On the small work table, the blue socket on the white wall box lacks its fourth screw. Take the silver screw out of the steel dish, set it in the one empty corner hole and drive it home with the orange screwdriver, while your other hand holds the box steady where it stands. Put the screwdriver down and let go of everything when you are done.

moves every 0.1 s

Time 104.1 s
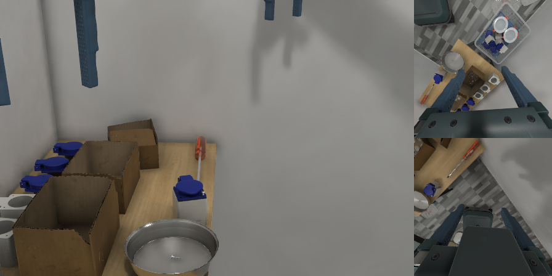C522 R544532506499600500574500567080e565469490 L465532363500600500426500432080e491469361

R501498500500500500466 L501498500500500500460
R501498501501501500500 L502498502500503500460
R501498502502503500500 L504498505500508499460
R500498504503504500500 L505498509501512498500
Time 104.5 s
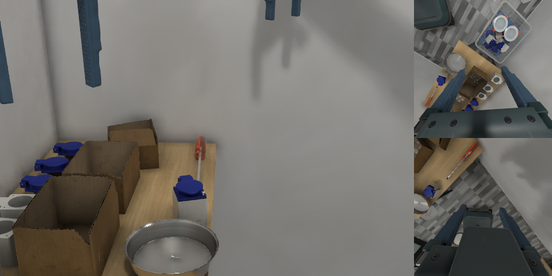C522 R544532507500600502576499565064e565469490 L466532365501600500421501438072e491469362

R500498506504505499500 L506498512501516498500
R499498507504506499500 L507498514501518498460
R499498506505507500500 L507498514501518498472
R500497506505507500500 L507498513501518497500
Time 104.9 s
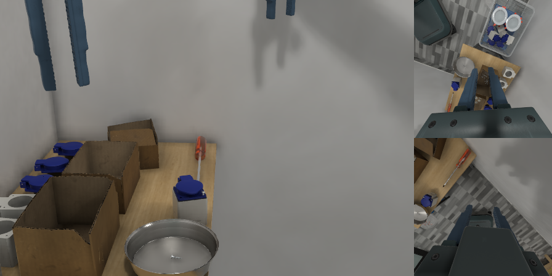C522 R543532510501600509582494558046e563469489 L468532371505600501408505461022e491469366

R500497506505506500500 L507498513501518497500
R499497507505506500500 L507498513501519498500
R499497507505506500500 L507498513502518498500
R499497507505506500500 L508497512502518497500
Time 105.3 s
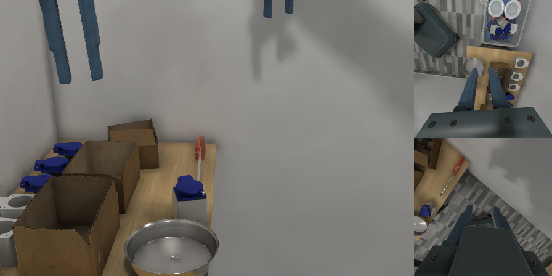C522 R542532512502599515586490550046e562469488 L470532376508600501401508485022e490469371

R499496507505506501500 L508497512502518497500
R499496506505506501500 L508497513502518498500
R499496506505507501500 L508497513502519498500
R498496506505506501500 L508497513502518497500
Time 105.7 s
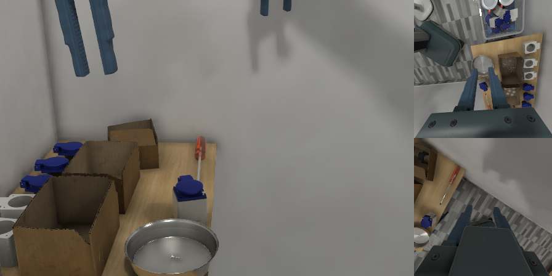C522 R541530516503597523591488539046e560469487 L473532382513599501402513517022e491469376

R498496507505506501500 L508498513503518497500
R499496506505506501500 L508498512503518498500
R499495506505506501500 L508497512503518498500
R498495506505506501500 L508497512503518497500
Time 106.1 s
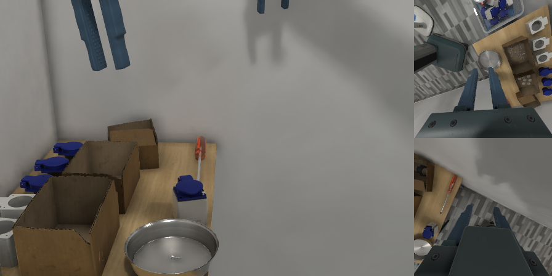C522 R540529518504595529594486530046e559469486 L476531388517599501411515544022e491469381

R498495506505506501500 L508497512503518497500
R498495506505506502500 L509497512503518497500
R499494506505505502500 L509497511503518498500
R498494506506505502500 L509497511504518498500
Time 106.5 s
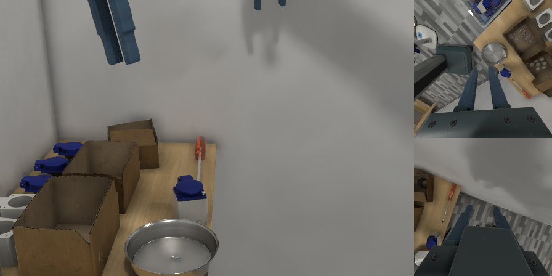C522 R538528521505593536597487521046e557469484 L479531393521598500427515567022e491469386

R498494506506506502500 L509497512504518497500
R498494506505506502500 L508497512504518497500
R497494506505505503500 L508496511504518497500
R497493506505505503500 L509496511504517497500
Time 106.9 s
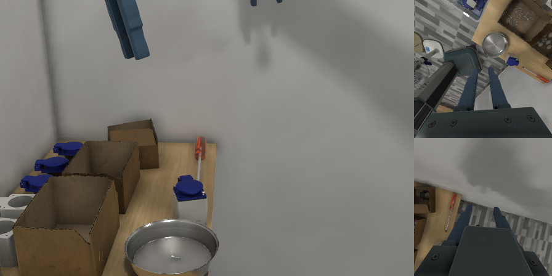C522 R536526524505590543599489511046e555469483 L482530398525597500449514585022e491469390

R497493505505505503500 L510496511504517498500
R497493505506505503500 L510497511504518498500
R498493505506505503500 L509497511504518497500
R498493506506506503500 L509496511504518497500
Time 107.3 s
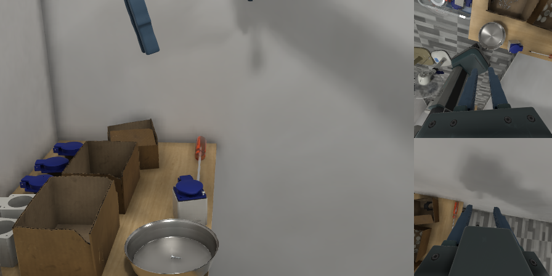C522 R535524526505587549600492504046e554469481 L486530403528596498472510595022e492469396

R497493506505505503500 L509496510505517497500
R496492505505505503500 L510496510505517497500
R497492505506505504500 L510496511505518497500
R497493504505504504500 L509496510504516497500
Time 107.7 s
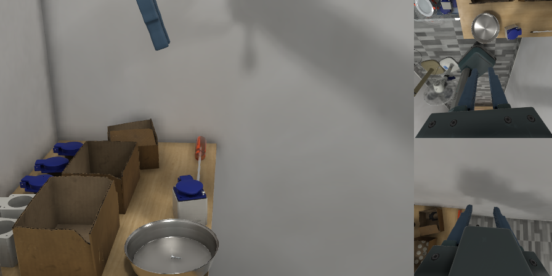C522 R533521529505583556600498495046e552469480 L490529408532595497502503600022e493469400

R498494503504503503500 L507497507504513497500
R499495502503502501500 L505497504503508498500
hold
hold
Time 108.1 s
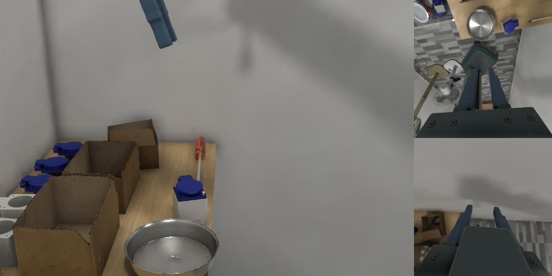C522 R532520530505581559600500492046e551469479 L491529410535594496511500599022e493469403

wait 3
R502498499
hold
R502498500
hold
hold
L501498500
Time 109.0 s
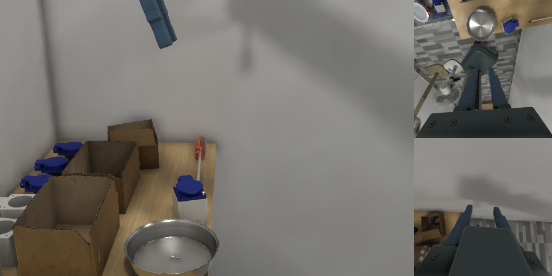C522 R532520530505581559600500492046e551469479 L491529410535594496511500599022e493469403

R502499499 L501500500
R501503499e500505500 L501503500e500505501
R501507500e500509501 L502507500e500509501
R501511500e500513501 L502511500e500513501
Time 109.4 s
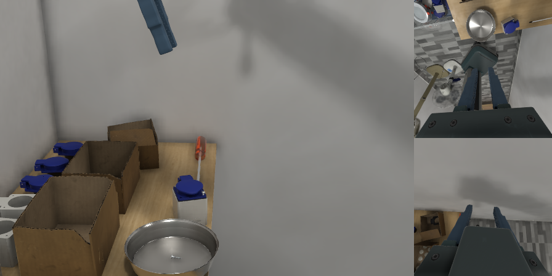C522 R532522529505581559600500492046e551471479 L491531410534594496511500599022e494471403

R502515500e500517501 L501515500e500517501
R501519500e500520501 L501519500e500520501
R501523500e500522502 L501523499e502522500
R501525500e500522503 L501526499e503522500
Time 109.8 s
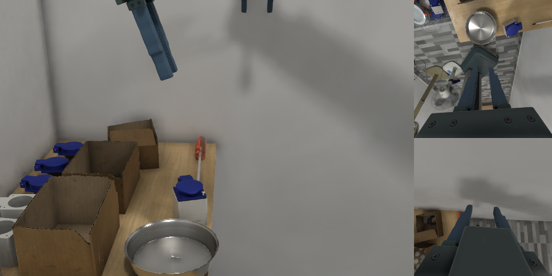C522 R532533530505581558600500492046e551480480 L491541410534594496511500599022e494480403

R502526499e500522504 L501527500e504522500
R502524499e500521502 L502525500e502521501
R501524500e500522501 L501525500e501522501
R501525500e499522502 L501526500e501522500
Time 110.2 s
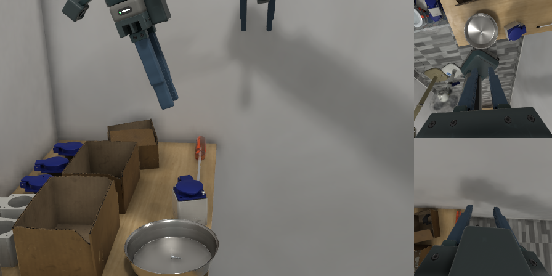C522 R532543530505582557600500492046e552490480 L491551410533594497511500599022e494490403

R501524500e500521501 L501525500e501521500
R501524499e500522500 L501525499e501522500
R501524499e500522500 L501525499e501522500
R501524500e500522501 L501525500e501522501
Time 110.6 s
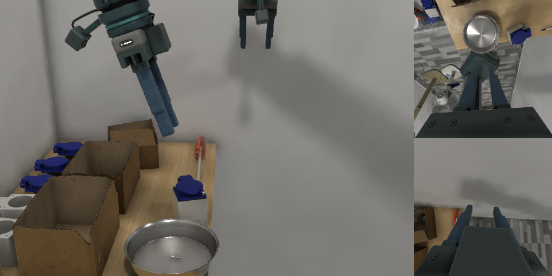C522 R532553529505582557600500492046e551500480 L491561410533594497511500599022e494500402

R501524500e500522501 L501526500e501522501
R501524500e500522501 L501525500e501522501
R501524499e500522501 L501526500e501522500
R501524499e500522501 L501526500e501522500
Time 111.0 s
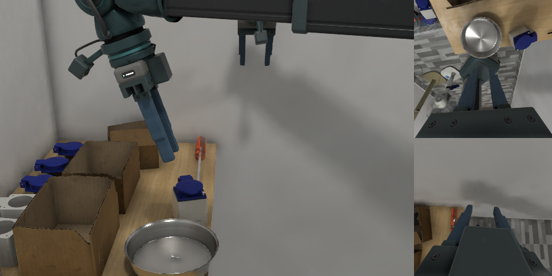C522 R532563529505582557600500492046e551510480 L491571410533594497511500599022e494510403

R501524500e500522501 L501526500e501522500
R501524500e500522501 L501526499e501522500
R501524500e500522501 L501525499e501522500
R501523499e500522500 L501525500e500522501
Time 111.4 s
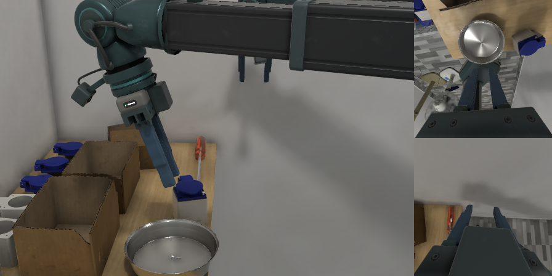C522 R532572529505582557600500492046e551520480 L491580410533594497511500599022e494520402

R501524500e500521501 L501525500e501521501
R501524500e500522502 L502526500e502522501
R501524500e500522501 L501526500e501522500
R501523499e500521500 L501525500e500521501
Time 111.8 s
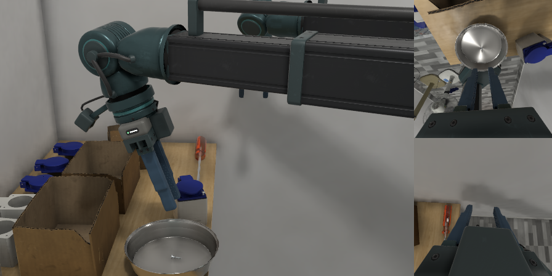C522 R532583529505582557600500492046e551530480 L491591410533594497511500599022e495530403

R501524499e500522500 L501525499e500522500
R501524500e500522501 L501525499e501522500
R501524500e500522501 L501525500e501522501
R501523500e500522500 L501524500e500522501
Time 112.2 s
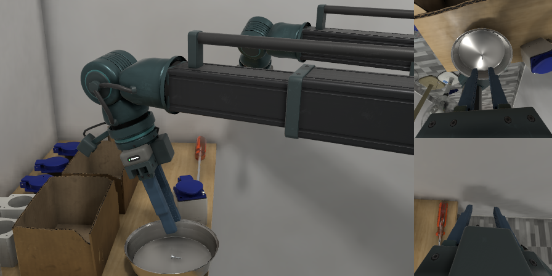C522 R532593529505582557600500492046e551540480 L491601410533594497511500599022e494540403

R501519500e500522498 L501521500e498522501
R501515500e500520497 L501517500e497520501
R501510500e500513499 L501511500e498513501
R501504499e500506500 L501504499e500506501
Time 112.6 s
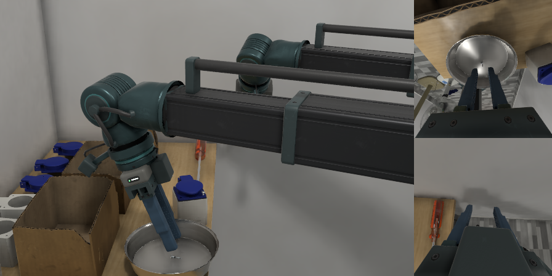C522 R532599530505581559600499492046e551548479 L491607410534594496511500599022e494548403

R501500499 L501500499
hold
hold
L500498500500501500500
L500498500500502500500
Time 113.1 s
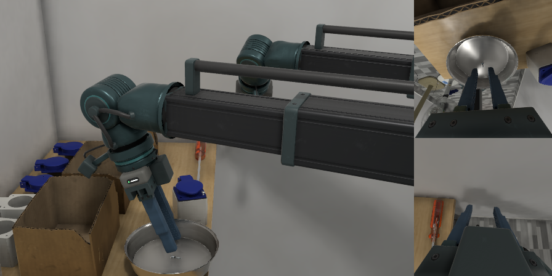C522 R532600529505581559600500492046e551549479 L491608410534594496512500599022e493549403

hold
hold
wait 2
R501500500 L501500500
R501506500e500508501 L501506500e501508500
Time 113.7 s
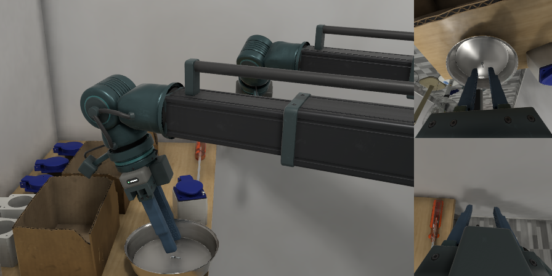C522 R532600529505581559600500492046e551549479 L491608410534594496513500599022e493549403

R501513500e500514501 L501513500e500514500
R501514500e500515500 L501514500e500515500
R501508500e500510500 L501508499e500510500
hold
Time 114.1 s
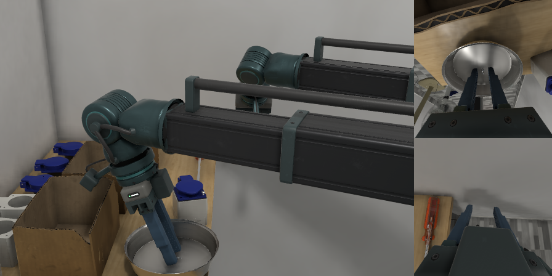C522 R532606529505581559600500492046e551555479 L491614410534594496513500599022e493555403

hold
hold
L501498500500500501478
hold
hold
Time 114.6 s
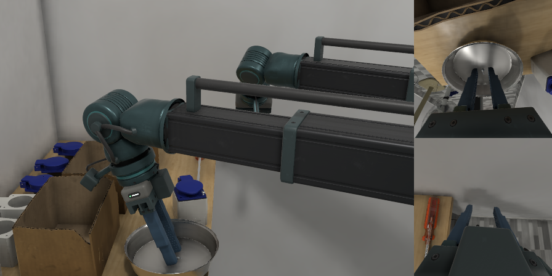C522 R532605529505581559600500492046e551555479 L491614409534594496513500599022e494555403

hold
hold
hold
hold
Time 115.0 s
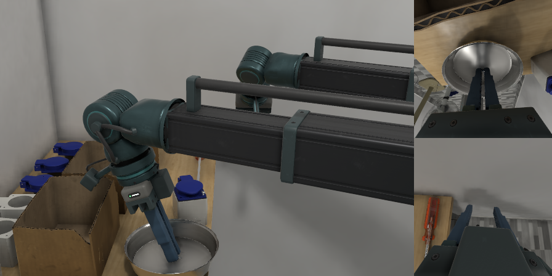C522 R532605529505581559600500492046e551555479 L491614409534594496513500599005e494555403

hold
R501497500 L500497500
R501492500e500494500 L500492500e499494501
R501484500e500486500 L501484500e499486501
R501477499e500480499 L502477500e499480501
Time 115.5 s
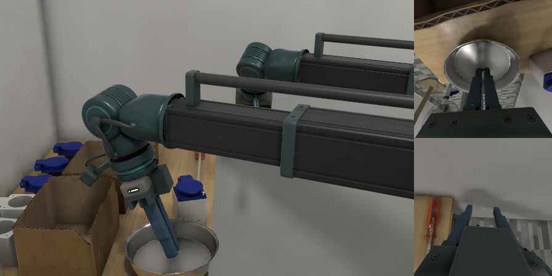C522 R532604530505581559600500492046e551552479 L491612410534594496513500599005e494552403

R501475499e500478500 L501475500e499478501
R501478500e500480501 L501477500e499480501
R501485500e500487501 L501484499e499487501
hold
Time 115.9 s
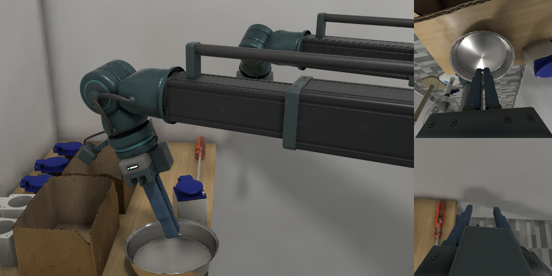C522 R532595529505581559600500492046e551543479 L491603410534594496513500599005e494543403

hold
hold
L501498500
L501498500500500500500
L501498500500498500500
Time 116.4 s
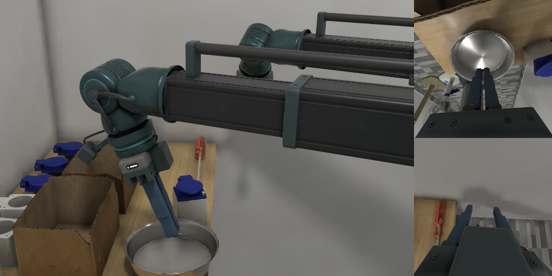C522 R532594529505581559600500492046e551543479 L491602409534594496513500599005e494543403

L501498501499494500500
L501498502498489499500
L501497503498485499500
L501497503498483499500
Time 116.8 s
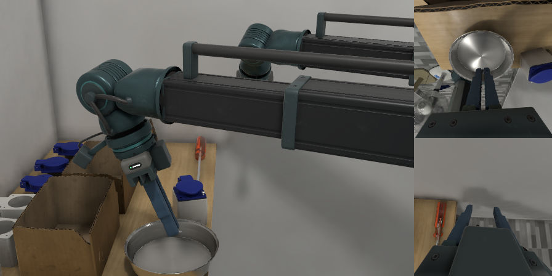C522 R532594529505581559600500492046e551543479 L491602410535594499498502600005e493543402

L501497503497482499500
L501497503497482498500
L501497503497482498500
L501497502497482498500
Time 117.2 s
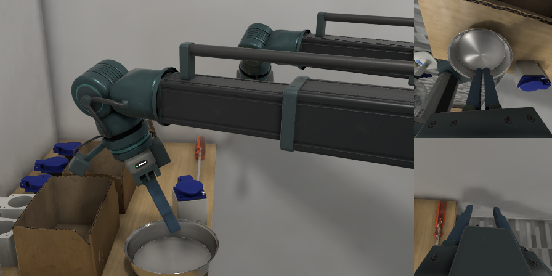C522 R532594529505581559600500492046e551543479 L491602412537593505471507595005e492543400

L501496503497482497500
L501496503497483497500
L501496503497483497500
L501496503497482497500
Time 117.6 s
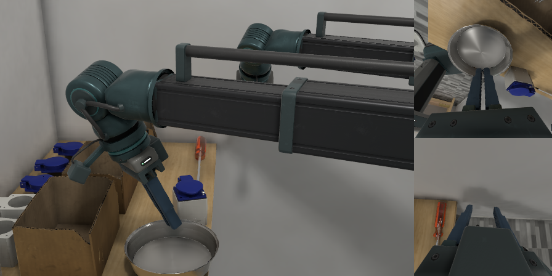C522 R532594529505581559600500492046e551543479 L491601413539591511447513584005e491543398

L501496503497482497500
L501496503497483496500
L501496503496483496500
L500496503496483496500
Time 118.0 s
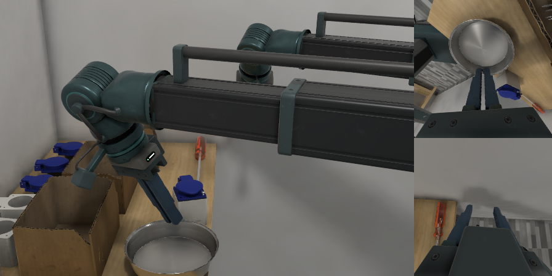C522 R532594529505581559600500492046e551543479 L491600415541590517426522563005e490543396

L500495503497482495500
L501495502497482495500
L501495503496483495500
L501495503496483495500
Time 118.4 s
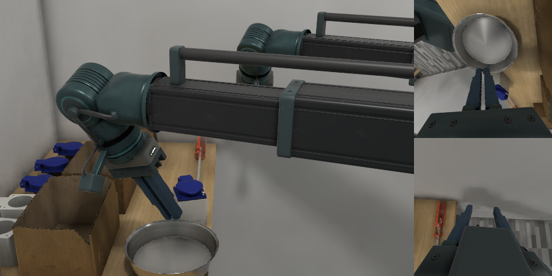C522 R532594529505581559600500492046e551543479 L491598416542588524414531540005e489543394

L500495503496483494500
L500495502496483494500
L500495503496484494500
L500494502496484494500
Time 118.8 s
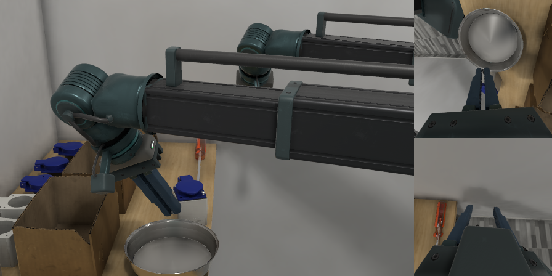C522 R532594529505581559600500492046e551543479 L490597417543585529410541515005e488543392

L500494502496484493500
L500494502496483493500
L501494503496483493500
L501494503496484493500
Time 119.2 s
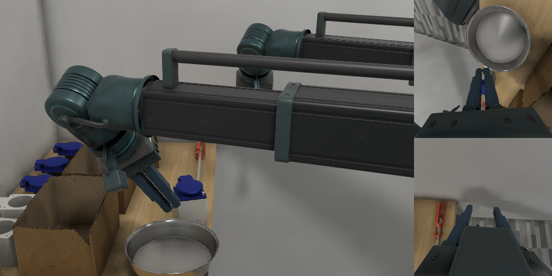C522 R532594529505581559600500492046e551543479 L490595418544583535413549493005e487543390

L500494503496484492500
L499494502496484492500
L500494502496485492500
L500493502496485492500
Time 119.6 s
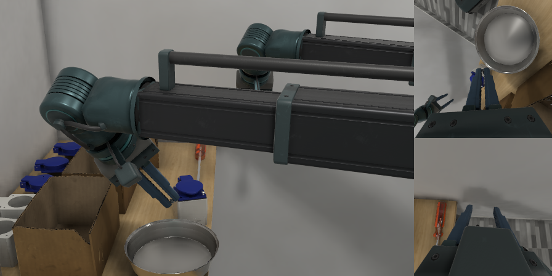C522 R532594529505581559600500492046e551543479 L489593419545579541426559467005e486543388

L500493502496485491500
L499493502495484491500
L500493502495484491500
L500493502496485491500
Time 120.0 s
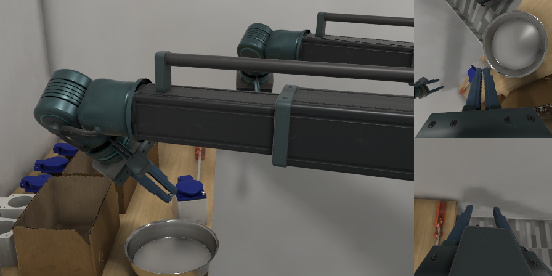C522 R532594529505581559600500492046e551543479 L489591420546576546443565450005e485543386

L500493502496486491500
L499493502496486490500
L499492502496485490500
L499493501495485489500
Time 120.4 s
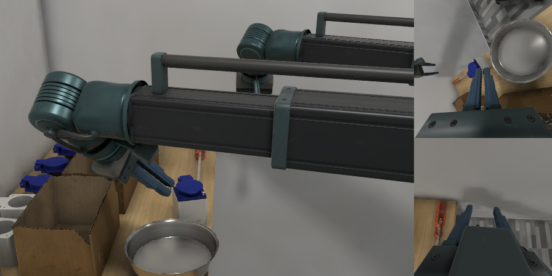C522 R532594529505581559600500492046e551543479 L488589421546572552469568434005e484543384

L500492501495486489500
L499492501496486489500
L499492501496486489500
L499493501496486489500
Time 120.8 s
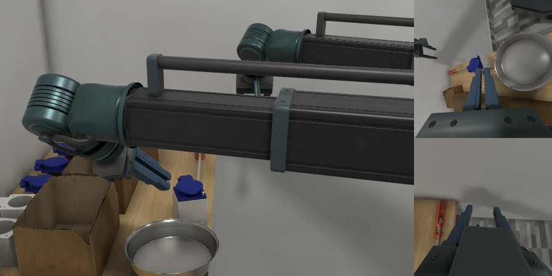C522 R532594529505581559600500492046e551543479 L487586422546568557496566425005e483543381

L500492502496487489500
L500492501496487489500
L499492501495487488500
L498492501495487488500
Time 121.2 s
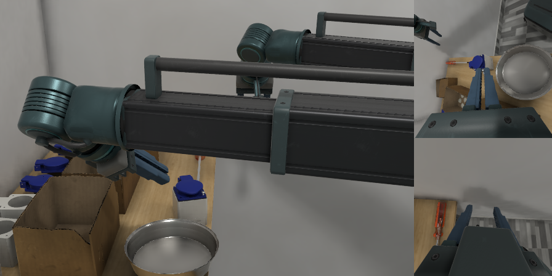C522 R532594529505581559600500492046e551543479 L486584422546564561522559422005e483543379

L498491501496487488500
L499491500496487487500
L500491500496488487500
L499492501496488487500
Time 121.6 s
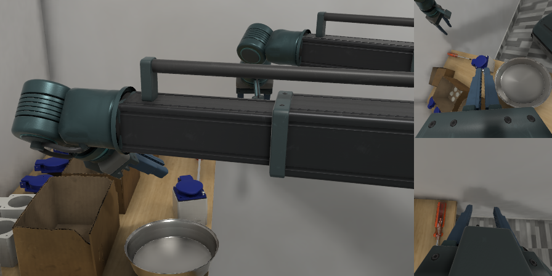C522 R532594529505581559600500492046e551543479 L485581422546559566548547426005e482543377

L499491501496488487500
L499491500496489487500
L499491500496489487500
L498491500495489486500
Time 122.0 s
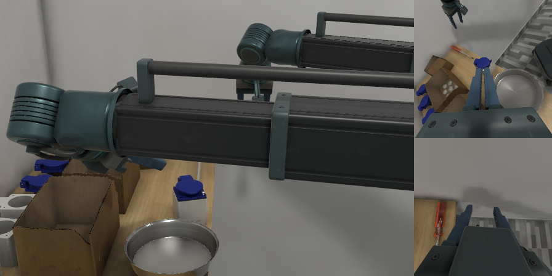C522 R532594529505581559600500492046e551543479 L484578423546554571568530433005e481543375

L498491500495489486500
L498491500496489486500
L499491499496489486500
L499492499497491488500
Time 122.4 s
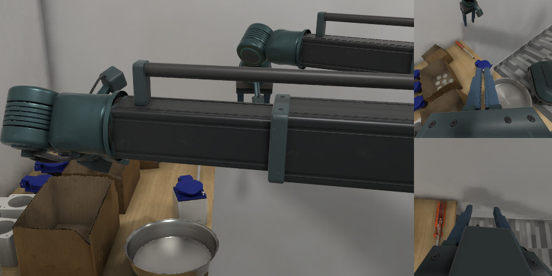C522 R532594529505581559600500492046e551543479 L483575422545550574581512443005e481543372

L500494500
L501497500500499498500
hold
hold
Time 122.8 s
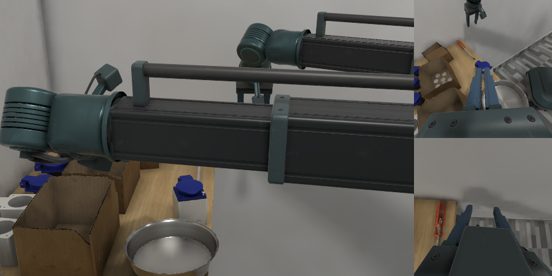C522 R532594529505581559600500492046e551543479 L483574422545548575584506446005e480543372

L501497500499498497500
L500495500498495494500
L500495500499496495500
hold
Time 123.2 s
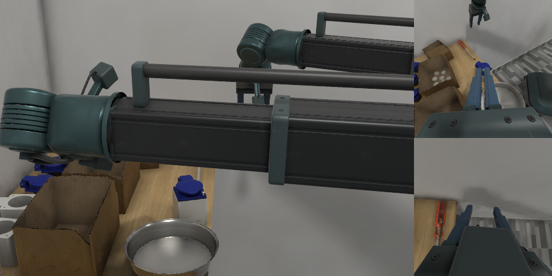C522 R532594529505581559600500492046e551543479 L483573422544547577587500450005e481543371

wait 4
L502498499
hold
L502498500
hold
hold
R501500500 L501500500
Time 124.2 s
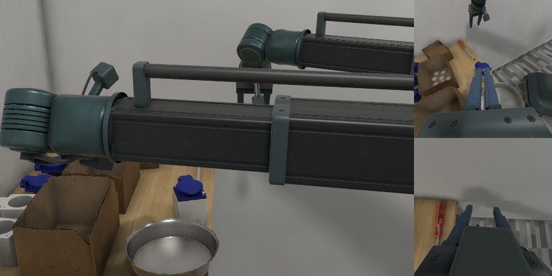C522 R532594529505581559600500492046e551543479 L483573422544547577587500450005e481543371

R501506500e500508500 L501506500e499508500
R501513500e500515500 L501513500e499515500
R501521500e500520502 L501520500e500520501
R501526500e500522504 L501526500e500522502
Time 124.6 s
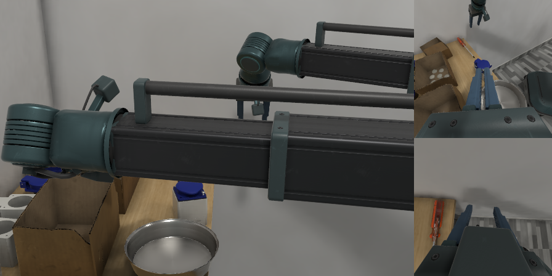C522 R532600529505581558600500492046e551549480 L483579422544547577587500450005e481549371

R501527500e500522504 L501527500e500522502
R501525500e500522502 L501524500e500522501
R501524500e500522501 L501523500e500522501
R501524500e500521501 L501522500e500521501
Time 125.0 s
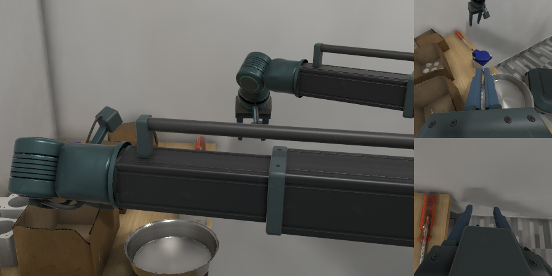C522 R532611529505582557600500492046e551559480 L483590422544548576587500450005e481559372

R501523500e500522500 L502522500e500522500
R501521500e500522499 L502519499e499522500
R501515499e500520496 L501514499e498520499
R501506499e500510497 L500506500
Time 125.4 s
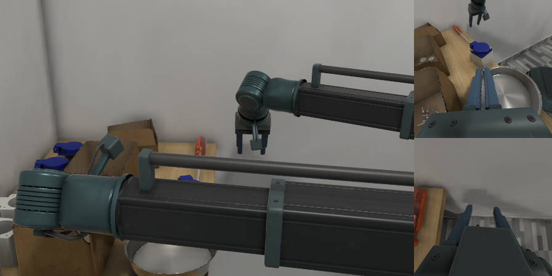C522 R532620529505581559600500492046e551569480 L483598422544547577587500450005e481569371

hold
R501497500
hold
hold
L504497504
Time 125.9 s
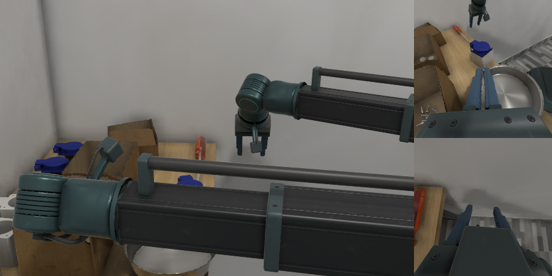C522 R532620529505581559600500492046e551569479 L483599422544547577587500450005e481569371

L506496509501500499500
L508496513
L510496516501500499500
L511495518
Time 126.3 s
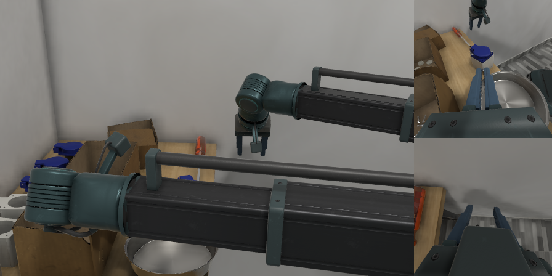C522 R532620529505581559600500492046e551569479 L486598428545545577587499450005e483569375

L511496518501500500500
L510497516
L508497513
L506497510
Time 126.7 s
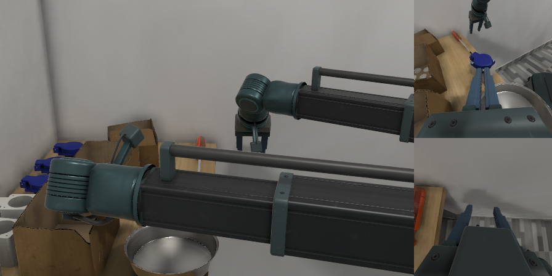C522 R532620529505581559600500492046e551569479 L489597434545544577586500450005e486569381

L505498507
L503498504
hold
hold
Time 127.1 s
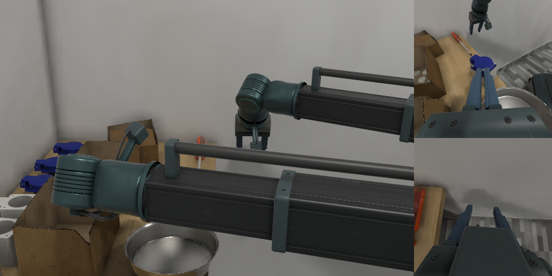C522 R532620529505581559600500492046e551569479 L490597437545544577587500450005e487569383

hold
L502499500
L502500501
L503501502499500501500
L502502502499500501500
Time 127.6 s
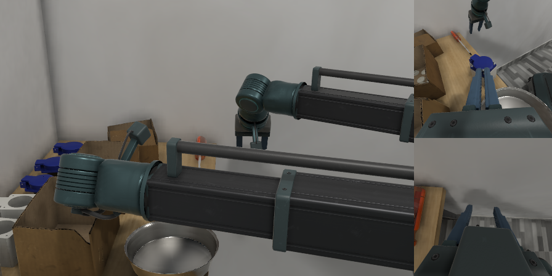C522 R532620529505581559600500492046e551569479 L491598438545546577587500450005e488569384

L502501502499500501500
L502501502499500501500
L502501501499500501500
L501501500499500501500
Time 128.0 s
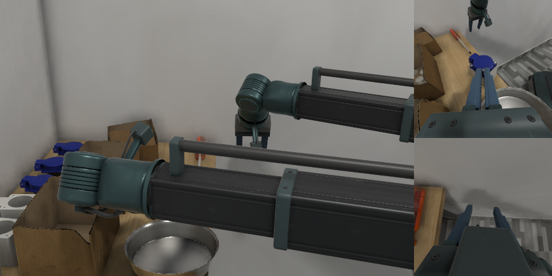C522 R532620529505581559600500492046e551569479 L491599438544548576587500450005e489569385

L501501500
L501500500499500500500
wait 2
L501499500
L501499500500500501500
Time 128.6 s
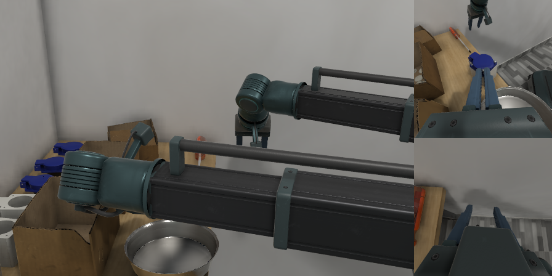C522 R532620529505581559600500492046e551569479 L491600438544549575587500450005e489569385

L501500500
L501500500499500500500
hold
L501498500
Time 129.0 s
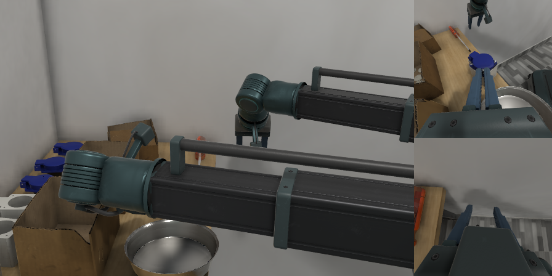C522 R532620529505581559600500492046e551569479 L491601438544550575586499450005e489569385

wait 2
L501498500500500501510
L501498500500500501508
L501498500500500500500
hold
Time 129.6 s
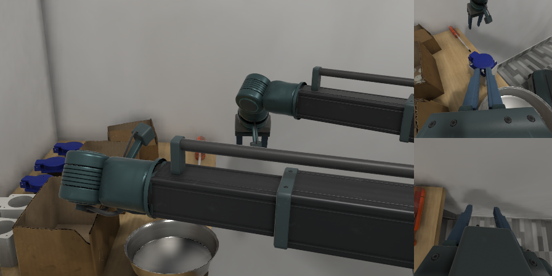C522 R532620529505581559600500492046e551569479 L491601438544550575587500450013e489569385

hold
hold
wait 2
R501496500 L501496499
R501490500e500491500 L501489499e500491500
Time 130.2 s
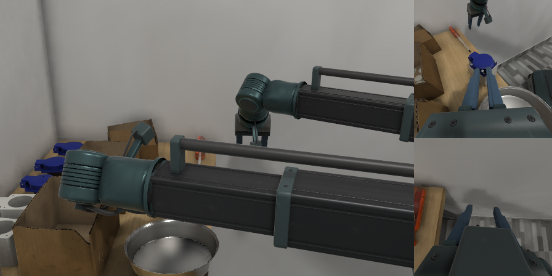C522 R532619529505581559600500492046e551569479 L491600438544550575586500450013e489569385

R501481500e500484500 L501481500e500484500
R501474500e500479499 L501474500e499479500
R501471500e500478498 L501471500e499478499
R501472500e500478498 L501472500e499478499
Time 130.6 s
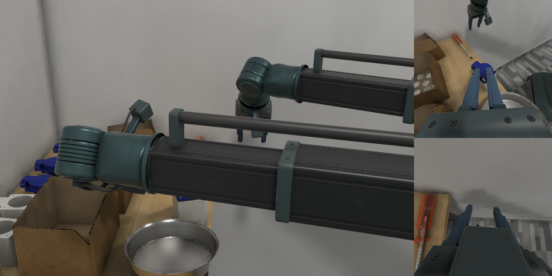C522 R532609529505580560600499492046e551560479 L491590438544548576586500450013e489560385

R501476500e500478501 L501477500e500478501
R501484500e500483502 L501484500e501483501
hold
R500498500
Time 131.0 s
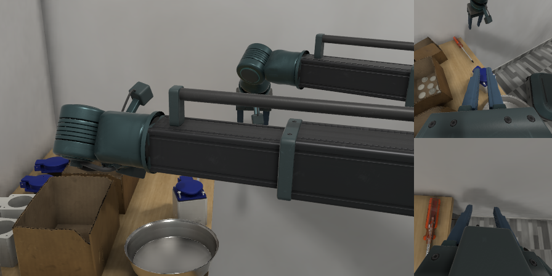C522 R532604529505581559600500492046e551553480 L491585438544550575587500450013e489553385

hold
R501498499
hold
R499498500 L502498500500499500540
R493499502 L504500502499495501540
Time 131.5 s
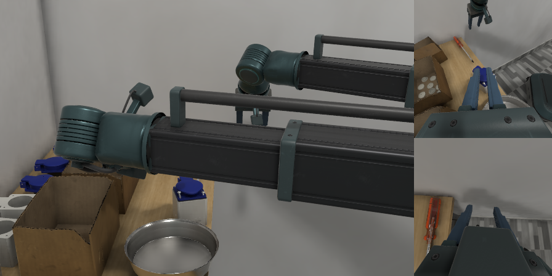C522 R532604529505581559600500492046e551554479 L491585438543549575587500450013e489554385

R486499503499499501500 L505501504498490501540
R481499504 L506501505498486501540
R479499504499499500500 L506501505498484501540
R477499504 L507501503499484501540
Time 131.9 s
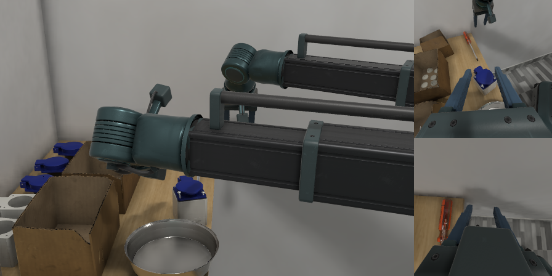C522 R524605531504581558600500493046e544554482 L493586441528552581595499468050e501554383

R477500504499499500500 L506500502499483500530
R477500504499499500500 L505499500500483500500
R477500504499499500500 L505498499500483501500
R476499504499499501500 L505497497501483501500
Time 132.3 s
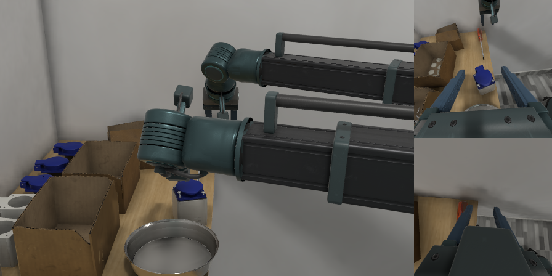C522 R513606533504582557600499495046e534554485 L495587441506552585600500493080e516554381

R477499504499499501500 L505495496502483501500
R477499503499498500500 L505494494502483501500
R479499503 L505494493502485500500
R482499502499499500500 L504494493502487500500
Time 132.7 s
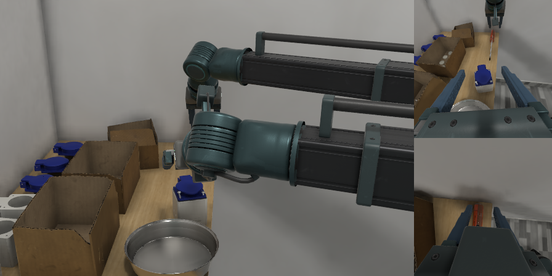C522 R502606535502583555600500497046e524554487 L497585438483550585598500520080e531554378

R488499501 L502495494502491501500
R495499501 L502496497
L501498499500499500500
R501498500 L501498500
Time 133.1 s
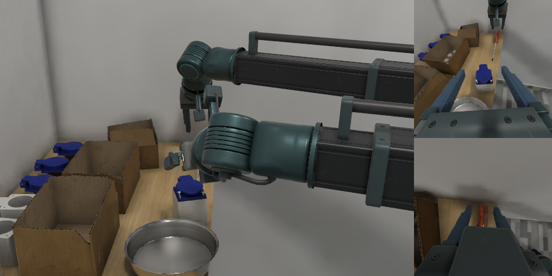C522 R499606535502584555600500497046e521554488 L498584437478549584597500526080e536554376

hold
hold
R504498499
R506498499500499501500
R505498499
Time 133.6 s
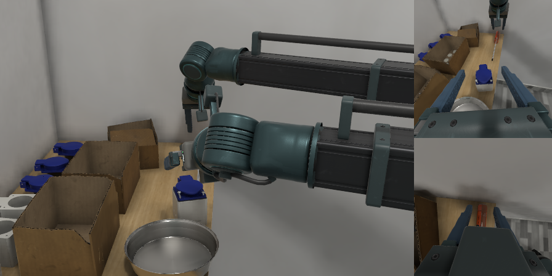C522 R501606535501584555600500498046e522554488 L498584437478549585597500526080e536554376

hold
hold
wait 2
R500498500
hold
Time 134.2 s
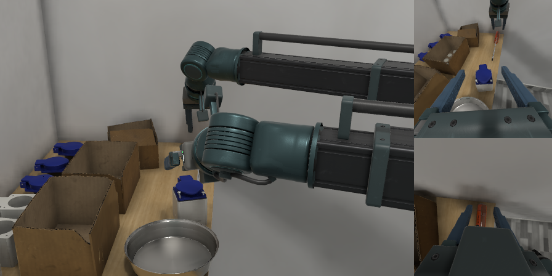C522 R501606535501584555600500498046e523554488 L498584437478549585597500525080e536554376

hold
hold
R501500500 L501500500
R501507500e499509501 L501507500e500509500
R501515500e499517501 L501515500e500517500
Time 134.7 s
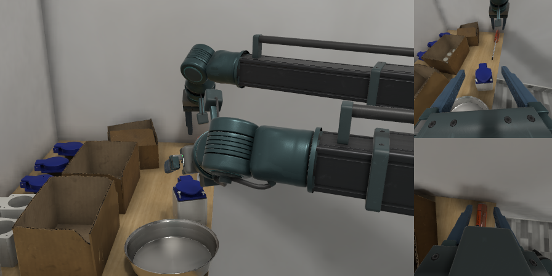C522 R501609534501584555600500498046e523555488 L498587437478549584597500525080e536555376

R501520500e499521501 L501520500e500521501
R501520500e499521500 L501519500e500521500
R501514500e499516500 L501514500e500516500
R501505500e499507500 Le500507500
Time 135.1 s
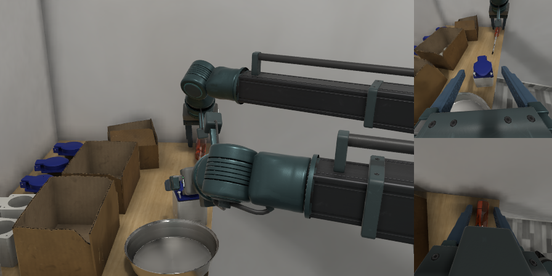C522 R501617535501584555600500498046e523564488 L498595437478549584597500525080e536564377

R501499499e499501500 L501499499
hold
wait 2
R500498500500500500460
R501498500500500500460
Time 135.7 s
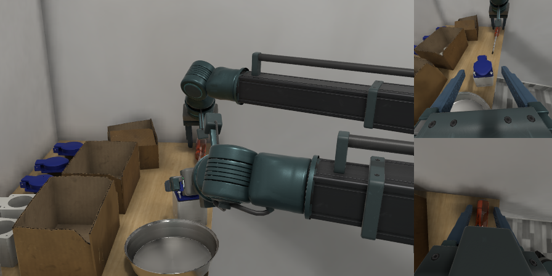C522 R501617534501584555600500498046e523564488 L498595437478549584597500525080e536564376

R501498500500500500460
hold
R501498500500500500460
R501498500500500500471
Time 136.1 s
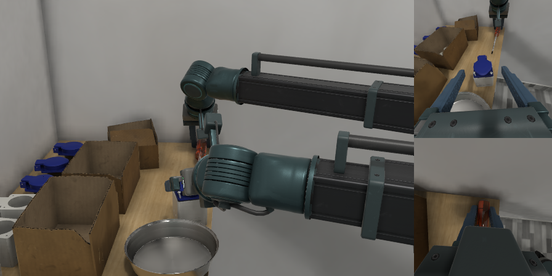C522 R501617534501584555600500498026e523564488 L498595437478549584597500525080e536564376

hold
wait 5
R501496500 L501496500
R501489500e499491501 L501489500e500491501
R501482500e499484500 L501482500e500484500
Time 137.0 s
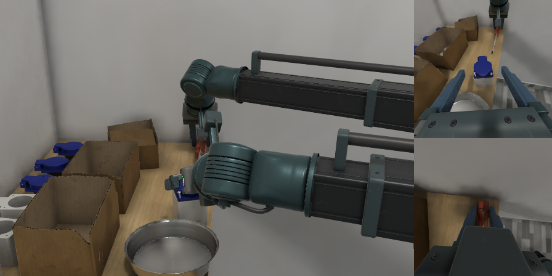C522 R501615535501584555600500498026e523562488 L498593437478549584597500525080e536562376

R501479499e499482500 L501479500e500482500
R501483499e499486500 L501483500e500486500
hold
hold
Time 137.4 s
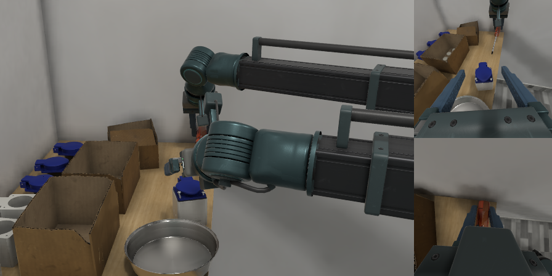C522 R501609534501584555600500498026e523556488 L498587437478549584597500525080e536556376

hold
R503498497500496503500
R506498494499492505500
R510497491499488508500
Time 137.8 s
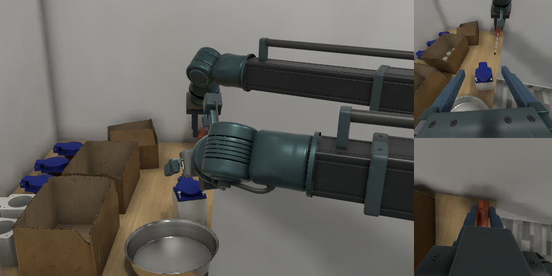C522 R502609533495584554600504504026e527556486 L498587437478549584597500525080e536556377

R511495488500486510500
R513492486501485511500
R513489486502485511500
R513486485503486512500
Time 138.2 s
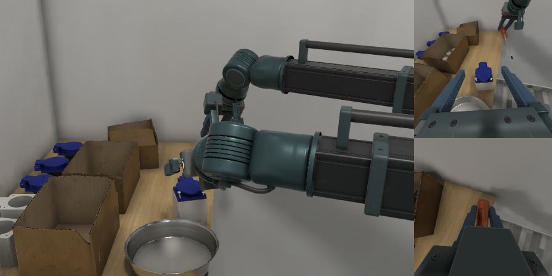C522 R507607528470580552595519525026e547556482 L498587437478549585597500525080e536556376

R514483484504487513500
R516480484505488513500
R518477484506489513500
R519474483508490513500
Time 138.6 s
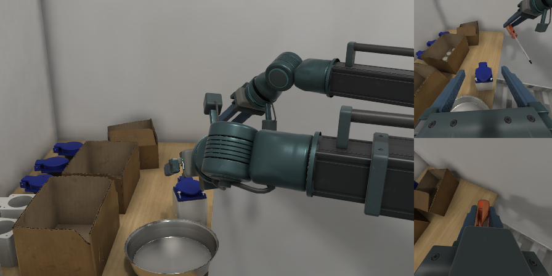C522 R513599521446568550583533544026e569556475 L498587437478549585597500525080e536556376

R520471482508491513500
R521469480509492514500
R521467478509494515500
R519465472508495515500
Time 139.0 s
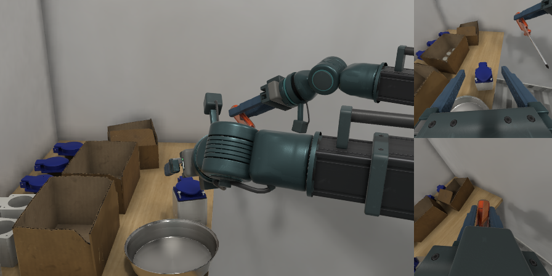C522 R522587512428548551569543558026e588556466 L498587437478549585597500525080e536556377

R514464467507495516500
R501463465508494515500
R489463465510493514500
R480464467512493512500
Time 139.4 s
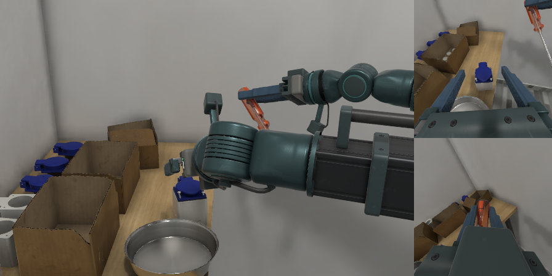C522 R523572497416524548554548569026e598556454 L498587437478549584597500525080e536556377

R476464468514493511500
R475465469514493510500
R475465468514493510500
R475465467515494510500
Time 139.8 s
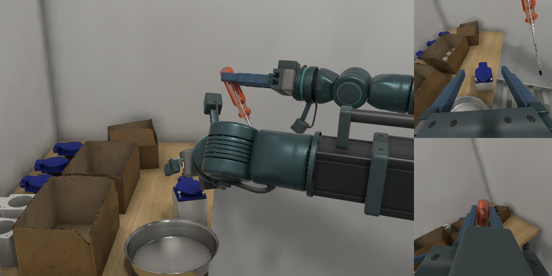C522 R512557484409501542539539583026e592556446 L498587437478549584597500525080e536556377

R477465466515495511500
R479464464515496511500
R481463463515497512500
R484463463514498512500
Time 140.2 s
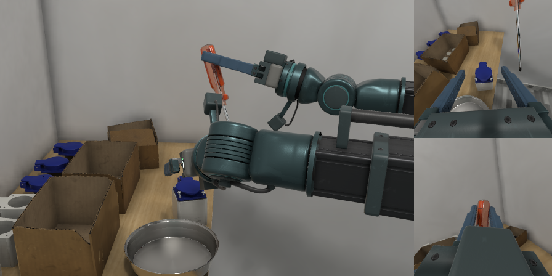C522 R502543469409478534529525593026e584556439 L498587437478549584597500525080e536556377

R487464463514498512500
R489465462514499513500
R492465460513500513500
R495465460513502514500
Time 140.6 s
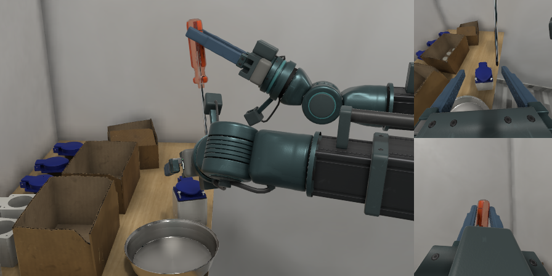C522 R497530455414458528525512596026e575556429 L498587437478549584597500525080e536556377

R498466461512502514500
R500472466510502512500
R502479475507502509500
R502488487504502505500
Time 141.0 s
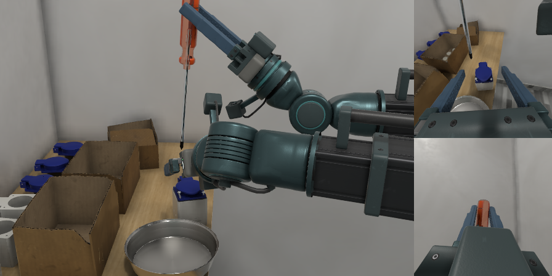C522 R496518438425437522528500596026e569556420 L498587437478549584597500525080e536556377

R502494496501501502500
hold
R501498500500499500500
hold
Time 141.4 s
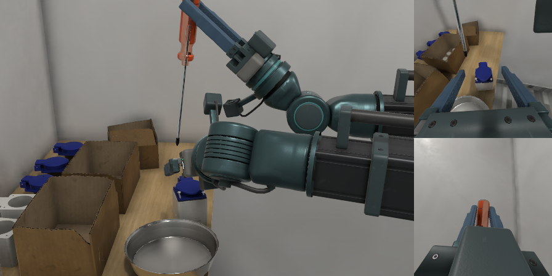C522 R496517437427436521528500596026e568556419 L498587437478549584597500525080e536556377

hold
hold
R502503500e500504499 L501503500e500504500
R502511499e500512499 L501510500e500512500
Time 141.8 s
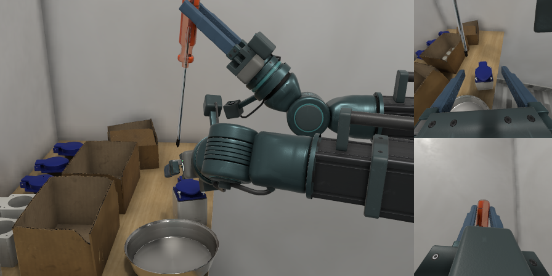C522 R497518437426436521528500596026e568557420 L498589437478549584597500525080e536557377

R501519499e501518499 L501518500e500518500
R501524500e501522499 L501524500e500522501
R501526500e502522499 L501526500e500522502
R502524500e501522499 L502525500e500522501
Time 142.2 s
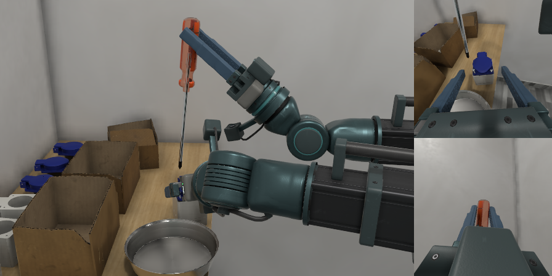C522 R496529437425437522528500596026e568566419 L498599437478550584597500525080e536566377

R502523500e501522500 L502524500e500522500
R501521500e499522500 L501521500e500522500
R501515500e497521500 L501515500e500521498
R501506500e498511500 L501506499e501511498
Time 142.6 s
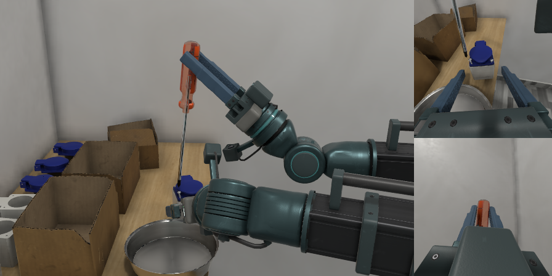C522 R496537437426436521528500596026e568576419 L498607437478549584597500525080e536576377

Re499503500 Le500503499
hold
hold
hold
L498500510
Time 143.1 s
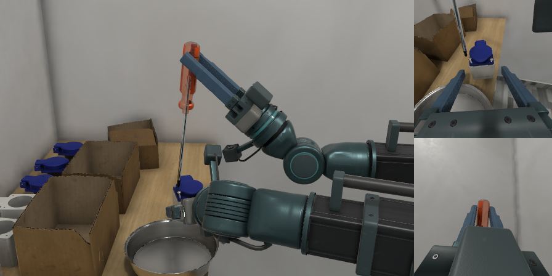C522 R496537437426436521528500596026e568576420 L498607437478549584597500525080e536576377

L496501520499500500500
L495501524499500500500
L495501521499500500500
L498500513
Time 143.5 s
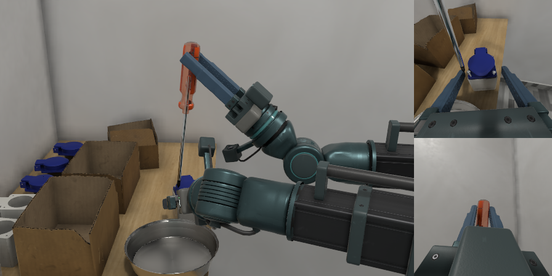C522 R496537437426436521528500596026e568576419 L495608445478550584597500525080e533576385

hold
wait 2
L501499500500500500460
L501499500500500500460
L501498500500500500460
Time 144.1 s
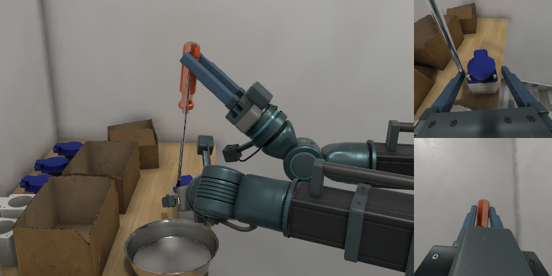C522 R496537437426436521528500596026e568576420 L495608447478551583597500525080e532576386

hold
L501498500500500500460
L501498500500500500460
L501498500500500500490
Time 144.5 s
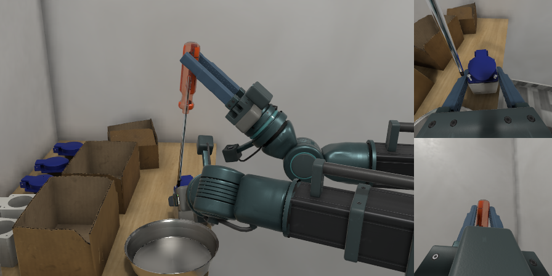C522 R496537437426436521528500596026e568576420 L495608447478551583597500525056e532576386

L501499500500500500490
L501499500500500500490
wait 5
R502499501500494500500
R501499503500488500500
R501499506500484500500
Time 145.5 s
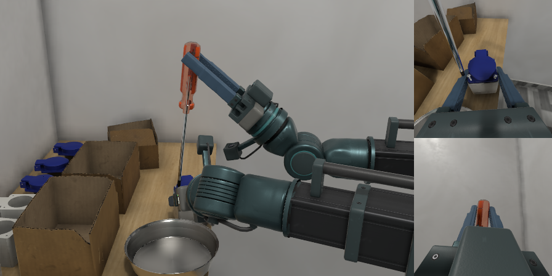C522 R496537438424436513516500599026e569576423 L495608447478551583597500525056e532576386

R501499506500481500500
R501499505500481500500
R500500505500481500500
R499500504500481499500
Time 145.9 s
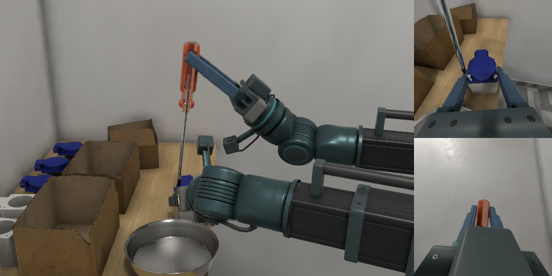C522 R496537440423436490487500599026e569576437 L495608447478550584597500526056e532576386

R499500504500480499500
R499499504500481499500
R499499504500481500500
R499499504500481500500
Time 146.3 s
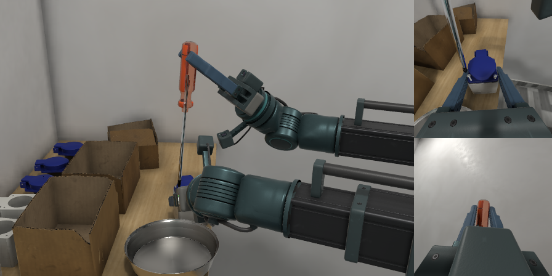C522 R495537442429437468460500591026e564577450 L495608447478550584597500526056e532577386

R498499503500481500500
R498499503500484500500
R499499502500488500500
R501499501500494500500
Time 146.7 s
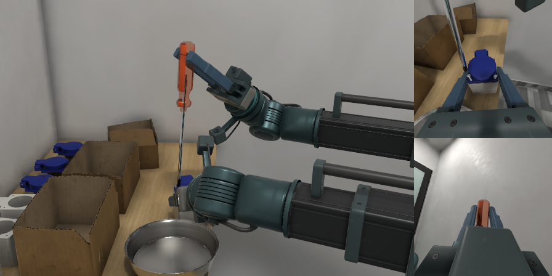C522 R495538443437437454441500581026e557577460 L495608447478550584597500526056e532577386

R501499500500498500500
hold
hold
hold
R500499500500494500500
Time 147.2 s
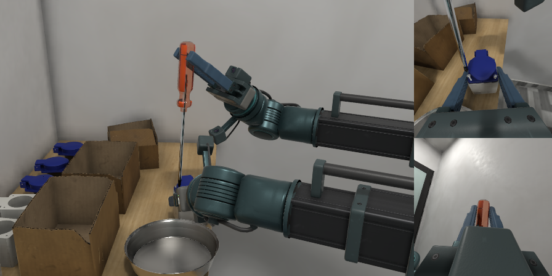C522 R495538443438438453440500580026e557577461 L495608447478550584597500526056e532577386

R500499500500487500500
R499499500500483500500
R499499500500482500500
R499499501500481500500
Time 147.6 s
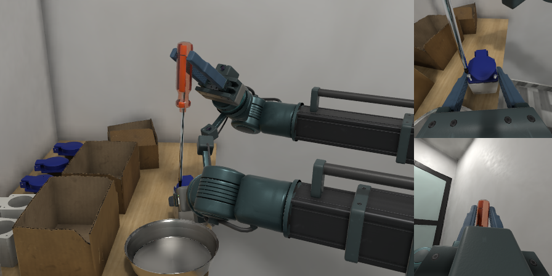C522 R494538443451438439421500562026e549577469 L495608447478550584597500526056e532577386

R500499501500481500500
R500499500501481500500
R499499499500480501500
R499498499500481501500
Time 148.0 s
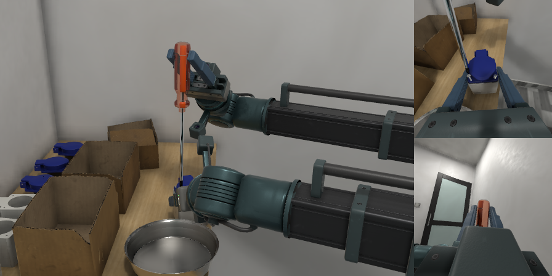C522 R494538443472438427407500536026e536577476 L495608447478550584597500526056e532577386

R500498499500481500500
R500499499500481500500
R499499499500482500500
R500499500500484500500
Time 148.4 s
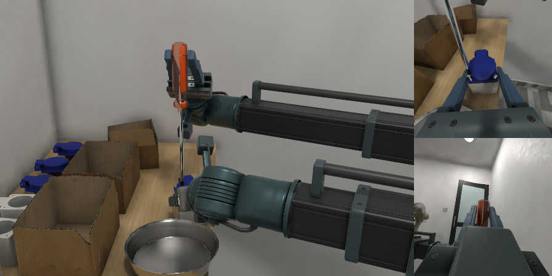C522 R493538443492438422400500509026e522577480 L495608447478550584597500526056e532577386

R500498500500488501500
R501498500500493501500
hold
hold
hold
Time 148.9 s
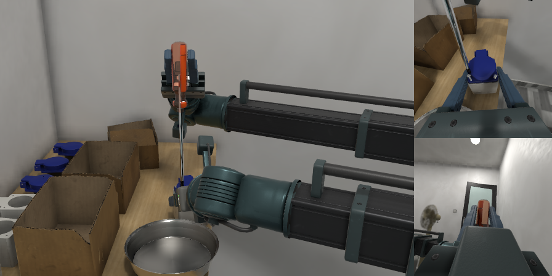C522 R493538443500438421400500500026e516577481 L495608447478550584597500526056e532577386

R498499499
R496500499501500500500
R497501499
R499500498501500500500
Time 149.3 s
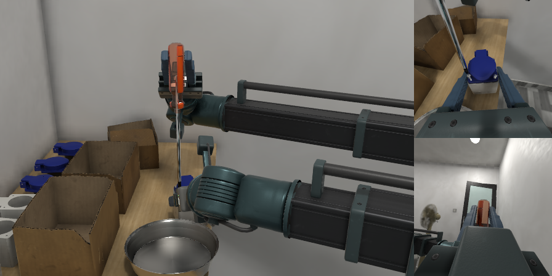C522 R492539443500439421400500500026e515577481 L495608447478550584597500526056e532577386

hold
R501499499
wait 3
R501499500501500500500
R502500499
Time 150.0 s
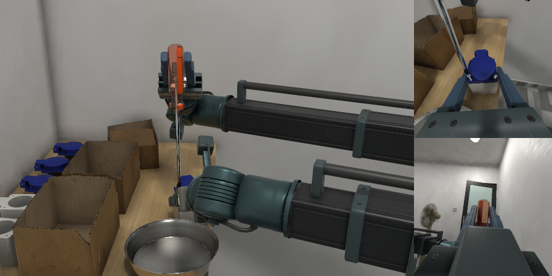C522 R492539443500439420400500500026e515577481 L495608447478550584597500526056e532577386

hold
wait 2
R500499499501500500500
R500500498
R500501497501500500500
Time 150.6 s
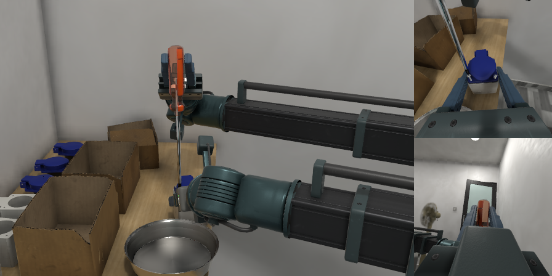C522 R492540442500440420400500500026e515577481 L495608447478550584597500526056e532577386

R501501497502500500500
hold
hold
hold
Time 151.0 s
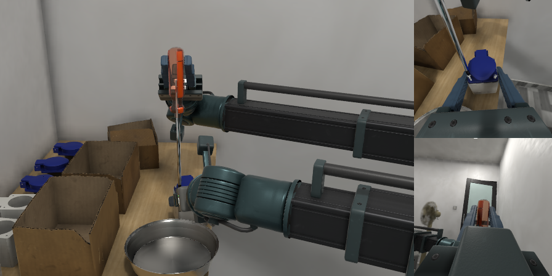C522 R492540441500441419400500500026e515577481 L495608447478550584597500526056e532577386

R501499499
R501500498501500500500
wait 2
R501499500
R501498502500500500500
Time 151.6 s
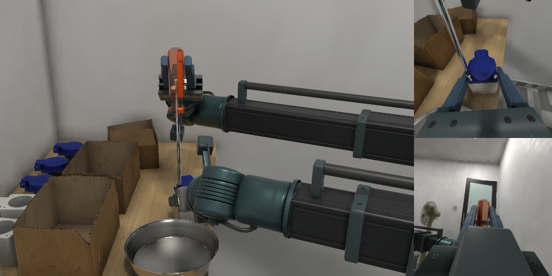C522 R492540441500442419400500501026e515577481 L495608447478550584597499526056e532577386

hold
R501498501
R501498499
R503498498
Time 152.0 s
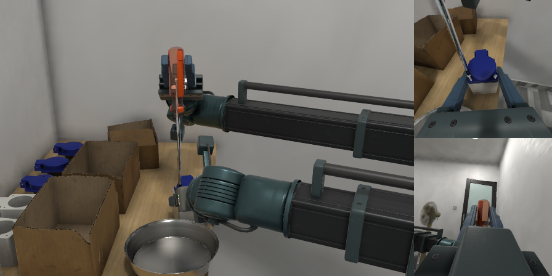C522 R492540442500441419400500501026e515577481 L495608447478550584597500526056e532577386

R503498498
R503498498500500500500
hold
hold
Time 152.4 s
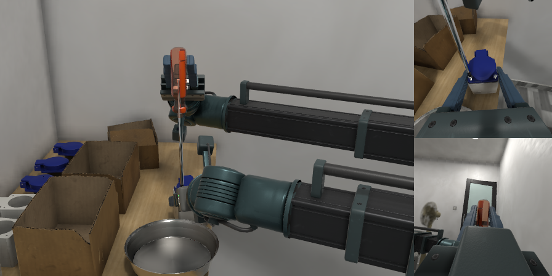C522 R493540441500441419400500501026e516577480 L495608447478550584597500526056e532577386

hold
hold
R500499499
hold
R500498500
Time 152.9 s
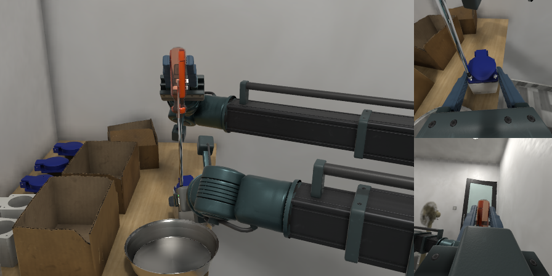C522 R493540441500441419400500501026e516577480 L495608447478550584597500526056e532577386

hold
hold
hold
R500499500
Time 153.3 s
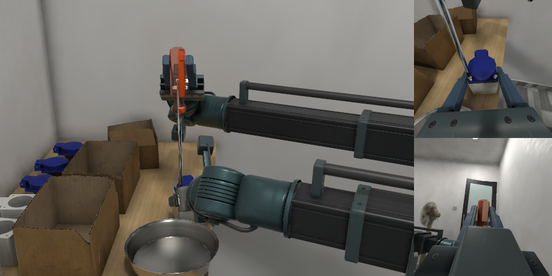C522 R493540441500441419400500501026e516577480 L495608447478550584597500526056e532577386

hold
hold
hold
hold
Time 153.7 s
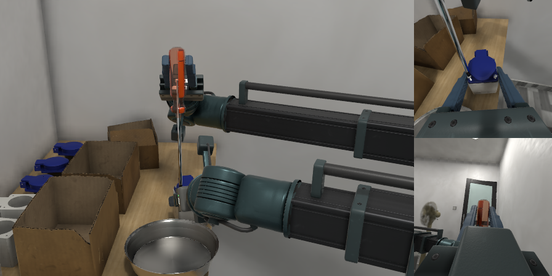C522 R492540441500441419400500501026e516577480 L495608447478550584597500526056e532577386

R502498500
hold
hold
hold
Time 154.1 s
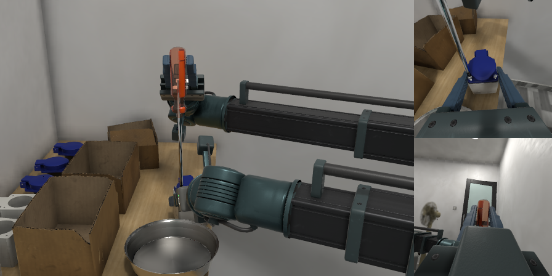C522 R493540441500441419400500501026e516577480 L495608447478550584597500526056e532577386

R501499499
R501500499501500500500
R501500499
R501500499501500500500
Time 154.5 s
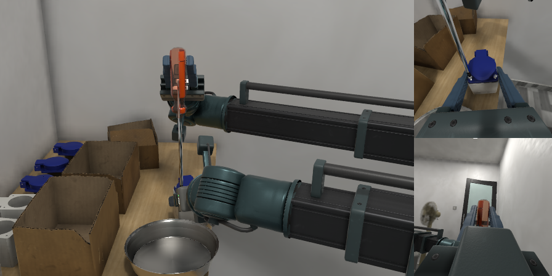C522 R493540441500441419400500501026e516577480 L495608447478550584597500526056e532577386

R501501499501503500500
R500501499501506500500
R501501498502509500500
R501502498502512500500
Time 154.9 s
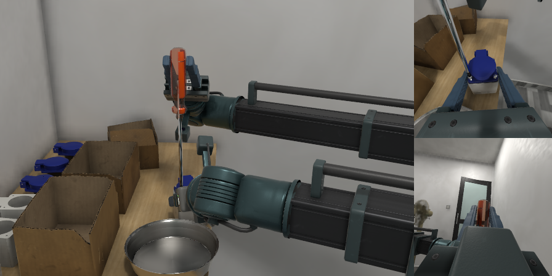C522 R493540440491441420401500511026e520577479 L495608447478550584597499526056e532577386

R501502498502515500500
R500502499502516499500
R500502500502517499500
R501502500502516499500
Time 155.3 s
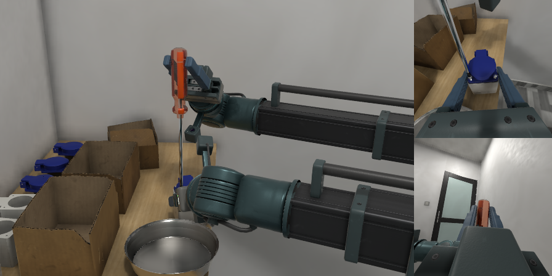C522 R493540440472441424406500534026e531577477 L495608447478550584597499525056e532577386

R501502500502517499500
R500502500502517499500
R500502500502515499500
R501502500502512499500
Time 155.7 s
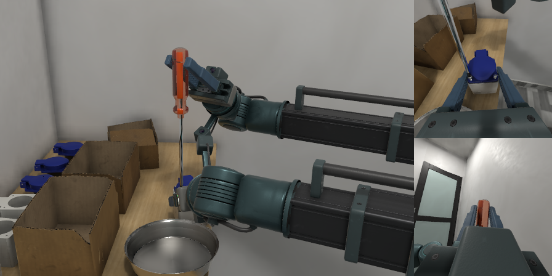C522 R493540440456441432416500554026e542577472 L495608447478550584597499526056e532577386

R501502500502507499500
hold
hold
R500502500502506499500
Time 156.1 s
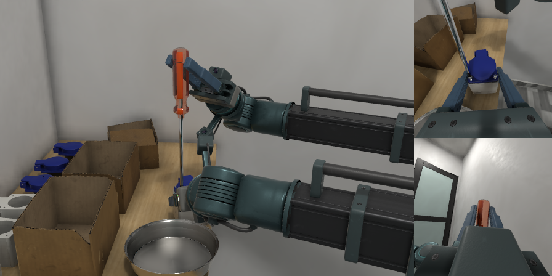C522 R493540440453441434419500558026e545577470 L495608447478550584597499525056e532577386

R500503500502511499500
R501503500502514499500
R500503500502516499500
R500503500502517499500
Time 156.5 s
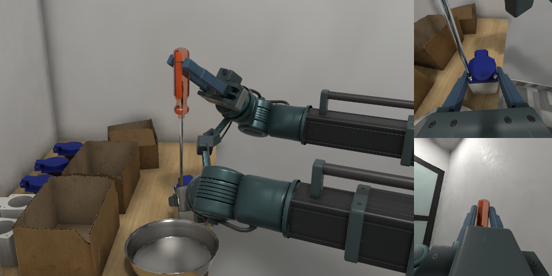C522 R493540440442441444430500572026e552577464 L495608447478550584597499525056e532577386

R500503500502517499500
R500503501502517498500
R500503501502518498500
R500503501502518498500
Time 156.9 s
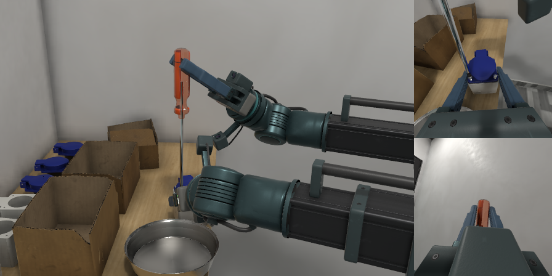C522 R493540440429441462453500588026e560577455 L495608447479550584597499525056e532577386

R501503501502517498500
R501503502501515498500
R501503502501512498500
hold
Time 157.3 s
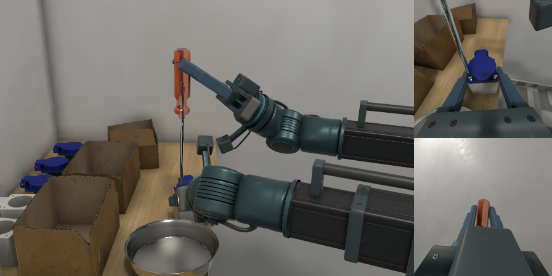C522 R493540440423441475470500595026e564577447 L495608447478550584597499525056e532577386

hold
hold
R501503501501506498500
R501502502501511498500
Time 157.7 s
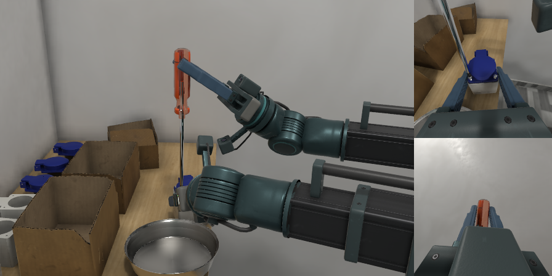C522 R493540440422441480475500597026e565577445 L495608447478550584597499525056e532577386

R501502501501514498500
R501502501501516498500
R501502501501516498500
R501502500500516498500
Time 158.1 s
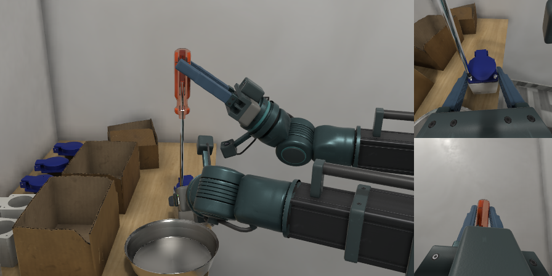C522 R493540441419441498497500600026e568577436 L495608447478550584597499525056e532577386

R501502500500516498500
R501502499500516498500
R501502500500514498500
R501502500499512498500
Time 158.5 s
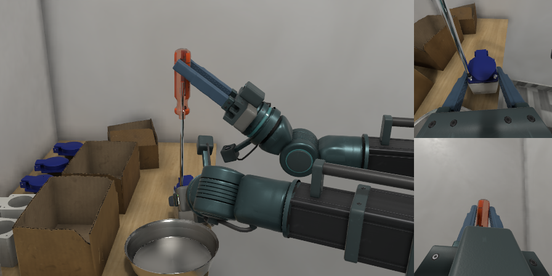C522 R493540440420441513517500599026e568577426 L495608447478550584597499525056e532577386

R501502500499510498500
R501502500499508498500
hold
hold
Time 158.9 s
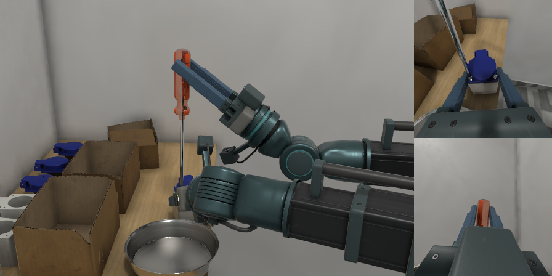C522 R493540440422441522527500596026e567577422 L495608447478550584597499525056e532577386

hold
R503499499500500499500
R505497499500499501500
R507495499500495502500
R507494500500490502500
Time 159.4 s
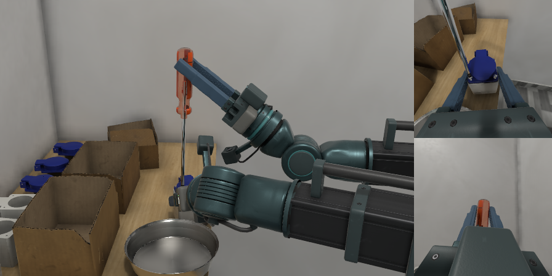C522 R494540440422441521526500597026e568577423 L495608447478550584597500525056e532577386

R506494501500486503500
R505494501500483502500
R503496501501481501500
R501498502500480500500
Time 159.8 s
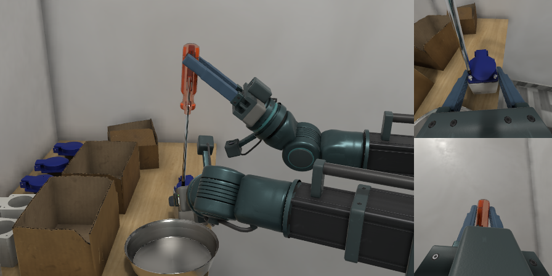C522 R496538440422438500500500600026e570577433 L495608447478550584597500526056e532577386

R500498502500480500500
R500498502500480500500
R500499502500481500500
R500499502500481500500
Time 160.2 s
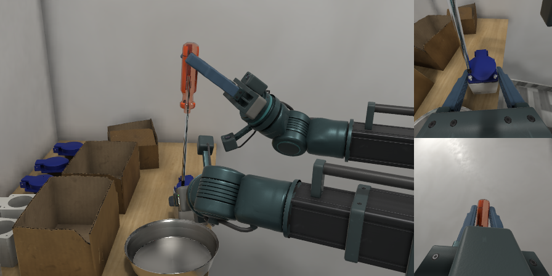C522 R496538441424438480474500597026e567577446 L495608447478550584597500526056e532577386

R499498502500481500500
R499498501500481500500
R499498501500481500500
R499499501500480500500
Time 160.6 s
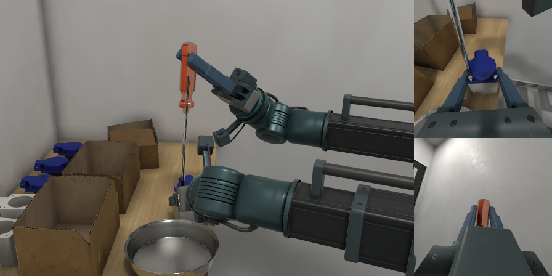C522 R495538442435438456444500583026e559577458 L495608447478550584597500526056e532577386

R500499502500481500500
R500498502500481500500
R499498501500480500500
R498498501500480500500
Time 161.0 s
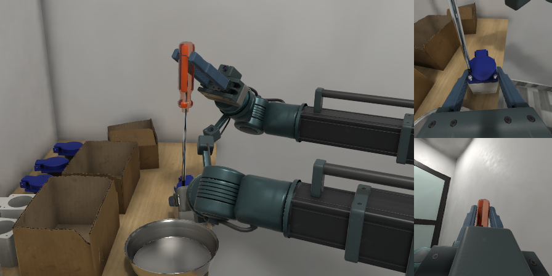C522 R495538442448438441425500566026e549577469 L495608447478550584597500526056e532577386

R499498501500481500500
R499498500500481500500
R499498500500481501500
R498498500500481501500
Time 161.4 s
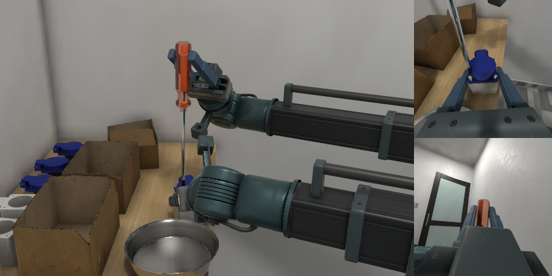C522 R494538443470438428407500538026e535577476 L495608447478550584597500526056e532577386

R499499500500481500500
R499499500500481500500
R499499500500481500500
R499499499501483501500
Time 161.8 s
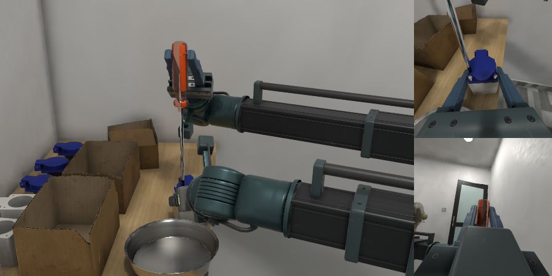C522 R493538443492438422400501510026e521577480 L495608447478550584597500526056e532577386

R500500498501489501500
R500500497
R501499498501500500500
R501499499
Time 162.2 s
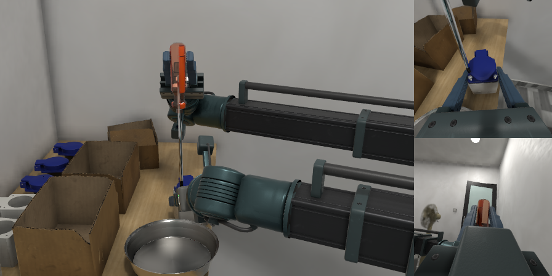C522 R493539442500439421400500500026e516577481 L495608447478550584597500526056e532577386

hold
hold
R501499496
R501501493501500500500
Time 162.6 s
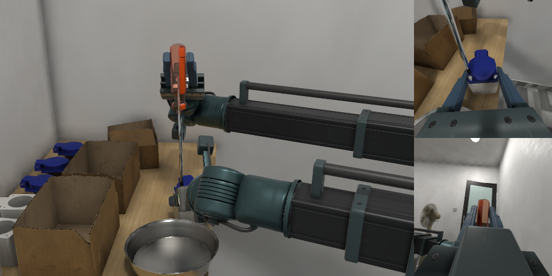C522 R493539441500440420400500500026e516577480 L495608447478550584597500526056e532577386

R501501494502500500500
R501501496
R501501497502500500500
R501501497
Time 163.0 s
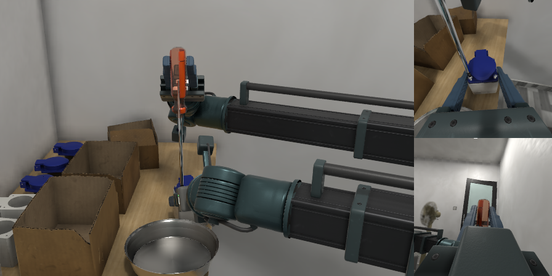C522 R493540440500441419400500500026e516577479 L495608447478550584597500526056e532577386

hold
hold
hold
R501497502499500500500
R501495504498500500500
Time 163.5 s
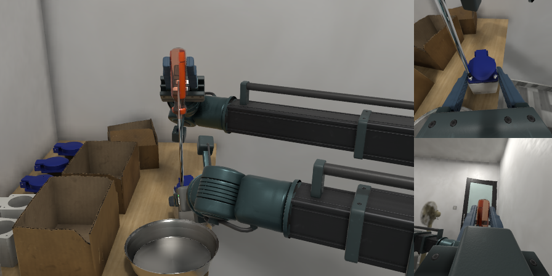C522 R493540440500441419400500500026e516577479 L495608447478550584597500526056e532577386

R500494505498500500500
hold
R500498500
R501500498501500500500
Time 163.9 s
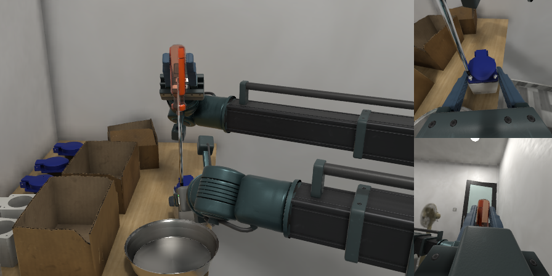C522 R493539441500440420400500500026e516577480 L495608447478550584597500526056e532577386

R501501497
R501501497501500500500
R501501497502500500500
R501501497
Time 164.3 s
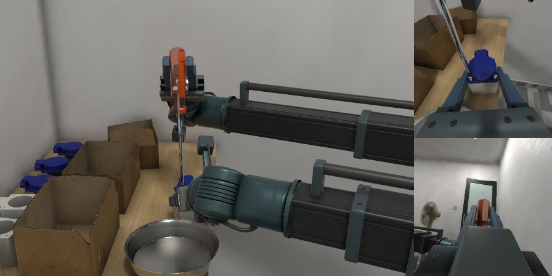C522 R493540440500442419400500500026e516577479 L495608447478550584597500526056e532577386

hold
hold
R501497501499500500500
R501495503498500500500
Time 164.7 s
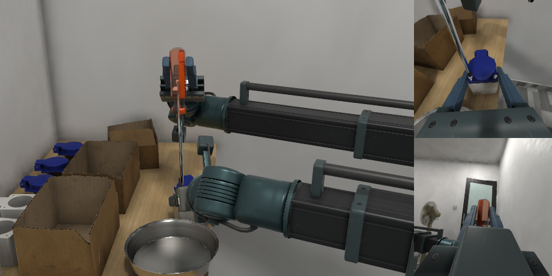C522 R493540440499441419400500500026e516577479 L495608447478550584597500526056e532577386

R501494505
R500496503499500500500
R500498500
R500499497
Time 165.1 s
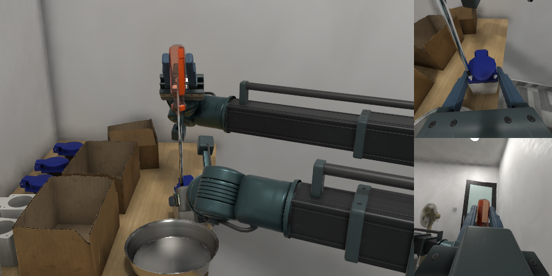C522 R493539441499440420400500500026e516577480 L495608447478550584597500526056e532577386

R501500497501500500500
R501501497502500500500
R501501497
R501501497502500500500
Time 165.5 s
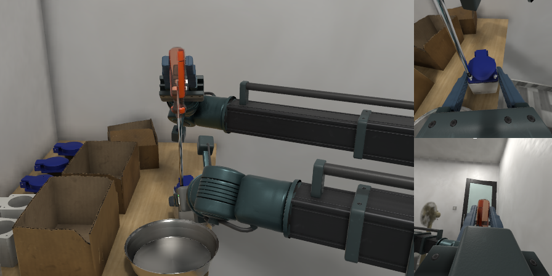C522 R493540440499441419400501500026e516577479 L495608447478550584597500526056e532577386

hold
hold
R501497502499500500500
R501495504498500501500
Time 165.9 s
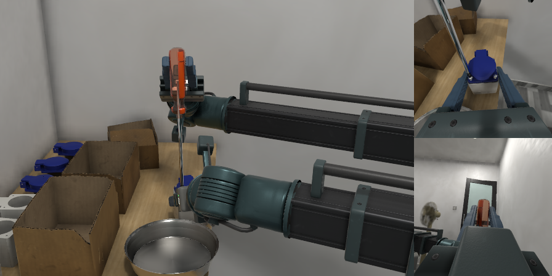C522 R493540440499441419400501500026e516577479 L495608447478550584597500526056e532577386

R500494505498500501500
R500496503499500500500
R501498500
R501500498501500500500
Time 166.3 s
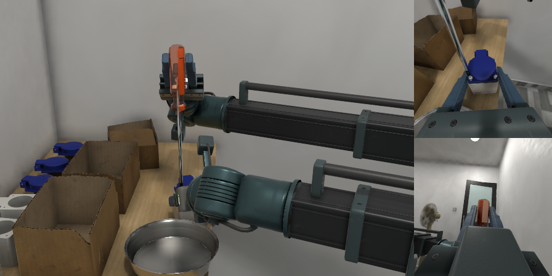C522 R492539441500440420400500500026e516577480 L495608447478550584597500526056e532577386

R501501497
R501501497501500500500
R501501497502500500500
R500501497
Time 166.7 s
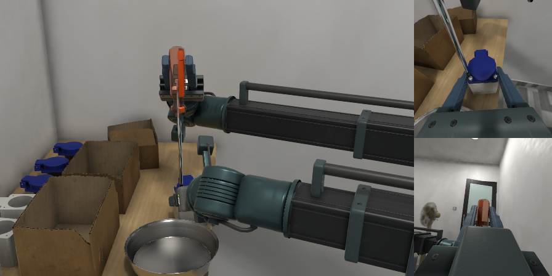C522 R493540440500441419400500500026e516577479 L495608447478550584597500526056e532577386

hold
R501501499
hold
hold
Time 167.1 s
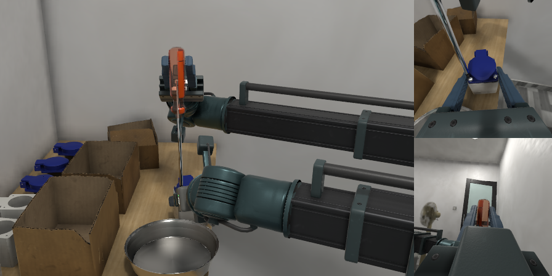C522 R492540439500441419400500500026e516577479 L495608447478550584597500526056e532577386

R501502500502502500500
R501503500503504500500
R501503500503507500500
R500504500503511500500
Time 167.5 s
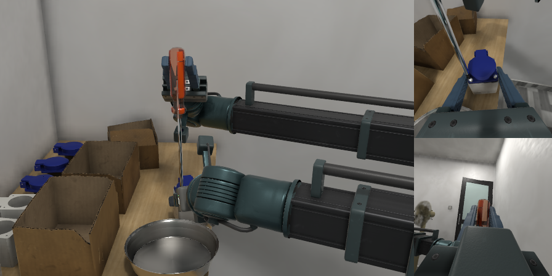C522 R492540439493441420400501508026e519577478 L495608447478550584597500525056e532577386

R500504500503515500500
R501504499503517500500
R501502501502518500500
R501499502501520500500
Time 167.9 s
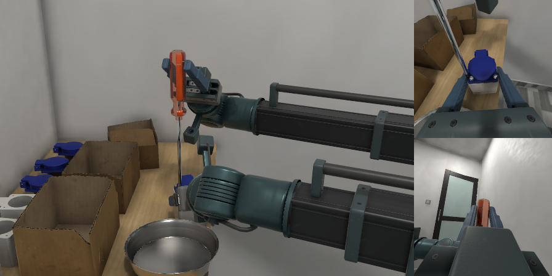C522 R492541439472443423406500534026e530577477 L495608447478550584597500525056e532577386

R501499501501519500500
R502499501500519500500
R502498500500519500500
R501498500500519500500
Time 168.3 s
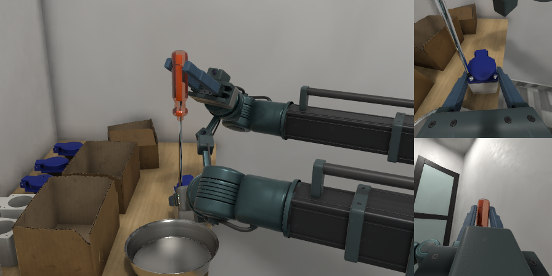C522 R492541440452443433419499559026e544577471 L495608447478550584597500525056e532577386

R501498500500519500500
R501498500500519500500
R501499500500519500500
R501499500500519500500
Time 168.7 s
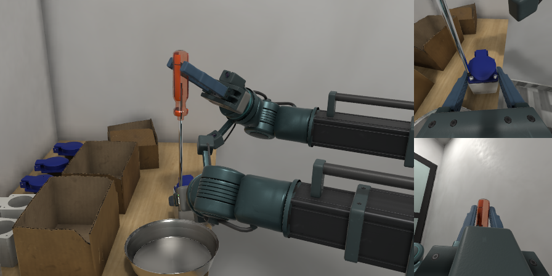C522 R492541440435443450440499580026e555577462 L495608447478550584597500525056e532577386

R501499500500519500500
R501499500500520500500
R501499501500519500500
R501499501500519500500
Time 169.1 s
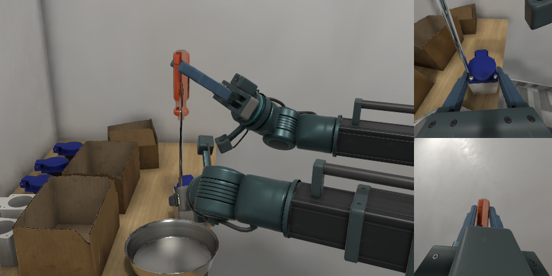C522 R492541440423443471465499594026e563577450 L495608447478550584597500525056e532577386

R501499501500519499500
R501499500500518499500
R502499500500518499500
R502499500500517500500
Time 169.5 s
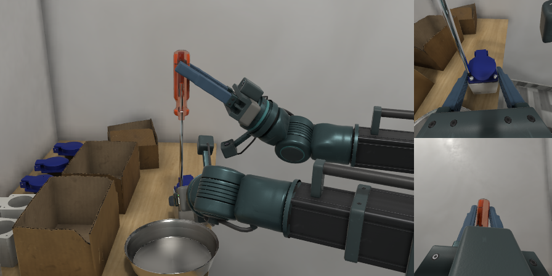C522 R492541440418443494492500600026e568577438 L495608447478550584597500525056e532577386

R502499500500517500500
R501499500500517500500
R501499499500515500500
R501498499500514500500
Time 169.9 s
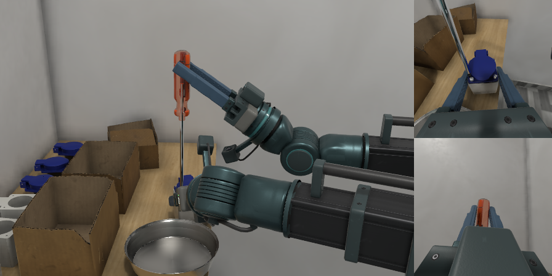C522 R492541441419443511514500599026e568577428 L495608447478550584597500525056e532577386

R501498499500512500500
R501498499500510500500
R501497500
R501496500500502501500
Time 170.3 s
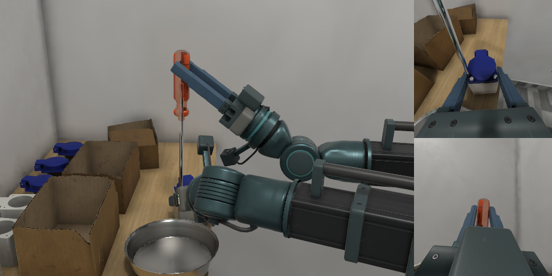C522 R492541440421442523528500596026e567577422 L495608447478550584597500525056e532577386

hold
hold
hold
R503497499501499501500
R504495499501498502500
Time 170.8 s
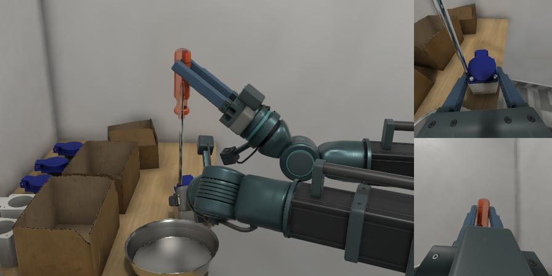C522 R493540440422441522527500596026e567577422 L495608447478550584597500526056e532577386

R505494499501495502500
R506494499500491502500
R506494500500486502500
R505494500500482502500
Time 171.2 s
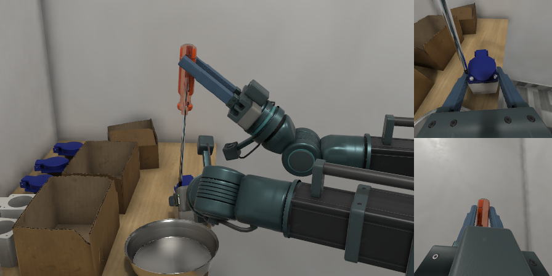C522 R495539440422439512515500599026e569577427 L495608447478550584597500525056e532577386

R503496501500480501500
R501498501500480500500
R500498502500481500500
R500498501500481500500
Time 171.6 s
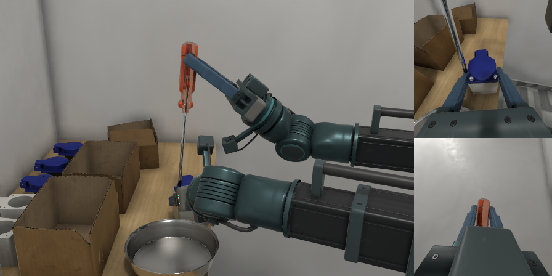C522 R495538441423438486482500598026e568577440 L495608447478550584597500526056e532577386

R500499501500481500500
R499499501500480500500
R499498501500480500500
R500498501500481500500
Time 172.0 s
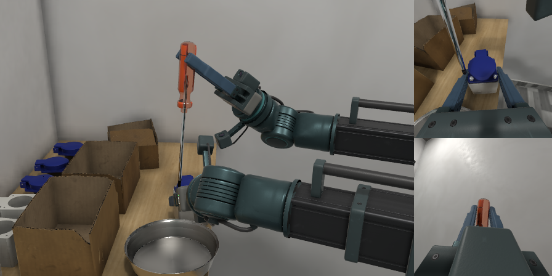C522 R495538441431438464454500589026e563577452 L495608447478550584597500526056e532577386

R500499501500481500500
R499499501500481500500
R499498501500481500500
R499498501500481500500
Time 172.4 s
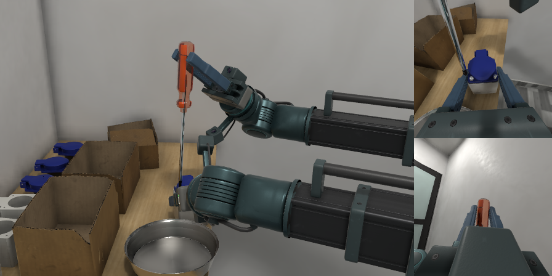C522 R494538441444438445430500572026e554577463 L495608447478550584597500526056e532577386

R499498501500481500500
R499498501500481500500
R500499500501480500500
R500499500501480501500
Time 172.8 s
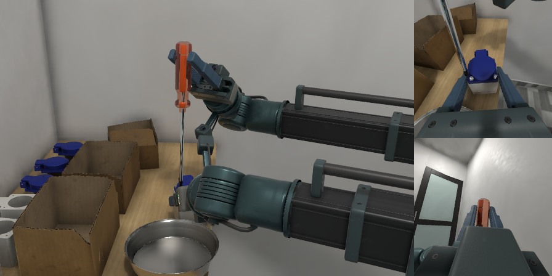C522 R494538442459438433414500551026e542577472 L495608447478550584597500526056e532577386

R499498501500481501500
R499498500500481500500
R499498499500481500500
R499498500500481500500
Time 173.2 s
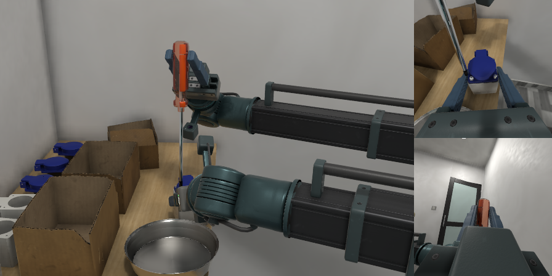C522 R493538442484438423402500521026e528577478 L495608447478550584597500526056e532577386

R499499500500481500500
R499499499501482500500
R500500498501489500500
R501500497
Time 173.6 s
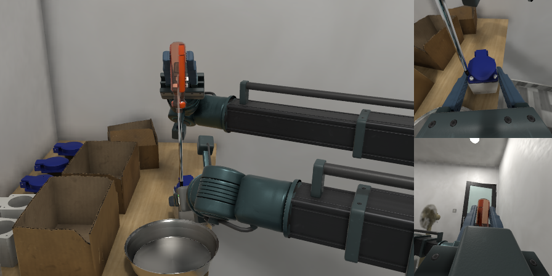C522 R493539442499439421400500500026e516577480 L495608447478550584597500526056e532577386

hold
hold
hold
R502500499501500500500
R503500498
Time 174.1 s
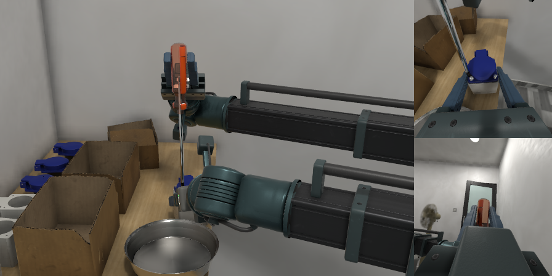C522 R493539441500439420400500500026e516577480 L495608447478550584597500526056e532577386

R503500498501500500500
R502501497
R501501497502500500500
R500501497
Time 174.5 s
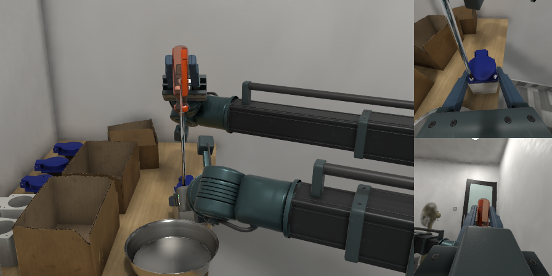C522 R494540440499441419400500500026e517577479 L495608447478550584597500526056e532577386

R500501498
R501500498501500501500
R500499500
R498499501
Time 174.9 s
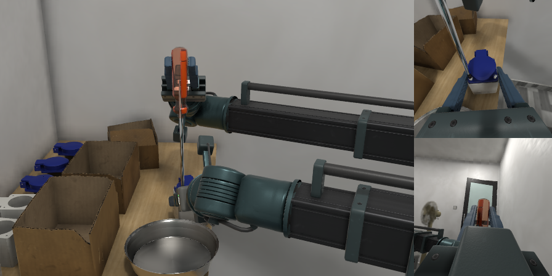C522 R493540440500442419400500500026e517577479 L495608447478550584597500526056e532577386

R498498502
R499498502
hold
hold
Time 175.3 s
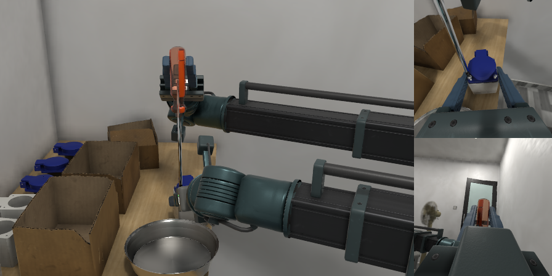C522 R493540440500441419400500500026e516577480 L495608447478550584597500526056e532577386

hold
R500499500
hold
hold
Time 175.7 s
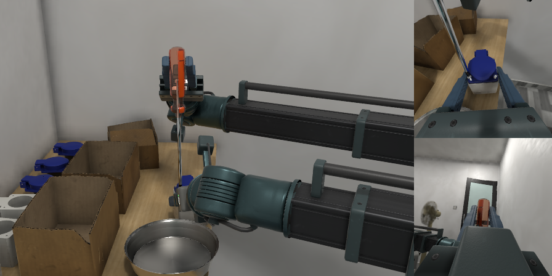C522 R493540440500442419400500500026e516577480 L495608447478550584597500526056e532577386

R501498500
hold
hold
R502499500
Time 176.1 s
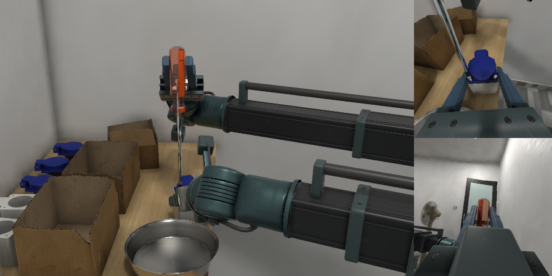C522 R493540441500441419400500500026e516577480 L495608447478550584597500526056e532577386

hold
hold
R501498500
hold
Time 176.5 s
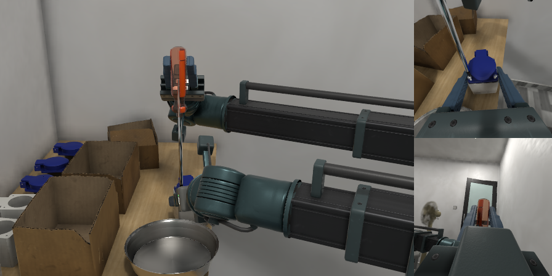C522 R493540441500441419400500500026e516577480 L495608447478550584597500526056e532577386

hold
R501499500
hold
hold
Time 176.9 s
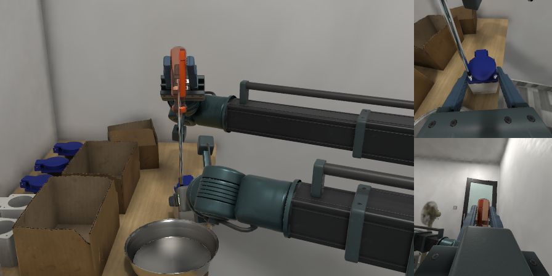C522 R493540441500442419400500500026e516577480 L495608447478550584597500526056e532577386

R502499499
R502500498501500500500
R501500498
hold
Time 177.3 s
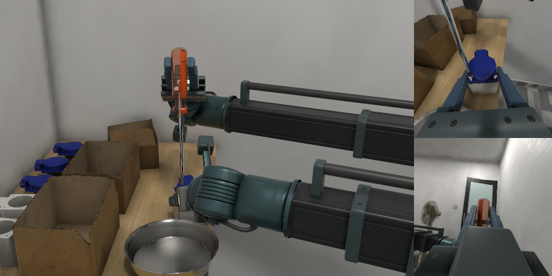C522 R493541440500442418400500500026e516577480 L495608447478550584597500526056e532577386

R500500499501503499500
R500500499501506499500
R501500499501510500500
R501501499501513500500
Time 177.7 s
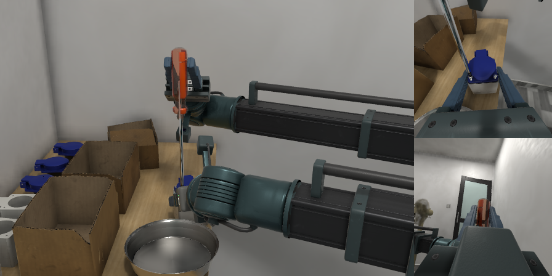C522 R493541440491442419401500511026e521577479 L495608447478550584597499526056e532577386

R501501499502515499500
R500501499501516499500
R500501499501516499500
R500501500502516499500
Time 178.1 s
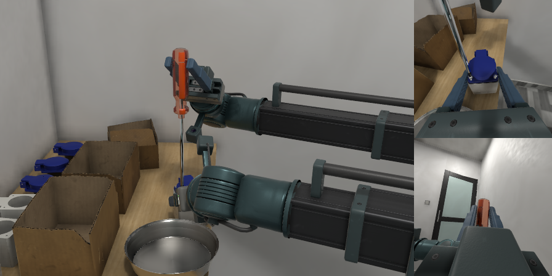C522 R493541440472442423406500534026e532577477 L495608447478550584597499525056e532577386

R500501500502517499500
R500501500502517499500
R500501500501515499500
R500501500501512499500
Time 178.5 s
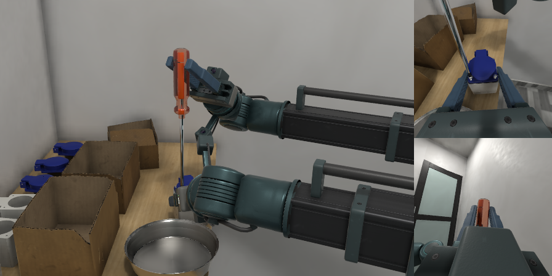C522 R493541440456442431416500554026e543577472 L495608447478550584597500525056e532577386

R500501500501507499500
hold
hold
R500501500501505499500
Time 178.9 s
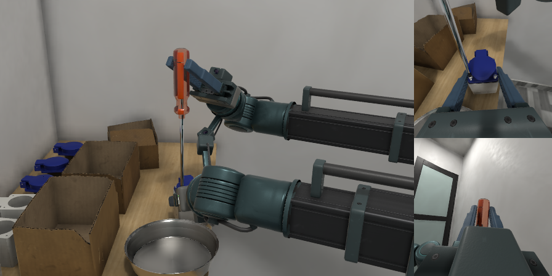C522 R493541440453442434419500558026e545577470 L495608447478550584597499525056e532577386

R499502500502511499500
R500502500502514499500
R500502500502516499500
R500502501502517499500
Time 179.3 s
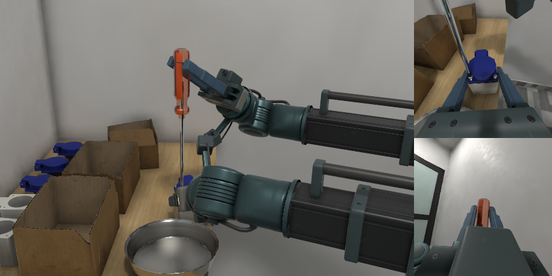C522 R493541440440442445433500574026e552577464 L495608447478550584597499525056e532577386

R500502501502517499500
R500502501501517499500
R500502501501517499500
R500502501501518499500
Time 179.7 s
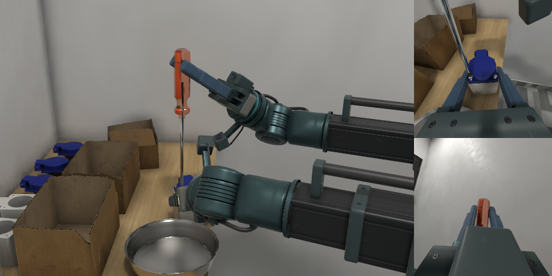C522 R493541440428442461453499588026e560577455 L495608447478550584597499525056e532577386

R500502502501517498500
R500502502501514498500
R500502502501511498500
hold
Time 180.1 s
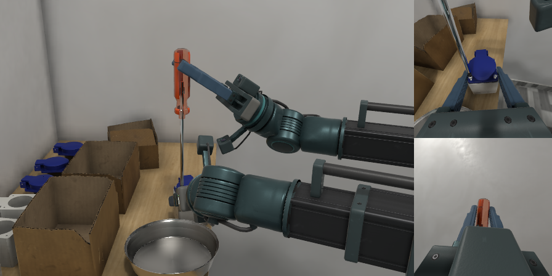C522 R492541440422442475469500595026e565577447 L495608447478550584597500525056e532577386

R501502501
R501502501501501498500
hold
R500502501501502498500
R500502502501506498500
R500502502501510498500
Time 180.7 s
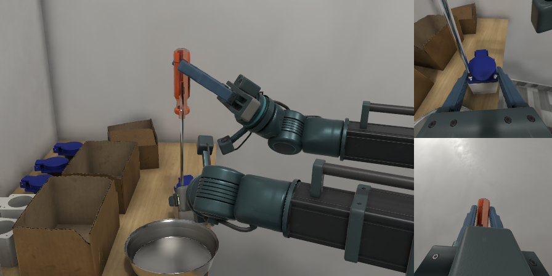C522 R492541440421442478473500596026e565577445 L495608447478550584597499525056e532577386

R501501501501514499500
R501501501501516499500
R501501501500516498500
R501501501500516498500
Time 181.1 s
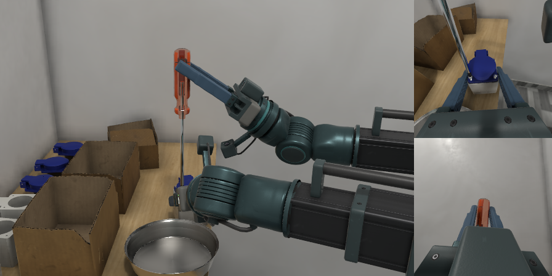C522 R492541440419442493492500600026e568577436 L495608447478550584597500525056e532577386

R501501501500516499500
R501501500500516499500
R501501499500514499500
R501501500499512499500
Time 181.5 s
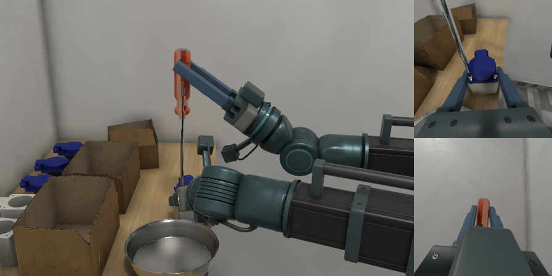C522 R492541440420442513517499599026e568577427 L495608447478550584597500525056e532577386

R501501500499510499500
R501501500499507499500
R500501500499504499500
hold
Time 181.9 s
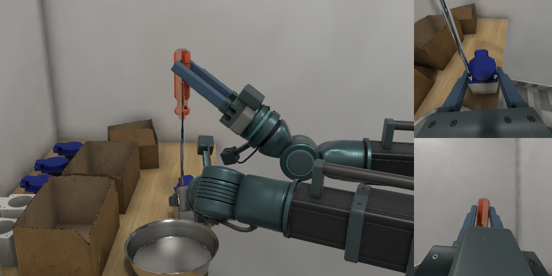C522 R492541440421442522527500596026e567577422 L495608447478550584597500525056e532577386

R501501500
hold
hold
R503498499500500500500
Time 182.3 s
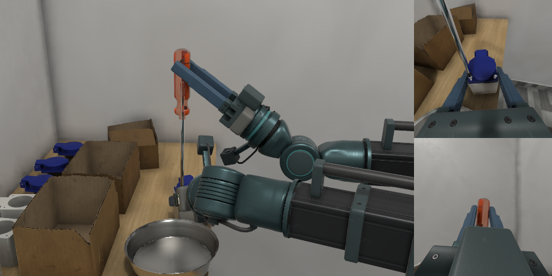C522 R492541440422442522528500596026e567577422 L495608447478550584597500525056e532577386

R505496498500499501500
R507494498500495502500
R506494499500490503500
R506494500500485503500
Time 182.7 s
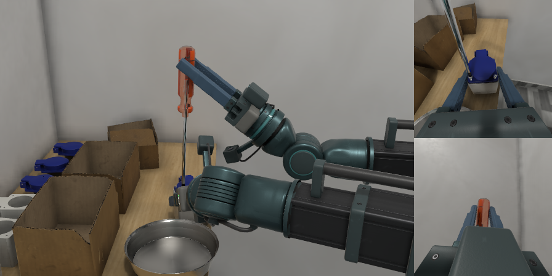C522 R495539440422440516520500598026e569577424 L495608447478550584597500525056e532577386

R505494501500482502500
R503496502500481501500
R501498502500481500500
R500499502500481500500
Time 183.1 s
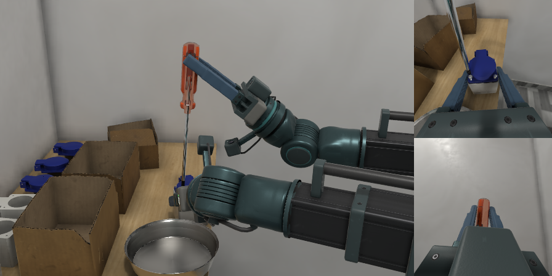C522 R496538440422438494493500600026e569577436 L495608447478550584597500526056e532577386

R499499501500480500500
R499499501500480500500
R500499502500481500500
R500499502500481500500
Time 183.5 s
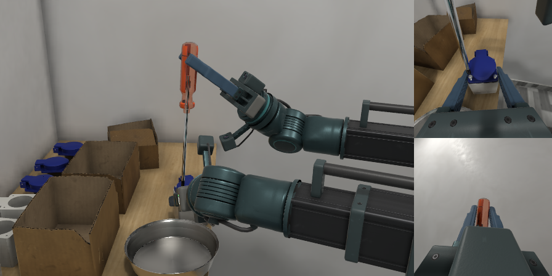C522 R495538441426438474467500594026e565577449 L495608447478550584597500526056e532577386

R499499501500481500500
R499498501500481500500
R499498501500480500500
R499498502500480500500
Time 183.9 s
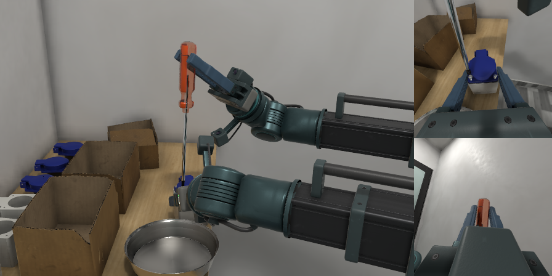C522 R495538441436438454441500581026e557577461 L495608447478550584597500526056e532577386

R499498502500481500500
R499499500500481500500
R499499501500481500500
R499498501500481500500
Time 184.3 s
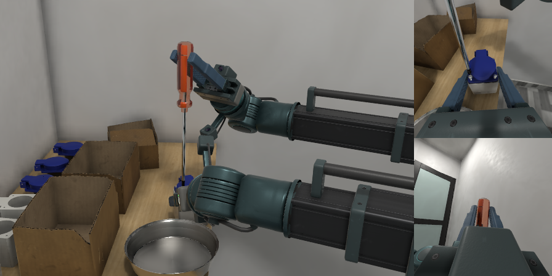C522 R494538442454439436418501557026e546577470 L495608447478550584597500526056e532577386

R499498501500481501500
R499498500500481501500
R499499500500481500500
R499499500500481500500
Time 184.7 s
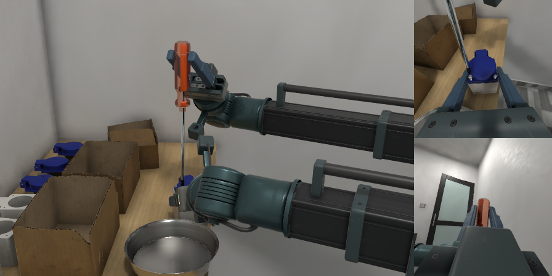C522 R494538442475438425405500532026e532577477 L495608447478550584597500526056e532577386

R499499500500480500500
R499499499500481500500
R499499499501483501500
R499500499501489501500
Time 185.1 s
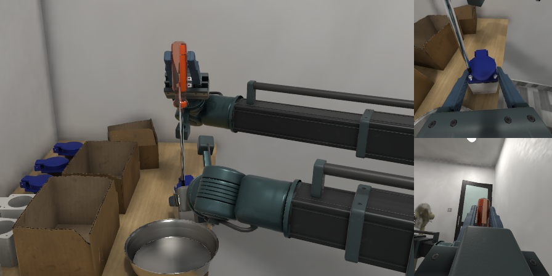C522 R493539442494439421400500507026e518577480 L495608447478550584597500526056e532577386

R500500498501496500500
hold
hold
R500499499
hold
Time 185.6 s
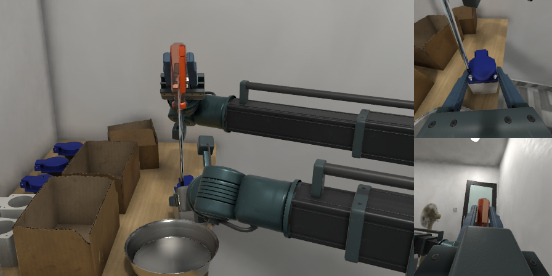C522 R493539442500440420400500500026e516577480 L495608447478550584597500526056e532577386

hold
hold
R501499498
R501500497501500500500
R501501496
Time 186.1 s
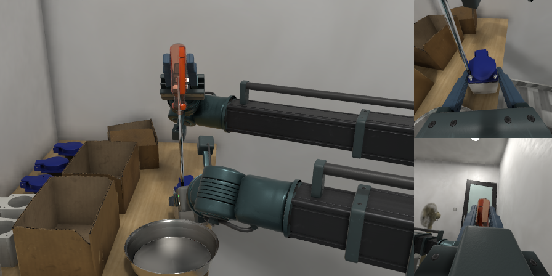C522 R493540441500440420400500500026e516577480 L495608447478550584597500526056e532577386

R501501497501500500500
R501501497501500500500
R500501498501500500500
R500500498501500500500
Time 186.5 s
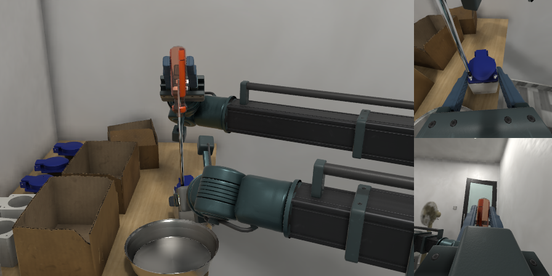C522 R493540440500442419400500500026e516577479 L495608447478550584597500526056e532577386

R501500498
hold
R500499499
R499499499
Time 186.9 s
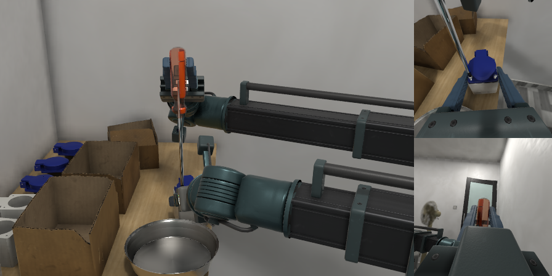C522 R493541439500442419400500500026e516577479 L495608447478550584597500526056e532577386

hold
R500499500
hold
hold
R500499500
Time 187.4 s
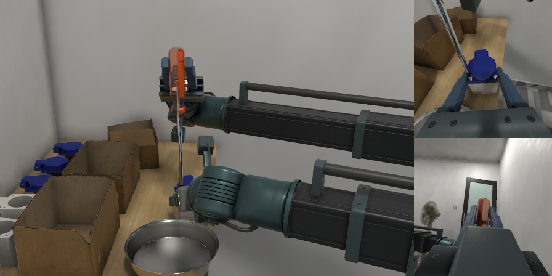C522 R492541439500442419400501500026e516577479 L495608447478550584597500526056e532577386

R499499500
hold
hold
hold
R502499499
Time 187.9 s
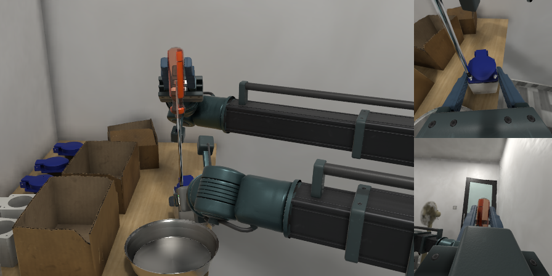C522 R492541439499442419400501500026e516577479 L495608447478550584597500526056e532577386

R503500499501500501500
R502500499
R501500499501501500500
R501501498501503500500
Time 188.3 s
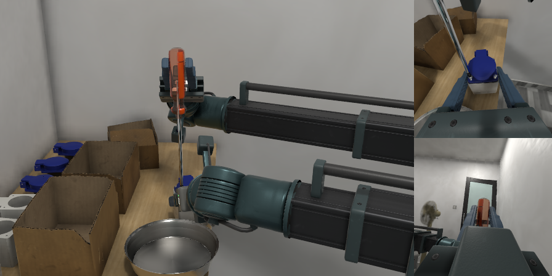C522 R492541439499442418400500501026e516577479 L495608447478550584597499526056e532577386

R501501498502506500500
R501502499502509500500
R501502499502512500500
R500502499502515500500
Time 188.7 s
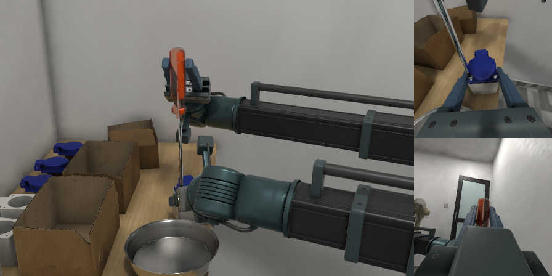C522 R493541439491442419401500511026e523577478 L495608447478550584597499526056e532577386

R500502500502516500500
R500502500502516500500
R500501501502516500500
R500501501502517499500
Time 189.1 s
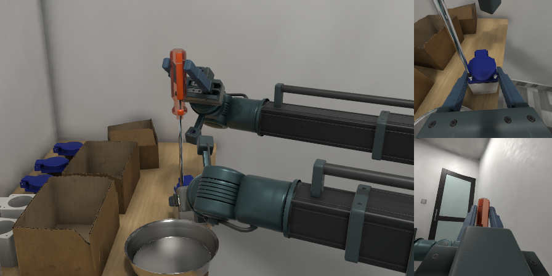C522 R492541439472443423406500534026e534577475 L495608447478550584597499526056e532577386

R500502501502517499500
R500502500502518499500
R500502500502519499500
R500502501502519499500
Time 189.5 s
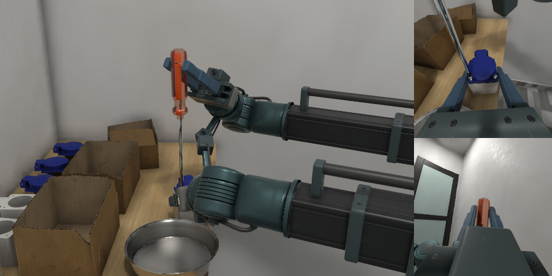C522 R492541439451443434420500560026e545577468 L495608447478550584597499526056e532577386

R500502501502519499500
R500502501502517499500
R500502501501513499500
R500502501501507498500
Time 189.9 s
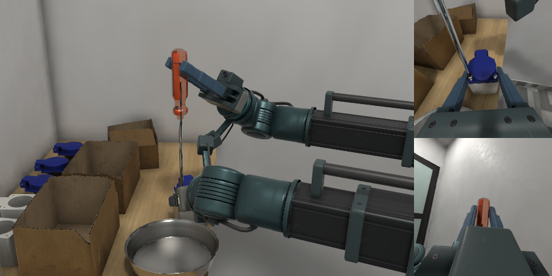C522 R492541439437443447436499577026e554577461 L495608447478550584597500525056e532577386

hold
hold
R501502501501506499500
R501502501501511499500
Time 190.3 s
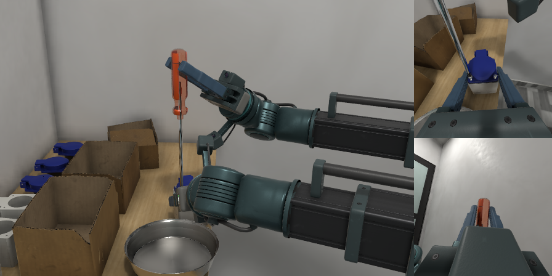C522 R492541439436443449438500579026e556577459 L495608447478550584597499525056e532577386

R501502501502514499500
R501502502501516499500
R501502502501517499500
R501502502501517498500
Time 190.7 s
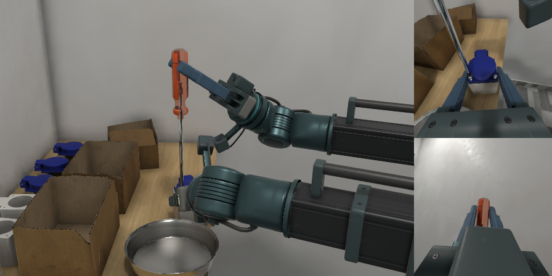C522 R492541439426443466459499591026e562577451 L495608447478550584597500525056e532577386

R501502503500517498500
R501501502500517498500
R501501502500517498500
R502501502500516498500
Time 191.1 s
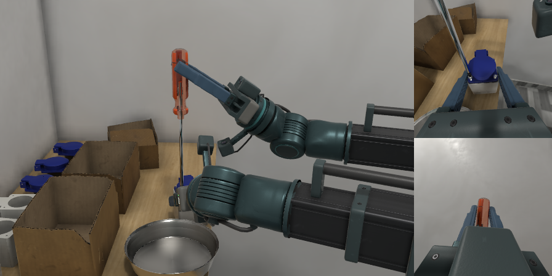C522 R491541440419443486483500599026e566577441 L495608447478550584597500525056e532577386

R502501502500516498500
R502501500500516498500
R502501500500516499500
R502501500500515499500
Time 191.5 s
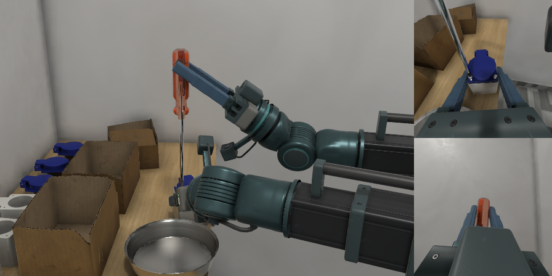C522 R492541440418443503504500600026e568577431 L495608447478550584597500525056e532577386

R501501500500514499500
R501501500499512499500
R501501499499509499500
R501501500499507499500
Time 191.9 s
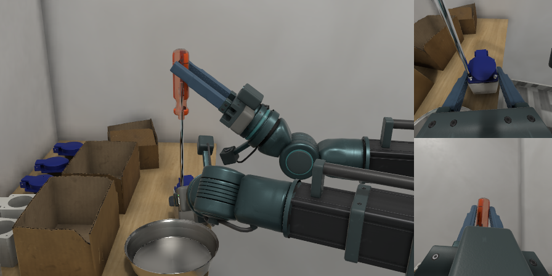C522 R492541440420443519523499597026e567577423 L495608447478550584597500525056e532577386

hold
R501501500499501499500
hold
hold
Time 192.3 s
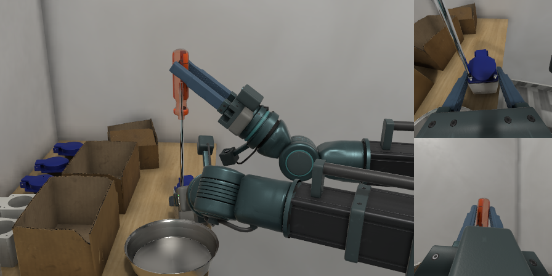C522 R492541440421443522528499596026e566577422 L495608447478550584597500525056e532577386

R503498500499500500500
R504496500500499502500
R506494499500495503500
R506493499500490503500
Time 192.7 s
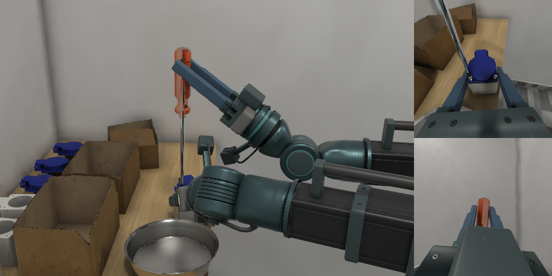C522 R493540440422441520525500597026e567577423 L495608447478550584597500525056e532577386

R506494500500485503500
R505495501500482502500
R503496501500481501500
R501498501500480500500
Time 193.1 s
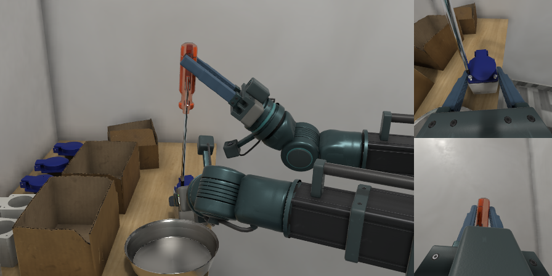C522 R495538440421439503504500600026e569577433 L495608447478550584597500525056e532577386

R500498501500480500500
R499499501500480500500
R499499501500481500500
R500499501500481500500
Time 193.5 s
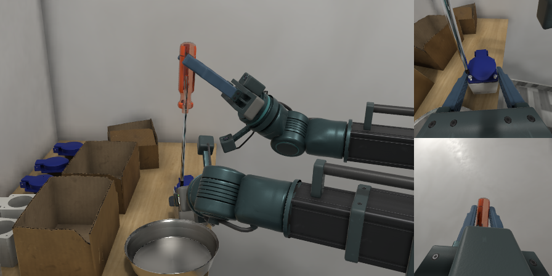C522 R495538440425438477471500596026e566577446 L495608447478550584597500525056e532577386

R500499501500481500500
R499499501500480500500
R499499501500480500500
R499498501500481500500
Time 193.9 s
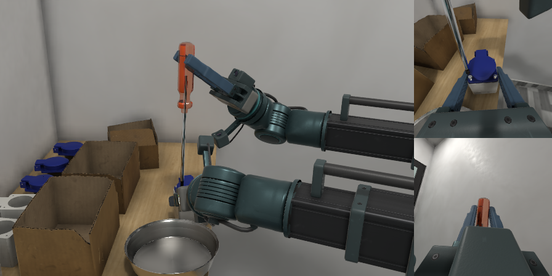C522 R494539441434439456444500583026e559577458 L495608447478550584597500526056e532577386

R500498501500481500500
R500498500500481500500
R499499500500481500500
R499498501500481501500 L500498500500500500500
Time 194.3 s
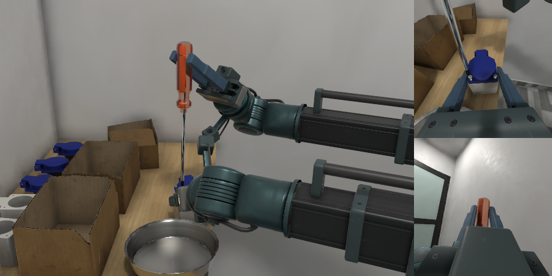C522 R494539441450439439423501563026e548577468 L495608447478550584597500526056e532577386

R499498501500481501500
R499499500500480500500
R500499500500480500500
R500498500500481501500
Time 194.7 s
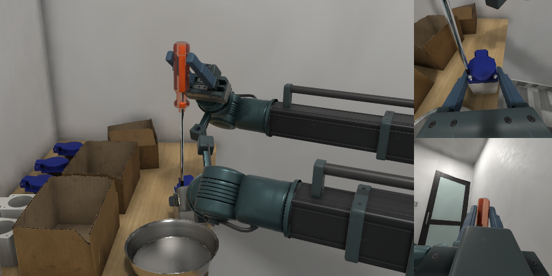C522 R493539441470439427408501538026e535577475 L495608447478550584597500526056e533577386

R499498500500481501500
R499499500500481500500
R499499499501481500500
R500499498501483500500
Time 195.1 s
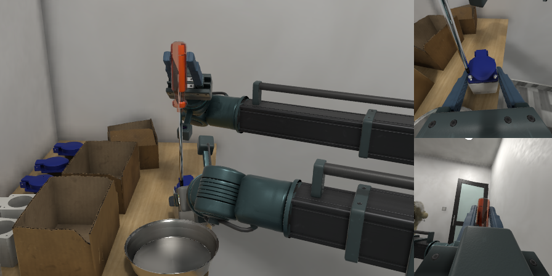C522 R493539442492439421400500510026e521576479 L495608447478551583597500526056e533576386

R500500498501490500500
R501500497
hold
R501498499500500500500
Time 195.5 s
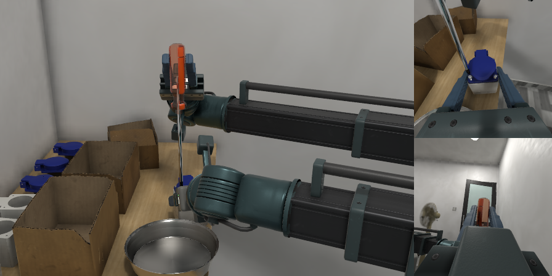C522 R493539441499440420400500501026e516576480 L495608447478551583597500525056e533576386

R501498500
hold
R501499499
R502500497501500500500
R502502495502500500500
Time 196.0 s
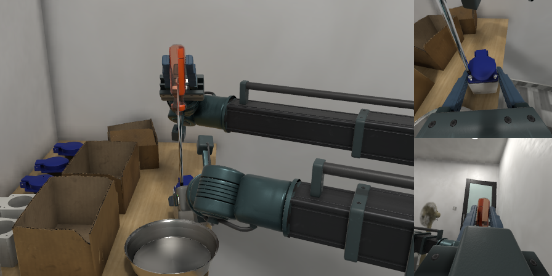C522 R493540440499441419400500501026e516576479 L495608447478551583597500526056e532576386

R502502495
R501501497501500501500
R501501497501500500500
R501501497501500500500
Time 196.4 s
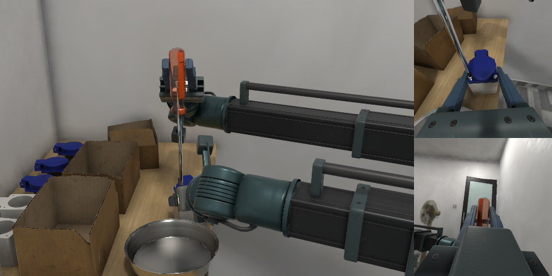C522 R493541439499443418400500501026e516576479 L495608447478551583597500525056e532576386

hold
hold
R501501498502501500500
R501503498502504499500
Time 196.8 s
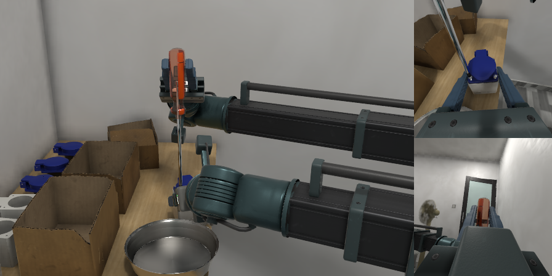C522 R492541438498443418400500502026e517576478 L495608447479551584597499526056e532576386

R501504498503507499500
R501504499503510499500
R500504500503514499500
R501504501503517499500
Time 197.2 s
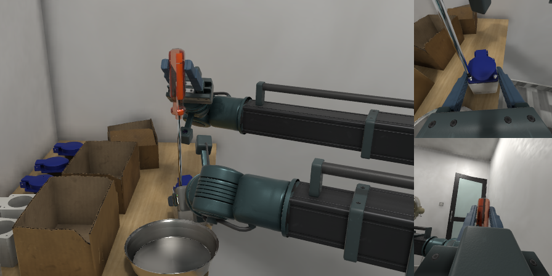C522 R492541438483443419402500520026e524576477 L495608447479550584597499526056e532576386

R501505501503519499500
R500504502502519499500
R500504502502520499500 L501499499
R501504502502520499500
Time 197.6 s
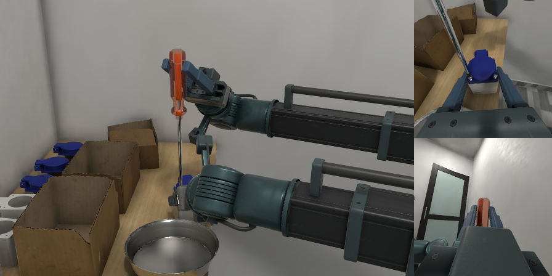C522 R492541438462443427412500547026e537576473 L495608447478551584597499525056e532576386

R501504502502520499500
R500504503502520498500
R500504502502520498500
R501504502502520498500 L501499499
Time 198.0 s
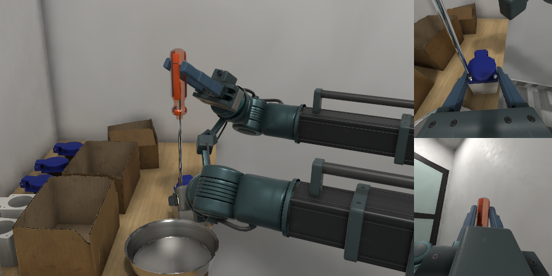C522 R491541438442443441429499570026e549576465 L495608447478551584597499525056e532576386

R501504502502519498500
R501504502502520498500
R501504503502520498500
R501504503501520498500
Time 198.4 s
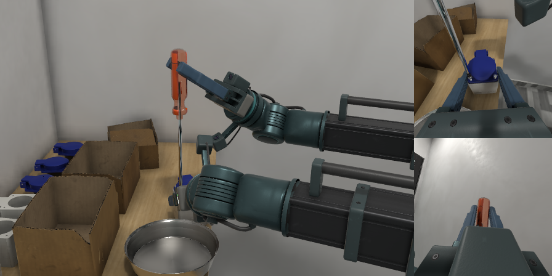C522 R491541439428443460451499587026e559576456 L495608447479551584597499525056e532576386

R501504503501520498500
R502504503501520498500
R502504503501520498500
R502504503500520498500
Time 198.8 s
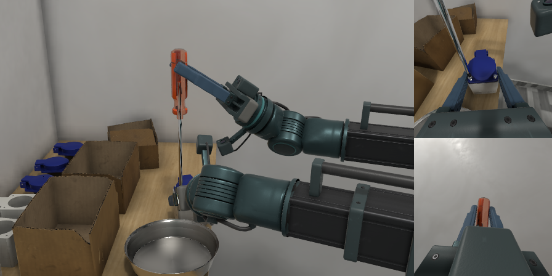C522 R491541440420443482478500598026e565576444 L495608447479550584597499525056e532576386

R502504502500519498500
R502503502500518497500
R502503501500518497500
R502503501500517497500
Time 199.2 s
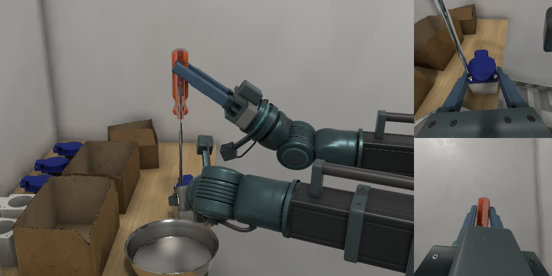C522 R492541440418443504505500600026e568577433 L495608447478550584597500525056e532577386

R502503500500516497500
R501503500500515498500
R501502500499513498500
R501502500499510498500
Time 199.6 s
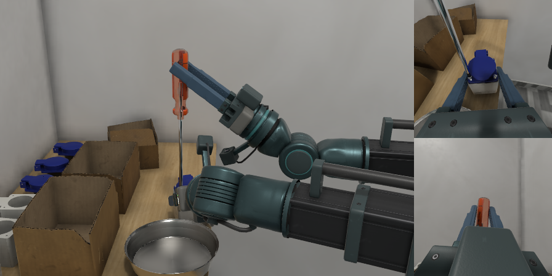C522 R492541440420443520525499597026e567577424 L495608447478550584597499525056e532577386

R502501500499505499500
R502500501499502499500
hold
hold
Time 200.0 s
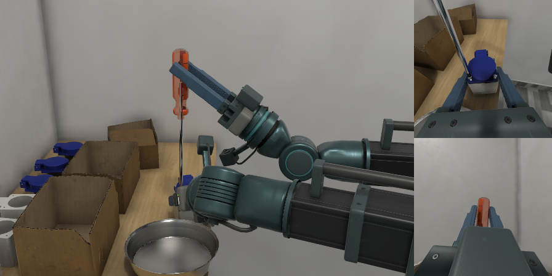C522 R492541441421443523528500596026e566577422 L495608447478550584597500525056e532577386

R503498500500500500500
R505496499500499501500
R506494499500495502500
R506493500501490503500
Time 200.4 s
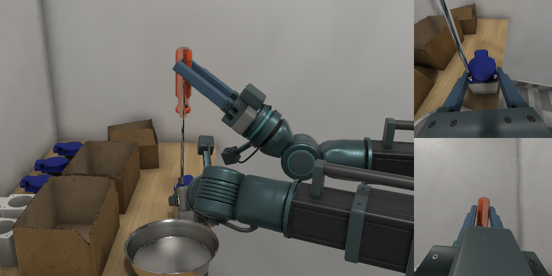C522 R493540440421442520524500597026e568577423 L495608447478550584597500525056e532577386

R506493500501486503500
R505494500500483502500
R503496500500481501500
R501498501500480500500
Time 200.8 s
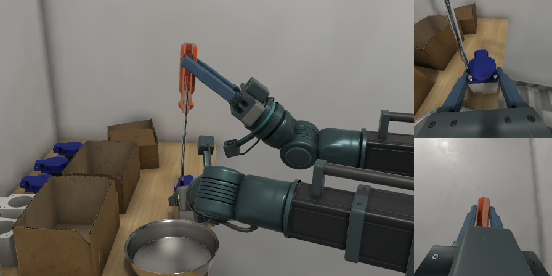C522 R495539440421439497497500600026e569577433 L495608447478550584597500525056e533577386

R500499501500480500500
R500499501500480500500
R500499500500481500500
R500498500500481500500
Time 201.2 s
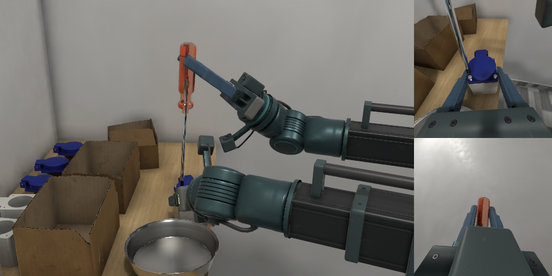C522 R495539440425439474467500594026e566577446 L495608447478550584597500526056e533577386

R500498501500481500500
R499499501500481500500
R499498501500481500500
R500498500500480500500
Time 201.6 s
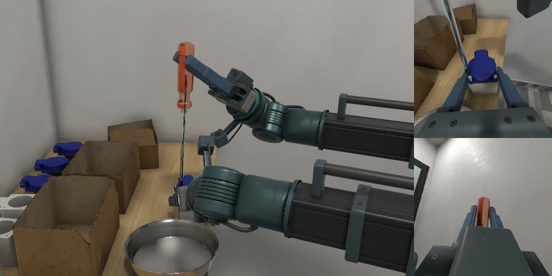C522 R494539441436439454441500581026e559577458 L495608447478550584597500526056e533577386

R500499500500480500500
R499498500500481500500
R499498500500481500500
R500498500500481500500
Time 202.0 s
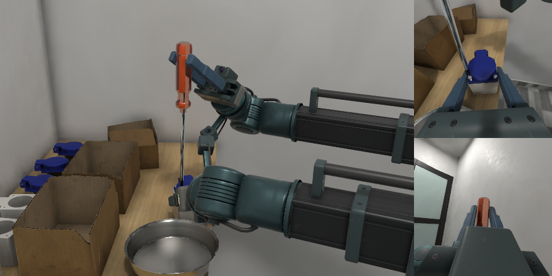C522 R494539441452439437420500560026e548577468 L495608447478550584597500526056e533577386

R500498501500481500500
R499498500500481500500
R499498500500481500500
R499498500500481501500
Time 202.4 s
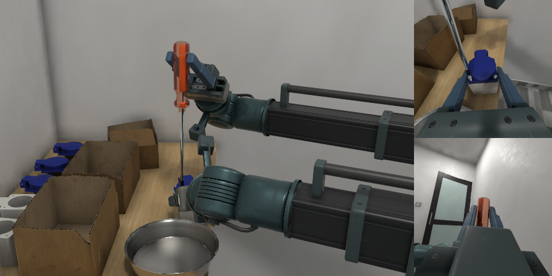C522 R493539441472439426406501535026e536577475 L495608447478550584597500526056e533577386

R500498500500481501500
R500499499500480500500
R500499499501481500500
R499499499501483500500
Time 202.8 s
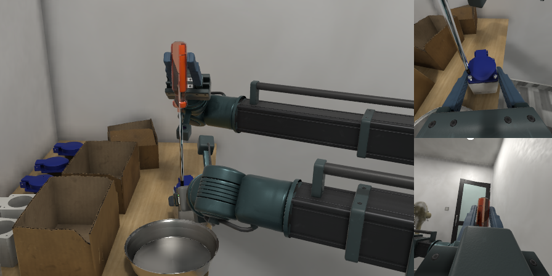C522 R493539441494440421400500507026e521576479 L495608447478551583597500526056e533576386

R500500498501489500500
R501500497
hold
hold
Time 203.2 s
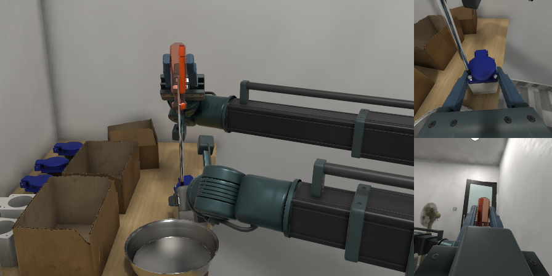C522 R493540441499440420400500500026e516576480 L495608447478551583597500526056e533576386

hold
R500501497501500500500
R499503494503500500500
R499503495
R501501497501500501500
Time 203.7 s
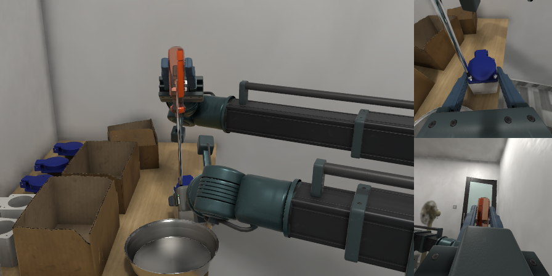C522 R492541439499443418400500500026e516576479 L495608447478551583597500526056e533576386

R501501497501500500500
R501501497501500500500
R501500498501500500500
hold
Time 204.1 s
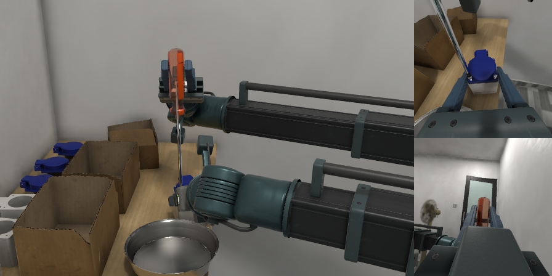C522 R492541438499444417400500501026e516576479 L495608447478551583597500526056e532576386

hold
hold
R502502500502502500500
R502503499502504500500
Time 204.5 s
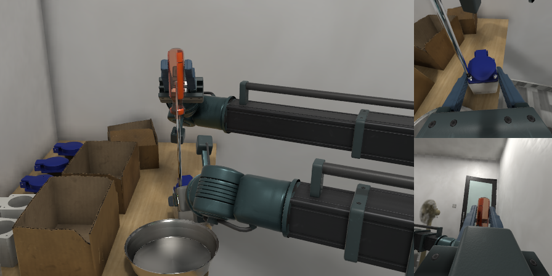C522 R492541438498443418400500502026e516576478 L495608447478550584597499526056e532576386

R501504499503507500500
R500504499503510499500
R500504499503514499500
R500504500503517499500
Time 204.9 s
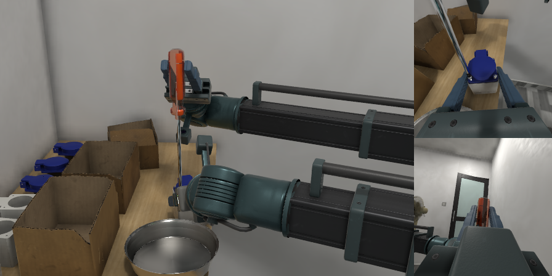C522 R492541438486444419401500517026e524576477 L495608447478551584597499526056e532576386

R500504501503519499500
R500503502502520499500
R500504502502520499500
R500504502502520499500
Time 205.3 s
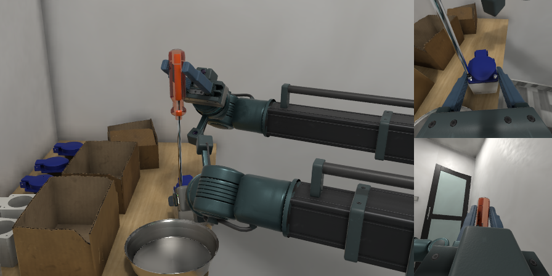C522 R492542438464444426410500544026e537576473 L495608447478551584597499526056e532576386

R500504502502519499500
R501504502502520499500
R500504503502520499500
R500504503502520498500
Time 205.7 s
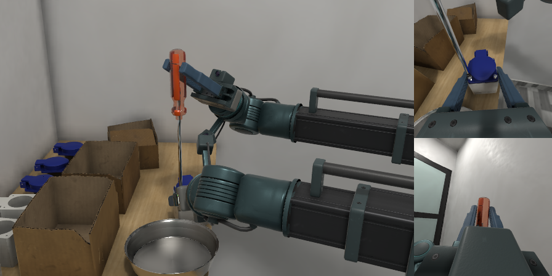C522 R491542438444444439426499567026e549576465 L495608447478551583597500525056e532576386

R501504503502520498500
R501504502502520498500
R501504503502520498500
R501504503502520498500
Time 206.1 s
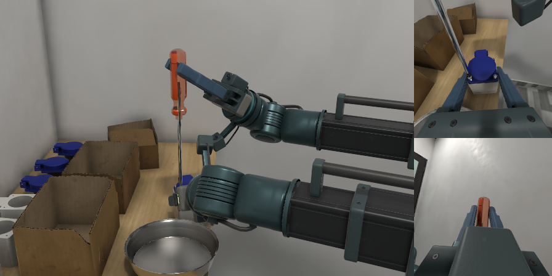C522 R491542439429444457448499586026e559576456 L495608447478551584597499525056e532576386

R501504503501520498500
R501504504501520498500
R501504504501520498500
R502503503501520498500
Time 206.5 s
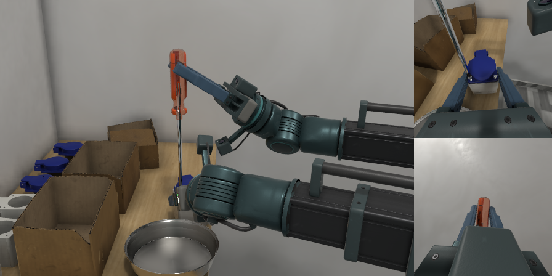C522 R491542440421444476471500596026e565576444 L495608447478551584597499525056e532576386

R502503503501519498500
R502503503500518498500
R502503501500518498500
R502503501500518498500
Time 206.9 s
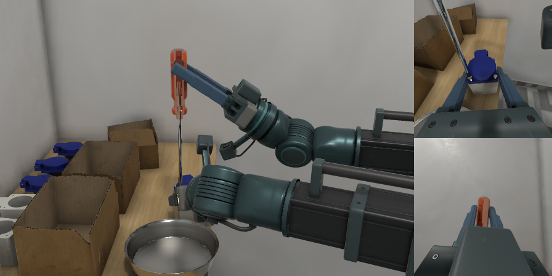C522 R491542441417444501501500600026e567576433 L495608447479550584597499525056e532576386

R502503501500516498500
R502502500500515498500
R502502500500513498500
R502502500499510499500
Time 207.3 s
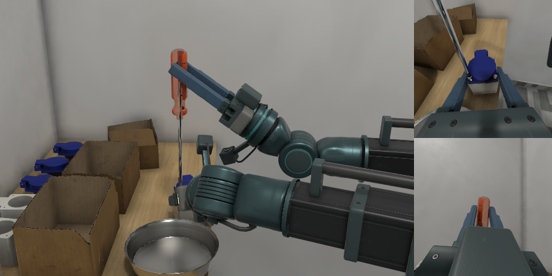C522 R491542441419444519523499597026e567576424 L495608447479550584597499525056e532576386

R502501501499506499500
R502500500500502500500
hold
hold
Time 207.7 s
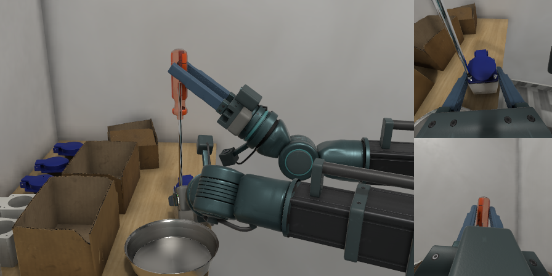C522 R491542441420444523527500596026e566576422 L495608447478550584597500525056e532576386

R502499500
hold
hold
R502498500
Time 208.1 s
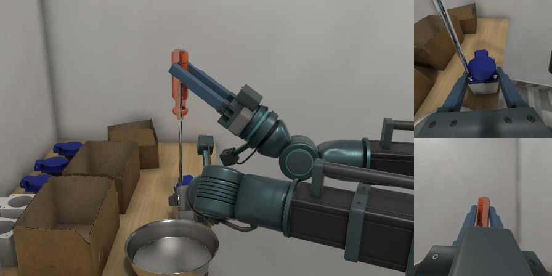C522 R491542441420444523528500596026e567576422 L495608447478551583597500525056e532576386

R504496500500499501500
R505495499501495502500
R505494499501490503500
R506494499500486503500
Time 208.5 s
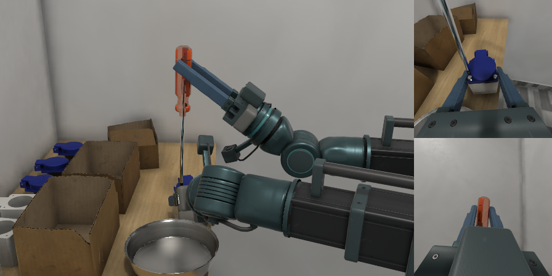C522 R493540440420442516520500598026e568576425 L495608447478551583597500525056e532576386

R505494500500482503500
R503496500500480502500
R501498500500481500500
R500499500500481500500
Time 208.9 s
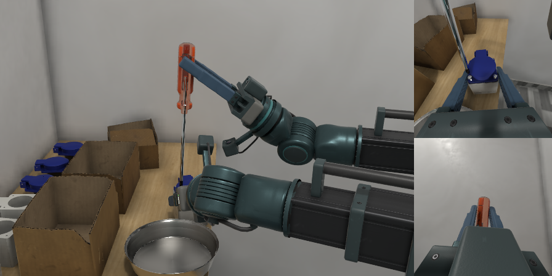C522 R494539440420440491489500599026e568576436 L495608447478551583597500526056e532576386

R500499500500480500500
R500499500500480500500
R500498501500481500500
R500498500500481500500
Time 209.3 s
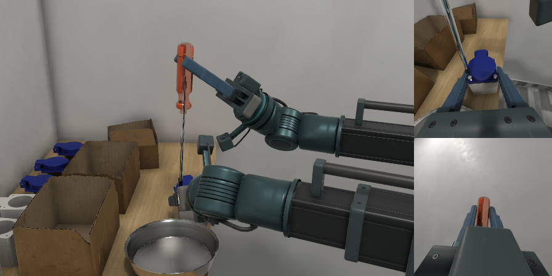C522 R494539441426440468461500592026e564576449 L495608447478551583597500526056e532576386

R500499500500481500500
R500498500500481500500
R500498500500480500500
R500498500500480500500
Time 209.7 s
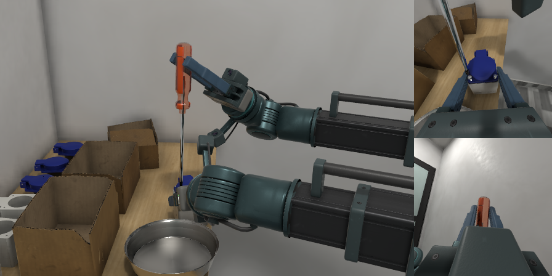C522 R493540441439441448435500576026e556576461 L495608447478551583597500526056e532576386

R501498500500481500500
R500498500500481501500
R500498500500481501500
R500498500500481500500
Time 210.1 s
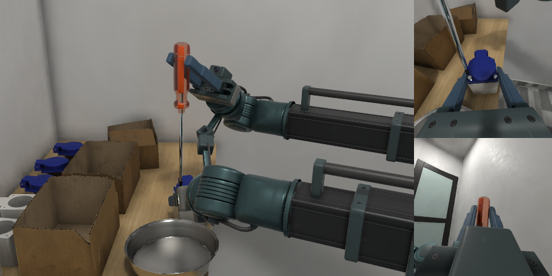C522 R493539441456440433416500555026e545576470 L495608447478551583597500526056e532576386

R500498500500481500500
R500498499500481500500
R500498499500481500500
R500498499500481501500
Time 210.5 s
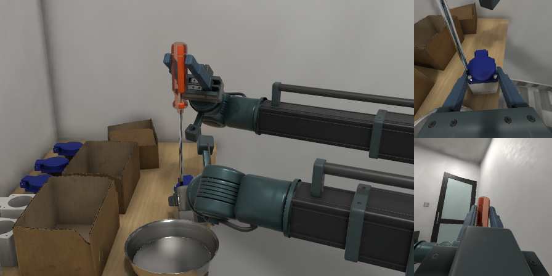C522 R493539441477440423404500528026e532576477 L495608447478551583597500526056e533576386

R500498500500481501500
R500498499500481500500
R500499498500482500500
R501499498501489500500
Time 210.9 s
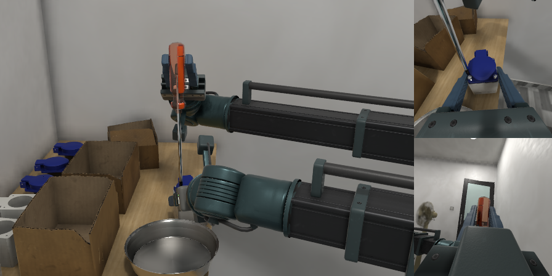C522 R492540441498441419400500502026e518576480 L495608447478551583597500526056e533576386

R501500498
hold
hold
hold
R501500497501500500500
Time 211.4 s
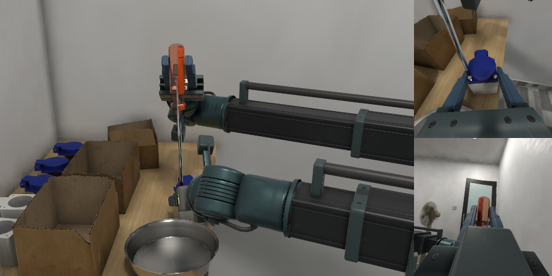C522 R492540440499441419400500501026e516576480 L495608447478551583597500526056e533576386

R501502496502500500500
R501502496
R501501497501500501500
R501501497501500500500
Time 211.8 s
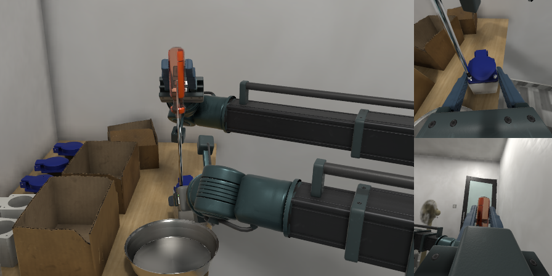C522 R492541439499443418400500501026e516576479 L495608447478551583597500526056e533576386

R501501498501500500500
R501500499
hold
R501500499
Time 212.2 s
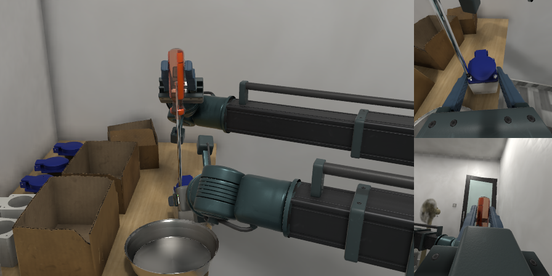C522 R492542438499444417400500501026e516576479 L495608447478551583597500526056e532576386

hold
hold
R501501499501501499500
R502502498502504499500
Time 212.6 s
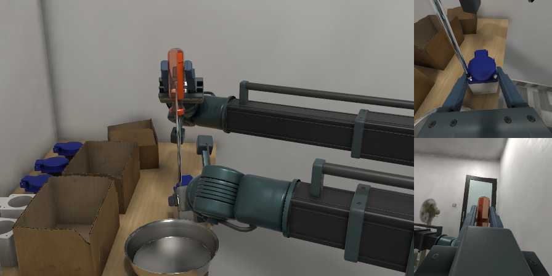C522 R492542438499444417400500502026e516576479 L495608447478550584597499526056e532576386

R502503499502507499500
R501503499502510499500
R500504499502514499500
R500504500502517499500
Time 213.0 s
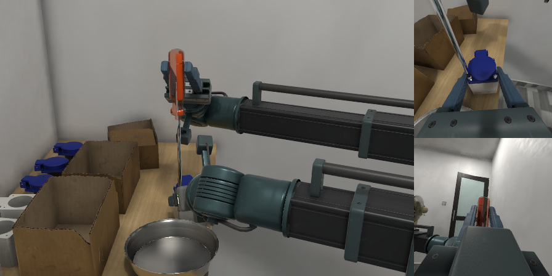C522 R492542438486444418401500517026e524576477 L495608447478551584597499526056e532576386

R500503501502519499500
R499503501502520499500
R500503502502520499500
R500503502502519499500
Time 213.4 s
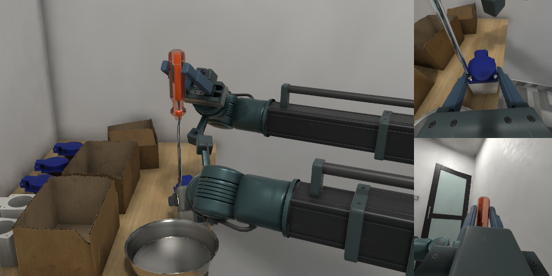C522 R492542438467445424409500540026e537576473 L495608447478551584597499526056e532576386

R500503502502520499500
R500504502502520499500
R500504502502520498500
R500504503502520498500
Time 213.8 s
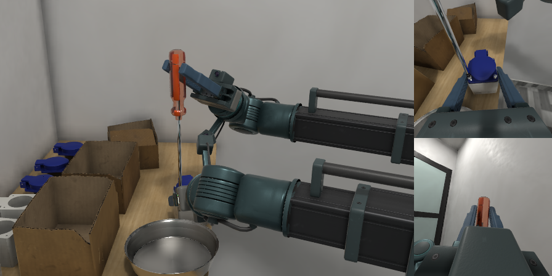C522 R491542438444444438426499567026e549576466 L495608447478551583597500525056e532576386

R500504503502520498500
R500504503502520498500
R500504503502520498500
R501504503501521498500
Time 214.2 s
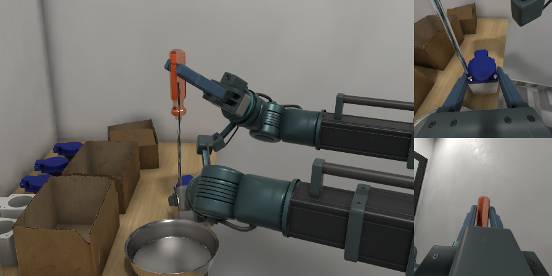C522 R491542439429445456448499585026e558576456 L495608447478551584597499525056e532576386

R501504503501521498500
R501504504501520498500
R501503504501520498500
R502503504501520498500
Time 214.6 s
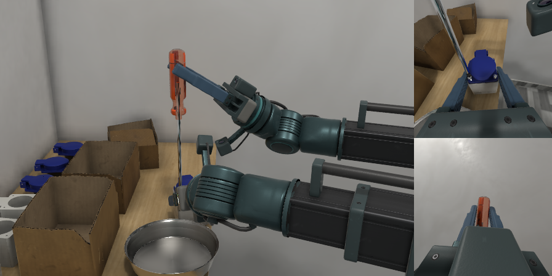C522 R490542440420445479475500597026e565576444 L495608447478551584597499525056e532576386

R503503503500519498500
R502503502500518498500
R502503501500518498500
R502503501500518498500
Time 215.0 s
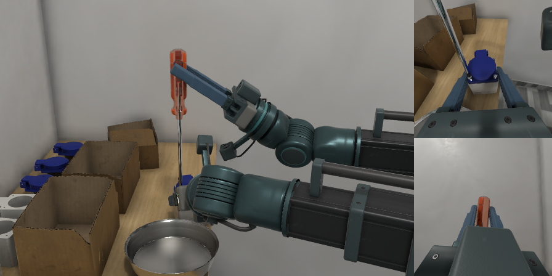C522 R491542441417445501501500600026e567576433 L495608447479550584597499525056e532576386

R502503501500516498500
R502502500500515498500
R502502500499513498500
R502502500499510499500
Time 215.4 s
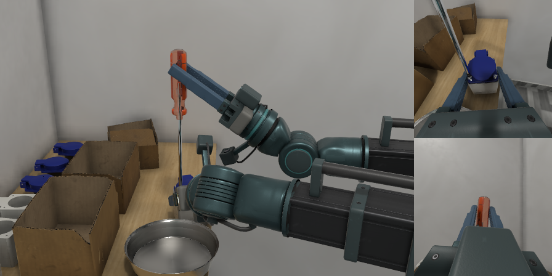C522 R491542441419445517521499598026e567576424 L495608447479550584597499525056e532576386

R502501500
R503499500499502500500
hold
hold
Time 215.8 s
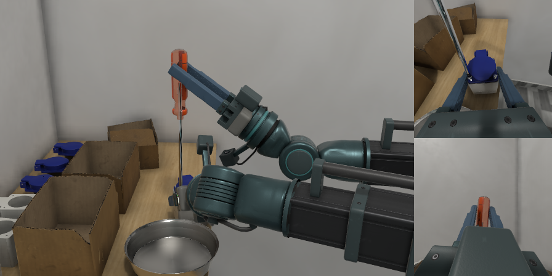C522 R491542441420444523528500596026e567576422 L495608447478550584597500525056e532576386

hold
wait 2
R501500501500500499500
R502500501
hold
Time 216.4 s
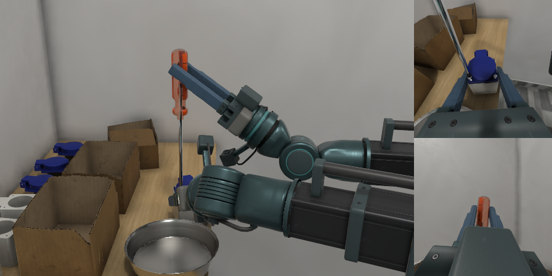C522 R491542441420445523528501596026e567576422 L495608447478551583597500526056e532576386

hold
hold
R502498499501500500500
R503497499501499501500
R505495499501495501500
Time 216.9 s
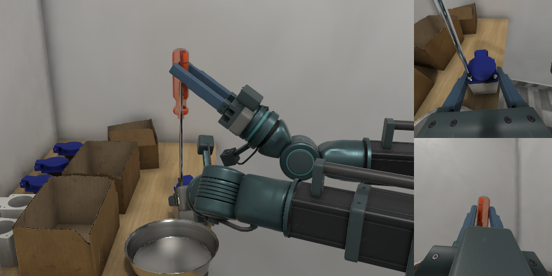C522 R492542441420444523527500596026e567576422 L495608447478551583597500526056e532576386

R506494499501490502500
R506494499500485503500
R505494500500482502500
R503496500500481501500
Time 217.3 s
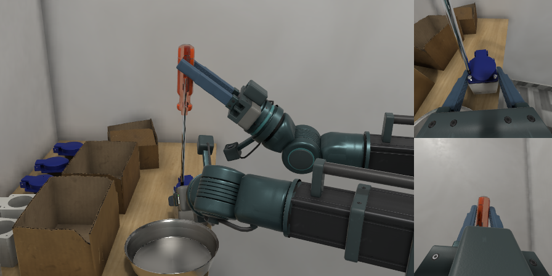C522 R494540441419441506507500600026e569576430 L495608447478551583597500526056e532576386

R501498500500481500500
R500498500500480500500
R499498500500480500500
R500498500500481500500
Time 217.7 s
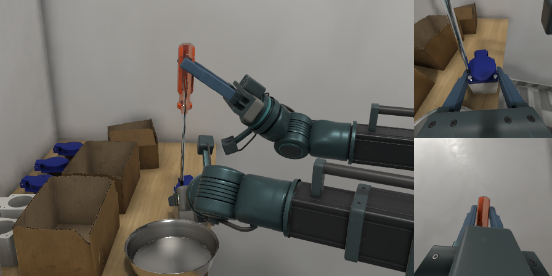C522 R494540441421441482478500597026e567576443 L495608447478551583597500526056e532576386

R500499500500481500500
R500499500500481500500
R500498500500481500500
R500498500499481500500
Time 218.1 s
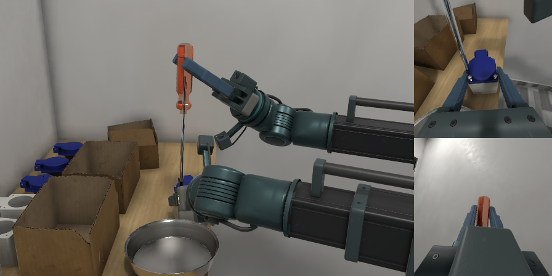C522 R493540441430441460451500587026e561576455 L495608447478551583597500526056e532576386

R500498499500480500500
R500498500500481501500
R500498500500481500500
R500498499500481500500
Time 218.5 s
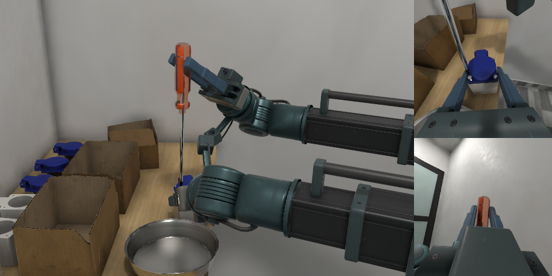C522 R493540441442441444430500572026e551576466 L495608447478551583597500526056e532576386

R500498500500480501500
R500498500500481501500
R500498500500481500500
R501498500500481500500
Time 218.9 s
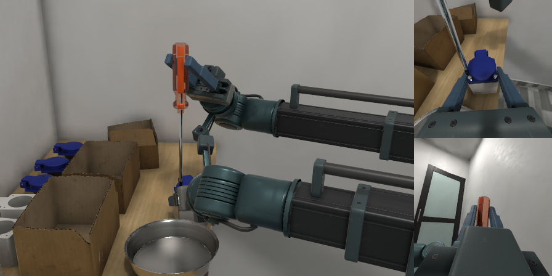C522 R493540441463441428411500545026e538576474 L495608447478551583597500526056e533576386

R501498500500481500500
R500498499499481500500
R500498499499481501500
R500498499500481501500
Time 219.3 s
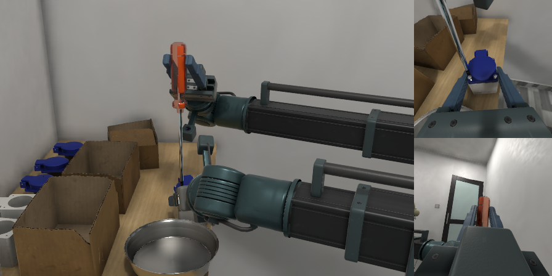C522 R493540441483441421402501521026e525576479 L495608447478551583597500526056e533576386

R500499498500482500500
R500500497501489500500
R501500497
hold
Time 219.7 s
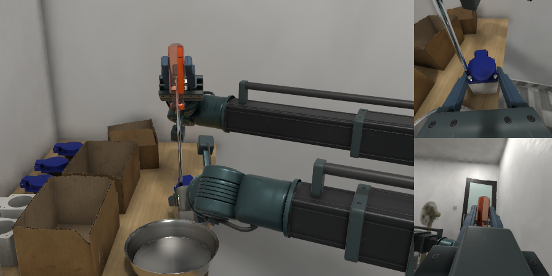C522 R492540440499442419400500500026e516576480 L495608447478551583597500526056e533576386

R501499499
hold
hold
R501500499501500500500
R502502498502500500500
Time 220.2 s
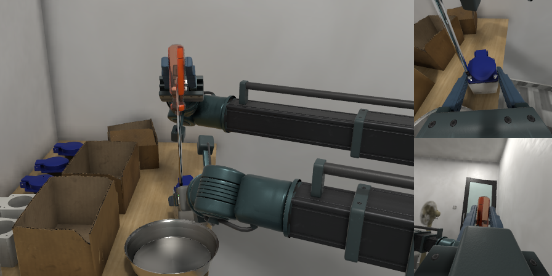C522 R492541440499442419400500501026e516576479 L495608447478551583597500526056e533576386

R502502497
R501501497501500501500
R501501497501500500500
R501501498501500500500
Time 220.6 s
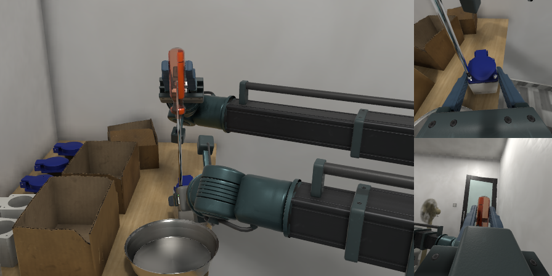C522 R492542439499444417400500501026e516576479 L495608447478550583597500526056e533576386

hold
hold
hold
R501500499
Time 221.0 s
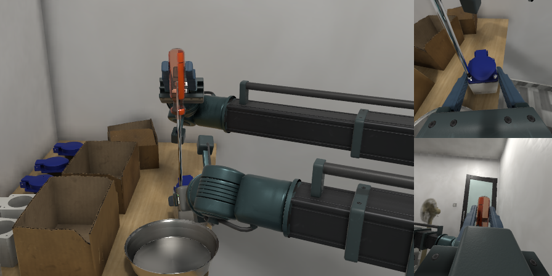C522 R492542438499444417400500501026e516576479 L495608447478551583597500526056e532576386

hold
R501501499501501500500
R501502498502504499500
R501503498502507499500
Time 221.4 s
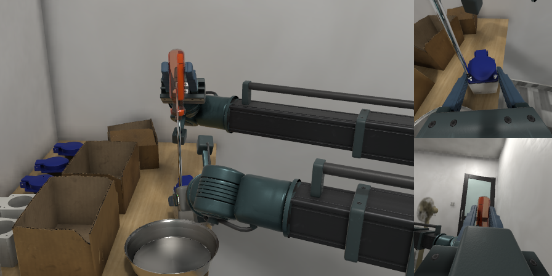C522 R492542438497445417400500504026e517576479 L495608447478551583597500526056e532576386

R501503499502510499500
R500503499502514499500
R500504500502518499500
R500504501502519499500
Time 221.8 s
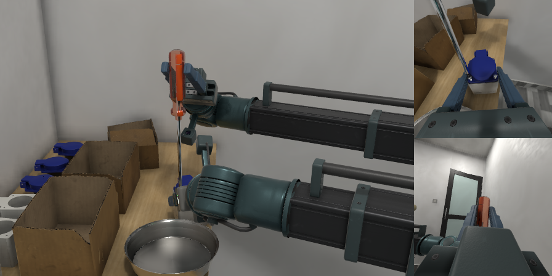C522 R492542438478445420404500527026e527576477 L495608447478551584597499526056e532576386

R500503501502519499500
R499503501502519499500
R499503502502520499500
R500503502502520499500
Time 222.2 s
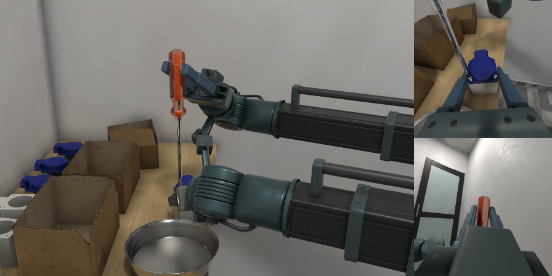C522 R491542438456445429415499553026e540576472 L495608447478551584597499525056e532576386

R500503502502520499500
R500504502502520498500
R500504502502520498500
R500504503502520498500
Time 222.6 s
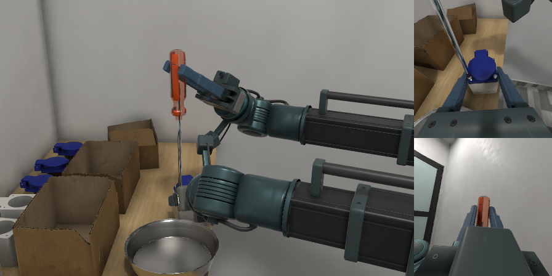C522 R491542438438445444433499575026e552576464 L495608447478551584597500525056e532576386

R500504503502521498500
R500504503501521498500
R501504503501520498500
R501504503501520498500
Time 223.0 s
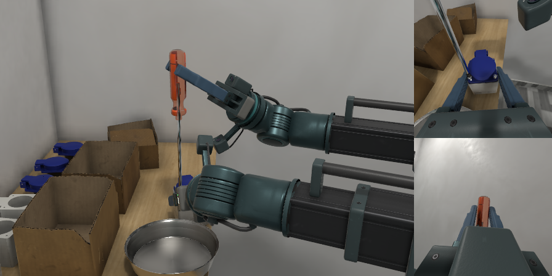C522 R491542439424445464458499591026e561576453 L495608447478550584597500525056e532576386

R501504504501520498500
R502503504501520498500
R502503504501520498500
R502503503501519498500
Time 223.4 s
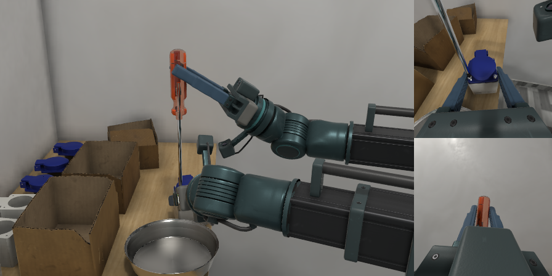C522 R491542440417445487485500599026e566576441 L495608447478550584597500525056e532576386

R502503503500518498500
R502503502500518498500
R502503501500518498500
R502503500500517498500
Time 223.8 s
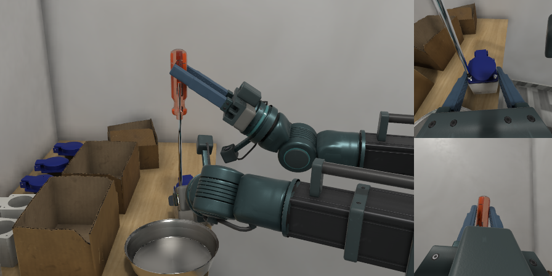C522 R491542441417445509511500599026e568576430 L495608447479550584597499525056e532576386

R502502500500515498500
R502502500500512498500
R502502500499510499500
R502501500499506499500
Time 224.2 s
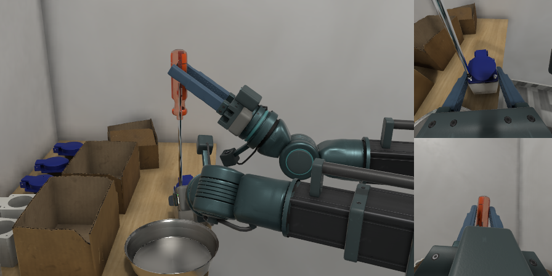C522 R491542441419445522527500596026e567576423 L495608447478550584597500525056e532576386

R503500500500502500500
hold
hold
hold
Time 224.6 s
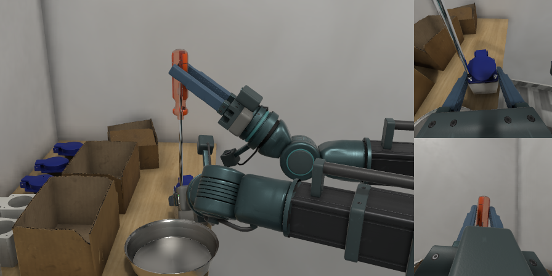C522 R491542441420445523528500596026e567576422 L495608447478550583597500525056e532576386

R502498500
R504496499501499501500
R505495499501495502500
R506494499500490503500
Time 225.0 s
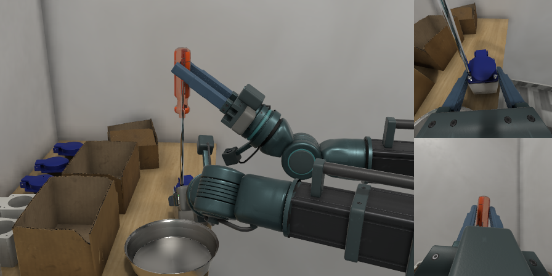C522 R493541441420443519523500597026e568576423 L495608447478550583597500526056e532576386

R506494499500486503500
R505495500500482502500
R503496500500481501500
R501498500500481501500
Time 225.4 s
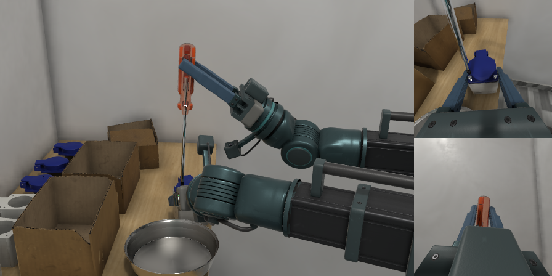C522 R494540440419441500500500600026e569576433 L495608447478551583597500526056e532576386

R500498500500481500500
R500499500500480500500
R500499500500480500500
R500498500500480500500
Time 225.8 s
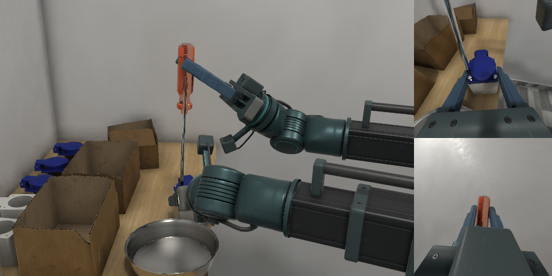C522 R494540441422441476471500596026e566576446 L495608447478551583597500526056e532576386

R500498500500481500500
R500498500500481500500
R500498500500481500500
R500498500500481500500
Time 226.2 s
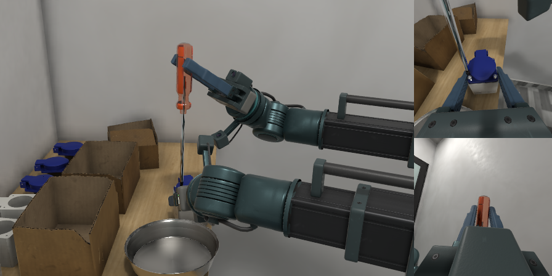C522 R493540441433441455444500583026e559576458 L495608447478551583597500526056e532576386

R500498500500481501500
R500498500500480501500
R500498499500481500500
R500498500500481500500
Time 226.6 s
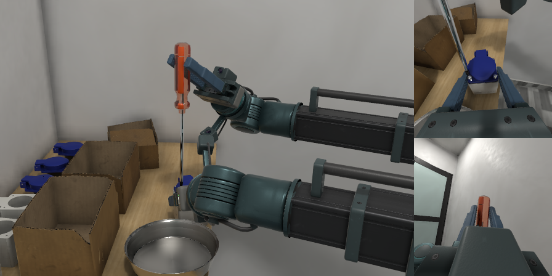C522 R493540441448441438423500563026e548576468 L495608447478551583597500526056e533576386

R500498500500481500500
R500498500500481500500
R500498499500481501500
R500498499500481501500
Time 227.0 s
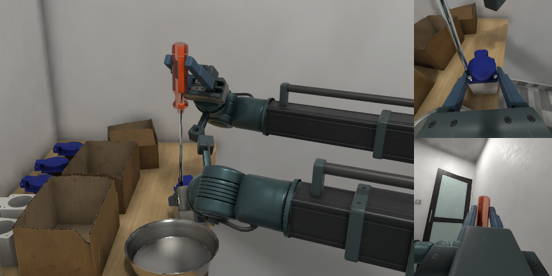C522 R493540441468441425408500539026e535576476 L495608447478551583597500526056e533576386

R500498499500480500500
R500498500500480500500
R500498499500481500500
R500498498500483500500
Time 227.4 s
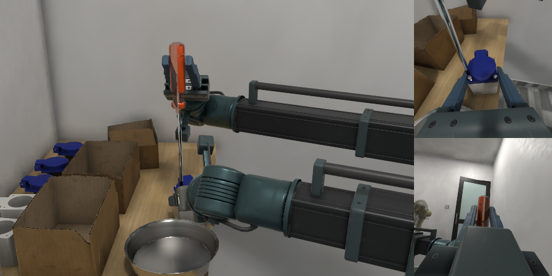C522 R492540441492441419401501510026e521576480 L495608447478551583597500526056e533576386

R501499498500489500500
R501500498501496501500
hold
hold
hold
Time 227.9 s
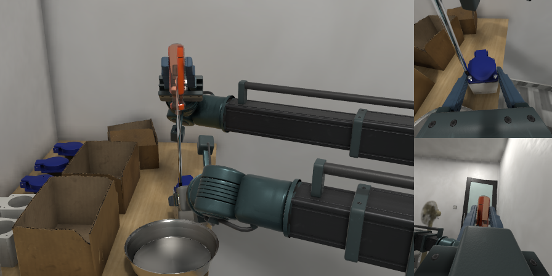C522 R492541440500442418400500500026e515576480 L495608447478550583597500526056e533576386

R502501498501501500500
R502502496502501500500
R502502496502500500500
R501502497
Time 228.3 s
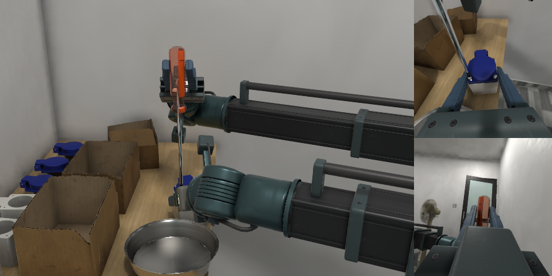C522 R493542439499444417400500501026e516576479 L495608447478550583597500526056e533576386

R501501498501500500500
R501501497501500500500
hold
hold
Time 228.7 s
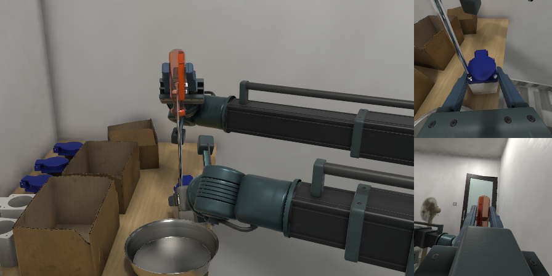C522 R493543438500445416400500501026e516576479 L495608447478550583597500526056e532576386

hold
hold
R501501499501501499500
R501502498502504499500
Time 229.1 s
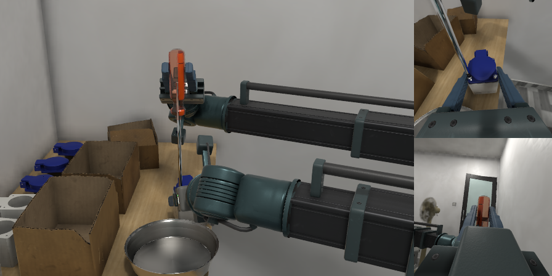C522 R493542438499445416400500501026e516576479 L495608447478550584597500526056e532576386

R501503498502507499500
R500503499502510499500
R500503499502514499500
R500504500502518499500
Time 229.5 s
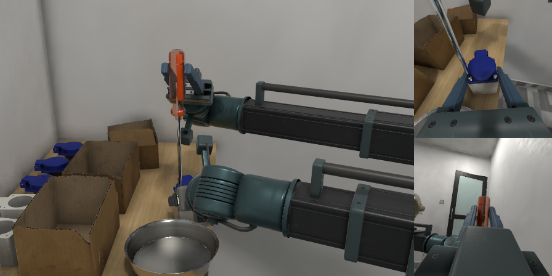C522 R492543437483446418402500520026e524576478 L495608447478550584597499526056e532576386

R500504501502519499500
R499503502502519499500
R499503502502520499500
R499503502502520499500
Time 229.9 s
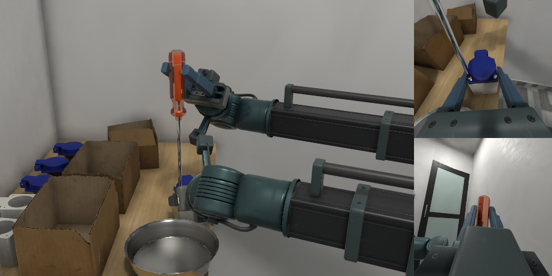C522 R492543437461446426412499547026e537576473 L495608447478551584597500525056e532576386

R500503502502520499500
R500504502502520498500
R500504502502520498500
R499504503502520498500
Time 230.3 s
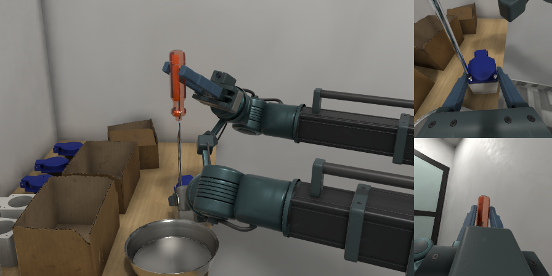C522 R491543438442446440428499570026e549576466 L495608447478551584597500525056e532576386

R500504503502520498500
R500504503502520498500
R500504504501520498500
R501504504501521498500
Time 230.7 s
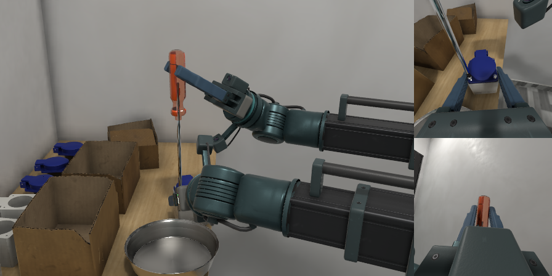C522 R490543439427446459451500587026e559576456 L495608447478550584597500525056e532576386

R501504504501521498500
R501504504501520498500
R501504504501520498500
R502504504501520498500
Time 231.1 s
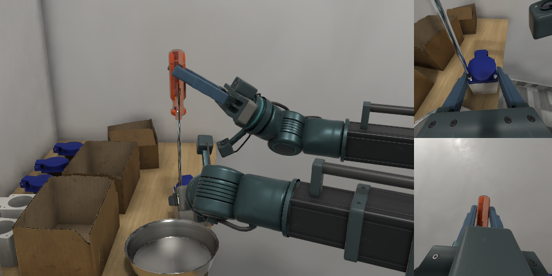C522 R490543440418446481478500598026e565576444 L495608447478550584597500525056e532576386

R502503503501519498500
R502503503500518498500
R502503502500518498500
R502503502500518498500
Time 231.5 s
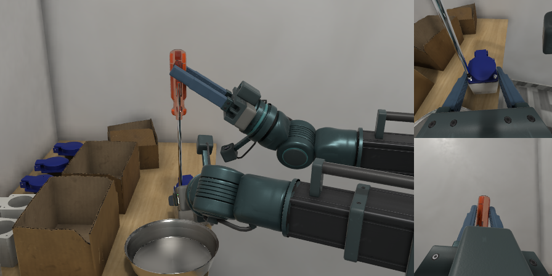C522 R490543441416446504504500600026e568576433 L495608447479550584597500525056e532576386

R502503501500516498500
R502502500500515498500
R502502500500513498500
R502502500499510499500
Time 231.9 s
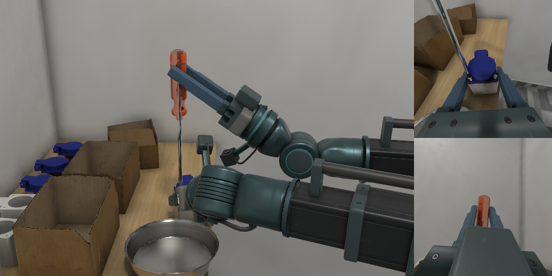C522 R491543441418446520524499597026e567576424 L495608447479550584597500525056e532576386

R503501501499506499500
R503500500
R503499500500501500500
hold
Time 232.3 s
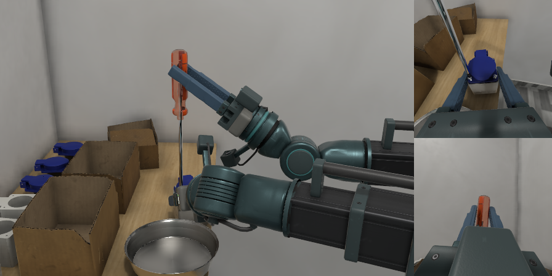C522 R491543441419446523528500596026e567576422 L495608447478550584597500525056e532576386

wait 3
R502498500
R504497500501498501500
R505495499501494502500
R505494499501490502500
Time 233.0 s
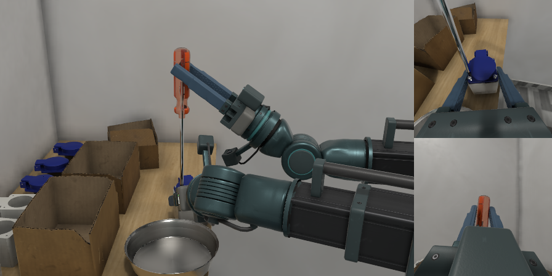C522 R492542441419444520524500597026e568576423 L495608447478550583597500525056e532576386

R505494499500486503500
R505494500500483502500
R503496500500481501500
R501498500500480501500
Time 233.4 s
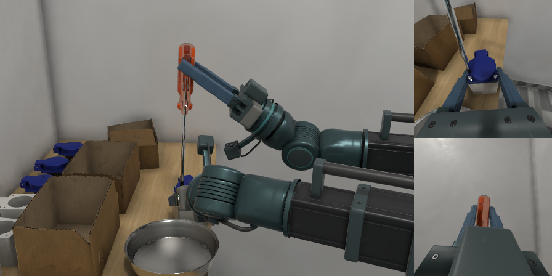C522 R494540441419442503504500600026e569576433 L495608447478551583597500526056e532576386

R500499500500480500500
R500499500500481500500
R500499499500481500500
R500498499500481500500
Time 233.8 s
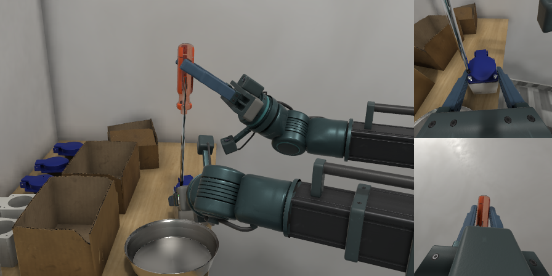C522 R494540440422442476471500596026e566576446 L495608447478551583597500526056e532576386

R500498500500480500500
R500498500500480500500
R500498500500481500500
R500498499500481500500
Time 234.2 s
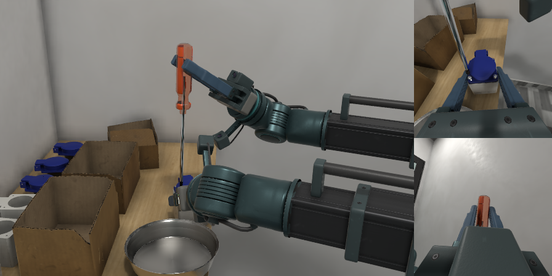C522 R493540441432442455444500583026e559576458 L495608447478551583597500526056e532576386

R501498500500481500500
R501498500500481500500
R500498500500480500500
R500498500500480500500
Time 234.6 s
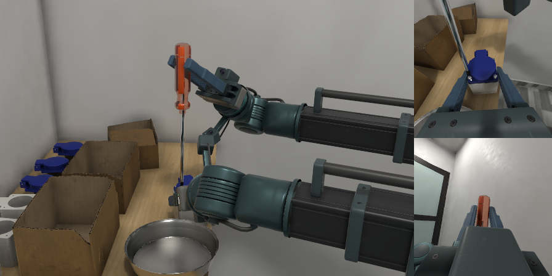C522 R493540441448442437423501563026e548576468 L495608447478551583597500526056e532576386

R500498500500481501500
R500498499500481501500
R500498499500481500500
R500498499500481500500
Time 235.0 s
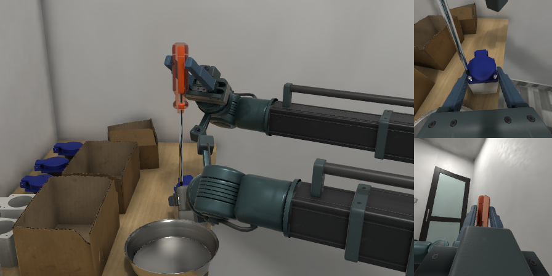C522 R493540441468442425408500538026e535576476 L495608447478551583597500526056e533576386

R500498499500481500500
R500498499500480500500
R501498499500481501500
R500498499500483501500
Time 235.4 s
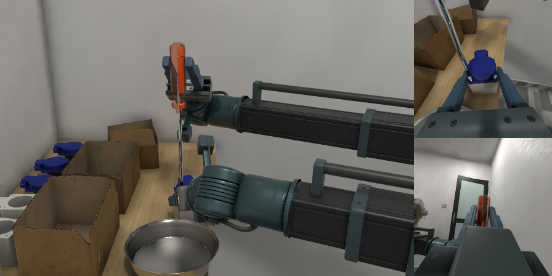C522 R492540440492442419401500510026e521576480 L495608447478550583597500526056e533576386

R500499498500489500500
R501500497501496500500
hold
hold
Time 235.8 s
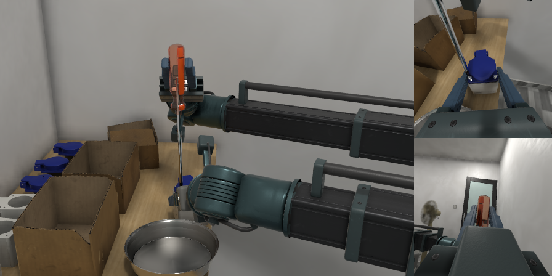C522 R492541440500443418400500500026e516576480 L495608447478550583597500526056e533576386

hold
hold
R501501499501500500500
R502502497502500500500
R502502497502500500500
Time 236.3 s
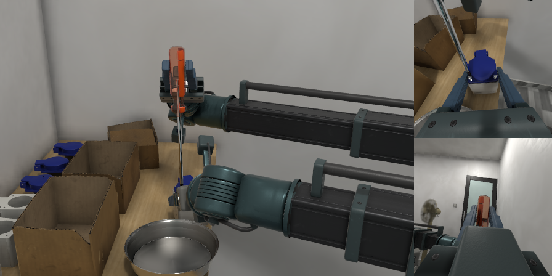C522 R493542439499444417400500500026e516576480 L495608447478550583597500526056e533576386

R502501497
R501501497501500500500
R501501497501500500500
hold
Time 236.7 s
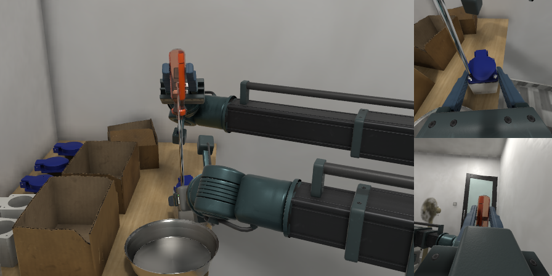C522 R493543438499446416400501500026e516576479 L495608447478550583597500526056e533576386

hold
hold
R501497502499500501500
R502495503498500501500
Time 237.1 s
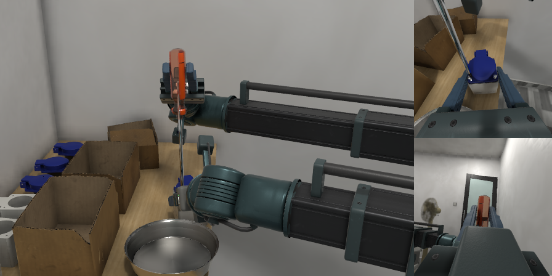C522 R493542439500445416400500500026e516576479 L495608447478550583597500526056e533576386

R501495504498500501500
R499495503498500500500
R499496502
hold
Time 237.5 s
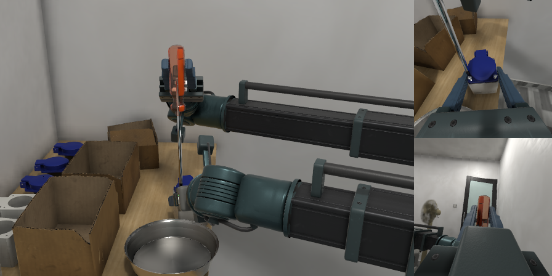C522 R492541440500443418400500500026e516576480 L495608447478550583597500526056e533576386

hold
R501500498
R501501497501500500500
R501501497501500500500
R502501497501500500500
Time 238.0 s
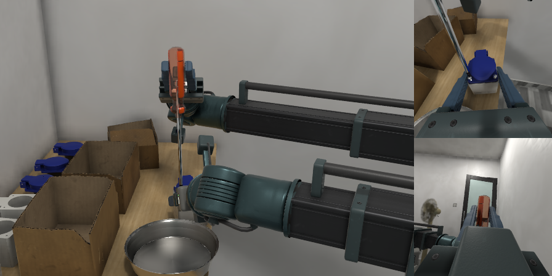C522 R492542439499445417400500501026e516576480 L495608447478550583597500526056e533576386

R502501497501500500500
R501501498501500500500
R500501498501500500500
hold
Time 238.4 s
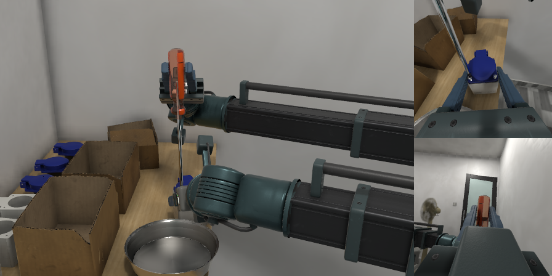C522 R492543438499445416400501501026e516576479 L495608447478550584597500526056e532576386

hold
hold
R501499502500500501500
R500497503499500501500
hold
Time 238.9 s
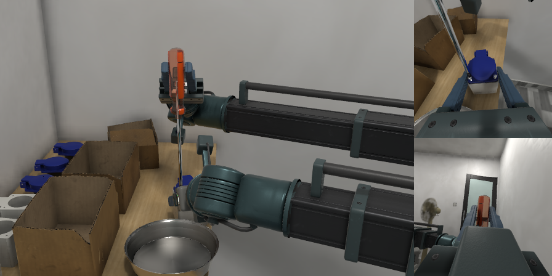C522 R492542438499445416400500501026e516576479 L495608447478550583597500526056e532576386

R501499500500500500500
R501501498501500500500
R501501497501500500500
hold
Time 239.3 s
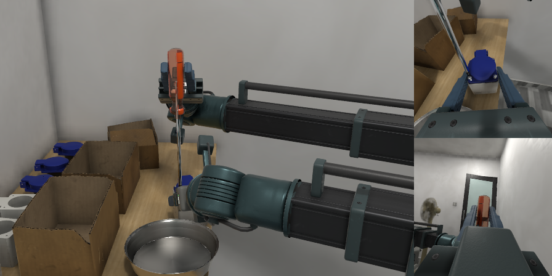C522 R492543438499445416400500501026e516576480 L495608447478551583597500526056e532576386

hold
hold
R501498502500500500500
R501496504498500500500
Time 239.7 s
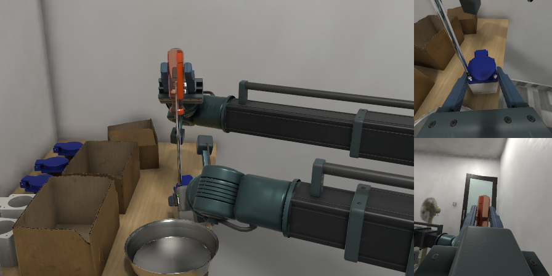C522 R492543438499445416400500501026e516576479 L495608447478550583597499526056e532576386

R502495505
R502495503498500500500
hold
R501498499
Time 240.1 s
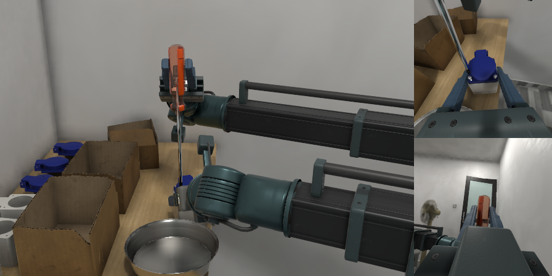C522 R492541440499443418400500501026e516576480 L495608447478550583597500526056e533576386

R501500498
R501500498501500500500
R501500498
hold
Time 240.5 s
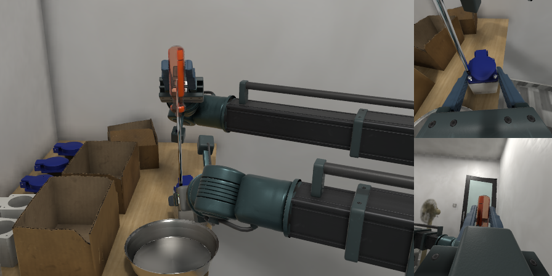C522 R492542439499444417400500501026e516576480 L495608447478550583597500526056e533576386

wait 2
R501499499
R501500497501500500500
R501500496
R501500497
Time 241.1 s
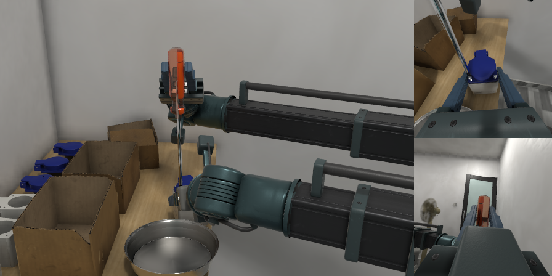C522 R492542438499445417400500501026e516576479 L495608447478550583597500526056e533576386

R501501498501500500500
R501501498
R501500498501500500500
hold
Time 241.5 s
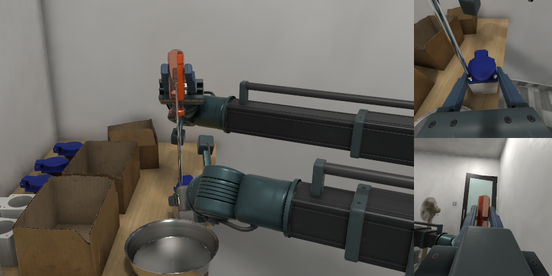C522 R492543437499446416400500501026e516576479 L495608447478550583597500526056e533576386

hold
R501501499501501500500
R501502499502504500500
R501503499502507500500
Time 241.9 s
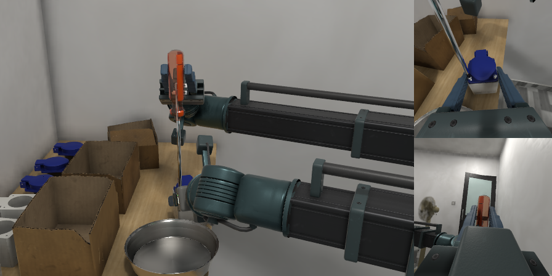C522 R492543437497446416400500504026e517576479 L495608447478550584597499526056e532576386

R500503499502510499500
R499504499502514499500
R500504500503517499500
R500504501502519499500
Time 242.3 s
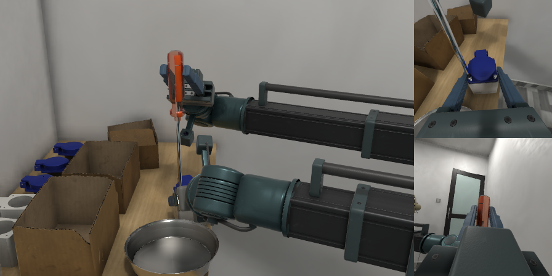C522 R492543437480446418403500523026e527576477 L495608447478550584597499526056e532576386

R499504501502520499500
R499504501502520499500
R499504502502520499500
R499504503502520499500
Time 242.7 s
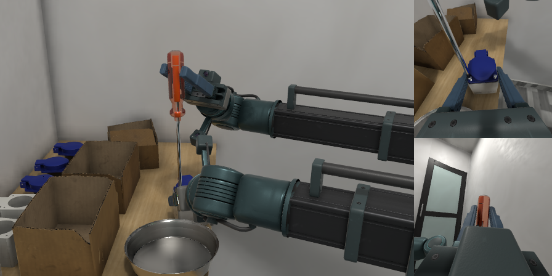C522 R491543437458446427413500550026e540576471 L495608447479551584597499525056e532576386

R499504503502520499500
R500504503502520499500
R500504503502520498500
R500504503502520498500
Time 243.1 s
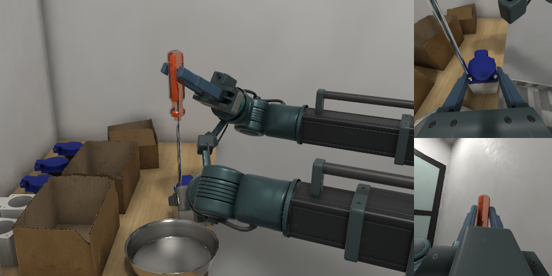C522 R490543438439446442431499573026e552576463 L495608447478551584597500525056e532576386

R500504503502520498500
R500504504502521498500
R501504504502521498500
R501504504501520498500
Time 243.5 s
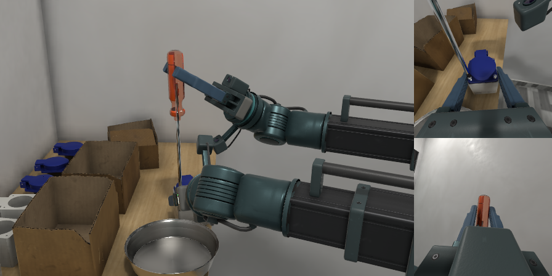C522 R490543438426446459452499587026e560576453 L495608447478551584597500525056e532576386

R501504505501520498500
R501504505501520498500
R502504505501520498500
R502504504500519498500
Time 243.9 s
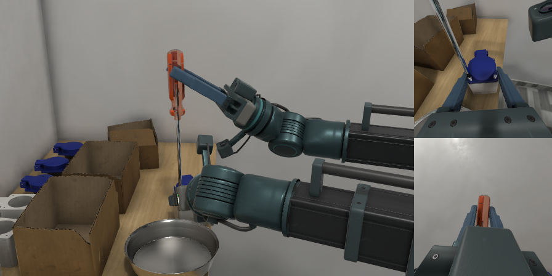C522 R489543440418446481478500598026e566576441 L495608447478550584597500525056e532576386

R502504503500519498500
R502503502500518498500
R502503502500517498500
R503503501500517498500
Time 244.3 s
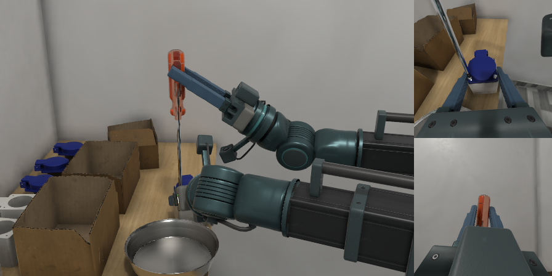C522 R490543441416446506507500600026e567576431 L495608447479550584597499525056e532576386

R503503500500516498500
R502502501500512498500
R502502501499509499500
R503501501499506499500
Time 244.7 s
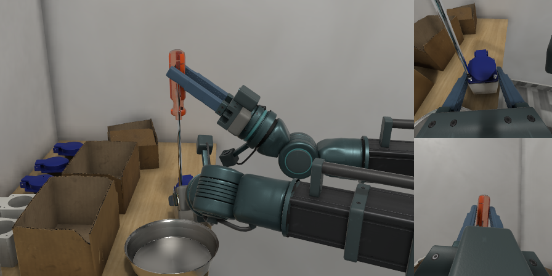C522 R490543441418446521525500597026e566576423 L495608447479550584597499525056e532576386

R503500500500503500500
hold
hold
hold
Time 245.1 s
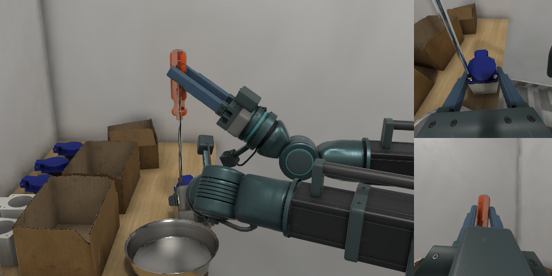C522 R491543441419446524528500596026e567576422 L495608447478550584597500525056e532576386

R503498500
R504496499501499501500
R505495499501495502500
R505494499501490502500
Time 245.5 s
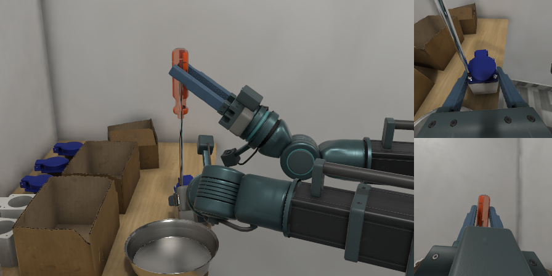C522 R492542441419445521525500597026e567576423 L495608447478550583597500526056e532576386

R506494499500485503500
R505494499500482503500
R503496499500481502500
R501498500500481500500
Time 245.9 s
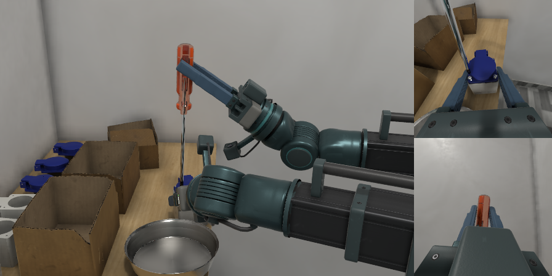C522 R493541440418442500500500600026e569576433 L495608447478551583597500526056e532576386

R500499500500481500500
R500499499500480500500
R500499499500480500500
R500499500500481500500
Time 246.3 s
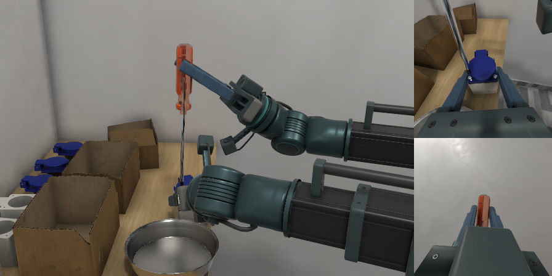C522 R493541440421443479474500597026e566576446 L495608447478551583597500526056e532576386

R500499500500481500500
R500498499500481500500
R500498499500481501500
R500498499500480501500
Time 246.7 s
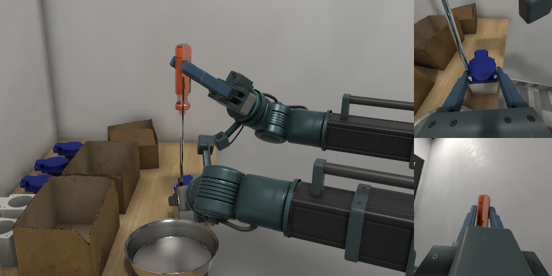C522 R493541440432443455445500583026e559576458 L495608447478551583597500526056e532576386

R501498500500480500500
R501498500500481500500
R500498499500481500500
R500498499500481500500
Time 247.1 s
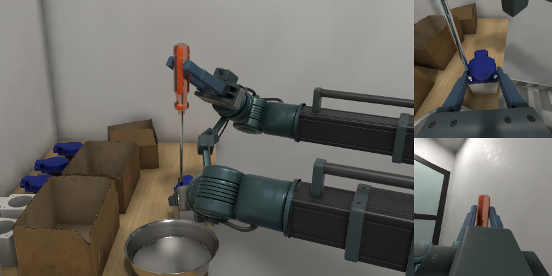C522 R493541440446443439425500566026e548576468 L495608447478551583597500526056e532576386

R501498499500481501500
R501498499500481501500
R500498500500481500500
R500498500499481500500
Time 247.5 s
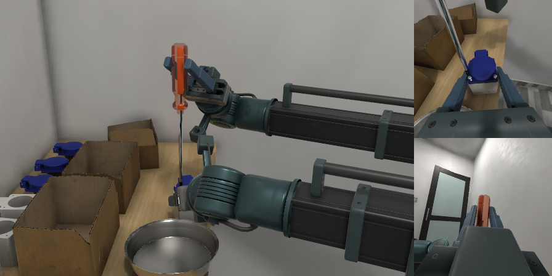C522 R492541440468443424408500538026e535576476 L495608447478551583597500526056e533576386

R501498499499481500500
R501498499500481501500
R500498499500481501500
R500499498500482500500
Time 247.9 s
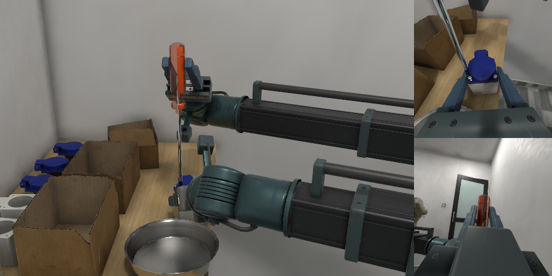C522 R492541440491442419401500511026e521576479 L495608447478551583597500526056e533576386

R501500497501489500500
R501500498
hold
R501499499500500500500
hold
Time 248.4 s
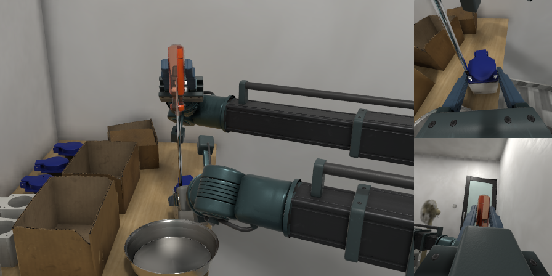C522 R492541439499443418400500501026e516576480 L495608447478550583597500526056e533576386

hold
R502500498501500500500
R502502496502500500500
R502502496
R501501497501500500500
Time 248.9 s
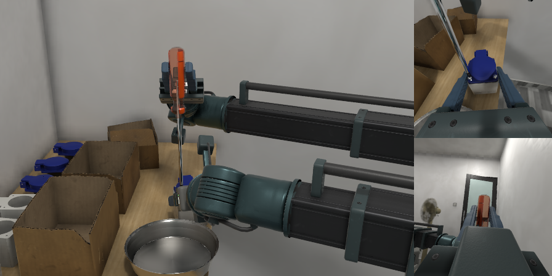C522 R492542438499445417400500501026e516576479 L495608447478550583597500526056e533576386

R501501498501500500500
R501501498501500500500
hold
R501501498
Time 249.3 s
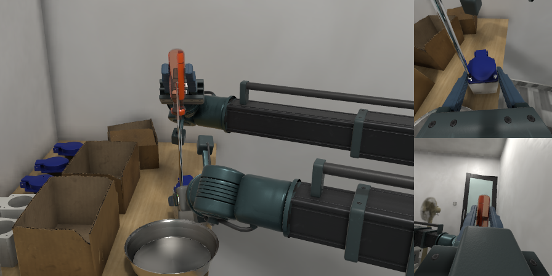C522 R492543438499446416400500501026e516576479 L495608447478550584597500526056e532576386

hold
hold
R501498502499500500500
R501495503498500500500
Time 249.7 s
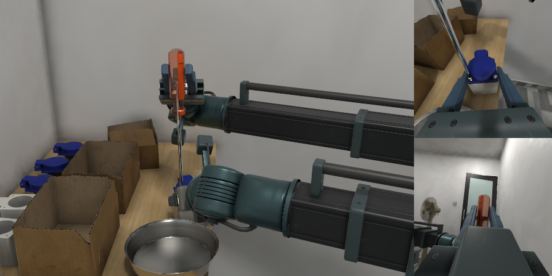C522 R492543437499446416400500501026e516576479 L495608447478550584597499526056e532576386

R501494505
R500496504498500500500
hold
R501499499500500501500
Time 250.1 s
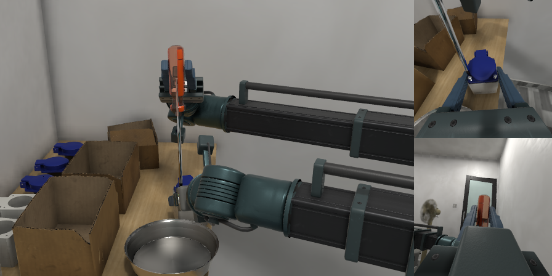C522 R492542439499444417400500501026e516576480 L495608447478550583597500526056e533576386

hold
R501499499500500500500
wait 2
R501499499
R501500498501499499500
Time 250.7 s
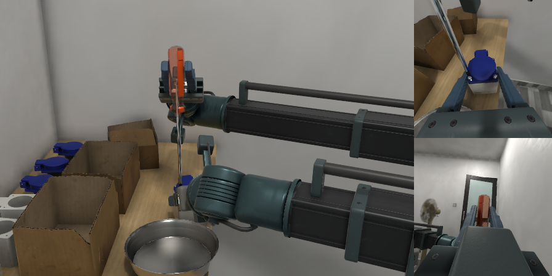C522 R492542439499444417400500501026e516576479 L495608447478550583597500526056e533576386

R501501497
R500501497501500500500
R500501497501500500500
R501501497501500500500
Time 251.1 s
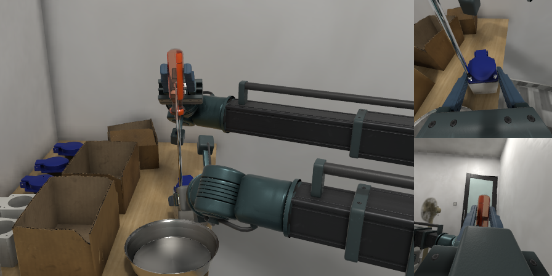C522 R492543437499446416400501500026e516576479 L495608447478550583597500526056e533576386

R501500498501500500500
hold
hold
hold
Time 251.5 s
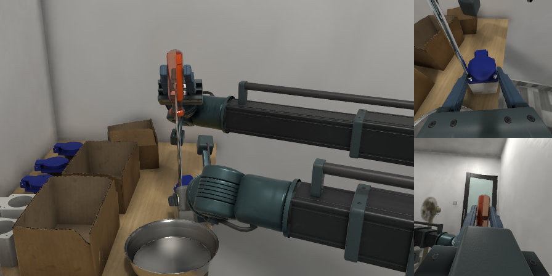C522 R492543437499446416400501500026e515576479 L495608447478550583597500526056e532576386

R502501499501502500500
R502502498502504500500
R501503498502507500500
R500503498502511500500
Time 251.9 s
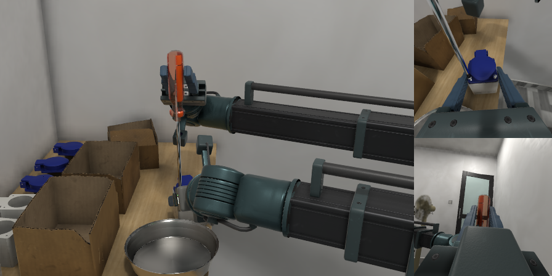C522 R492543436493447416400500508026e518576478 L495608447478551584597499526056e532576386

R500503499502515500500
R500504501502517499500
R499503502502519499500
R499503502502520499500
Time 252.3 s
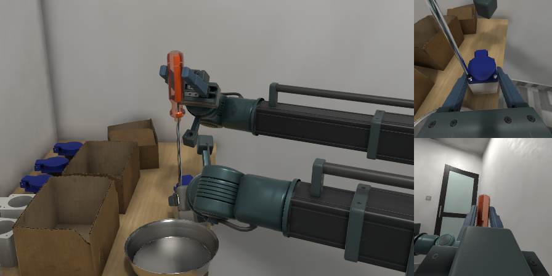C522 R491543436472447420406500533026e530576475 L495608447478551584597500525056e532576386

R499503502502520499500
R499504502502520499500
R499504503502520499500
R499504503502520499500
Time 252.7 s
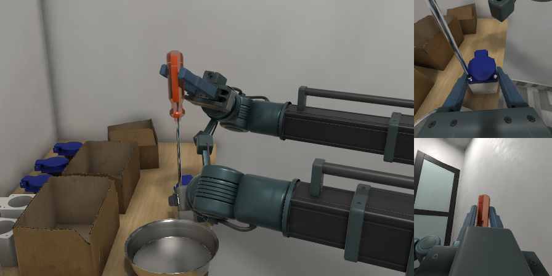C522 R490543437451447431419499559026e543576469 L495608447478551584597500525056e532576386

R499504503502520498500
R499504504502520498500
R500504504502520498500
R500504504502521498500
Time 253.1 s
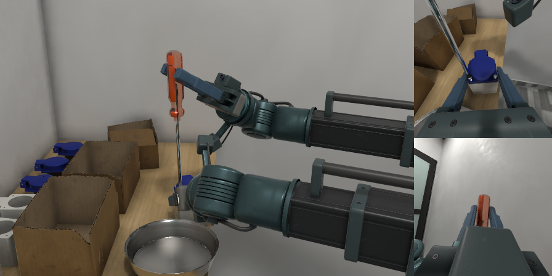C522 R490543437435447446436499577026e554576461 L495608447478551584597500525056e532576386

R500504504502521498500
R500504504502520498500
R501504505501520498500
R501504505501521498500
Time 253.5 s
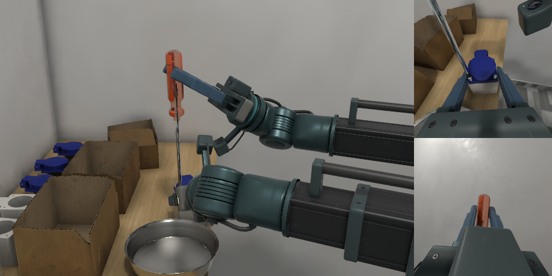C522 R489543439421447470464500593026e562576450 L495608447479550584597500525056e532576386

R502504505501521498500
R502503505500520498500
R502503504500519498500
R502503503500518498500
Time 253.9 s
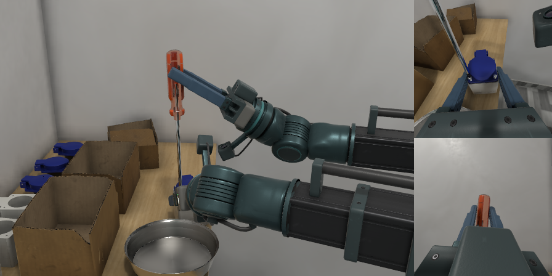C522 R489543440416447493491500600026e566576439 L495608447479550584597500525056e532576386

R502503502500518498500
R502503502500518498500
R502503502500516498500
R503502501500515498500
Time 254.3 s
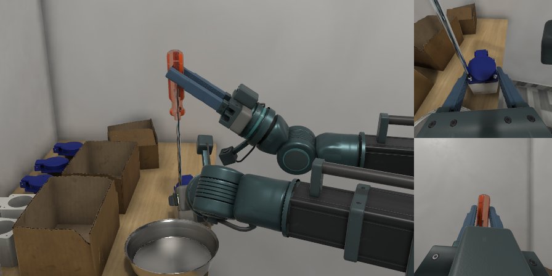C522 R489543441416447513516500599026e567576428 L495608447479550584597499525056e532576386

R503502501500513498500
R502502500499510499500
R503501501499506499500
R503500500500502500500
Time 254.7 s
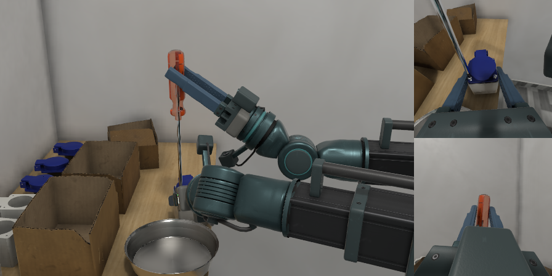C522 R490544441418447523527500596026e566576422 L495608447479550584597500525056e532576386

R503499500500501500500
hold
hold
hold
R502498500500500500500
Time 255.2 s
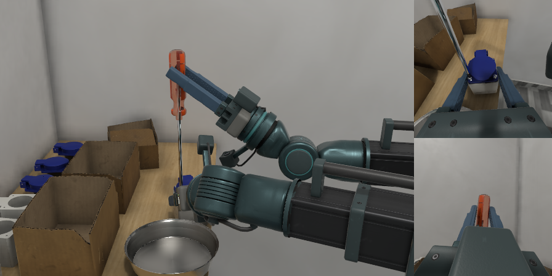C522 R490543441419447524528500596026e566576422 L495608447478550583597500525056e532576386

R504497500500499501500
R505496499501494502500
R505495499501490502500
R505494499501486503500
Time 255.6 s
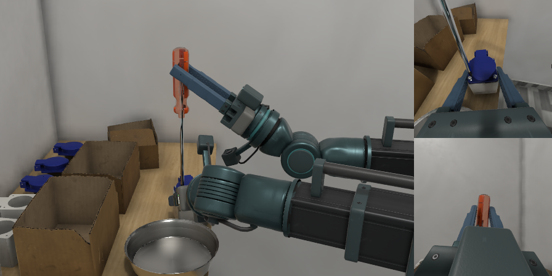C522 R492542441418445517520500598026e568576425 L495608447478551583597500526056e532576386

R505494499500482503500
R503496499500481502500
R501498499500481501500
R500499499500480500500
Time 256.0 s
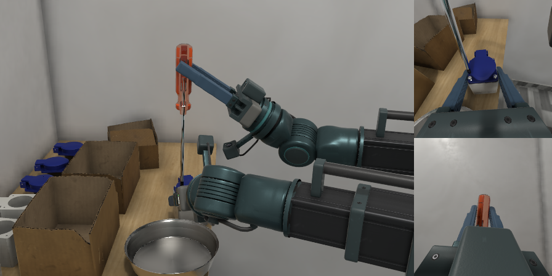C522 R493541440418443494493500600026e568576436 L495608447478550583597500526056e532576386

R500499499500480500500
R500499499500481500500
R500499499500481500500
R500499499500481500500
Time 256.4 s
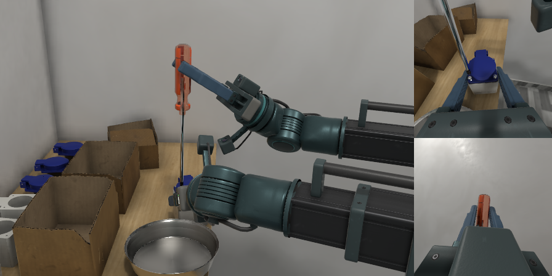C522 R492541440423443470464500593026e564576449 L495608447478550583597500526056e532576386

R501498500500481500500
R501498500500480500500
R501498499500480500500
R500498499500481500500
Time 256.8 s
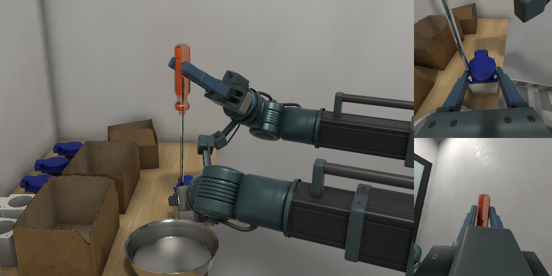C522 R492541440435443449438500578026e556576461 L495608447478551583597500526056e532576386

R500498499500481501500
R500498499500481501500
R501498499499481500500
R501498499500481500500
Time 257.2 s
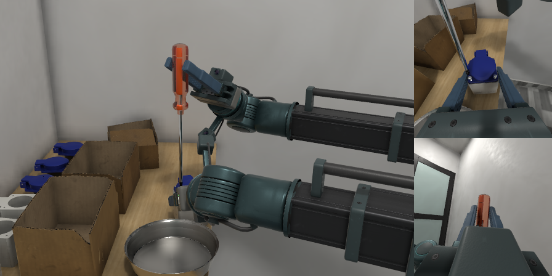C522 R492541440452443433418501558026e545576470 L495608447478550583597500526056e532576386

R501498499500481501500
R501498500500480501500
R501498499500481500500
R501498499499481500500
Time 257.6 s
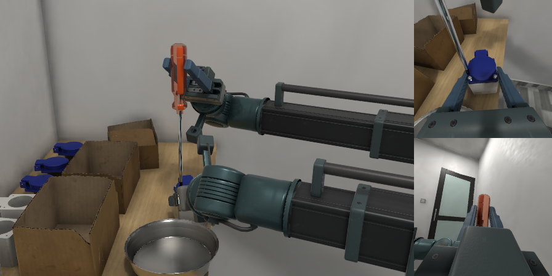C522 R492541440474443422405500532026e532576477 L495608447478551583597500526056e533576386

R501498499499481500500
R500498499500481500500
R501499498500483501500
R501500498501489501500
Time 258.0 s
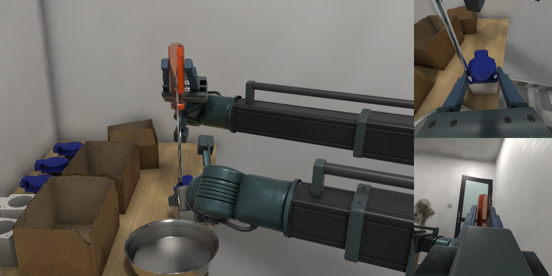C522 R492541439497443418400500504026e518576479 L495608447478550583597500526056e533576386

R501500497
hold
hold
hold
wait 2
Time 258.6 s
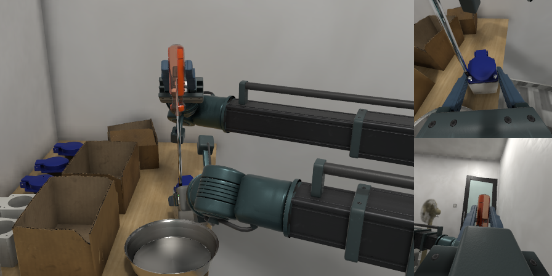C522 R492542439500444417400500500026e516576479 L495608447478550583597500526056e533576386

R501501498501500500500
R500502497502500500500
R500502497502500500500
R501502497
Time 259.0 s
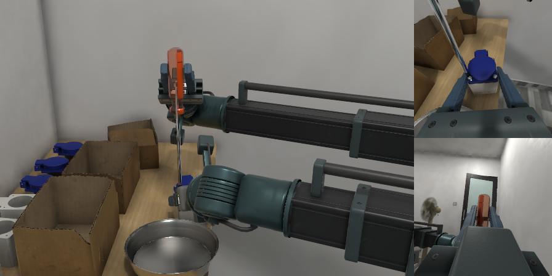C522 R492543438500446416400500500026e516576479 L495608447478550583597500526056e533576386

R501501497501500499500
R501501497501500499500
hold
R501499499
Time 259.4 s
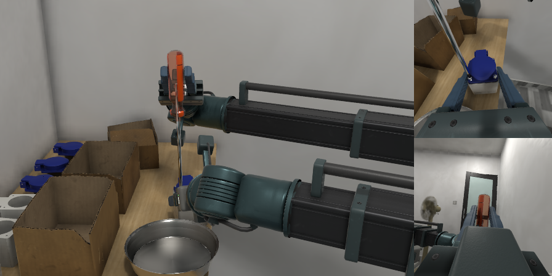C522 R492544437499447415400501501026e516576479 L495608447478550583597500526056e533576386

hold
hold
R502500499501501500500
R502502498501504500500
R501502498502508500500
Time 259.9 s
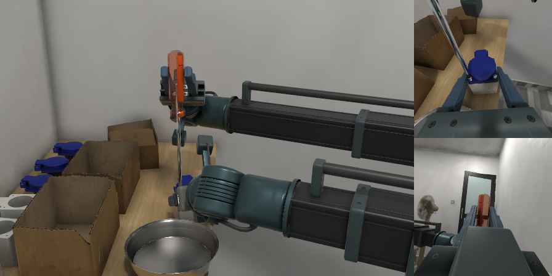C522 R492544436497447415400500503026e517576478 L495608447478550583597500526056e532576386

R500503499502511499500
R500503500502514499500
R499503500502517499500
R499503501502519499500
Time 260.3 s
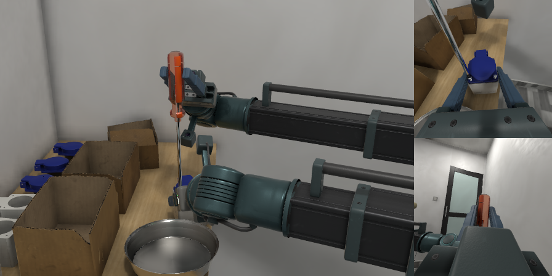C522 R492544436477447418404500527026e527576476 L495608447478551584597499526056e532576386

R499503501502520499500
R499503502502520499500
R498503502502520499500
R498503503502520499500
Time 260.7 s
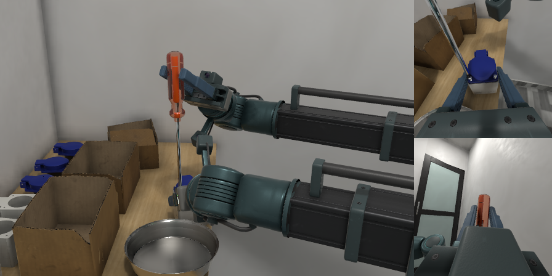C522 R491544436455448428415499553026e540576471 L495608447478551584597499525056e532576386

R499503503502520499500
R499503503502520499500
R499503504502521498500
R499503504501520498500
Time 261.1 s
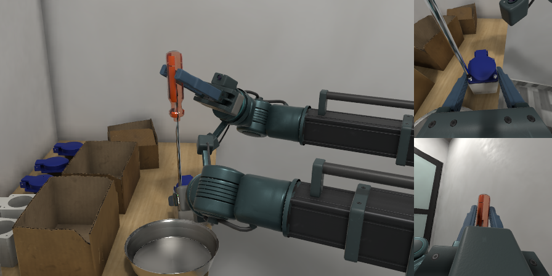C522 R490544437437447443434499575026e551576463 L495608447478551584597500525056e532576386

R500503504502520498500
R500503504502521498500
R500503504501521498500
R501504504501521498500
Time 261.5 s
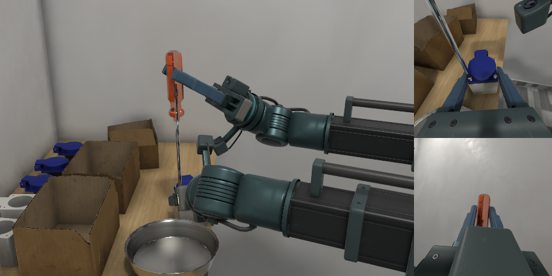C522 R489544438423447464458499591026e560576453 L495608447478550584597500525056e532576386

R501503505501520498500
R501503505501520498500
R501503505500520498500
R502503504500519498500
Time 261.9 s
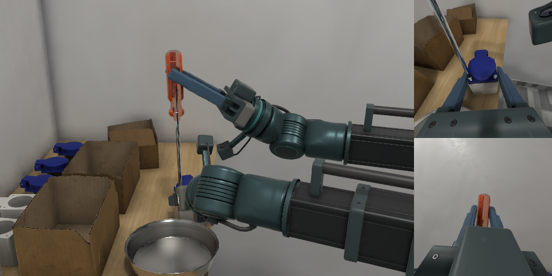C522 R489544440416447487485500599026e565576441 L495608447479550584597500525056e532576386

R502503504500518498500
R503503503500518498500
R503503502500518498500
R502502501500517498500
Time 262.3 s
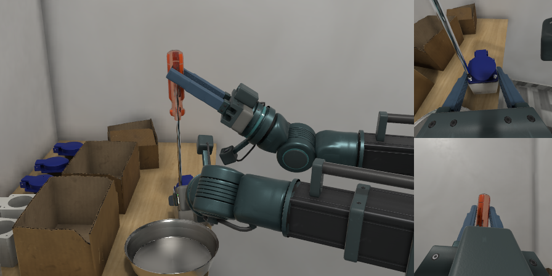C522 R489544441415447509510500599026e567576430 L495608447479550584597500525056e532576386

R502502501500515498500
R502501501499513499500
R502501501499510499500
R503500500499506500500
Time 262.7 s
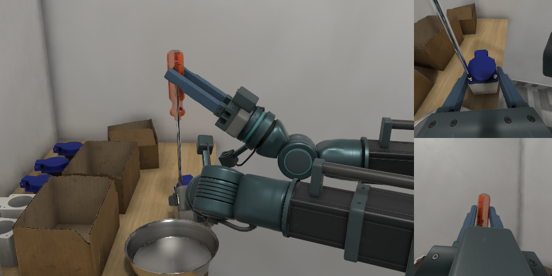C522 R489544441418448522527499596026e566576423 L495608447479550584597500525056e532576386

R503499500
R503499500500501500500
hold
hold
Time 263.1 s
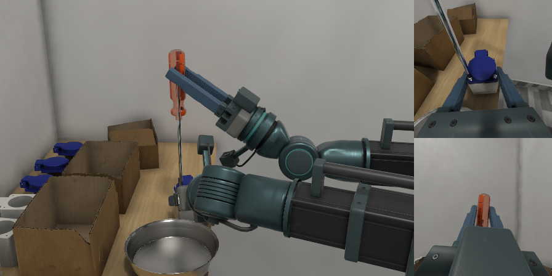C522 R490544441418447524528500596026e566576422 L495608447478550583597500525056e532576386

hold
R503498500500500501500
R504496500500498501500
R505495499501494502500
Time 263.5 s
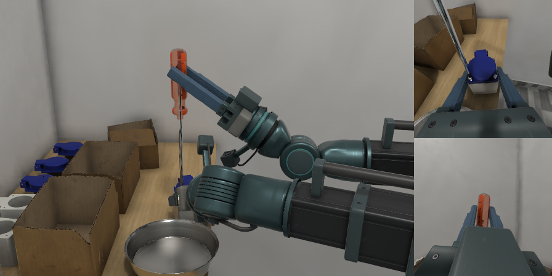C522 R491543441419446522526500597026e567576422 L495608447478550583597500526056e532576386

R505494499501490502500
R505494498500486503500
R505494499500483503500
R503496499500481502500
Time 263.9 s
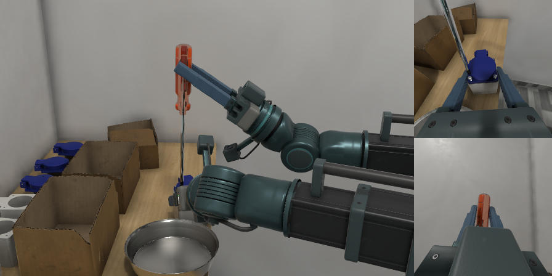C522 R493541440418443503504500600026e569576430 L495608447478551583597500526056e532576386

R501498499500480500500
R500499499500480500500
R500499499500481500500
R500499499500481500500
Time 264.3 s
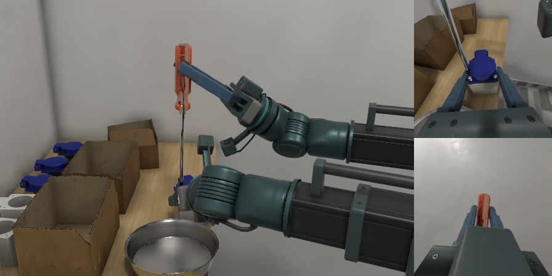C522 R493541440420443479475500597026e567576443 L495608447478550583597500526056e532576386

R501499500500480500500
R501499499500480500500
R500499499500481500500
R500498499500481501500
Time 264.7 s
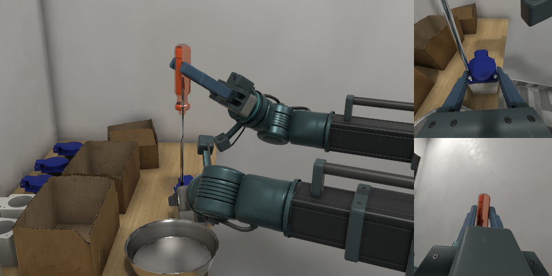C522 R492542440428444459451500587026e561576455 L495608447478550583597500526056e532576386

R501498499500481501500
R501498500500481500500
R501498500500480500500
R500498499500480500500
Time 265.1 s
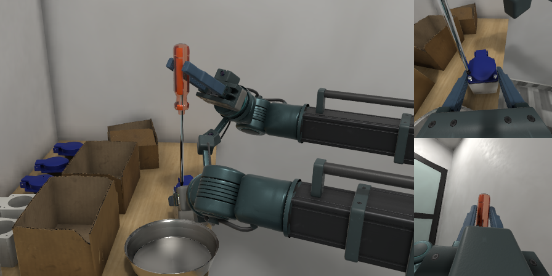C522 R492541440446444438425500566026e551576466 L495608447478551583597500526056e532576386

R501498499500481500500
R501498499500481501500
R501498499500481501500
R501498499500481500500
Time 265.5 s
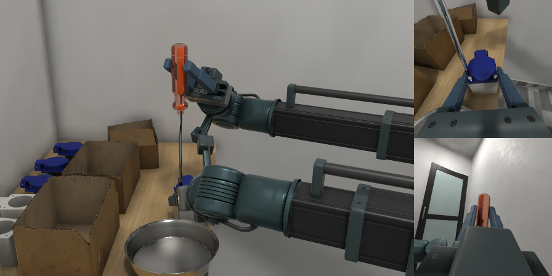C522 R492541439466444425409500542026e538576474 L495608447478550583597500526056e533576386

R501498499499481500500
R501498499499481500500
R501498500500480501500
R501499499500481501500
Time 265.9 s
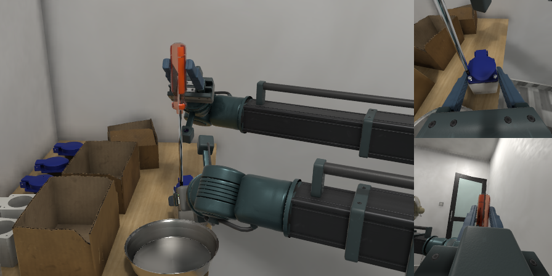C522 R493541440489443418401500513026e524576479 L495608447478550583597500526056e533576386

R501499498500483500500
R501499498500489500500
R501500498501496500500
R501500498
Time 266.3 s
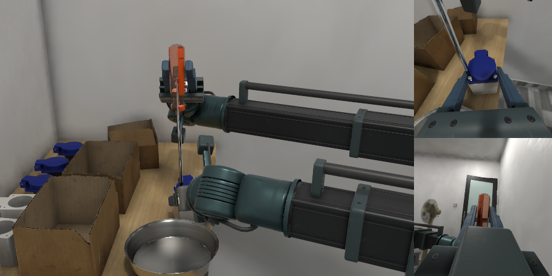C522 R493542439500444417400500500026e516576479 L495608447478550583597500526056e533576386

hold
hold
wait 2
R501500497501500500500
R500502495502500500500
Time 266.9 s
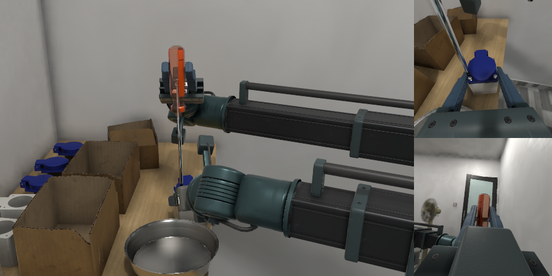C522 R492542438500445416400500500026e516576479 L495608447478550583597500526056e533576386

R500502496
R500501497502500500500
R501501497
R501501497501500500500
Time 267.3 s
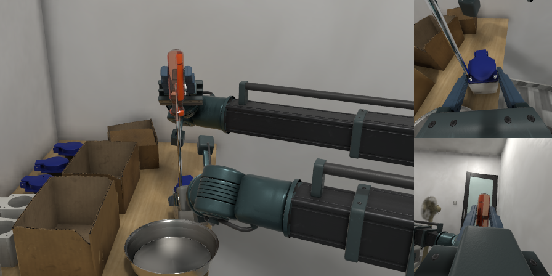C522 R492544437500447415400500500026e516576478 L495608447478550583597500526056e533576386

R501500499501500500500
R501500499
hold
hold
R501501499501502500500
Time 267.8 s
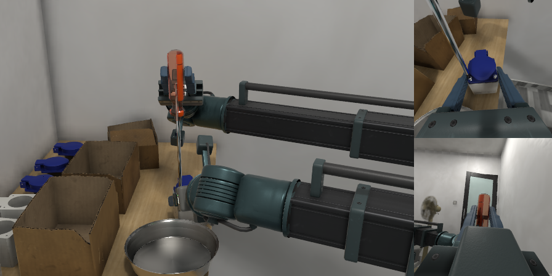C522 R492544436499447415400500501026e516576478 L495608447478550584597499526056e532576386

R502503499502504500500
R501504499502507500500
R500504499503511499500
R499505500503515499500
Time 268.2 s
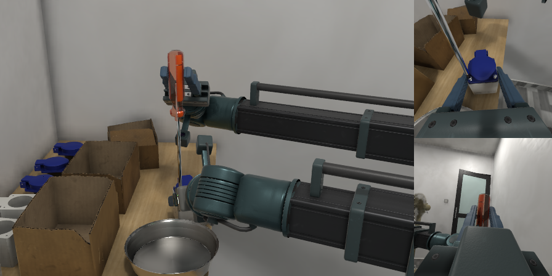C522 R492544436490447416401500511026e521576477 L495608447478550584597499526056e532576386

R499505501503517499500
R499505501503518499500
R499505502503519499500
R499505502503520499500
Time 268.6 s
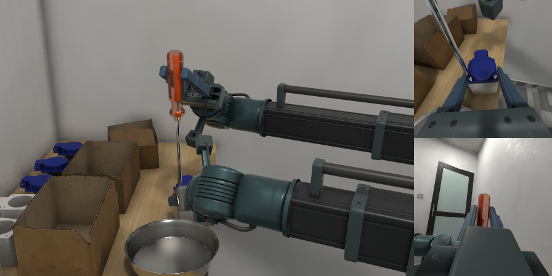C522 R491544436466447422409500540026e534576474 L495608447478551584597499526056e532576386

R499505503503520499500
R499505503503519499500
R499505503503519498500
R499505503503520498500
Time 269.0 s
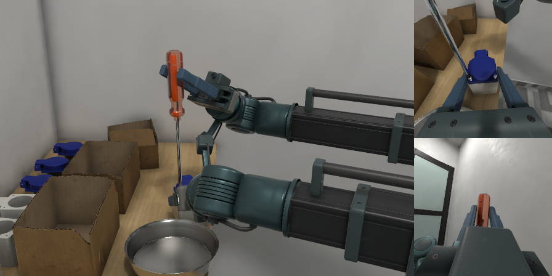C522 R490544437445447435424500564026e546576467 L495608447478550583597499526056e532576386

R499505503503520498500
R499505504503520498500
R500505504503520498500
R500505504502521498500
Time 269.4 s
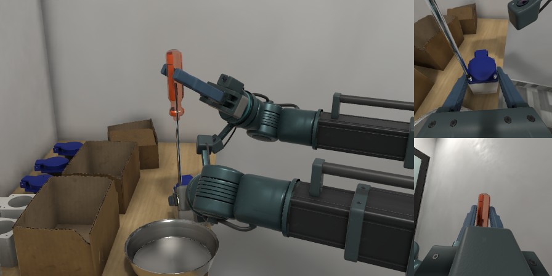C522 R489544438429447453445499584026e556576458 L495608447478550584597499526056e532576386

R500506505502520497500
R501506505502520497500
R501505505502520497500
R501505505502520497500
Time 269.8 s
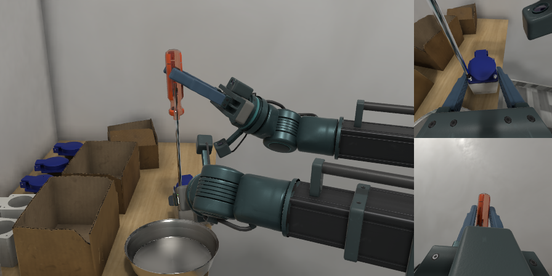C522 R489544439420447473468500595026e563576447 L495608447479550584597499526056e532576386

R501505505501520497500
R503503504500519498500
R503503503500518498500
R503504502500518497500
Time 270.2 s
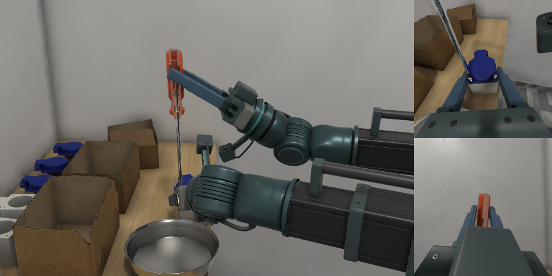C522 R489544440415447496495500600026e567576436 L495608448479550584597499525056e532576386

R502504502500517497500
R502503502500516498500
R502503501500515498500
R503502500500513498500
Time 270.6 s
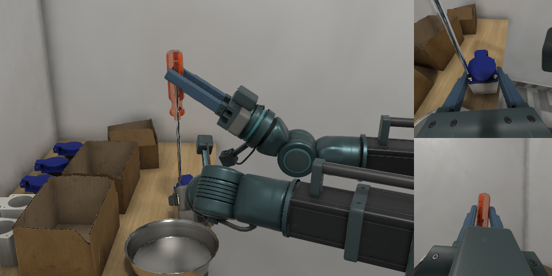C522 R489544441417448518521500598026e567576426 L495608447478550584597499525056e532576386

R503501500500510499500
R503500500
R503499500500502500500
R503499500
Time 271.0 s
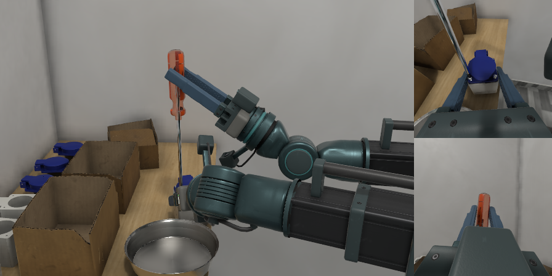C522 R490544441418448524528500596026e566576422 L495608447478550584597500526056e532576386

hold
hold
hold
R503498500500500500500
R504497500501499501500
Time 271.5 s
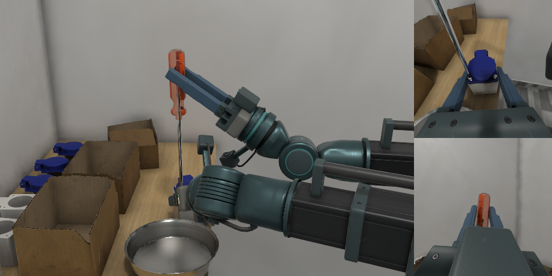C522 R490544441418447524528500596026e567576422 L495608447478550584597500526056e532576386

R505496499501495501500
R505495498501490502500
R505494498501485503500
R505494499500483503500
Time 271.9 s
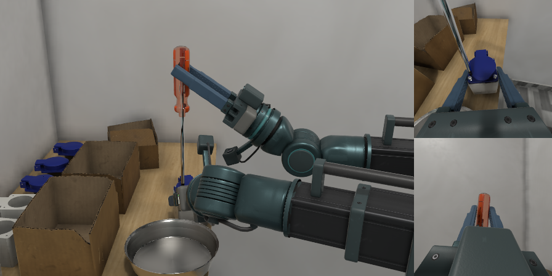C522 R492542441417445512514500599026e569576427 L495608447478550583597500526056e532576386

R503496499500481502500
R501498499500480501500
R500499499500481500500
R500499499500481500500
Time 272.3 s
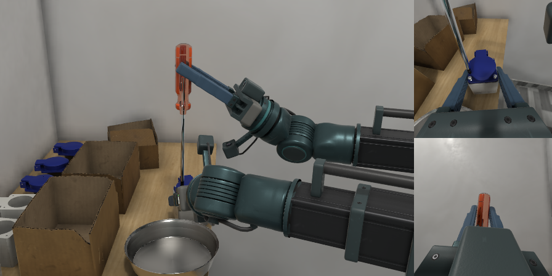C522 R493542440418444488485500599026e568576440 L495608447478550583597500526056e532576386

R500499499500480500500
R500499500500480500500
R500499499500481500500
R501498499500481500500
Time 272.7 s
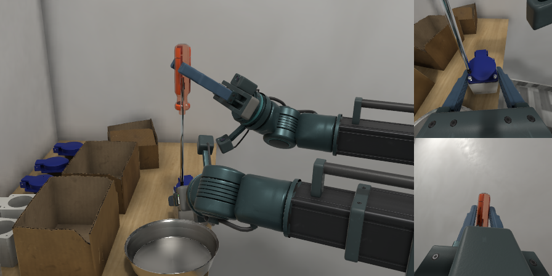C522 R492542440425444464457500590026e563576452 L495608447478550583597500526056e532576386

R501498499500481500500
R500498499500481500500
R500498499500481500500
R501498499500481500500
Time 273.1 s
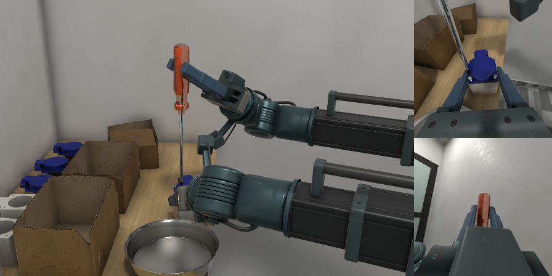C522 R492542440438444444433500574026e554576463 L495608447478550583597500526056e532576386

R501498499500480500500
R501498499500480500500
R501498499500481501500
R501498499500481501500
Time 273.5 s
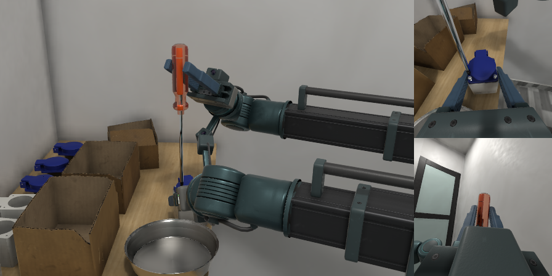C522 R492542439457444429414500551026e542576472 L495608447478550583597500526056e533576386

R501498499500481500500
R501498499500481500500
R501498499500481500500
R501498499500481500500
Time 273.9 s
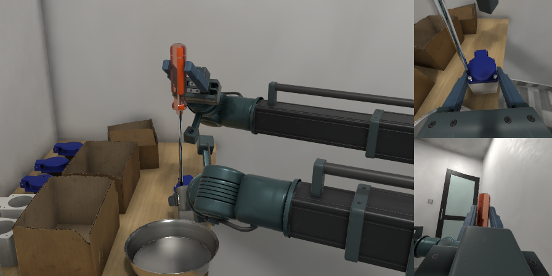C522 R492542439479444420403500525026e528576478 L495608447478550583597500526056e533576386

R501498499500481500500
R501498498500482500500
R501499498500489501500
R501500497501496501500
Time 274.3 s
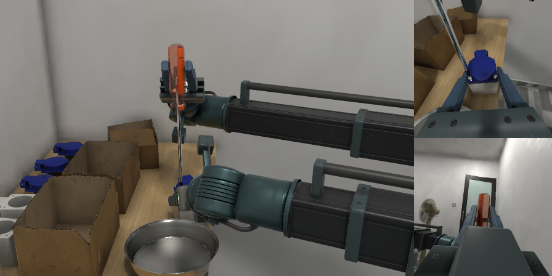C522 R492542439499444417400500501026e516576479 L495608447478550583597500526056e533576386

hold
hold
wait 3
R501499498
R500500497501500499500
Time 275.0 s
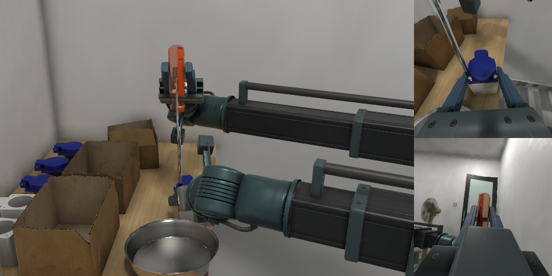C522 R492542438500445416400500500026e516576479 L495608447478550583597500526056e533576386

hold
R501499499500500500500
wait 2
R501500499
R501501498501500500500
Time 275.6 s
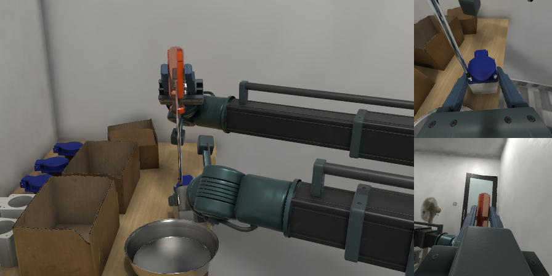C522 R492543437499446416400501500026e516576479 L495608447478550583597500526056e533576386

R501501498501500500500
R501501498501500500500
R501501498501500501500
R501501499501500501500
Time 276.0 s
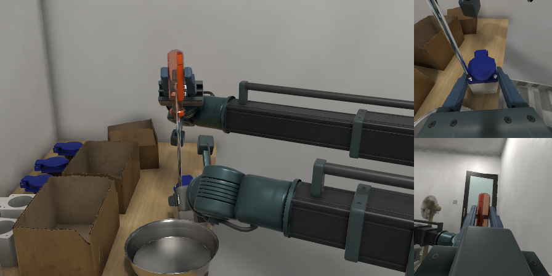C522 R492544436500448415400500500026e516576479 L495608447478550583597500526056e533576386

R501500499501500500500
hold
hold
hold
R501501499501502500500
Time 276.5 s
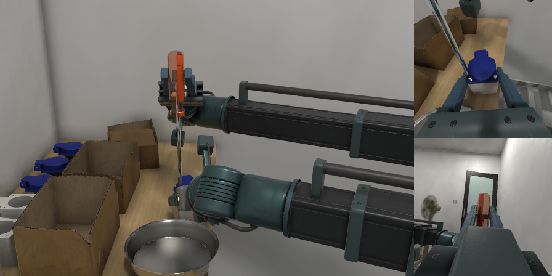C522 R492544436500448415400500500026e516576479 L495608447478550583597500526056e532576386

R501502498502504500500
R501502498502507500500
R500503498502511499500
R500503500502515499500
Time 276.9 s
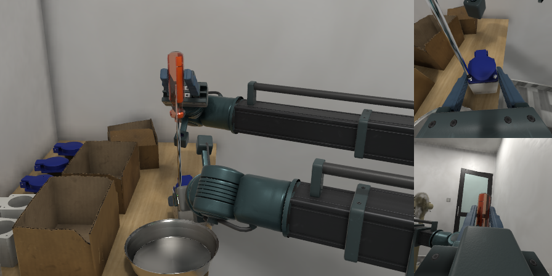C522 R492544436490449415401500511026e521576478 L495608447478551584597499526056e532576386

R499503501502517499500
R499503502502518499500
R498503502502519499500
R498503502502520499500
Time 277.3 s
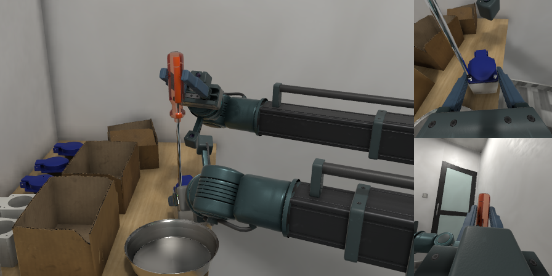C522 R491545436469449420407499536026e533576474 L495608447478551584597500525056e532576386

R499503503502521499500
R499504503502520499500
R499504503502520498500
R499504504502521498500
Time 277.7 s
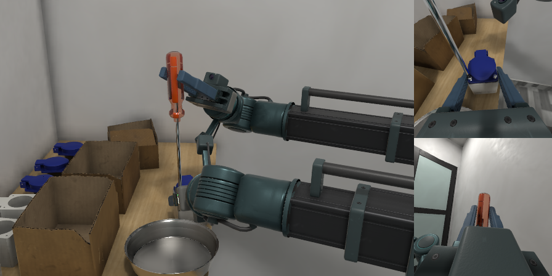C522 R490545436448449432421499561026e546576468 L495608447478551584597500525056e532576386

R499504504502521498500
R499504504502520498500
R500504504502520498500
R500504504502521498500
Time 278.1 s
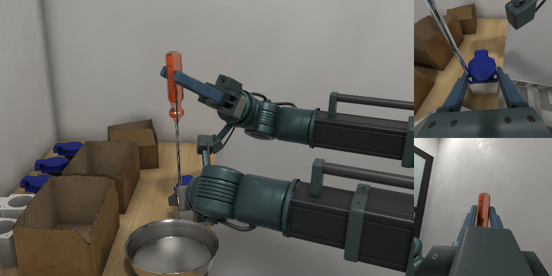C522 R489545437430449450442499581026e556576458 L495608447478551584597500525056e532576386

R500504505502521498500
R500504505501520498500
R501504506501520498500
R502504505501521498500
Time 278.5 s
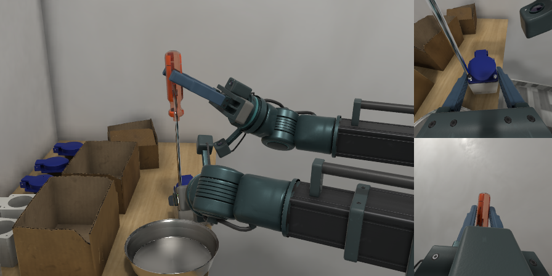C522 R489545439419449472467499594026e563576447 L495608447479550584597500525056e532576386

R502503505501521498500
R502503504500519498500
R502503504500518498500
R502503503500518498500
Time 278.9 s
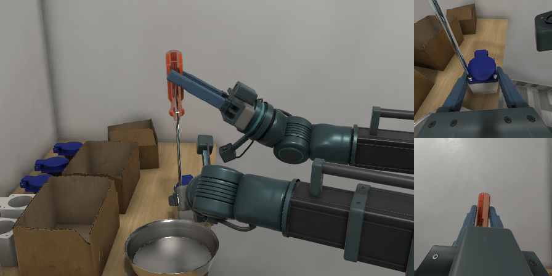C522 R489545440414449495494500600026e567576436 L495608447479550584597500525056e532576386

R502503502500518498500
R502503501500516498500
R502502501500515498500
R502502501499513499500
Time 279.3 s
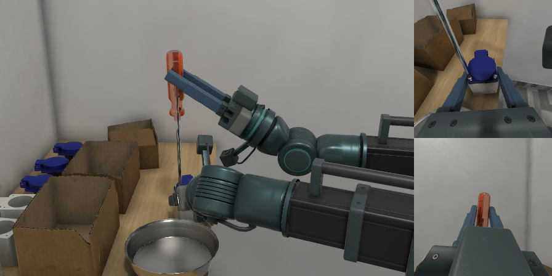C522 R489545441415449513516499599026e567576426 L495608447479550584597499525056e532576386

R502502501499510499500
R503501501499506499500
R503499500500503500500
hold
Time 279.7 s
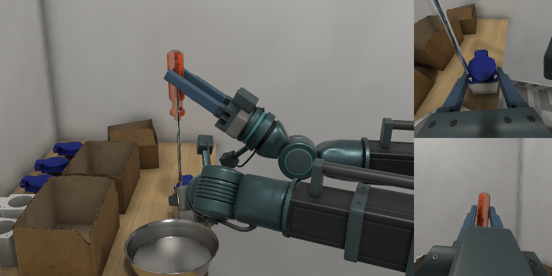C522 R489545441417449523527500596026e566576422 L495608447479550584597500525056e532576386

hold
hold
R503498500500500500500
R504497500500498501500
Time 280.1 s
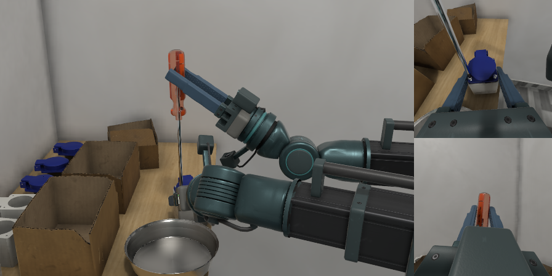C522 R490544441418448524528500596026e566576422 L495608447478550584597500525056e532576386

R504495499501494502500
R505494498501490502500
R506494498501486503500
R505494499500483503500
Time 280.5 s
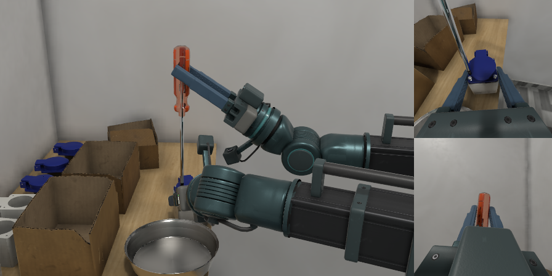C522 R492542441417445509511500599026e569576428 L495608447478550583597500526056e532576386

R502496499500481502500
R501498499500480501500
R500499498500480500500
R500499498500480500500
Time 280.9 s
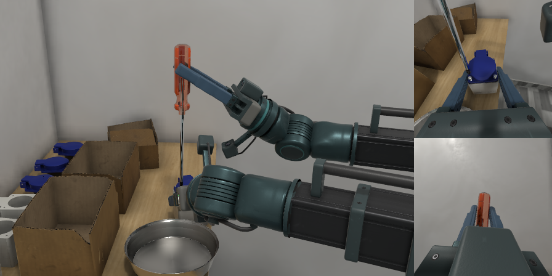C522 R492542440418444484481500598026e568576440 L495608447478550583597500526056e532576386

R500499499500481500500
R501499499500481500500
R501499499500481500500
R501498499500481500500
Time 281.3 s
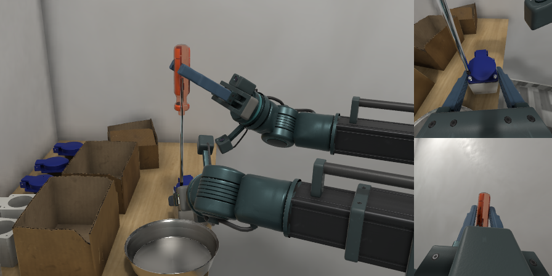C522 R492542440426445462454500589026e563576452 L495608447478550583597500526056e532576386

R501498499500481500500
R500498498500480500500
R500498499500480500500
R501498499500481500500
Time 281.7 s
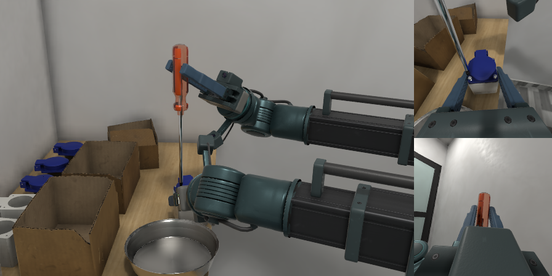C522 R492542439440445442430500571026e553576463 L495608447478550583597500526056e532576386

R502498499500481500500
R501498499500481500500
R501498499500481501500
R501498499500481501500
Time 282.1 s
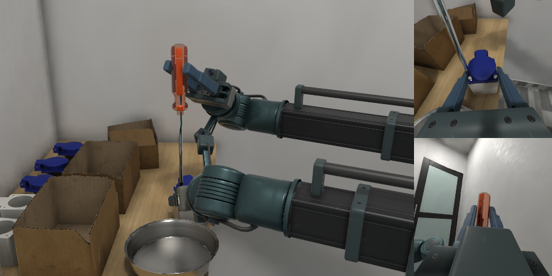C522 R492542439460445427413500548026e542576472 L495608447478550583597500526056e533576386

R501498499500481500500
R502498499500480500500
R502498498500480500500
R501498499500481500500
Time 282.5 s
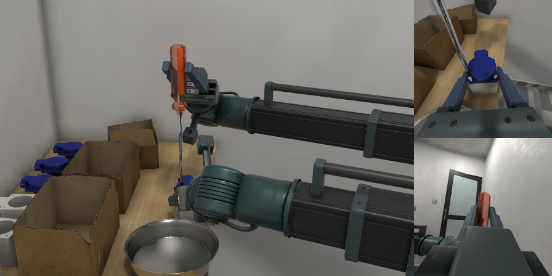C522 R492542439480445419403500524026e528576478 L495608447478550583597500526056e533576386

R501498498500481500500
R501499496500483500500
R501500496501490501500
R501501497501496501500
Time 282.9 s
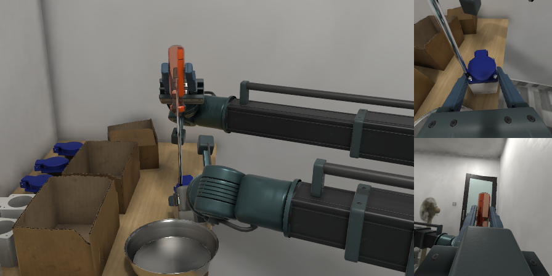C522 R492543438499445416400500501026e516576479 L495608447478550583597500526056e533576386

hold
hold
hold
R501500499501501500500
R501501498
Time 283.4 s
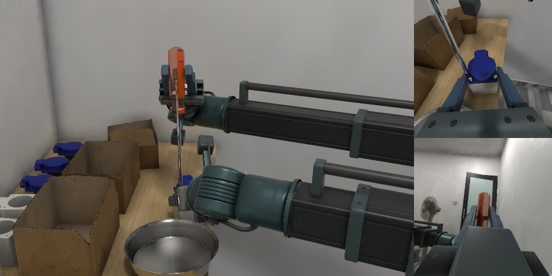C522 R492543437499447415400500501026e516576479 L495608447478550583597500526056e533576386

R501501498501500500500
R501501498501500500500
R501501498501500500500
R501501498501500500500
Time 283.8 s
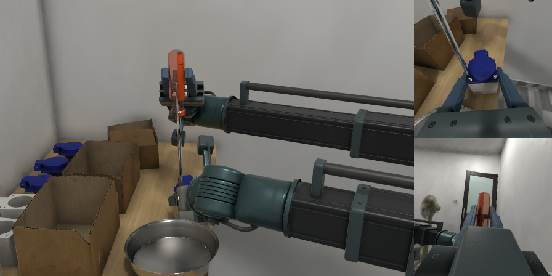C522 R492544436499448415400500501026e516576479 L495608447478550583597500526056e533576386

hold
hold
R501499500
R501497502499499500500
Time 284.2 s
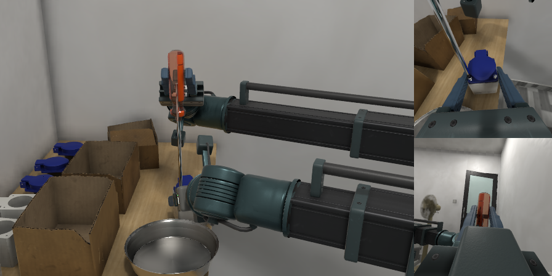C522 R492544436499448415400500501026e516576479 L495608447478550583597500526056e532576386

R501495503498500500500
R501495502498500500500
hold
hold
hold
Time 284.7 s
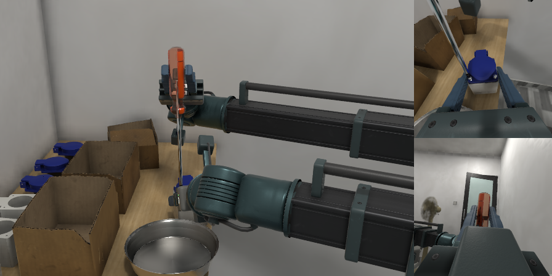C522 R492543437500446416400500500026e516576479 L495608447478550583597500526056e533576386

hold
R501499500
R502499500500501501500
R502499500
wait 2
R501500499501500500500
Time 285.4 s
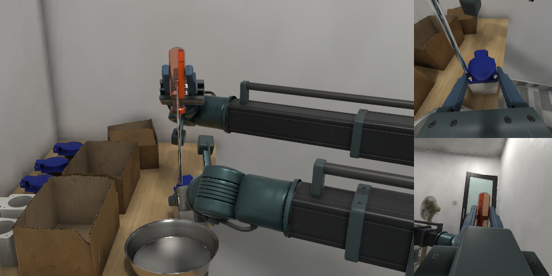C522 R493543437499447415400499501026e516576479 L495608447478550583597500526056e533576386

R501501499
R501501499501500500500
R501501498
R501501498501499500500
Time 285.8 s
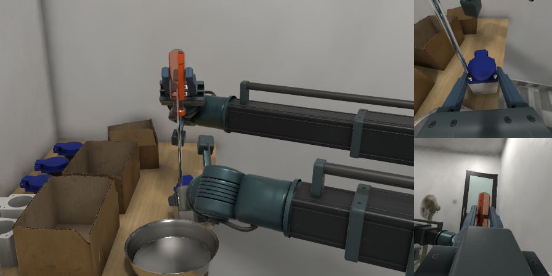C522 R493544437499448415400500501026e516576479 L495608447478550583597500526056e533576386

hold
R501500499
hold
hold
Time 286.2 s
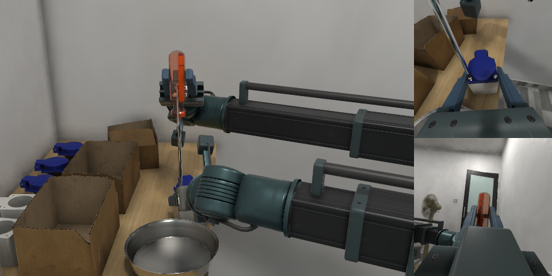C522 R493545436500449414400500500026e516576479 L495608447478550583597500526056e533576386

hold
R500501499501502500500
R500502498501504499500
R500502498502507499500
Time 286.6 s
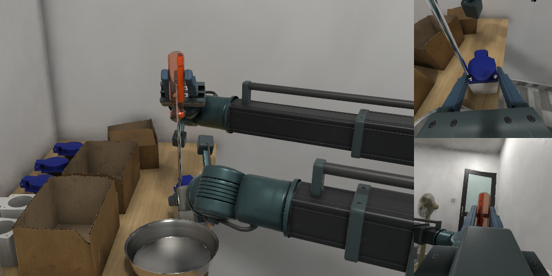C522 R492545436496449414400500505026e517576479 L495608447478551583597500526056e532576386

R500503498502511499500
R500503499502515499500
R499503501502517499500
R499503502502519499500
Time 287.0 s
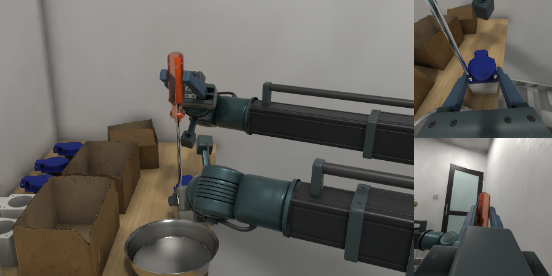C522 R491545436477449417404500526026e527576476 L495608447478551584597499525056e532576386

R499503502502520499500
R499503503502520499500
R498503503502520499500
R499503504502520499500
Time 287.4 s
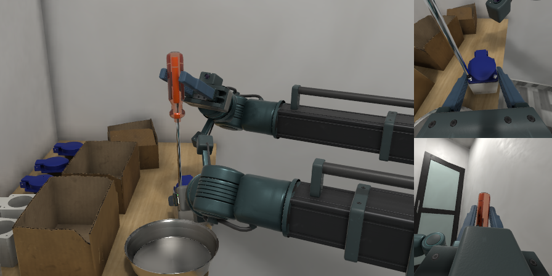C522 R491545436458449425413499550026e540576471 L495608447478551584597500525056e532576386

R499503504502520499500
R499503504502521499500
R499503504502521498500
R500503504502520498500
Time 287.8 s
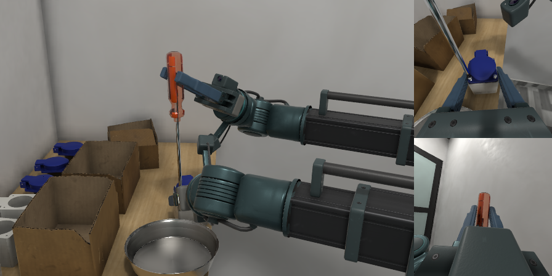C522 R490545437438449440431499572026e552576463 L495608447478551583597500525056e532576386

R500503504502520498500
R500504504501521498500
R500504505501521498500
R500504505501520498500
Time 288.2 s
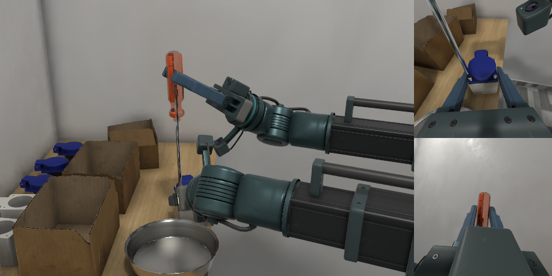C522 R489545438422449463458499591026e561576453 L495608447479550584597500525056e532576386

R501504505501520498500
R501504505501521498500
R502504505501521498500
R502503505500519498500
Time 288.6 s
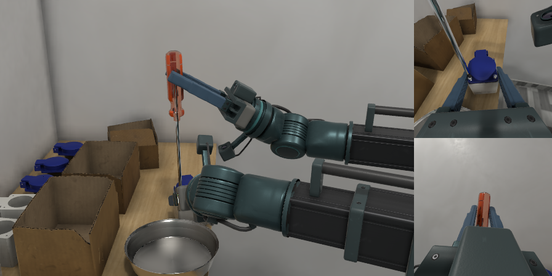C522 R489545440415449487485499599026e566576441 L495608447479550584597500525056e532576386

R502503504500518498500
R503503503500518498500
R503503502500518498500
R502502501500517498500
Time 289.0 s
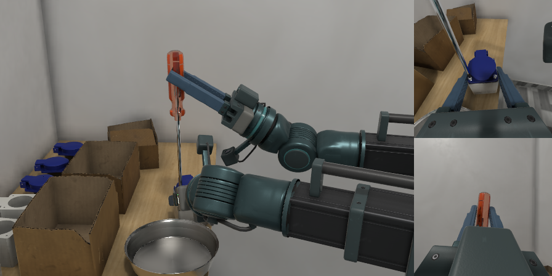C522 R489545441414449509510500599026e568576431 L495608447479550584597500525056e532576386

R502502501500515498500
R502502501499513499500
R502501501499510499500
R502500501499506500500
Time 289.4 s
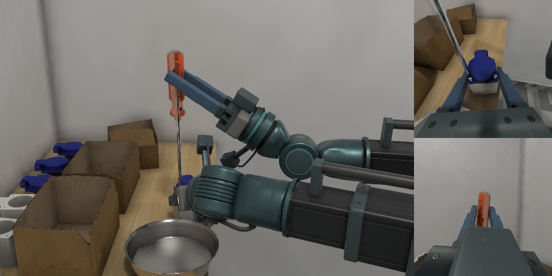C522 R489545441417449522526500597026e567576423 L495608447479550584597499525056e532576386

R503499500
R503499500500501500500
hold
hold
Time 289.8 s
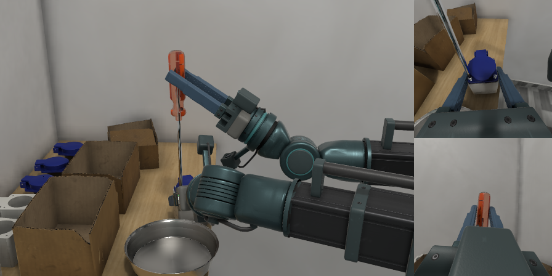C522 R490545441417449524528500596026e567576422 L495608447478550584597500525056e532576386

R502498500
R504496500501499501500
R505495499501495502500
R505494498501490502500
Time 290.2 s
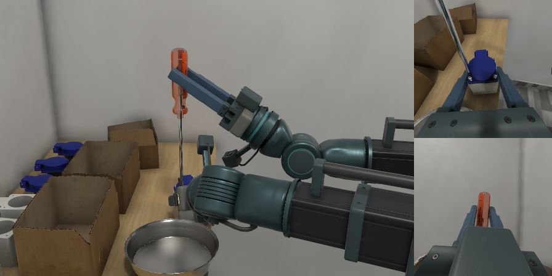C522 R491544441417447519523500597026e568576423 L495608447478550583597500525056e532576386

R505494498500485503500
R505494499500482503500
R503496499500481502500
R501498499500481500500
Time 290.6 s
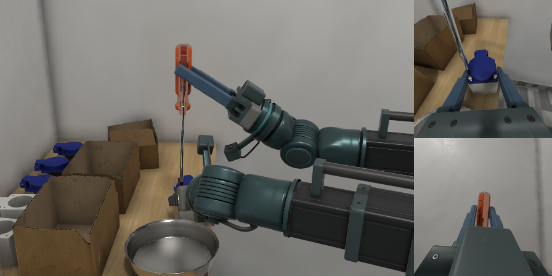C522 R492542440417445500500500600026e569576434 L495608447478550583597500526056e532576386

R500499499500481500500
R500499499500480500500
R500499498500480500500
R500499499500481500500
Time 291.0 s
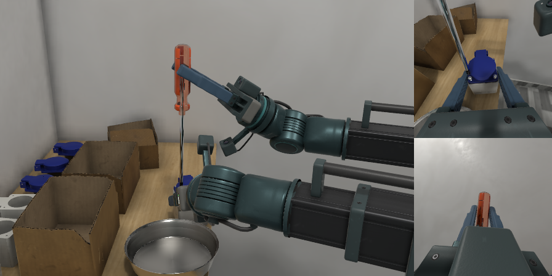C522 R492542440420445476471500596026e566576446 L495608447478550583597500526056e532576386

R500498499500481500500
R501498499500480500500
R501498499500480500500
R501498499500481500500
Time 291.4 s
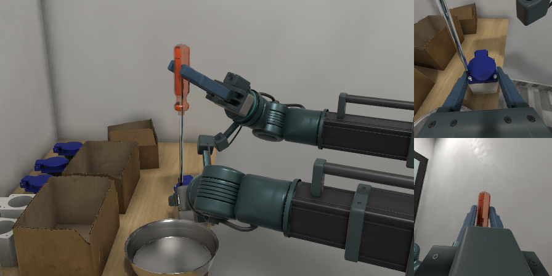C522 R492543440431445453444500583026e559576458 L495608447478551583597500526056e532576386

R501498499500481500500
R501498498500481500500
R501498498500481500500
R501498499500481501500
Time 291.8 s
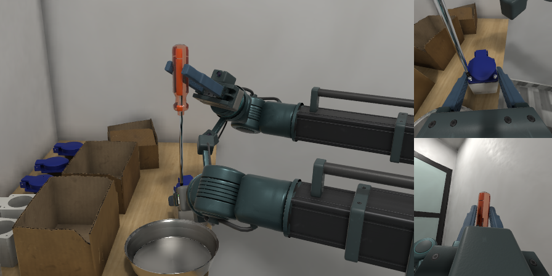C522 R492543439446445436423500564026e549576468 L495608447478550583597500526056e532576386

R501498500500480501500
R501498499500480500500
R501498499500481500500
R501498499500481500500
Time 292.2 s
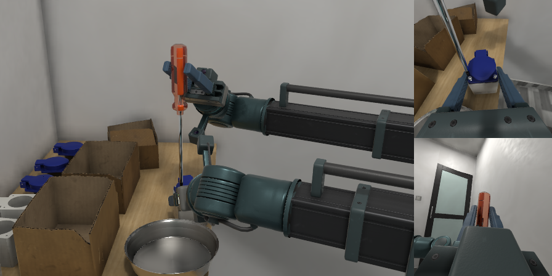C522 R492542439471445422406500535026e535576476 L495608447478550583597500526056e533576386

R501498499500481500500
R502498498500481500500
R502498498500481500500
R501499497500483501500
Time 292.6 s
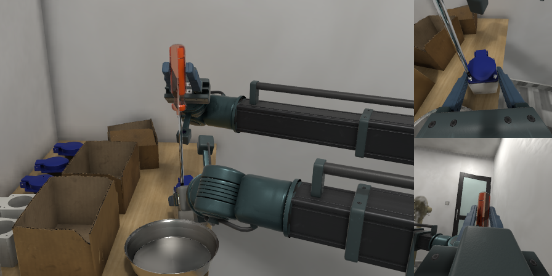C522 R493543439494445417400501507026e521576479 L495608447478550583597500526056e533576386

R501500497501489501500
R501500498501496500500
R501500499
R501499499
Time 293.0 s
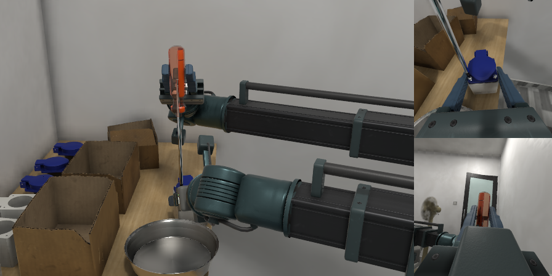C522 R493543438499446416400500501026e516576479 L495608447478550583597500526056e533576386

hold
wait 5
R500500498501500501500
R500502497502500501500
R501502497502500500500
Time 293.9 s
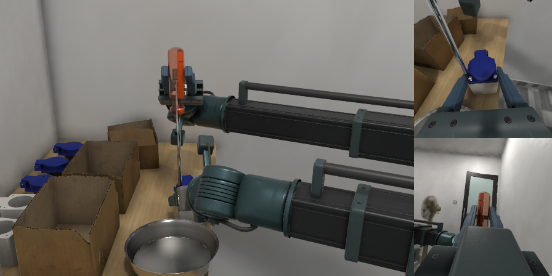C522 R492544437500447415400499501026e516576479 L495608447478550583597500526056e533576386

R502501498
R501501499501500500500
R501501499501500500500
hold
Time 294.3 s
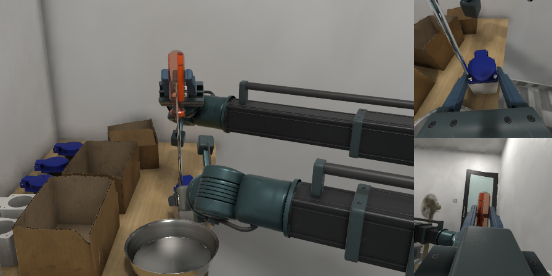C522 R492545437500449414400500501026e516576479 L495608447478550583597500526056e533576386

hold
hold
R500500498501502500500
R500501497501504500500
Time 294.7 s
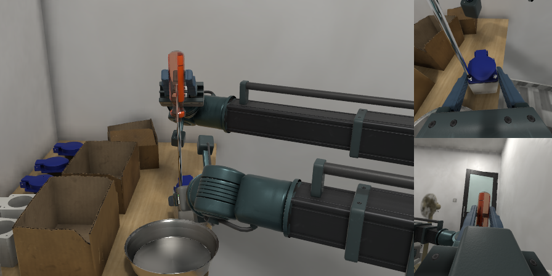C522 R492545436499449414400500501026e516576479 L495608447478550583597500526056e532576386

R500502498502507499500
R500502498502510499500
R500502499502514499500
R499503500502517499500
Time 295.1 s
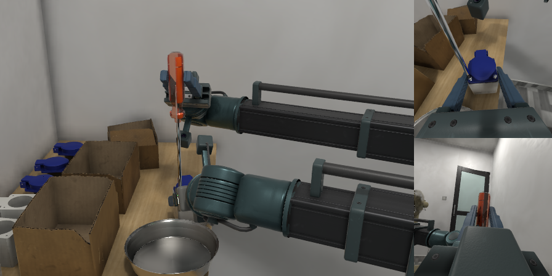C522 R492545436488450414401500514026e524576477 L495608447478550584597499526056e532576386

R499502502502519499500
R499503502502520499500
R499503502502520499500
R499503503502520499500
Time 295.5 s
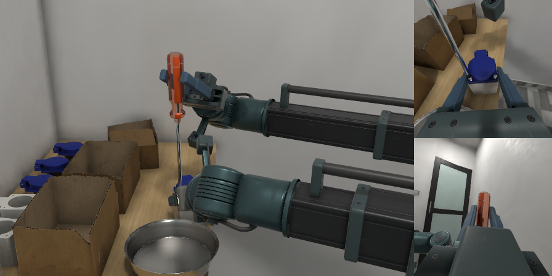C522 R491545436463450422410499543026e537576473 L495608447478551584597500525056e532576386

R499503503502520499500
R499503503501521499500
R499503503501521499500
R499503504501520499500
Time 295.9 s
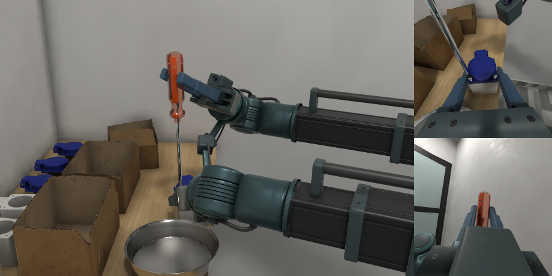C522 R490545436445450434424499564026e549576466 L495608447478551584597500525056e532576386

R499503504501520498500
R500503504501520499500
R500503504502521499500
R500503504501521498500
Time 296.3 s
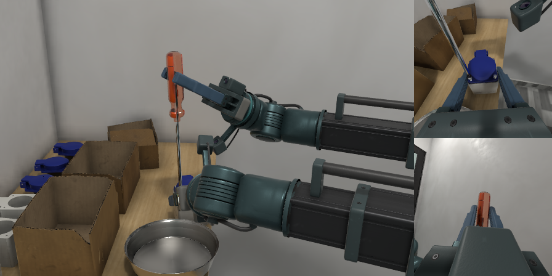C522 R489545438426450455448499585026e559576456 L495608447478551584597500525056e532576386

R501503504501521498500
R501503505501520498500
R501503505501520498500
R502503505501520498500
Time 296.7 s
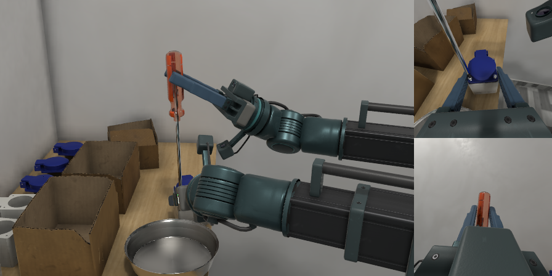C522 R489545439416450478475499597026e565576444 L495608447478551584597500525056e532576386

R502503504500519498500
R502503504500518498500
R502502502500518498500
R502502502500518498500
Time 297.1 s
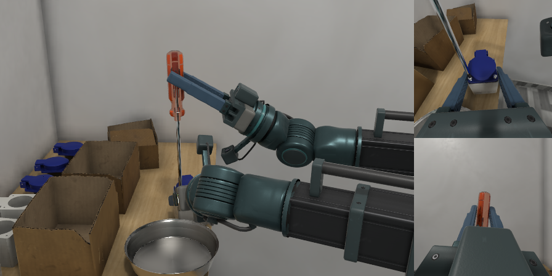C522 R489545440414450501501500600026e568576433 L495608447479550584597500525056e532576386

R503502501500517498500
R502502501500515499500
R502501501499512499500
R502501500499510499500
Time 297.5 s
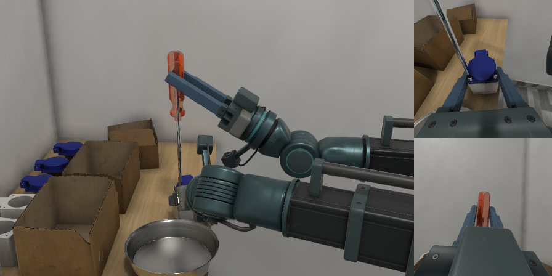C522 R489545441416450519522499597026e567576424 L495608447479550584597500525056e532576386

R502500500500506500500
R503499500
hold
R502499500500501500500
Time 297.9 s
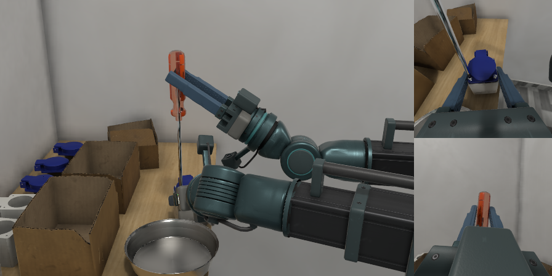C522 R490545441417450524527500596026e567576422 L495608447478550584597500525056e532576386

hold
hold
R502497500500500501500
R503496500500499501500
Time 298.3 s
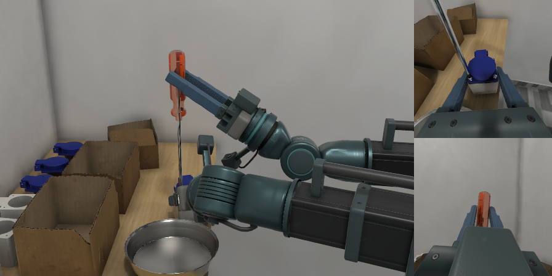C522 R490545441417449524528500596026e567576421 L495608447478550583597500525056e532576386

R505495499501495502500
R506494498501490503500
R505493498500485503500
R504494499500482503500
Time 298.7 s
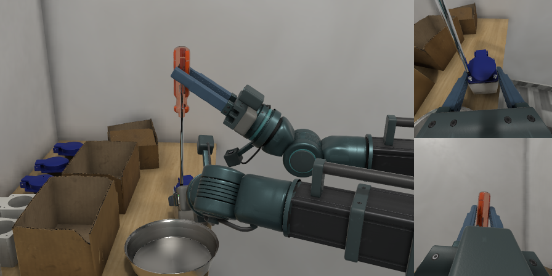C522 R492543440417446512514500599026e569576427 L495608447478550583597500525056e532576386

R503496499500481501500
R501498499500481500500
R500499499500480500500
R500499499500480500500
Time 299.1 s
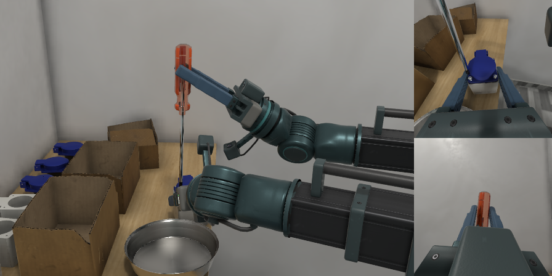C522 R492542440417445488485500599026e568576440 L495608447478550583597500526056e532576386

R500499499500481500500
R500498499500481500500
R500498498500480500500
R501498498500480500500
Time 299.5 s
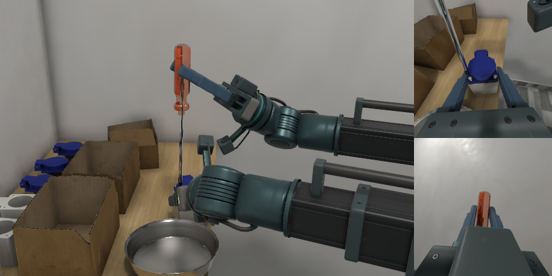C522 R492543440423446467461500592026e563576452 L495608447478550583597500526056e532576386

R501498499500481500500
R501498499500481500500
R501498499500480500500
R501498499500481500500
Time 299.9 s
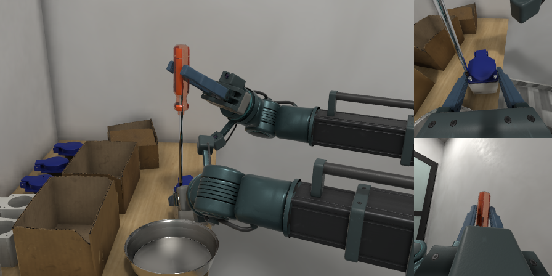C522 R492543439438446444433500574026e554576463 L495608447478551583597500526056e532576386

R500498499500481500500
R501498499500481501500
R501498499500481501500
R501498499500481500500
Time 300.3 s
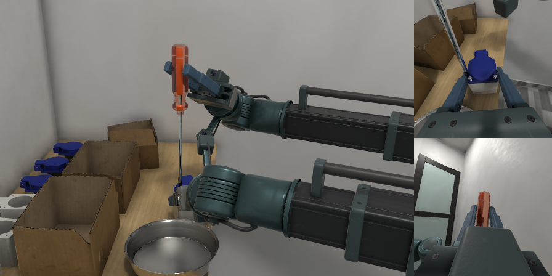C522 R492543439457445428414500552026e542576472 L495608447478550583597500526056e533576386

R501498499500480500500
R501498499500480500500
R501498499500481500500
R501498499500481501500
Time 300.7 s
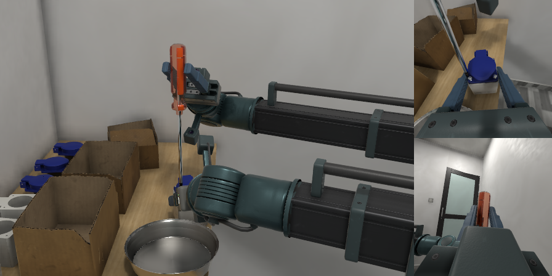C522 R492543439476445420404500528026e528576478 L495608447478550583597500526056e533576386

R502499498500481501500
R501500498501482500500
R501500498501489500500
R501500497
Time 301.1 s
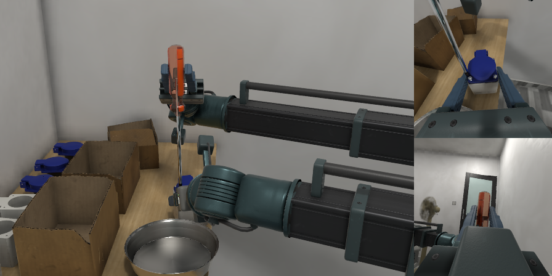C522 R492543438499446416400500501026e516576480 L495608447478550583597500526056e533576386

hold
R501499499
hold
R501499500500500500500
hold
R501499500
R501500500501500500500
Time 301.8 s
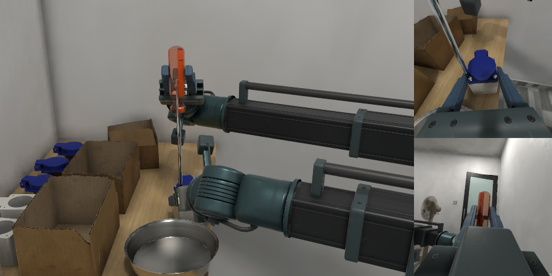C522 R492544438500447415400500500026e516576479 L495608447478550583597500526056e533576386

hold
hold
hold
R501499499
R501499498
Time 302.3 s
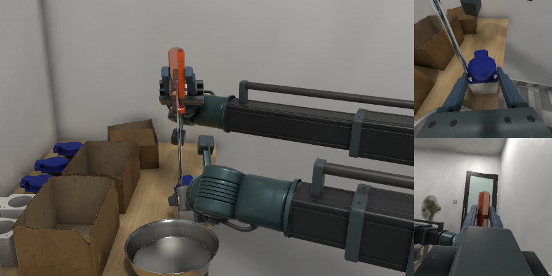C522 R492544438500448415400500500026e516576480 L495608447478550583597500526056e533576386

hold
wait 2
R501499499
R501500499501500500500
R501501499
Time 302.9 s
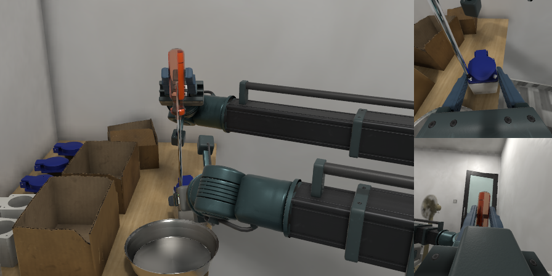C522 R492545437500448414400500500026e516576479 L495608447478550583597500526056e533576386

R501501499501500500500
R501501498501500500500
hold
hold
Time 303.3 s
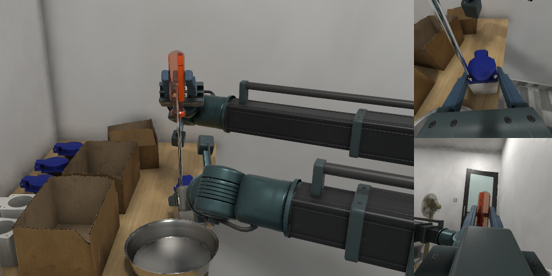C522 R492545437500450414400500501026e516576479 L495608447478550583597500526056e533576386

R501499500500500500500
hold
hold
R501500499501502500500
R501501498501504500500
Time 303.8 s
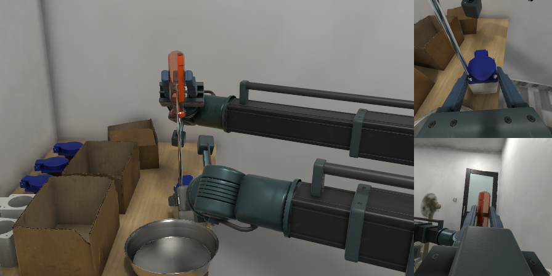C522 R492545437499450413400500501026e516576479 L495608447478550583597500526056e533576386

R500502498501507500500
R499502498502510499500
R500503499502514499500
R500503500502518500500
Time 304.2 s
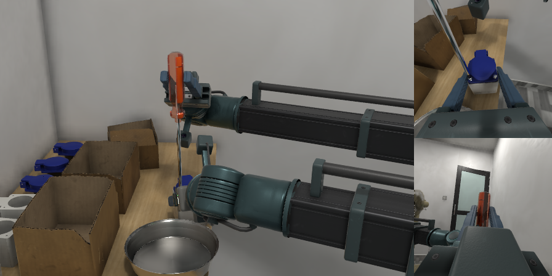C522 R492546436486450414401500516026e524576478 L495608447478550584597499526056e532576386

R499503501502519499500
R499503502502520499500
R499503502502520499500
R499503503502520499500
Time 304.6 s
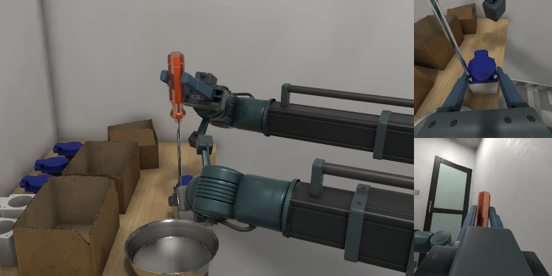C522 R491546436466450420408499540026e537576473 L495608447478551584597499525056e532576386

R498503503501520499500
R499503503502521499500
R499503503502521499500
R500503503501520499500
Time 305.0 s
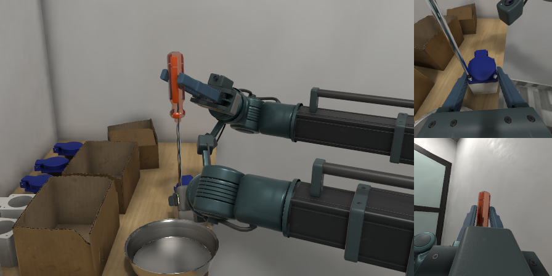C522 R490546437442450435426499567026e549576466 L495608447478551584597500525056e532576386

R500503504501520498500
R500503504501520498500
R500503504501521498500
R500503504501521498500
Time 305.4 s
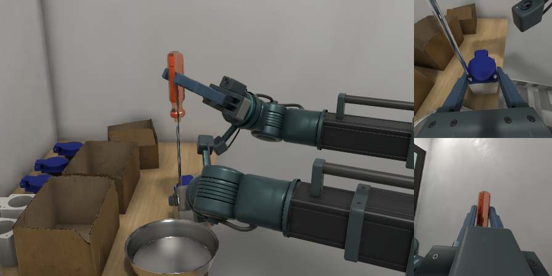C522 R490546438426450455448499585026e559576456 L495608447478551584597500525056e532576386

R501503504501521498500
R501503505501520498500
R501503505501520498500
R501503504501520498500
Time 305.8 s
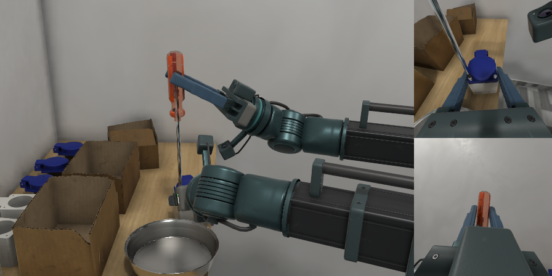C522 R489546439416450478475500597026e566576444 L495608447478550584597500525056e532576386

R502503504500519498500
R502503504500518498500
R503502502500518498500
R503502502500518498500
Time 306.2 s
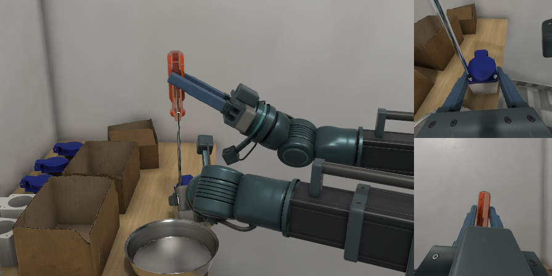C522 R489546441413450498498500600026e568576433 L495608447479550584597500525056e532576386

R502502501500516498500
R502502500500515498500
R502501501500513499500
R502501501499510499500
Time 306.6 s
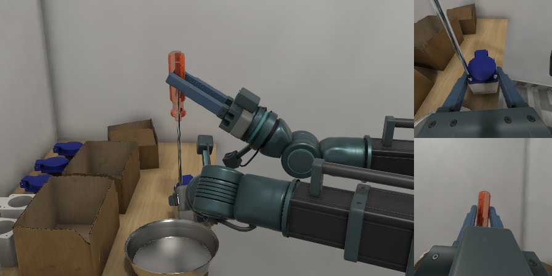C522 R490546441415450517521499598026e568576424 L495608447479550584597500525056e532576386

R502500501499506500500
R502499500500503500500
hold
R502499500
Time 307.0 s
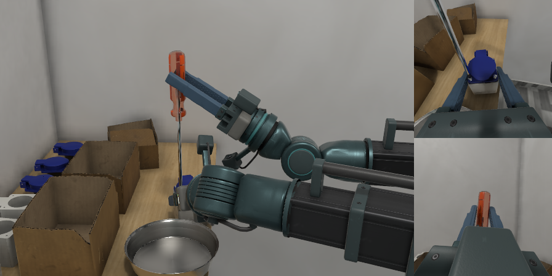C522 R490546441417450524528500596026e567576421 L495608447478550584597500525056e532576386

R502499500
hold
hold
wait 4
R503498500
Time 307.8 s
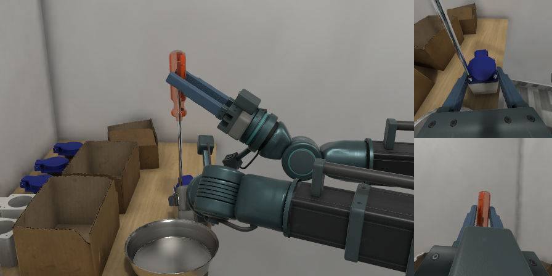C522 R490546441417450524528500596026e567576421 L495608447478550583597500525056e532576386

R504496500501499501500
R504495499501495502500
R505494499501490502500
R505494499501485502500
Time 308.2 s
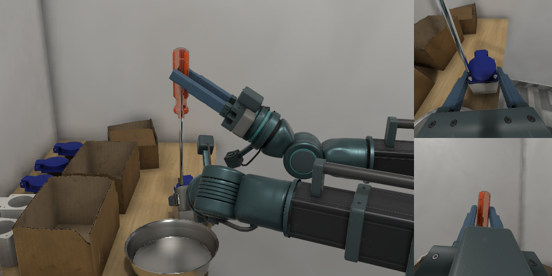C522 R492544441417448517521500598026e569576425 L495608447478550583597500526056e532576386

R505494498500482502500
R503496498500481501500
R501498499500480500500
R500498499500481500500
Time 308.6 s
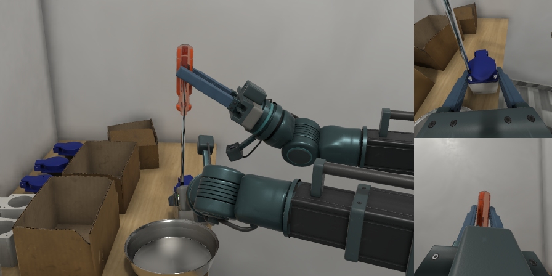C522 R493543440416446493493499600026e570576437 L495608447478550583597500526056e532576386

R500499499500481500500
R500499499500480499500
R500499499499480500500
R500498499499481500500
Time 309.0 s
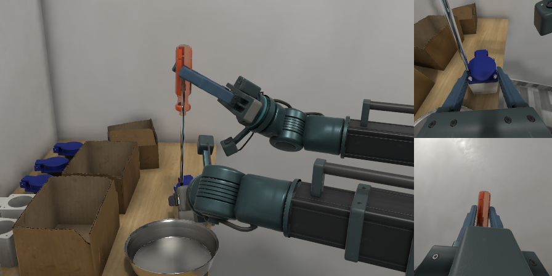C522 R492543440421446469464500593026e565576449 L495608447478550583597500526056e532576386

R501498499500481500500
R501498499500480500500
R500498499500481500500
R500498499500481500500
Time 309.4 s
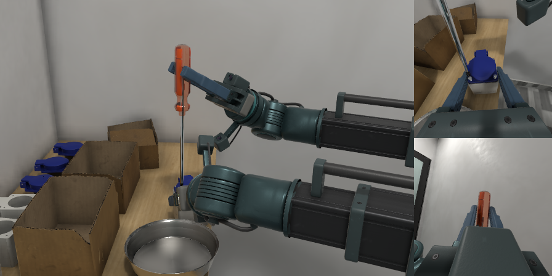C522 R492543440433446448439500579026e557576461 L495608447478550583597500526056e532576386

R501498499500481500500
R501498499500481500500
R501498499500481501500
R501498499500480501500
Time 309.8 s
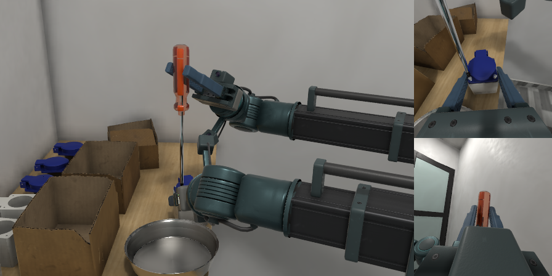C522 R492543439451446431418500558026e546576470 L495608447478550583597500526056e532576386

R501498499500480500500
R501498499500481500500
R501498499500481500500
R501498499500481501500
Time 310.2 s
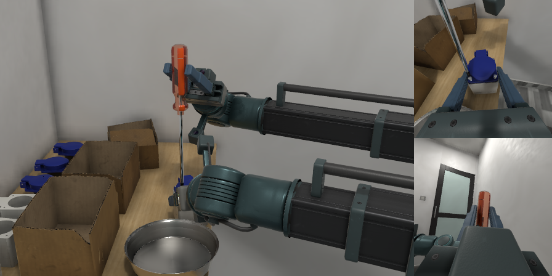C522 R493543439470446421406501535026e532576477 L495608447478550583597500526056e533576386

R501498499500481501500
R501499499500481500500
R501500498501483500500
R501500497501489500500
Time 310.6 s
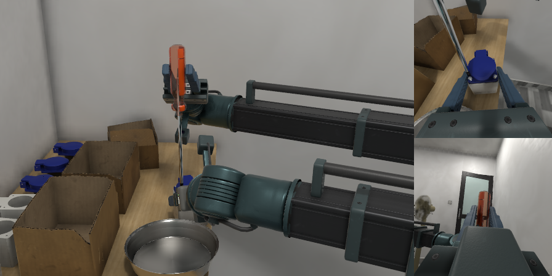C522 R493544439496447415400500504026e518576480 L495608447478550583597500526056e533576386

R501500498
hold
R501499499
hold
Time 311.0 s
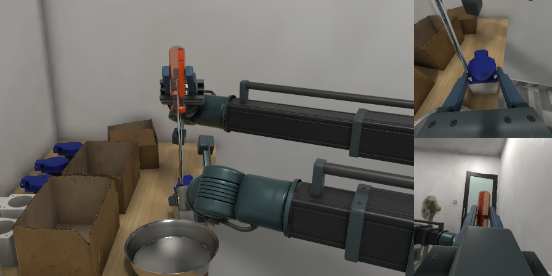C522 R493544438499448415400500501026e516576480 L495608447478550583597500526056e533576386

hold
R500499499500500501500
R500500498501500501500
hold
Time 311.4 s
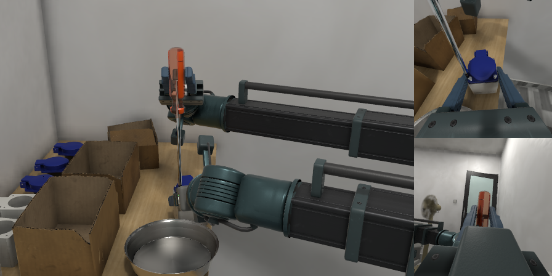C522 R492544438500448414400500501026e516576480 L495608447478550583597500526056e533576386

R501499499
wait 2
R501499499
R501500498501500499500
R501501498
R501501499501500500500
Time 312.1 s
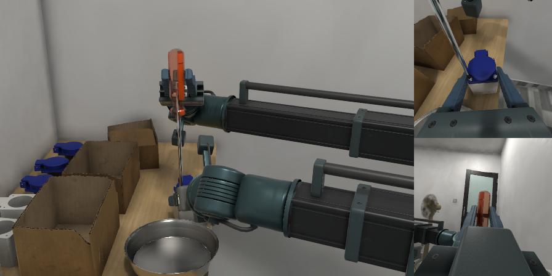C522 R492545437499449414400501501026e516576480 L495608447478550583597500526056e533576386

R501501499
R501501499501500500500
R501500499
hold
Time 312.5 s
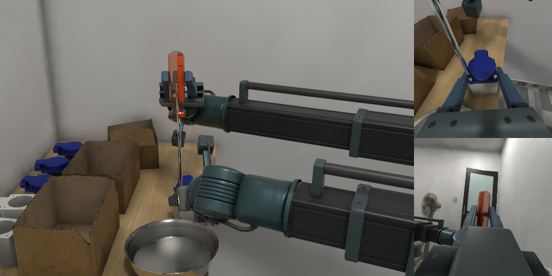C522 R492546437499450413400500501026e516576480 L495608447478550583597500526056e533576386

hold
R501500499501502500500
R501502498502504500500
R501502498502507500500
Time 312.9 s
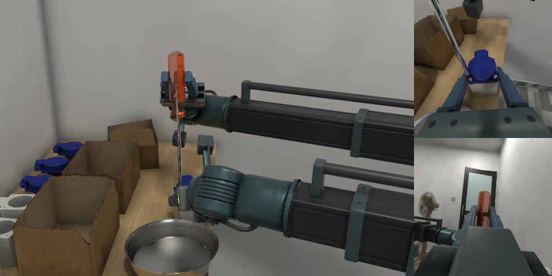C522 R492546437497451413400500504026e517576480 L495608447478551583597500526056e532576386

R500503498502510499500
R499503499502514499500
R499503500502517499500
R499503501502519499500
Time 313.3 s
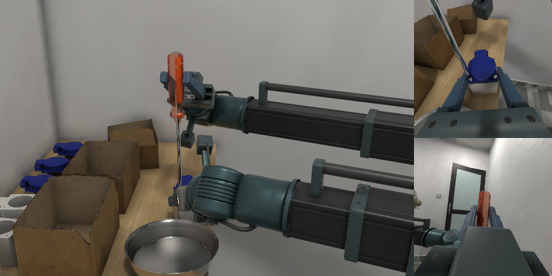C522 R492546436480451415403500523026e527576477 L495608447478551584597499526056e532576386

R499503502502520499500
R499503503502520499500
R499503503502520499500
R499503503502520499500
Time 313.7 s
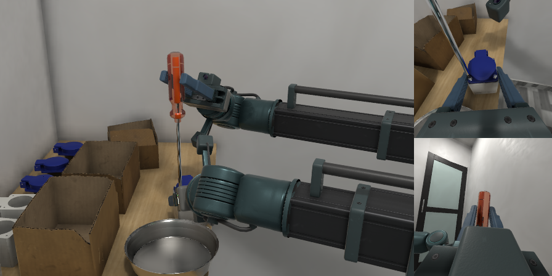C522 R491546436457451424413500549026e540576472 L495608447478551584597500525056e532576386

R500503503502521499500
R500503503502521499500
R500503503502520499500
R500503504502520498500
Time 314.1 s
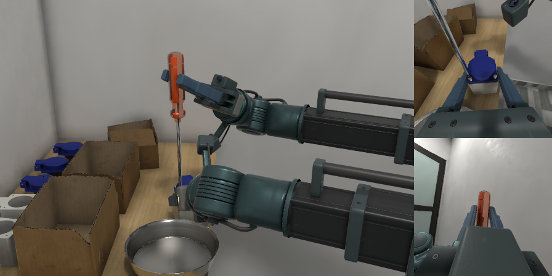C522 R490546437438451439431499572026e552576464 L495608447478551584597500525056e532576386

R500504504501521498500
R500504504502520498500
R500504504502520498500
R500504505501521498500
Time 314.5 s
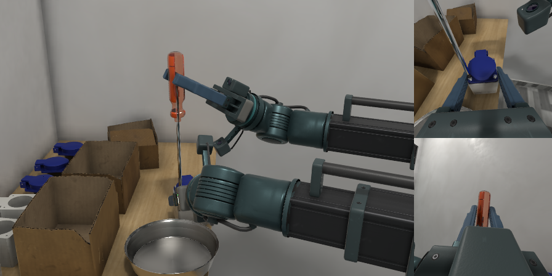C522 R490546438424451457451499587026e561576453 L495608447478551584597500525056e532576386

R501504505501521498500
R501504505501520498500
R502503505501520498500
R502503504500520498500
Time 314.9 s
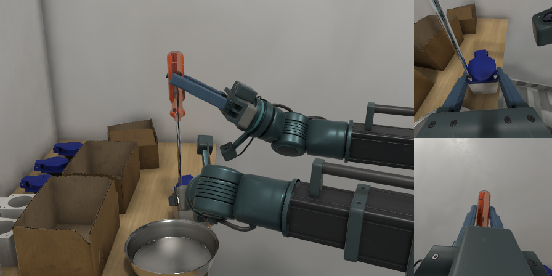C522 R489546440414451484481499598026e567576442 L495608447479550584597500525056e532576386

R502503503500519498500
R502503502500518498500
R503503502500517498500
R503503502500516498500
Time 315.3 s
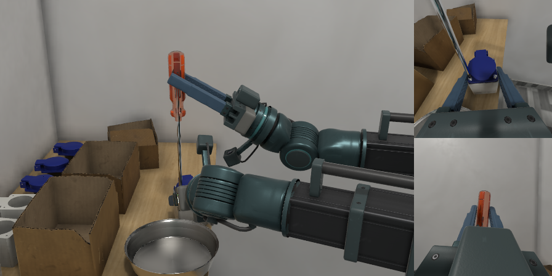C522 R489546441413451503504500600026e569576431 L495608447479550584597500525056e532576386

R502502501500515498500
R502502501500513499500
R502502500500510499500
R502500501499507499500
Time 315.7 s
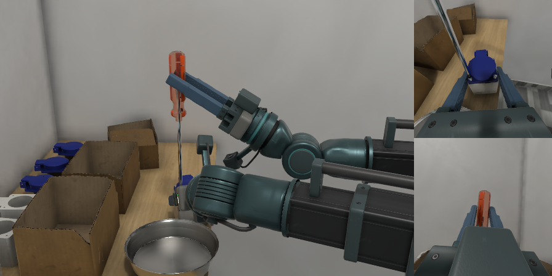C522 R490546441416451522525499597026e568576423 L495608447479550584597500525056e532576386

R503499501500503500500
hold
hold
hold
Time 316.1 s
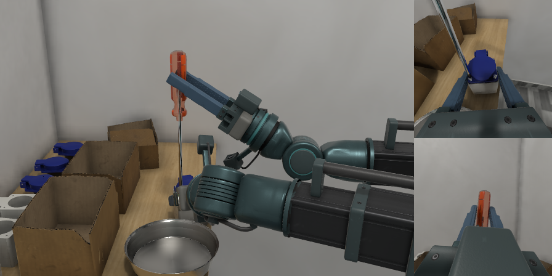C522 R490546441416451524528500596026e568576422 L495608447478550584597500525056e532576386

hold
hold
R502498500500500500500
R503497499501499501500
R504495499501495502500
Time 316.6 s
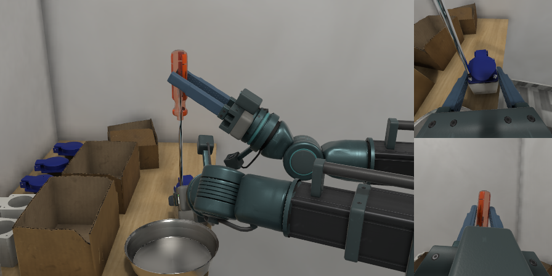C522 R491545441416450522526500597026e568576422 L495608447478550584597500525056e532576386

R505494499500490503500
R506494498500486503500
R505494498501483502500
R503496499501481501500
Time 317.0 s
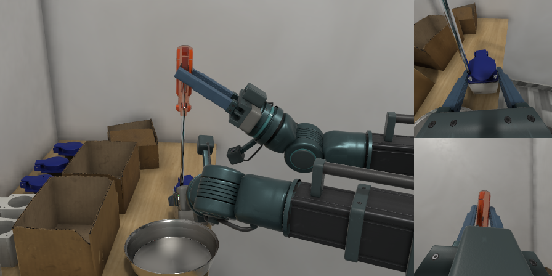C522 R493543440415447503504499600026e570576430 L495608447478550583597500526056e532576386

R501498500500480500500
R500499499499480500500
R499499499500480500500
R500499499500480500500
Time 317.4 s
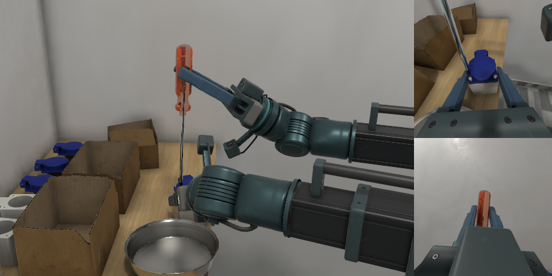C522 R492543440418447478474499597026e568576443 L495608447478550583597500526056e532576386

R500499499500481500500
R500498499500481500500
R500498498500480500500
R501498499500480500500
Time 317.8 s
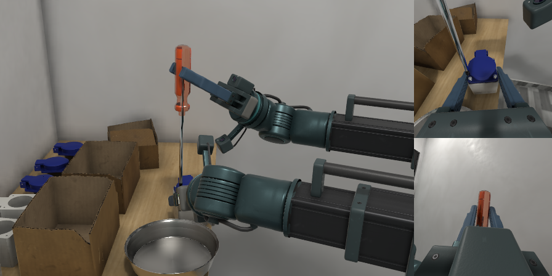C522 R492544440428447455447500585026e562576456 L495608447478550583597500526056e532576386

R501498499500481500500
R501498499500481500500
R500498498500481500500
R500498499500481500500
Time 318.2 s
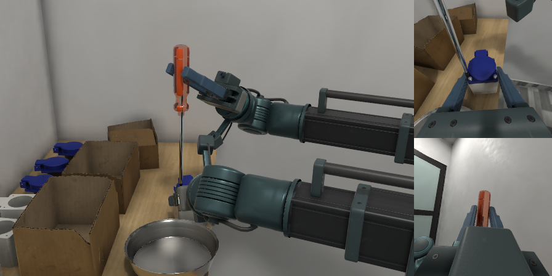C522 R492544439444447437425500566026e552576466 L495608447478550583597500526056e532576386

R501498500500480500500
R501498500500480501500
R501498499500481501500
R501498498500481500500
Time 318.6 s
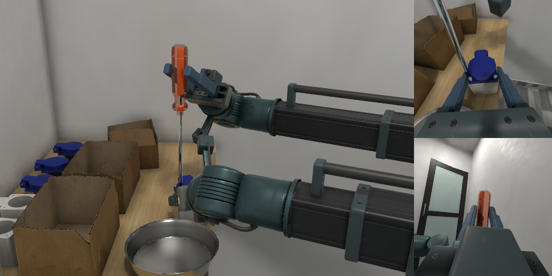C522 R492544439465447423409500542026e539576475 L495608447478550583597500526056e533576386

R501498499500481500500
R501498499500481500500
R501498499500481500500
R501499498500481500500
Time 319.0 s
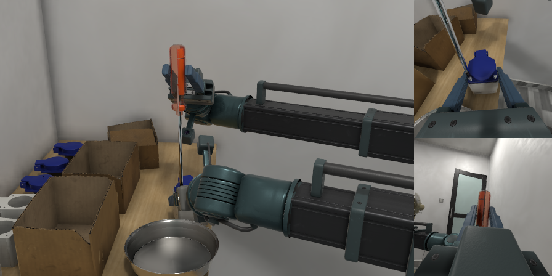C522 R492544439488447416401500514026e525576480 L495608447478550583597500526056e533576386

R501500497501483500500
R501500497501489501500
R501500498501496501500
hold
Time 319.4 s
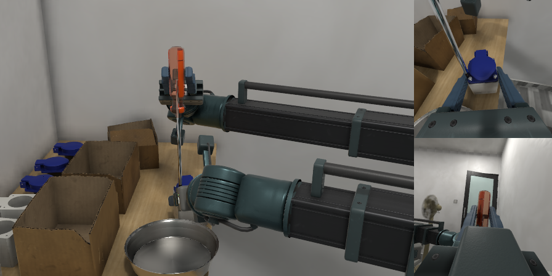C522 R492544438500448414400500500026e515576480 L495608447478550583597500526056e533576386

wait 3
R501500499501500500500
R501502498
R501502498502500500500
R501501498
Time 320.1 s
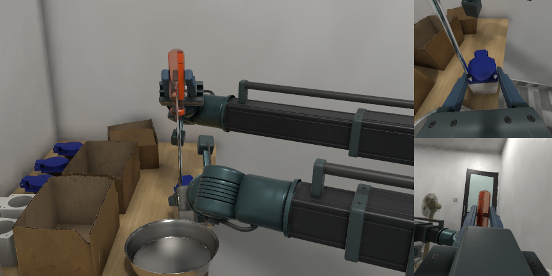C522 R492545438500450413400500500026e516576480 L495608447478550583597500526056e533576386

R501500498501500500500
R501500498
R501500499
hold
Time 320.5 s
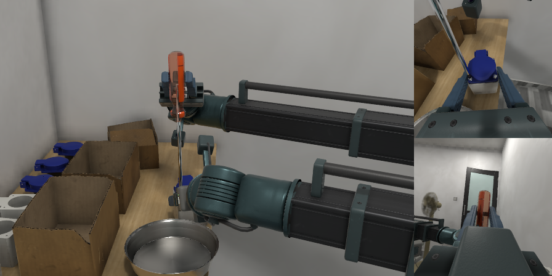C522 R492546437500451413400500500026e516576480 L495608447478550583597500526056e533576386

R501499500500500500500
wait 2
R501501499501502500500
R501502498502504500500
R500502498502507500500
R500503498502510499500
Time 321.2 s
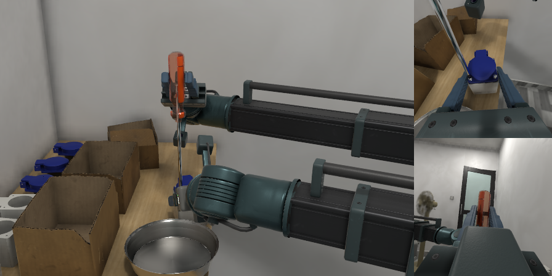C522 R492546437496451413400500505026e519576480 L495608447478550583597500526056e532576386

R500503499502514499500
R500503500502518499500
R499503501502519499500
R499503502502520499500
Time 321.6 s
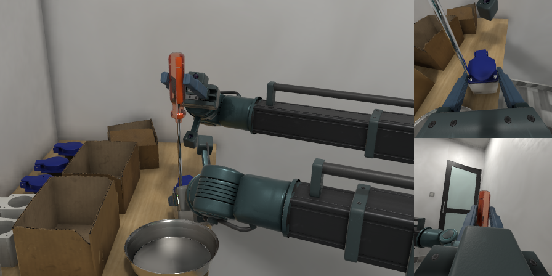C522 R492546436477451416404500527026e531576477 L495608447478550584597499525056e532576386

R499503502502520499500
R499503502502520499500
R499503503502520499500
R499503503502520499500
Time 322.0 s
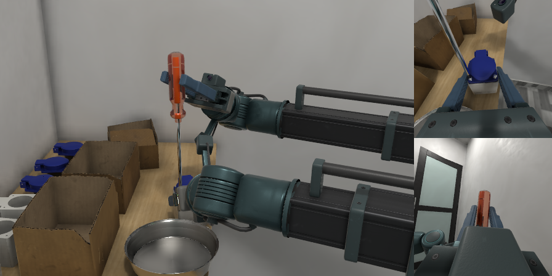C522 R491546437455451425415499552026e544576471 L495608447478551584597500525056e532576386

R499504503502521499500
R499504503502521498500
R500504503502520498500
R500504504502520498500
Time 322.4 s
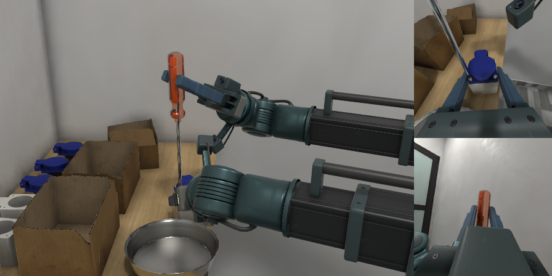C522 R490546437433451444436499577026e555576462 L495608447478551584597500525056e532576386

R500504504501521498500
R500504505501521498500
R501504505501520498500
R501504505501521498500
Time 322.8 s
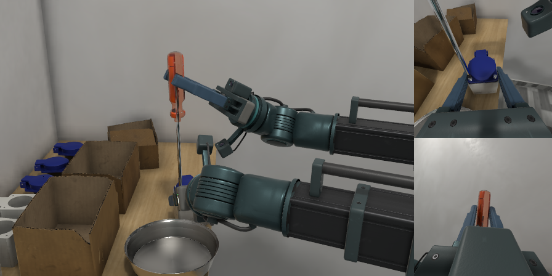C522 R489546438421451462457499590026e563576451 L495608447479550584597500525056e532576386

R501504505501521498500
R502504504501520498500
R502503504500519498500
R502503504500519498500
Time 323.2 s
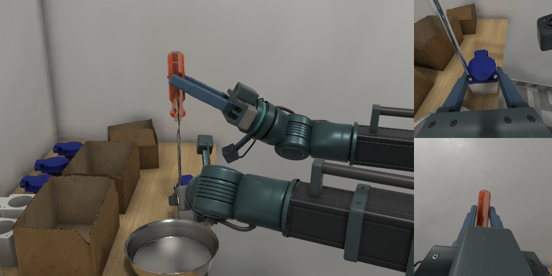C522 R489546440413451489488500599026e568576439 L495608447479550584597500525056e532576386

R503503503500518498500
R503503502500518498500
R502503501500517498500
R502502501500515498500
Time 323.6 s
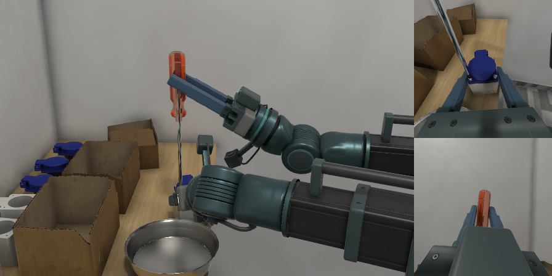C522 R490546441413451511513499599026e569576428 L495608447479550584597500525056e532576386

R502502501500513499500
R502502500500510499500
R503501500499506499500
R503500501499503500500
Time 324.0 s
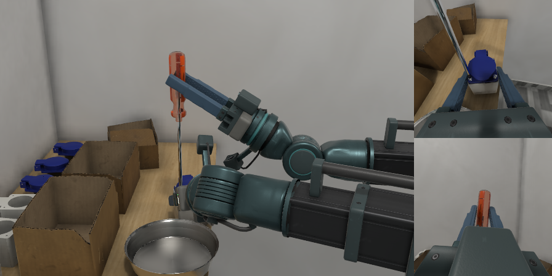C522 R490546441416451523527499596026e568576422 L495608447479550584597500525056e532576386

R503499501
hold
hold
R501500500
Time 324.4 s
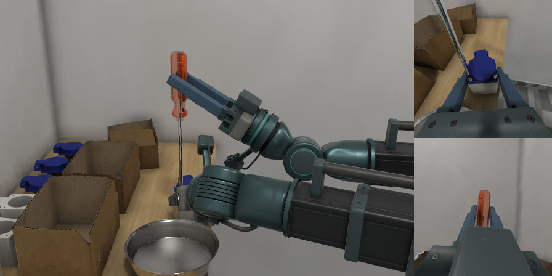C522 R490546441416451524528500596026e568576421 L495608447478550583597500525056e532576386

hold
hold
R502498500501500500500
R504496499501499501500
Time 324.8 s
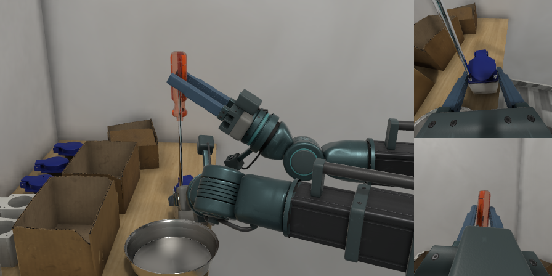C522 R490546441416451524528500596026e568576421 L495608447478550583597500525056e532576386

R505495499501495502500
R505494499501490502500
R505494499501485503500
R505494499500482502500
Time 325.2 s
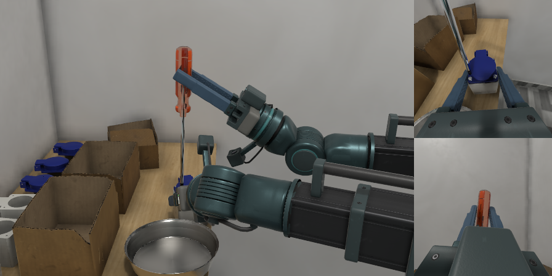C522 R492544441415448512514500599026e570576427 L495608447478550583597500526056e532576386

R503497499500481501500
R501498499500481501500
R500498499500481500500
R500499499500480500500
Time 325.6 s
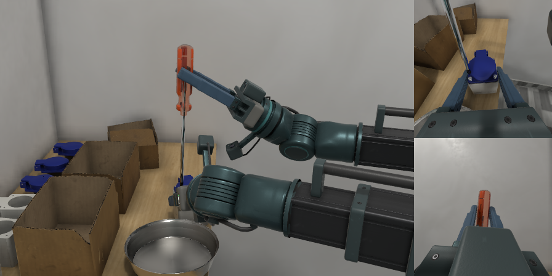C522 R493544440416447488486499599026e570576440 L495608447478550583597500526056e532576386

R500499499500480500500
R500499499500481500500
R500499499500481500500
R500498498500480500500
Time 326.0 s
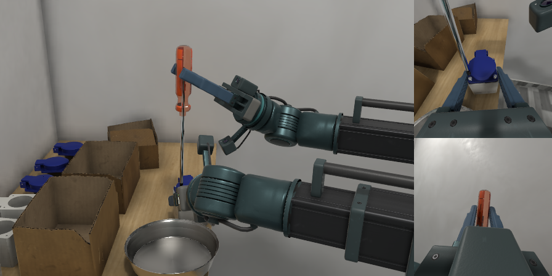C522 R492544440424448461454500589026e564576452 L495608447478550583597500526056e532576386

R500498499500480500500
R501498499500481500500
R501498500500481500500
R501498499500481500500
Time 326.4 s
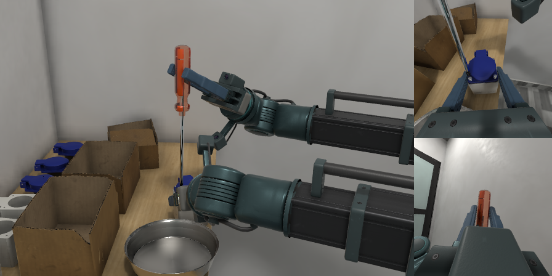C522 R492544440439448441430500572026e555576464 L495608447478550583597500526056e533576386

R500498499500480500500
R501498499500480500500
R501498499500481500500
R501498499500481501500
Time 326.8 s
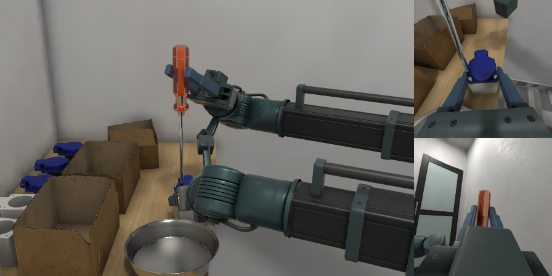C522 R493544439456448427414500551026e543576473 L495608447478550583597500526056e533576386

R500498499500481501500
R501498499500481500500
R501498499500481500500
R501498499500481500500
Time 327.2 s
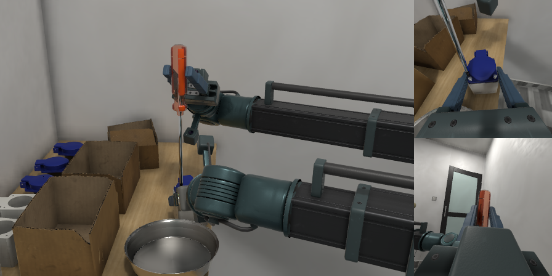C522 R492544439482448417402500521026e529576479 L495608447478550583597500526056e533576386

R501499498500481500500
R501499497500482500500
R500500498501489500500
R501501498
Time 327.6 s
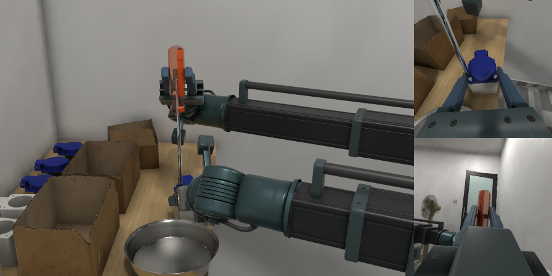C522 R492545439499449414400500501026e516576481 L495608447478550583597500526056e533576386

hold
hold
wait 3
R500499500
hold
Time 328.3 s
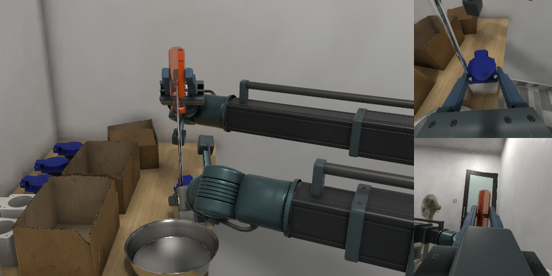C522 R492545438499449414400500501026e516576481 L495608447478550583597500526056e533576386

hold
hold
R501499498
R500500498500499500500
hold
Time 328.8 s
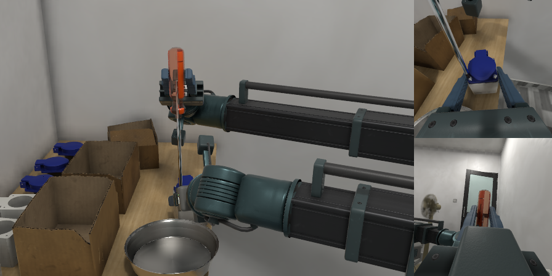C522 R492545438500449414400500500026e516576480 L495608447478550583597500526056e533576386

R501499499500500500500
hold
hold
R501500499501500500500
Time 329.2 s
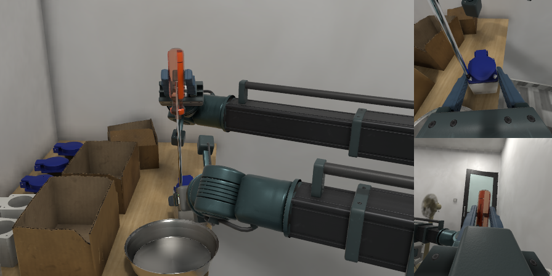C522 R492545438499450414400500500026e516576480 L495608447478550583597500526056e533576386

R501501499
R501501499501500500500
R501501498501500500500
R500501498501500500500
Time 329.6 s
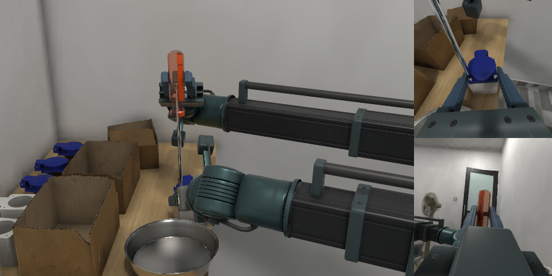C522 R492546437499451413400501500026e516576480 L495608447478550583597500526056e533576386

R501501498501500500500
R501500499
hold
hold
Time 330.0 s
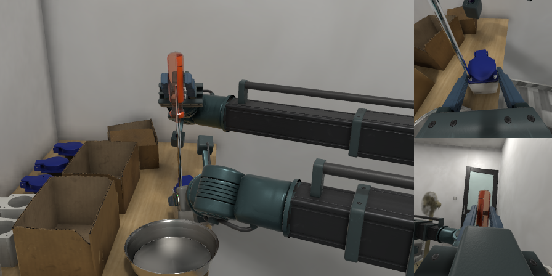C522 R492547437499452412400500501026e516576480 L495608447478550583597500526056e532576386

hold
R501501499501502500500
R502502499501504500500
R502503499502507500500
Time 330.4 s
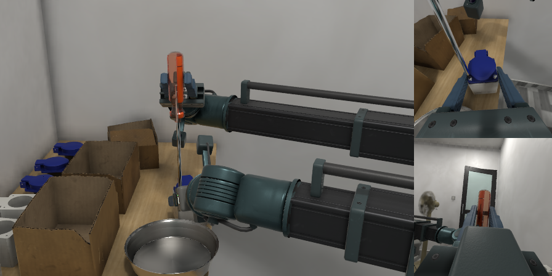C522 R492547437497452412400500503026e517576480 L495608447478550583597500526056e532576386

R501503499502510500500
R500503499502514499500
R499503500502517499500
R499503501502519499500
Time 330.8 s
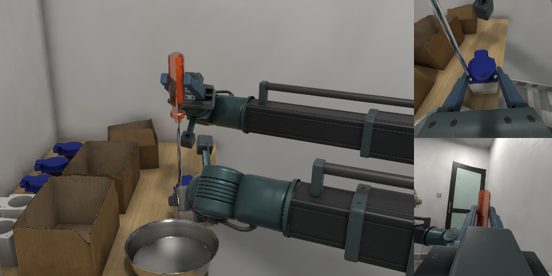C522 R492547436480452415403500523026e527576478 L495608447478551584597499525056e532576386

R499503502502520499500
R499504502502520499500
R499504502502520499500
R499504502502521499500
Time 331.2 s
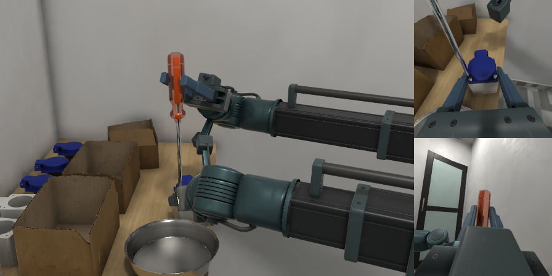C522 R491547436460452422411499546026e541576473 L495608447478551584597500525056e532576386

R499504503502521499500
R499504503502520499500
R500504503502520498500
R500504504502521498500
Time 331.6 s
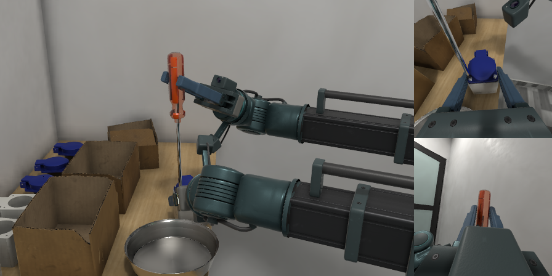C522 R490547437437452439431499572026e552576464 L495608447478551584597500525056e532576386

R500504504502521498500
R500504504502521498500
R500504504501521498500
R500504505501521498500
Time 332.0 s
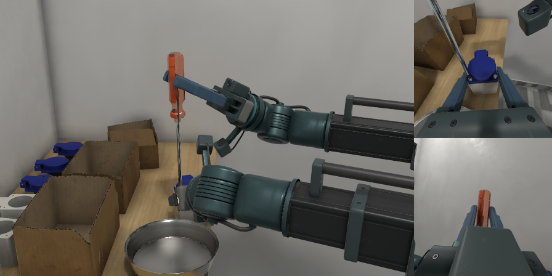C522 R489547438422452460455499589026e562576453 L495608447479550584597500525056e532576386

R501504505501520498500
R502504505501520498500
R502504505501520498500
R502504505500520498500
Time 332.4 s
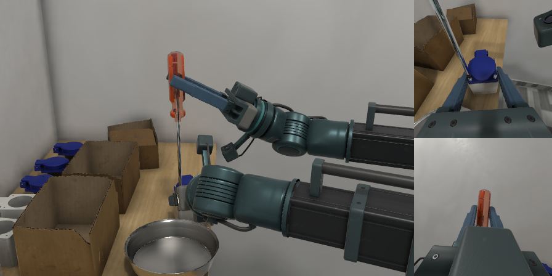C522 R489547440414452483481499598026e567576442 L495608447479550584597500525056e532576386

R502504504500519498500
R502503502500518498500
R502503502500518498500
R503503501500517498500
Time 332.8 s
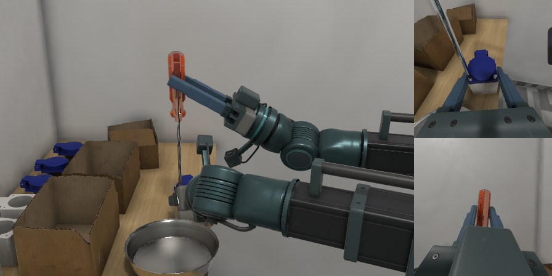C522 R489547441412452506507500600026e569576430 L495608447479550584597499525056e532576386

R503503501500515498500
R502502501499513498500
R502502500499510499500
R502501500499506499500
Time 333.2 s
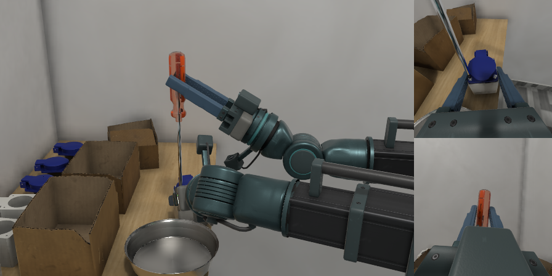C522 R490547441415452521524499597026e568576422 L495608447479550584597499525056e532576386

R503500501499503500500
hold
hold
hold
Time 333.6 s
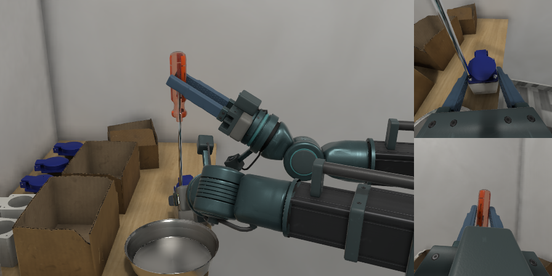C522 R490547441416452524528500596026e568576421 L495608447478550584597500525056e532576386

hold
hold
R503498500501500500500
R504496499501499501500
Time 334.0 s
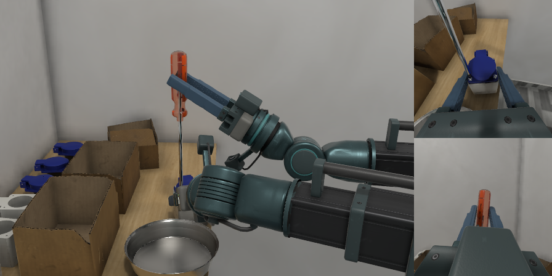C522 R491546441416451524527500596026e568576421 L495608447478550583597500525056e532576386

R505495499501495502500
R505494499501490502500
R505494499500485503500
R504495499500482502500
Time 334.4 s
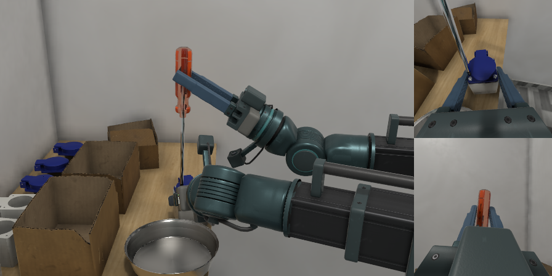C522 R492544440415448509510500599026e570576427 L495608447478550583597500526056e532576386

R503496499500481501500
R501498499500481501500
R500499499500481500500
R500499499500480500500
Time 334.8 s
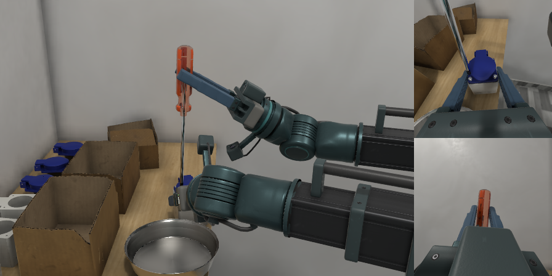C522 R493544440415448488486500599026e570576440 L495608447478550583597500526056e532576386

R500499499500480500500
R500499499500480500500
R500498499500480500500
R501498499500481500500
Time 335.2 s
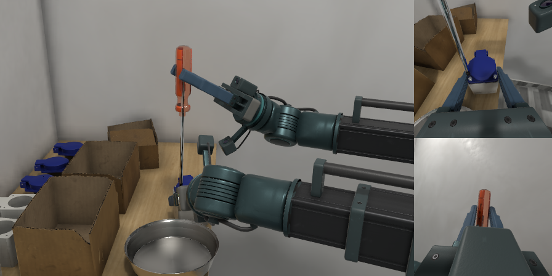C522 R492544440423448463457500590026e564576453 L495608447478550583597500526056e532576386

R501498499500481500500
R501498499500481500500
R500498500500481500500
R500498499500480500500
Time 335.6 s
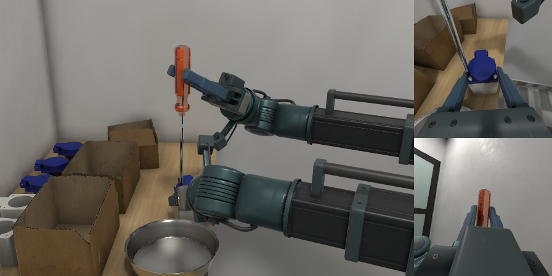C522 R492544440439448440430500571026e555576464 L495608447478550583597500526056e532576386

R501498499500481501500
R501498499500481501500
R501498499500481500500
R501498499500481500500
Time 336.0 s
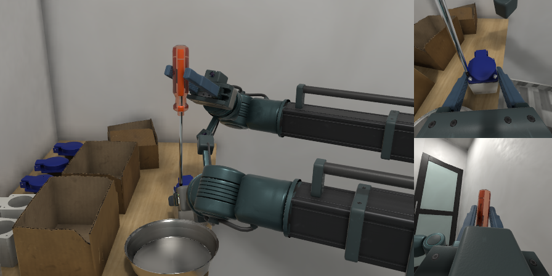C522 R493544439458448425413500548026e543576473 L495608447478550583597500526056e533576386

R501498499500481500500
R500498499500480500500
R501498499500480501500
R501498499500481501500
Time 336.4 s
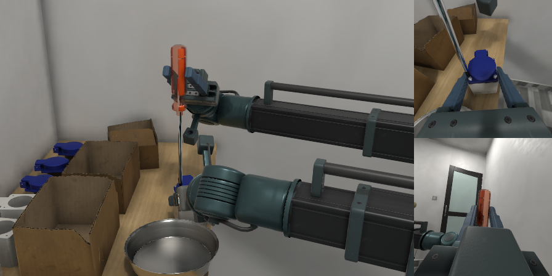C522 R493544439482448416402500521026e528576479 L495608447478550583597500526056e533576386

R501499498500481500500
R501499497500482500500
R501500498501490500500
R500501498501497500500
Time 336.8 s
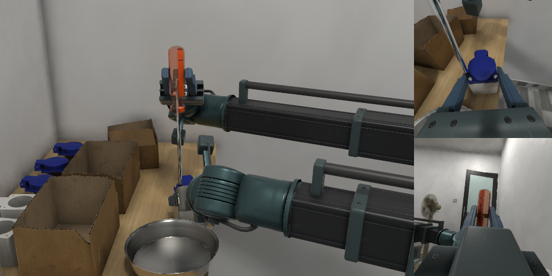C522 R492545439499449414400500501026e516576481 L495608447478550583597500526056e533576386

hold
hold
hold
R501500498501500500500
R501502497502500500500
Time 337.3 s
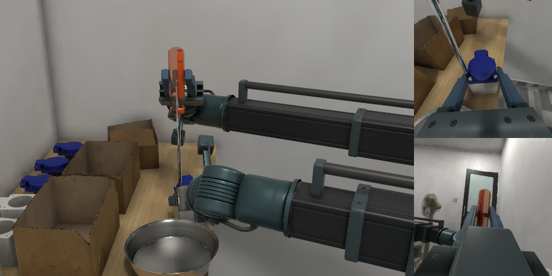C522 R492545438500450413400500501026e516576481 L495608447478550583597500526056e533576386

R501502498502500500500
R501502499
R501501499501500500500
R501501498501500500500
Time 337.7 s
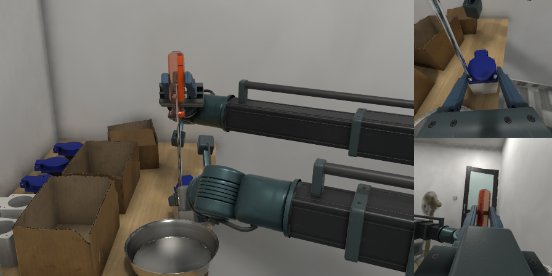C522 R492547437499452412400500501026e516576481 L495608447478550583597500526056e533576386

hold
hold
R501500499501502500500
R501502498501504500500
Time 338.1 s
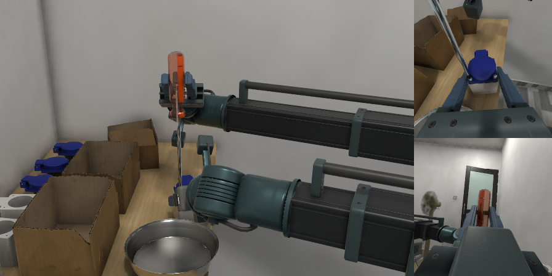C522 R492547437499452412400500501026e516576480 L495608447478550583597500526056e532576386

R501502498502507500500
R501503498502510500500
R500503499502514499500
R499503500502518499500
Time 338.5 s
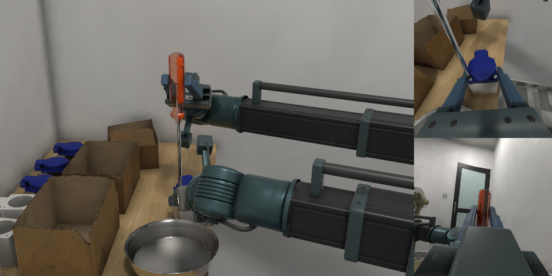C522 R492547436486453413401500516026e524576479 L495608447478550584597499526056e532576386

R499503501502519499500
R499503502502520499500
R499504502502520499500
R499504502502520499500
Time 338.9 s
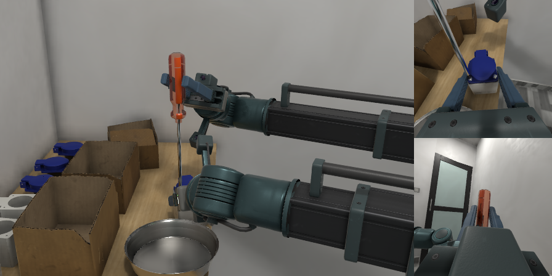C522 R491547436463453420410499543026e537576474 L495608447478551584597500525056e532576386

R498504502502521499500
R499504502502521498500
R499504503502520498500
R499504503502520498500
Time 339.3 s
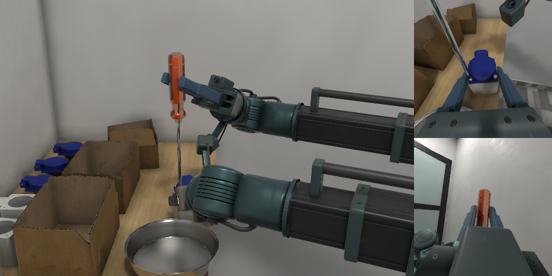C522 R490547437442453434426499567026e550576467 L495608447479550584597500525056e532576386

R500504504502521498500
R500504504502521498500
R500504504502521498500
R500504504502521498500
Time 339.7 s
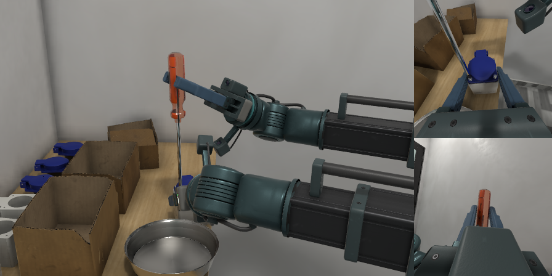C522 R490547438425453454448499586026e560576456 L495608447479550584597500525056e532576386

R500504505501520498500
R501504505501521498500
R501504505501521498500
R502504505501520498500
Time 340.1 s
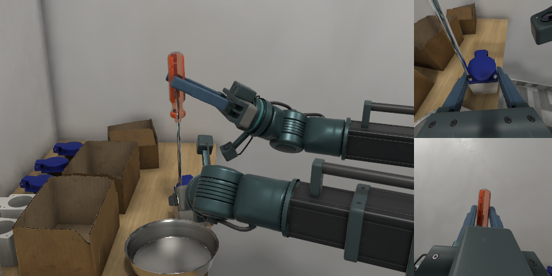C522 R489547439415453477474499597026e567576445 L495608447479550584597500525056e532576386

R502504505500520498500
R502504504500519498500
R502504502500518498500
R502503502500518498500
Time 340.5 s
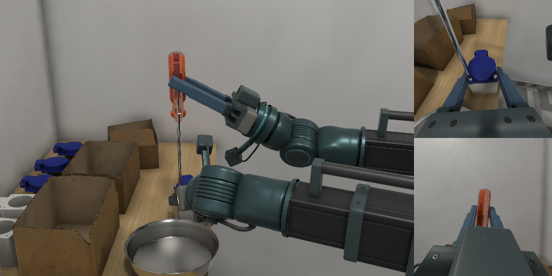C522 R489547440412453498498500600026e569576433 L495608447479550584597499525056e532576386

R502503501500517498500
R502503501500515498500
R502502501499513499500
R502502500499510499500
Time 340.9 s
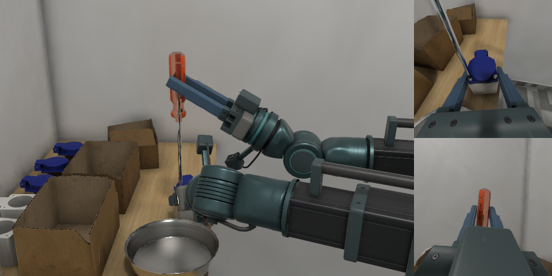C522 R490547441414453519522499597026e569576424 L495608447479550584597499525056e532576386

R503501500499506499500
R503500500499503500500
hold
hold
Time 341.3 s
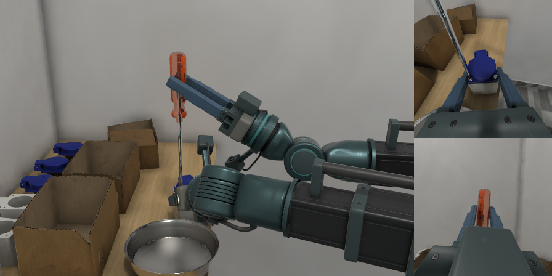C522 R490547441415453524528500596026e568576421 L495608447478550584597500525056e532576386

R503498500500500500500
R504496500501499501500
R505495499501495502500
R505494499501490502500
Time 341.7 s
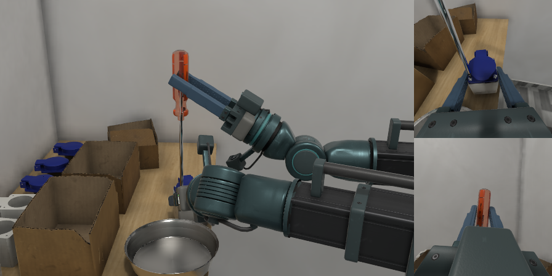C522 R491546441416451523526500596026e569576422 L495608447478550583597500526056e532576386

R505494499500485502500
R504495499500482502500
R503496499500481501500
R501498499500481501500
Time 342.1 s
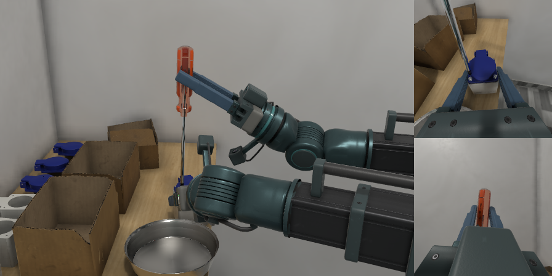C522 R493545440414449500500500600026e571576433 L495608447478550583597500526056e532576386

R500499499500481500500
R500499499500480500500
R500499499500480500500
R500499499500481500500
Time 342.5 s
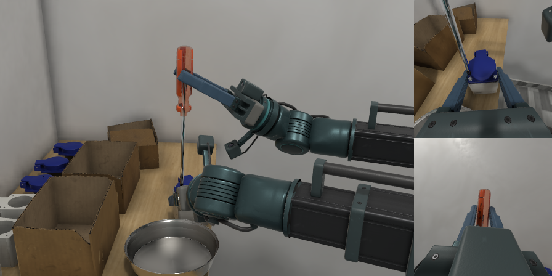C522 R492545440418449474471500596026e568576446 L495608447478550583597500526056e532576386

R500498499500481500500
R501498499500480500500
R501498500500480500500
R501498499500481500500
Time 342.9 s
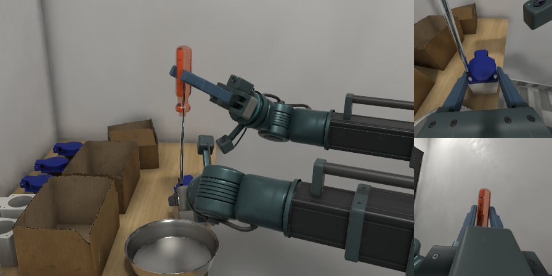C522 R493545440429449452444500583026e560576459 L495608447478550583597500526056e533576386

R500498499500481500500
R500498499500481500500
R501498499500481500500
R501498499500481500500
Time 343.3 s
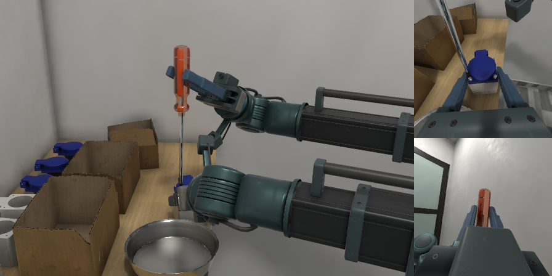C522 R492545439445449434423500563026e549576469 L495608447478550583597500526056e533576386

R501498499500481501500
R501498499500481501500
R501498499500480500500
R501498500499480500500
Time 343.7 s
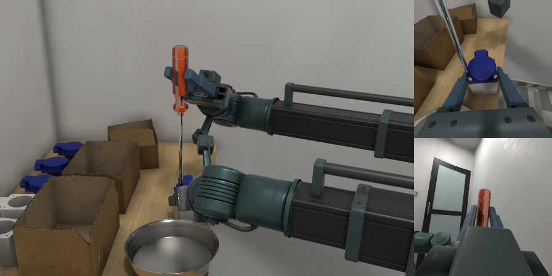C522 R493545439467449420408500538026e536576477 L495608447478550583597500526056e533576386

R501498499499481500500
R501498499500481501500
R501499498500481501500
R500500497501483500500
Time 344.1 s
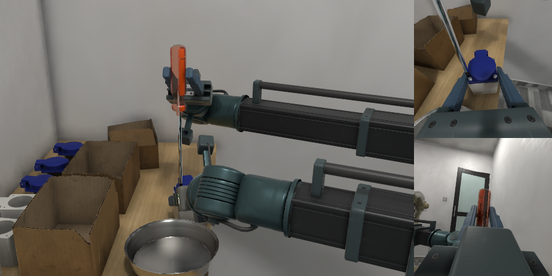C522 R493545439489449415401500513026e521576481 L495608447478550583597500526056e533576386

R501500497501490500500
R501500498501496500500
hold
hold
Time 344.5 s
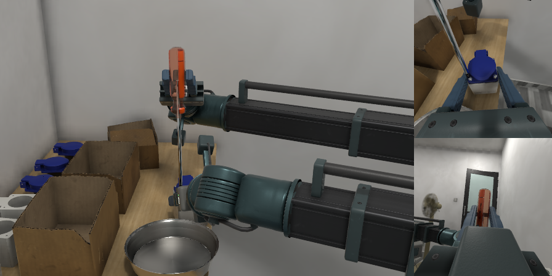C522 R493545438500450413400500500026e516576481 L495608447478550583597500526056e533576386

hold
R501501498501500500500
R501503497502500500500
R501503497502500500500
R501502498
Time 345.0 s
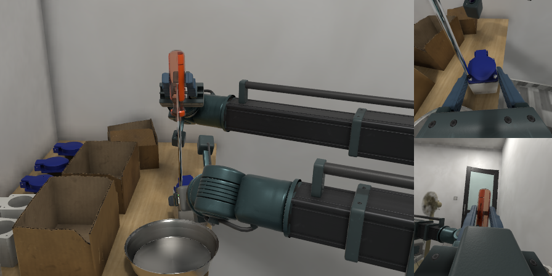C522 R493547437500452412400500500026e516576481 L495608447478550583597500526056e533576386

R501501499501500500500
R501500499501500500500
R501500499
hold
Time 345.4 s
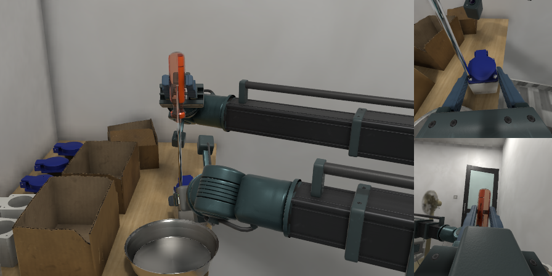C522 R493547437500453412400500500026e516576481 L495608447478550583597500526056e532576386

hold
R501501499501502500500
R501502498501504500500
R500502498502507499500
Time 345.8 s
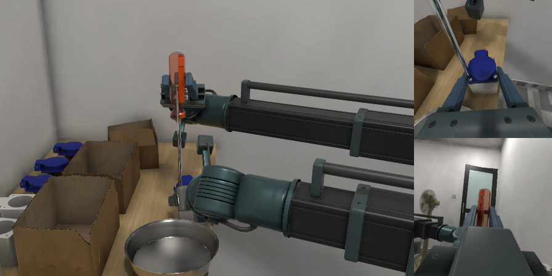C522 R493547437497453412400500504026e517576480 L495608447478550583597500526056e532576386

R500503499502510499500
R500503499502514499500
R499503500502518499500
R499504501502519499500
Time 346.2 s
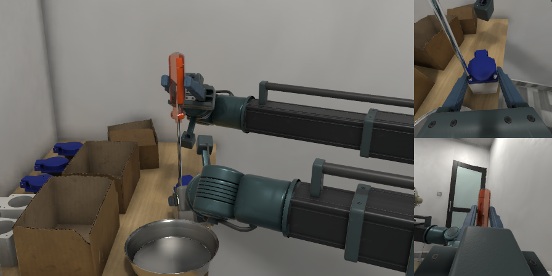C522 R492547436483453413402499519026e527576478 L495608447478550584597499526056e532576386

R499504502502520499500
R499504502502520499500
R499504502502520499500
R499504503502521498500
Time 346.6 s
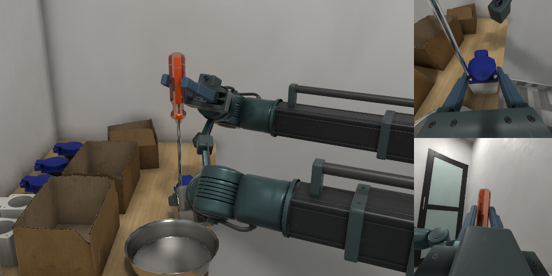C522 R491547436460453421411499546026e541576473 L495608447478551584597500525056e532576386

R499504503502521498500
R499504503502520498500
R499504503502520498500
R500504503502521498500
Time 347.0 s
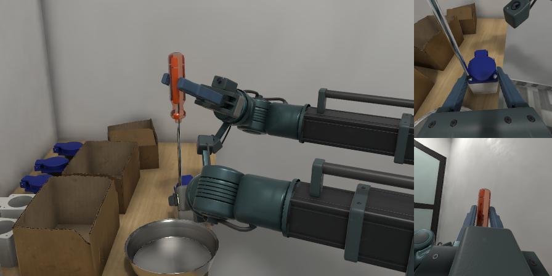C522 R490547437437453438430499572026e553576464 L495608447479551584597500525056e532576386

R500504504502521498500
R500504504501521498500
R500504505501521498500
R500504505501521498500
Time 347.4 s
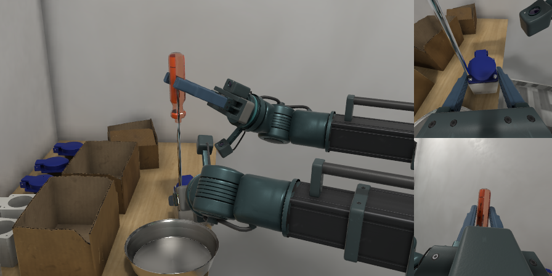C522 R490547438422453459454499589026e562576453 L495608447479550584597500525056e532576386

R501504505501521498500
R501504505501520498500
R502504504501520498500
R502504504500520498500
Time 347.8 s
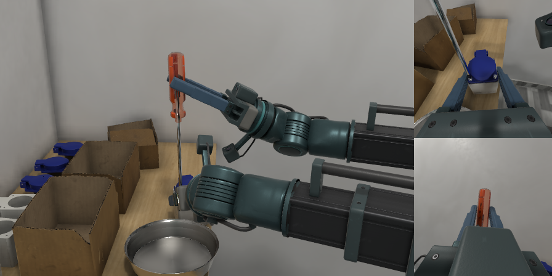C522 R489547439414453480478499597026e568576442 L495608447479550584597500525056e532576386

R502504504500519498500
R502504503500518498500
R502504502500518498500
R502503501500517498500
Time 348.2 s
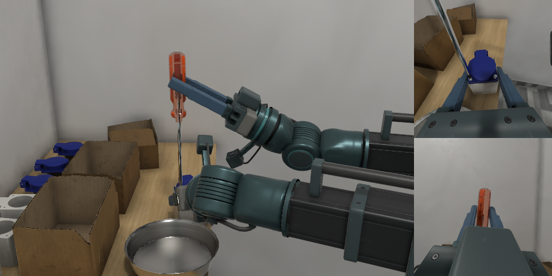C522 R490547440412453506507499600026e570576430 L495608447479550584597500525056e532576386

R502503500500515498500
R502502501499513498500
R502502501499510499500
R503501500499506499500
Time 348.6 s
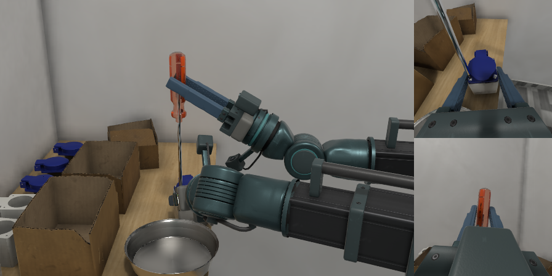C522 R490547441414453521524499597026e569576422 L495608447479550584597500525056e532576386

R503500500499503500500
hold
hold
hold
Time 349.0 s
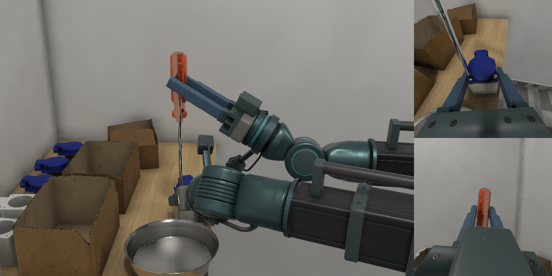C522 R490547441415453525528500596026e569576421 L495608447478550584597500526056e532576386

hold
R503498500500500500500
R504497500500499501500
R505495499501495502500
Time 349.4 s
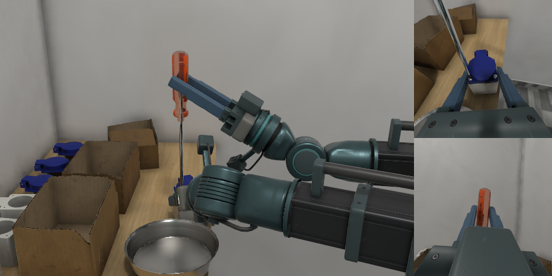C522 R491547441415452523526500597026e569576421 L495608447478550583597500526056e532576386

R505494499501490502500
R505494499500485502500
R504495499500482502500
R502496499500481501500
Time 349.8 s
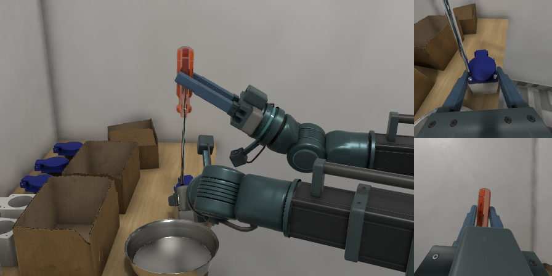C522 R493545440414449503504500600026e571576430 L495608447478550583597500526056e532576386

R501498499500481501500
R500499499500481500500
R500499499500480500500
R500499499500480500500
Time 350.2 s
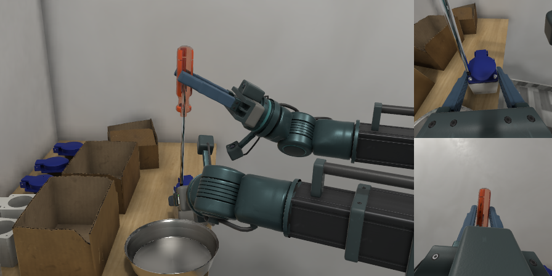C522 R493545440417449478474500597026e569576443 L495608447478550583597500526056e532576386

R501499499500480500500
R501498499500481500500
R500498499500481500500
R500498499500481500500
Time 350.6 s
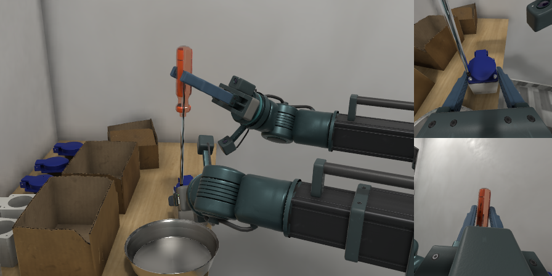C522 R492545439427450455447500585026e563576456 L495608447478550583597500526056e532576386

R500498499500480500500
R501498500500481500500
R501498499500481500500
R501498499500481501500
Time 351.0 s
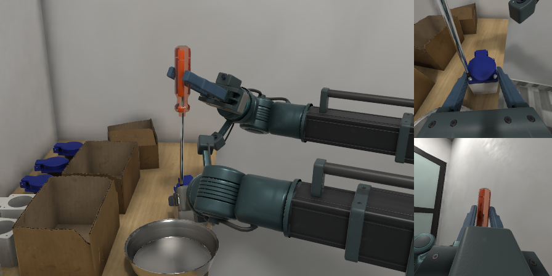C522 R493545439440450438428500569026e553576467 L495608447478550583597500526056e533576386

R500498499500480501500
R501498499500481500500
R501498499500481500500
R501498500500481500500
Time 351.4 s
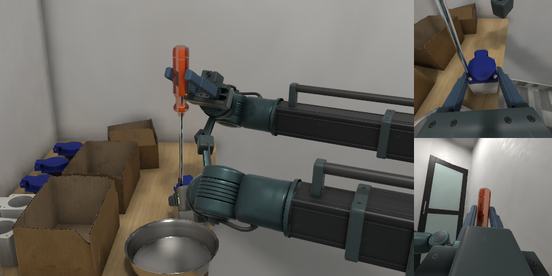C522 R493545439461450423411500545026e540576475 L495608447478550583597500526056e533576386

R501498500500481500500
R501498499500481500500
R500498499500481501500
R500498498500481501500
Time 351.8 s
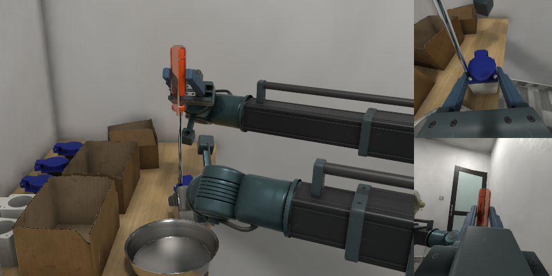C522 R492545439488449415401500514026e525576481 L495608447478550583597500526056e533576386

R501499497500483500500
R501500497501489500500
R501501498
hold
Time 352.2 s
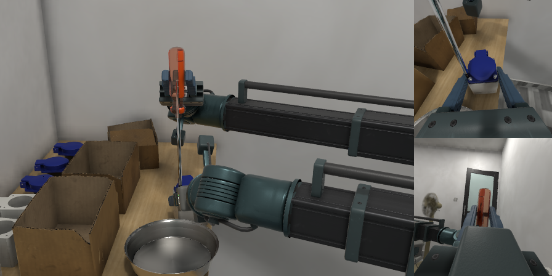C522 R492546438500450413400500500026e516576481 L495608447478550583597500526056e533576386

hold
hold
R501501498501500500500
R501504497503500500500
R501503497
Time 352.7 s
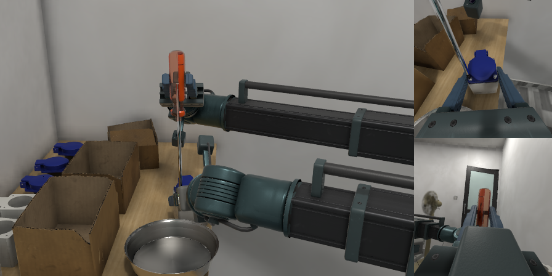C522 R493547438500452412400500500026e516576481 L495608447478550583597500526056e533576386

R501501498501500500500
R501501498501500500500
R501501499501500500500
hold
hold
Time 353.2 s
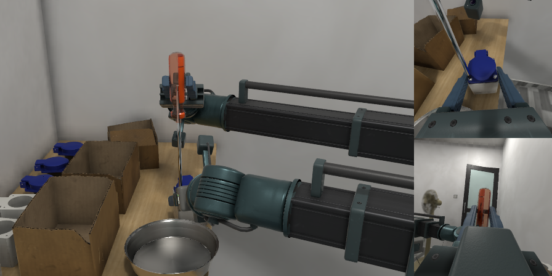C522 R493548437500454411400500501026e516576481 L495608447478550583597500526056e532576386

R501501499501502500500
R501502498502504500500
R500503498502507499500
R499503499502510499500
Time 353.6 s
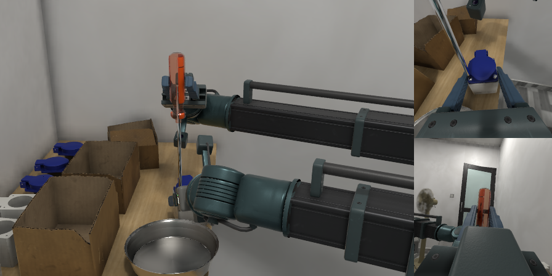C522 R492548436494454412400500507026e519576480 L495608447478550584597499526056e532576386

R500504500502514499500
R500504500502518499500
R499504501502519499500
R498504501502520499500
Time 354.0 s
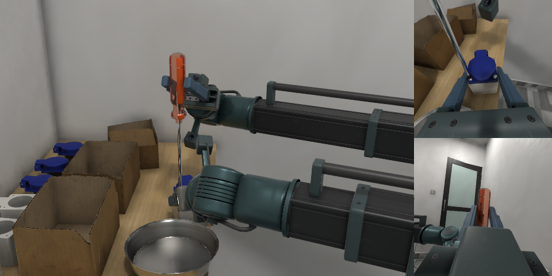C522 R492548436474454415404499529026e531576478 L495608447479550584597499525056e532576386

R498504502502521499500
R499504502502520499500
R499504502502520499500
R499504503502521498500
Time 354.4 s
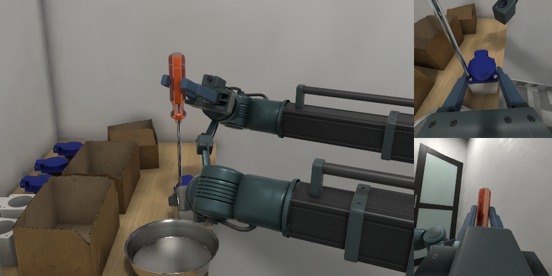C522 R491548437454454424415499552026e544576471 L495608447479551584597500525056e532576386

R499504503502521498500
R500504503502521498500
R500504504502521498500
R500504504502521498500
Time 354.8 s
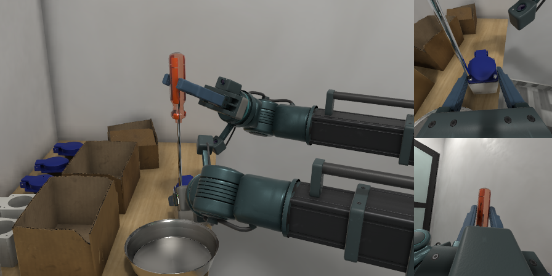C522 R490548437434454440433499575026e556576462 L495608447479550584597500525056e532576386

R500504504502521498500
R500504504501521498500
R500504505501521498500
R501504505501520498500
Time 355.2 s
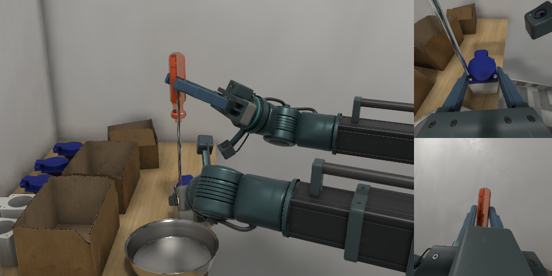C522 R490548438419454465461499592026e564576451 L495608447479550584597500525056e532576386

R501504505501520497500
R501504505501521498500
R502504505500520498500
R502504503500519498500
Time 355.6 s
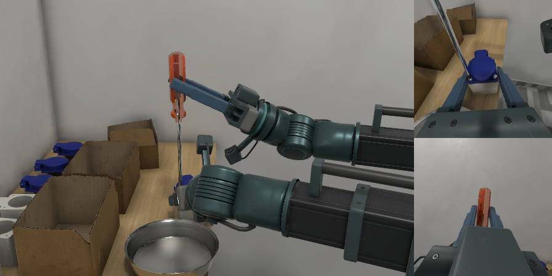C522 R490548440412454489488499599026e569576439 L495608447479550584597499525056e532576386

R502504502500518498500
R502504502500518498500
R502503501499517498500
R502503501499515498500
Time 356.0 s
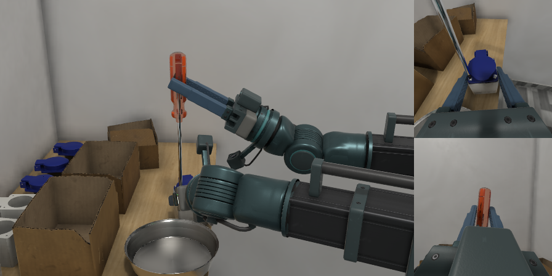C522 R490548440412454511513499599026e570576428 L495608447479550584597499525056e532576386

R502503500499513498500
R502502500499510499500
R502501500499506499500
R503500501499503500500
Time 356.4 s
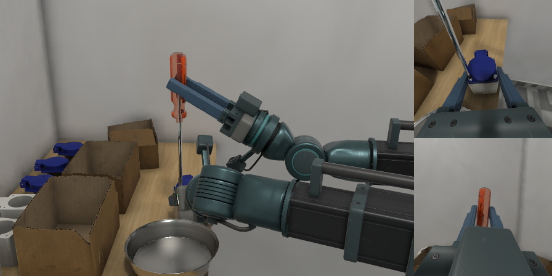C522 R490548441414454523526499597026e569576421 L495608447479550584597499525056e532576386

hold
R502500500
hold
hold
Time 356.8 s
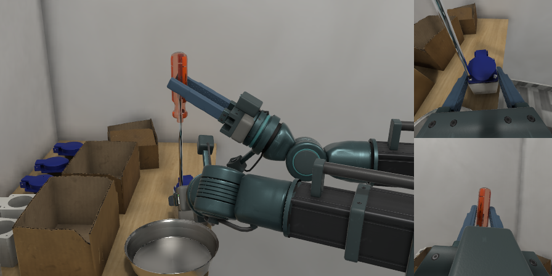C522 R490548441415454525528500596026e569576421 L495608447478550584597500525056e532576386

R502498500500500500500
R504497500500499501500
R505495499501495502500
R505494499501490502500
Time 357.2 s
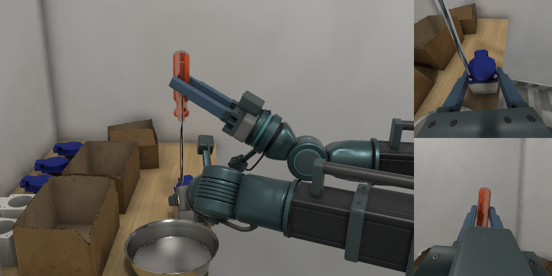C522 R491547441415453523526500597026e570576422 L495608447478550583597500526056e532576386

R505494499500485503500
R504494499500482502500
R503496499500481501500
R501498499500481501500
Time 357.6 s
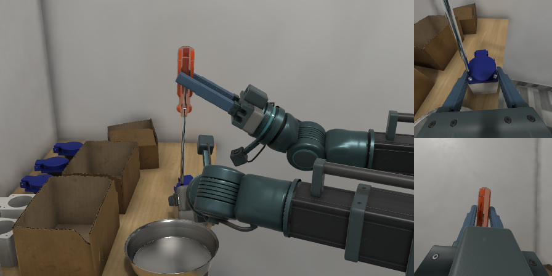C522 R493545440413450500500500600026e572576433 L495608447478550583597500526056e532576386

R500499500500480500500
R500499499500480500500
R500499499500481500500
R500499499500481500500
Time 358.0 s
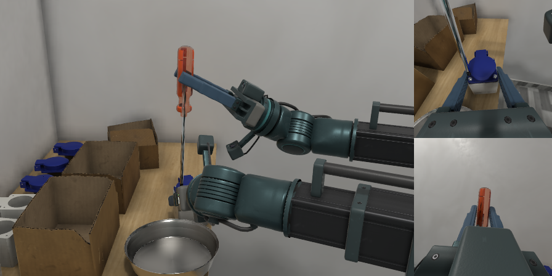C522 R493545440417450475471500596026e568576446 L495608447478550583597500526056e532576386

R500499499500480500500
R500499499500480500500
R501498500500481500500
R501498499500481500500
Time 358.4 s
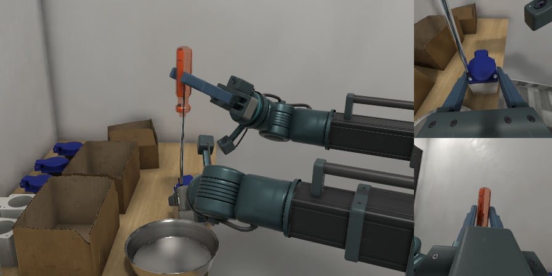C522 R493546440428450452444500583026e561576459 L495608447478550583597500526056e533576386

R500498499500481500500
R500498499500481501500
R501498499500481501500
R501498499500480500500
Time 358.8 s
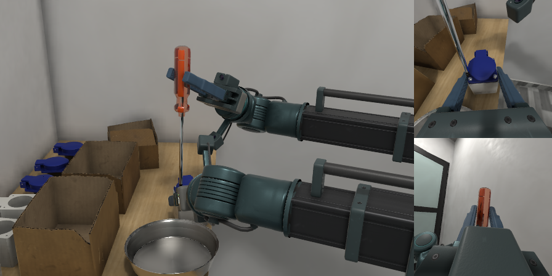C522 R492546439442450435425500566026e550576469 L495608447478550583597500526056e533576386

R501498499500480500500
R501498499500481500500
R500498499500481500500
R500498500500481500500
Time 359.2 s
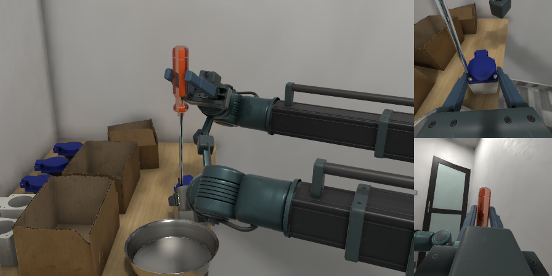C522 R493546439467450420408500538026e536576477 L495608447478550583597500526056e533576386

R501498500500481501500
R501498499500481501500
R501498497500481500500
R501499497500482500500
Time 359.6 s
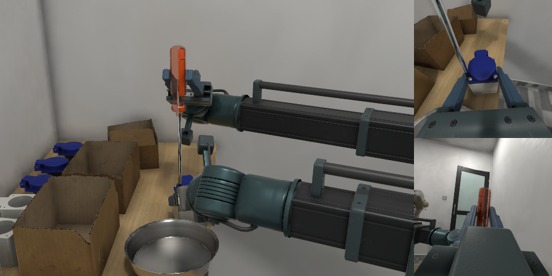C522 R492546439491450414401500510026e521576481 L495608447478550583597500526056e533576386

R501500497501489500500
R500501498
R501500499
hold
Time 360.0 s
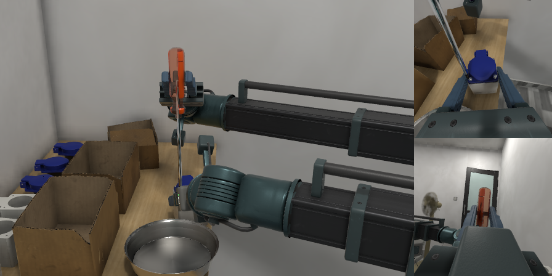C522 R492546438500451413400500500026e516576481 L495608447478550583597500526056e533576386

hold
hold
R501501499501500500500
R501503497502500500500
R501502498
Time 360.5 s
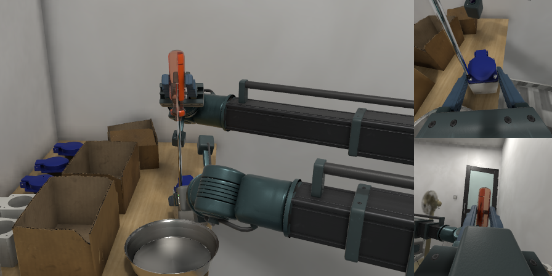C522 R492547438499453412400500501026e516576481 L495608447478550583597500526056e533576386

R501501498501500500500
R501501499501500500500
R501501499
R501500499
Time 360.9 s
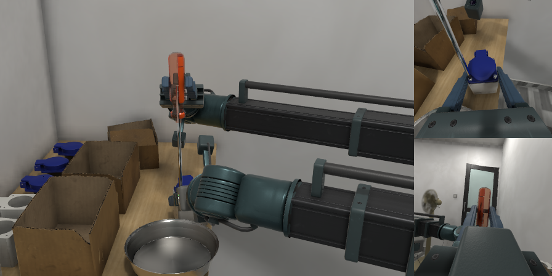C522 R492548437499454411400500501026e516576481 L495608447478550583597500526056e533576386

hold
hold
R501500499501502500500
R501501498501504500500
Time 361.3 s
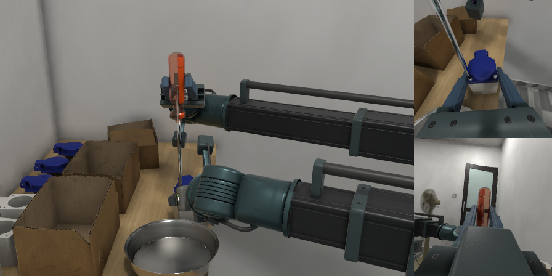C522 R493548437498454411400500503026e517576481 L495608447478550583597500526056e532576386

R501502498502507500500
R500503499502510499500
R499503500502514499500
R499503500502518499500
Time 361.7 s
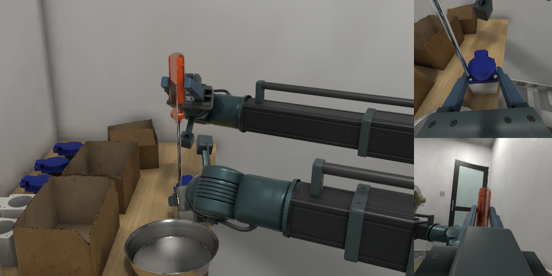C522 R492548437483454413402500520026e524576480 L495608447478550584597499525056e532576386

R499503500502519499500
R499503501502519499500
R499503501502520499500
R499504501502521499500
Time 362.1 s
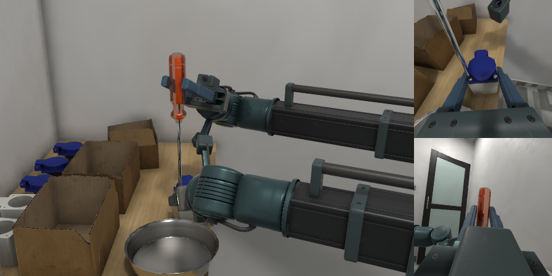C522 R491548437462454419410499543026e538576475 L495608447479550584597499525056e532576386

R499504502502521499500
R499504502502520499500
R499504502502520498500
R499504503502521498500
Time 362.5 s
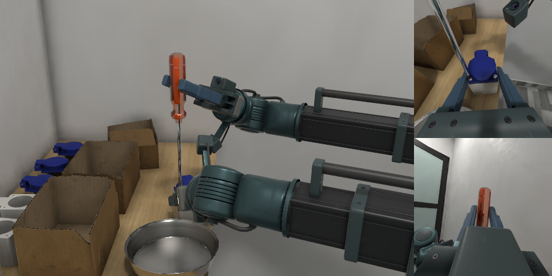C522 R491548437439454435428499569026e550576467 L495608447479550584597500525056e532576386

R499504503502521498500
R500504504502521498500
R500504504501521498500
R500504504501521498500
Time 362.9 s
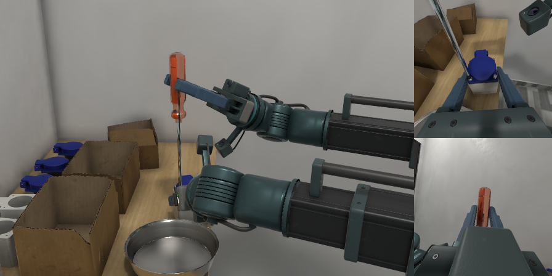C522 R490548438424454453448499585026e561576457 L495608447479550584597500525056e532576386

R500504504501521498500
R501504504501521498500
R501504504501521498500
R502504505501520498500
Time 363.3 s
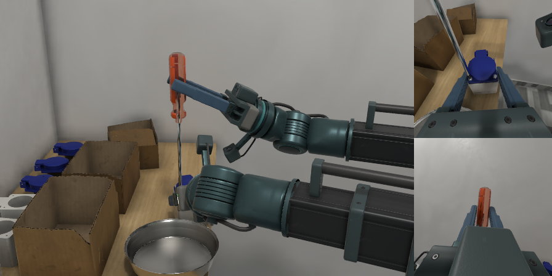C522 R490548439413455480478499597026e567576445 L495608447479550584597499525056e532576386

R502504505500520498500
R502503503500519498500
R502503502500519498500
R502503502500518498500
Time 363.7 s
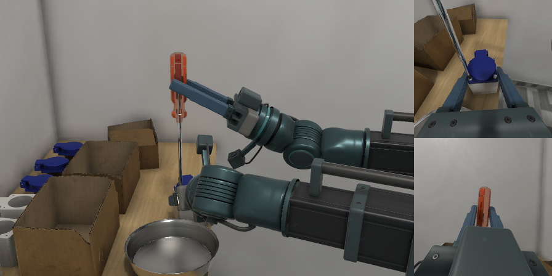C522 R490548440411455504504500600026e570576433 L495608447479550584597500525056e532576386

R502503501500516498500
R502502500500515498500
R502502500500513499500
R502502500500510499500
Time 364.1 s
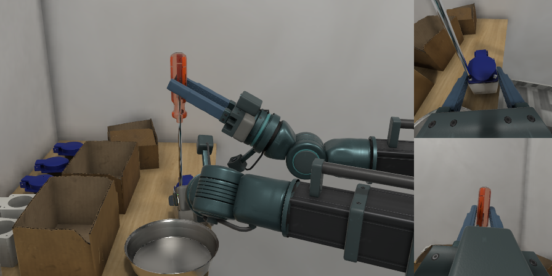C522 R490548441413455521524499597026e570576423 L495608447479550584597500525056e532576386

R502501500499507499500
R503500500500503500500
R503499500
hold
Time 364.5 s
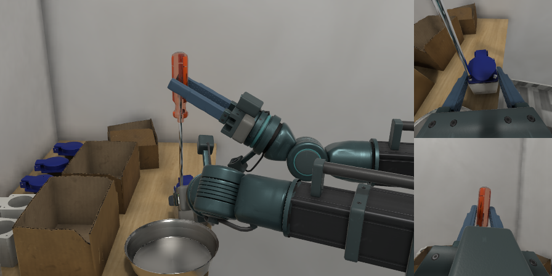C522 R491548441414454524527500596026e569576421 L495608447478550584597500525056e532576386

R501500500
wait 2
R502498500500500500500
R504497500500499501500
R505495499501495502500
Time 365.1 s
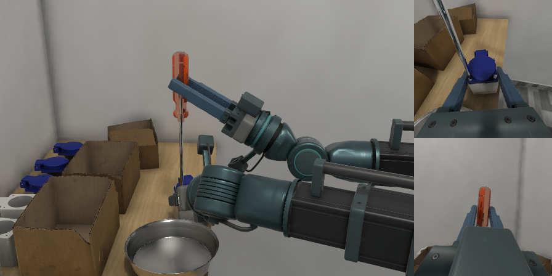C522 R491548441415454524527500596026e570576421 L495608447478550583597500525056e532576386

R505494499501490502500
R504494499501486503500
R504494499500483502500
R503496499500481501500
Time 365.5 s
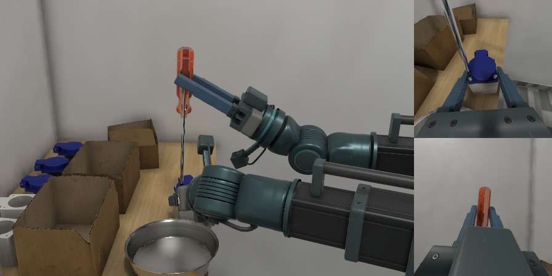C522 R493546440413451506507500600026e572576430 L495608447478550583597500526056e532576386

R501498499500480500500
R500499499500480500500
R500499499500481500500
R500499499500481500500
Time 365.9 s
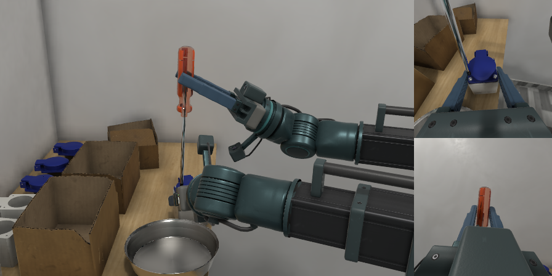C522 R493546440415451481478500598026e570576443 L495608447478550583597500526056e532576386

R500499500500480500500
R500499500500480500500
R500498499500481500500
R500498499500481500500
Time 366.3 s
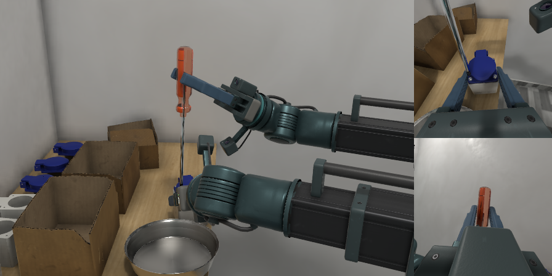C522 R493546440424451457450500587026e563576456 L495608447478550583597500526056e532576386

R501498499500481500500
R501498499500481500500
R500498499500481500500
R500498499500481500500
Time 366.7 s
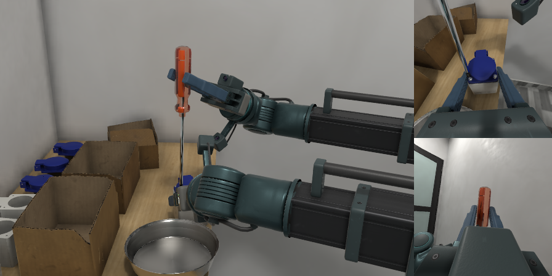C522 R492546439440451437428500569026e553576467 L495608447478550583597500526056e533576386

R501498499500481501500
R501498499500480501500
R501498500500480500500
R501498500500481500500
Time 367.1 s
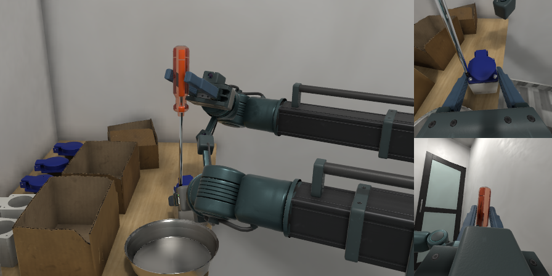C522 R493546439461451422411500545026e540576476 L495608447478550583597500526056e533576386

R501498499500481500500
R500498499500481500500
R500498499500481500500
R501498498500481500500
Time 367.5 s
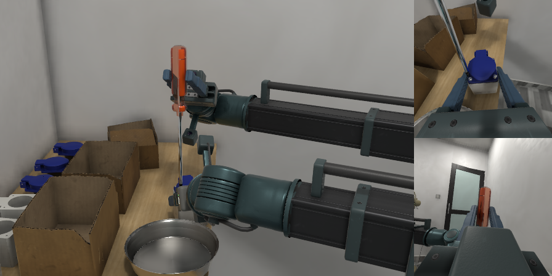C522 R492546439485451414402500517026e525576481 L495608447478550583597500526056e533576386

R501499497500483500500
R501500497501489501500
R500501498
hold
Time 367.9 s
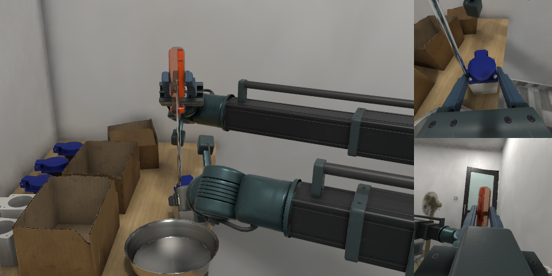C522 R492547438500452412400500500026e515576482 L495608447478550583597500526056e533576386

hold
hold
R501501499501500499500
R501502498502500499500
R501502498
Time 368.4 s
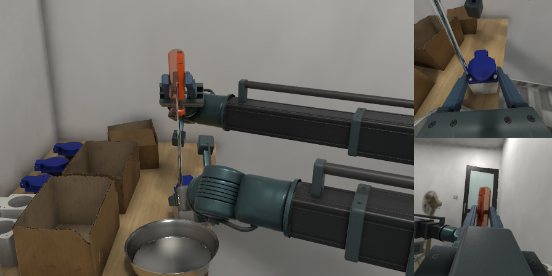C522 R492547438499453412400501500026e516576482 L495608447478550583597500526056e533576386

R501501498501500500500
R501501498501500500500
R501501498501500500500
R501500499
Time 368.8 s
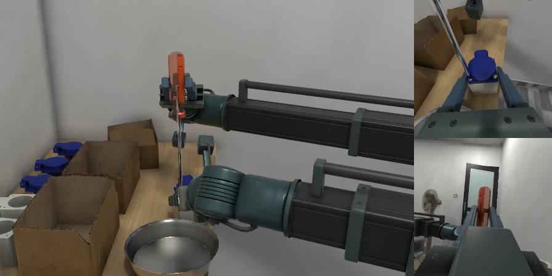C522 R492548437499455411400501500026e516576482 L495608447478550583597500526056e533576386

hold
hold
R502500499501502500500
R502501498501504500500
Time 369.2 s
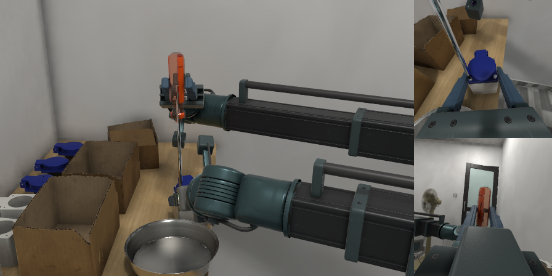C522 R493549437499455411400500502026e516576481 L495608447478550583597500526056e533576386

R502502498501507500500
R500502498502510499500
R500503499502515499500
R499503500502518499500
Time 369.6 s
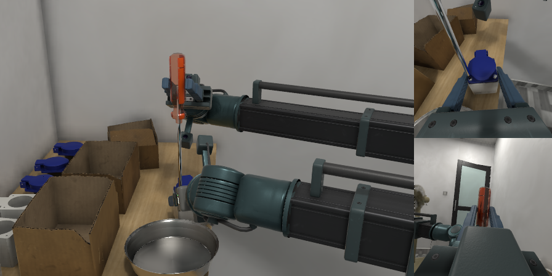C522 R492549436485455412401499517026e524576480 L495608447478550584597499526056e532576386

R499503501502519499500
R498503501502520499500
R498503501502520499500
R499503501502520499500
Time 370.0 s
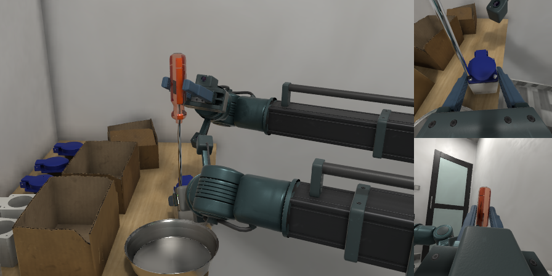C522 R492549437462455419410499543026e538576475 L495608447479551584597500525056e532576386

R499503502501521498500
R499503502501521499500
R499503502502521499500
R499503502501521498500
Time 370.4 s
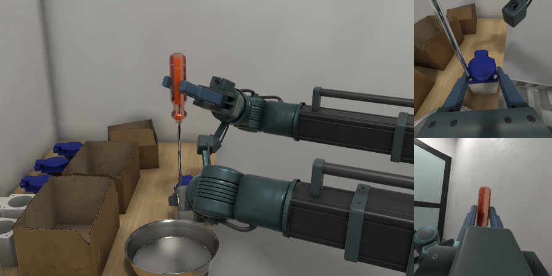C522 R491549437443455431423499564026e551576467 L495608447478551584597500525056e532576386

R499503503501520498500
R500503503501520498500
R500503504501521498500
R500503504501521498500
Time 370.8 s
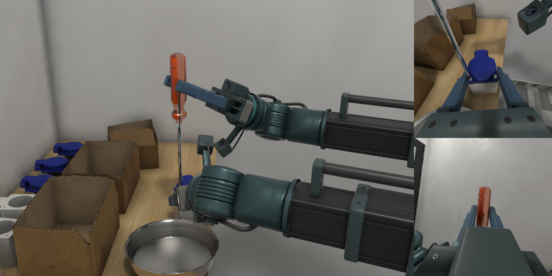C522 R490549438424455453448499585026e561576457 L495608447478550584597500525056e532576386

R500503504501521498500
R501503504501521498500
R501503505500521498500
R501503505500520498500
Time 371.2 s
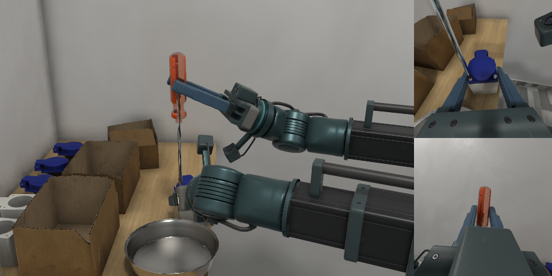C522 R490549439414455477475499597026e568576444 L495608447479550584597500525056e532576386

R501503504500519498500
R502503503500519498500
R502503502500519498500
R502503501500518498500
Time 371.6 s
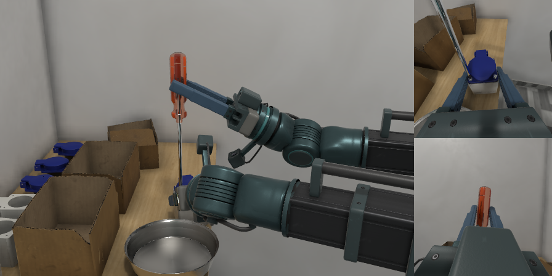C522 R490549440411455501501499600026e570576433 L495608447479550584597500525056e532576386

R502502500500517498500
R502502500499515499500
R502502500499512499500
R502501500499510499500
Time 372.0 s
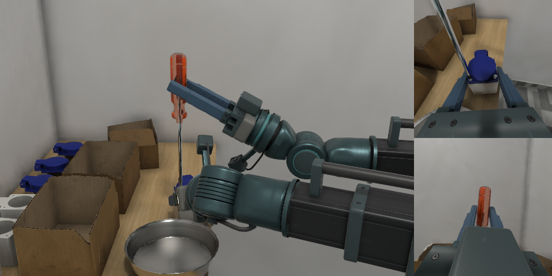C522 R490549440413455519522499598026e570576423 L495608447479550584597500525056e532576386

R502500501499506500500
R503499501499503500500
hold
hold
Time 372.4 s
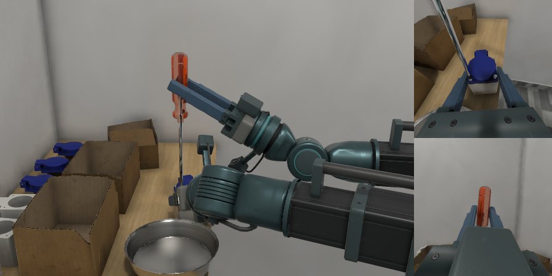C522 R491549441414455525528500596026e570576421 L495608447478550584597500525056e532576386

hold
hold
R502498499500500501500
R504496499500499502500
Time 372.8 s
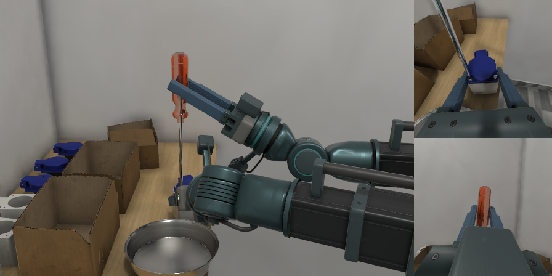C522 R491548440414455525528500596026e570576421 L495608447478550583597500525056e532576386

R505495499500494502500
R505494499501490502500
R504494500501486503500
R504494499500482503500
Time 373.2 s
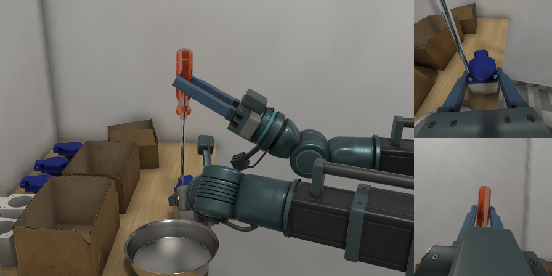C522 R492547440413452513515500599026e572576426 L495608447478550583597500526056e532576386

R503496500500481502500
R501498499500481500500
R500499499500480500500
R500499499500480500500
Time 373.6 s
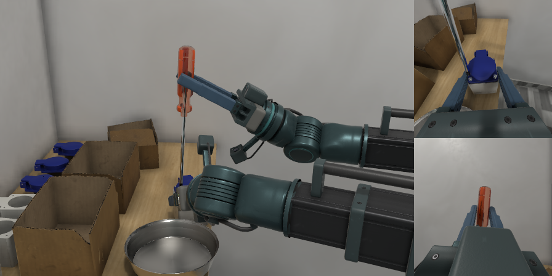C522 R493546440414451490489500599026e571576440 L495608447478550583597500526056e532576386

R500499499500480500500
R500499499500481500500
R500499500500481500500
R501499499499481500500
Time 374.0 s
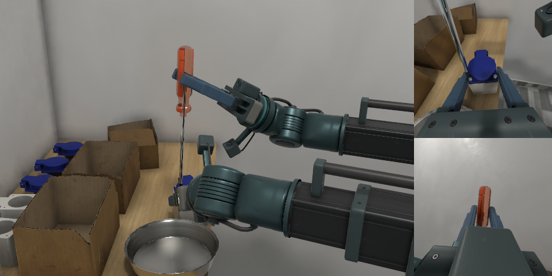C522 R493546439421451462457500590026e565576453 L495608447478550583597500526056e532576386

R501498500499481500500
R501498499500480501500
R500499499500480501500
R500499499500481500500
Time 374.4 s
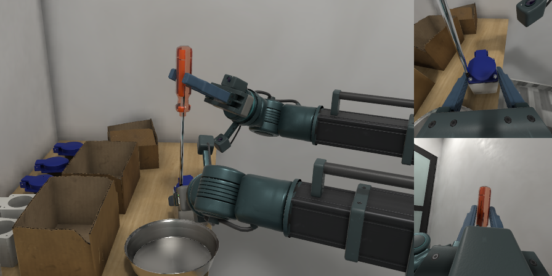C522 R493546439436451441433500574026e556576464 L495608447478550583597500526056e533576386

R501498500500481500500
R501498500500481501500
R501498499500481501500
R501498499500481500500
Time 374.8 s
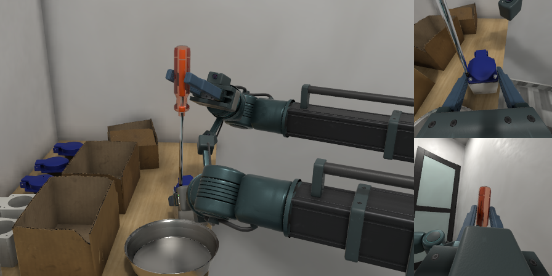C522 R493546439455451425414500551026e543576474 L495608447478550583597500526056e533576386

R501498499500481500500
R501498500500481500500
R501498500500480500500
R501498499500480500500
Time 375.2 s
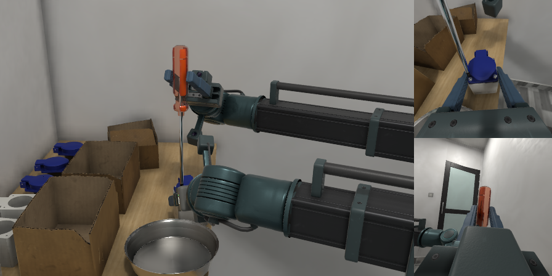C522 R493546439479451415403500524026e529576480 L495608447478550583597500526056e533576386

R500499498500481501500
R500499497500483501500
R501500498501490500500
R501501498501496500500
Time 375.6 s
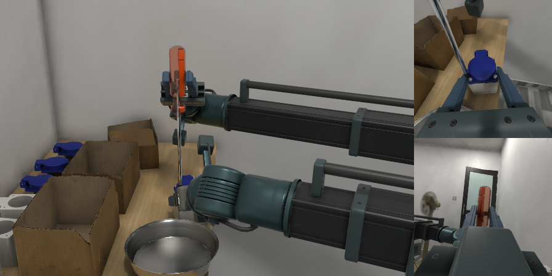C522 R493547439499452412400500501026e516576482 L495608447478550583597500526056e533576386

hold
hold
hold
R501500499501500500500
R501502498502500500500
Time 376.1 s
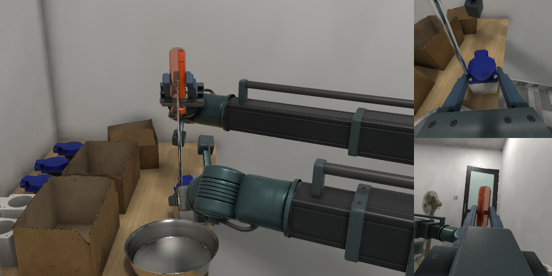C522 R493547438500452412400500500026e516576482 L495608447478550583597500526056e533576386

R501502498
R501501499501501500500
R501501499501501500500
R501501499501500500500
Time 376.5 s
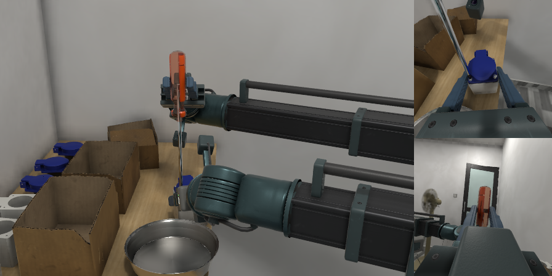C522 R493548438499455411400500501026e516576482 L495608447478550583597500526056e533576386

hold
hold
R501500498501502500500
R501501497501504500500
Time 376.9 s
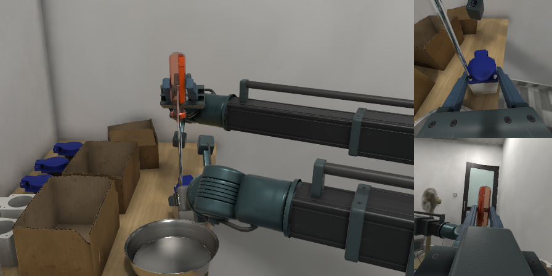C522 R493549437498456410400500502026e517576482 L495608447478550583597500526056e533576386

R501501498501507499500
R499502498501510499500
R499502499502514499500
R499502499502517499500
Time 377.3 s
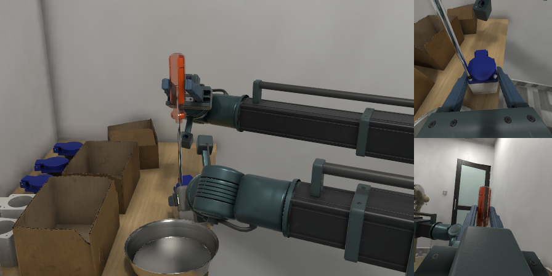C522 R492549437485456412401500517026e524576480 L495608447478550584597499526056e532576386

R499502500502519499500
R499502501501520499500
R499503501502521499500
R499503501502520499500
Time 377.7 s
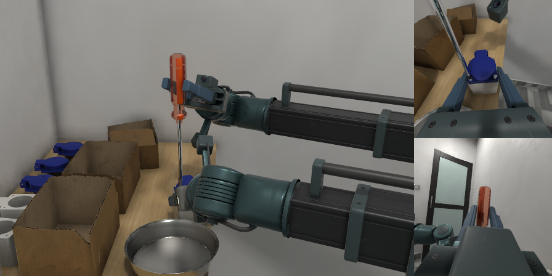C522 R492549437462456419410499543026e538576476 L495608447478551584597500525056e532576386

R498503501501520499500
R498503502501521499500
R499503502501521499500
R499503502501520499500
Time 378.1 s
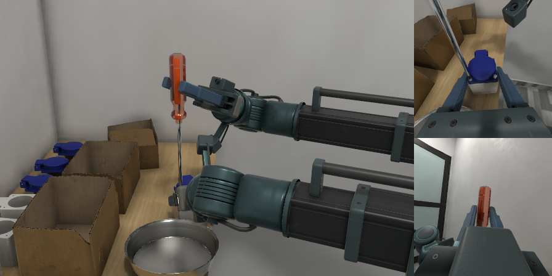C522 R491549437440456433426499567026e551576467 L495608447478551584597500525056e532576386

R499503503501520498500
R500503503501521499500
R500503503501521499500
R500503503501521498500
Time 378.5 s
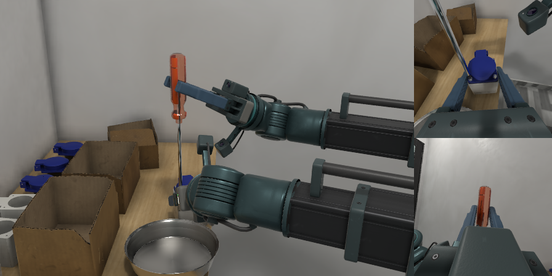C522 R490549438424456453448499585026e561576457 L495608447478551584597500525056e532576386

R500503504501521498500
R500503504501521498500
R501503505500520498500
R501503504500520498500
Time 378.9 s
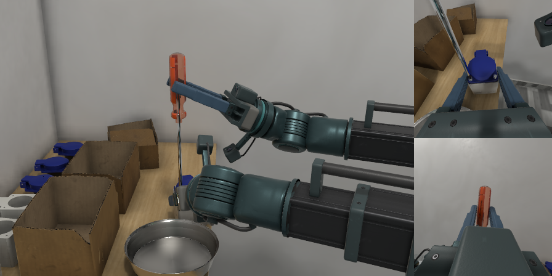C522 R490549439413456477475499597026e568576445 L495608447479550584597500525056e532576386

R502503504500519498500
R502503503500518498500
R502502502500518498500
R502502501500518498500
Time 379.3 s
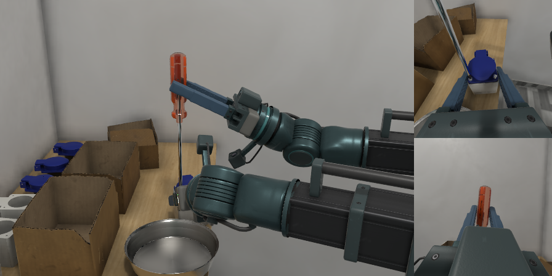C522 R490549440410456498497500600026e571576433 L495608447479550584597500525056e532576386

R502502500500517498500
R502502500499515499500
R502501500499513499500
R501501500499510499500
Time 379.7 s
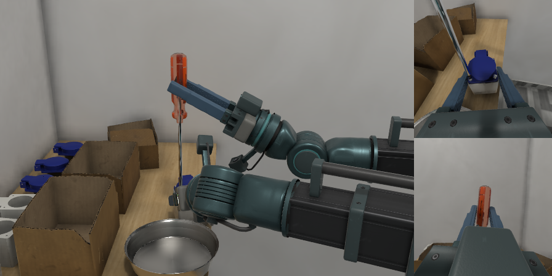C522 R490549440412456518520499598026e570576423 L495608447479550584597500525056e532576386

R502500500499506500500
R503499500
hold
R501499500500501500500
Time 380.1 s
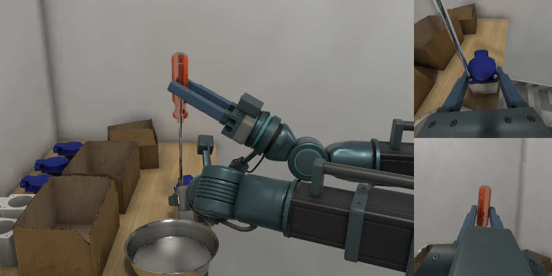C522 R491549441414456524527500596026e570576421 L495608447478550584597500525056e532576386

R501499500
hold
hold
hold
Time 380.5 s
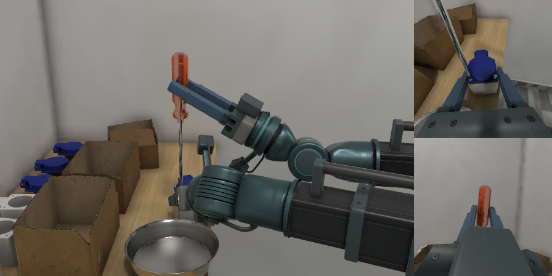C522 R491549441414456525528500596026e570576421 L495608447478550583597500526056e532576386

R502497500500500501500
R503496500500499502500
R504495499501495502500
R505494499501490502500
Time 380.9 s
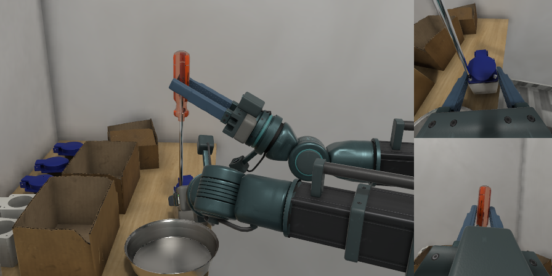C522 R491548440414454523526500596026e570576422 L495608447478550583597500526056e532576386

R505494499500485503500
R504494499500482502500
R502496499500481501500
R501498499500481500500
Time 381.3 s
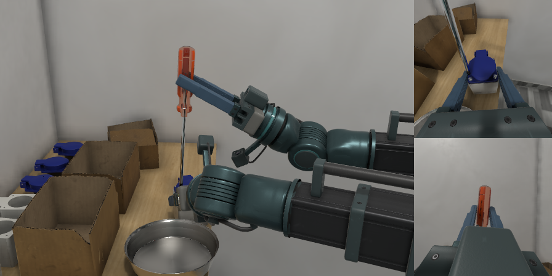C522 R493546440413451503504500600026e572576433 L495608447478550583597500526056e532576386

R500499499500480500500
R500499499500480500500
R500499499500480500500
R500499499500481500500
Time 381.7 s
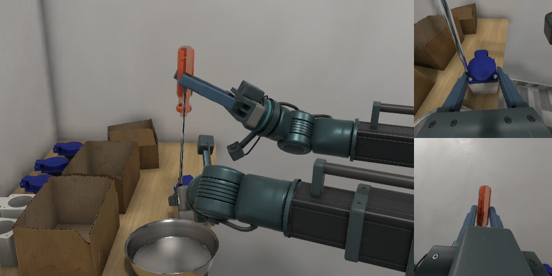C522 R493546440416452474471500596026e569576446 L495608447478550583597500526056e532576386

R500499500500481500500
R501498499500481500500
R501498499500480500500
R501498499500480500500
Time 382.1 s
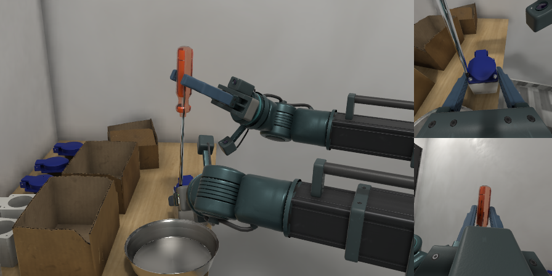C522 R493546439426452454447500585026e561576459 L495608447478550583597500526056e532576386

R500498500500481500500
R500498500500481500500
R501498500500481500500
R501498499500481500500
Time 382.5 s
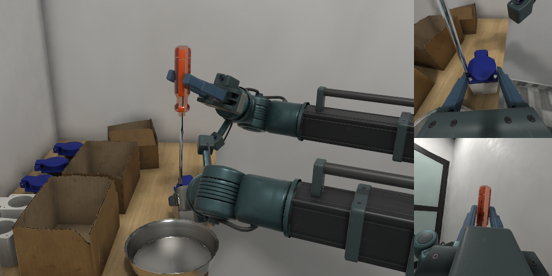C522 R493547440444452432423500563026e550576470 L495608447478550583597500526056e533576386

R501498499500481501500
R501498499500480501500
R501498500500480500500
R501498500499481500500
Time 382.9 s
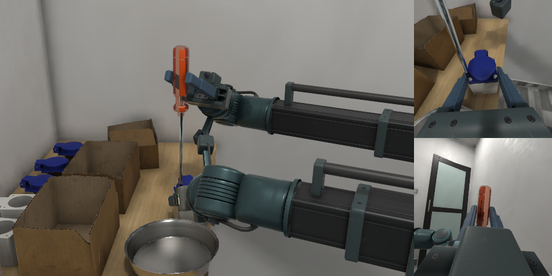C522 R493547439467452419408500538026e536576478 L495608447478550583597500526056e533576386

R501498499500481500500
R501498499500481500500
R501499498500481500500
R501500497501483501500
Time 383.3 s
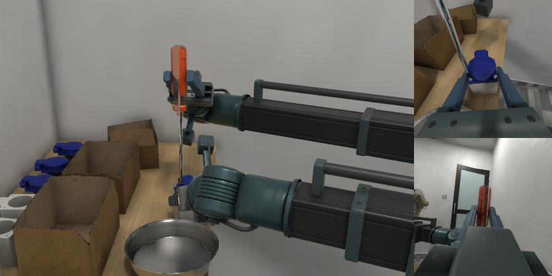C522 R493547439491452413401500510026e521576482 L495608447478550583597500526056e533576386

R500500498501489501500
R501500499
hold
hold
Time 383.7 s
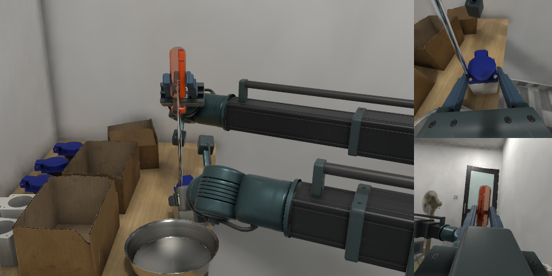C522 R493547439500453412400500500026e516576482 L495608447478550583597500526056e533576386

hold
R501501498501500500500
R501503497502500500500
R501503498502500500500
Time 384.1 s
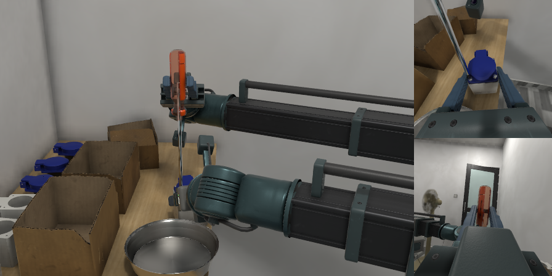C522 R493548438500455411400500500026e516576482 L495608447478550583597500526056e533576386

R501502499
R500501499501500500500
R500501499501500500500
R501500499
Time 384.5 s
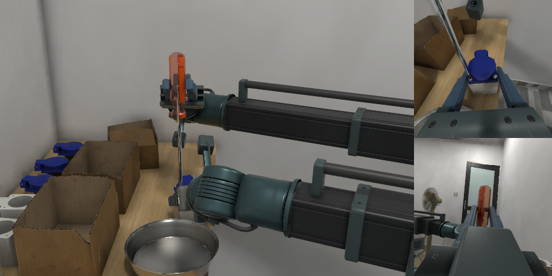C522 R493549438500456410400500500026e516576482 L495608447478550583597500526056e533576386

hold
hold
hold
R501500499501502500500
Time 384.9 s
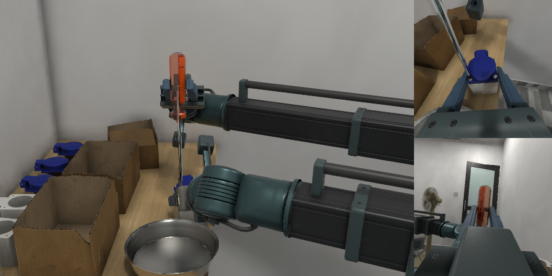C522 R493549438500456410400500500026e516576482 L495608447478550583597500526056e533576386

R501501498501504499500
R500501498501507499500
R500502498502510499500
R500502499502514499500
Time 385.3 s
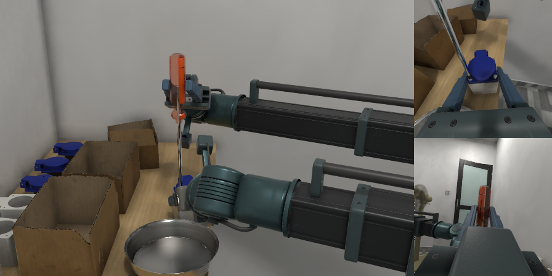C522 R492549437488456411401500513026e521576481 L495608447478550584597499526056e532576386

R499502499502518499500
R499503500502519499500
R499503501502519499500
R498503501502520499500
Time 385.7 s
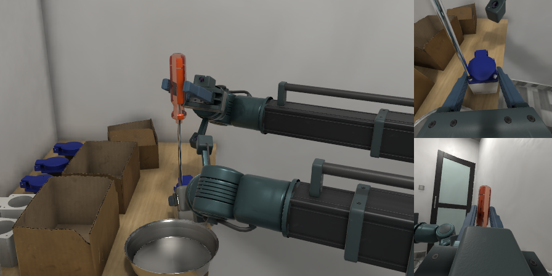C522 R492549437465456417408499539026e535576477 L495608447479551584597500525056e532576386

R498503501502521499500
R499503501502521499500
R499503501502520499500
R499503502501520499500
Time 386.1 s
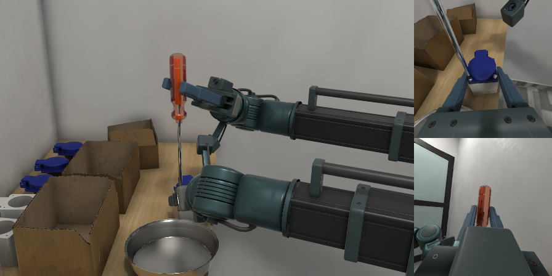C522 R491549437443456431423499564026e548576470 L495608447479551584597500525056e532576386

R499503502501520498500
R500503502501521499500
R500503503501521499500
R500503503501521498500
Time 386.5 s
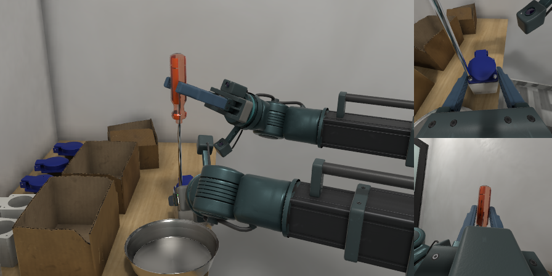C522 R490549438425456450445499583026e559576460 L495608447478551584597500525056e532576386

R500503504501521498500
R500503504501521498500
R500503504501521498500
R501503504501521498500
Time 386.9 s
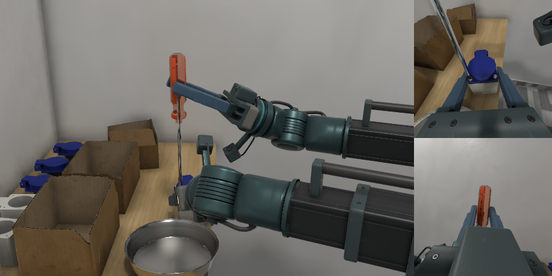C522 R490549439414456474471499596026e567576448 L495608447479550584597500525056e532576386

R501503504500520498500
R502503504500519498500
R502503503500518498500
R502502503500519498500
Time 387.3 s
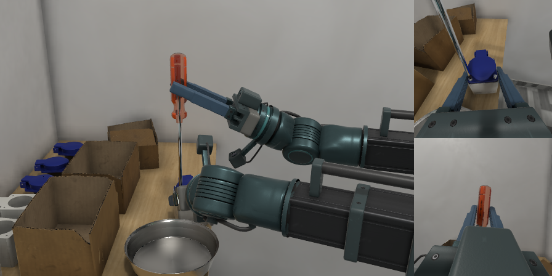C522 R490549440410456494494499600026e570576436 L495608447479550584597500525056e532576386

R502502502500518498500
R502502500500517498500
R502502500499515499500
R502501500499513499500
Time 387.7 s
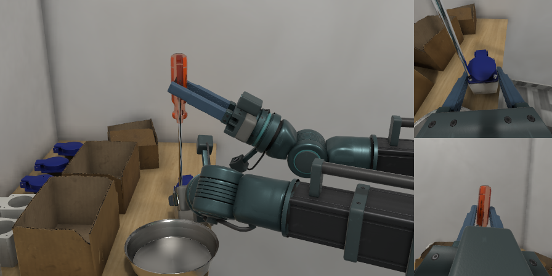C522 R490549440412456518520499598026e571576425 L495608447479550584597500525056e532576386

R502501500499510499500
R502500500499506500500
R503499500
hold
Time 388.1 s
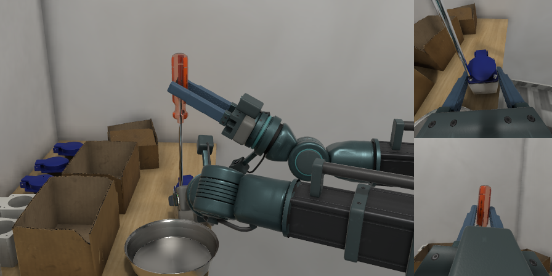C522 R491549441413456524527499596026e570576421 L495608447478550584597500525056e532576386

R502499500500501500500
hold
R501499500
hold
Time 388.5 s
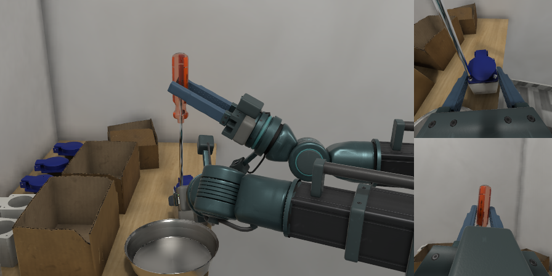C522 R491549440414456525528499596026e570576421 L495608447478550583597500525056e532576386

R502498500500500501500
R503496500500499501500
R504494499500495502500
R505493499500490503500
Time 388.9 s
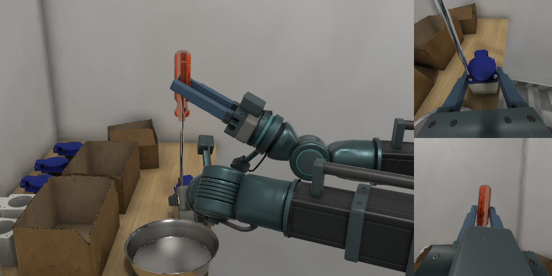C522 R492548440413454520523500597026e571576422 L495608447478550583597500526056e532576386

R505494499501485503500
R504495499501482502500
R502496499500481501500
R501498499499481501500
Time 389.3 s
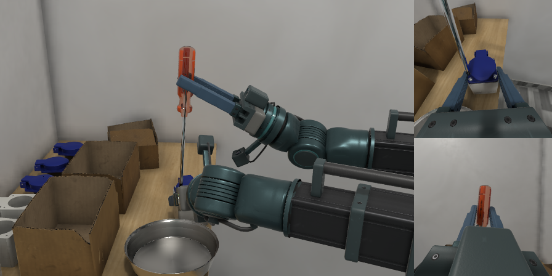C522 R493546440412452497496500600026e572576433 L495608447478550583597500526056e532576386

R500499500500481500500
R500499500500480500500
R500499499500480500500
R500499499500480500500
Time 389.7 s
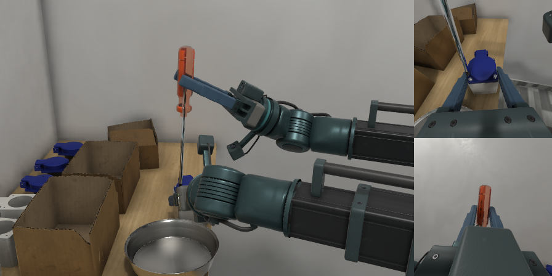C522 R493547440417452471467500594026e569576446 L495608447478550583597500526056e532576386

R500499499500481500500
R501499499500481500500
R501498499500481500500
R500498500500481500500
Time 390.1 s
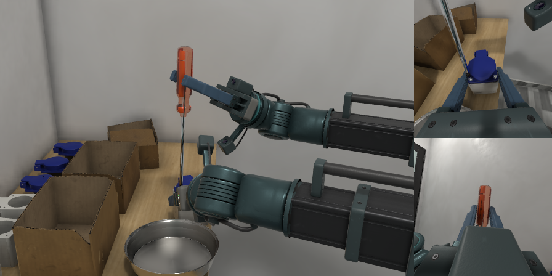C522 R493547440429452448441500581026e561576459 L495608447478550583597500526056e533576386

R500498499500481500500
R501498499500480500500
R501498500500481500500
R501498500500481500500
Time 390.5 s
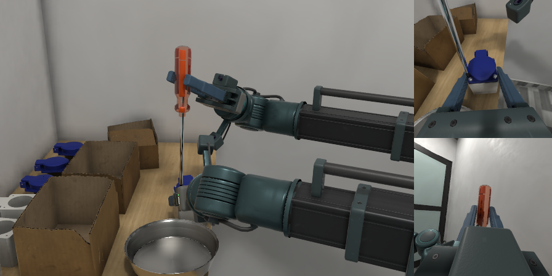C522 R493547439447452430420500561026e550576470 L495608447478550583597500526056e533576386

R501498499500481501500
R500498499500481501500
R500498500500480500500
R501498500500480500500
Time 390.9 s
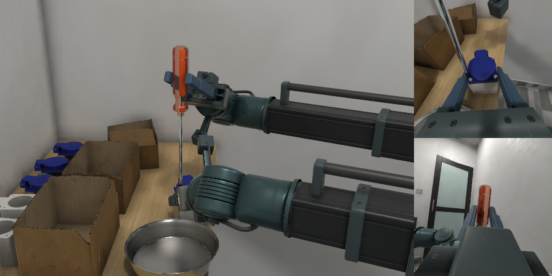C522 R493547439467452419408500538026e536576478 L495608447478550583597500526056e533576386

R501498499500481500500
R501498499500481500500
R501499498500481500500
R501500497501483500500
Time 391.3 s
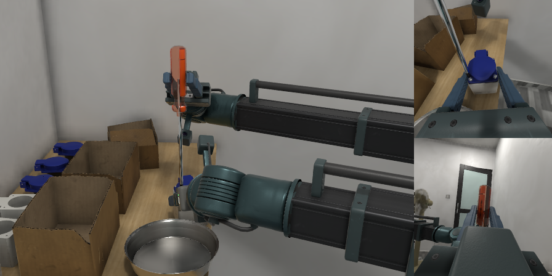C522 R493547439494453412400500507026e521576482 L495608447478550583597500526056e533576386

R501500497501489500500
R501500499
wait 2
R501499499
hold
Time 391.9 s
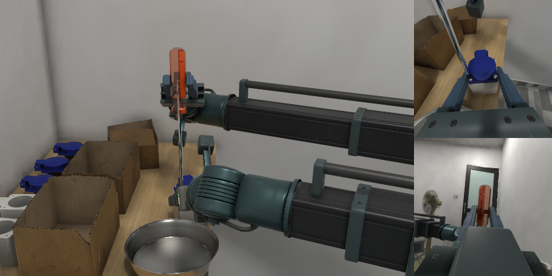C522 R493548439499454411400500500026e516576482 L495608447478550583597500526056e533576386

hold
R501501499501500501500
R501502498502500501500
R501502498
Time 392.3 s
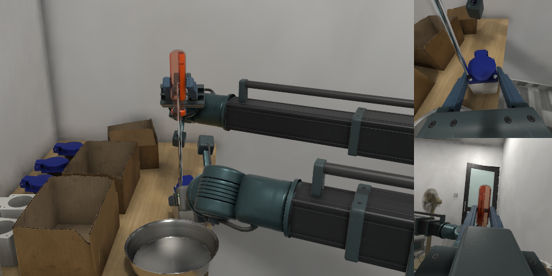C522 R493549438500455411400499500026e516576482 L495608447478550583597500526056e533576386

R501501499501500500500
R501501499501500500500
R500501499
hold
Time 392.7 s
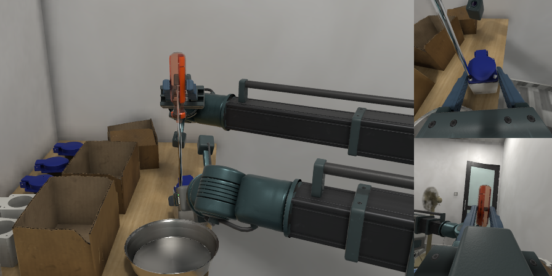C522 R493550438500457410400500500026e516576482 L495608447478550583597500526056e533576386

R501499499500500500500
hold
hold
R501500499500502500500
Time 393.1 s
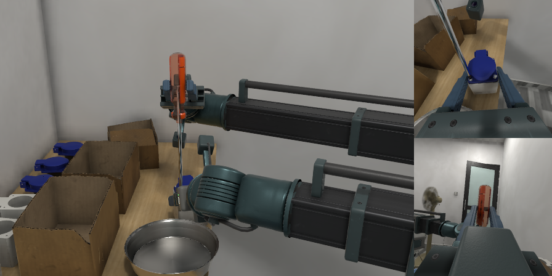C522 R493550437500457410400500500026e516576482 L495608447478550583597500526056e533576386

R500501498501504499500
R500501498501507499500
R500502498502510499500
R500502499502514500500
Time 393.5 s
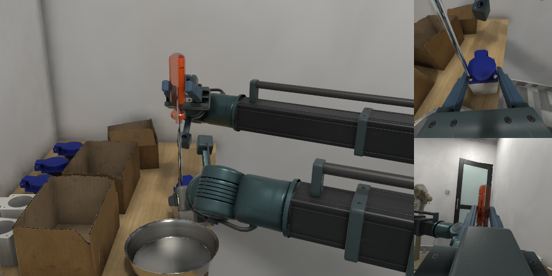C522 R492550437491457410401500511026e521576481 L495608447478550584597500526056e532576386

R500502499502518499500
R499503500501520499500
R499503500501520499500
R499503501501520499500
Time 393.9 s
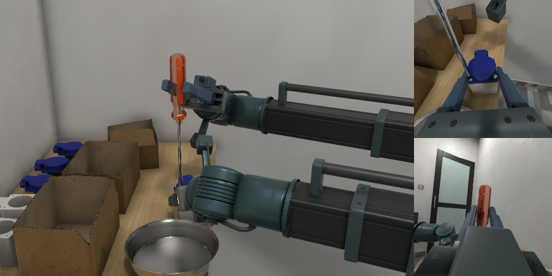C522 R492550437467457416407499536026e535576477 L495608447479550584597500525056e532576386

R499503501501520499500
R499503501501520499500
R499503501501520499500
R499503502501521499500
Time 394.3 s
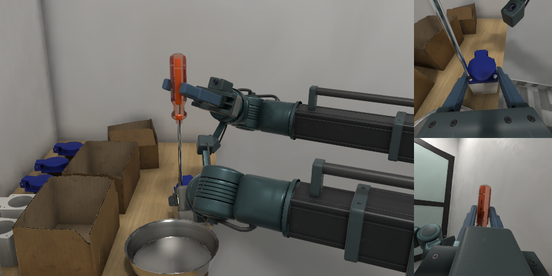C522 R491550437443457430423499564026e548576470 L495608447479550584597500525056e532576386

R499503502501521499500
R500503502501521499500
R500503503501520499500
R500503503501520499500
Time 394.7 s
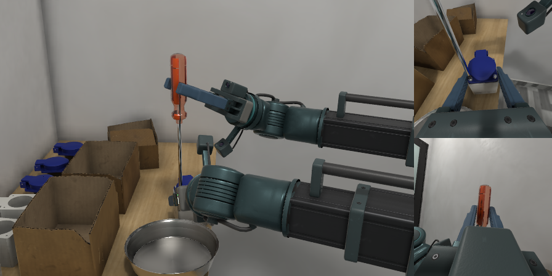C522 R490550438425457449444499583026e559576460 L495608447478551584597500525056e532576386

R500503503501521499500
R500503504501521498500
R500503505500521498500
R501503504500521498500
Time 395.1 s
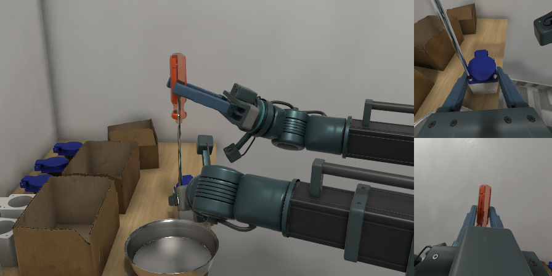C522 R490550439415457470468499595026e567576448 L495608447479550584597500525056e532576386

R502503504500520498500
R502503504500519498500
R502503503500519498500
R502502502500519498500
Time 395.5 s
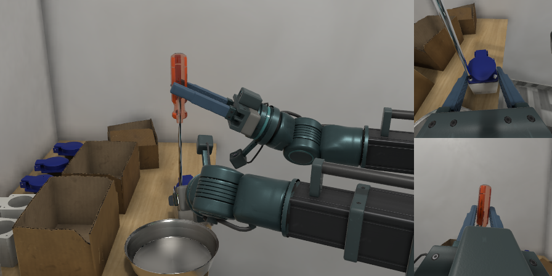C522 R490550440410457498498500600026e571576436 L495608447479550584597500525056e532576386

R502502501500518498500
R502502500500516499500
R501502500500515499500
R501501500499513499500
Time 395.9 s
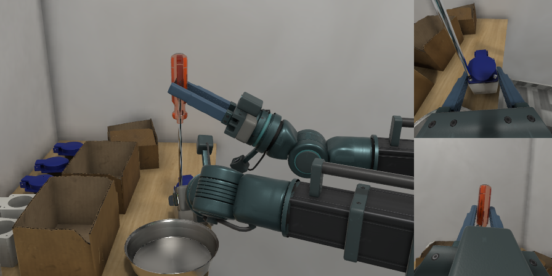C522 R490550440411457518520499598026e571576425 L495608447479550584597500525056e532576386

R501501500499510499500
R502500500499506500500
R503499500
R503498500499501501500
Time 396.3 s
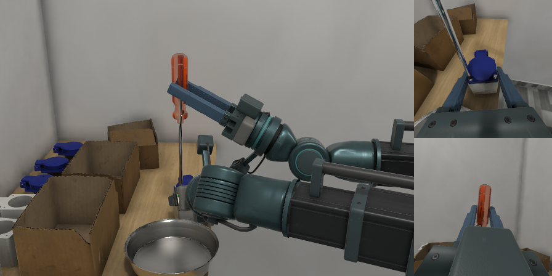C522 R491550440413457525527499596026e570576421 L495608447478550584597500525056e532576386

R502499500
hold
hold
R502498500
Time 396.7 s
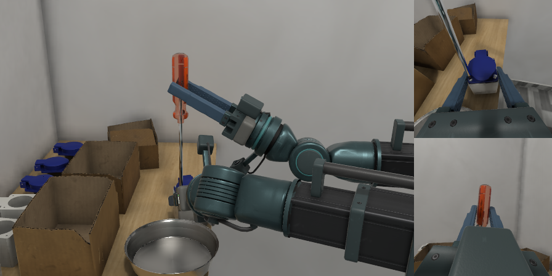C522 R491550440413457525528500596026e570576421 L495608447478550584597500525056e532576386

R503496500500499501500
R504494499500495502500
R505493499501490503500
R505493499501485503500
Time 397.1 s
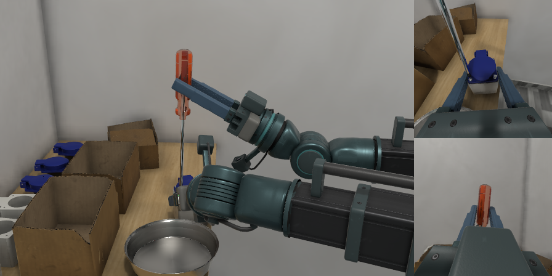C522 R492548440413454515517500598026e572576424 L495608447478550583597500526056e532576386

R504495499500482502500
R503497499500481501500
R501498499500481501500
R500499500500481500500
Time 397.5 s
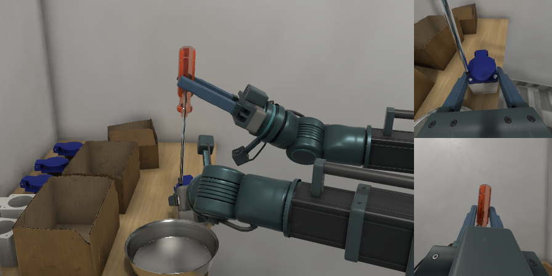C522 R493547440412452493493500600026e572576436 L495608447478550583597500526056e532576386

R500499500500480500500
R500499499500480500500
R500499499500480500500
R501499499499481500500
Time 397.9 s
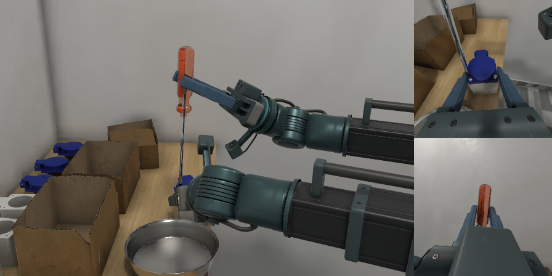C522 R493547440418453468464499593026e568576450 L495608447478550583597500526056e532576386

R501499499499481500500
R500498499500481500500
R500498500500481501500
R501498499500480501500
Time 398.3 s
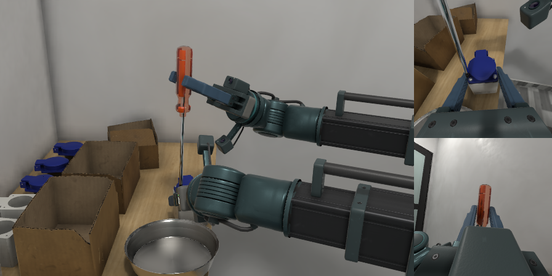C522 R493547439433453443435500576026e559576462 L495608447478550583597500526056e533576386

R501499499500480500500
R501499500500481500500
R501498500500481501500
R500498499500481501500
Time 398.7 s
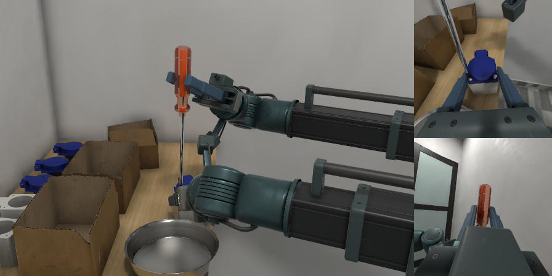C522 R493547439450453428418500557026e547576473 L495608447478550583597500526056e533576386

R500498499500481500500
R501498499500481500500
R501498500500481500500
R501498500500481500500
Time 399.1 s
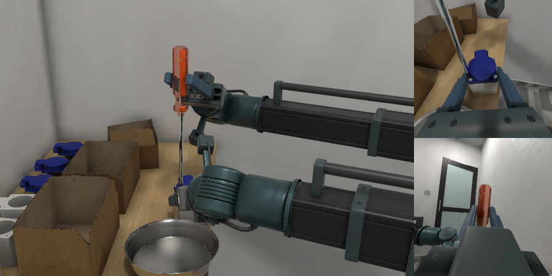C522 R493547439472453416405500532026e533576480 L495608447478550583597500526056e533576386

R501498499500481500500
R501499498500480500500
R500500497500482500500
R500500498501489501500
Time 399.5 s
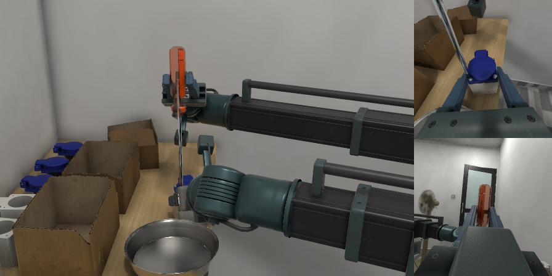C522 R493548439497453412400500503026e518576482 L495608447478550583597500526056e533576386

R501501498
R502500499
hold
hold
R501501499501501500500
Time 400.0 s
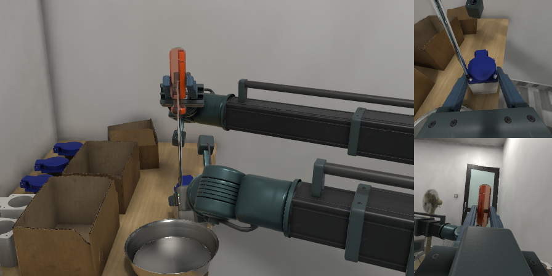C522 R493548439500454411400500500026e516576482 L495608447478550583597500526056e533576386

R501502498502500500500
R501502498
R500501498501500500500
R500501499
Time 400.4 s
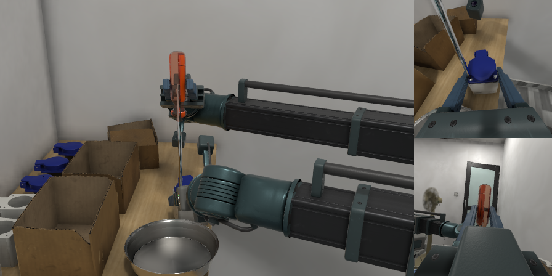C522 R493549438500456410400500500026e516576482 L495608447478550583597500526056e533576386

R501501499501500500500
hold
hold
hold
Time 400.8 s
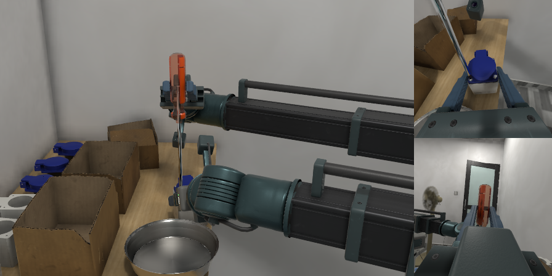C522 R493550438500457410400500500026e516576483 L495608447478550583597500526056e533576386

R501500499500502500500
R501501498501504499500
R500501497501507499500
R500502498502510499500
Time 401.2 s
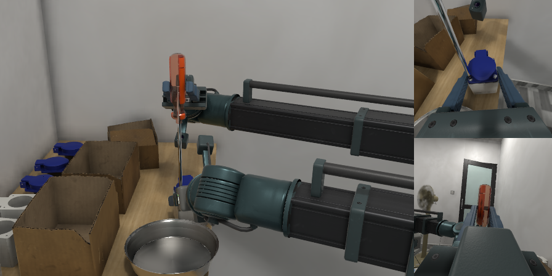C522 R492550437494457410400500506026e519576482 L495608447478550584597500526056e532576386

R500502499502515499500
R499502500502518499500
R499503500502519499500
R499503500502520499500
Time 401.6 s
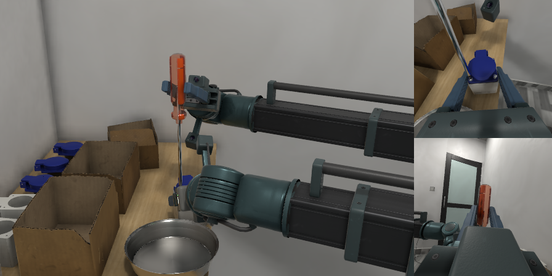C522 R492550437473458414405500530026e531576479 L495608447479550584597500525056e532576386

R499503500502520499500
R499503501501520499500
R499503501501520499500
R499503501502520499500
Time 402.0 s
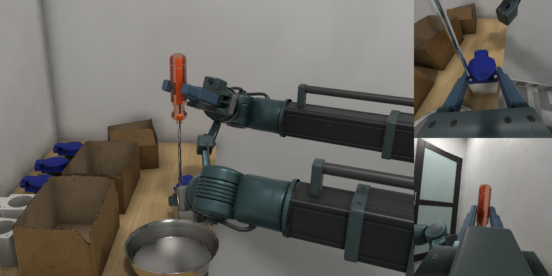C522 R491550437450458424417499555026e545576473 L495608447479551584597500525056e532576386

R499503502501521499500
R499503502501521499500
R499503502501520499500
R499503503501521499500
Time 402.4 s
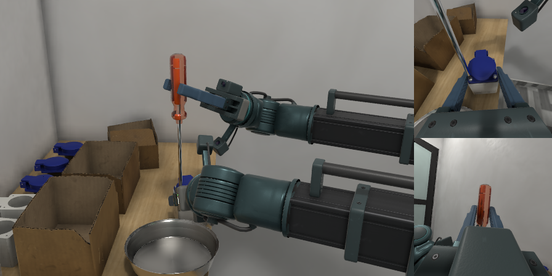C522 R491550438433458439433499574026e557576463 L495608447479551584597500525056e532576386

R500503503501521499500
R500503503501521499500
R500503504501520498500
R501503504501521498500
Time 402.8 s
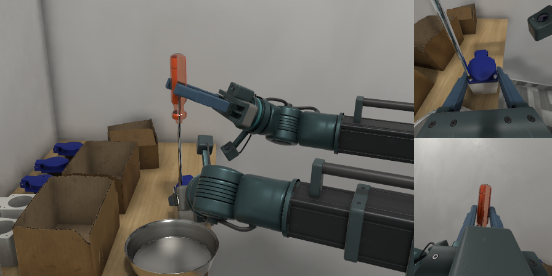C522 R490550439418458461457499591026e565576451 L495608447479550584597500525056e532576386

R501503504501521498500
R501503504501520498500
R501503504500519498500
R502502503500519498500
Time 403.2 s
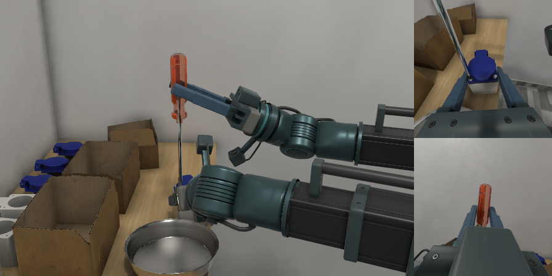C522 R490550440410458488487500599026e570576439 L495608447479550584597500525056e532576386

R502502502500519498500
R502502501500518499500
R502502500500516499500
R502502500500515499500
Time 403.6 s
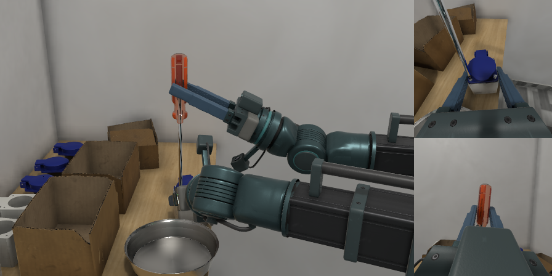C522 R490550440410458511513499599026e571576428 L495608447479550584597500525056e532576386

R502501500499513499500
R501501499499510499500
R502500500499507500500
R503499500
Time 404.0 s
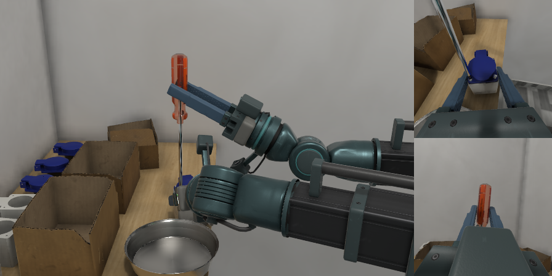C522 R490550440412458523526499597026e570576421 L495608447479550584597500525056e532576386

hold
R501499500500500500500
R501499500500500500500
hold
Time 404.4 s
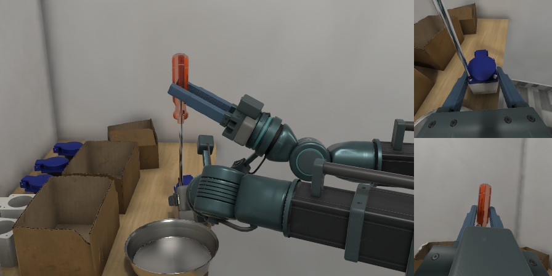C522 R491550441413458525528500596026e570576421 L495608447478550583597500525056e532576386

hold
R502497499
R503496499501499501500
R504494499501494502500
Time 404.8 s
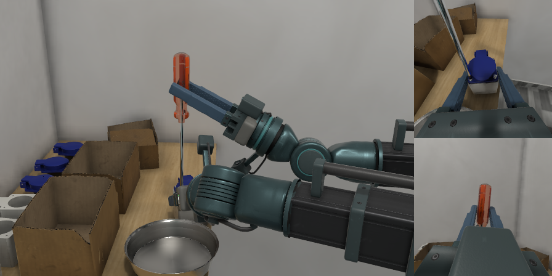C522 R491550440413457524527500596026e571576421 L495608447478550583597500526056e532576386

R504493500500490503500
R504494499500486503500
R504494499500483502500
R503496500500481501500
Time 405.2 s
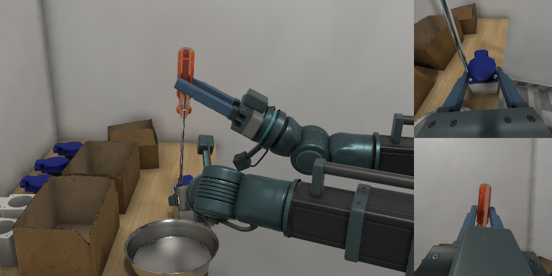C522 R493548440412453507508500600026e573576429 L495608447478550583597500526056e532576386

R501498499500480501500
R500499499500480500500
R500499499500480500500
R500499499500481500500
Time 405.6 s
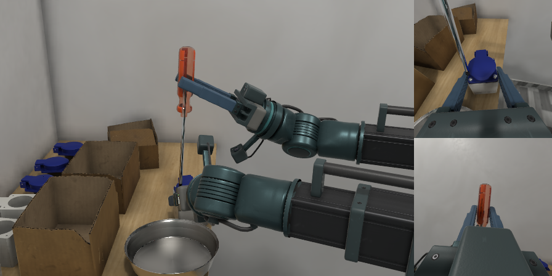C522 R493547440413453483481500598026e571576443 L495608447478550583597500526056e532576386

R500499499500481500500
R501499499500481500500
R501499499500480500500
R500498500500480500500
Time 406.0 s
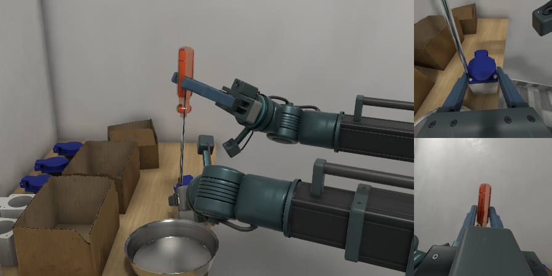C522 R493548439423454456450500587026e564576456 L495608447478550583597500526056e532576386

R500498500500481500500
R500498499500481500500
R501498499500481500500
R501498500500481500500
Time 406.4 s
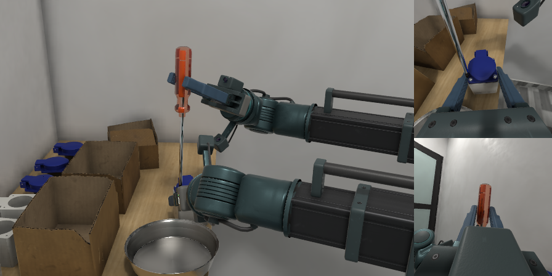C522 R493548439439454436427500569026e554576468 L495608447478550583597500526056e533576386

R501498499500481501500
R500498499500480501500
R500498499500480500500
R501498500500481500500
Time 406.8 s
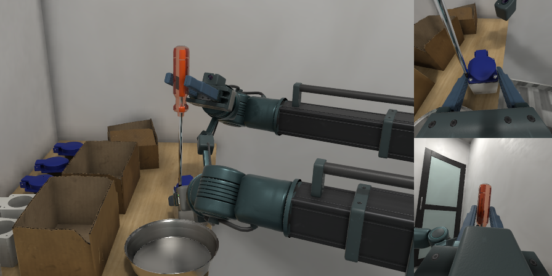C522 R492548439458453422412500548026e540576477 L495608447478550583597500526056e533576386

R501498500500481500500
R501498499500481500500
R501498499500481500500
R501499498500481500500
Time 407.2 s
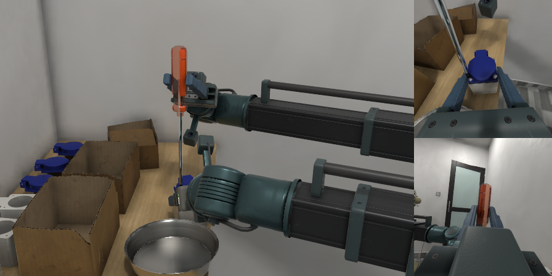C522 R493548439485453413402500517026e525576482 L495608447478550583597500526056e533576386

R501500497501482500500
R501500498501489501500
R501500499
hold
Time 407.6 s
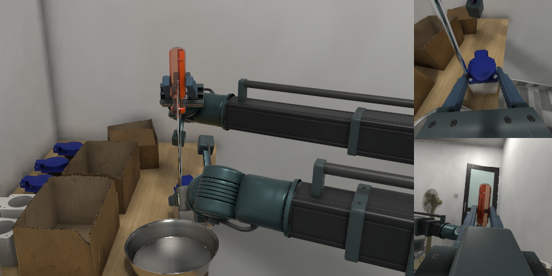C522 R493548439500455411400499500026e516576483 L495608447478550583597500526056e533576386

R501499499
R501499500500500500500
hold
R500499500
R500501498501500500500
R501503497502500500500
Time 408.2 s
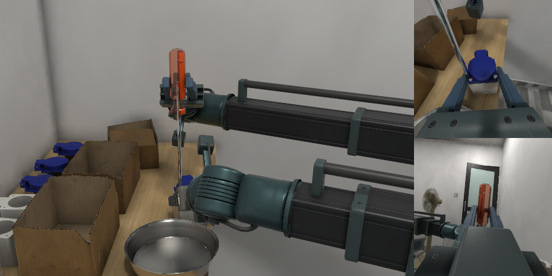C522 R493549438500456410400500500026e516576483 L495608447478550583597500526056e533576386

R501502498502500500500
R501501499
R501501499501500500500
R501501499501500500500
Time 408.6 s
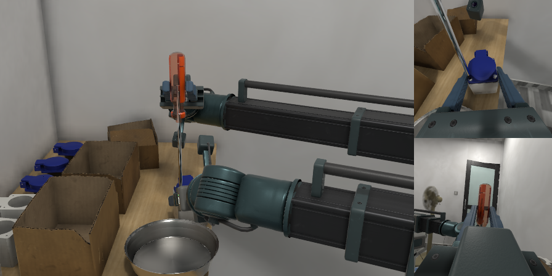C522 R493550438500457410400500500026e516576483 L495608447478550583597500526056e533576386

hold
hold
R501500499501502500500
R502501498501504500500
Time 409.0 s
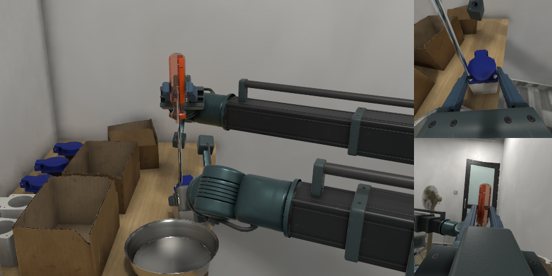C522 R493551438499458409400500501026e516576483 L495608447478550583597500526056e533576386

R501502498501507500500
R500502498502510499500
R500503499502515499500
R500503499502518499500
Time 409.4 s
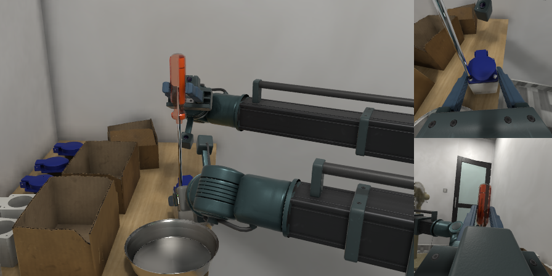C522 R492551437485458410401499517026e525576481 L495608447478550584597499525056e532576386

R499503500502519499500
R498503500502519499500
R499503500502520499500
R499503501502521499500
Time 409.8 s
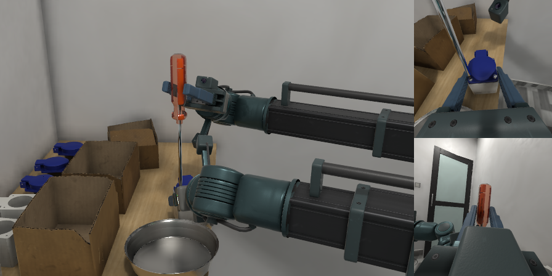C522 R492551437462458418409499542026e538576477 L495608447479550584597499525056e532576386

R499503501502521499500
R499503501501520499500
R499503501501520499500
R499503502501521499500
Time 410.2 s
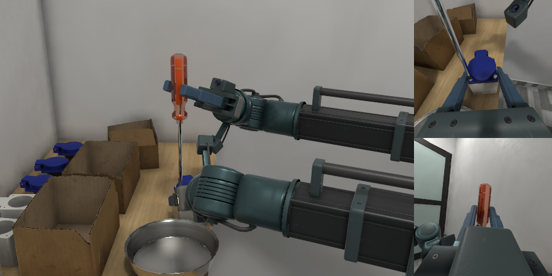C522 R491551437440458432425499566026e551576468 L495608447479551584597500525056e532576386

R499503502501521499500
R500503502501521499500
R500503503501521498500
R500503503501520498500
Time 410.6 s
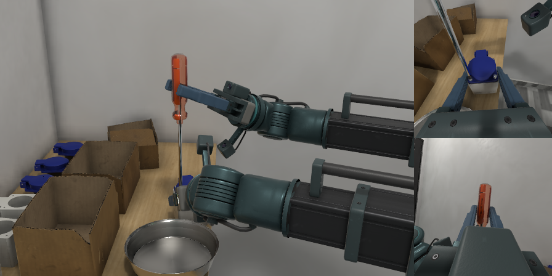C522 R490551438423458452448499585026e562576457 L495608447479551584597500525056e532576386

R500503504501521498500
R500503504501521498500
R501503504501521498500
R501503504500520498500
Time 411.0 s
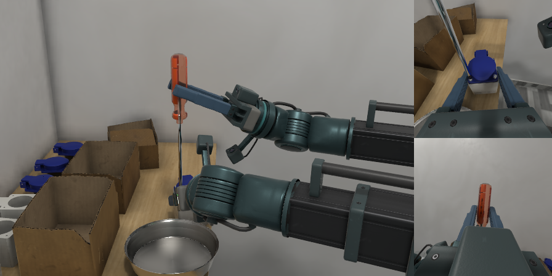C522 R490551439412458476474499597026e569576445 L495608447479550584597500525056e532576386

R502503504500520498500
R502503503500519498500
R502503502500518498500
R502503501500518498500
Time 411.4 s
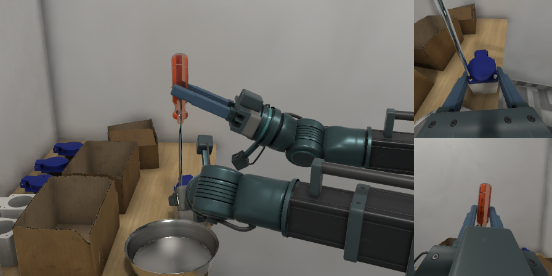C522 R490551440409458498498500600026e572576433 L495608447479550584597500525056e532576386

R502502500500517499500
R501502500500515499500
R501501500499513499500
R501501499499510499500
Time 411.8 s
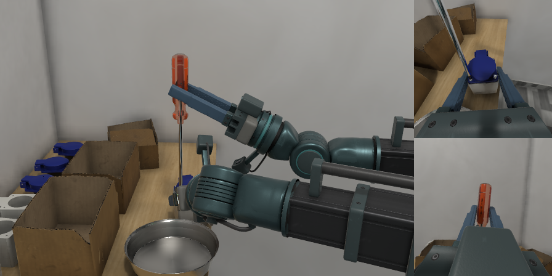C522 R490551440411458520522499598026e571576423 L495608447479550584597500525056e532576386

R502500500499506500500
R503499500499503500500
hold
R502499500500501500500
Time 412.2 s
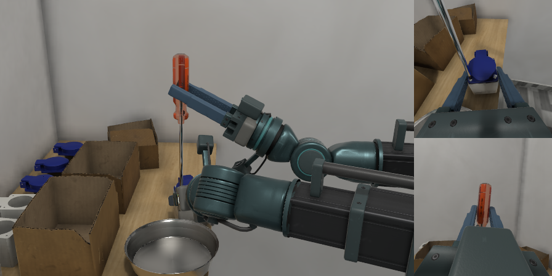C522 R491551440413458525528500596026e571576420 L495608447478550584597500525056e532576386

hold
hold
hold
R502498500500500501500
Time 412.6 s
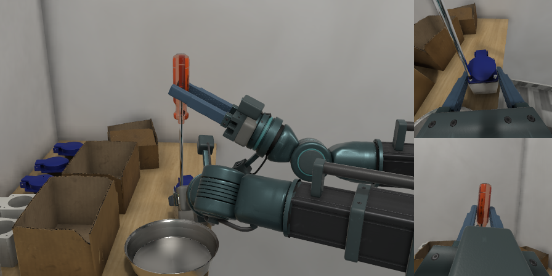C522 R491550440413458525528500596026e571576420 L495608447478550584597500525056e532576386

R503496500500499501500
R504494499501494502500
R505493499501490503500
R505494499500486503500
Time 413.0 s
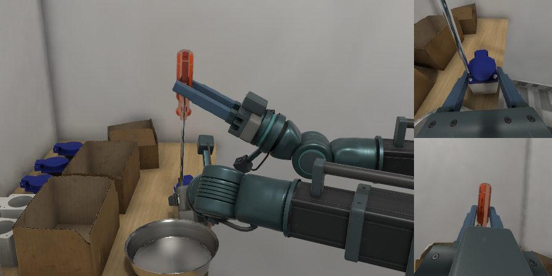C522 R492549440412455515517500598026e572576424 L495608447478550583597500526056e532576386

R504495499500482502500
R502496500500481501500
R501498500500481500500
R500499499500480500500
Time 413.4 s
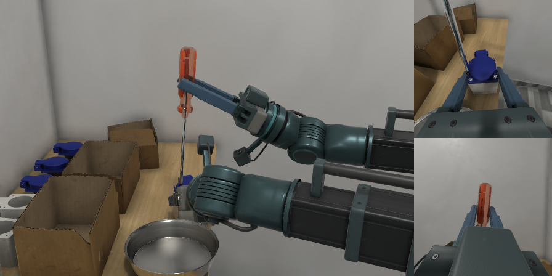C522 R493548440412454490489500599026e573576436 L495608447478550583597500526056e532576386

R500499499500480500500
R500499499500480500500
R500499499500481500500
R500499499500481500500
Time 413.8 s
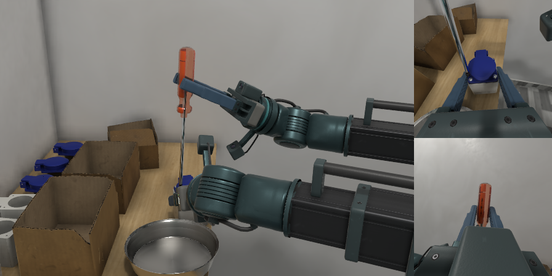C522 R493548440418454465461500592026e568576450 L495608447478550583597500526056e532576386

R501498500500481500500
R501498500500480500500
R500498500500480500500
R500498499500481500500
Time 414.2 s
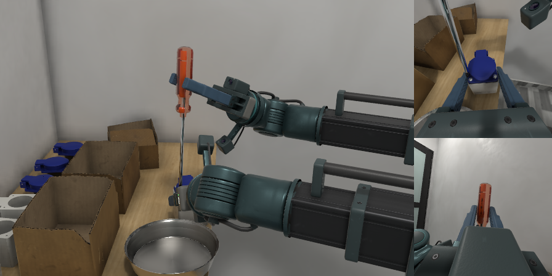C522 R493548440430454445438500578026e559576463 L495608447478550583597500526056e533576386

R501498499500481500500
R501498499500481500500
R500498499500481500500
R501498500500481500500
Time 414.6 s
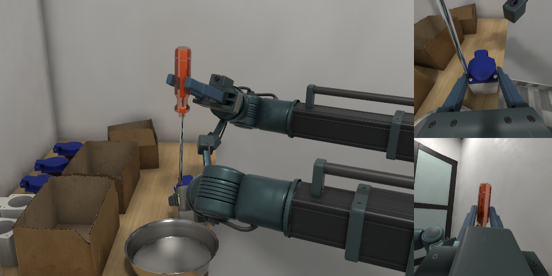C522 R493548439451454426416500555026e547576473 L495608447478550583597500526056e533576386

R501498500500480500500
R501498500500480501500
R500498499500481501500
R501498499500481500500
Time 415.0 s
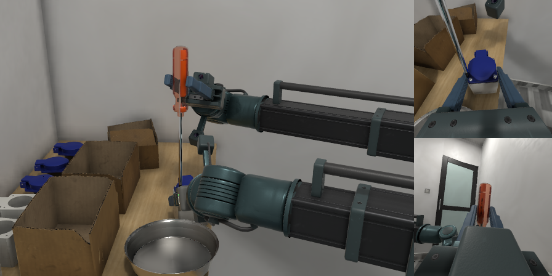C522 R493548439475454415404500528026e533576480 L495608447478550583597500526056e533576386

R501498499500481500500
R501499499500481500500
R500500497501482500500
R500500497501489500500
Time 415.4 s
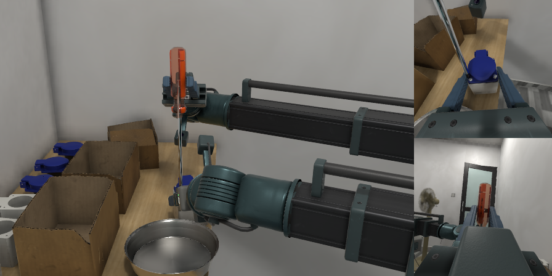C522 R492549439499455411400500501026e518576483 L495608447478550583597500526056e533576386

R501500498
hold
R501499500
hold
hold
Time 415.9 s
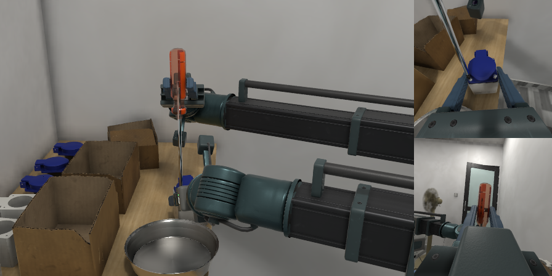C522 R493549439500456410400500500026e516576483 L495608447478550583597500526056e533576386

R501501499501500501500
R501503498502500501500
R501503498502500500500
R501502498
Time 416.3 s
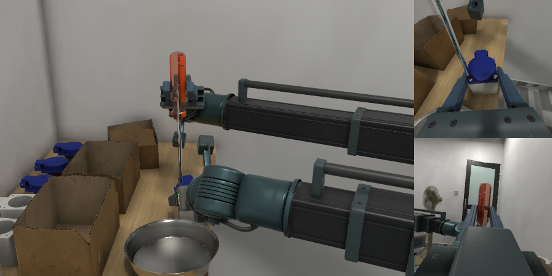C522 R493550438500458409400500500026e516576483 L495608447478550583597500526056e533576386

R501501498501500500500
hold
R501500499
hold
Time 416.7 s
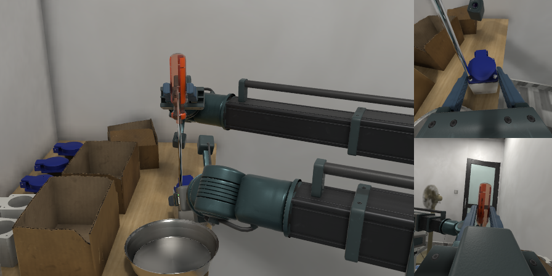C522 R493551438500459409400500500026e516576483 L495608447478550583597500526056e533576386

hold
R501500499501502500500
R500502498501504499500
R500502498502507499500
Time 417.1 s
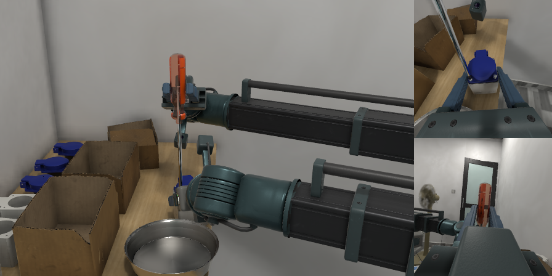C522 R493551437496459409400500505026e517576483 L495608447478550584597500526056e532576386

R500503498502511499500
R500503499502515499500
R499504499502517499500
R499504500502519499500
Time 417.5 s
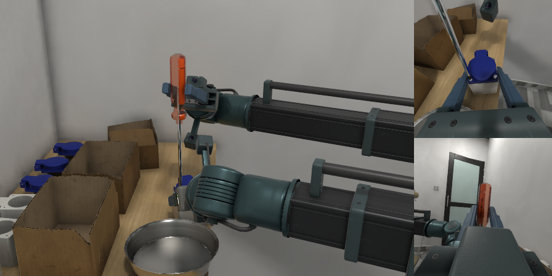C522 R492551437476459412403500526026e528576481 L495608447479550584597499525056e532576386

R499504500502520499500
R499504500502520499500
R499504500502520499500
R499504501502520499500
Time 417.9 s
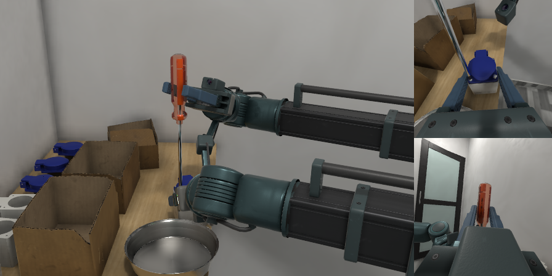C522 R492551437453459422415499552026e542576475 L495608447479550584597499525056e532576386

R499504501502521499500
R499504502502521499500
R499504502502521498500
R499504502501520498500
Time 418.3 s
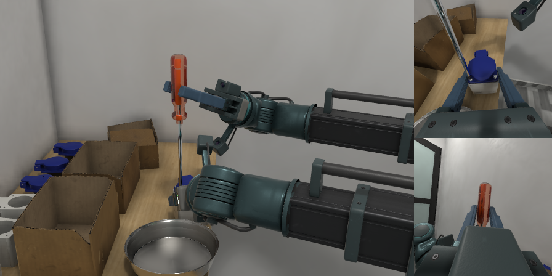C522 R491551438432459439433499574026e555576466 L495608447479551584597500525056e532576386

R499504502502520499500
R500504503502521499500
R500504504501522498500
R500504504501521498500
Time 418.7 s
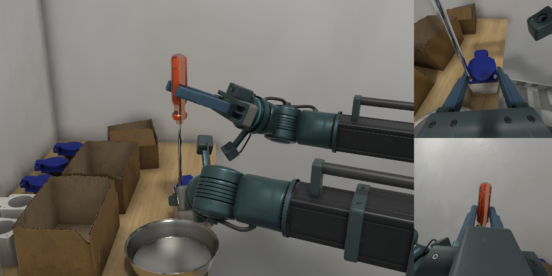C522 R490551438418459461457499590026e564576454 L495608447479550584597500525056e532576386

R500504504501521498500
R500504504501521498500
R501503504501521498500
R501503504500520498500
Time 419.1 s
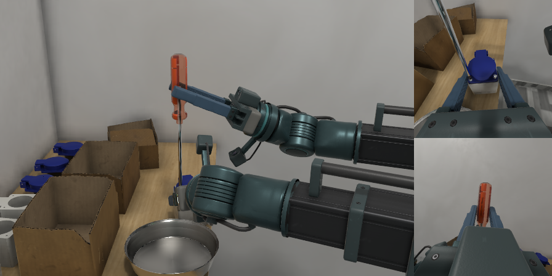C522 R490551440410459485484499599026e570576442 L495608447479550584597499525056e532576386

R502503503500520498500
R502503502500519498500
R502503502500518498500
R501503501500517498500
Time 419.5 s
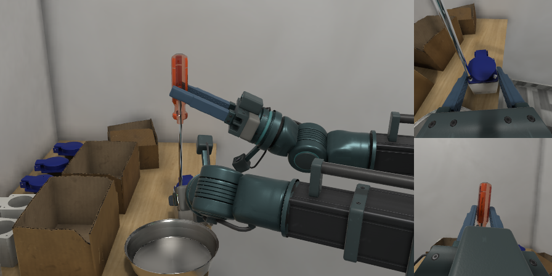C522 R490551440409459509510499600026e572576430 L495608447479550584597500524056e532576386

R501502500500515499500
R501502500499513499500
R502501500499511499500
R502500500499507500500
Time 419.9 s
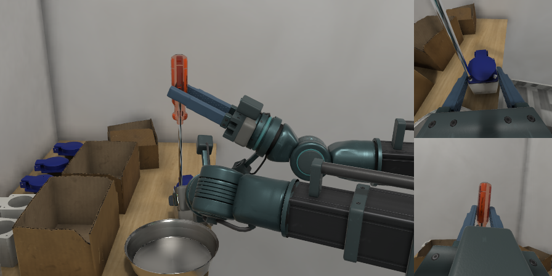C522 R490551440412459523526499597026e571576421 L495608447479550584597500524056e532576386

R503499501
hold
R501500500500500500500
hold
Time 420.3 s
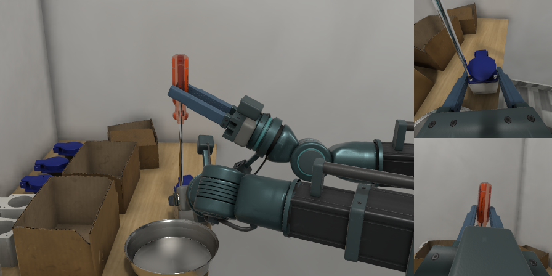C522 R490551440412459525528500596026e571576420 L495608447478550584597500525056e532576386

hold
R503498499
R504496499500499501500
R504495499501495502500
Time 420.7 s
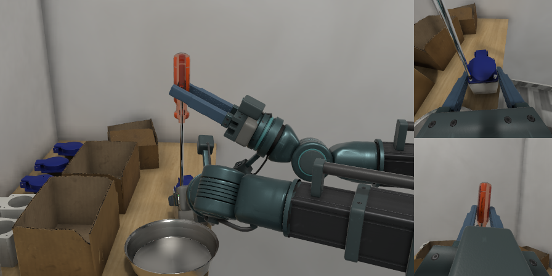C522 R491550440412458524526500596026e571576420 L495608447478550584597500525056e532576386

R505494499501490503500
R505493500500485503500
R504494499500482502500
R502497499500481501500
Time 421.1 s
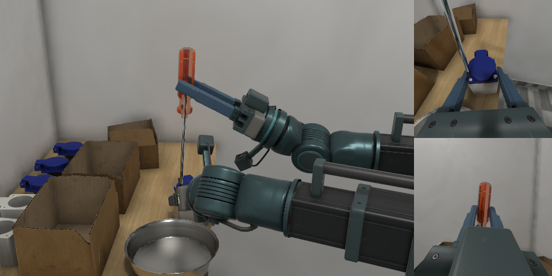C522 R493548440411455506507500600026e573576430 L495608447478550583597500525056e532576386

R501498499500481500500
R501499500500481500500
R500499499500480500500
R500499499500480500500
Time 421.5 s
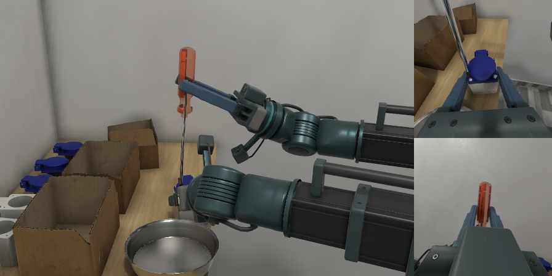C522 R493548440414455477474500597026e571576443 L495608447478550583597500525056e532576386

R500499499500480500500
R501499500500481500500
R500499500500481500500
R500498499500481500500
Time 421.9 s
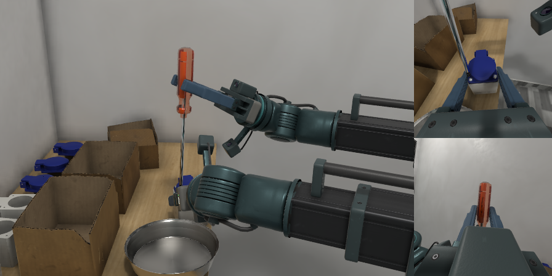C522 R493549440424455453447500585026e564576456 L495608447478550583597500525056e532576386

R501498499500481500500
R501498499500480500500
R501498500500480500500
R500498500500481501500
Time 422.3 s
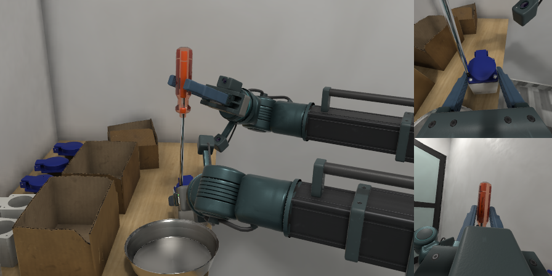C522 R493549440441455433425500566026e554576468 L495608447478550583597500526056e533576386

R500498499500481501500
R501498499500481500500
R501498500500481500500
R501498500500481500500
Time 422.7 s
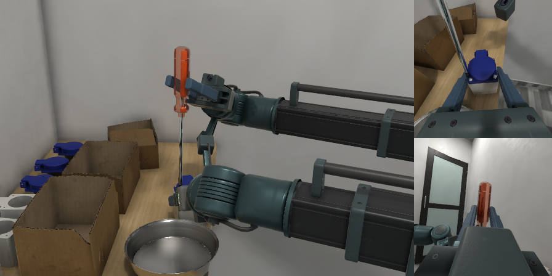C522 R493549439463455419409500542026e541576477 L495608447478550583597500526056e533576386

R501498500500480500500
R501498499500481500500
R501498499500481500500
R501499498500481500500
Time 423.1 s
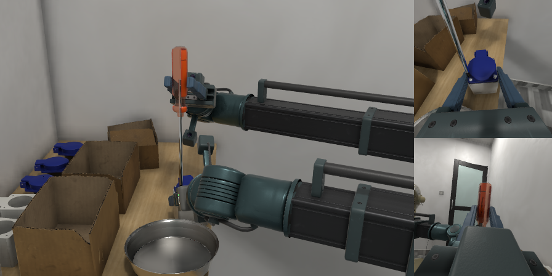C522 R493549440488455411401500514026e525576482 L495608447478550583597500526056e533576386

R500500497500482500500
R500500497501489500500
R501501499
hold
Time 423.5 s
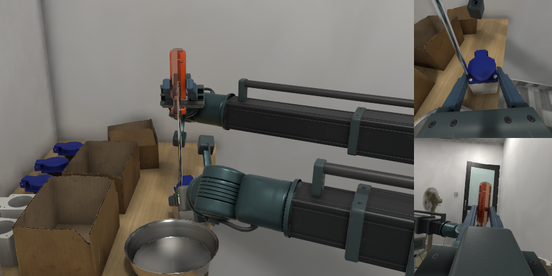C522 R493550439500456410400500500026e516576483 L495608447478550583597500526056e533576386

hold
hold
R500499498500500500500
R500500498
hold
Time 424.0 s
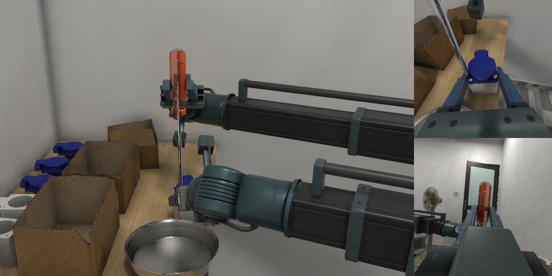C522 R493550438500457410400500500026e516576483 L495608447478550583597500526056e533576386

R501499499
R501499499500500500500
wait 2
R501500500
R501501499501500500500
R501501499501500500500
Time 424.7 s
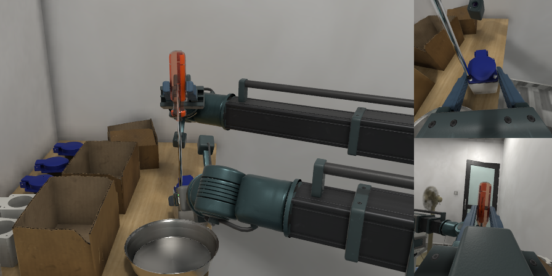C522 R493550438500458409400500500026e516576483 L495608447478550583597500526056e533576386

R501501498501500500500
R501501498501500500500
R501501499501500500500
hold
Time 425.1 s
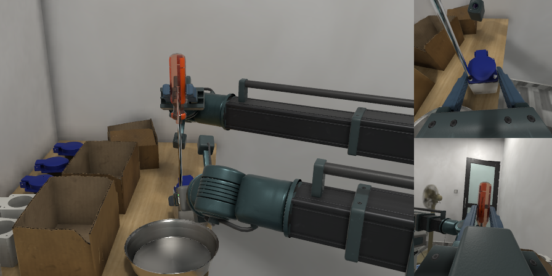C522 R493551437500459409400500500026e516576483 L495608447478550583597500526056e533576386

hold
R501500499501502500500
R502501498501504500500
R501502498501507500500
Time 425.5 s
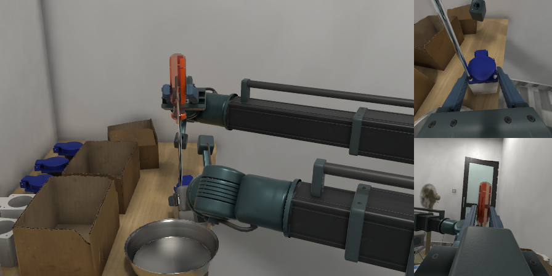C522 R493551437497460409400500503026e518576483 L495608447478550583597500526056e532576386

R500502498502510499500
R500503499502515499500
R500503499502518499500
R499503500502519499500
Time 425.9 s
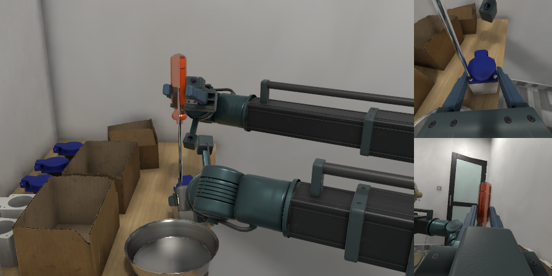C522 R492551437479460411403500523026e528576481 L495608447478551584597500525056e532576386

R499503500502520499500
R499503500502520499500
R499503501502521499500
R498503501502521499500
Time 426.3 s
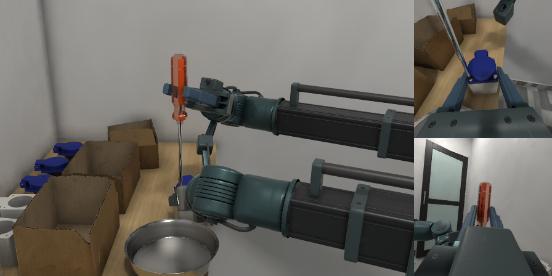C522 R492551437455460420413499549026e542576475 L495608447479551584597500525056e532576386

R499503501502521499500
R499503502501521499500
R499503502501521499500
R499503502501521499500
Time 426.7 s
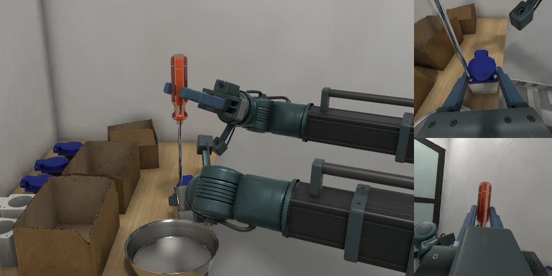C522 R491551437437460434428499569026e555576466 L495608447479551584597500524056e532576386

R499503502501521499500
R500503503501522499500
R500502503501522499500
R500502503501521499500
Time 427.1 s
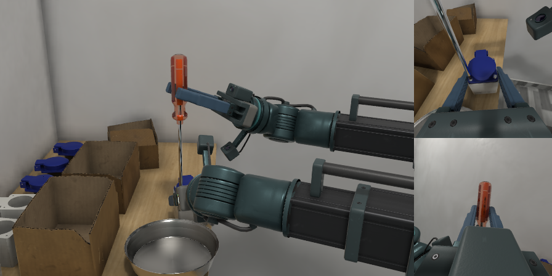C522 R490552438419460458454499589026e565576454 L495608447478550584597500525056e532576386

R500502504501521499500
R501502503501520498500
R501503503500519498500
R501503503500519498500
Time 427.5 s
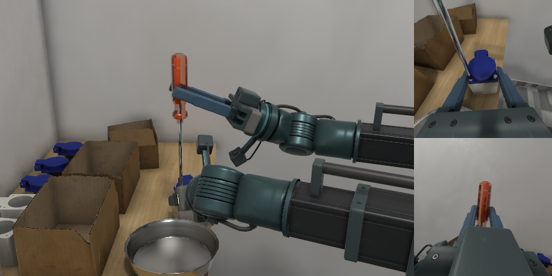C522 R490551439411460480478499598026e570576441 L495608447478551584597499525056e532576386

R501504503500518498500
R501504502500518498500
R502504501500517498500
R501504500500516498500
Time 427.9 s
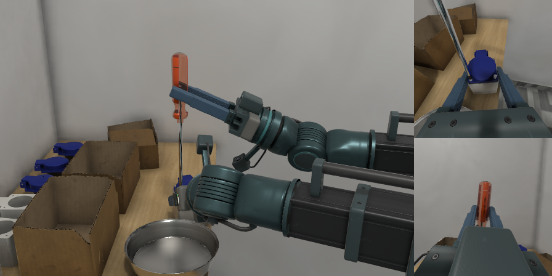C522 R490551440409459507507500600026e572576430 L495608447478550584597499526056e532576386

R501503499500515498500
R501503499500512498500
R501502499499509499500
R502501499499505499500
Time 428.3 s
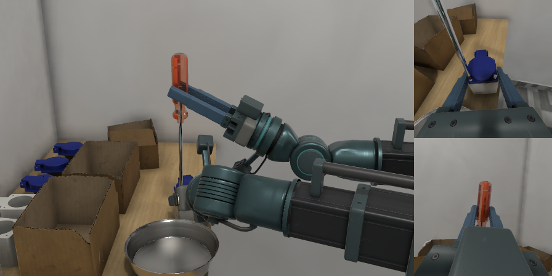C522 R490551440412459523526499597026e571576421 L495608447478550584597500526056e532576386

R502500500
R503499500499501500500
hold
hold
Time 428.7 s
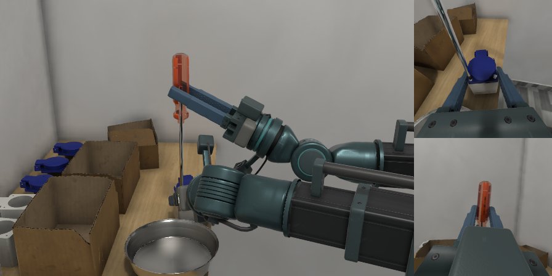C522 R491551440412459526528500596026e571576420 L495608447478550584597500525056e532576386

hold
R502498499500499500500
R503496499500498501500
R504495500500495502500
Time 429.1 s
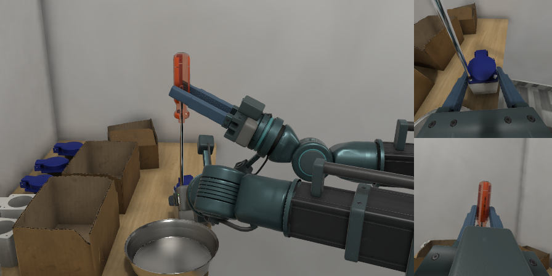C522 R491551440412459523526500597026e571576420 L495608447478550583597500525056e532576386

R505494500500490503500
R505494499500486503500
R504494499500483502500
R502496499500481501500
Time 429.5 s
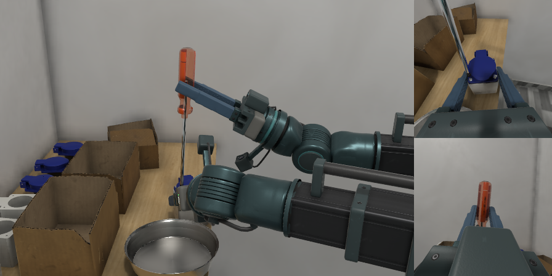C522 R493549440411455504504500600026e573576429 L495608447478550583597500525056e532576386

R501498499500480501500
R501499499500480500500
R501499499500480500500
R500499499500480500500
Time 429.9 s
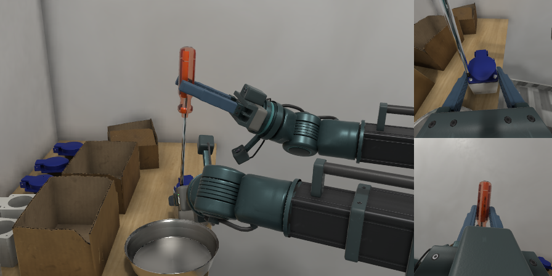C522 R493549439414455477474500597026e571576443 L495608447478550583597500525056e532576386

R500499499500480500500
R500499500500481500500
R501499500500481500500
R501499499500481500500
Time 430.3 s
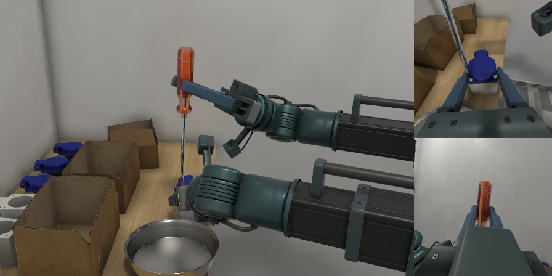C522 R493549439424456453447500585026e565576456 L495608447478550583597500525056e533576386

R501498499500481500500
R500498499500480501500
R500498500500481501500
R501498500500481500500
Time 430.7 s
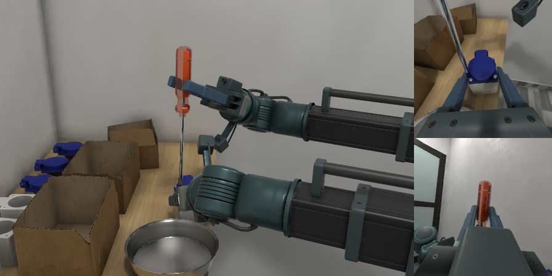C522 R493549439441456433425500566026e554576468 L495608447478550583597500525056e533576386

R501498499500480500500
R501498500500480500500
R501498500500481500500
R501498500500481500500
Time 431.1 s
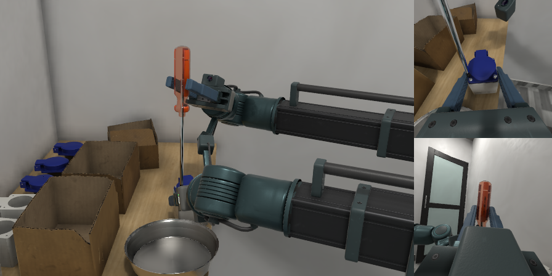C522 R493549439463456418409500542026e541576477 L495608447478550583597500525056e533576386

R501498500500481500500
R501498500500481500500
R501498499500481501500
R500499498500481501500
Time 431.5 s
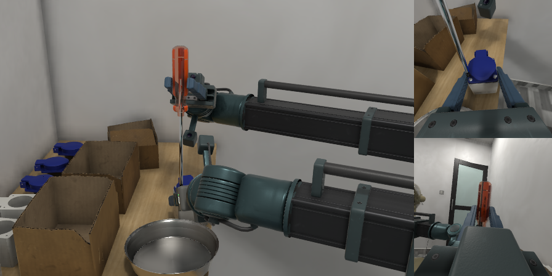C522 R493549439488456411401500514026e525576482 L495608447478550583597500525056e533576386

R500500497500482500500
R501500497501489500500
R501501498501496500500
hold
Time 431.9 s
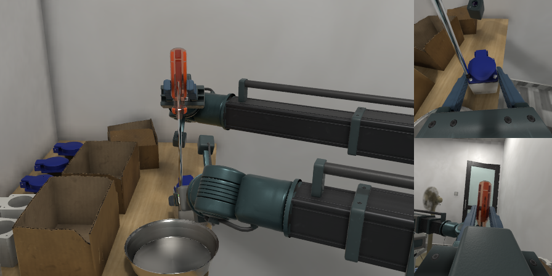C522 R493550438500457410400500500026e516576483 L495608447478550583597500525056e533576386

hold
hold
L501499500500500500525
hold
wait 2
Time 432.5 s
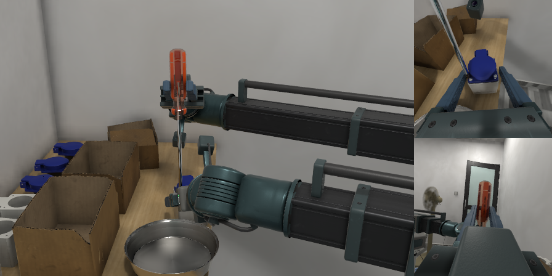C522 R493550438500457410400500500026e516576483 L495609447478551583597501525070e533576386

hold
hold
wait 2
R502496500 L501496500
R502490500e500493500 L501491500e499493500
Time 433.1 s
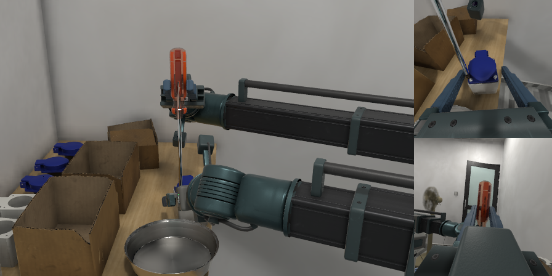C522 R493549438500457410400500500026e516576483 L495608447478550583597500525080e533576386

R501482500e500485500 L501483500e499485500
R501475499e500480499 L501475499e500480499
R501470499e500478498 L501470499e500478498
R501470500e500478499 L501470500e500478499
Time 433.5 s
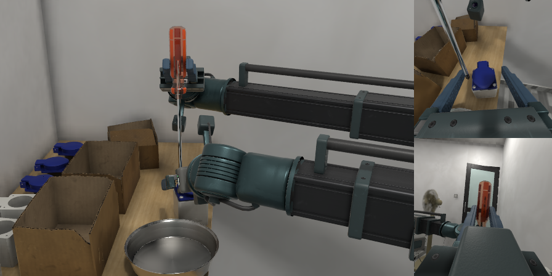C522 R493540438500456410400500500026e516568483 L495598447478549584597500525080e533568385

R501472500e500478500 L501472501e500478500
R502473500e501478500 L501473500e499478500
R502473500e501478500 L501474500e499478500
R501475500e500478500 L501475500e499478500
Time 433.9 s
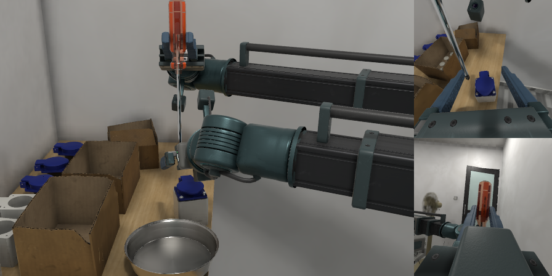C522 R493529438500455410400500500026e516558483 L495588447478549584597500525080e533558385

R501480500e500479502 L501480500e499479502
R502487500e500486502 L501487500e499486502
L501495500
hold
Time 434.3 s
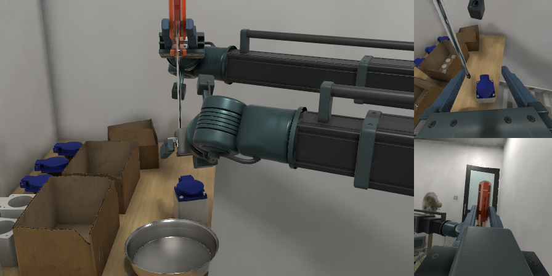C522 R493526438500457410400500500026e516552483 L495584447478551583597500526080e533552386

hold
R501498499
hold
R498496502499503500500
R492493506497507500500 L501498499
R487490512496512500500 L502498498
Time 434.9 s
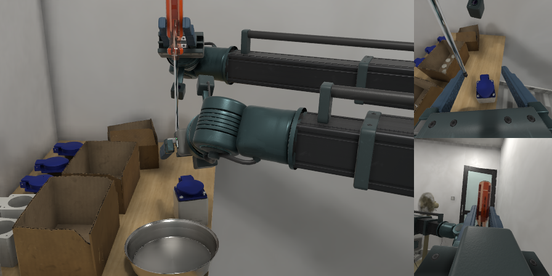C522 R491525440495455411400500505026e517552484 L495584447478551583597500525080e533552386

R482488516495515499500 L502498498
R481487519494517499500 L502498498
R480487521494518498500
R481488524494517498500 L501498498
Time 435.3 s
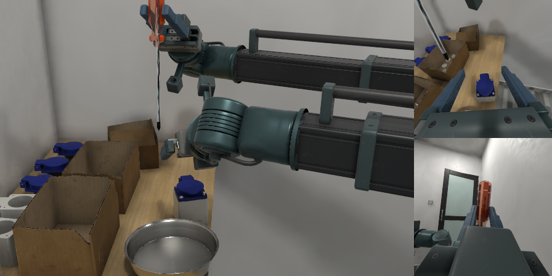C522 R482520448473449418404503529026e521552486 L495584446478551583597500525080e533552385

R482489526494517498500 L501498498
R483491528494518498500 L502498498
R485492529494518497500 L502498498
R486493531494517497500 L501498498
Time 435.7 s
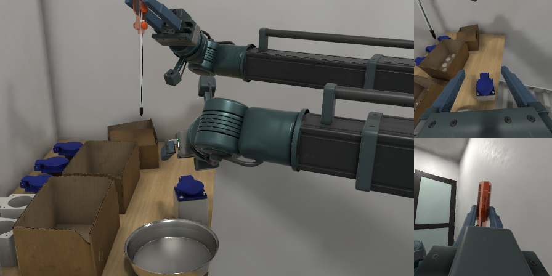C522 R475518458454444431414509550026e527552489 L495584446478550583597500525080e533552384

R487494533494517497500 L501498498
R488496535495517497500 L501498498
R490498536495517496500 L502498498
R491499537495517496500 L502498498
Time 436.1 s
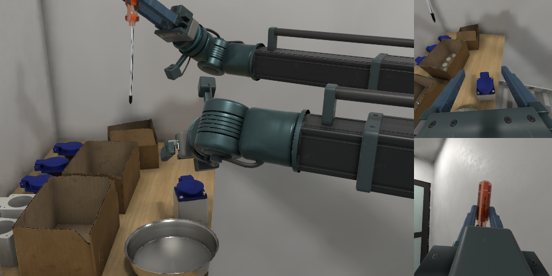C522 R468516475434442452432519571026e531552492 L495584445478550583597500525080e533552384

R493500537494517495500 L501498498
R495503537494517495500 L501498498
R497504538495517494500 L501498498
R499506538495516494500 L502498498
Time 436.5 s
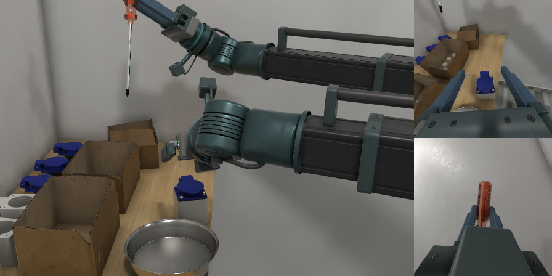C522 R465518490422444473451529582026e537552493 L496584444478550584597500525080e534552383

R501508538495516494500 L502498498
R503510535494516493500 L501498498501500500500
R504512534494516492500 L501498498
R506514532494516491500 L501498498
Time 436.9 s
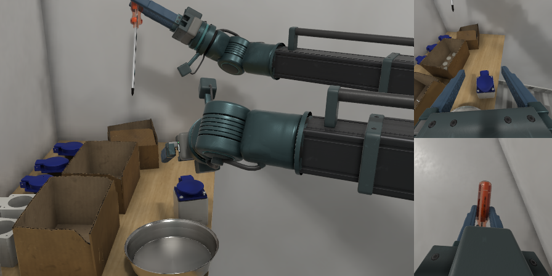C522 R465523508412453500479541589026e542552494 L496584443478550584597500525080e534552382

R507516530494515491500 L502498498
R508519526494514490500 L502498498
R509521523493514490500 L501498498
R509523519493513489500 L501498498
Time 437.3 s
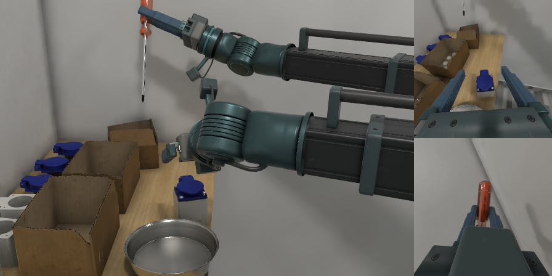C522 R468532520409467524504550586026e547552491 L496584442478550584597500525080e534552381

R509526516492512489500 L501498498
R508527512492512488500 L502498498
R507529507492511488500 L502498498
R505531501492510487500 L501498498
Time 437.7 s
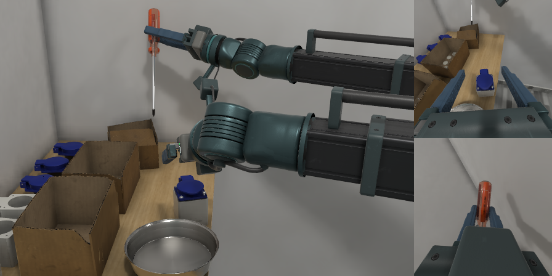C522 R471543526410485541526557578025e549552485 L496584442478550584597500525080e534552381

R504533496491509487500 L501498498
R503534490491508486500 L501498498
R503534484491507486500 L502498498
R504535481490507485500 L502498498
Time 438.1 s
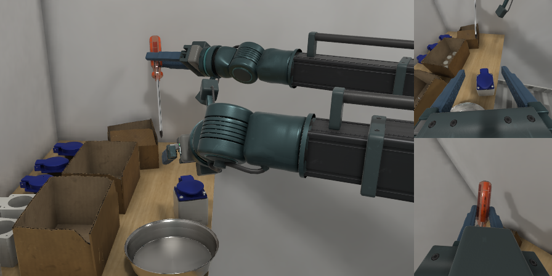C522 R472558523415509552547559566025e547552476 L496584441478550584597500525080e534552380

R505536479490506485500 L502498498
R507535480491506485500 L501498498
R510534481491506485500 L501499498
R512533486491506485500 L502499498
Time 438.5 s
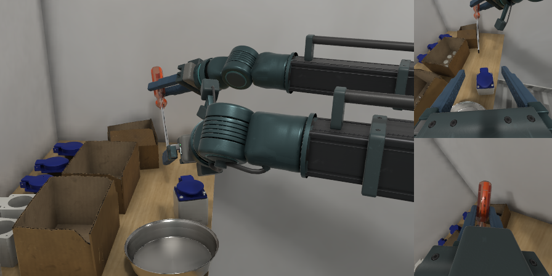C522 R474574515426535557566554552025e544552467 L497584440478550584597500525080e535552380

R513531489491507485500 L502498498
R514530494491507486500 L502498498
R516528498491507486500 L501498498
R517526503492508486500 L501498498
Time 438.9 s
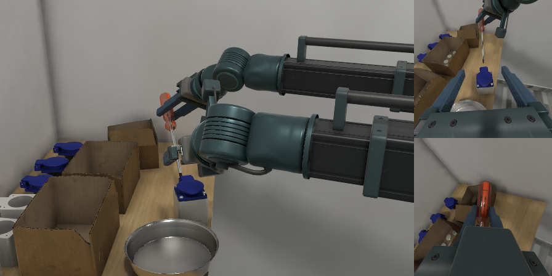C522 R481590511444560557583543536025e540552464 L497584439478550584597500525080e535552379

R517524508492509486500 L502499498
R517523513492509486500 L502499498
R518521515491509487500 L502498498
R519518516491509487500 L502498498
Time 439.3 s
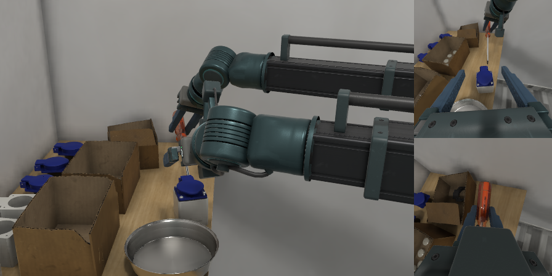C522 R488600516466576555594528520025e533552470 L497584438478550584597500525080e535552378

R520515516491509487500 L502498498
R520514514491509487500 L501498498
R520512512491509487500 L501498498
R518508510492508488500
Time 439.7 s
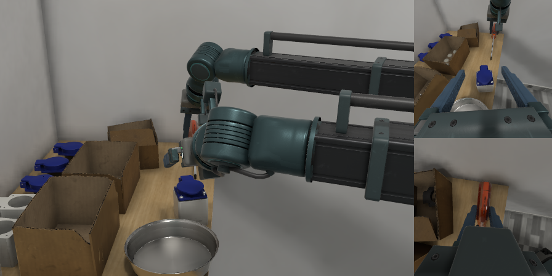C522 R496607522489588547599510504025e526552481 L497584438478550584597500525080e536552377

R515505507493506490500 L502497499
R510502504495504494500
L501498499
hold
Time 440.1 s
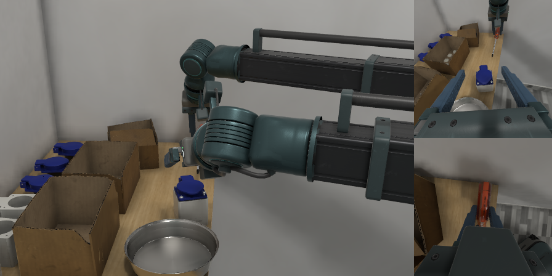C522 R500610524501591540600500498025e523552487 L498583437478550584597500525080e536552377

R501498500
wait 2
R501499500 L501499500
R501504500e499507499 L501504500e500507500
R501511500e499514499 L501511500e500514500
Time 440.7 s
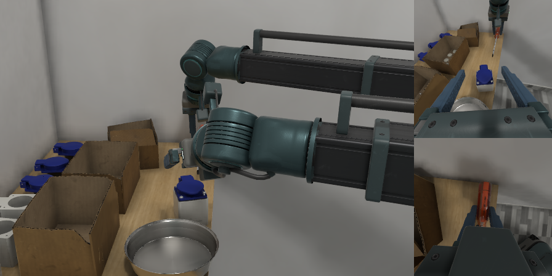C522 R501610524501591541600500498025e523553487 L498584437478550584597500525080e536553377

R501517500e498519500 L501517500e500519500
R501515500e498518500 L501516500e500518500
R501509499e498511500 L501509499e500511500
hold
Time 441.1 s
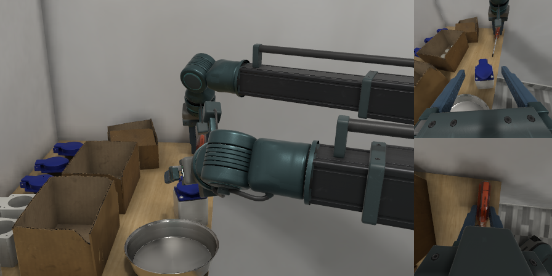C522 R501617524501591541600500498025e523560486 L497591437478550584597500525080e536560377

L501498500
hold
hold
R501498499500500499520
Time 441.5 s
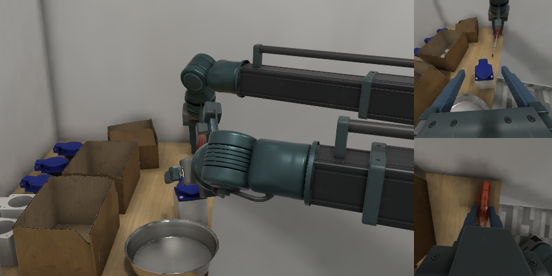C522 R501617524501591541600500498026e523560486 L497591437478550584597500525080e536560377

hold
hold
R501499500
hold
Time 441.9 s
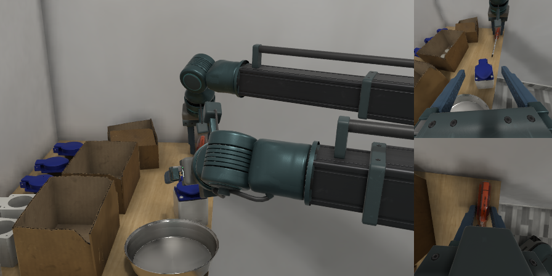C522 R501617524501591541600500498039e523560486 L498591437478550584597500525080e536560377

hold
hold
hold
R500498501 L501498500
R500494501e499495501 L501493500e500495500
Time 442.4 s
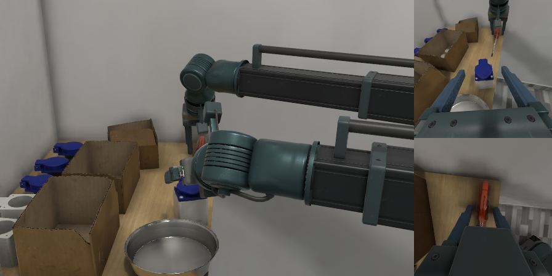C522 R501617524501591541600500498046e523560486 L498591437478550584597500525080e536560377

R500486501e500488501 L501486500e500488500
R501478500e500481500 L501478499e500481499
R501472500e500478498 L501472499e501478499
R501469500e500478496 L501469500e501478498
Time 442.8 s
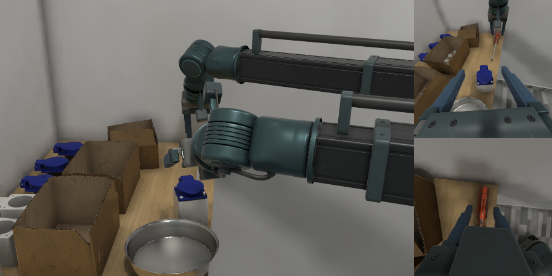C522 R500608524501591542600500498046e522552486 L497582437478549584597500525080e536552377

R501469500e501478497 L501470500e501478499
R501472499e501478499 L501473500e501478500
R501472499e500479500 L501474500e500479500
R501472500e500479500 L501474500e500479500
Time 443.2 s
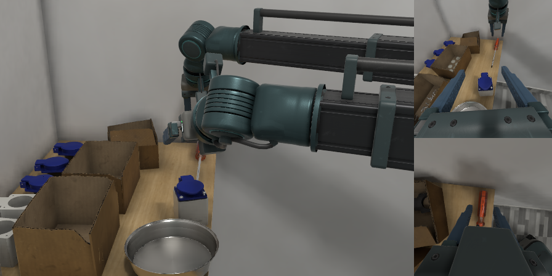C522 R501598524501590543600500498046e522542485 L497572437478548585597500525080e536542377

R501474500e500478502 L502476500e500478500
R501480500e500480504 L502482500e500480502
L501490500
L501497500500500500500
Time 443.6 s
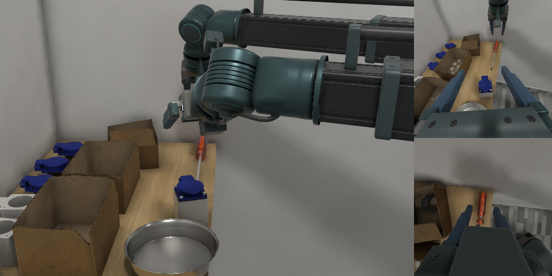C522 R501592524501591541600500498046e522534486 L498566437478550584597500525080e536534377

hold
hold
hold
hold
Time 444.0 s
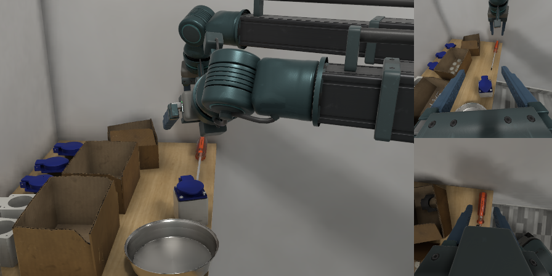C522 R501592524501591541600500498046e522535486 L498566437478550584597500525080e536535377

hold
hold
hold
hold
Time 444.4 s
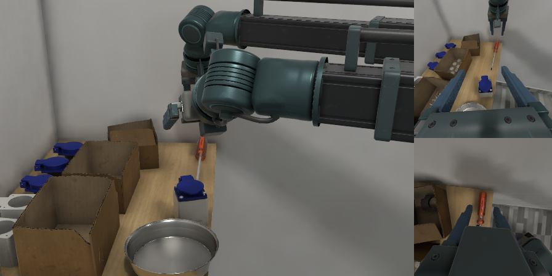C522 R501592524501591541600500498046e522535486 L498566437478550584597500525080e536535377

done
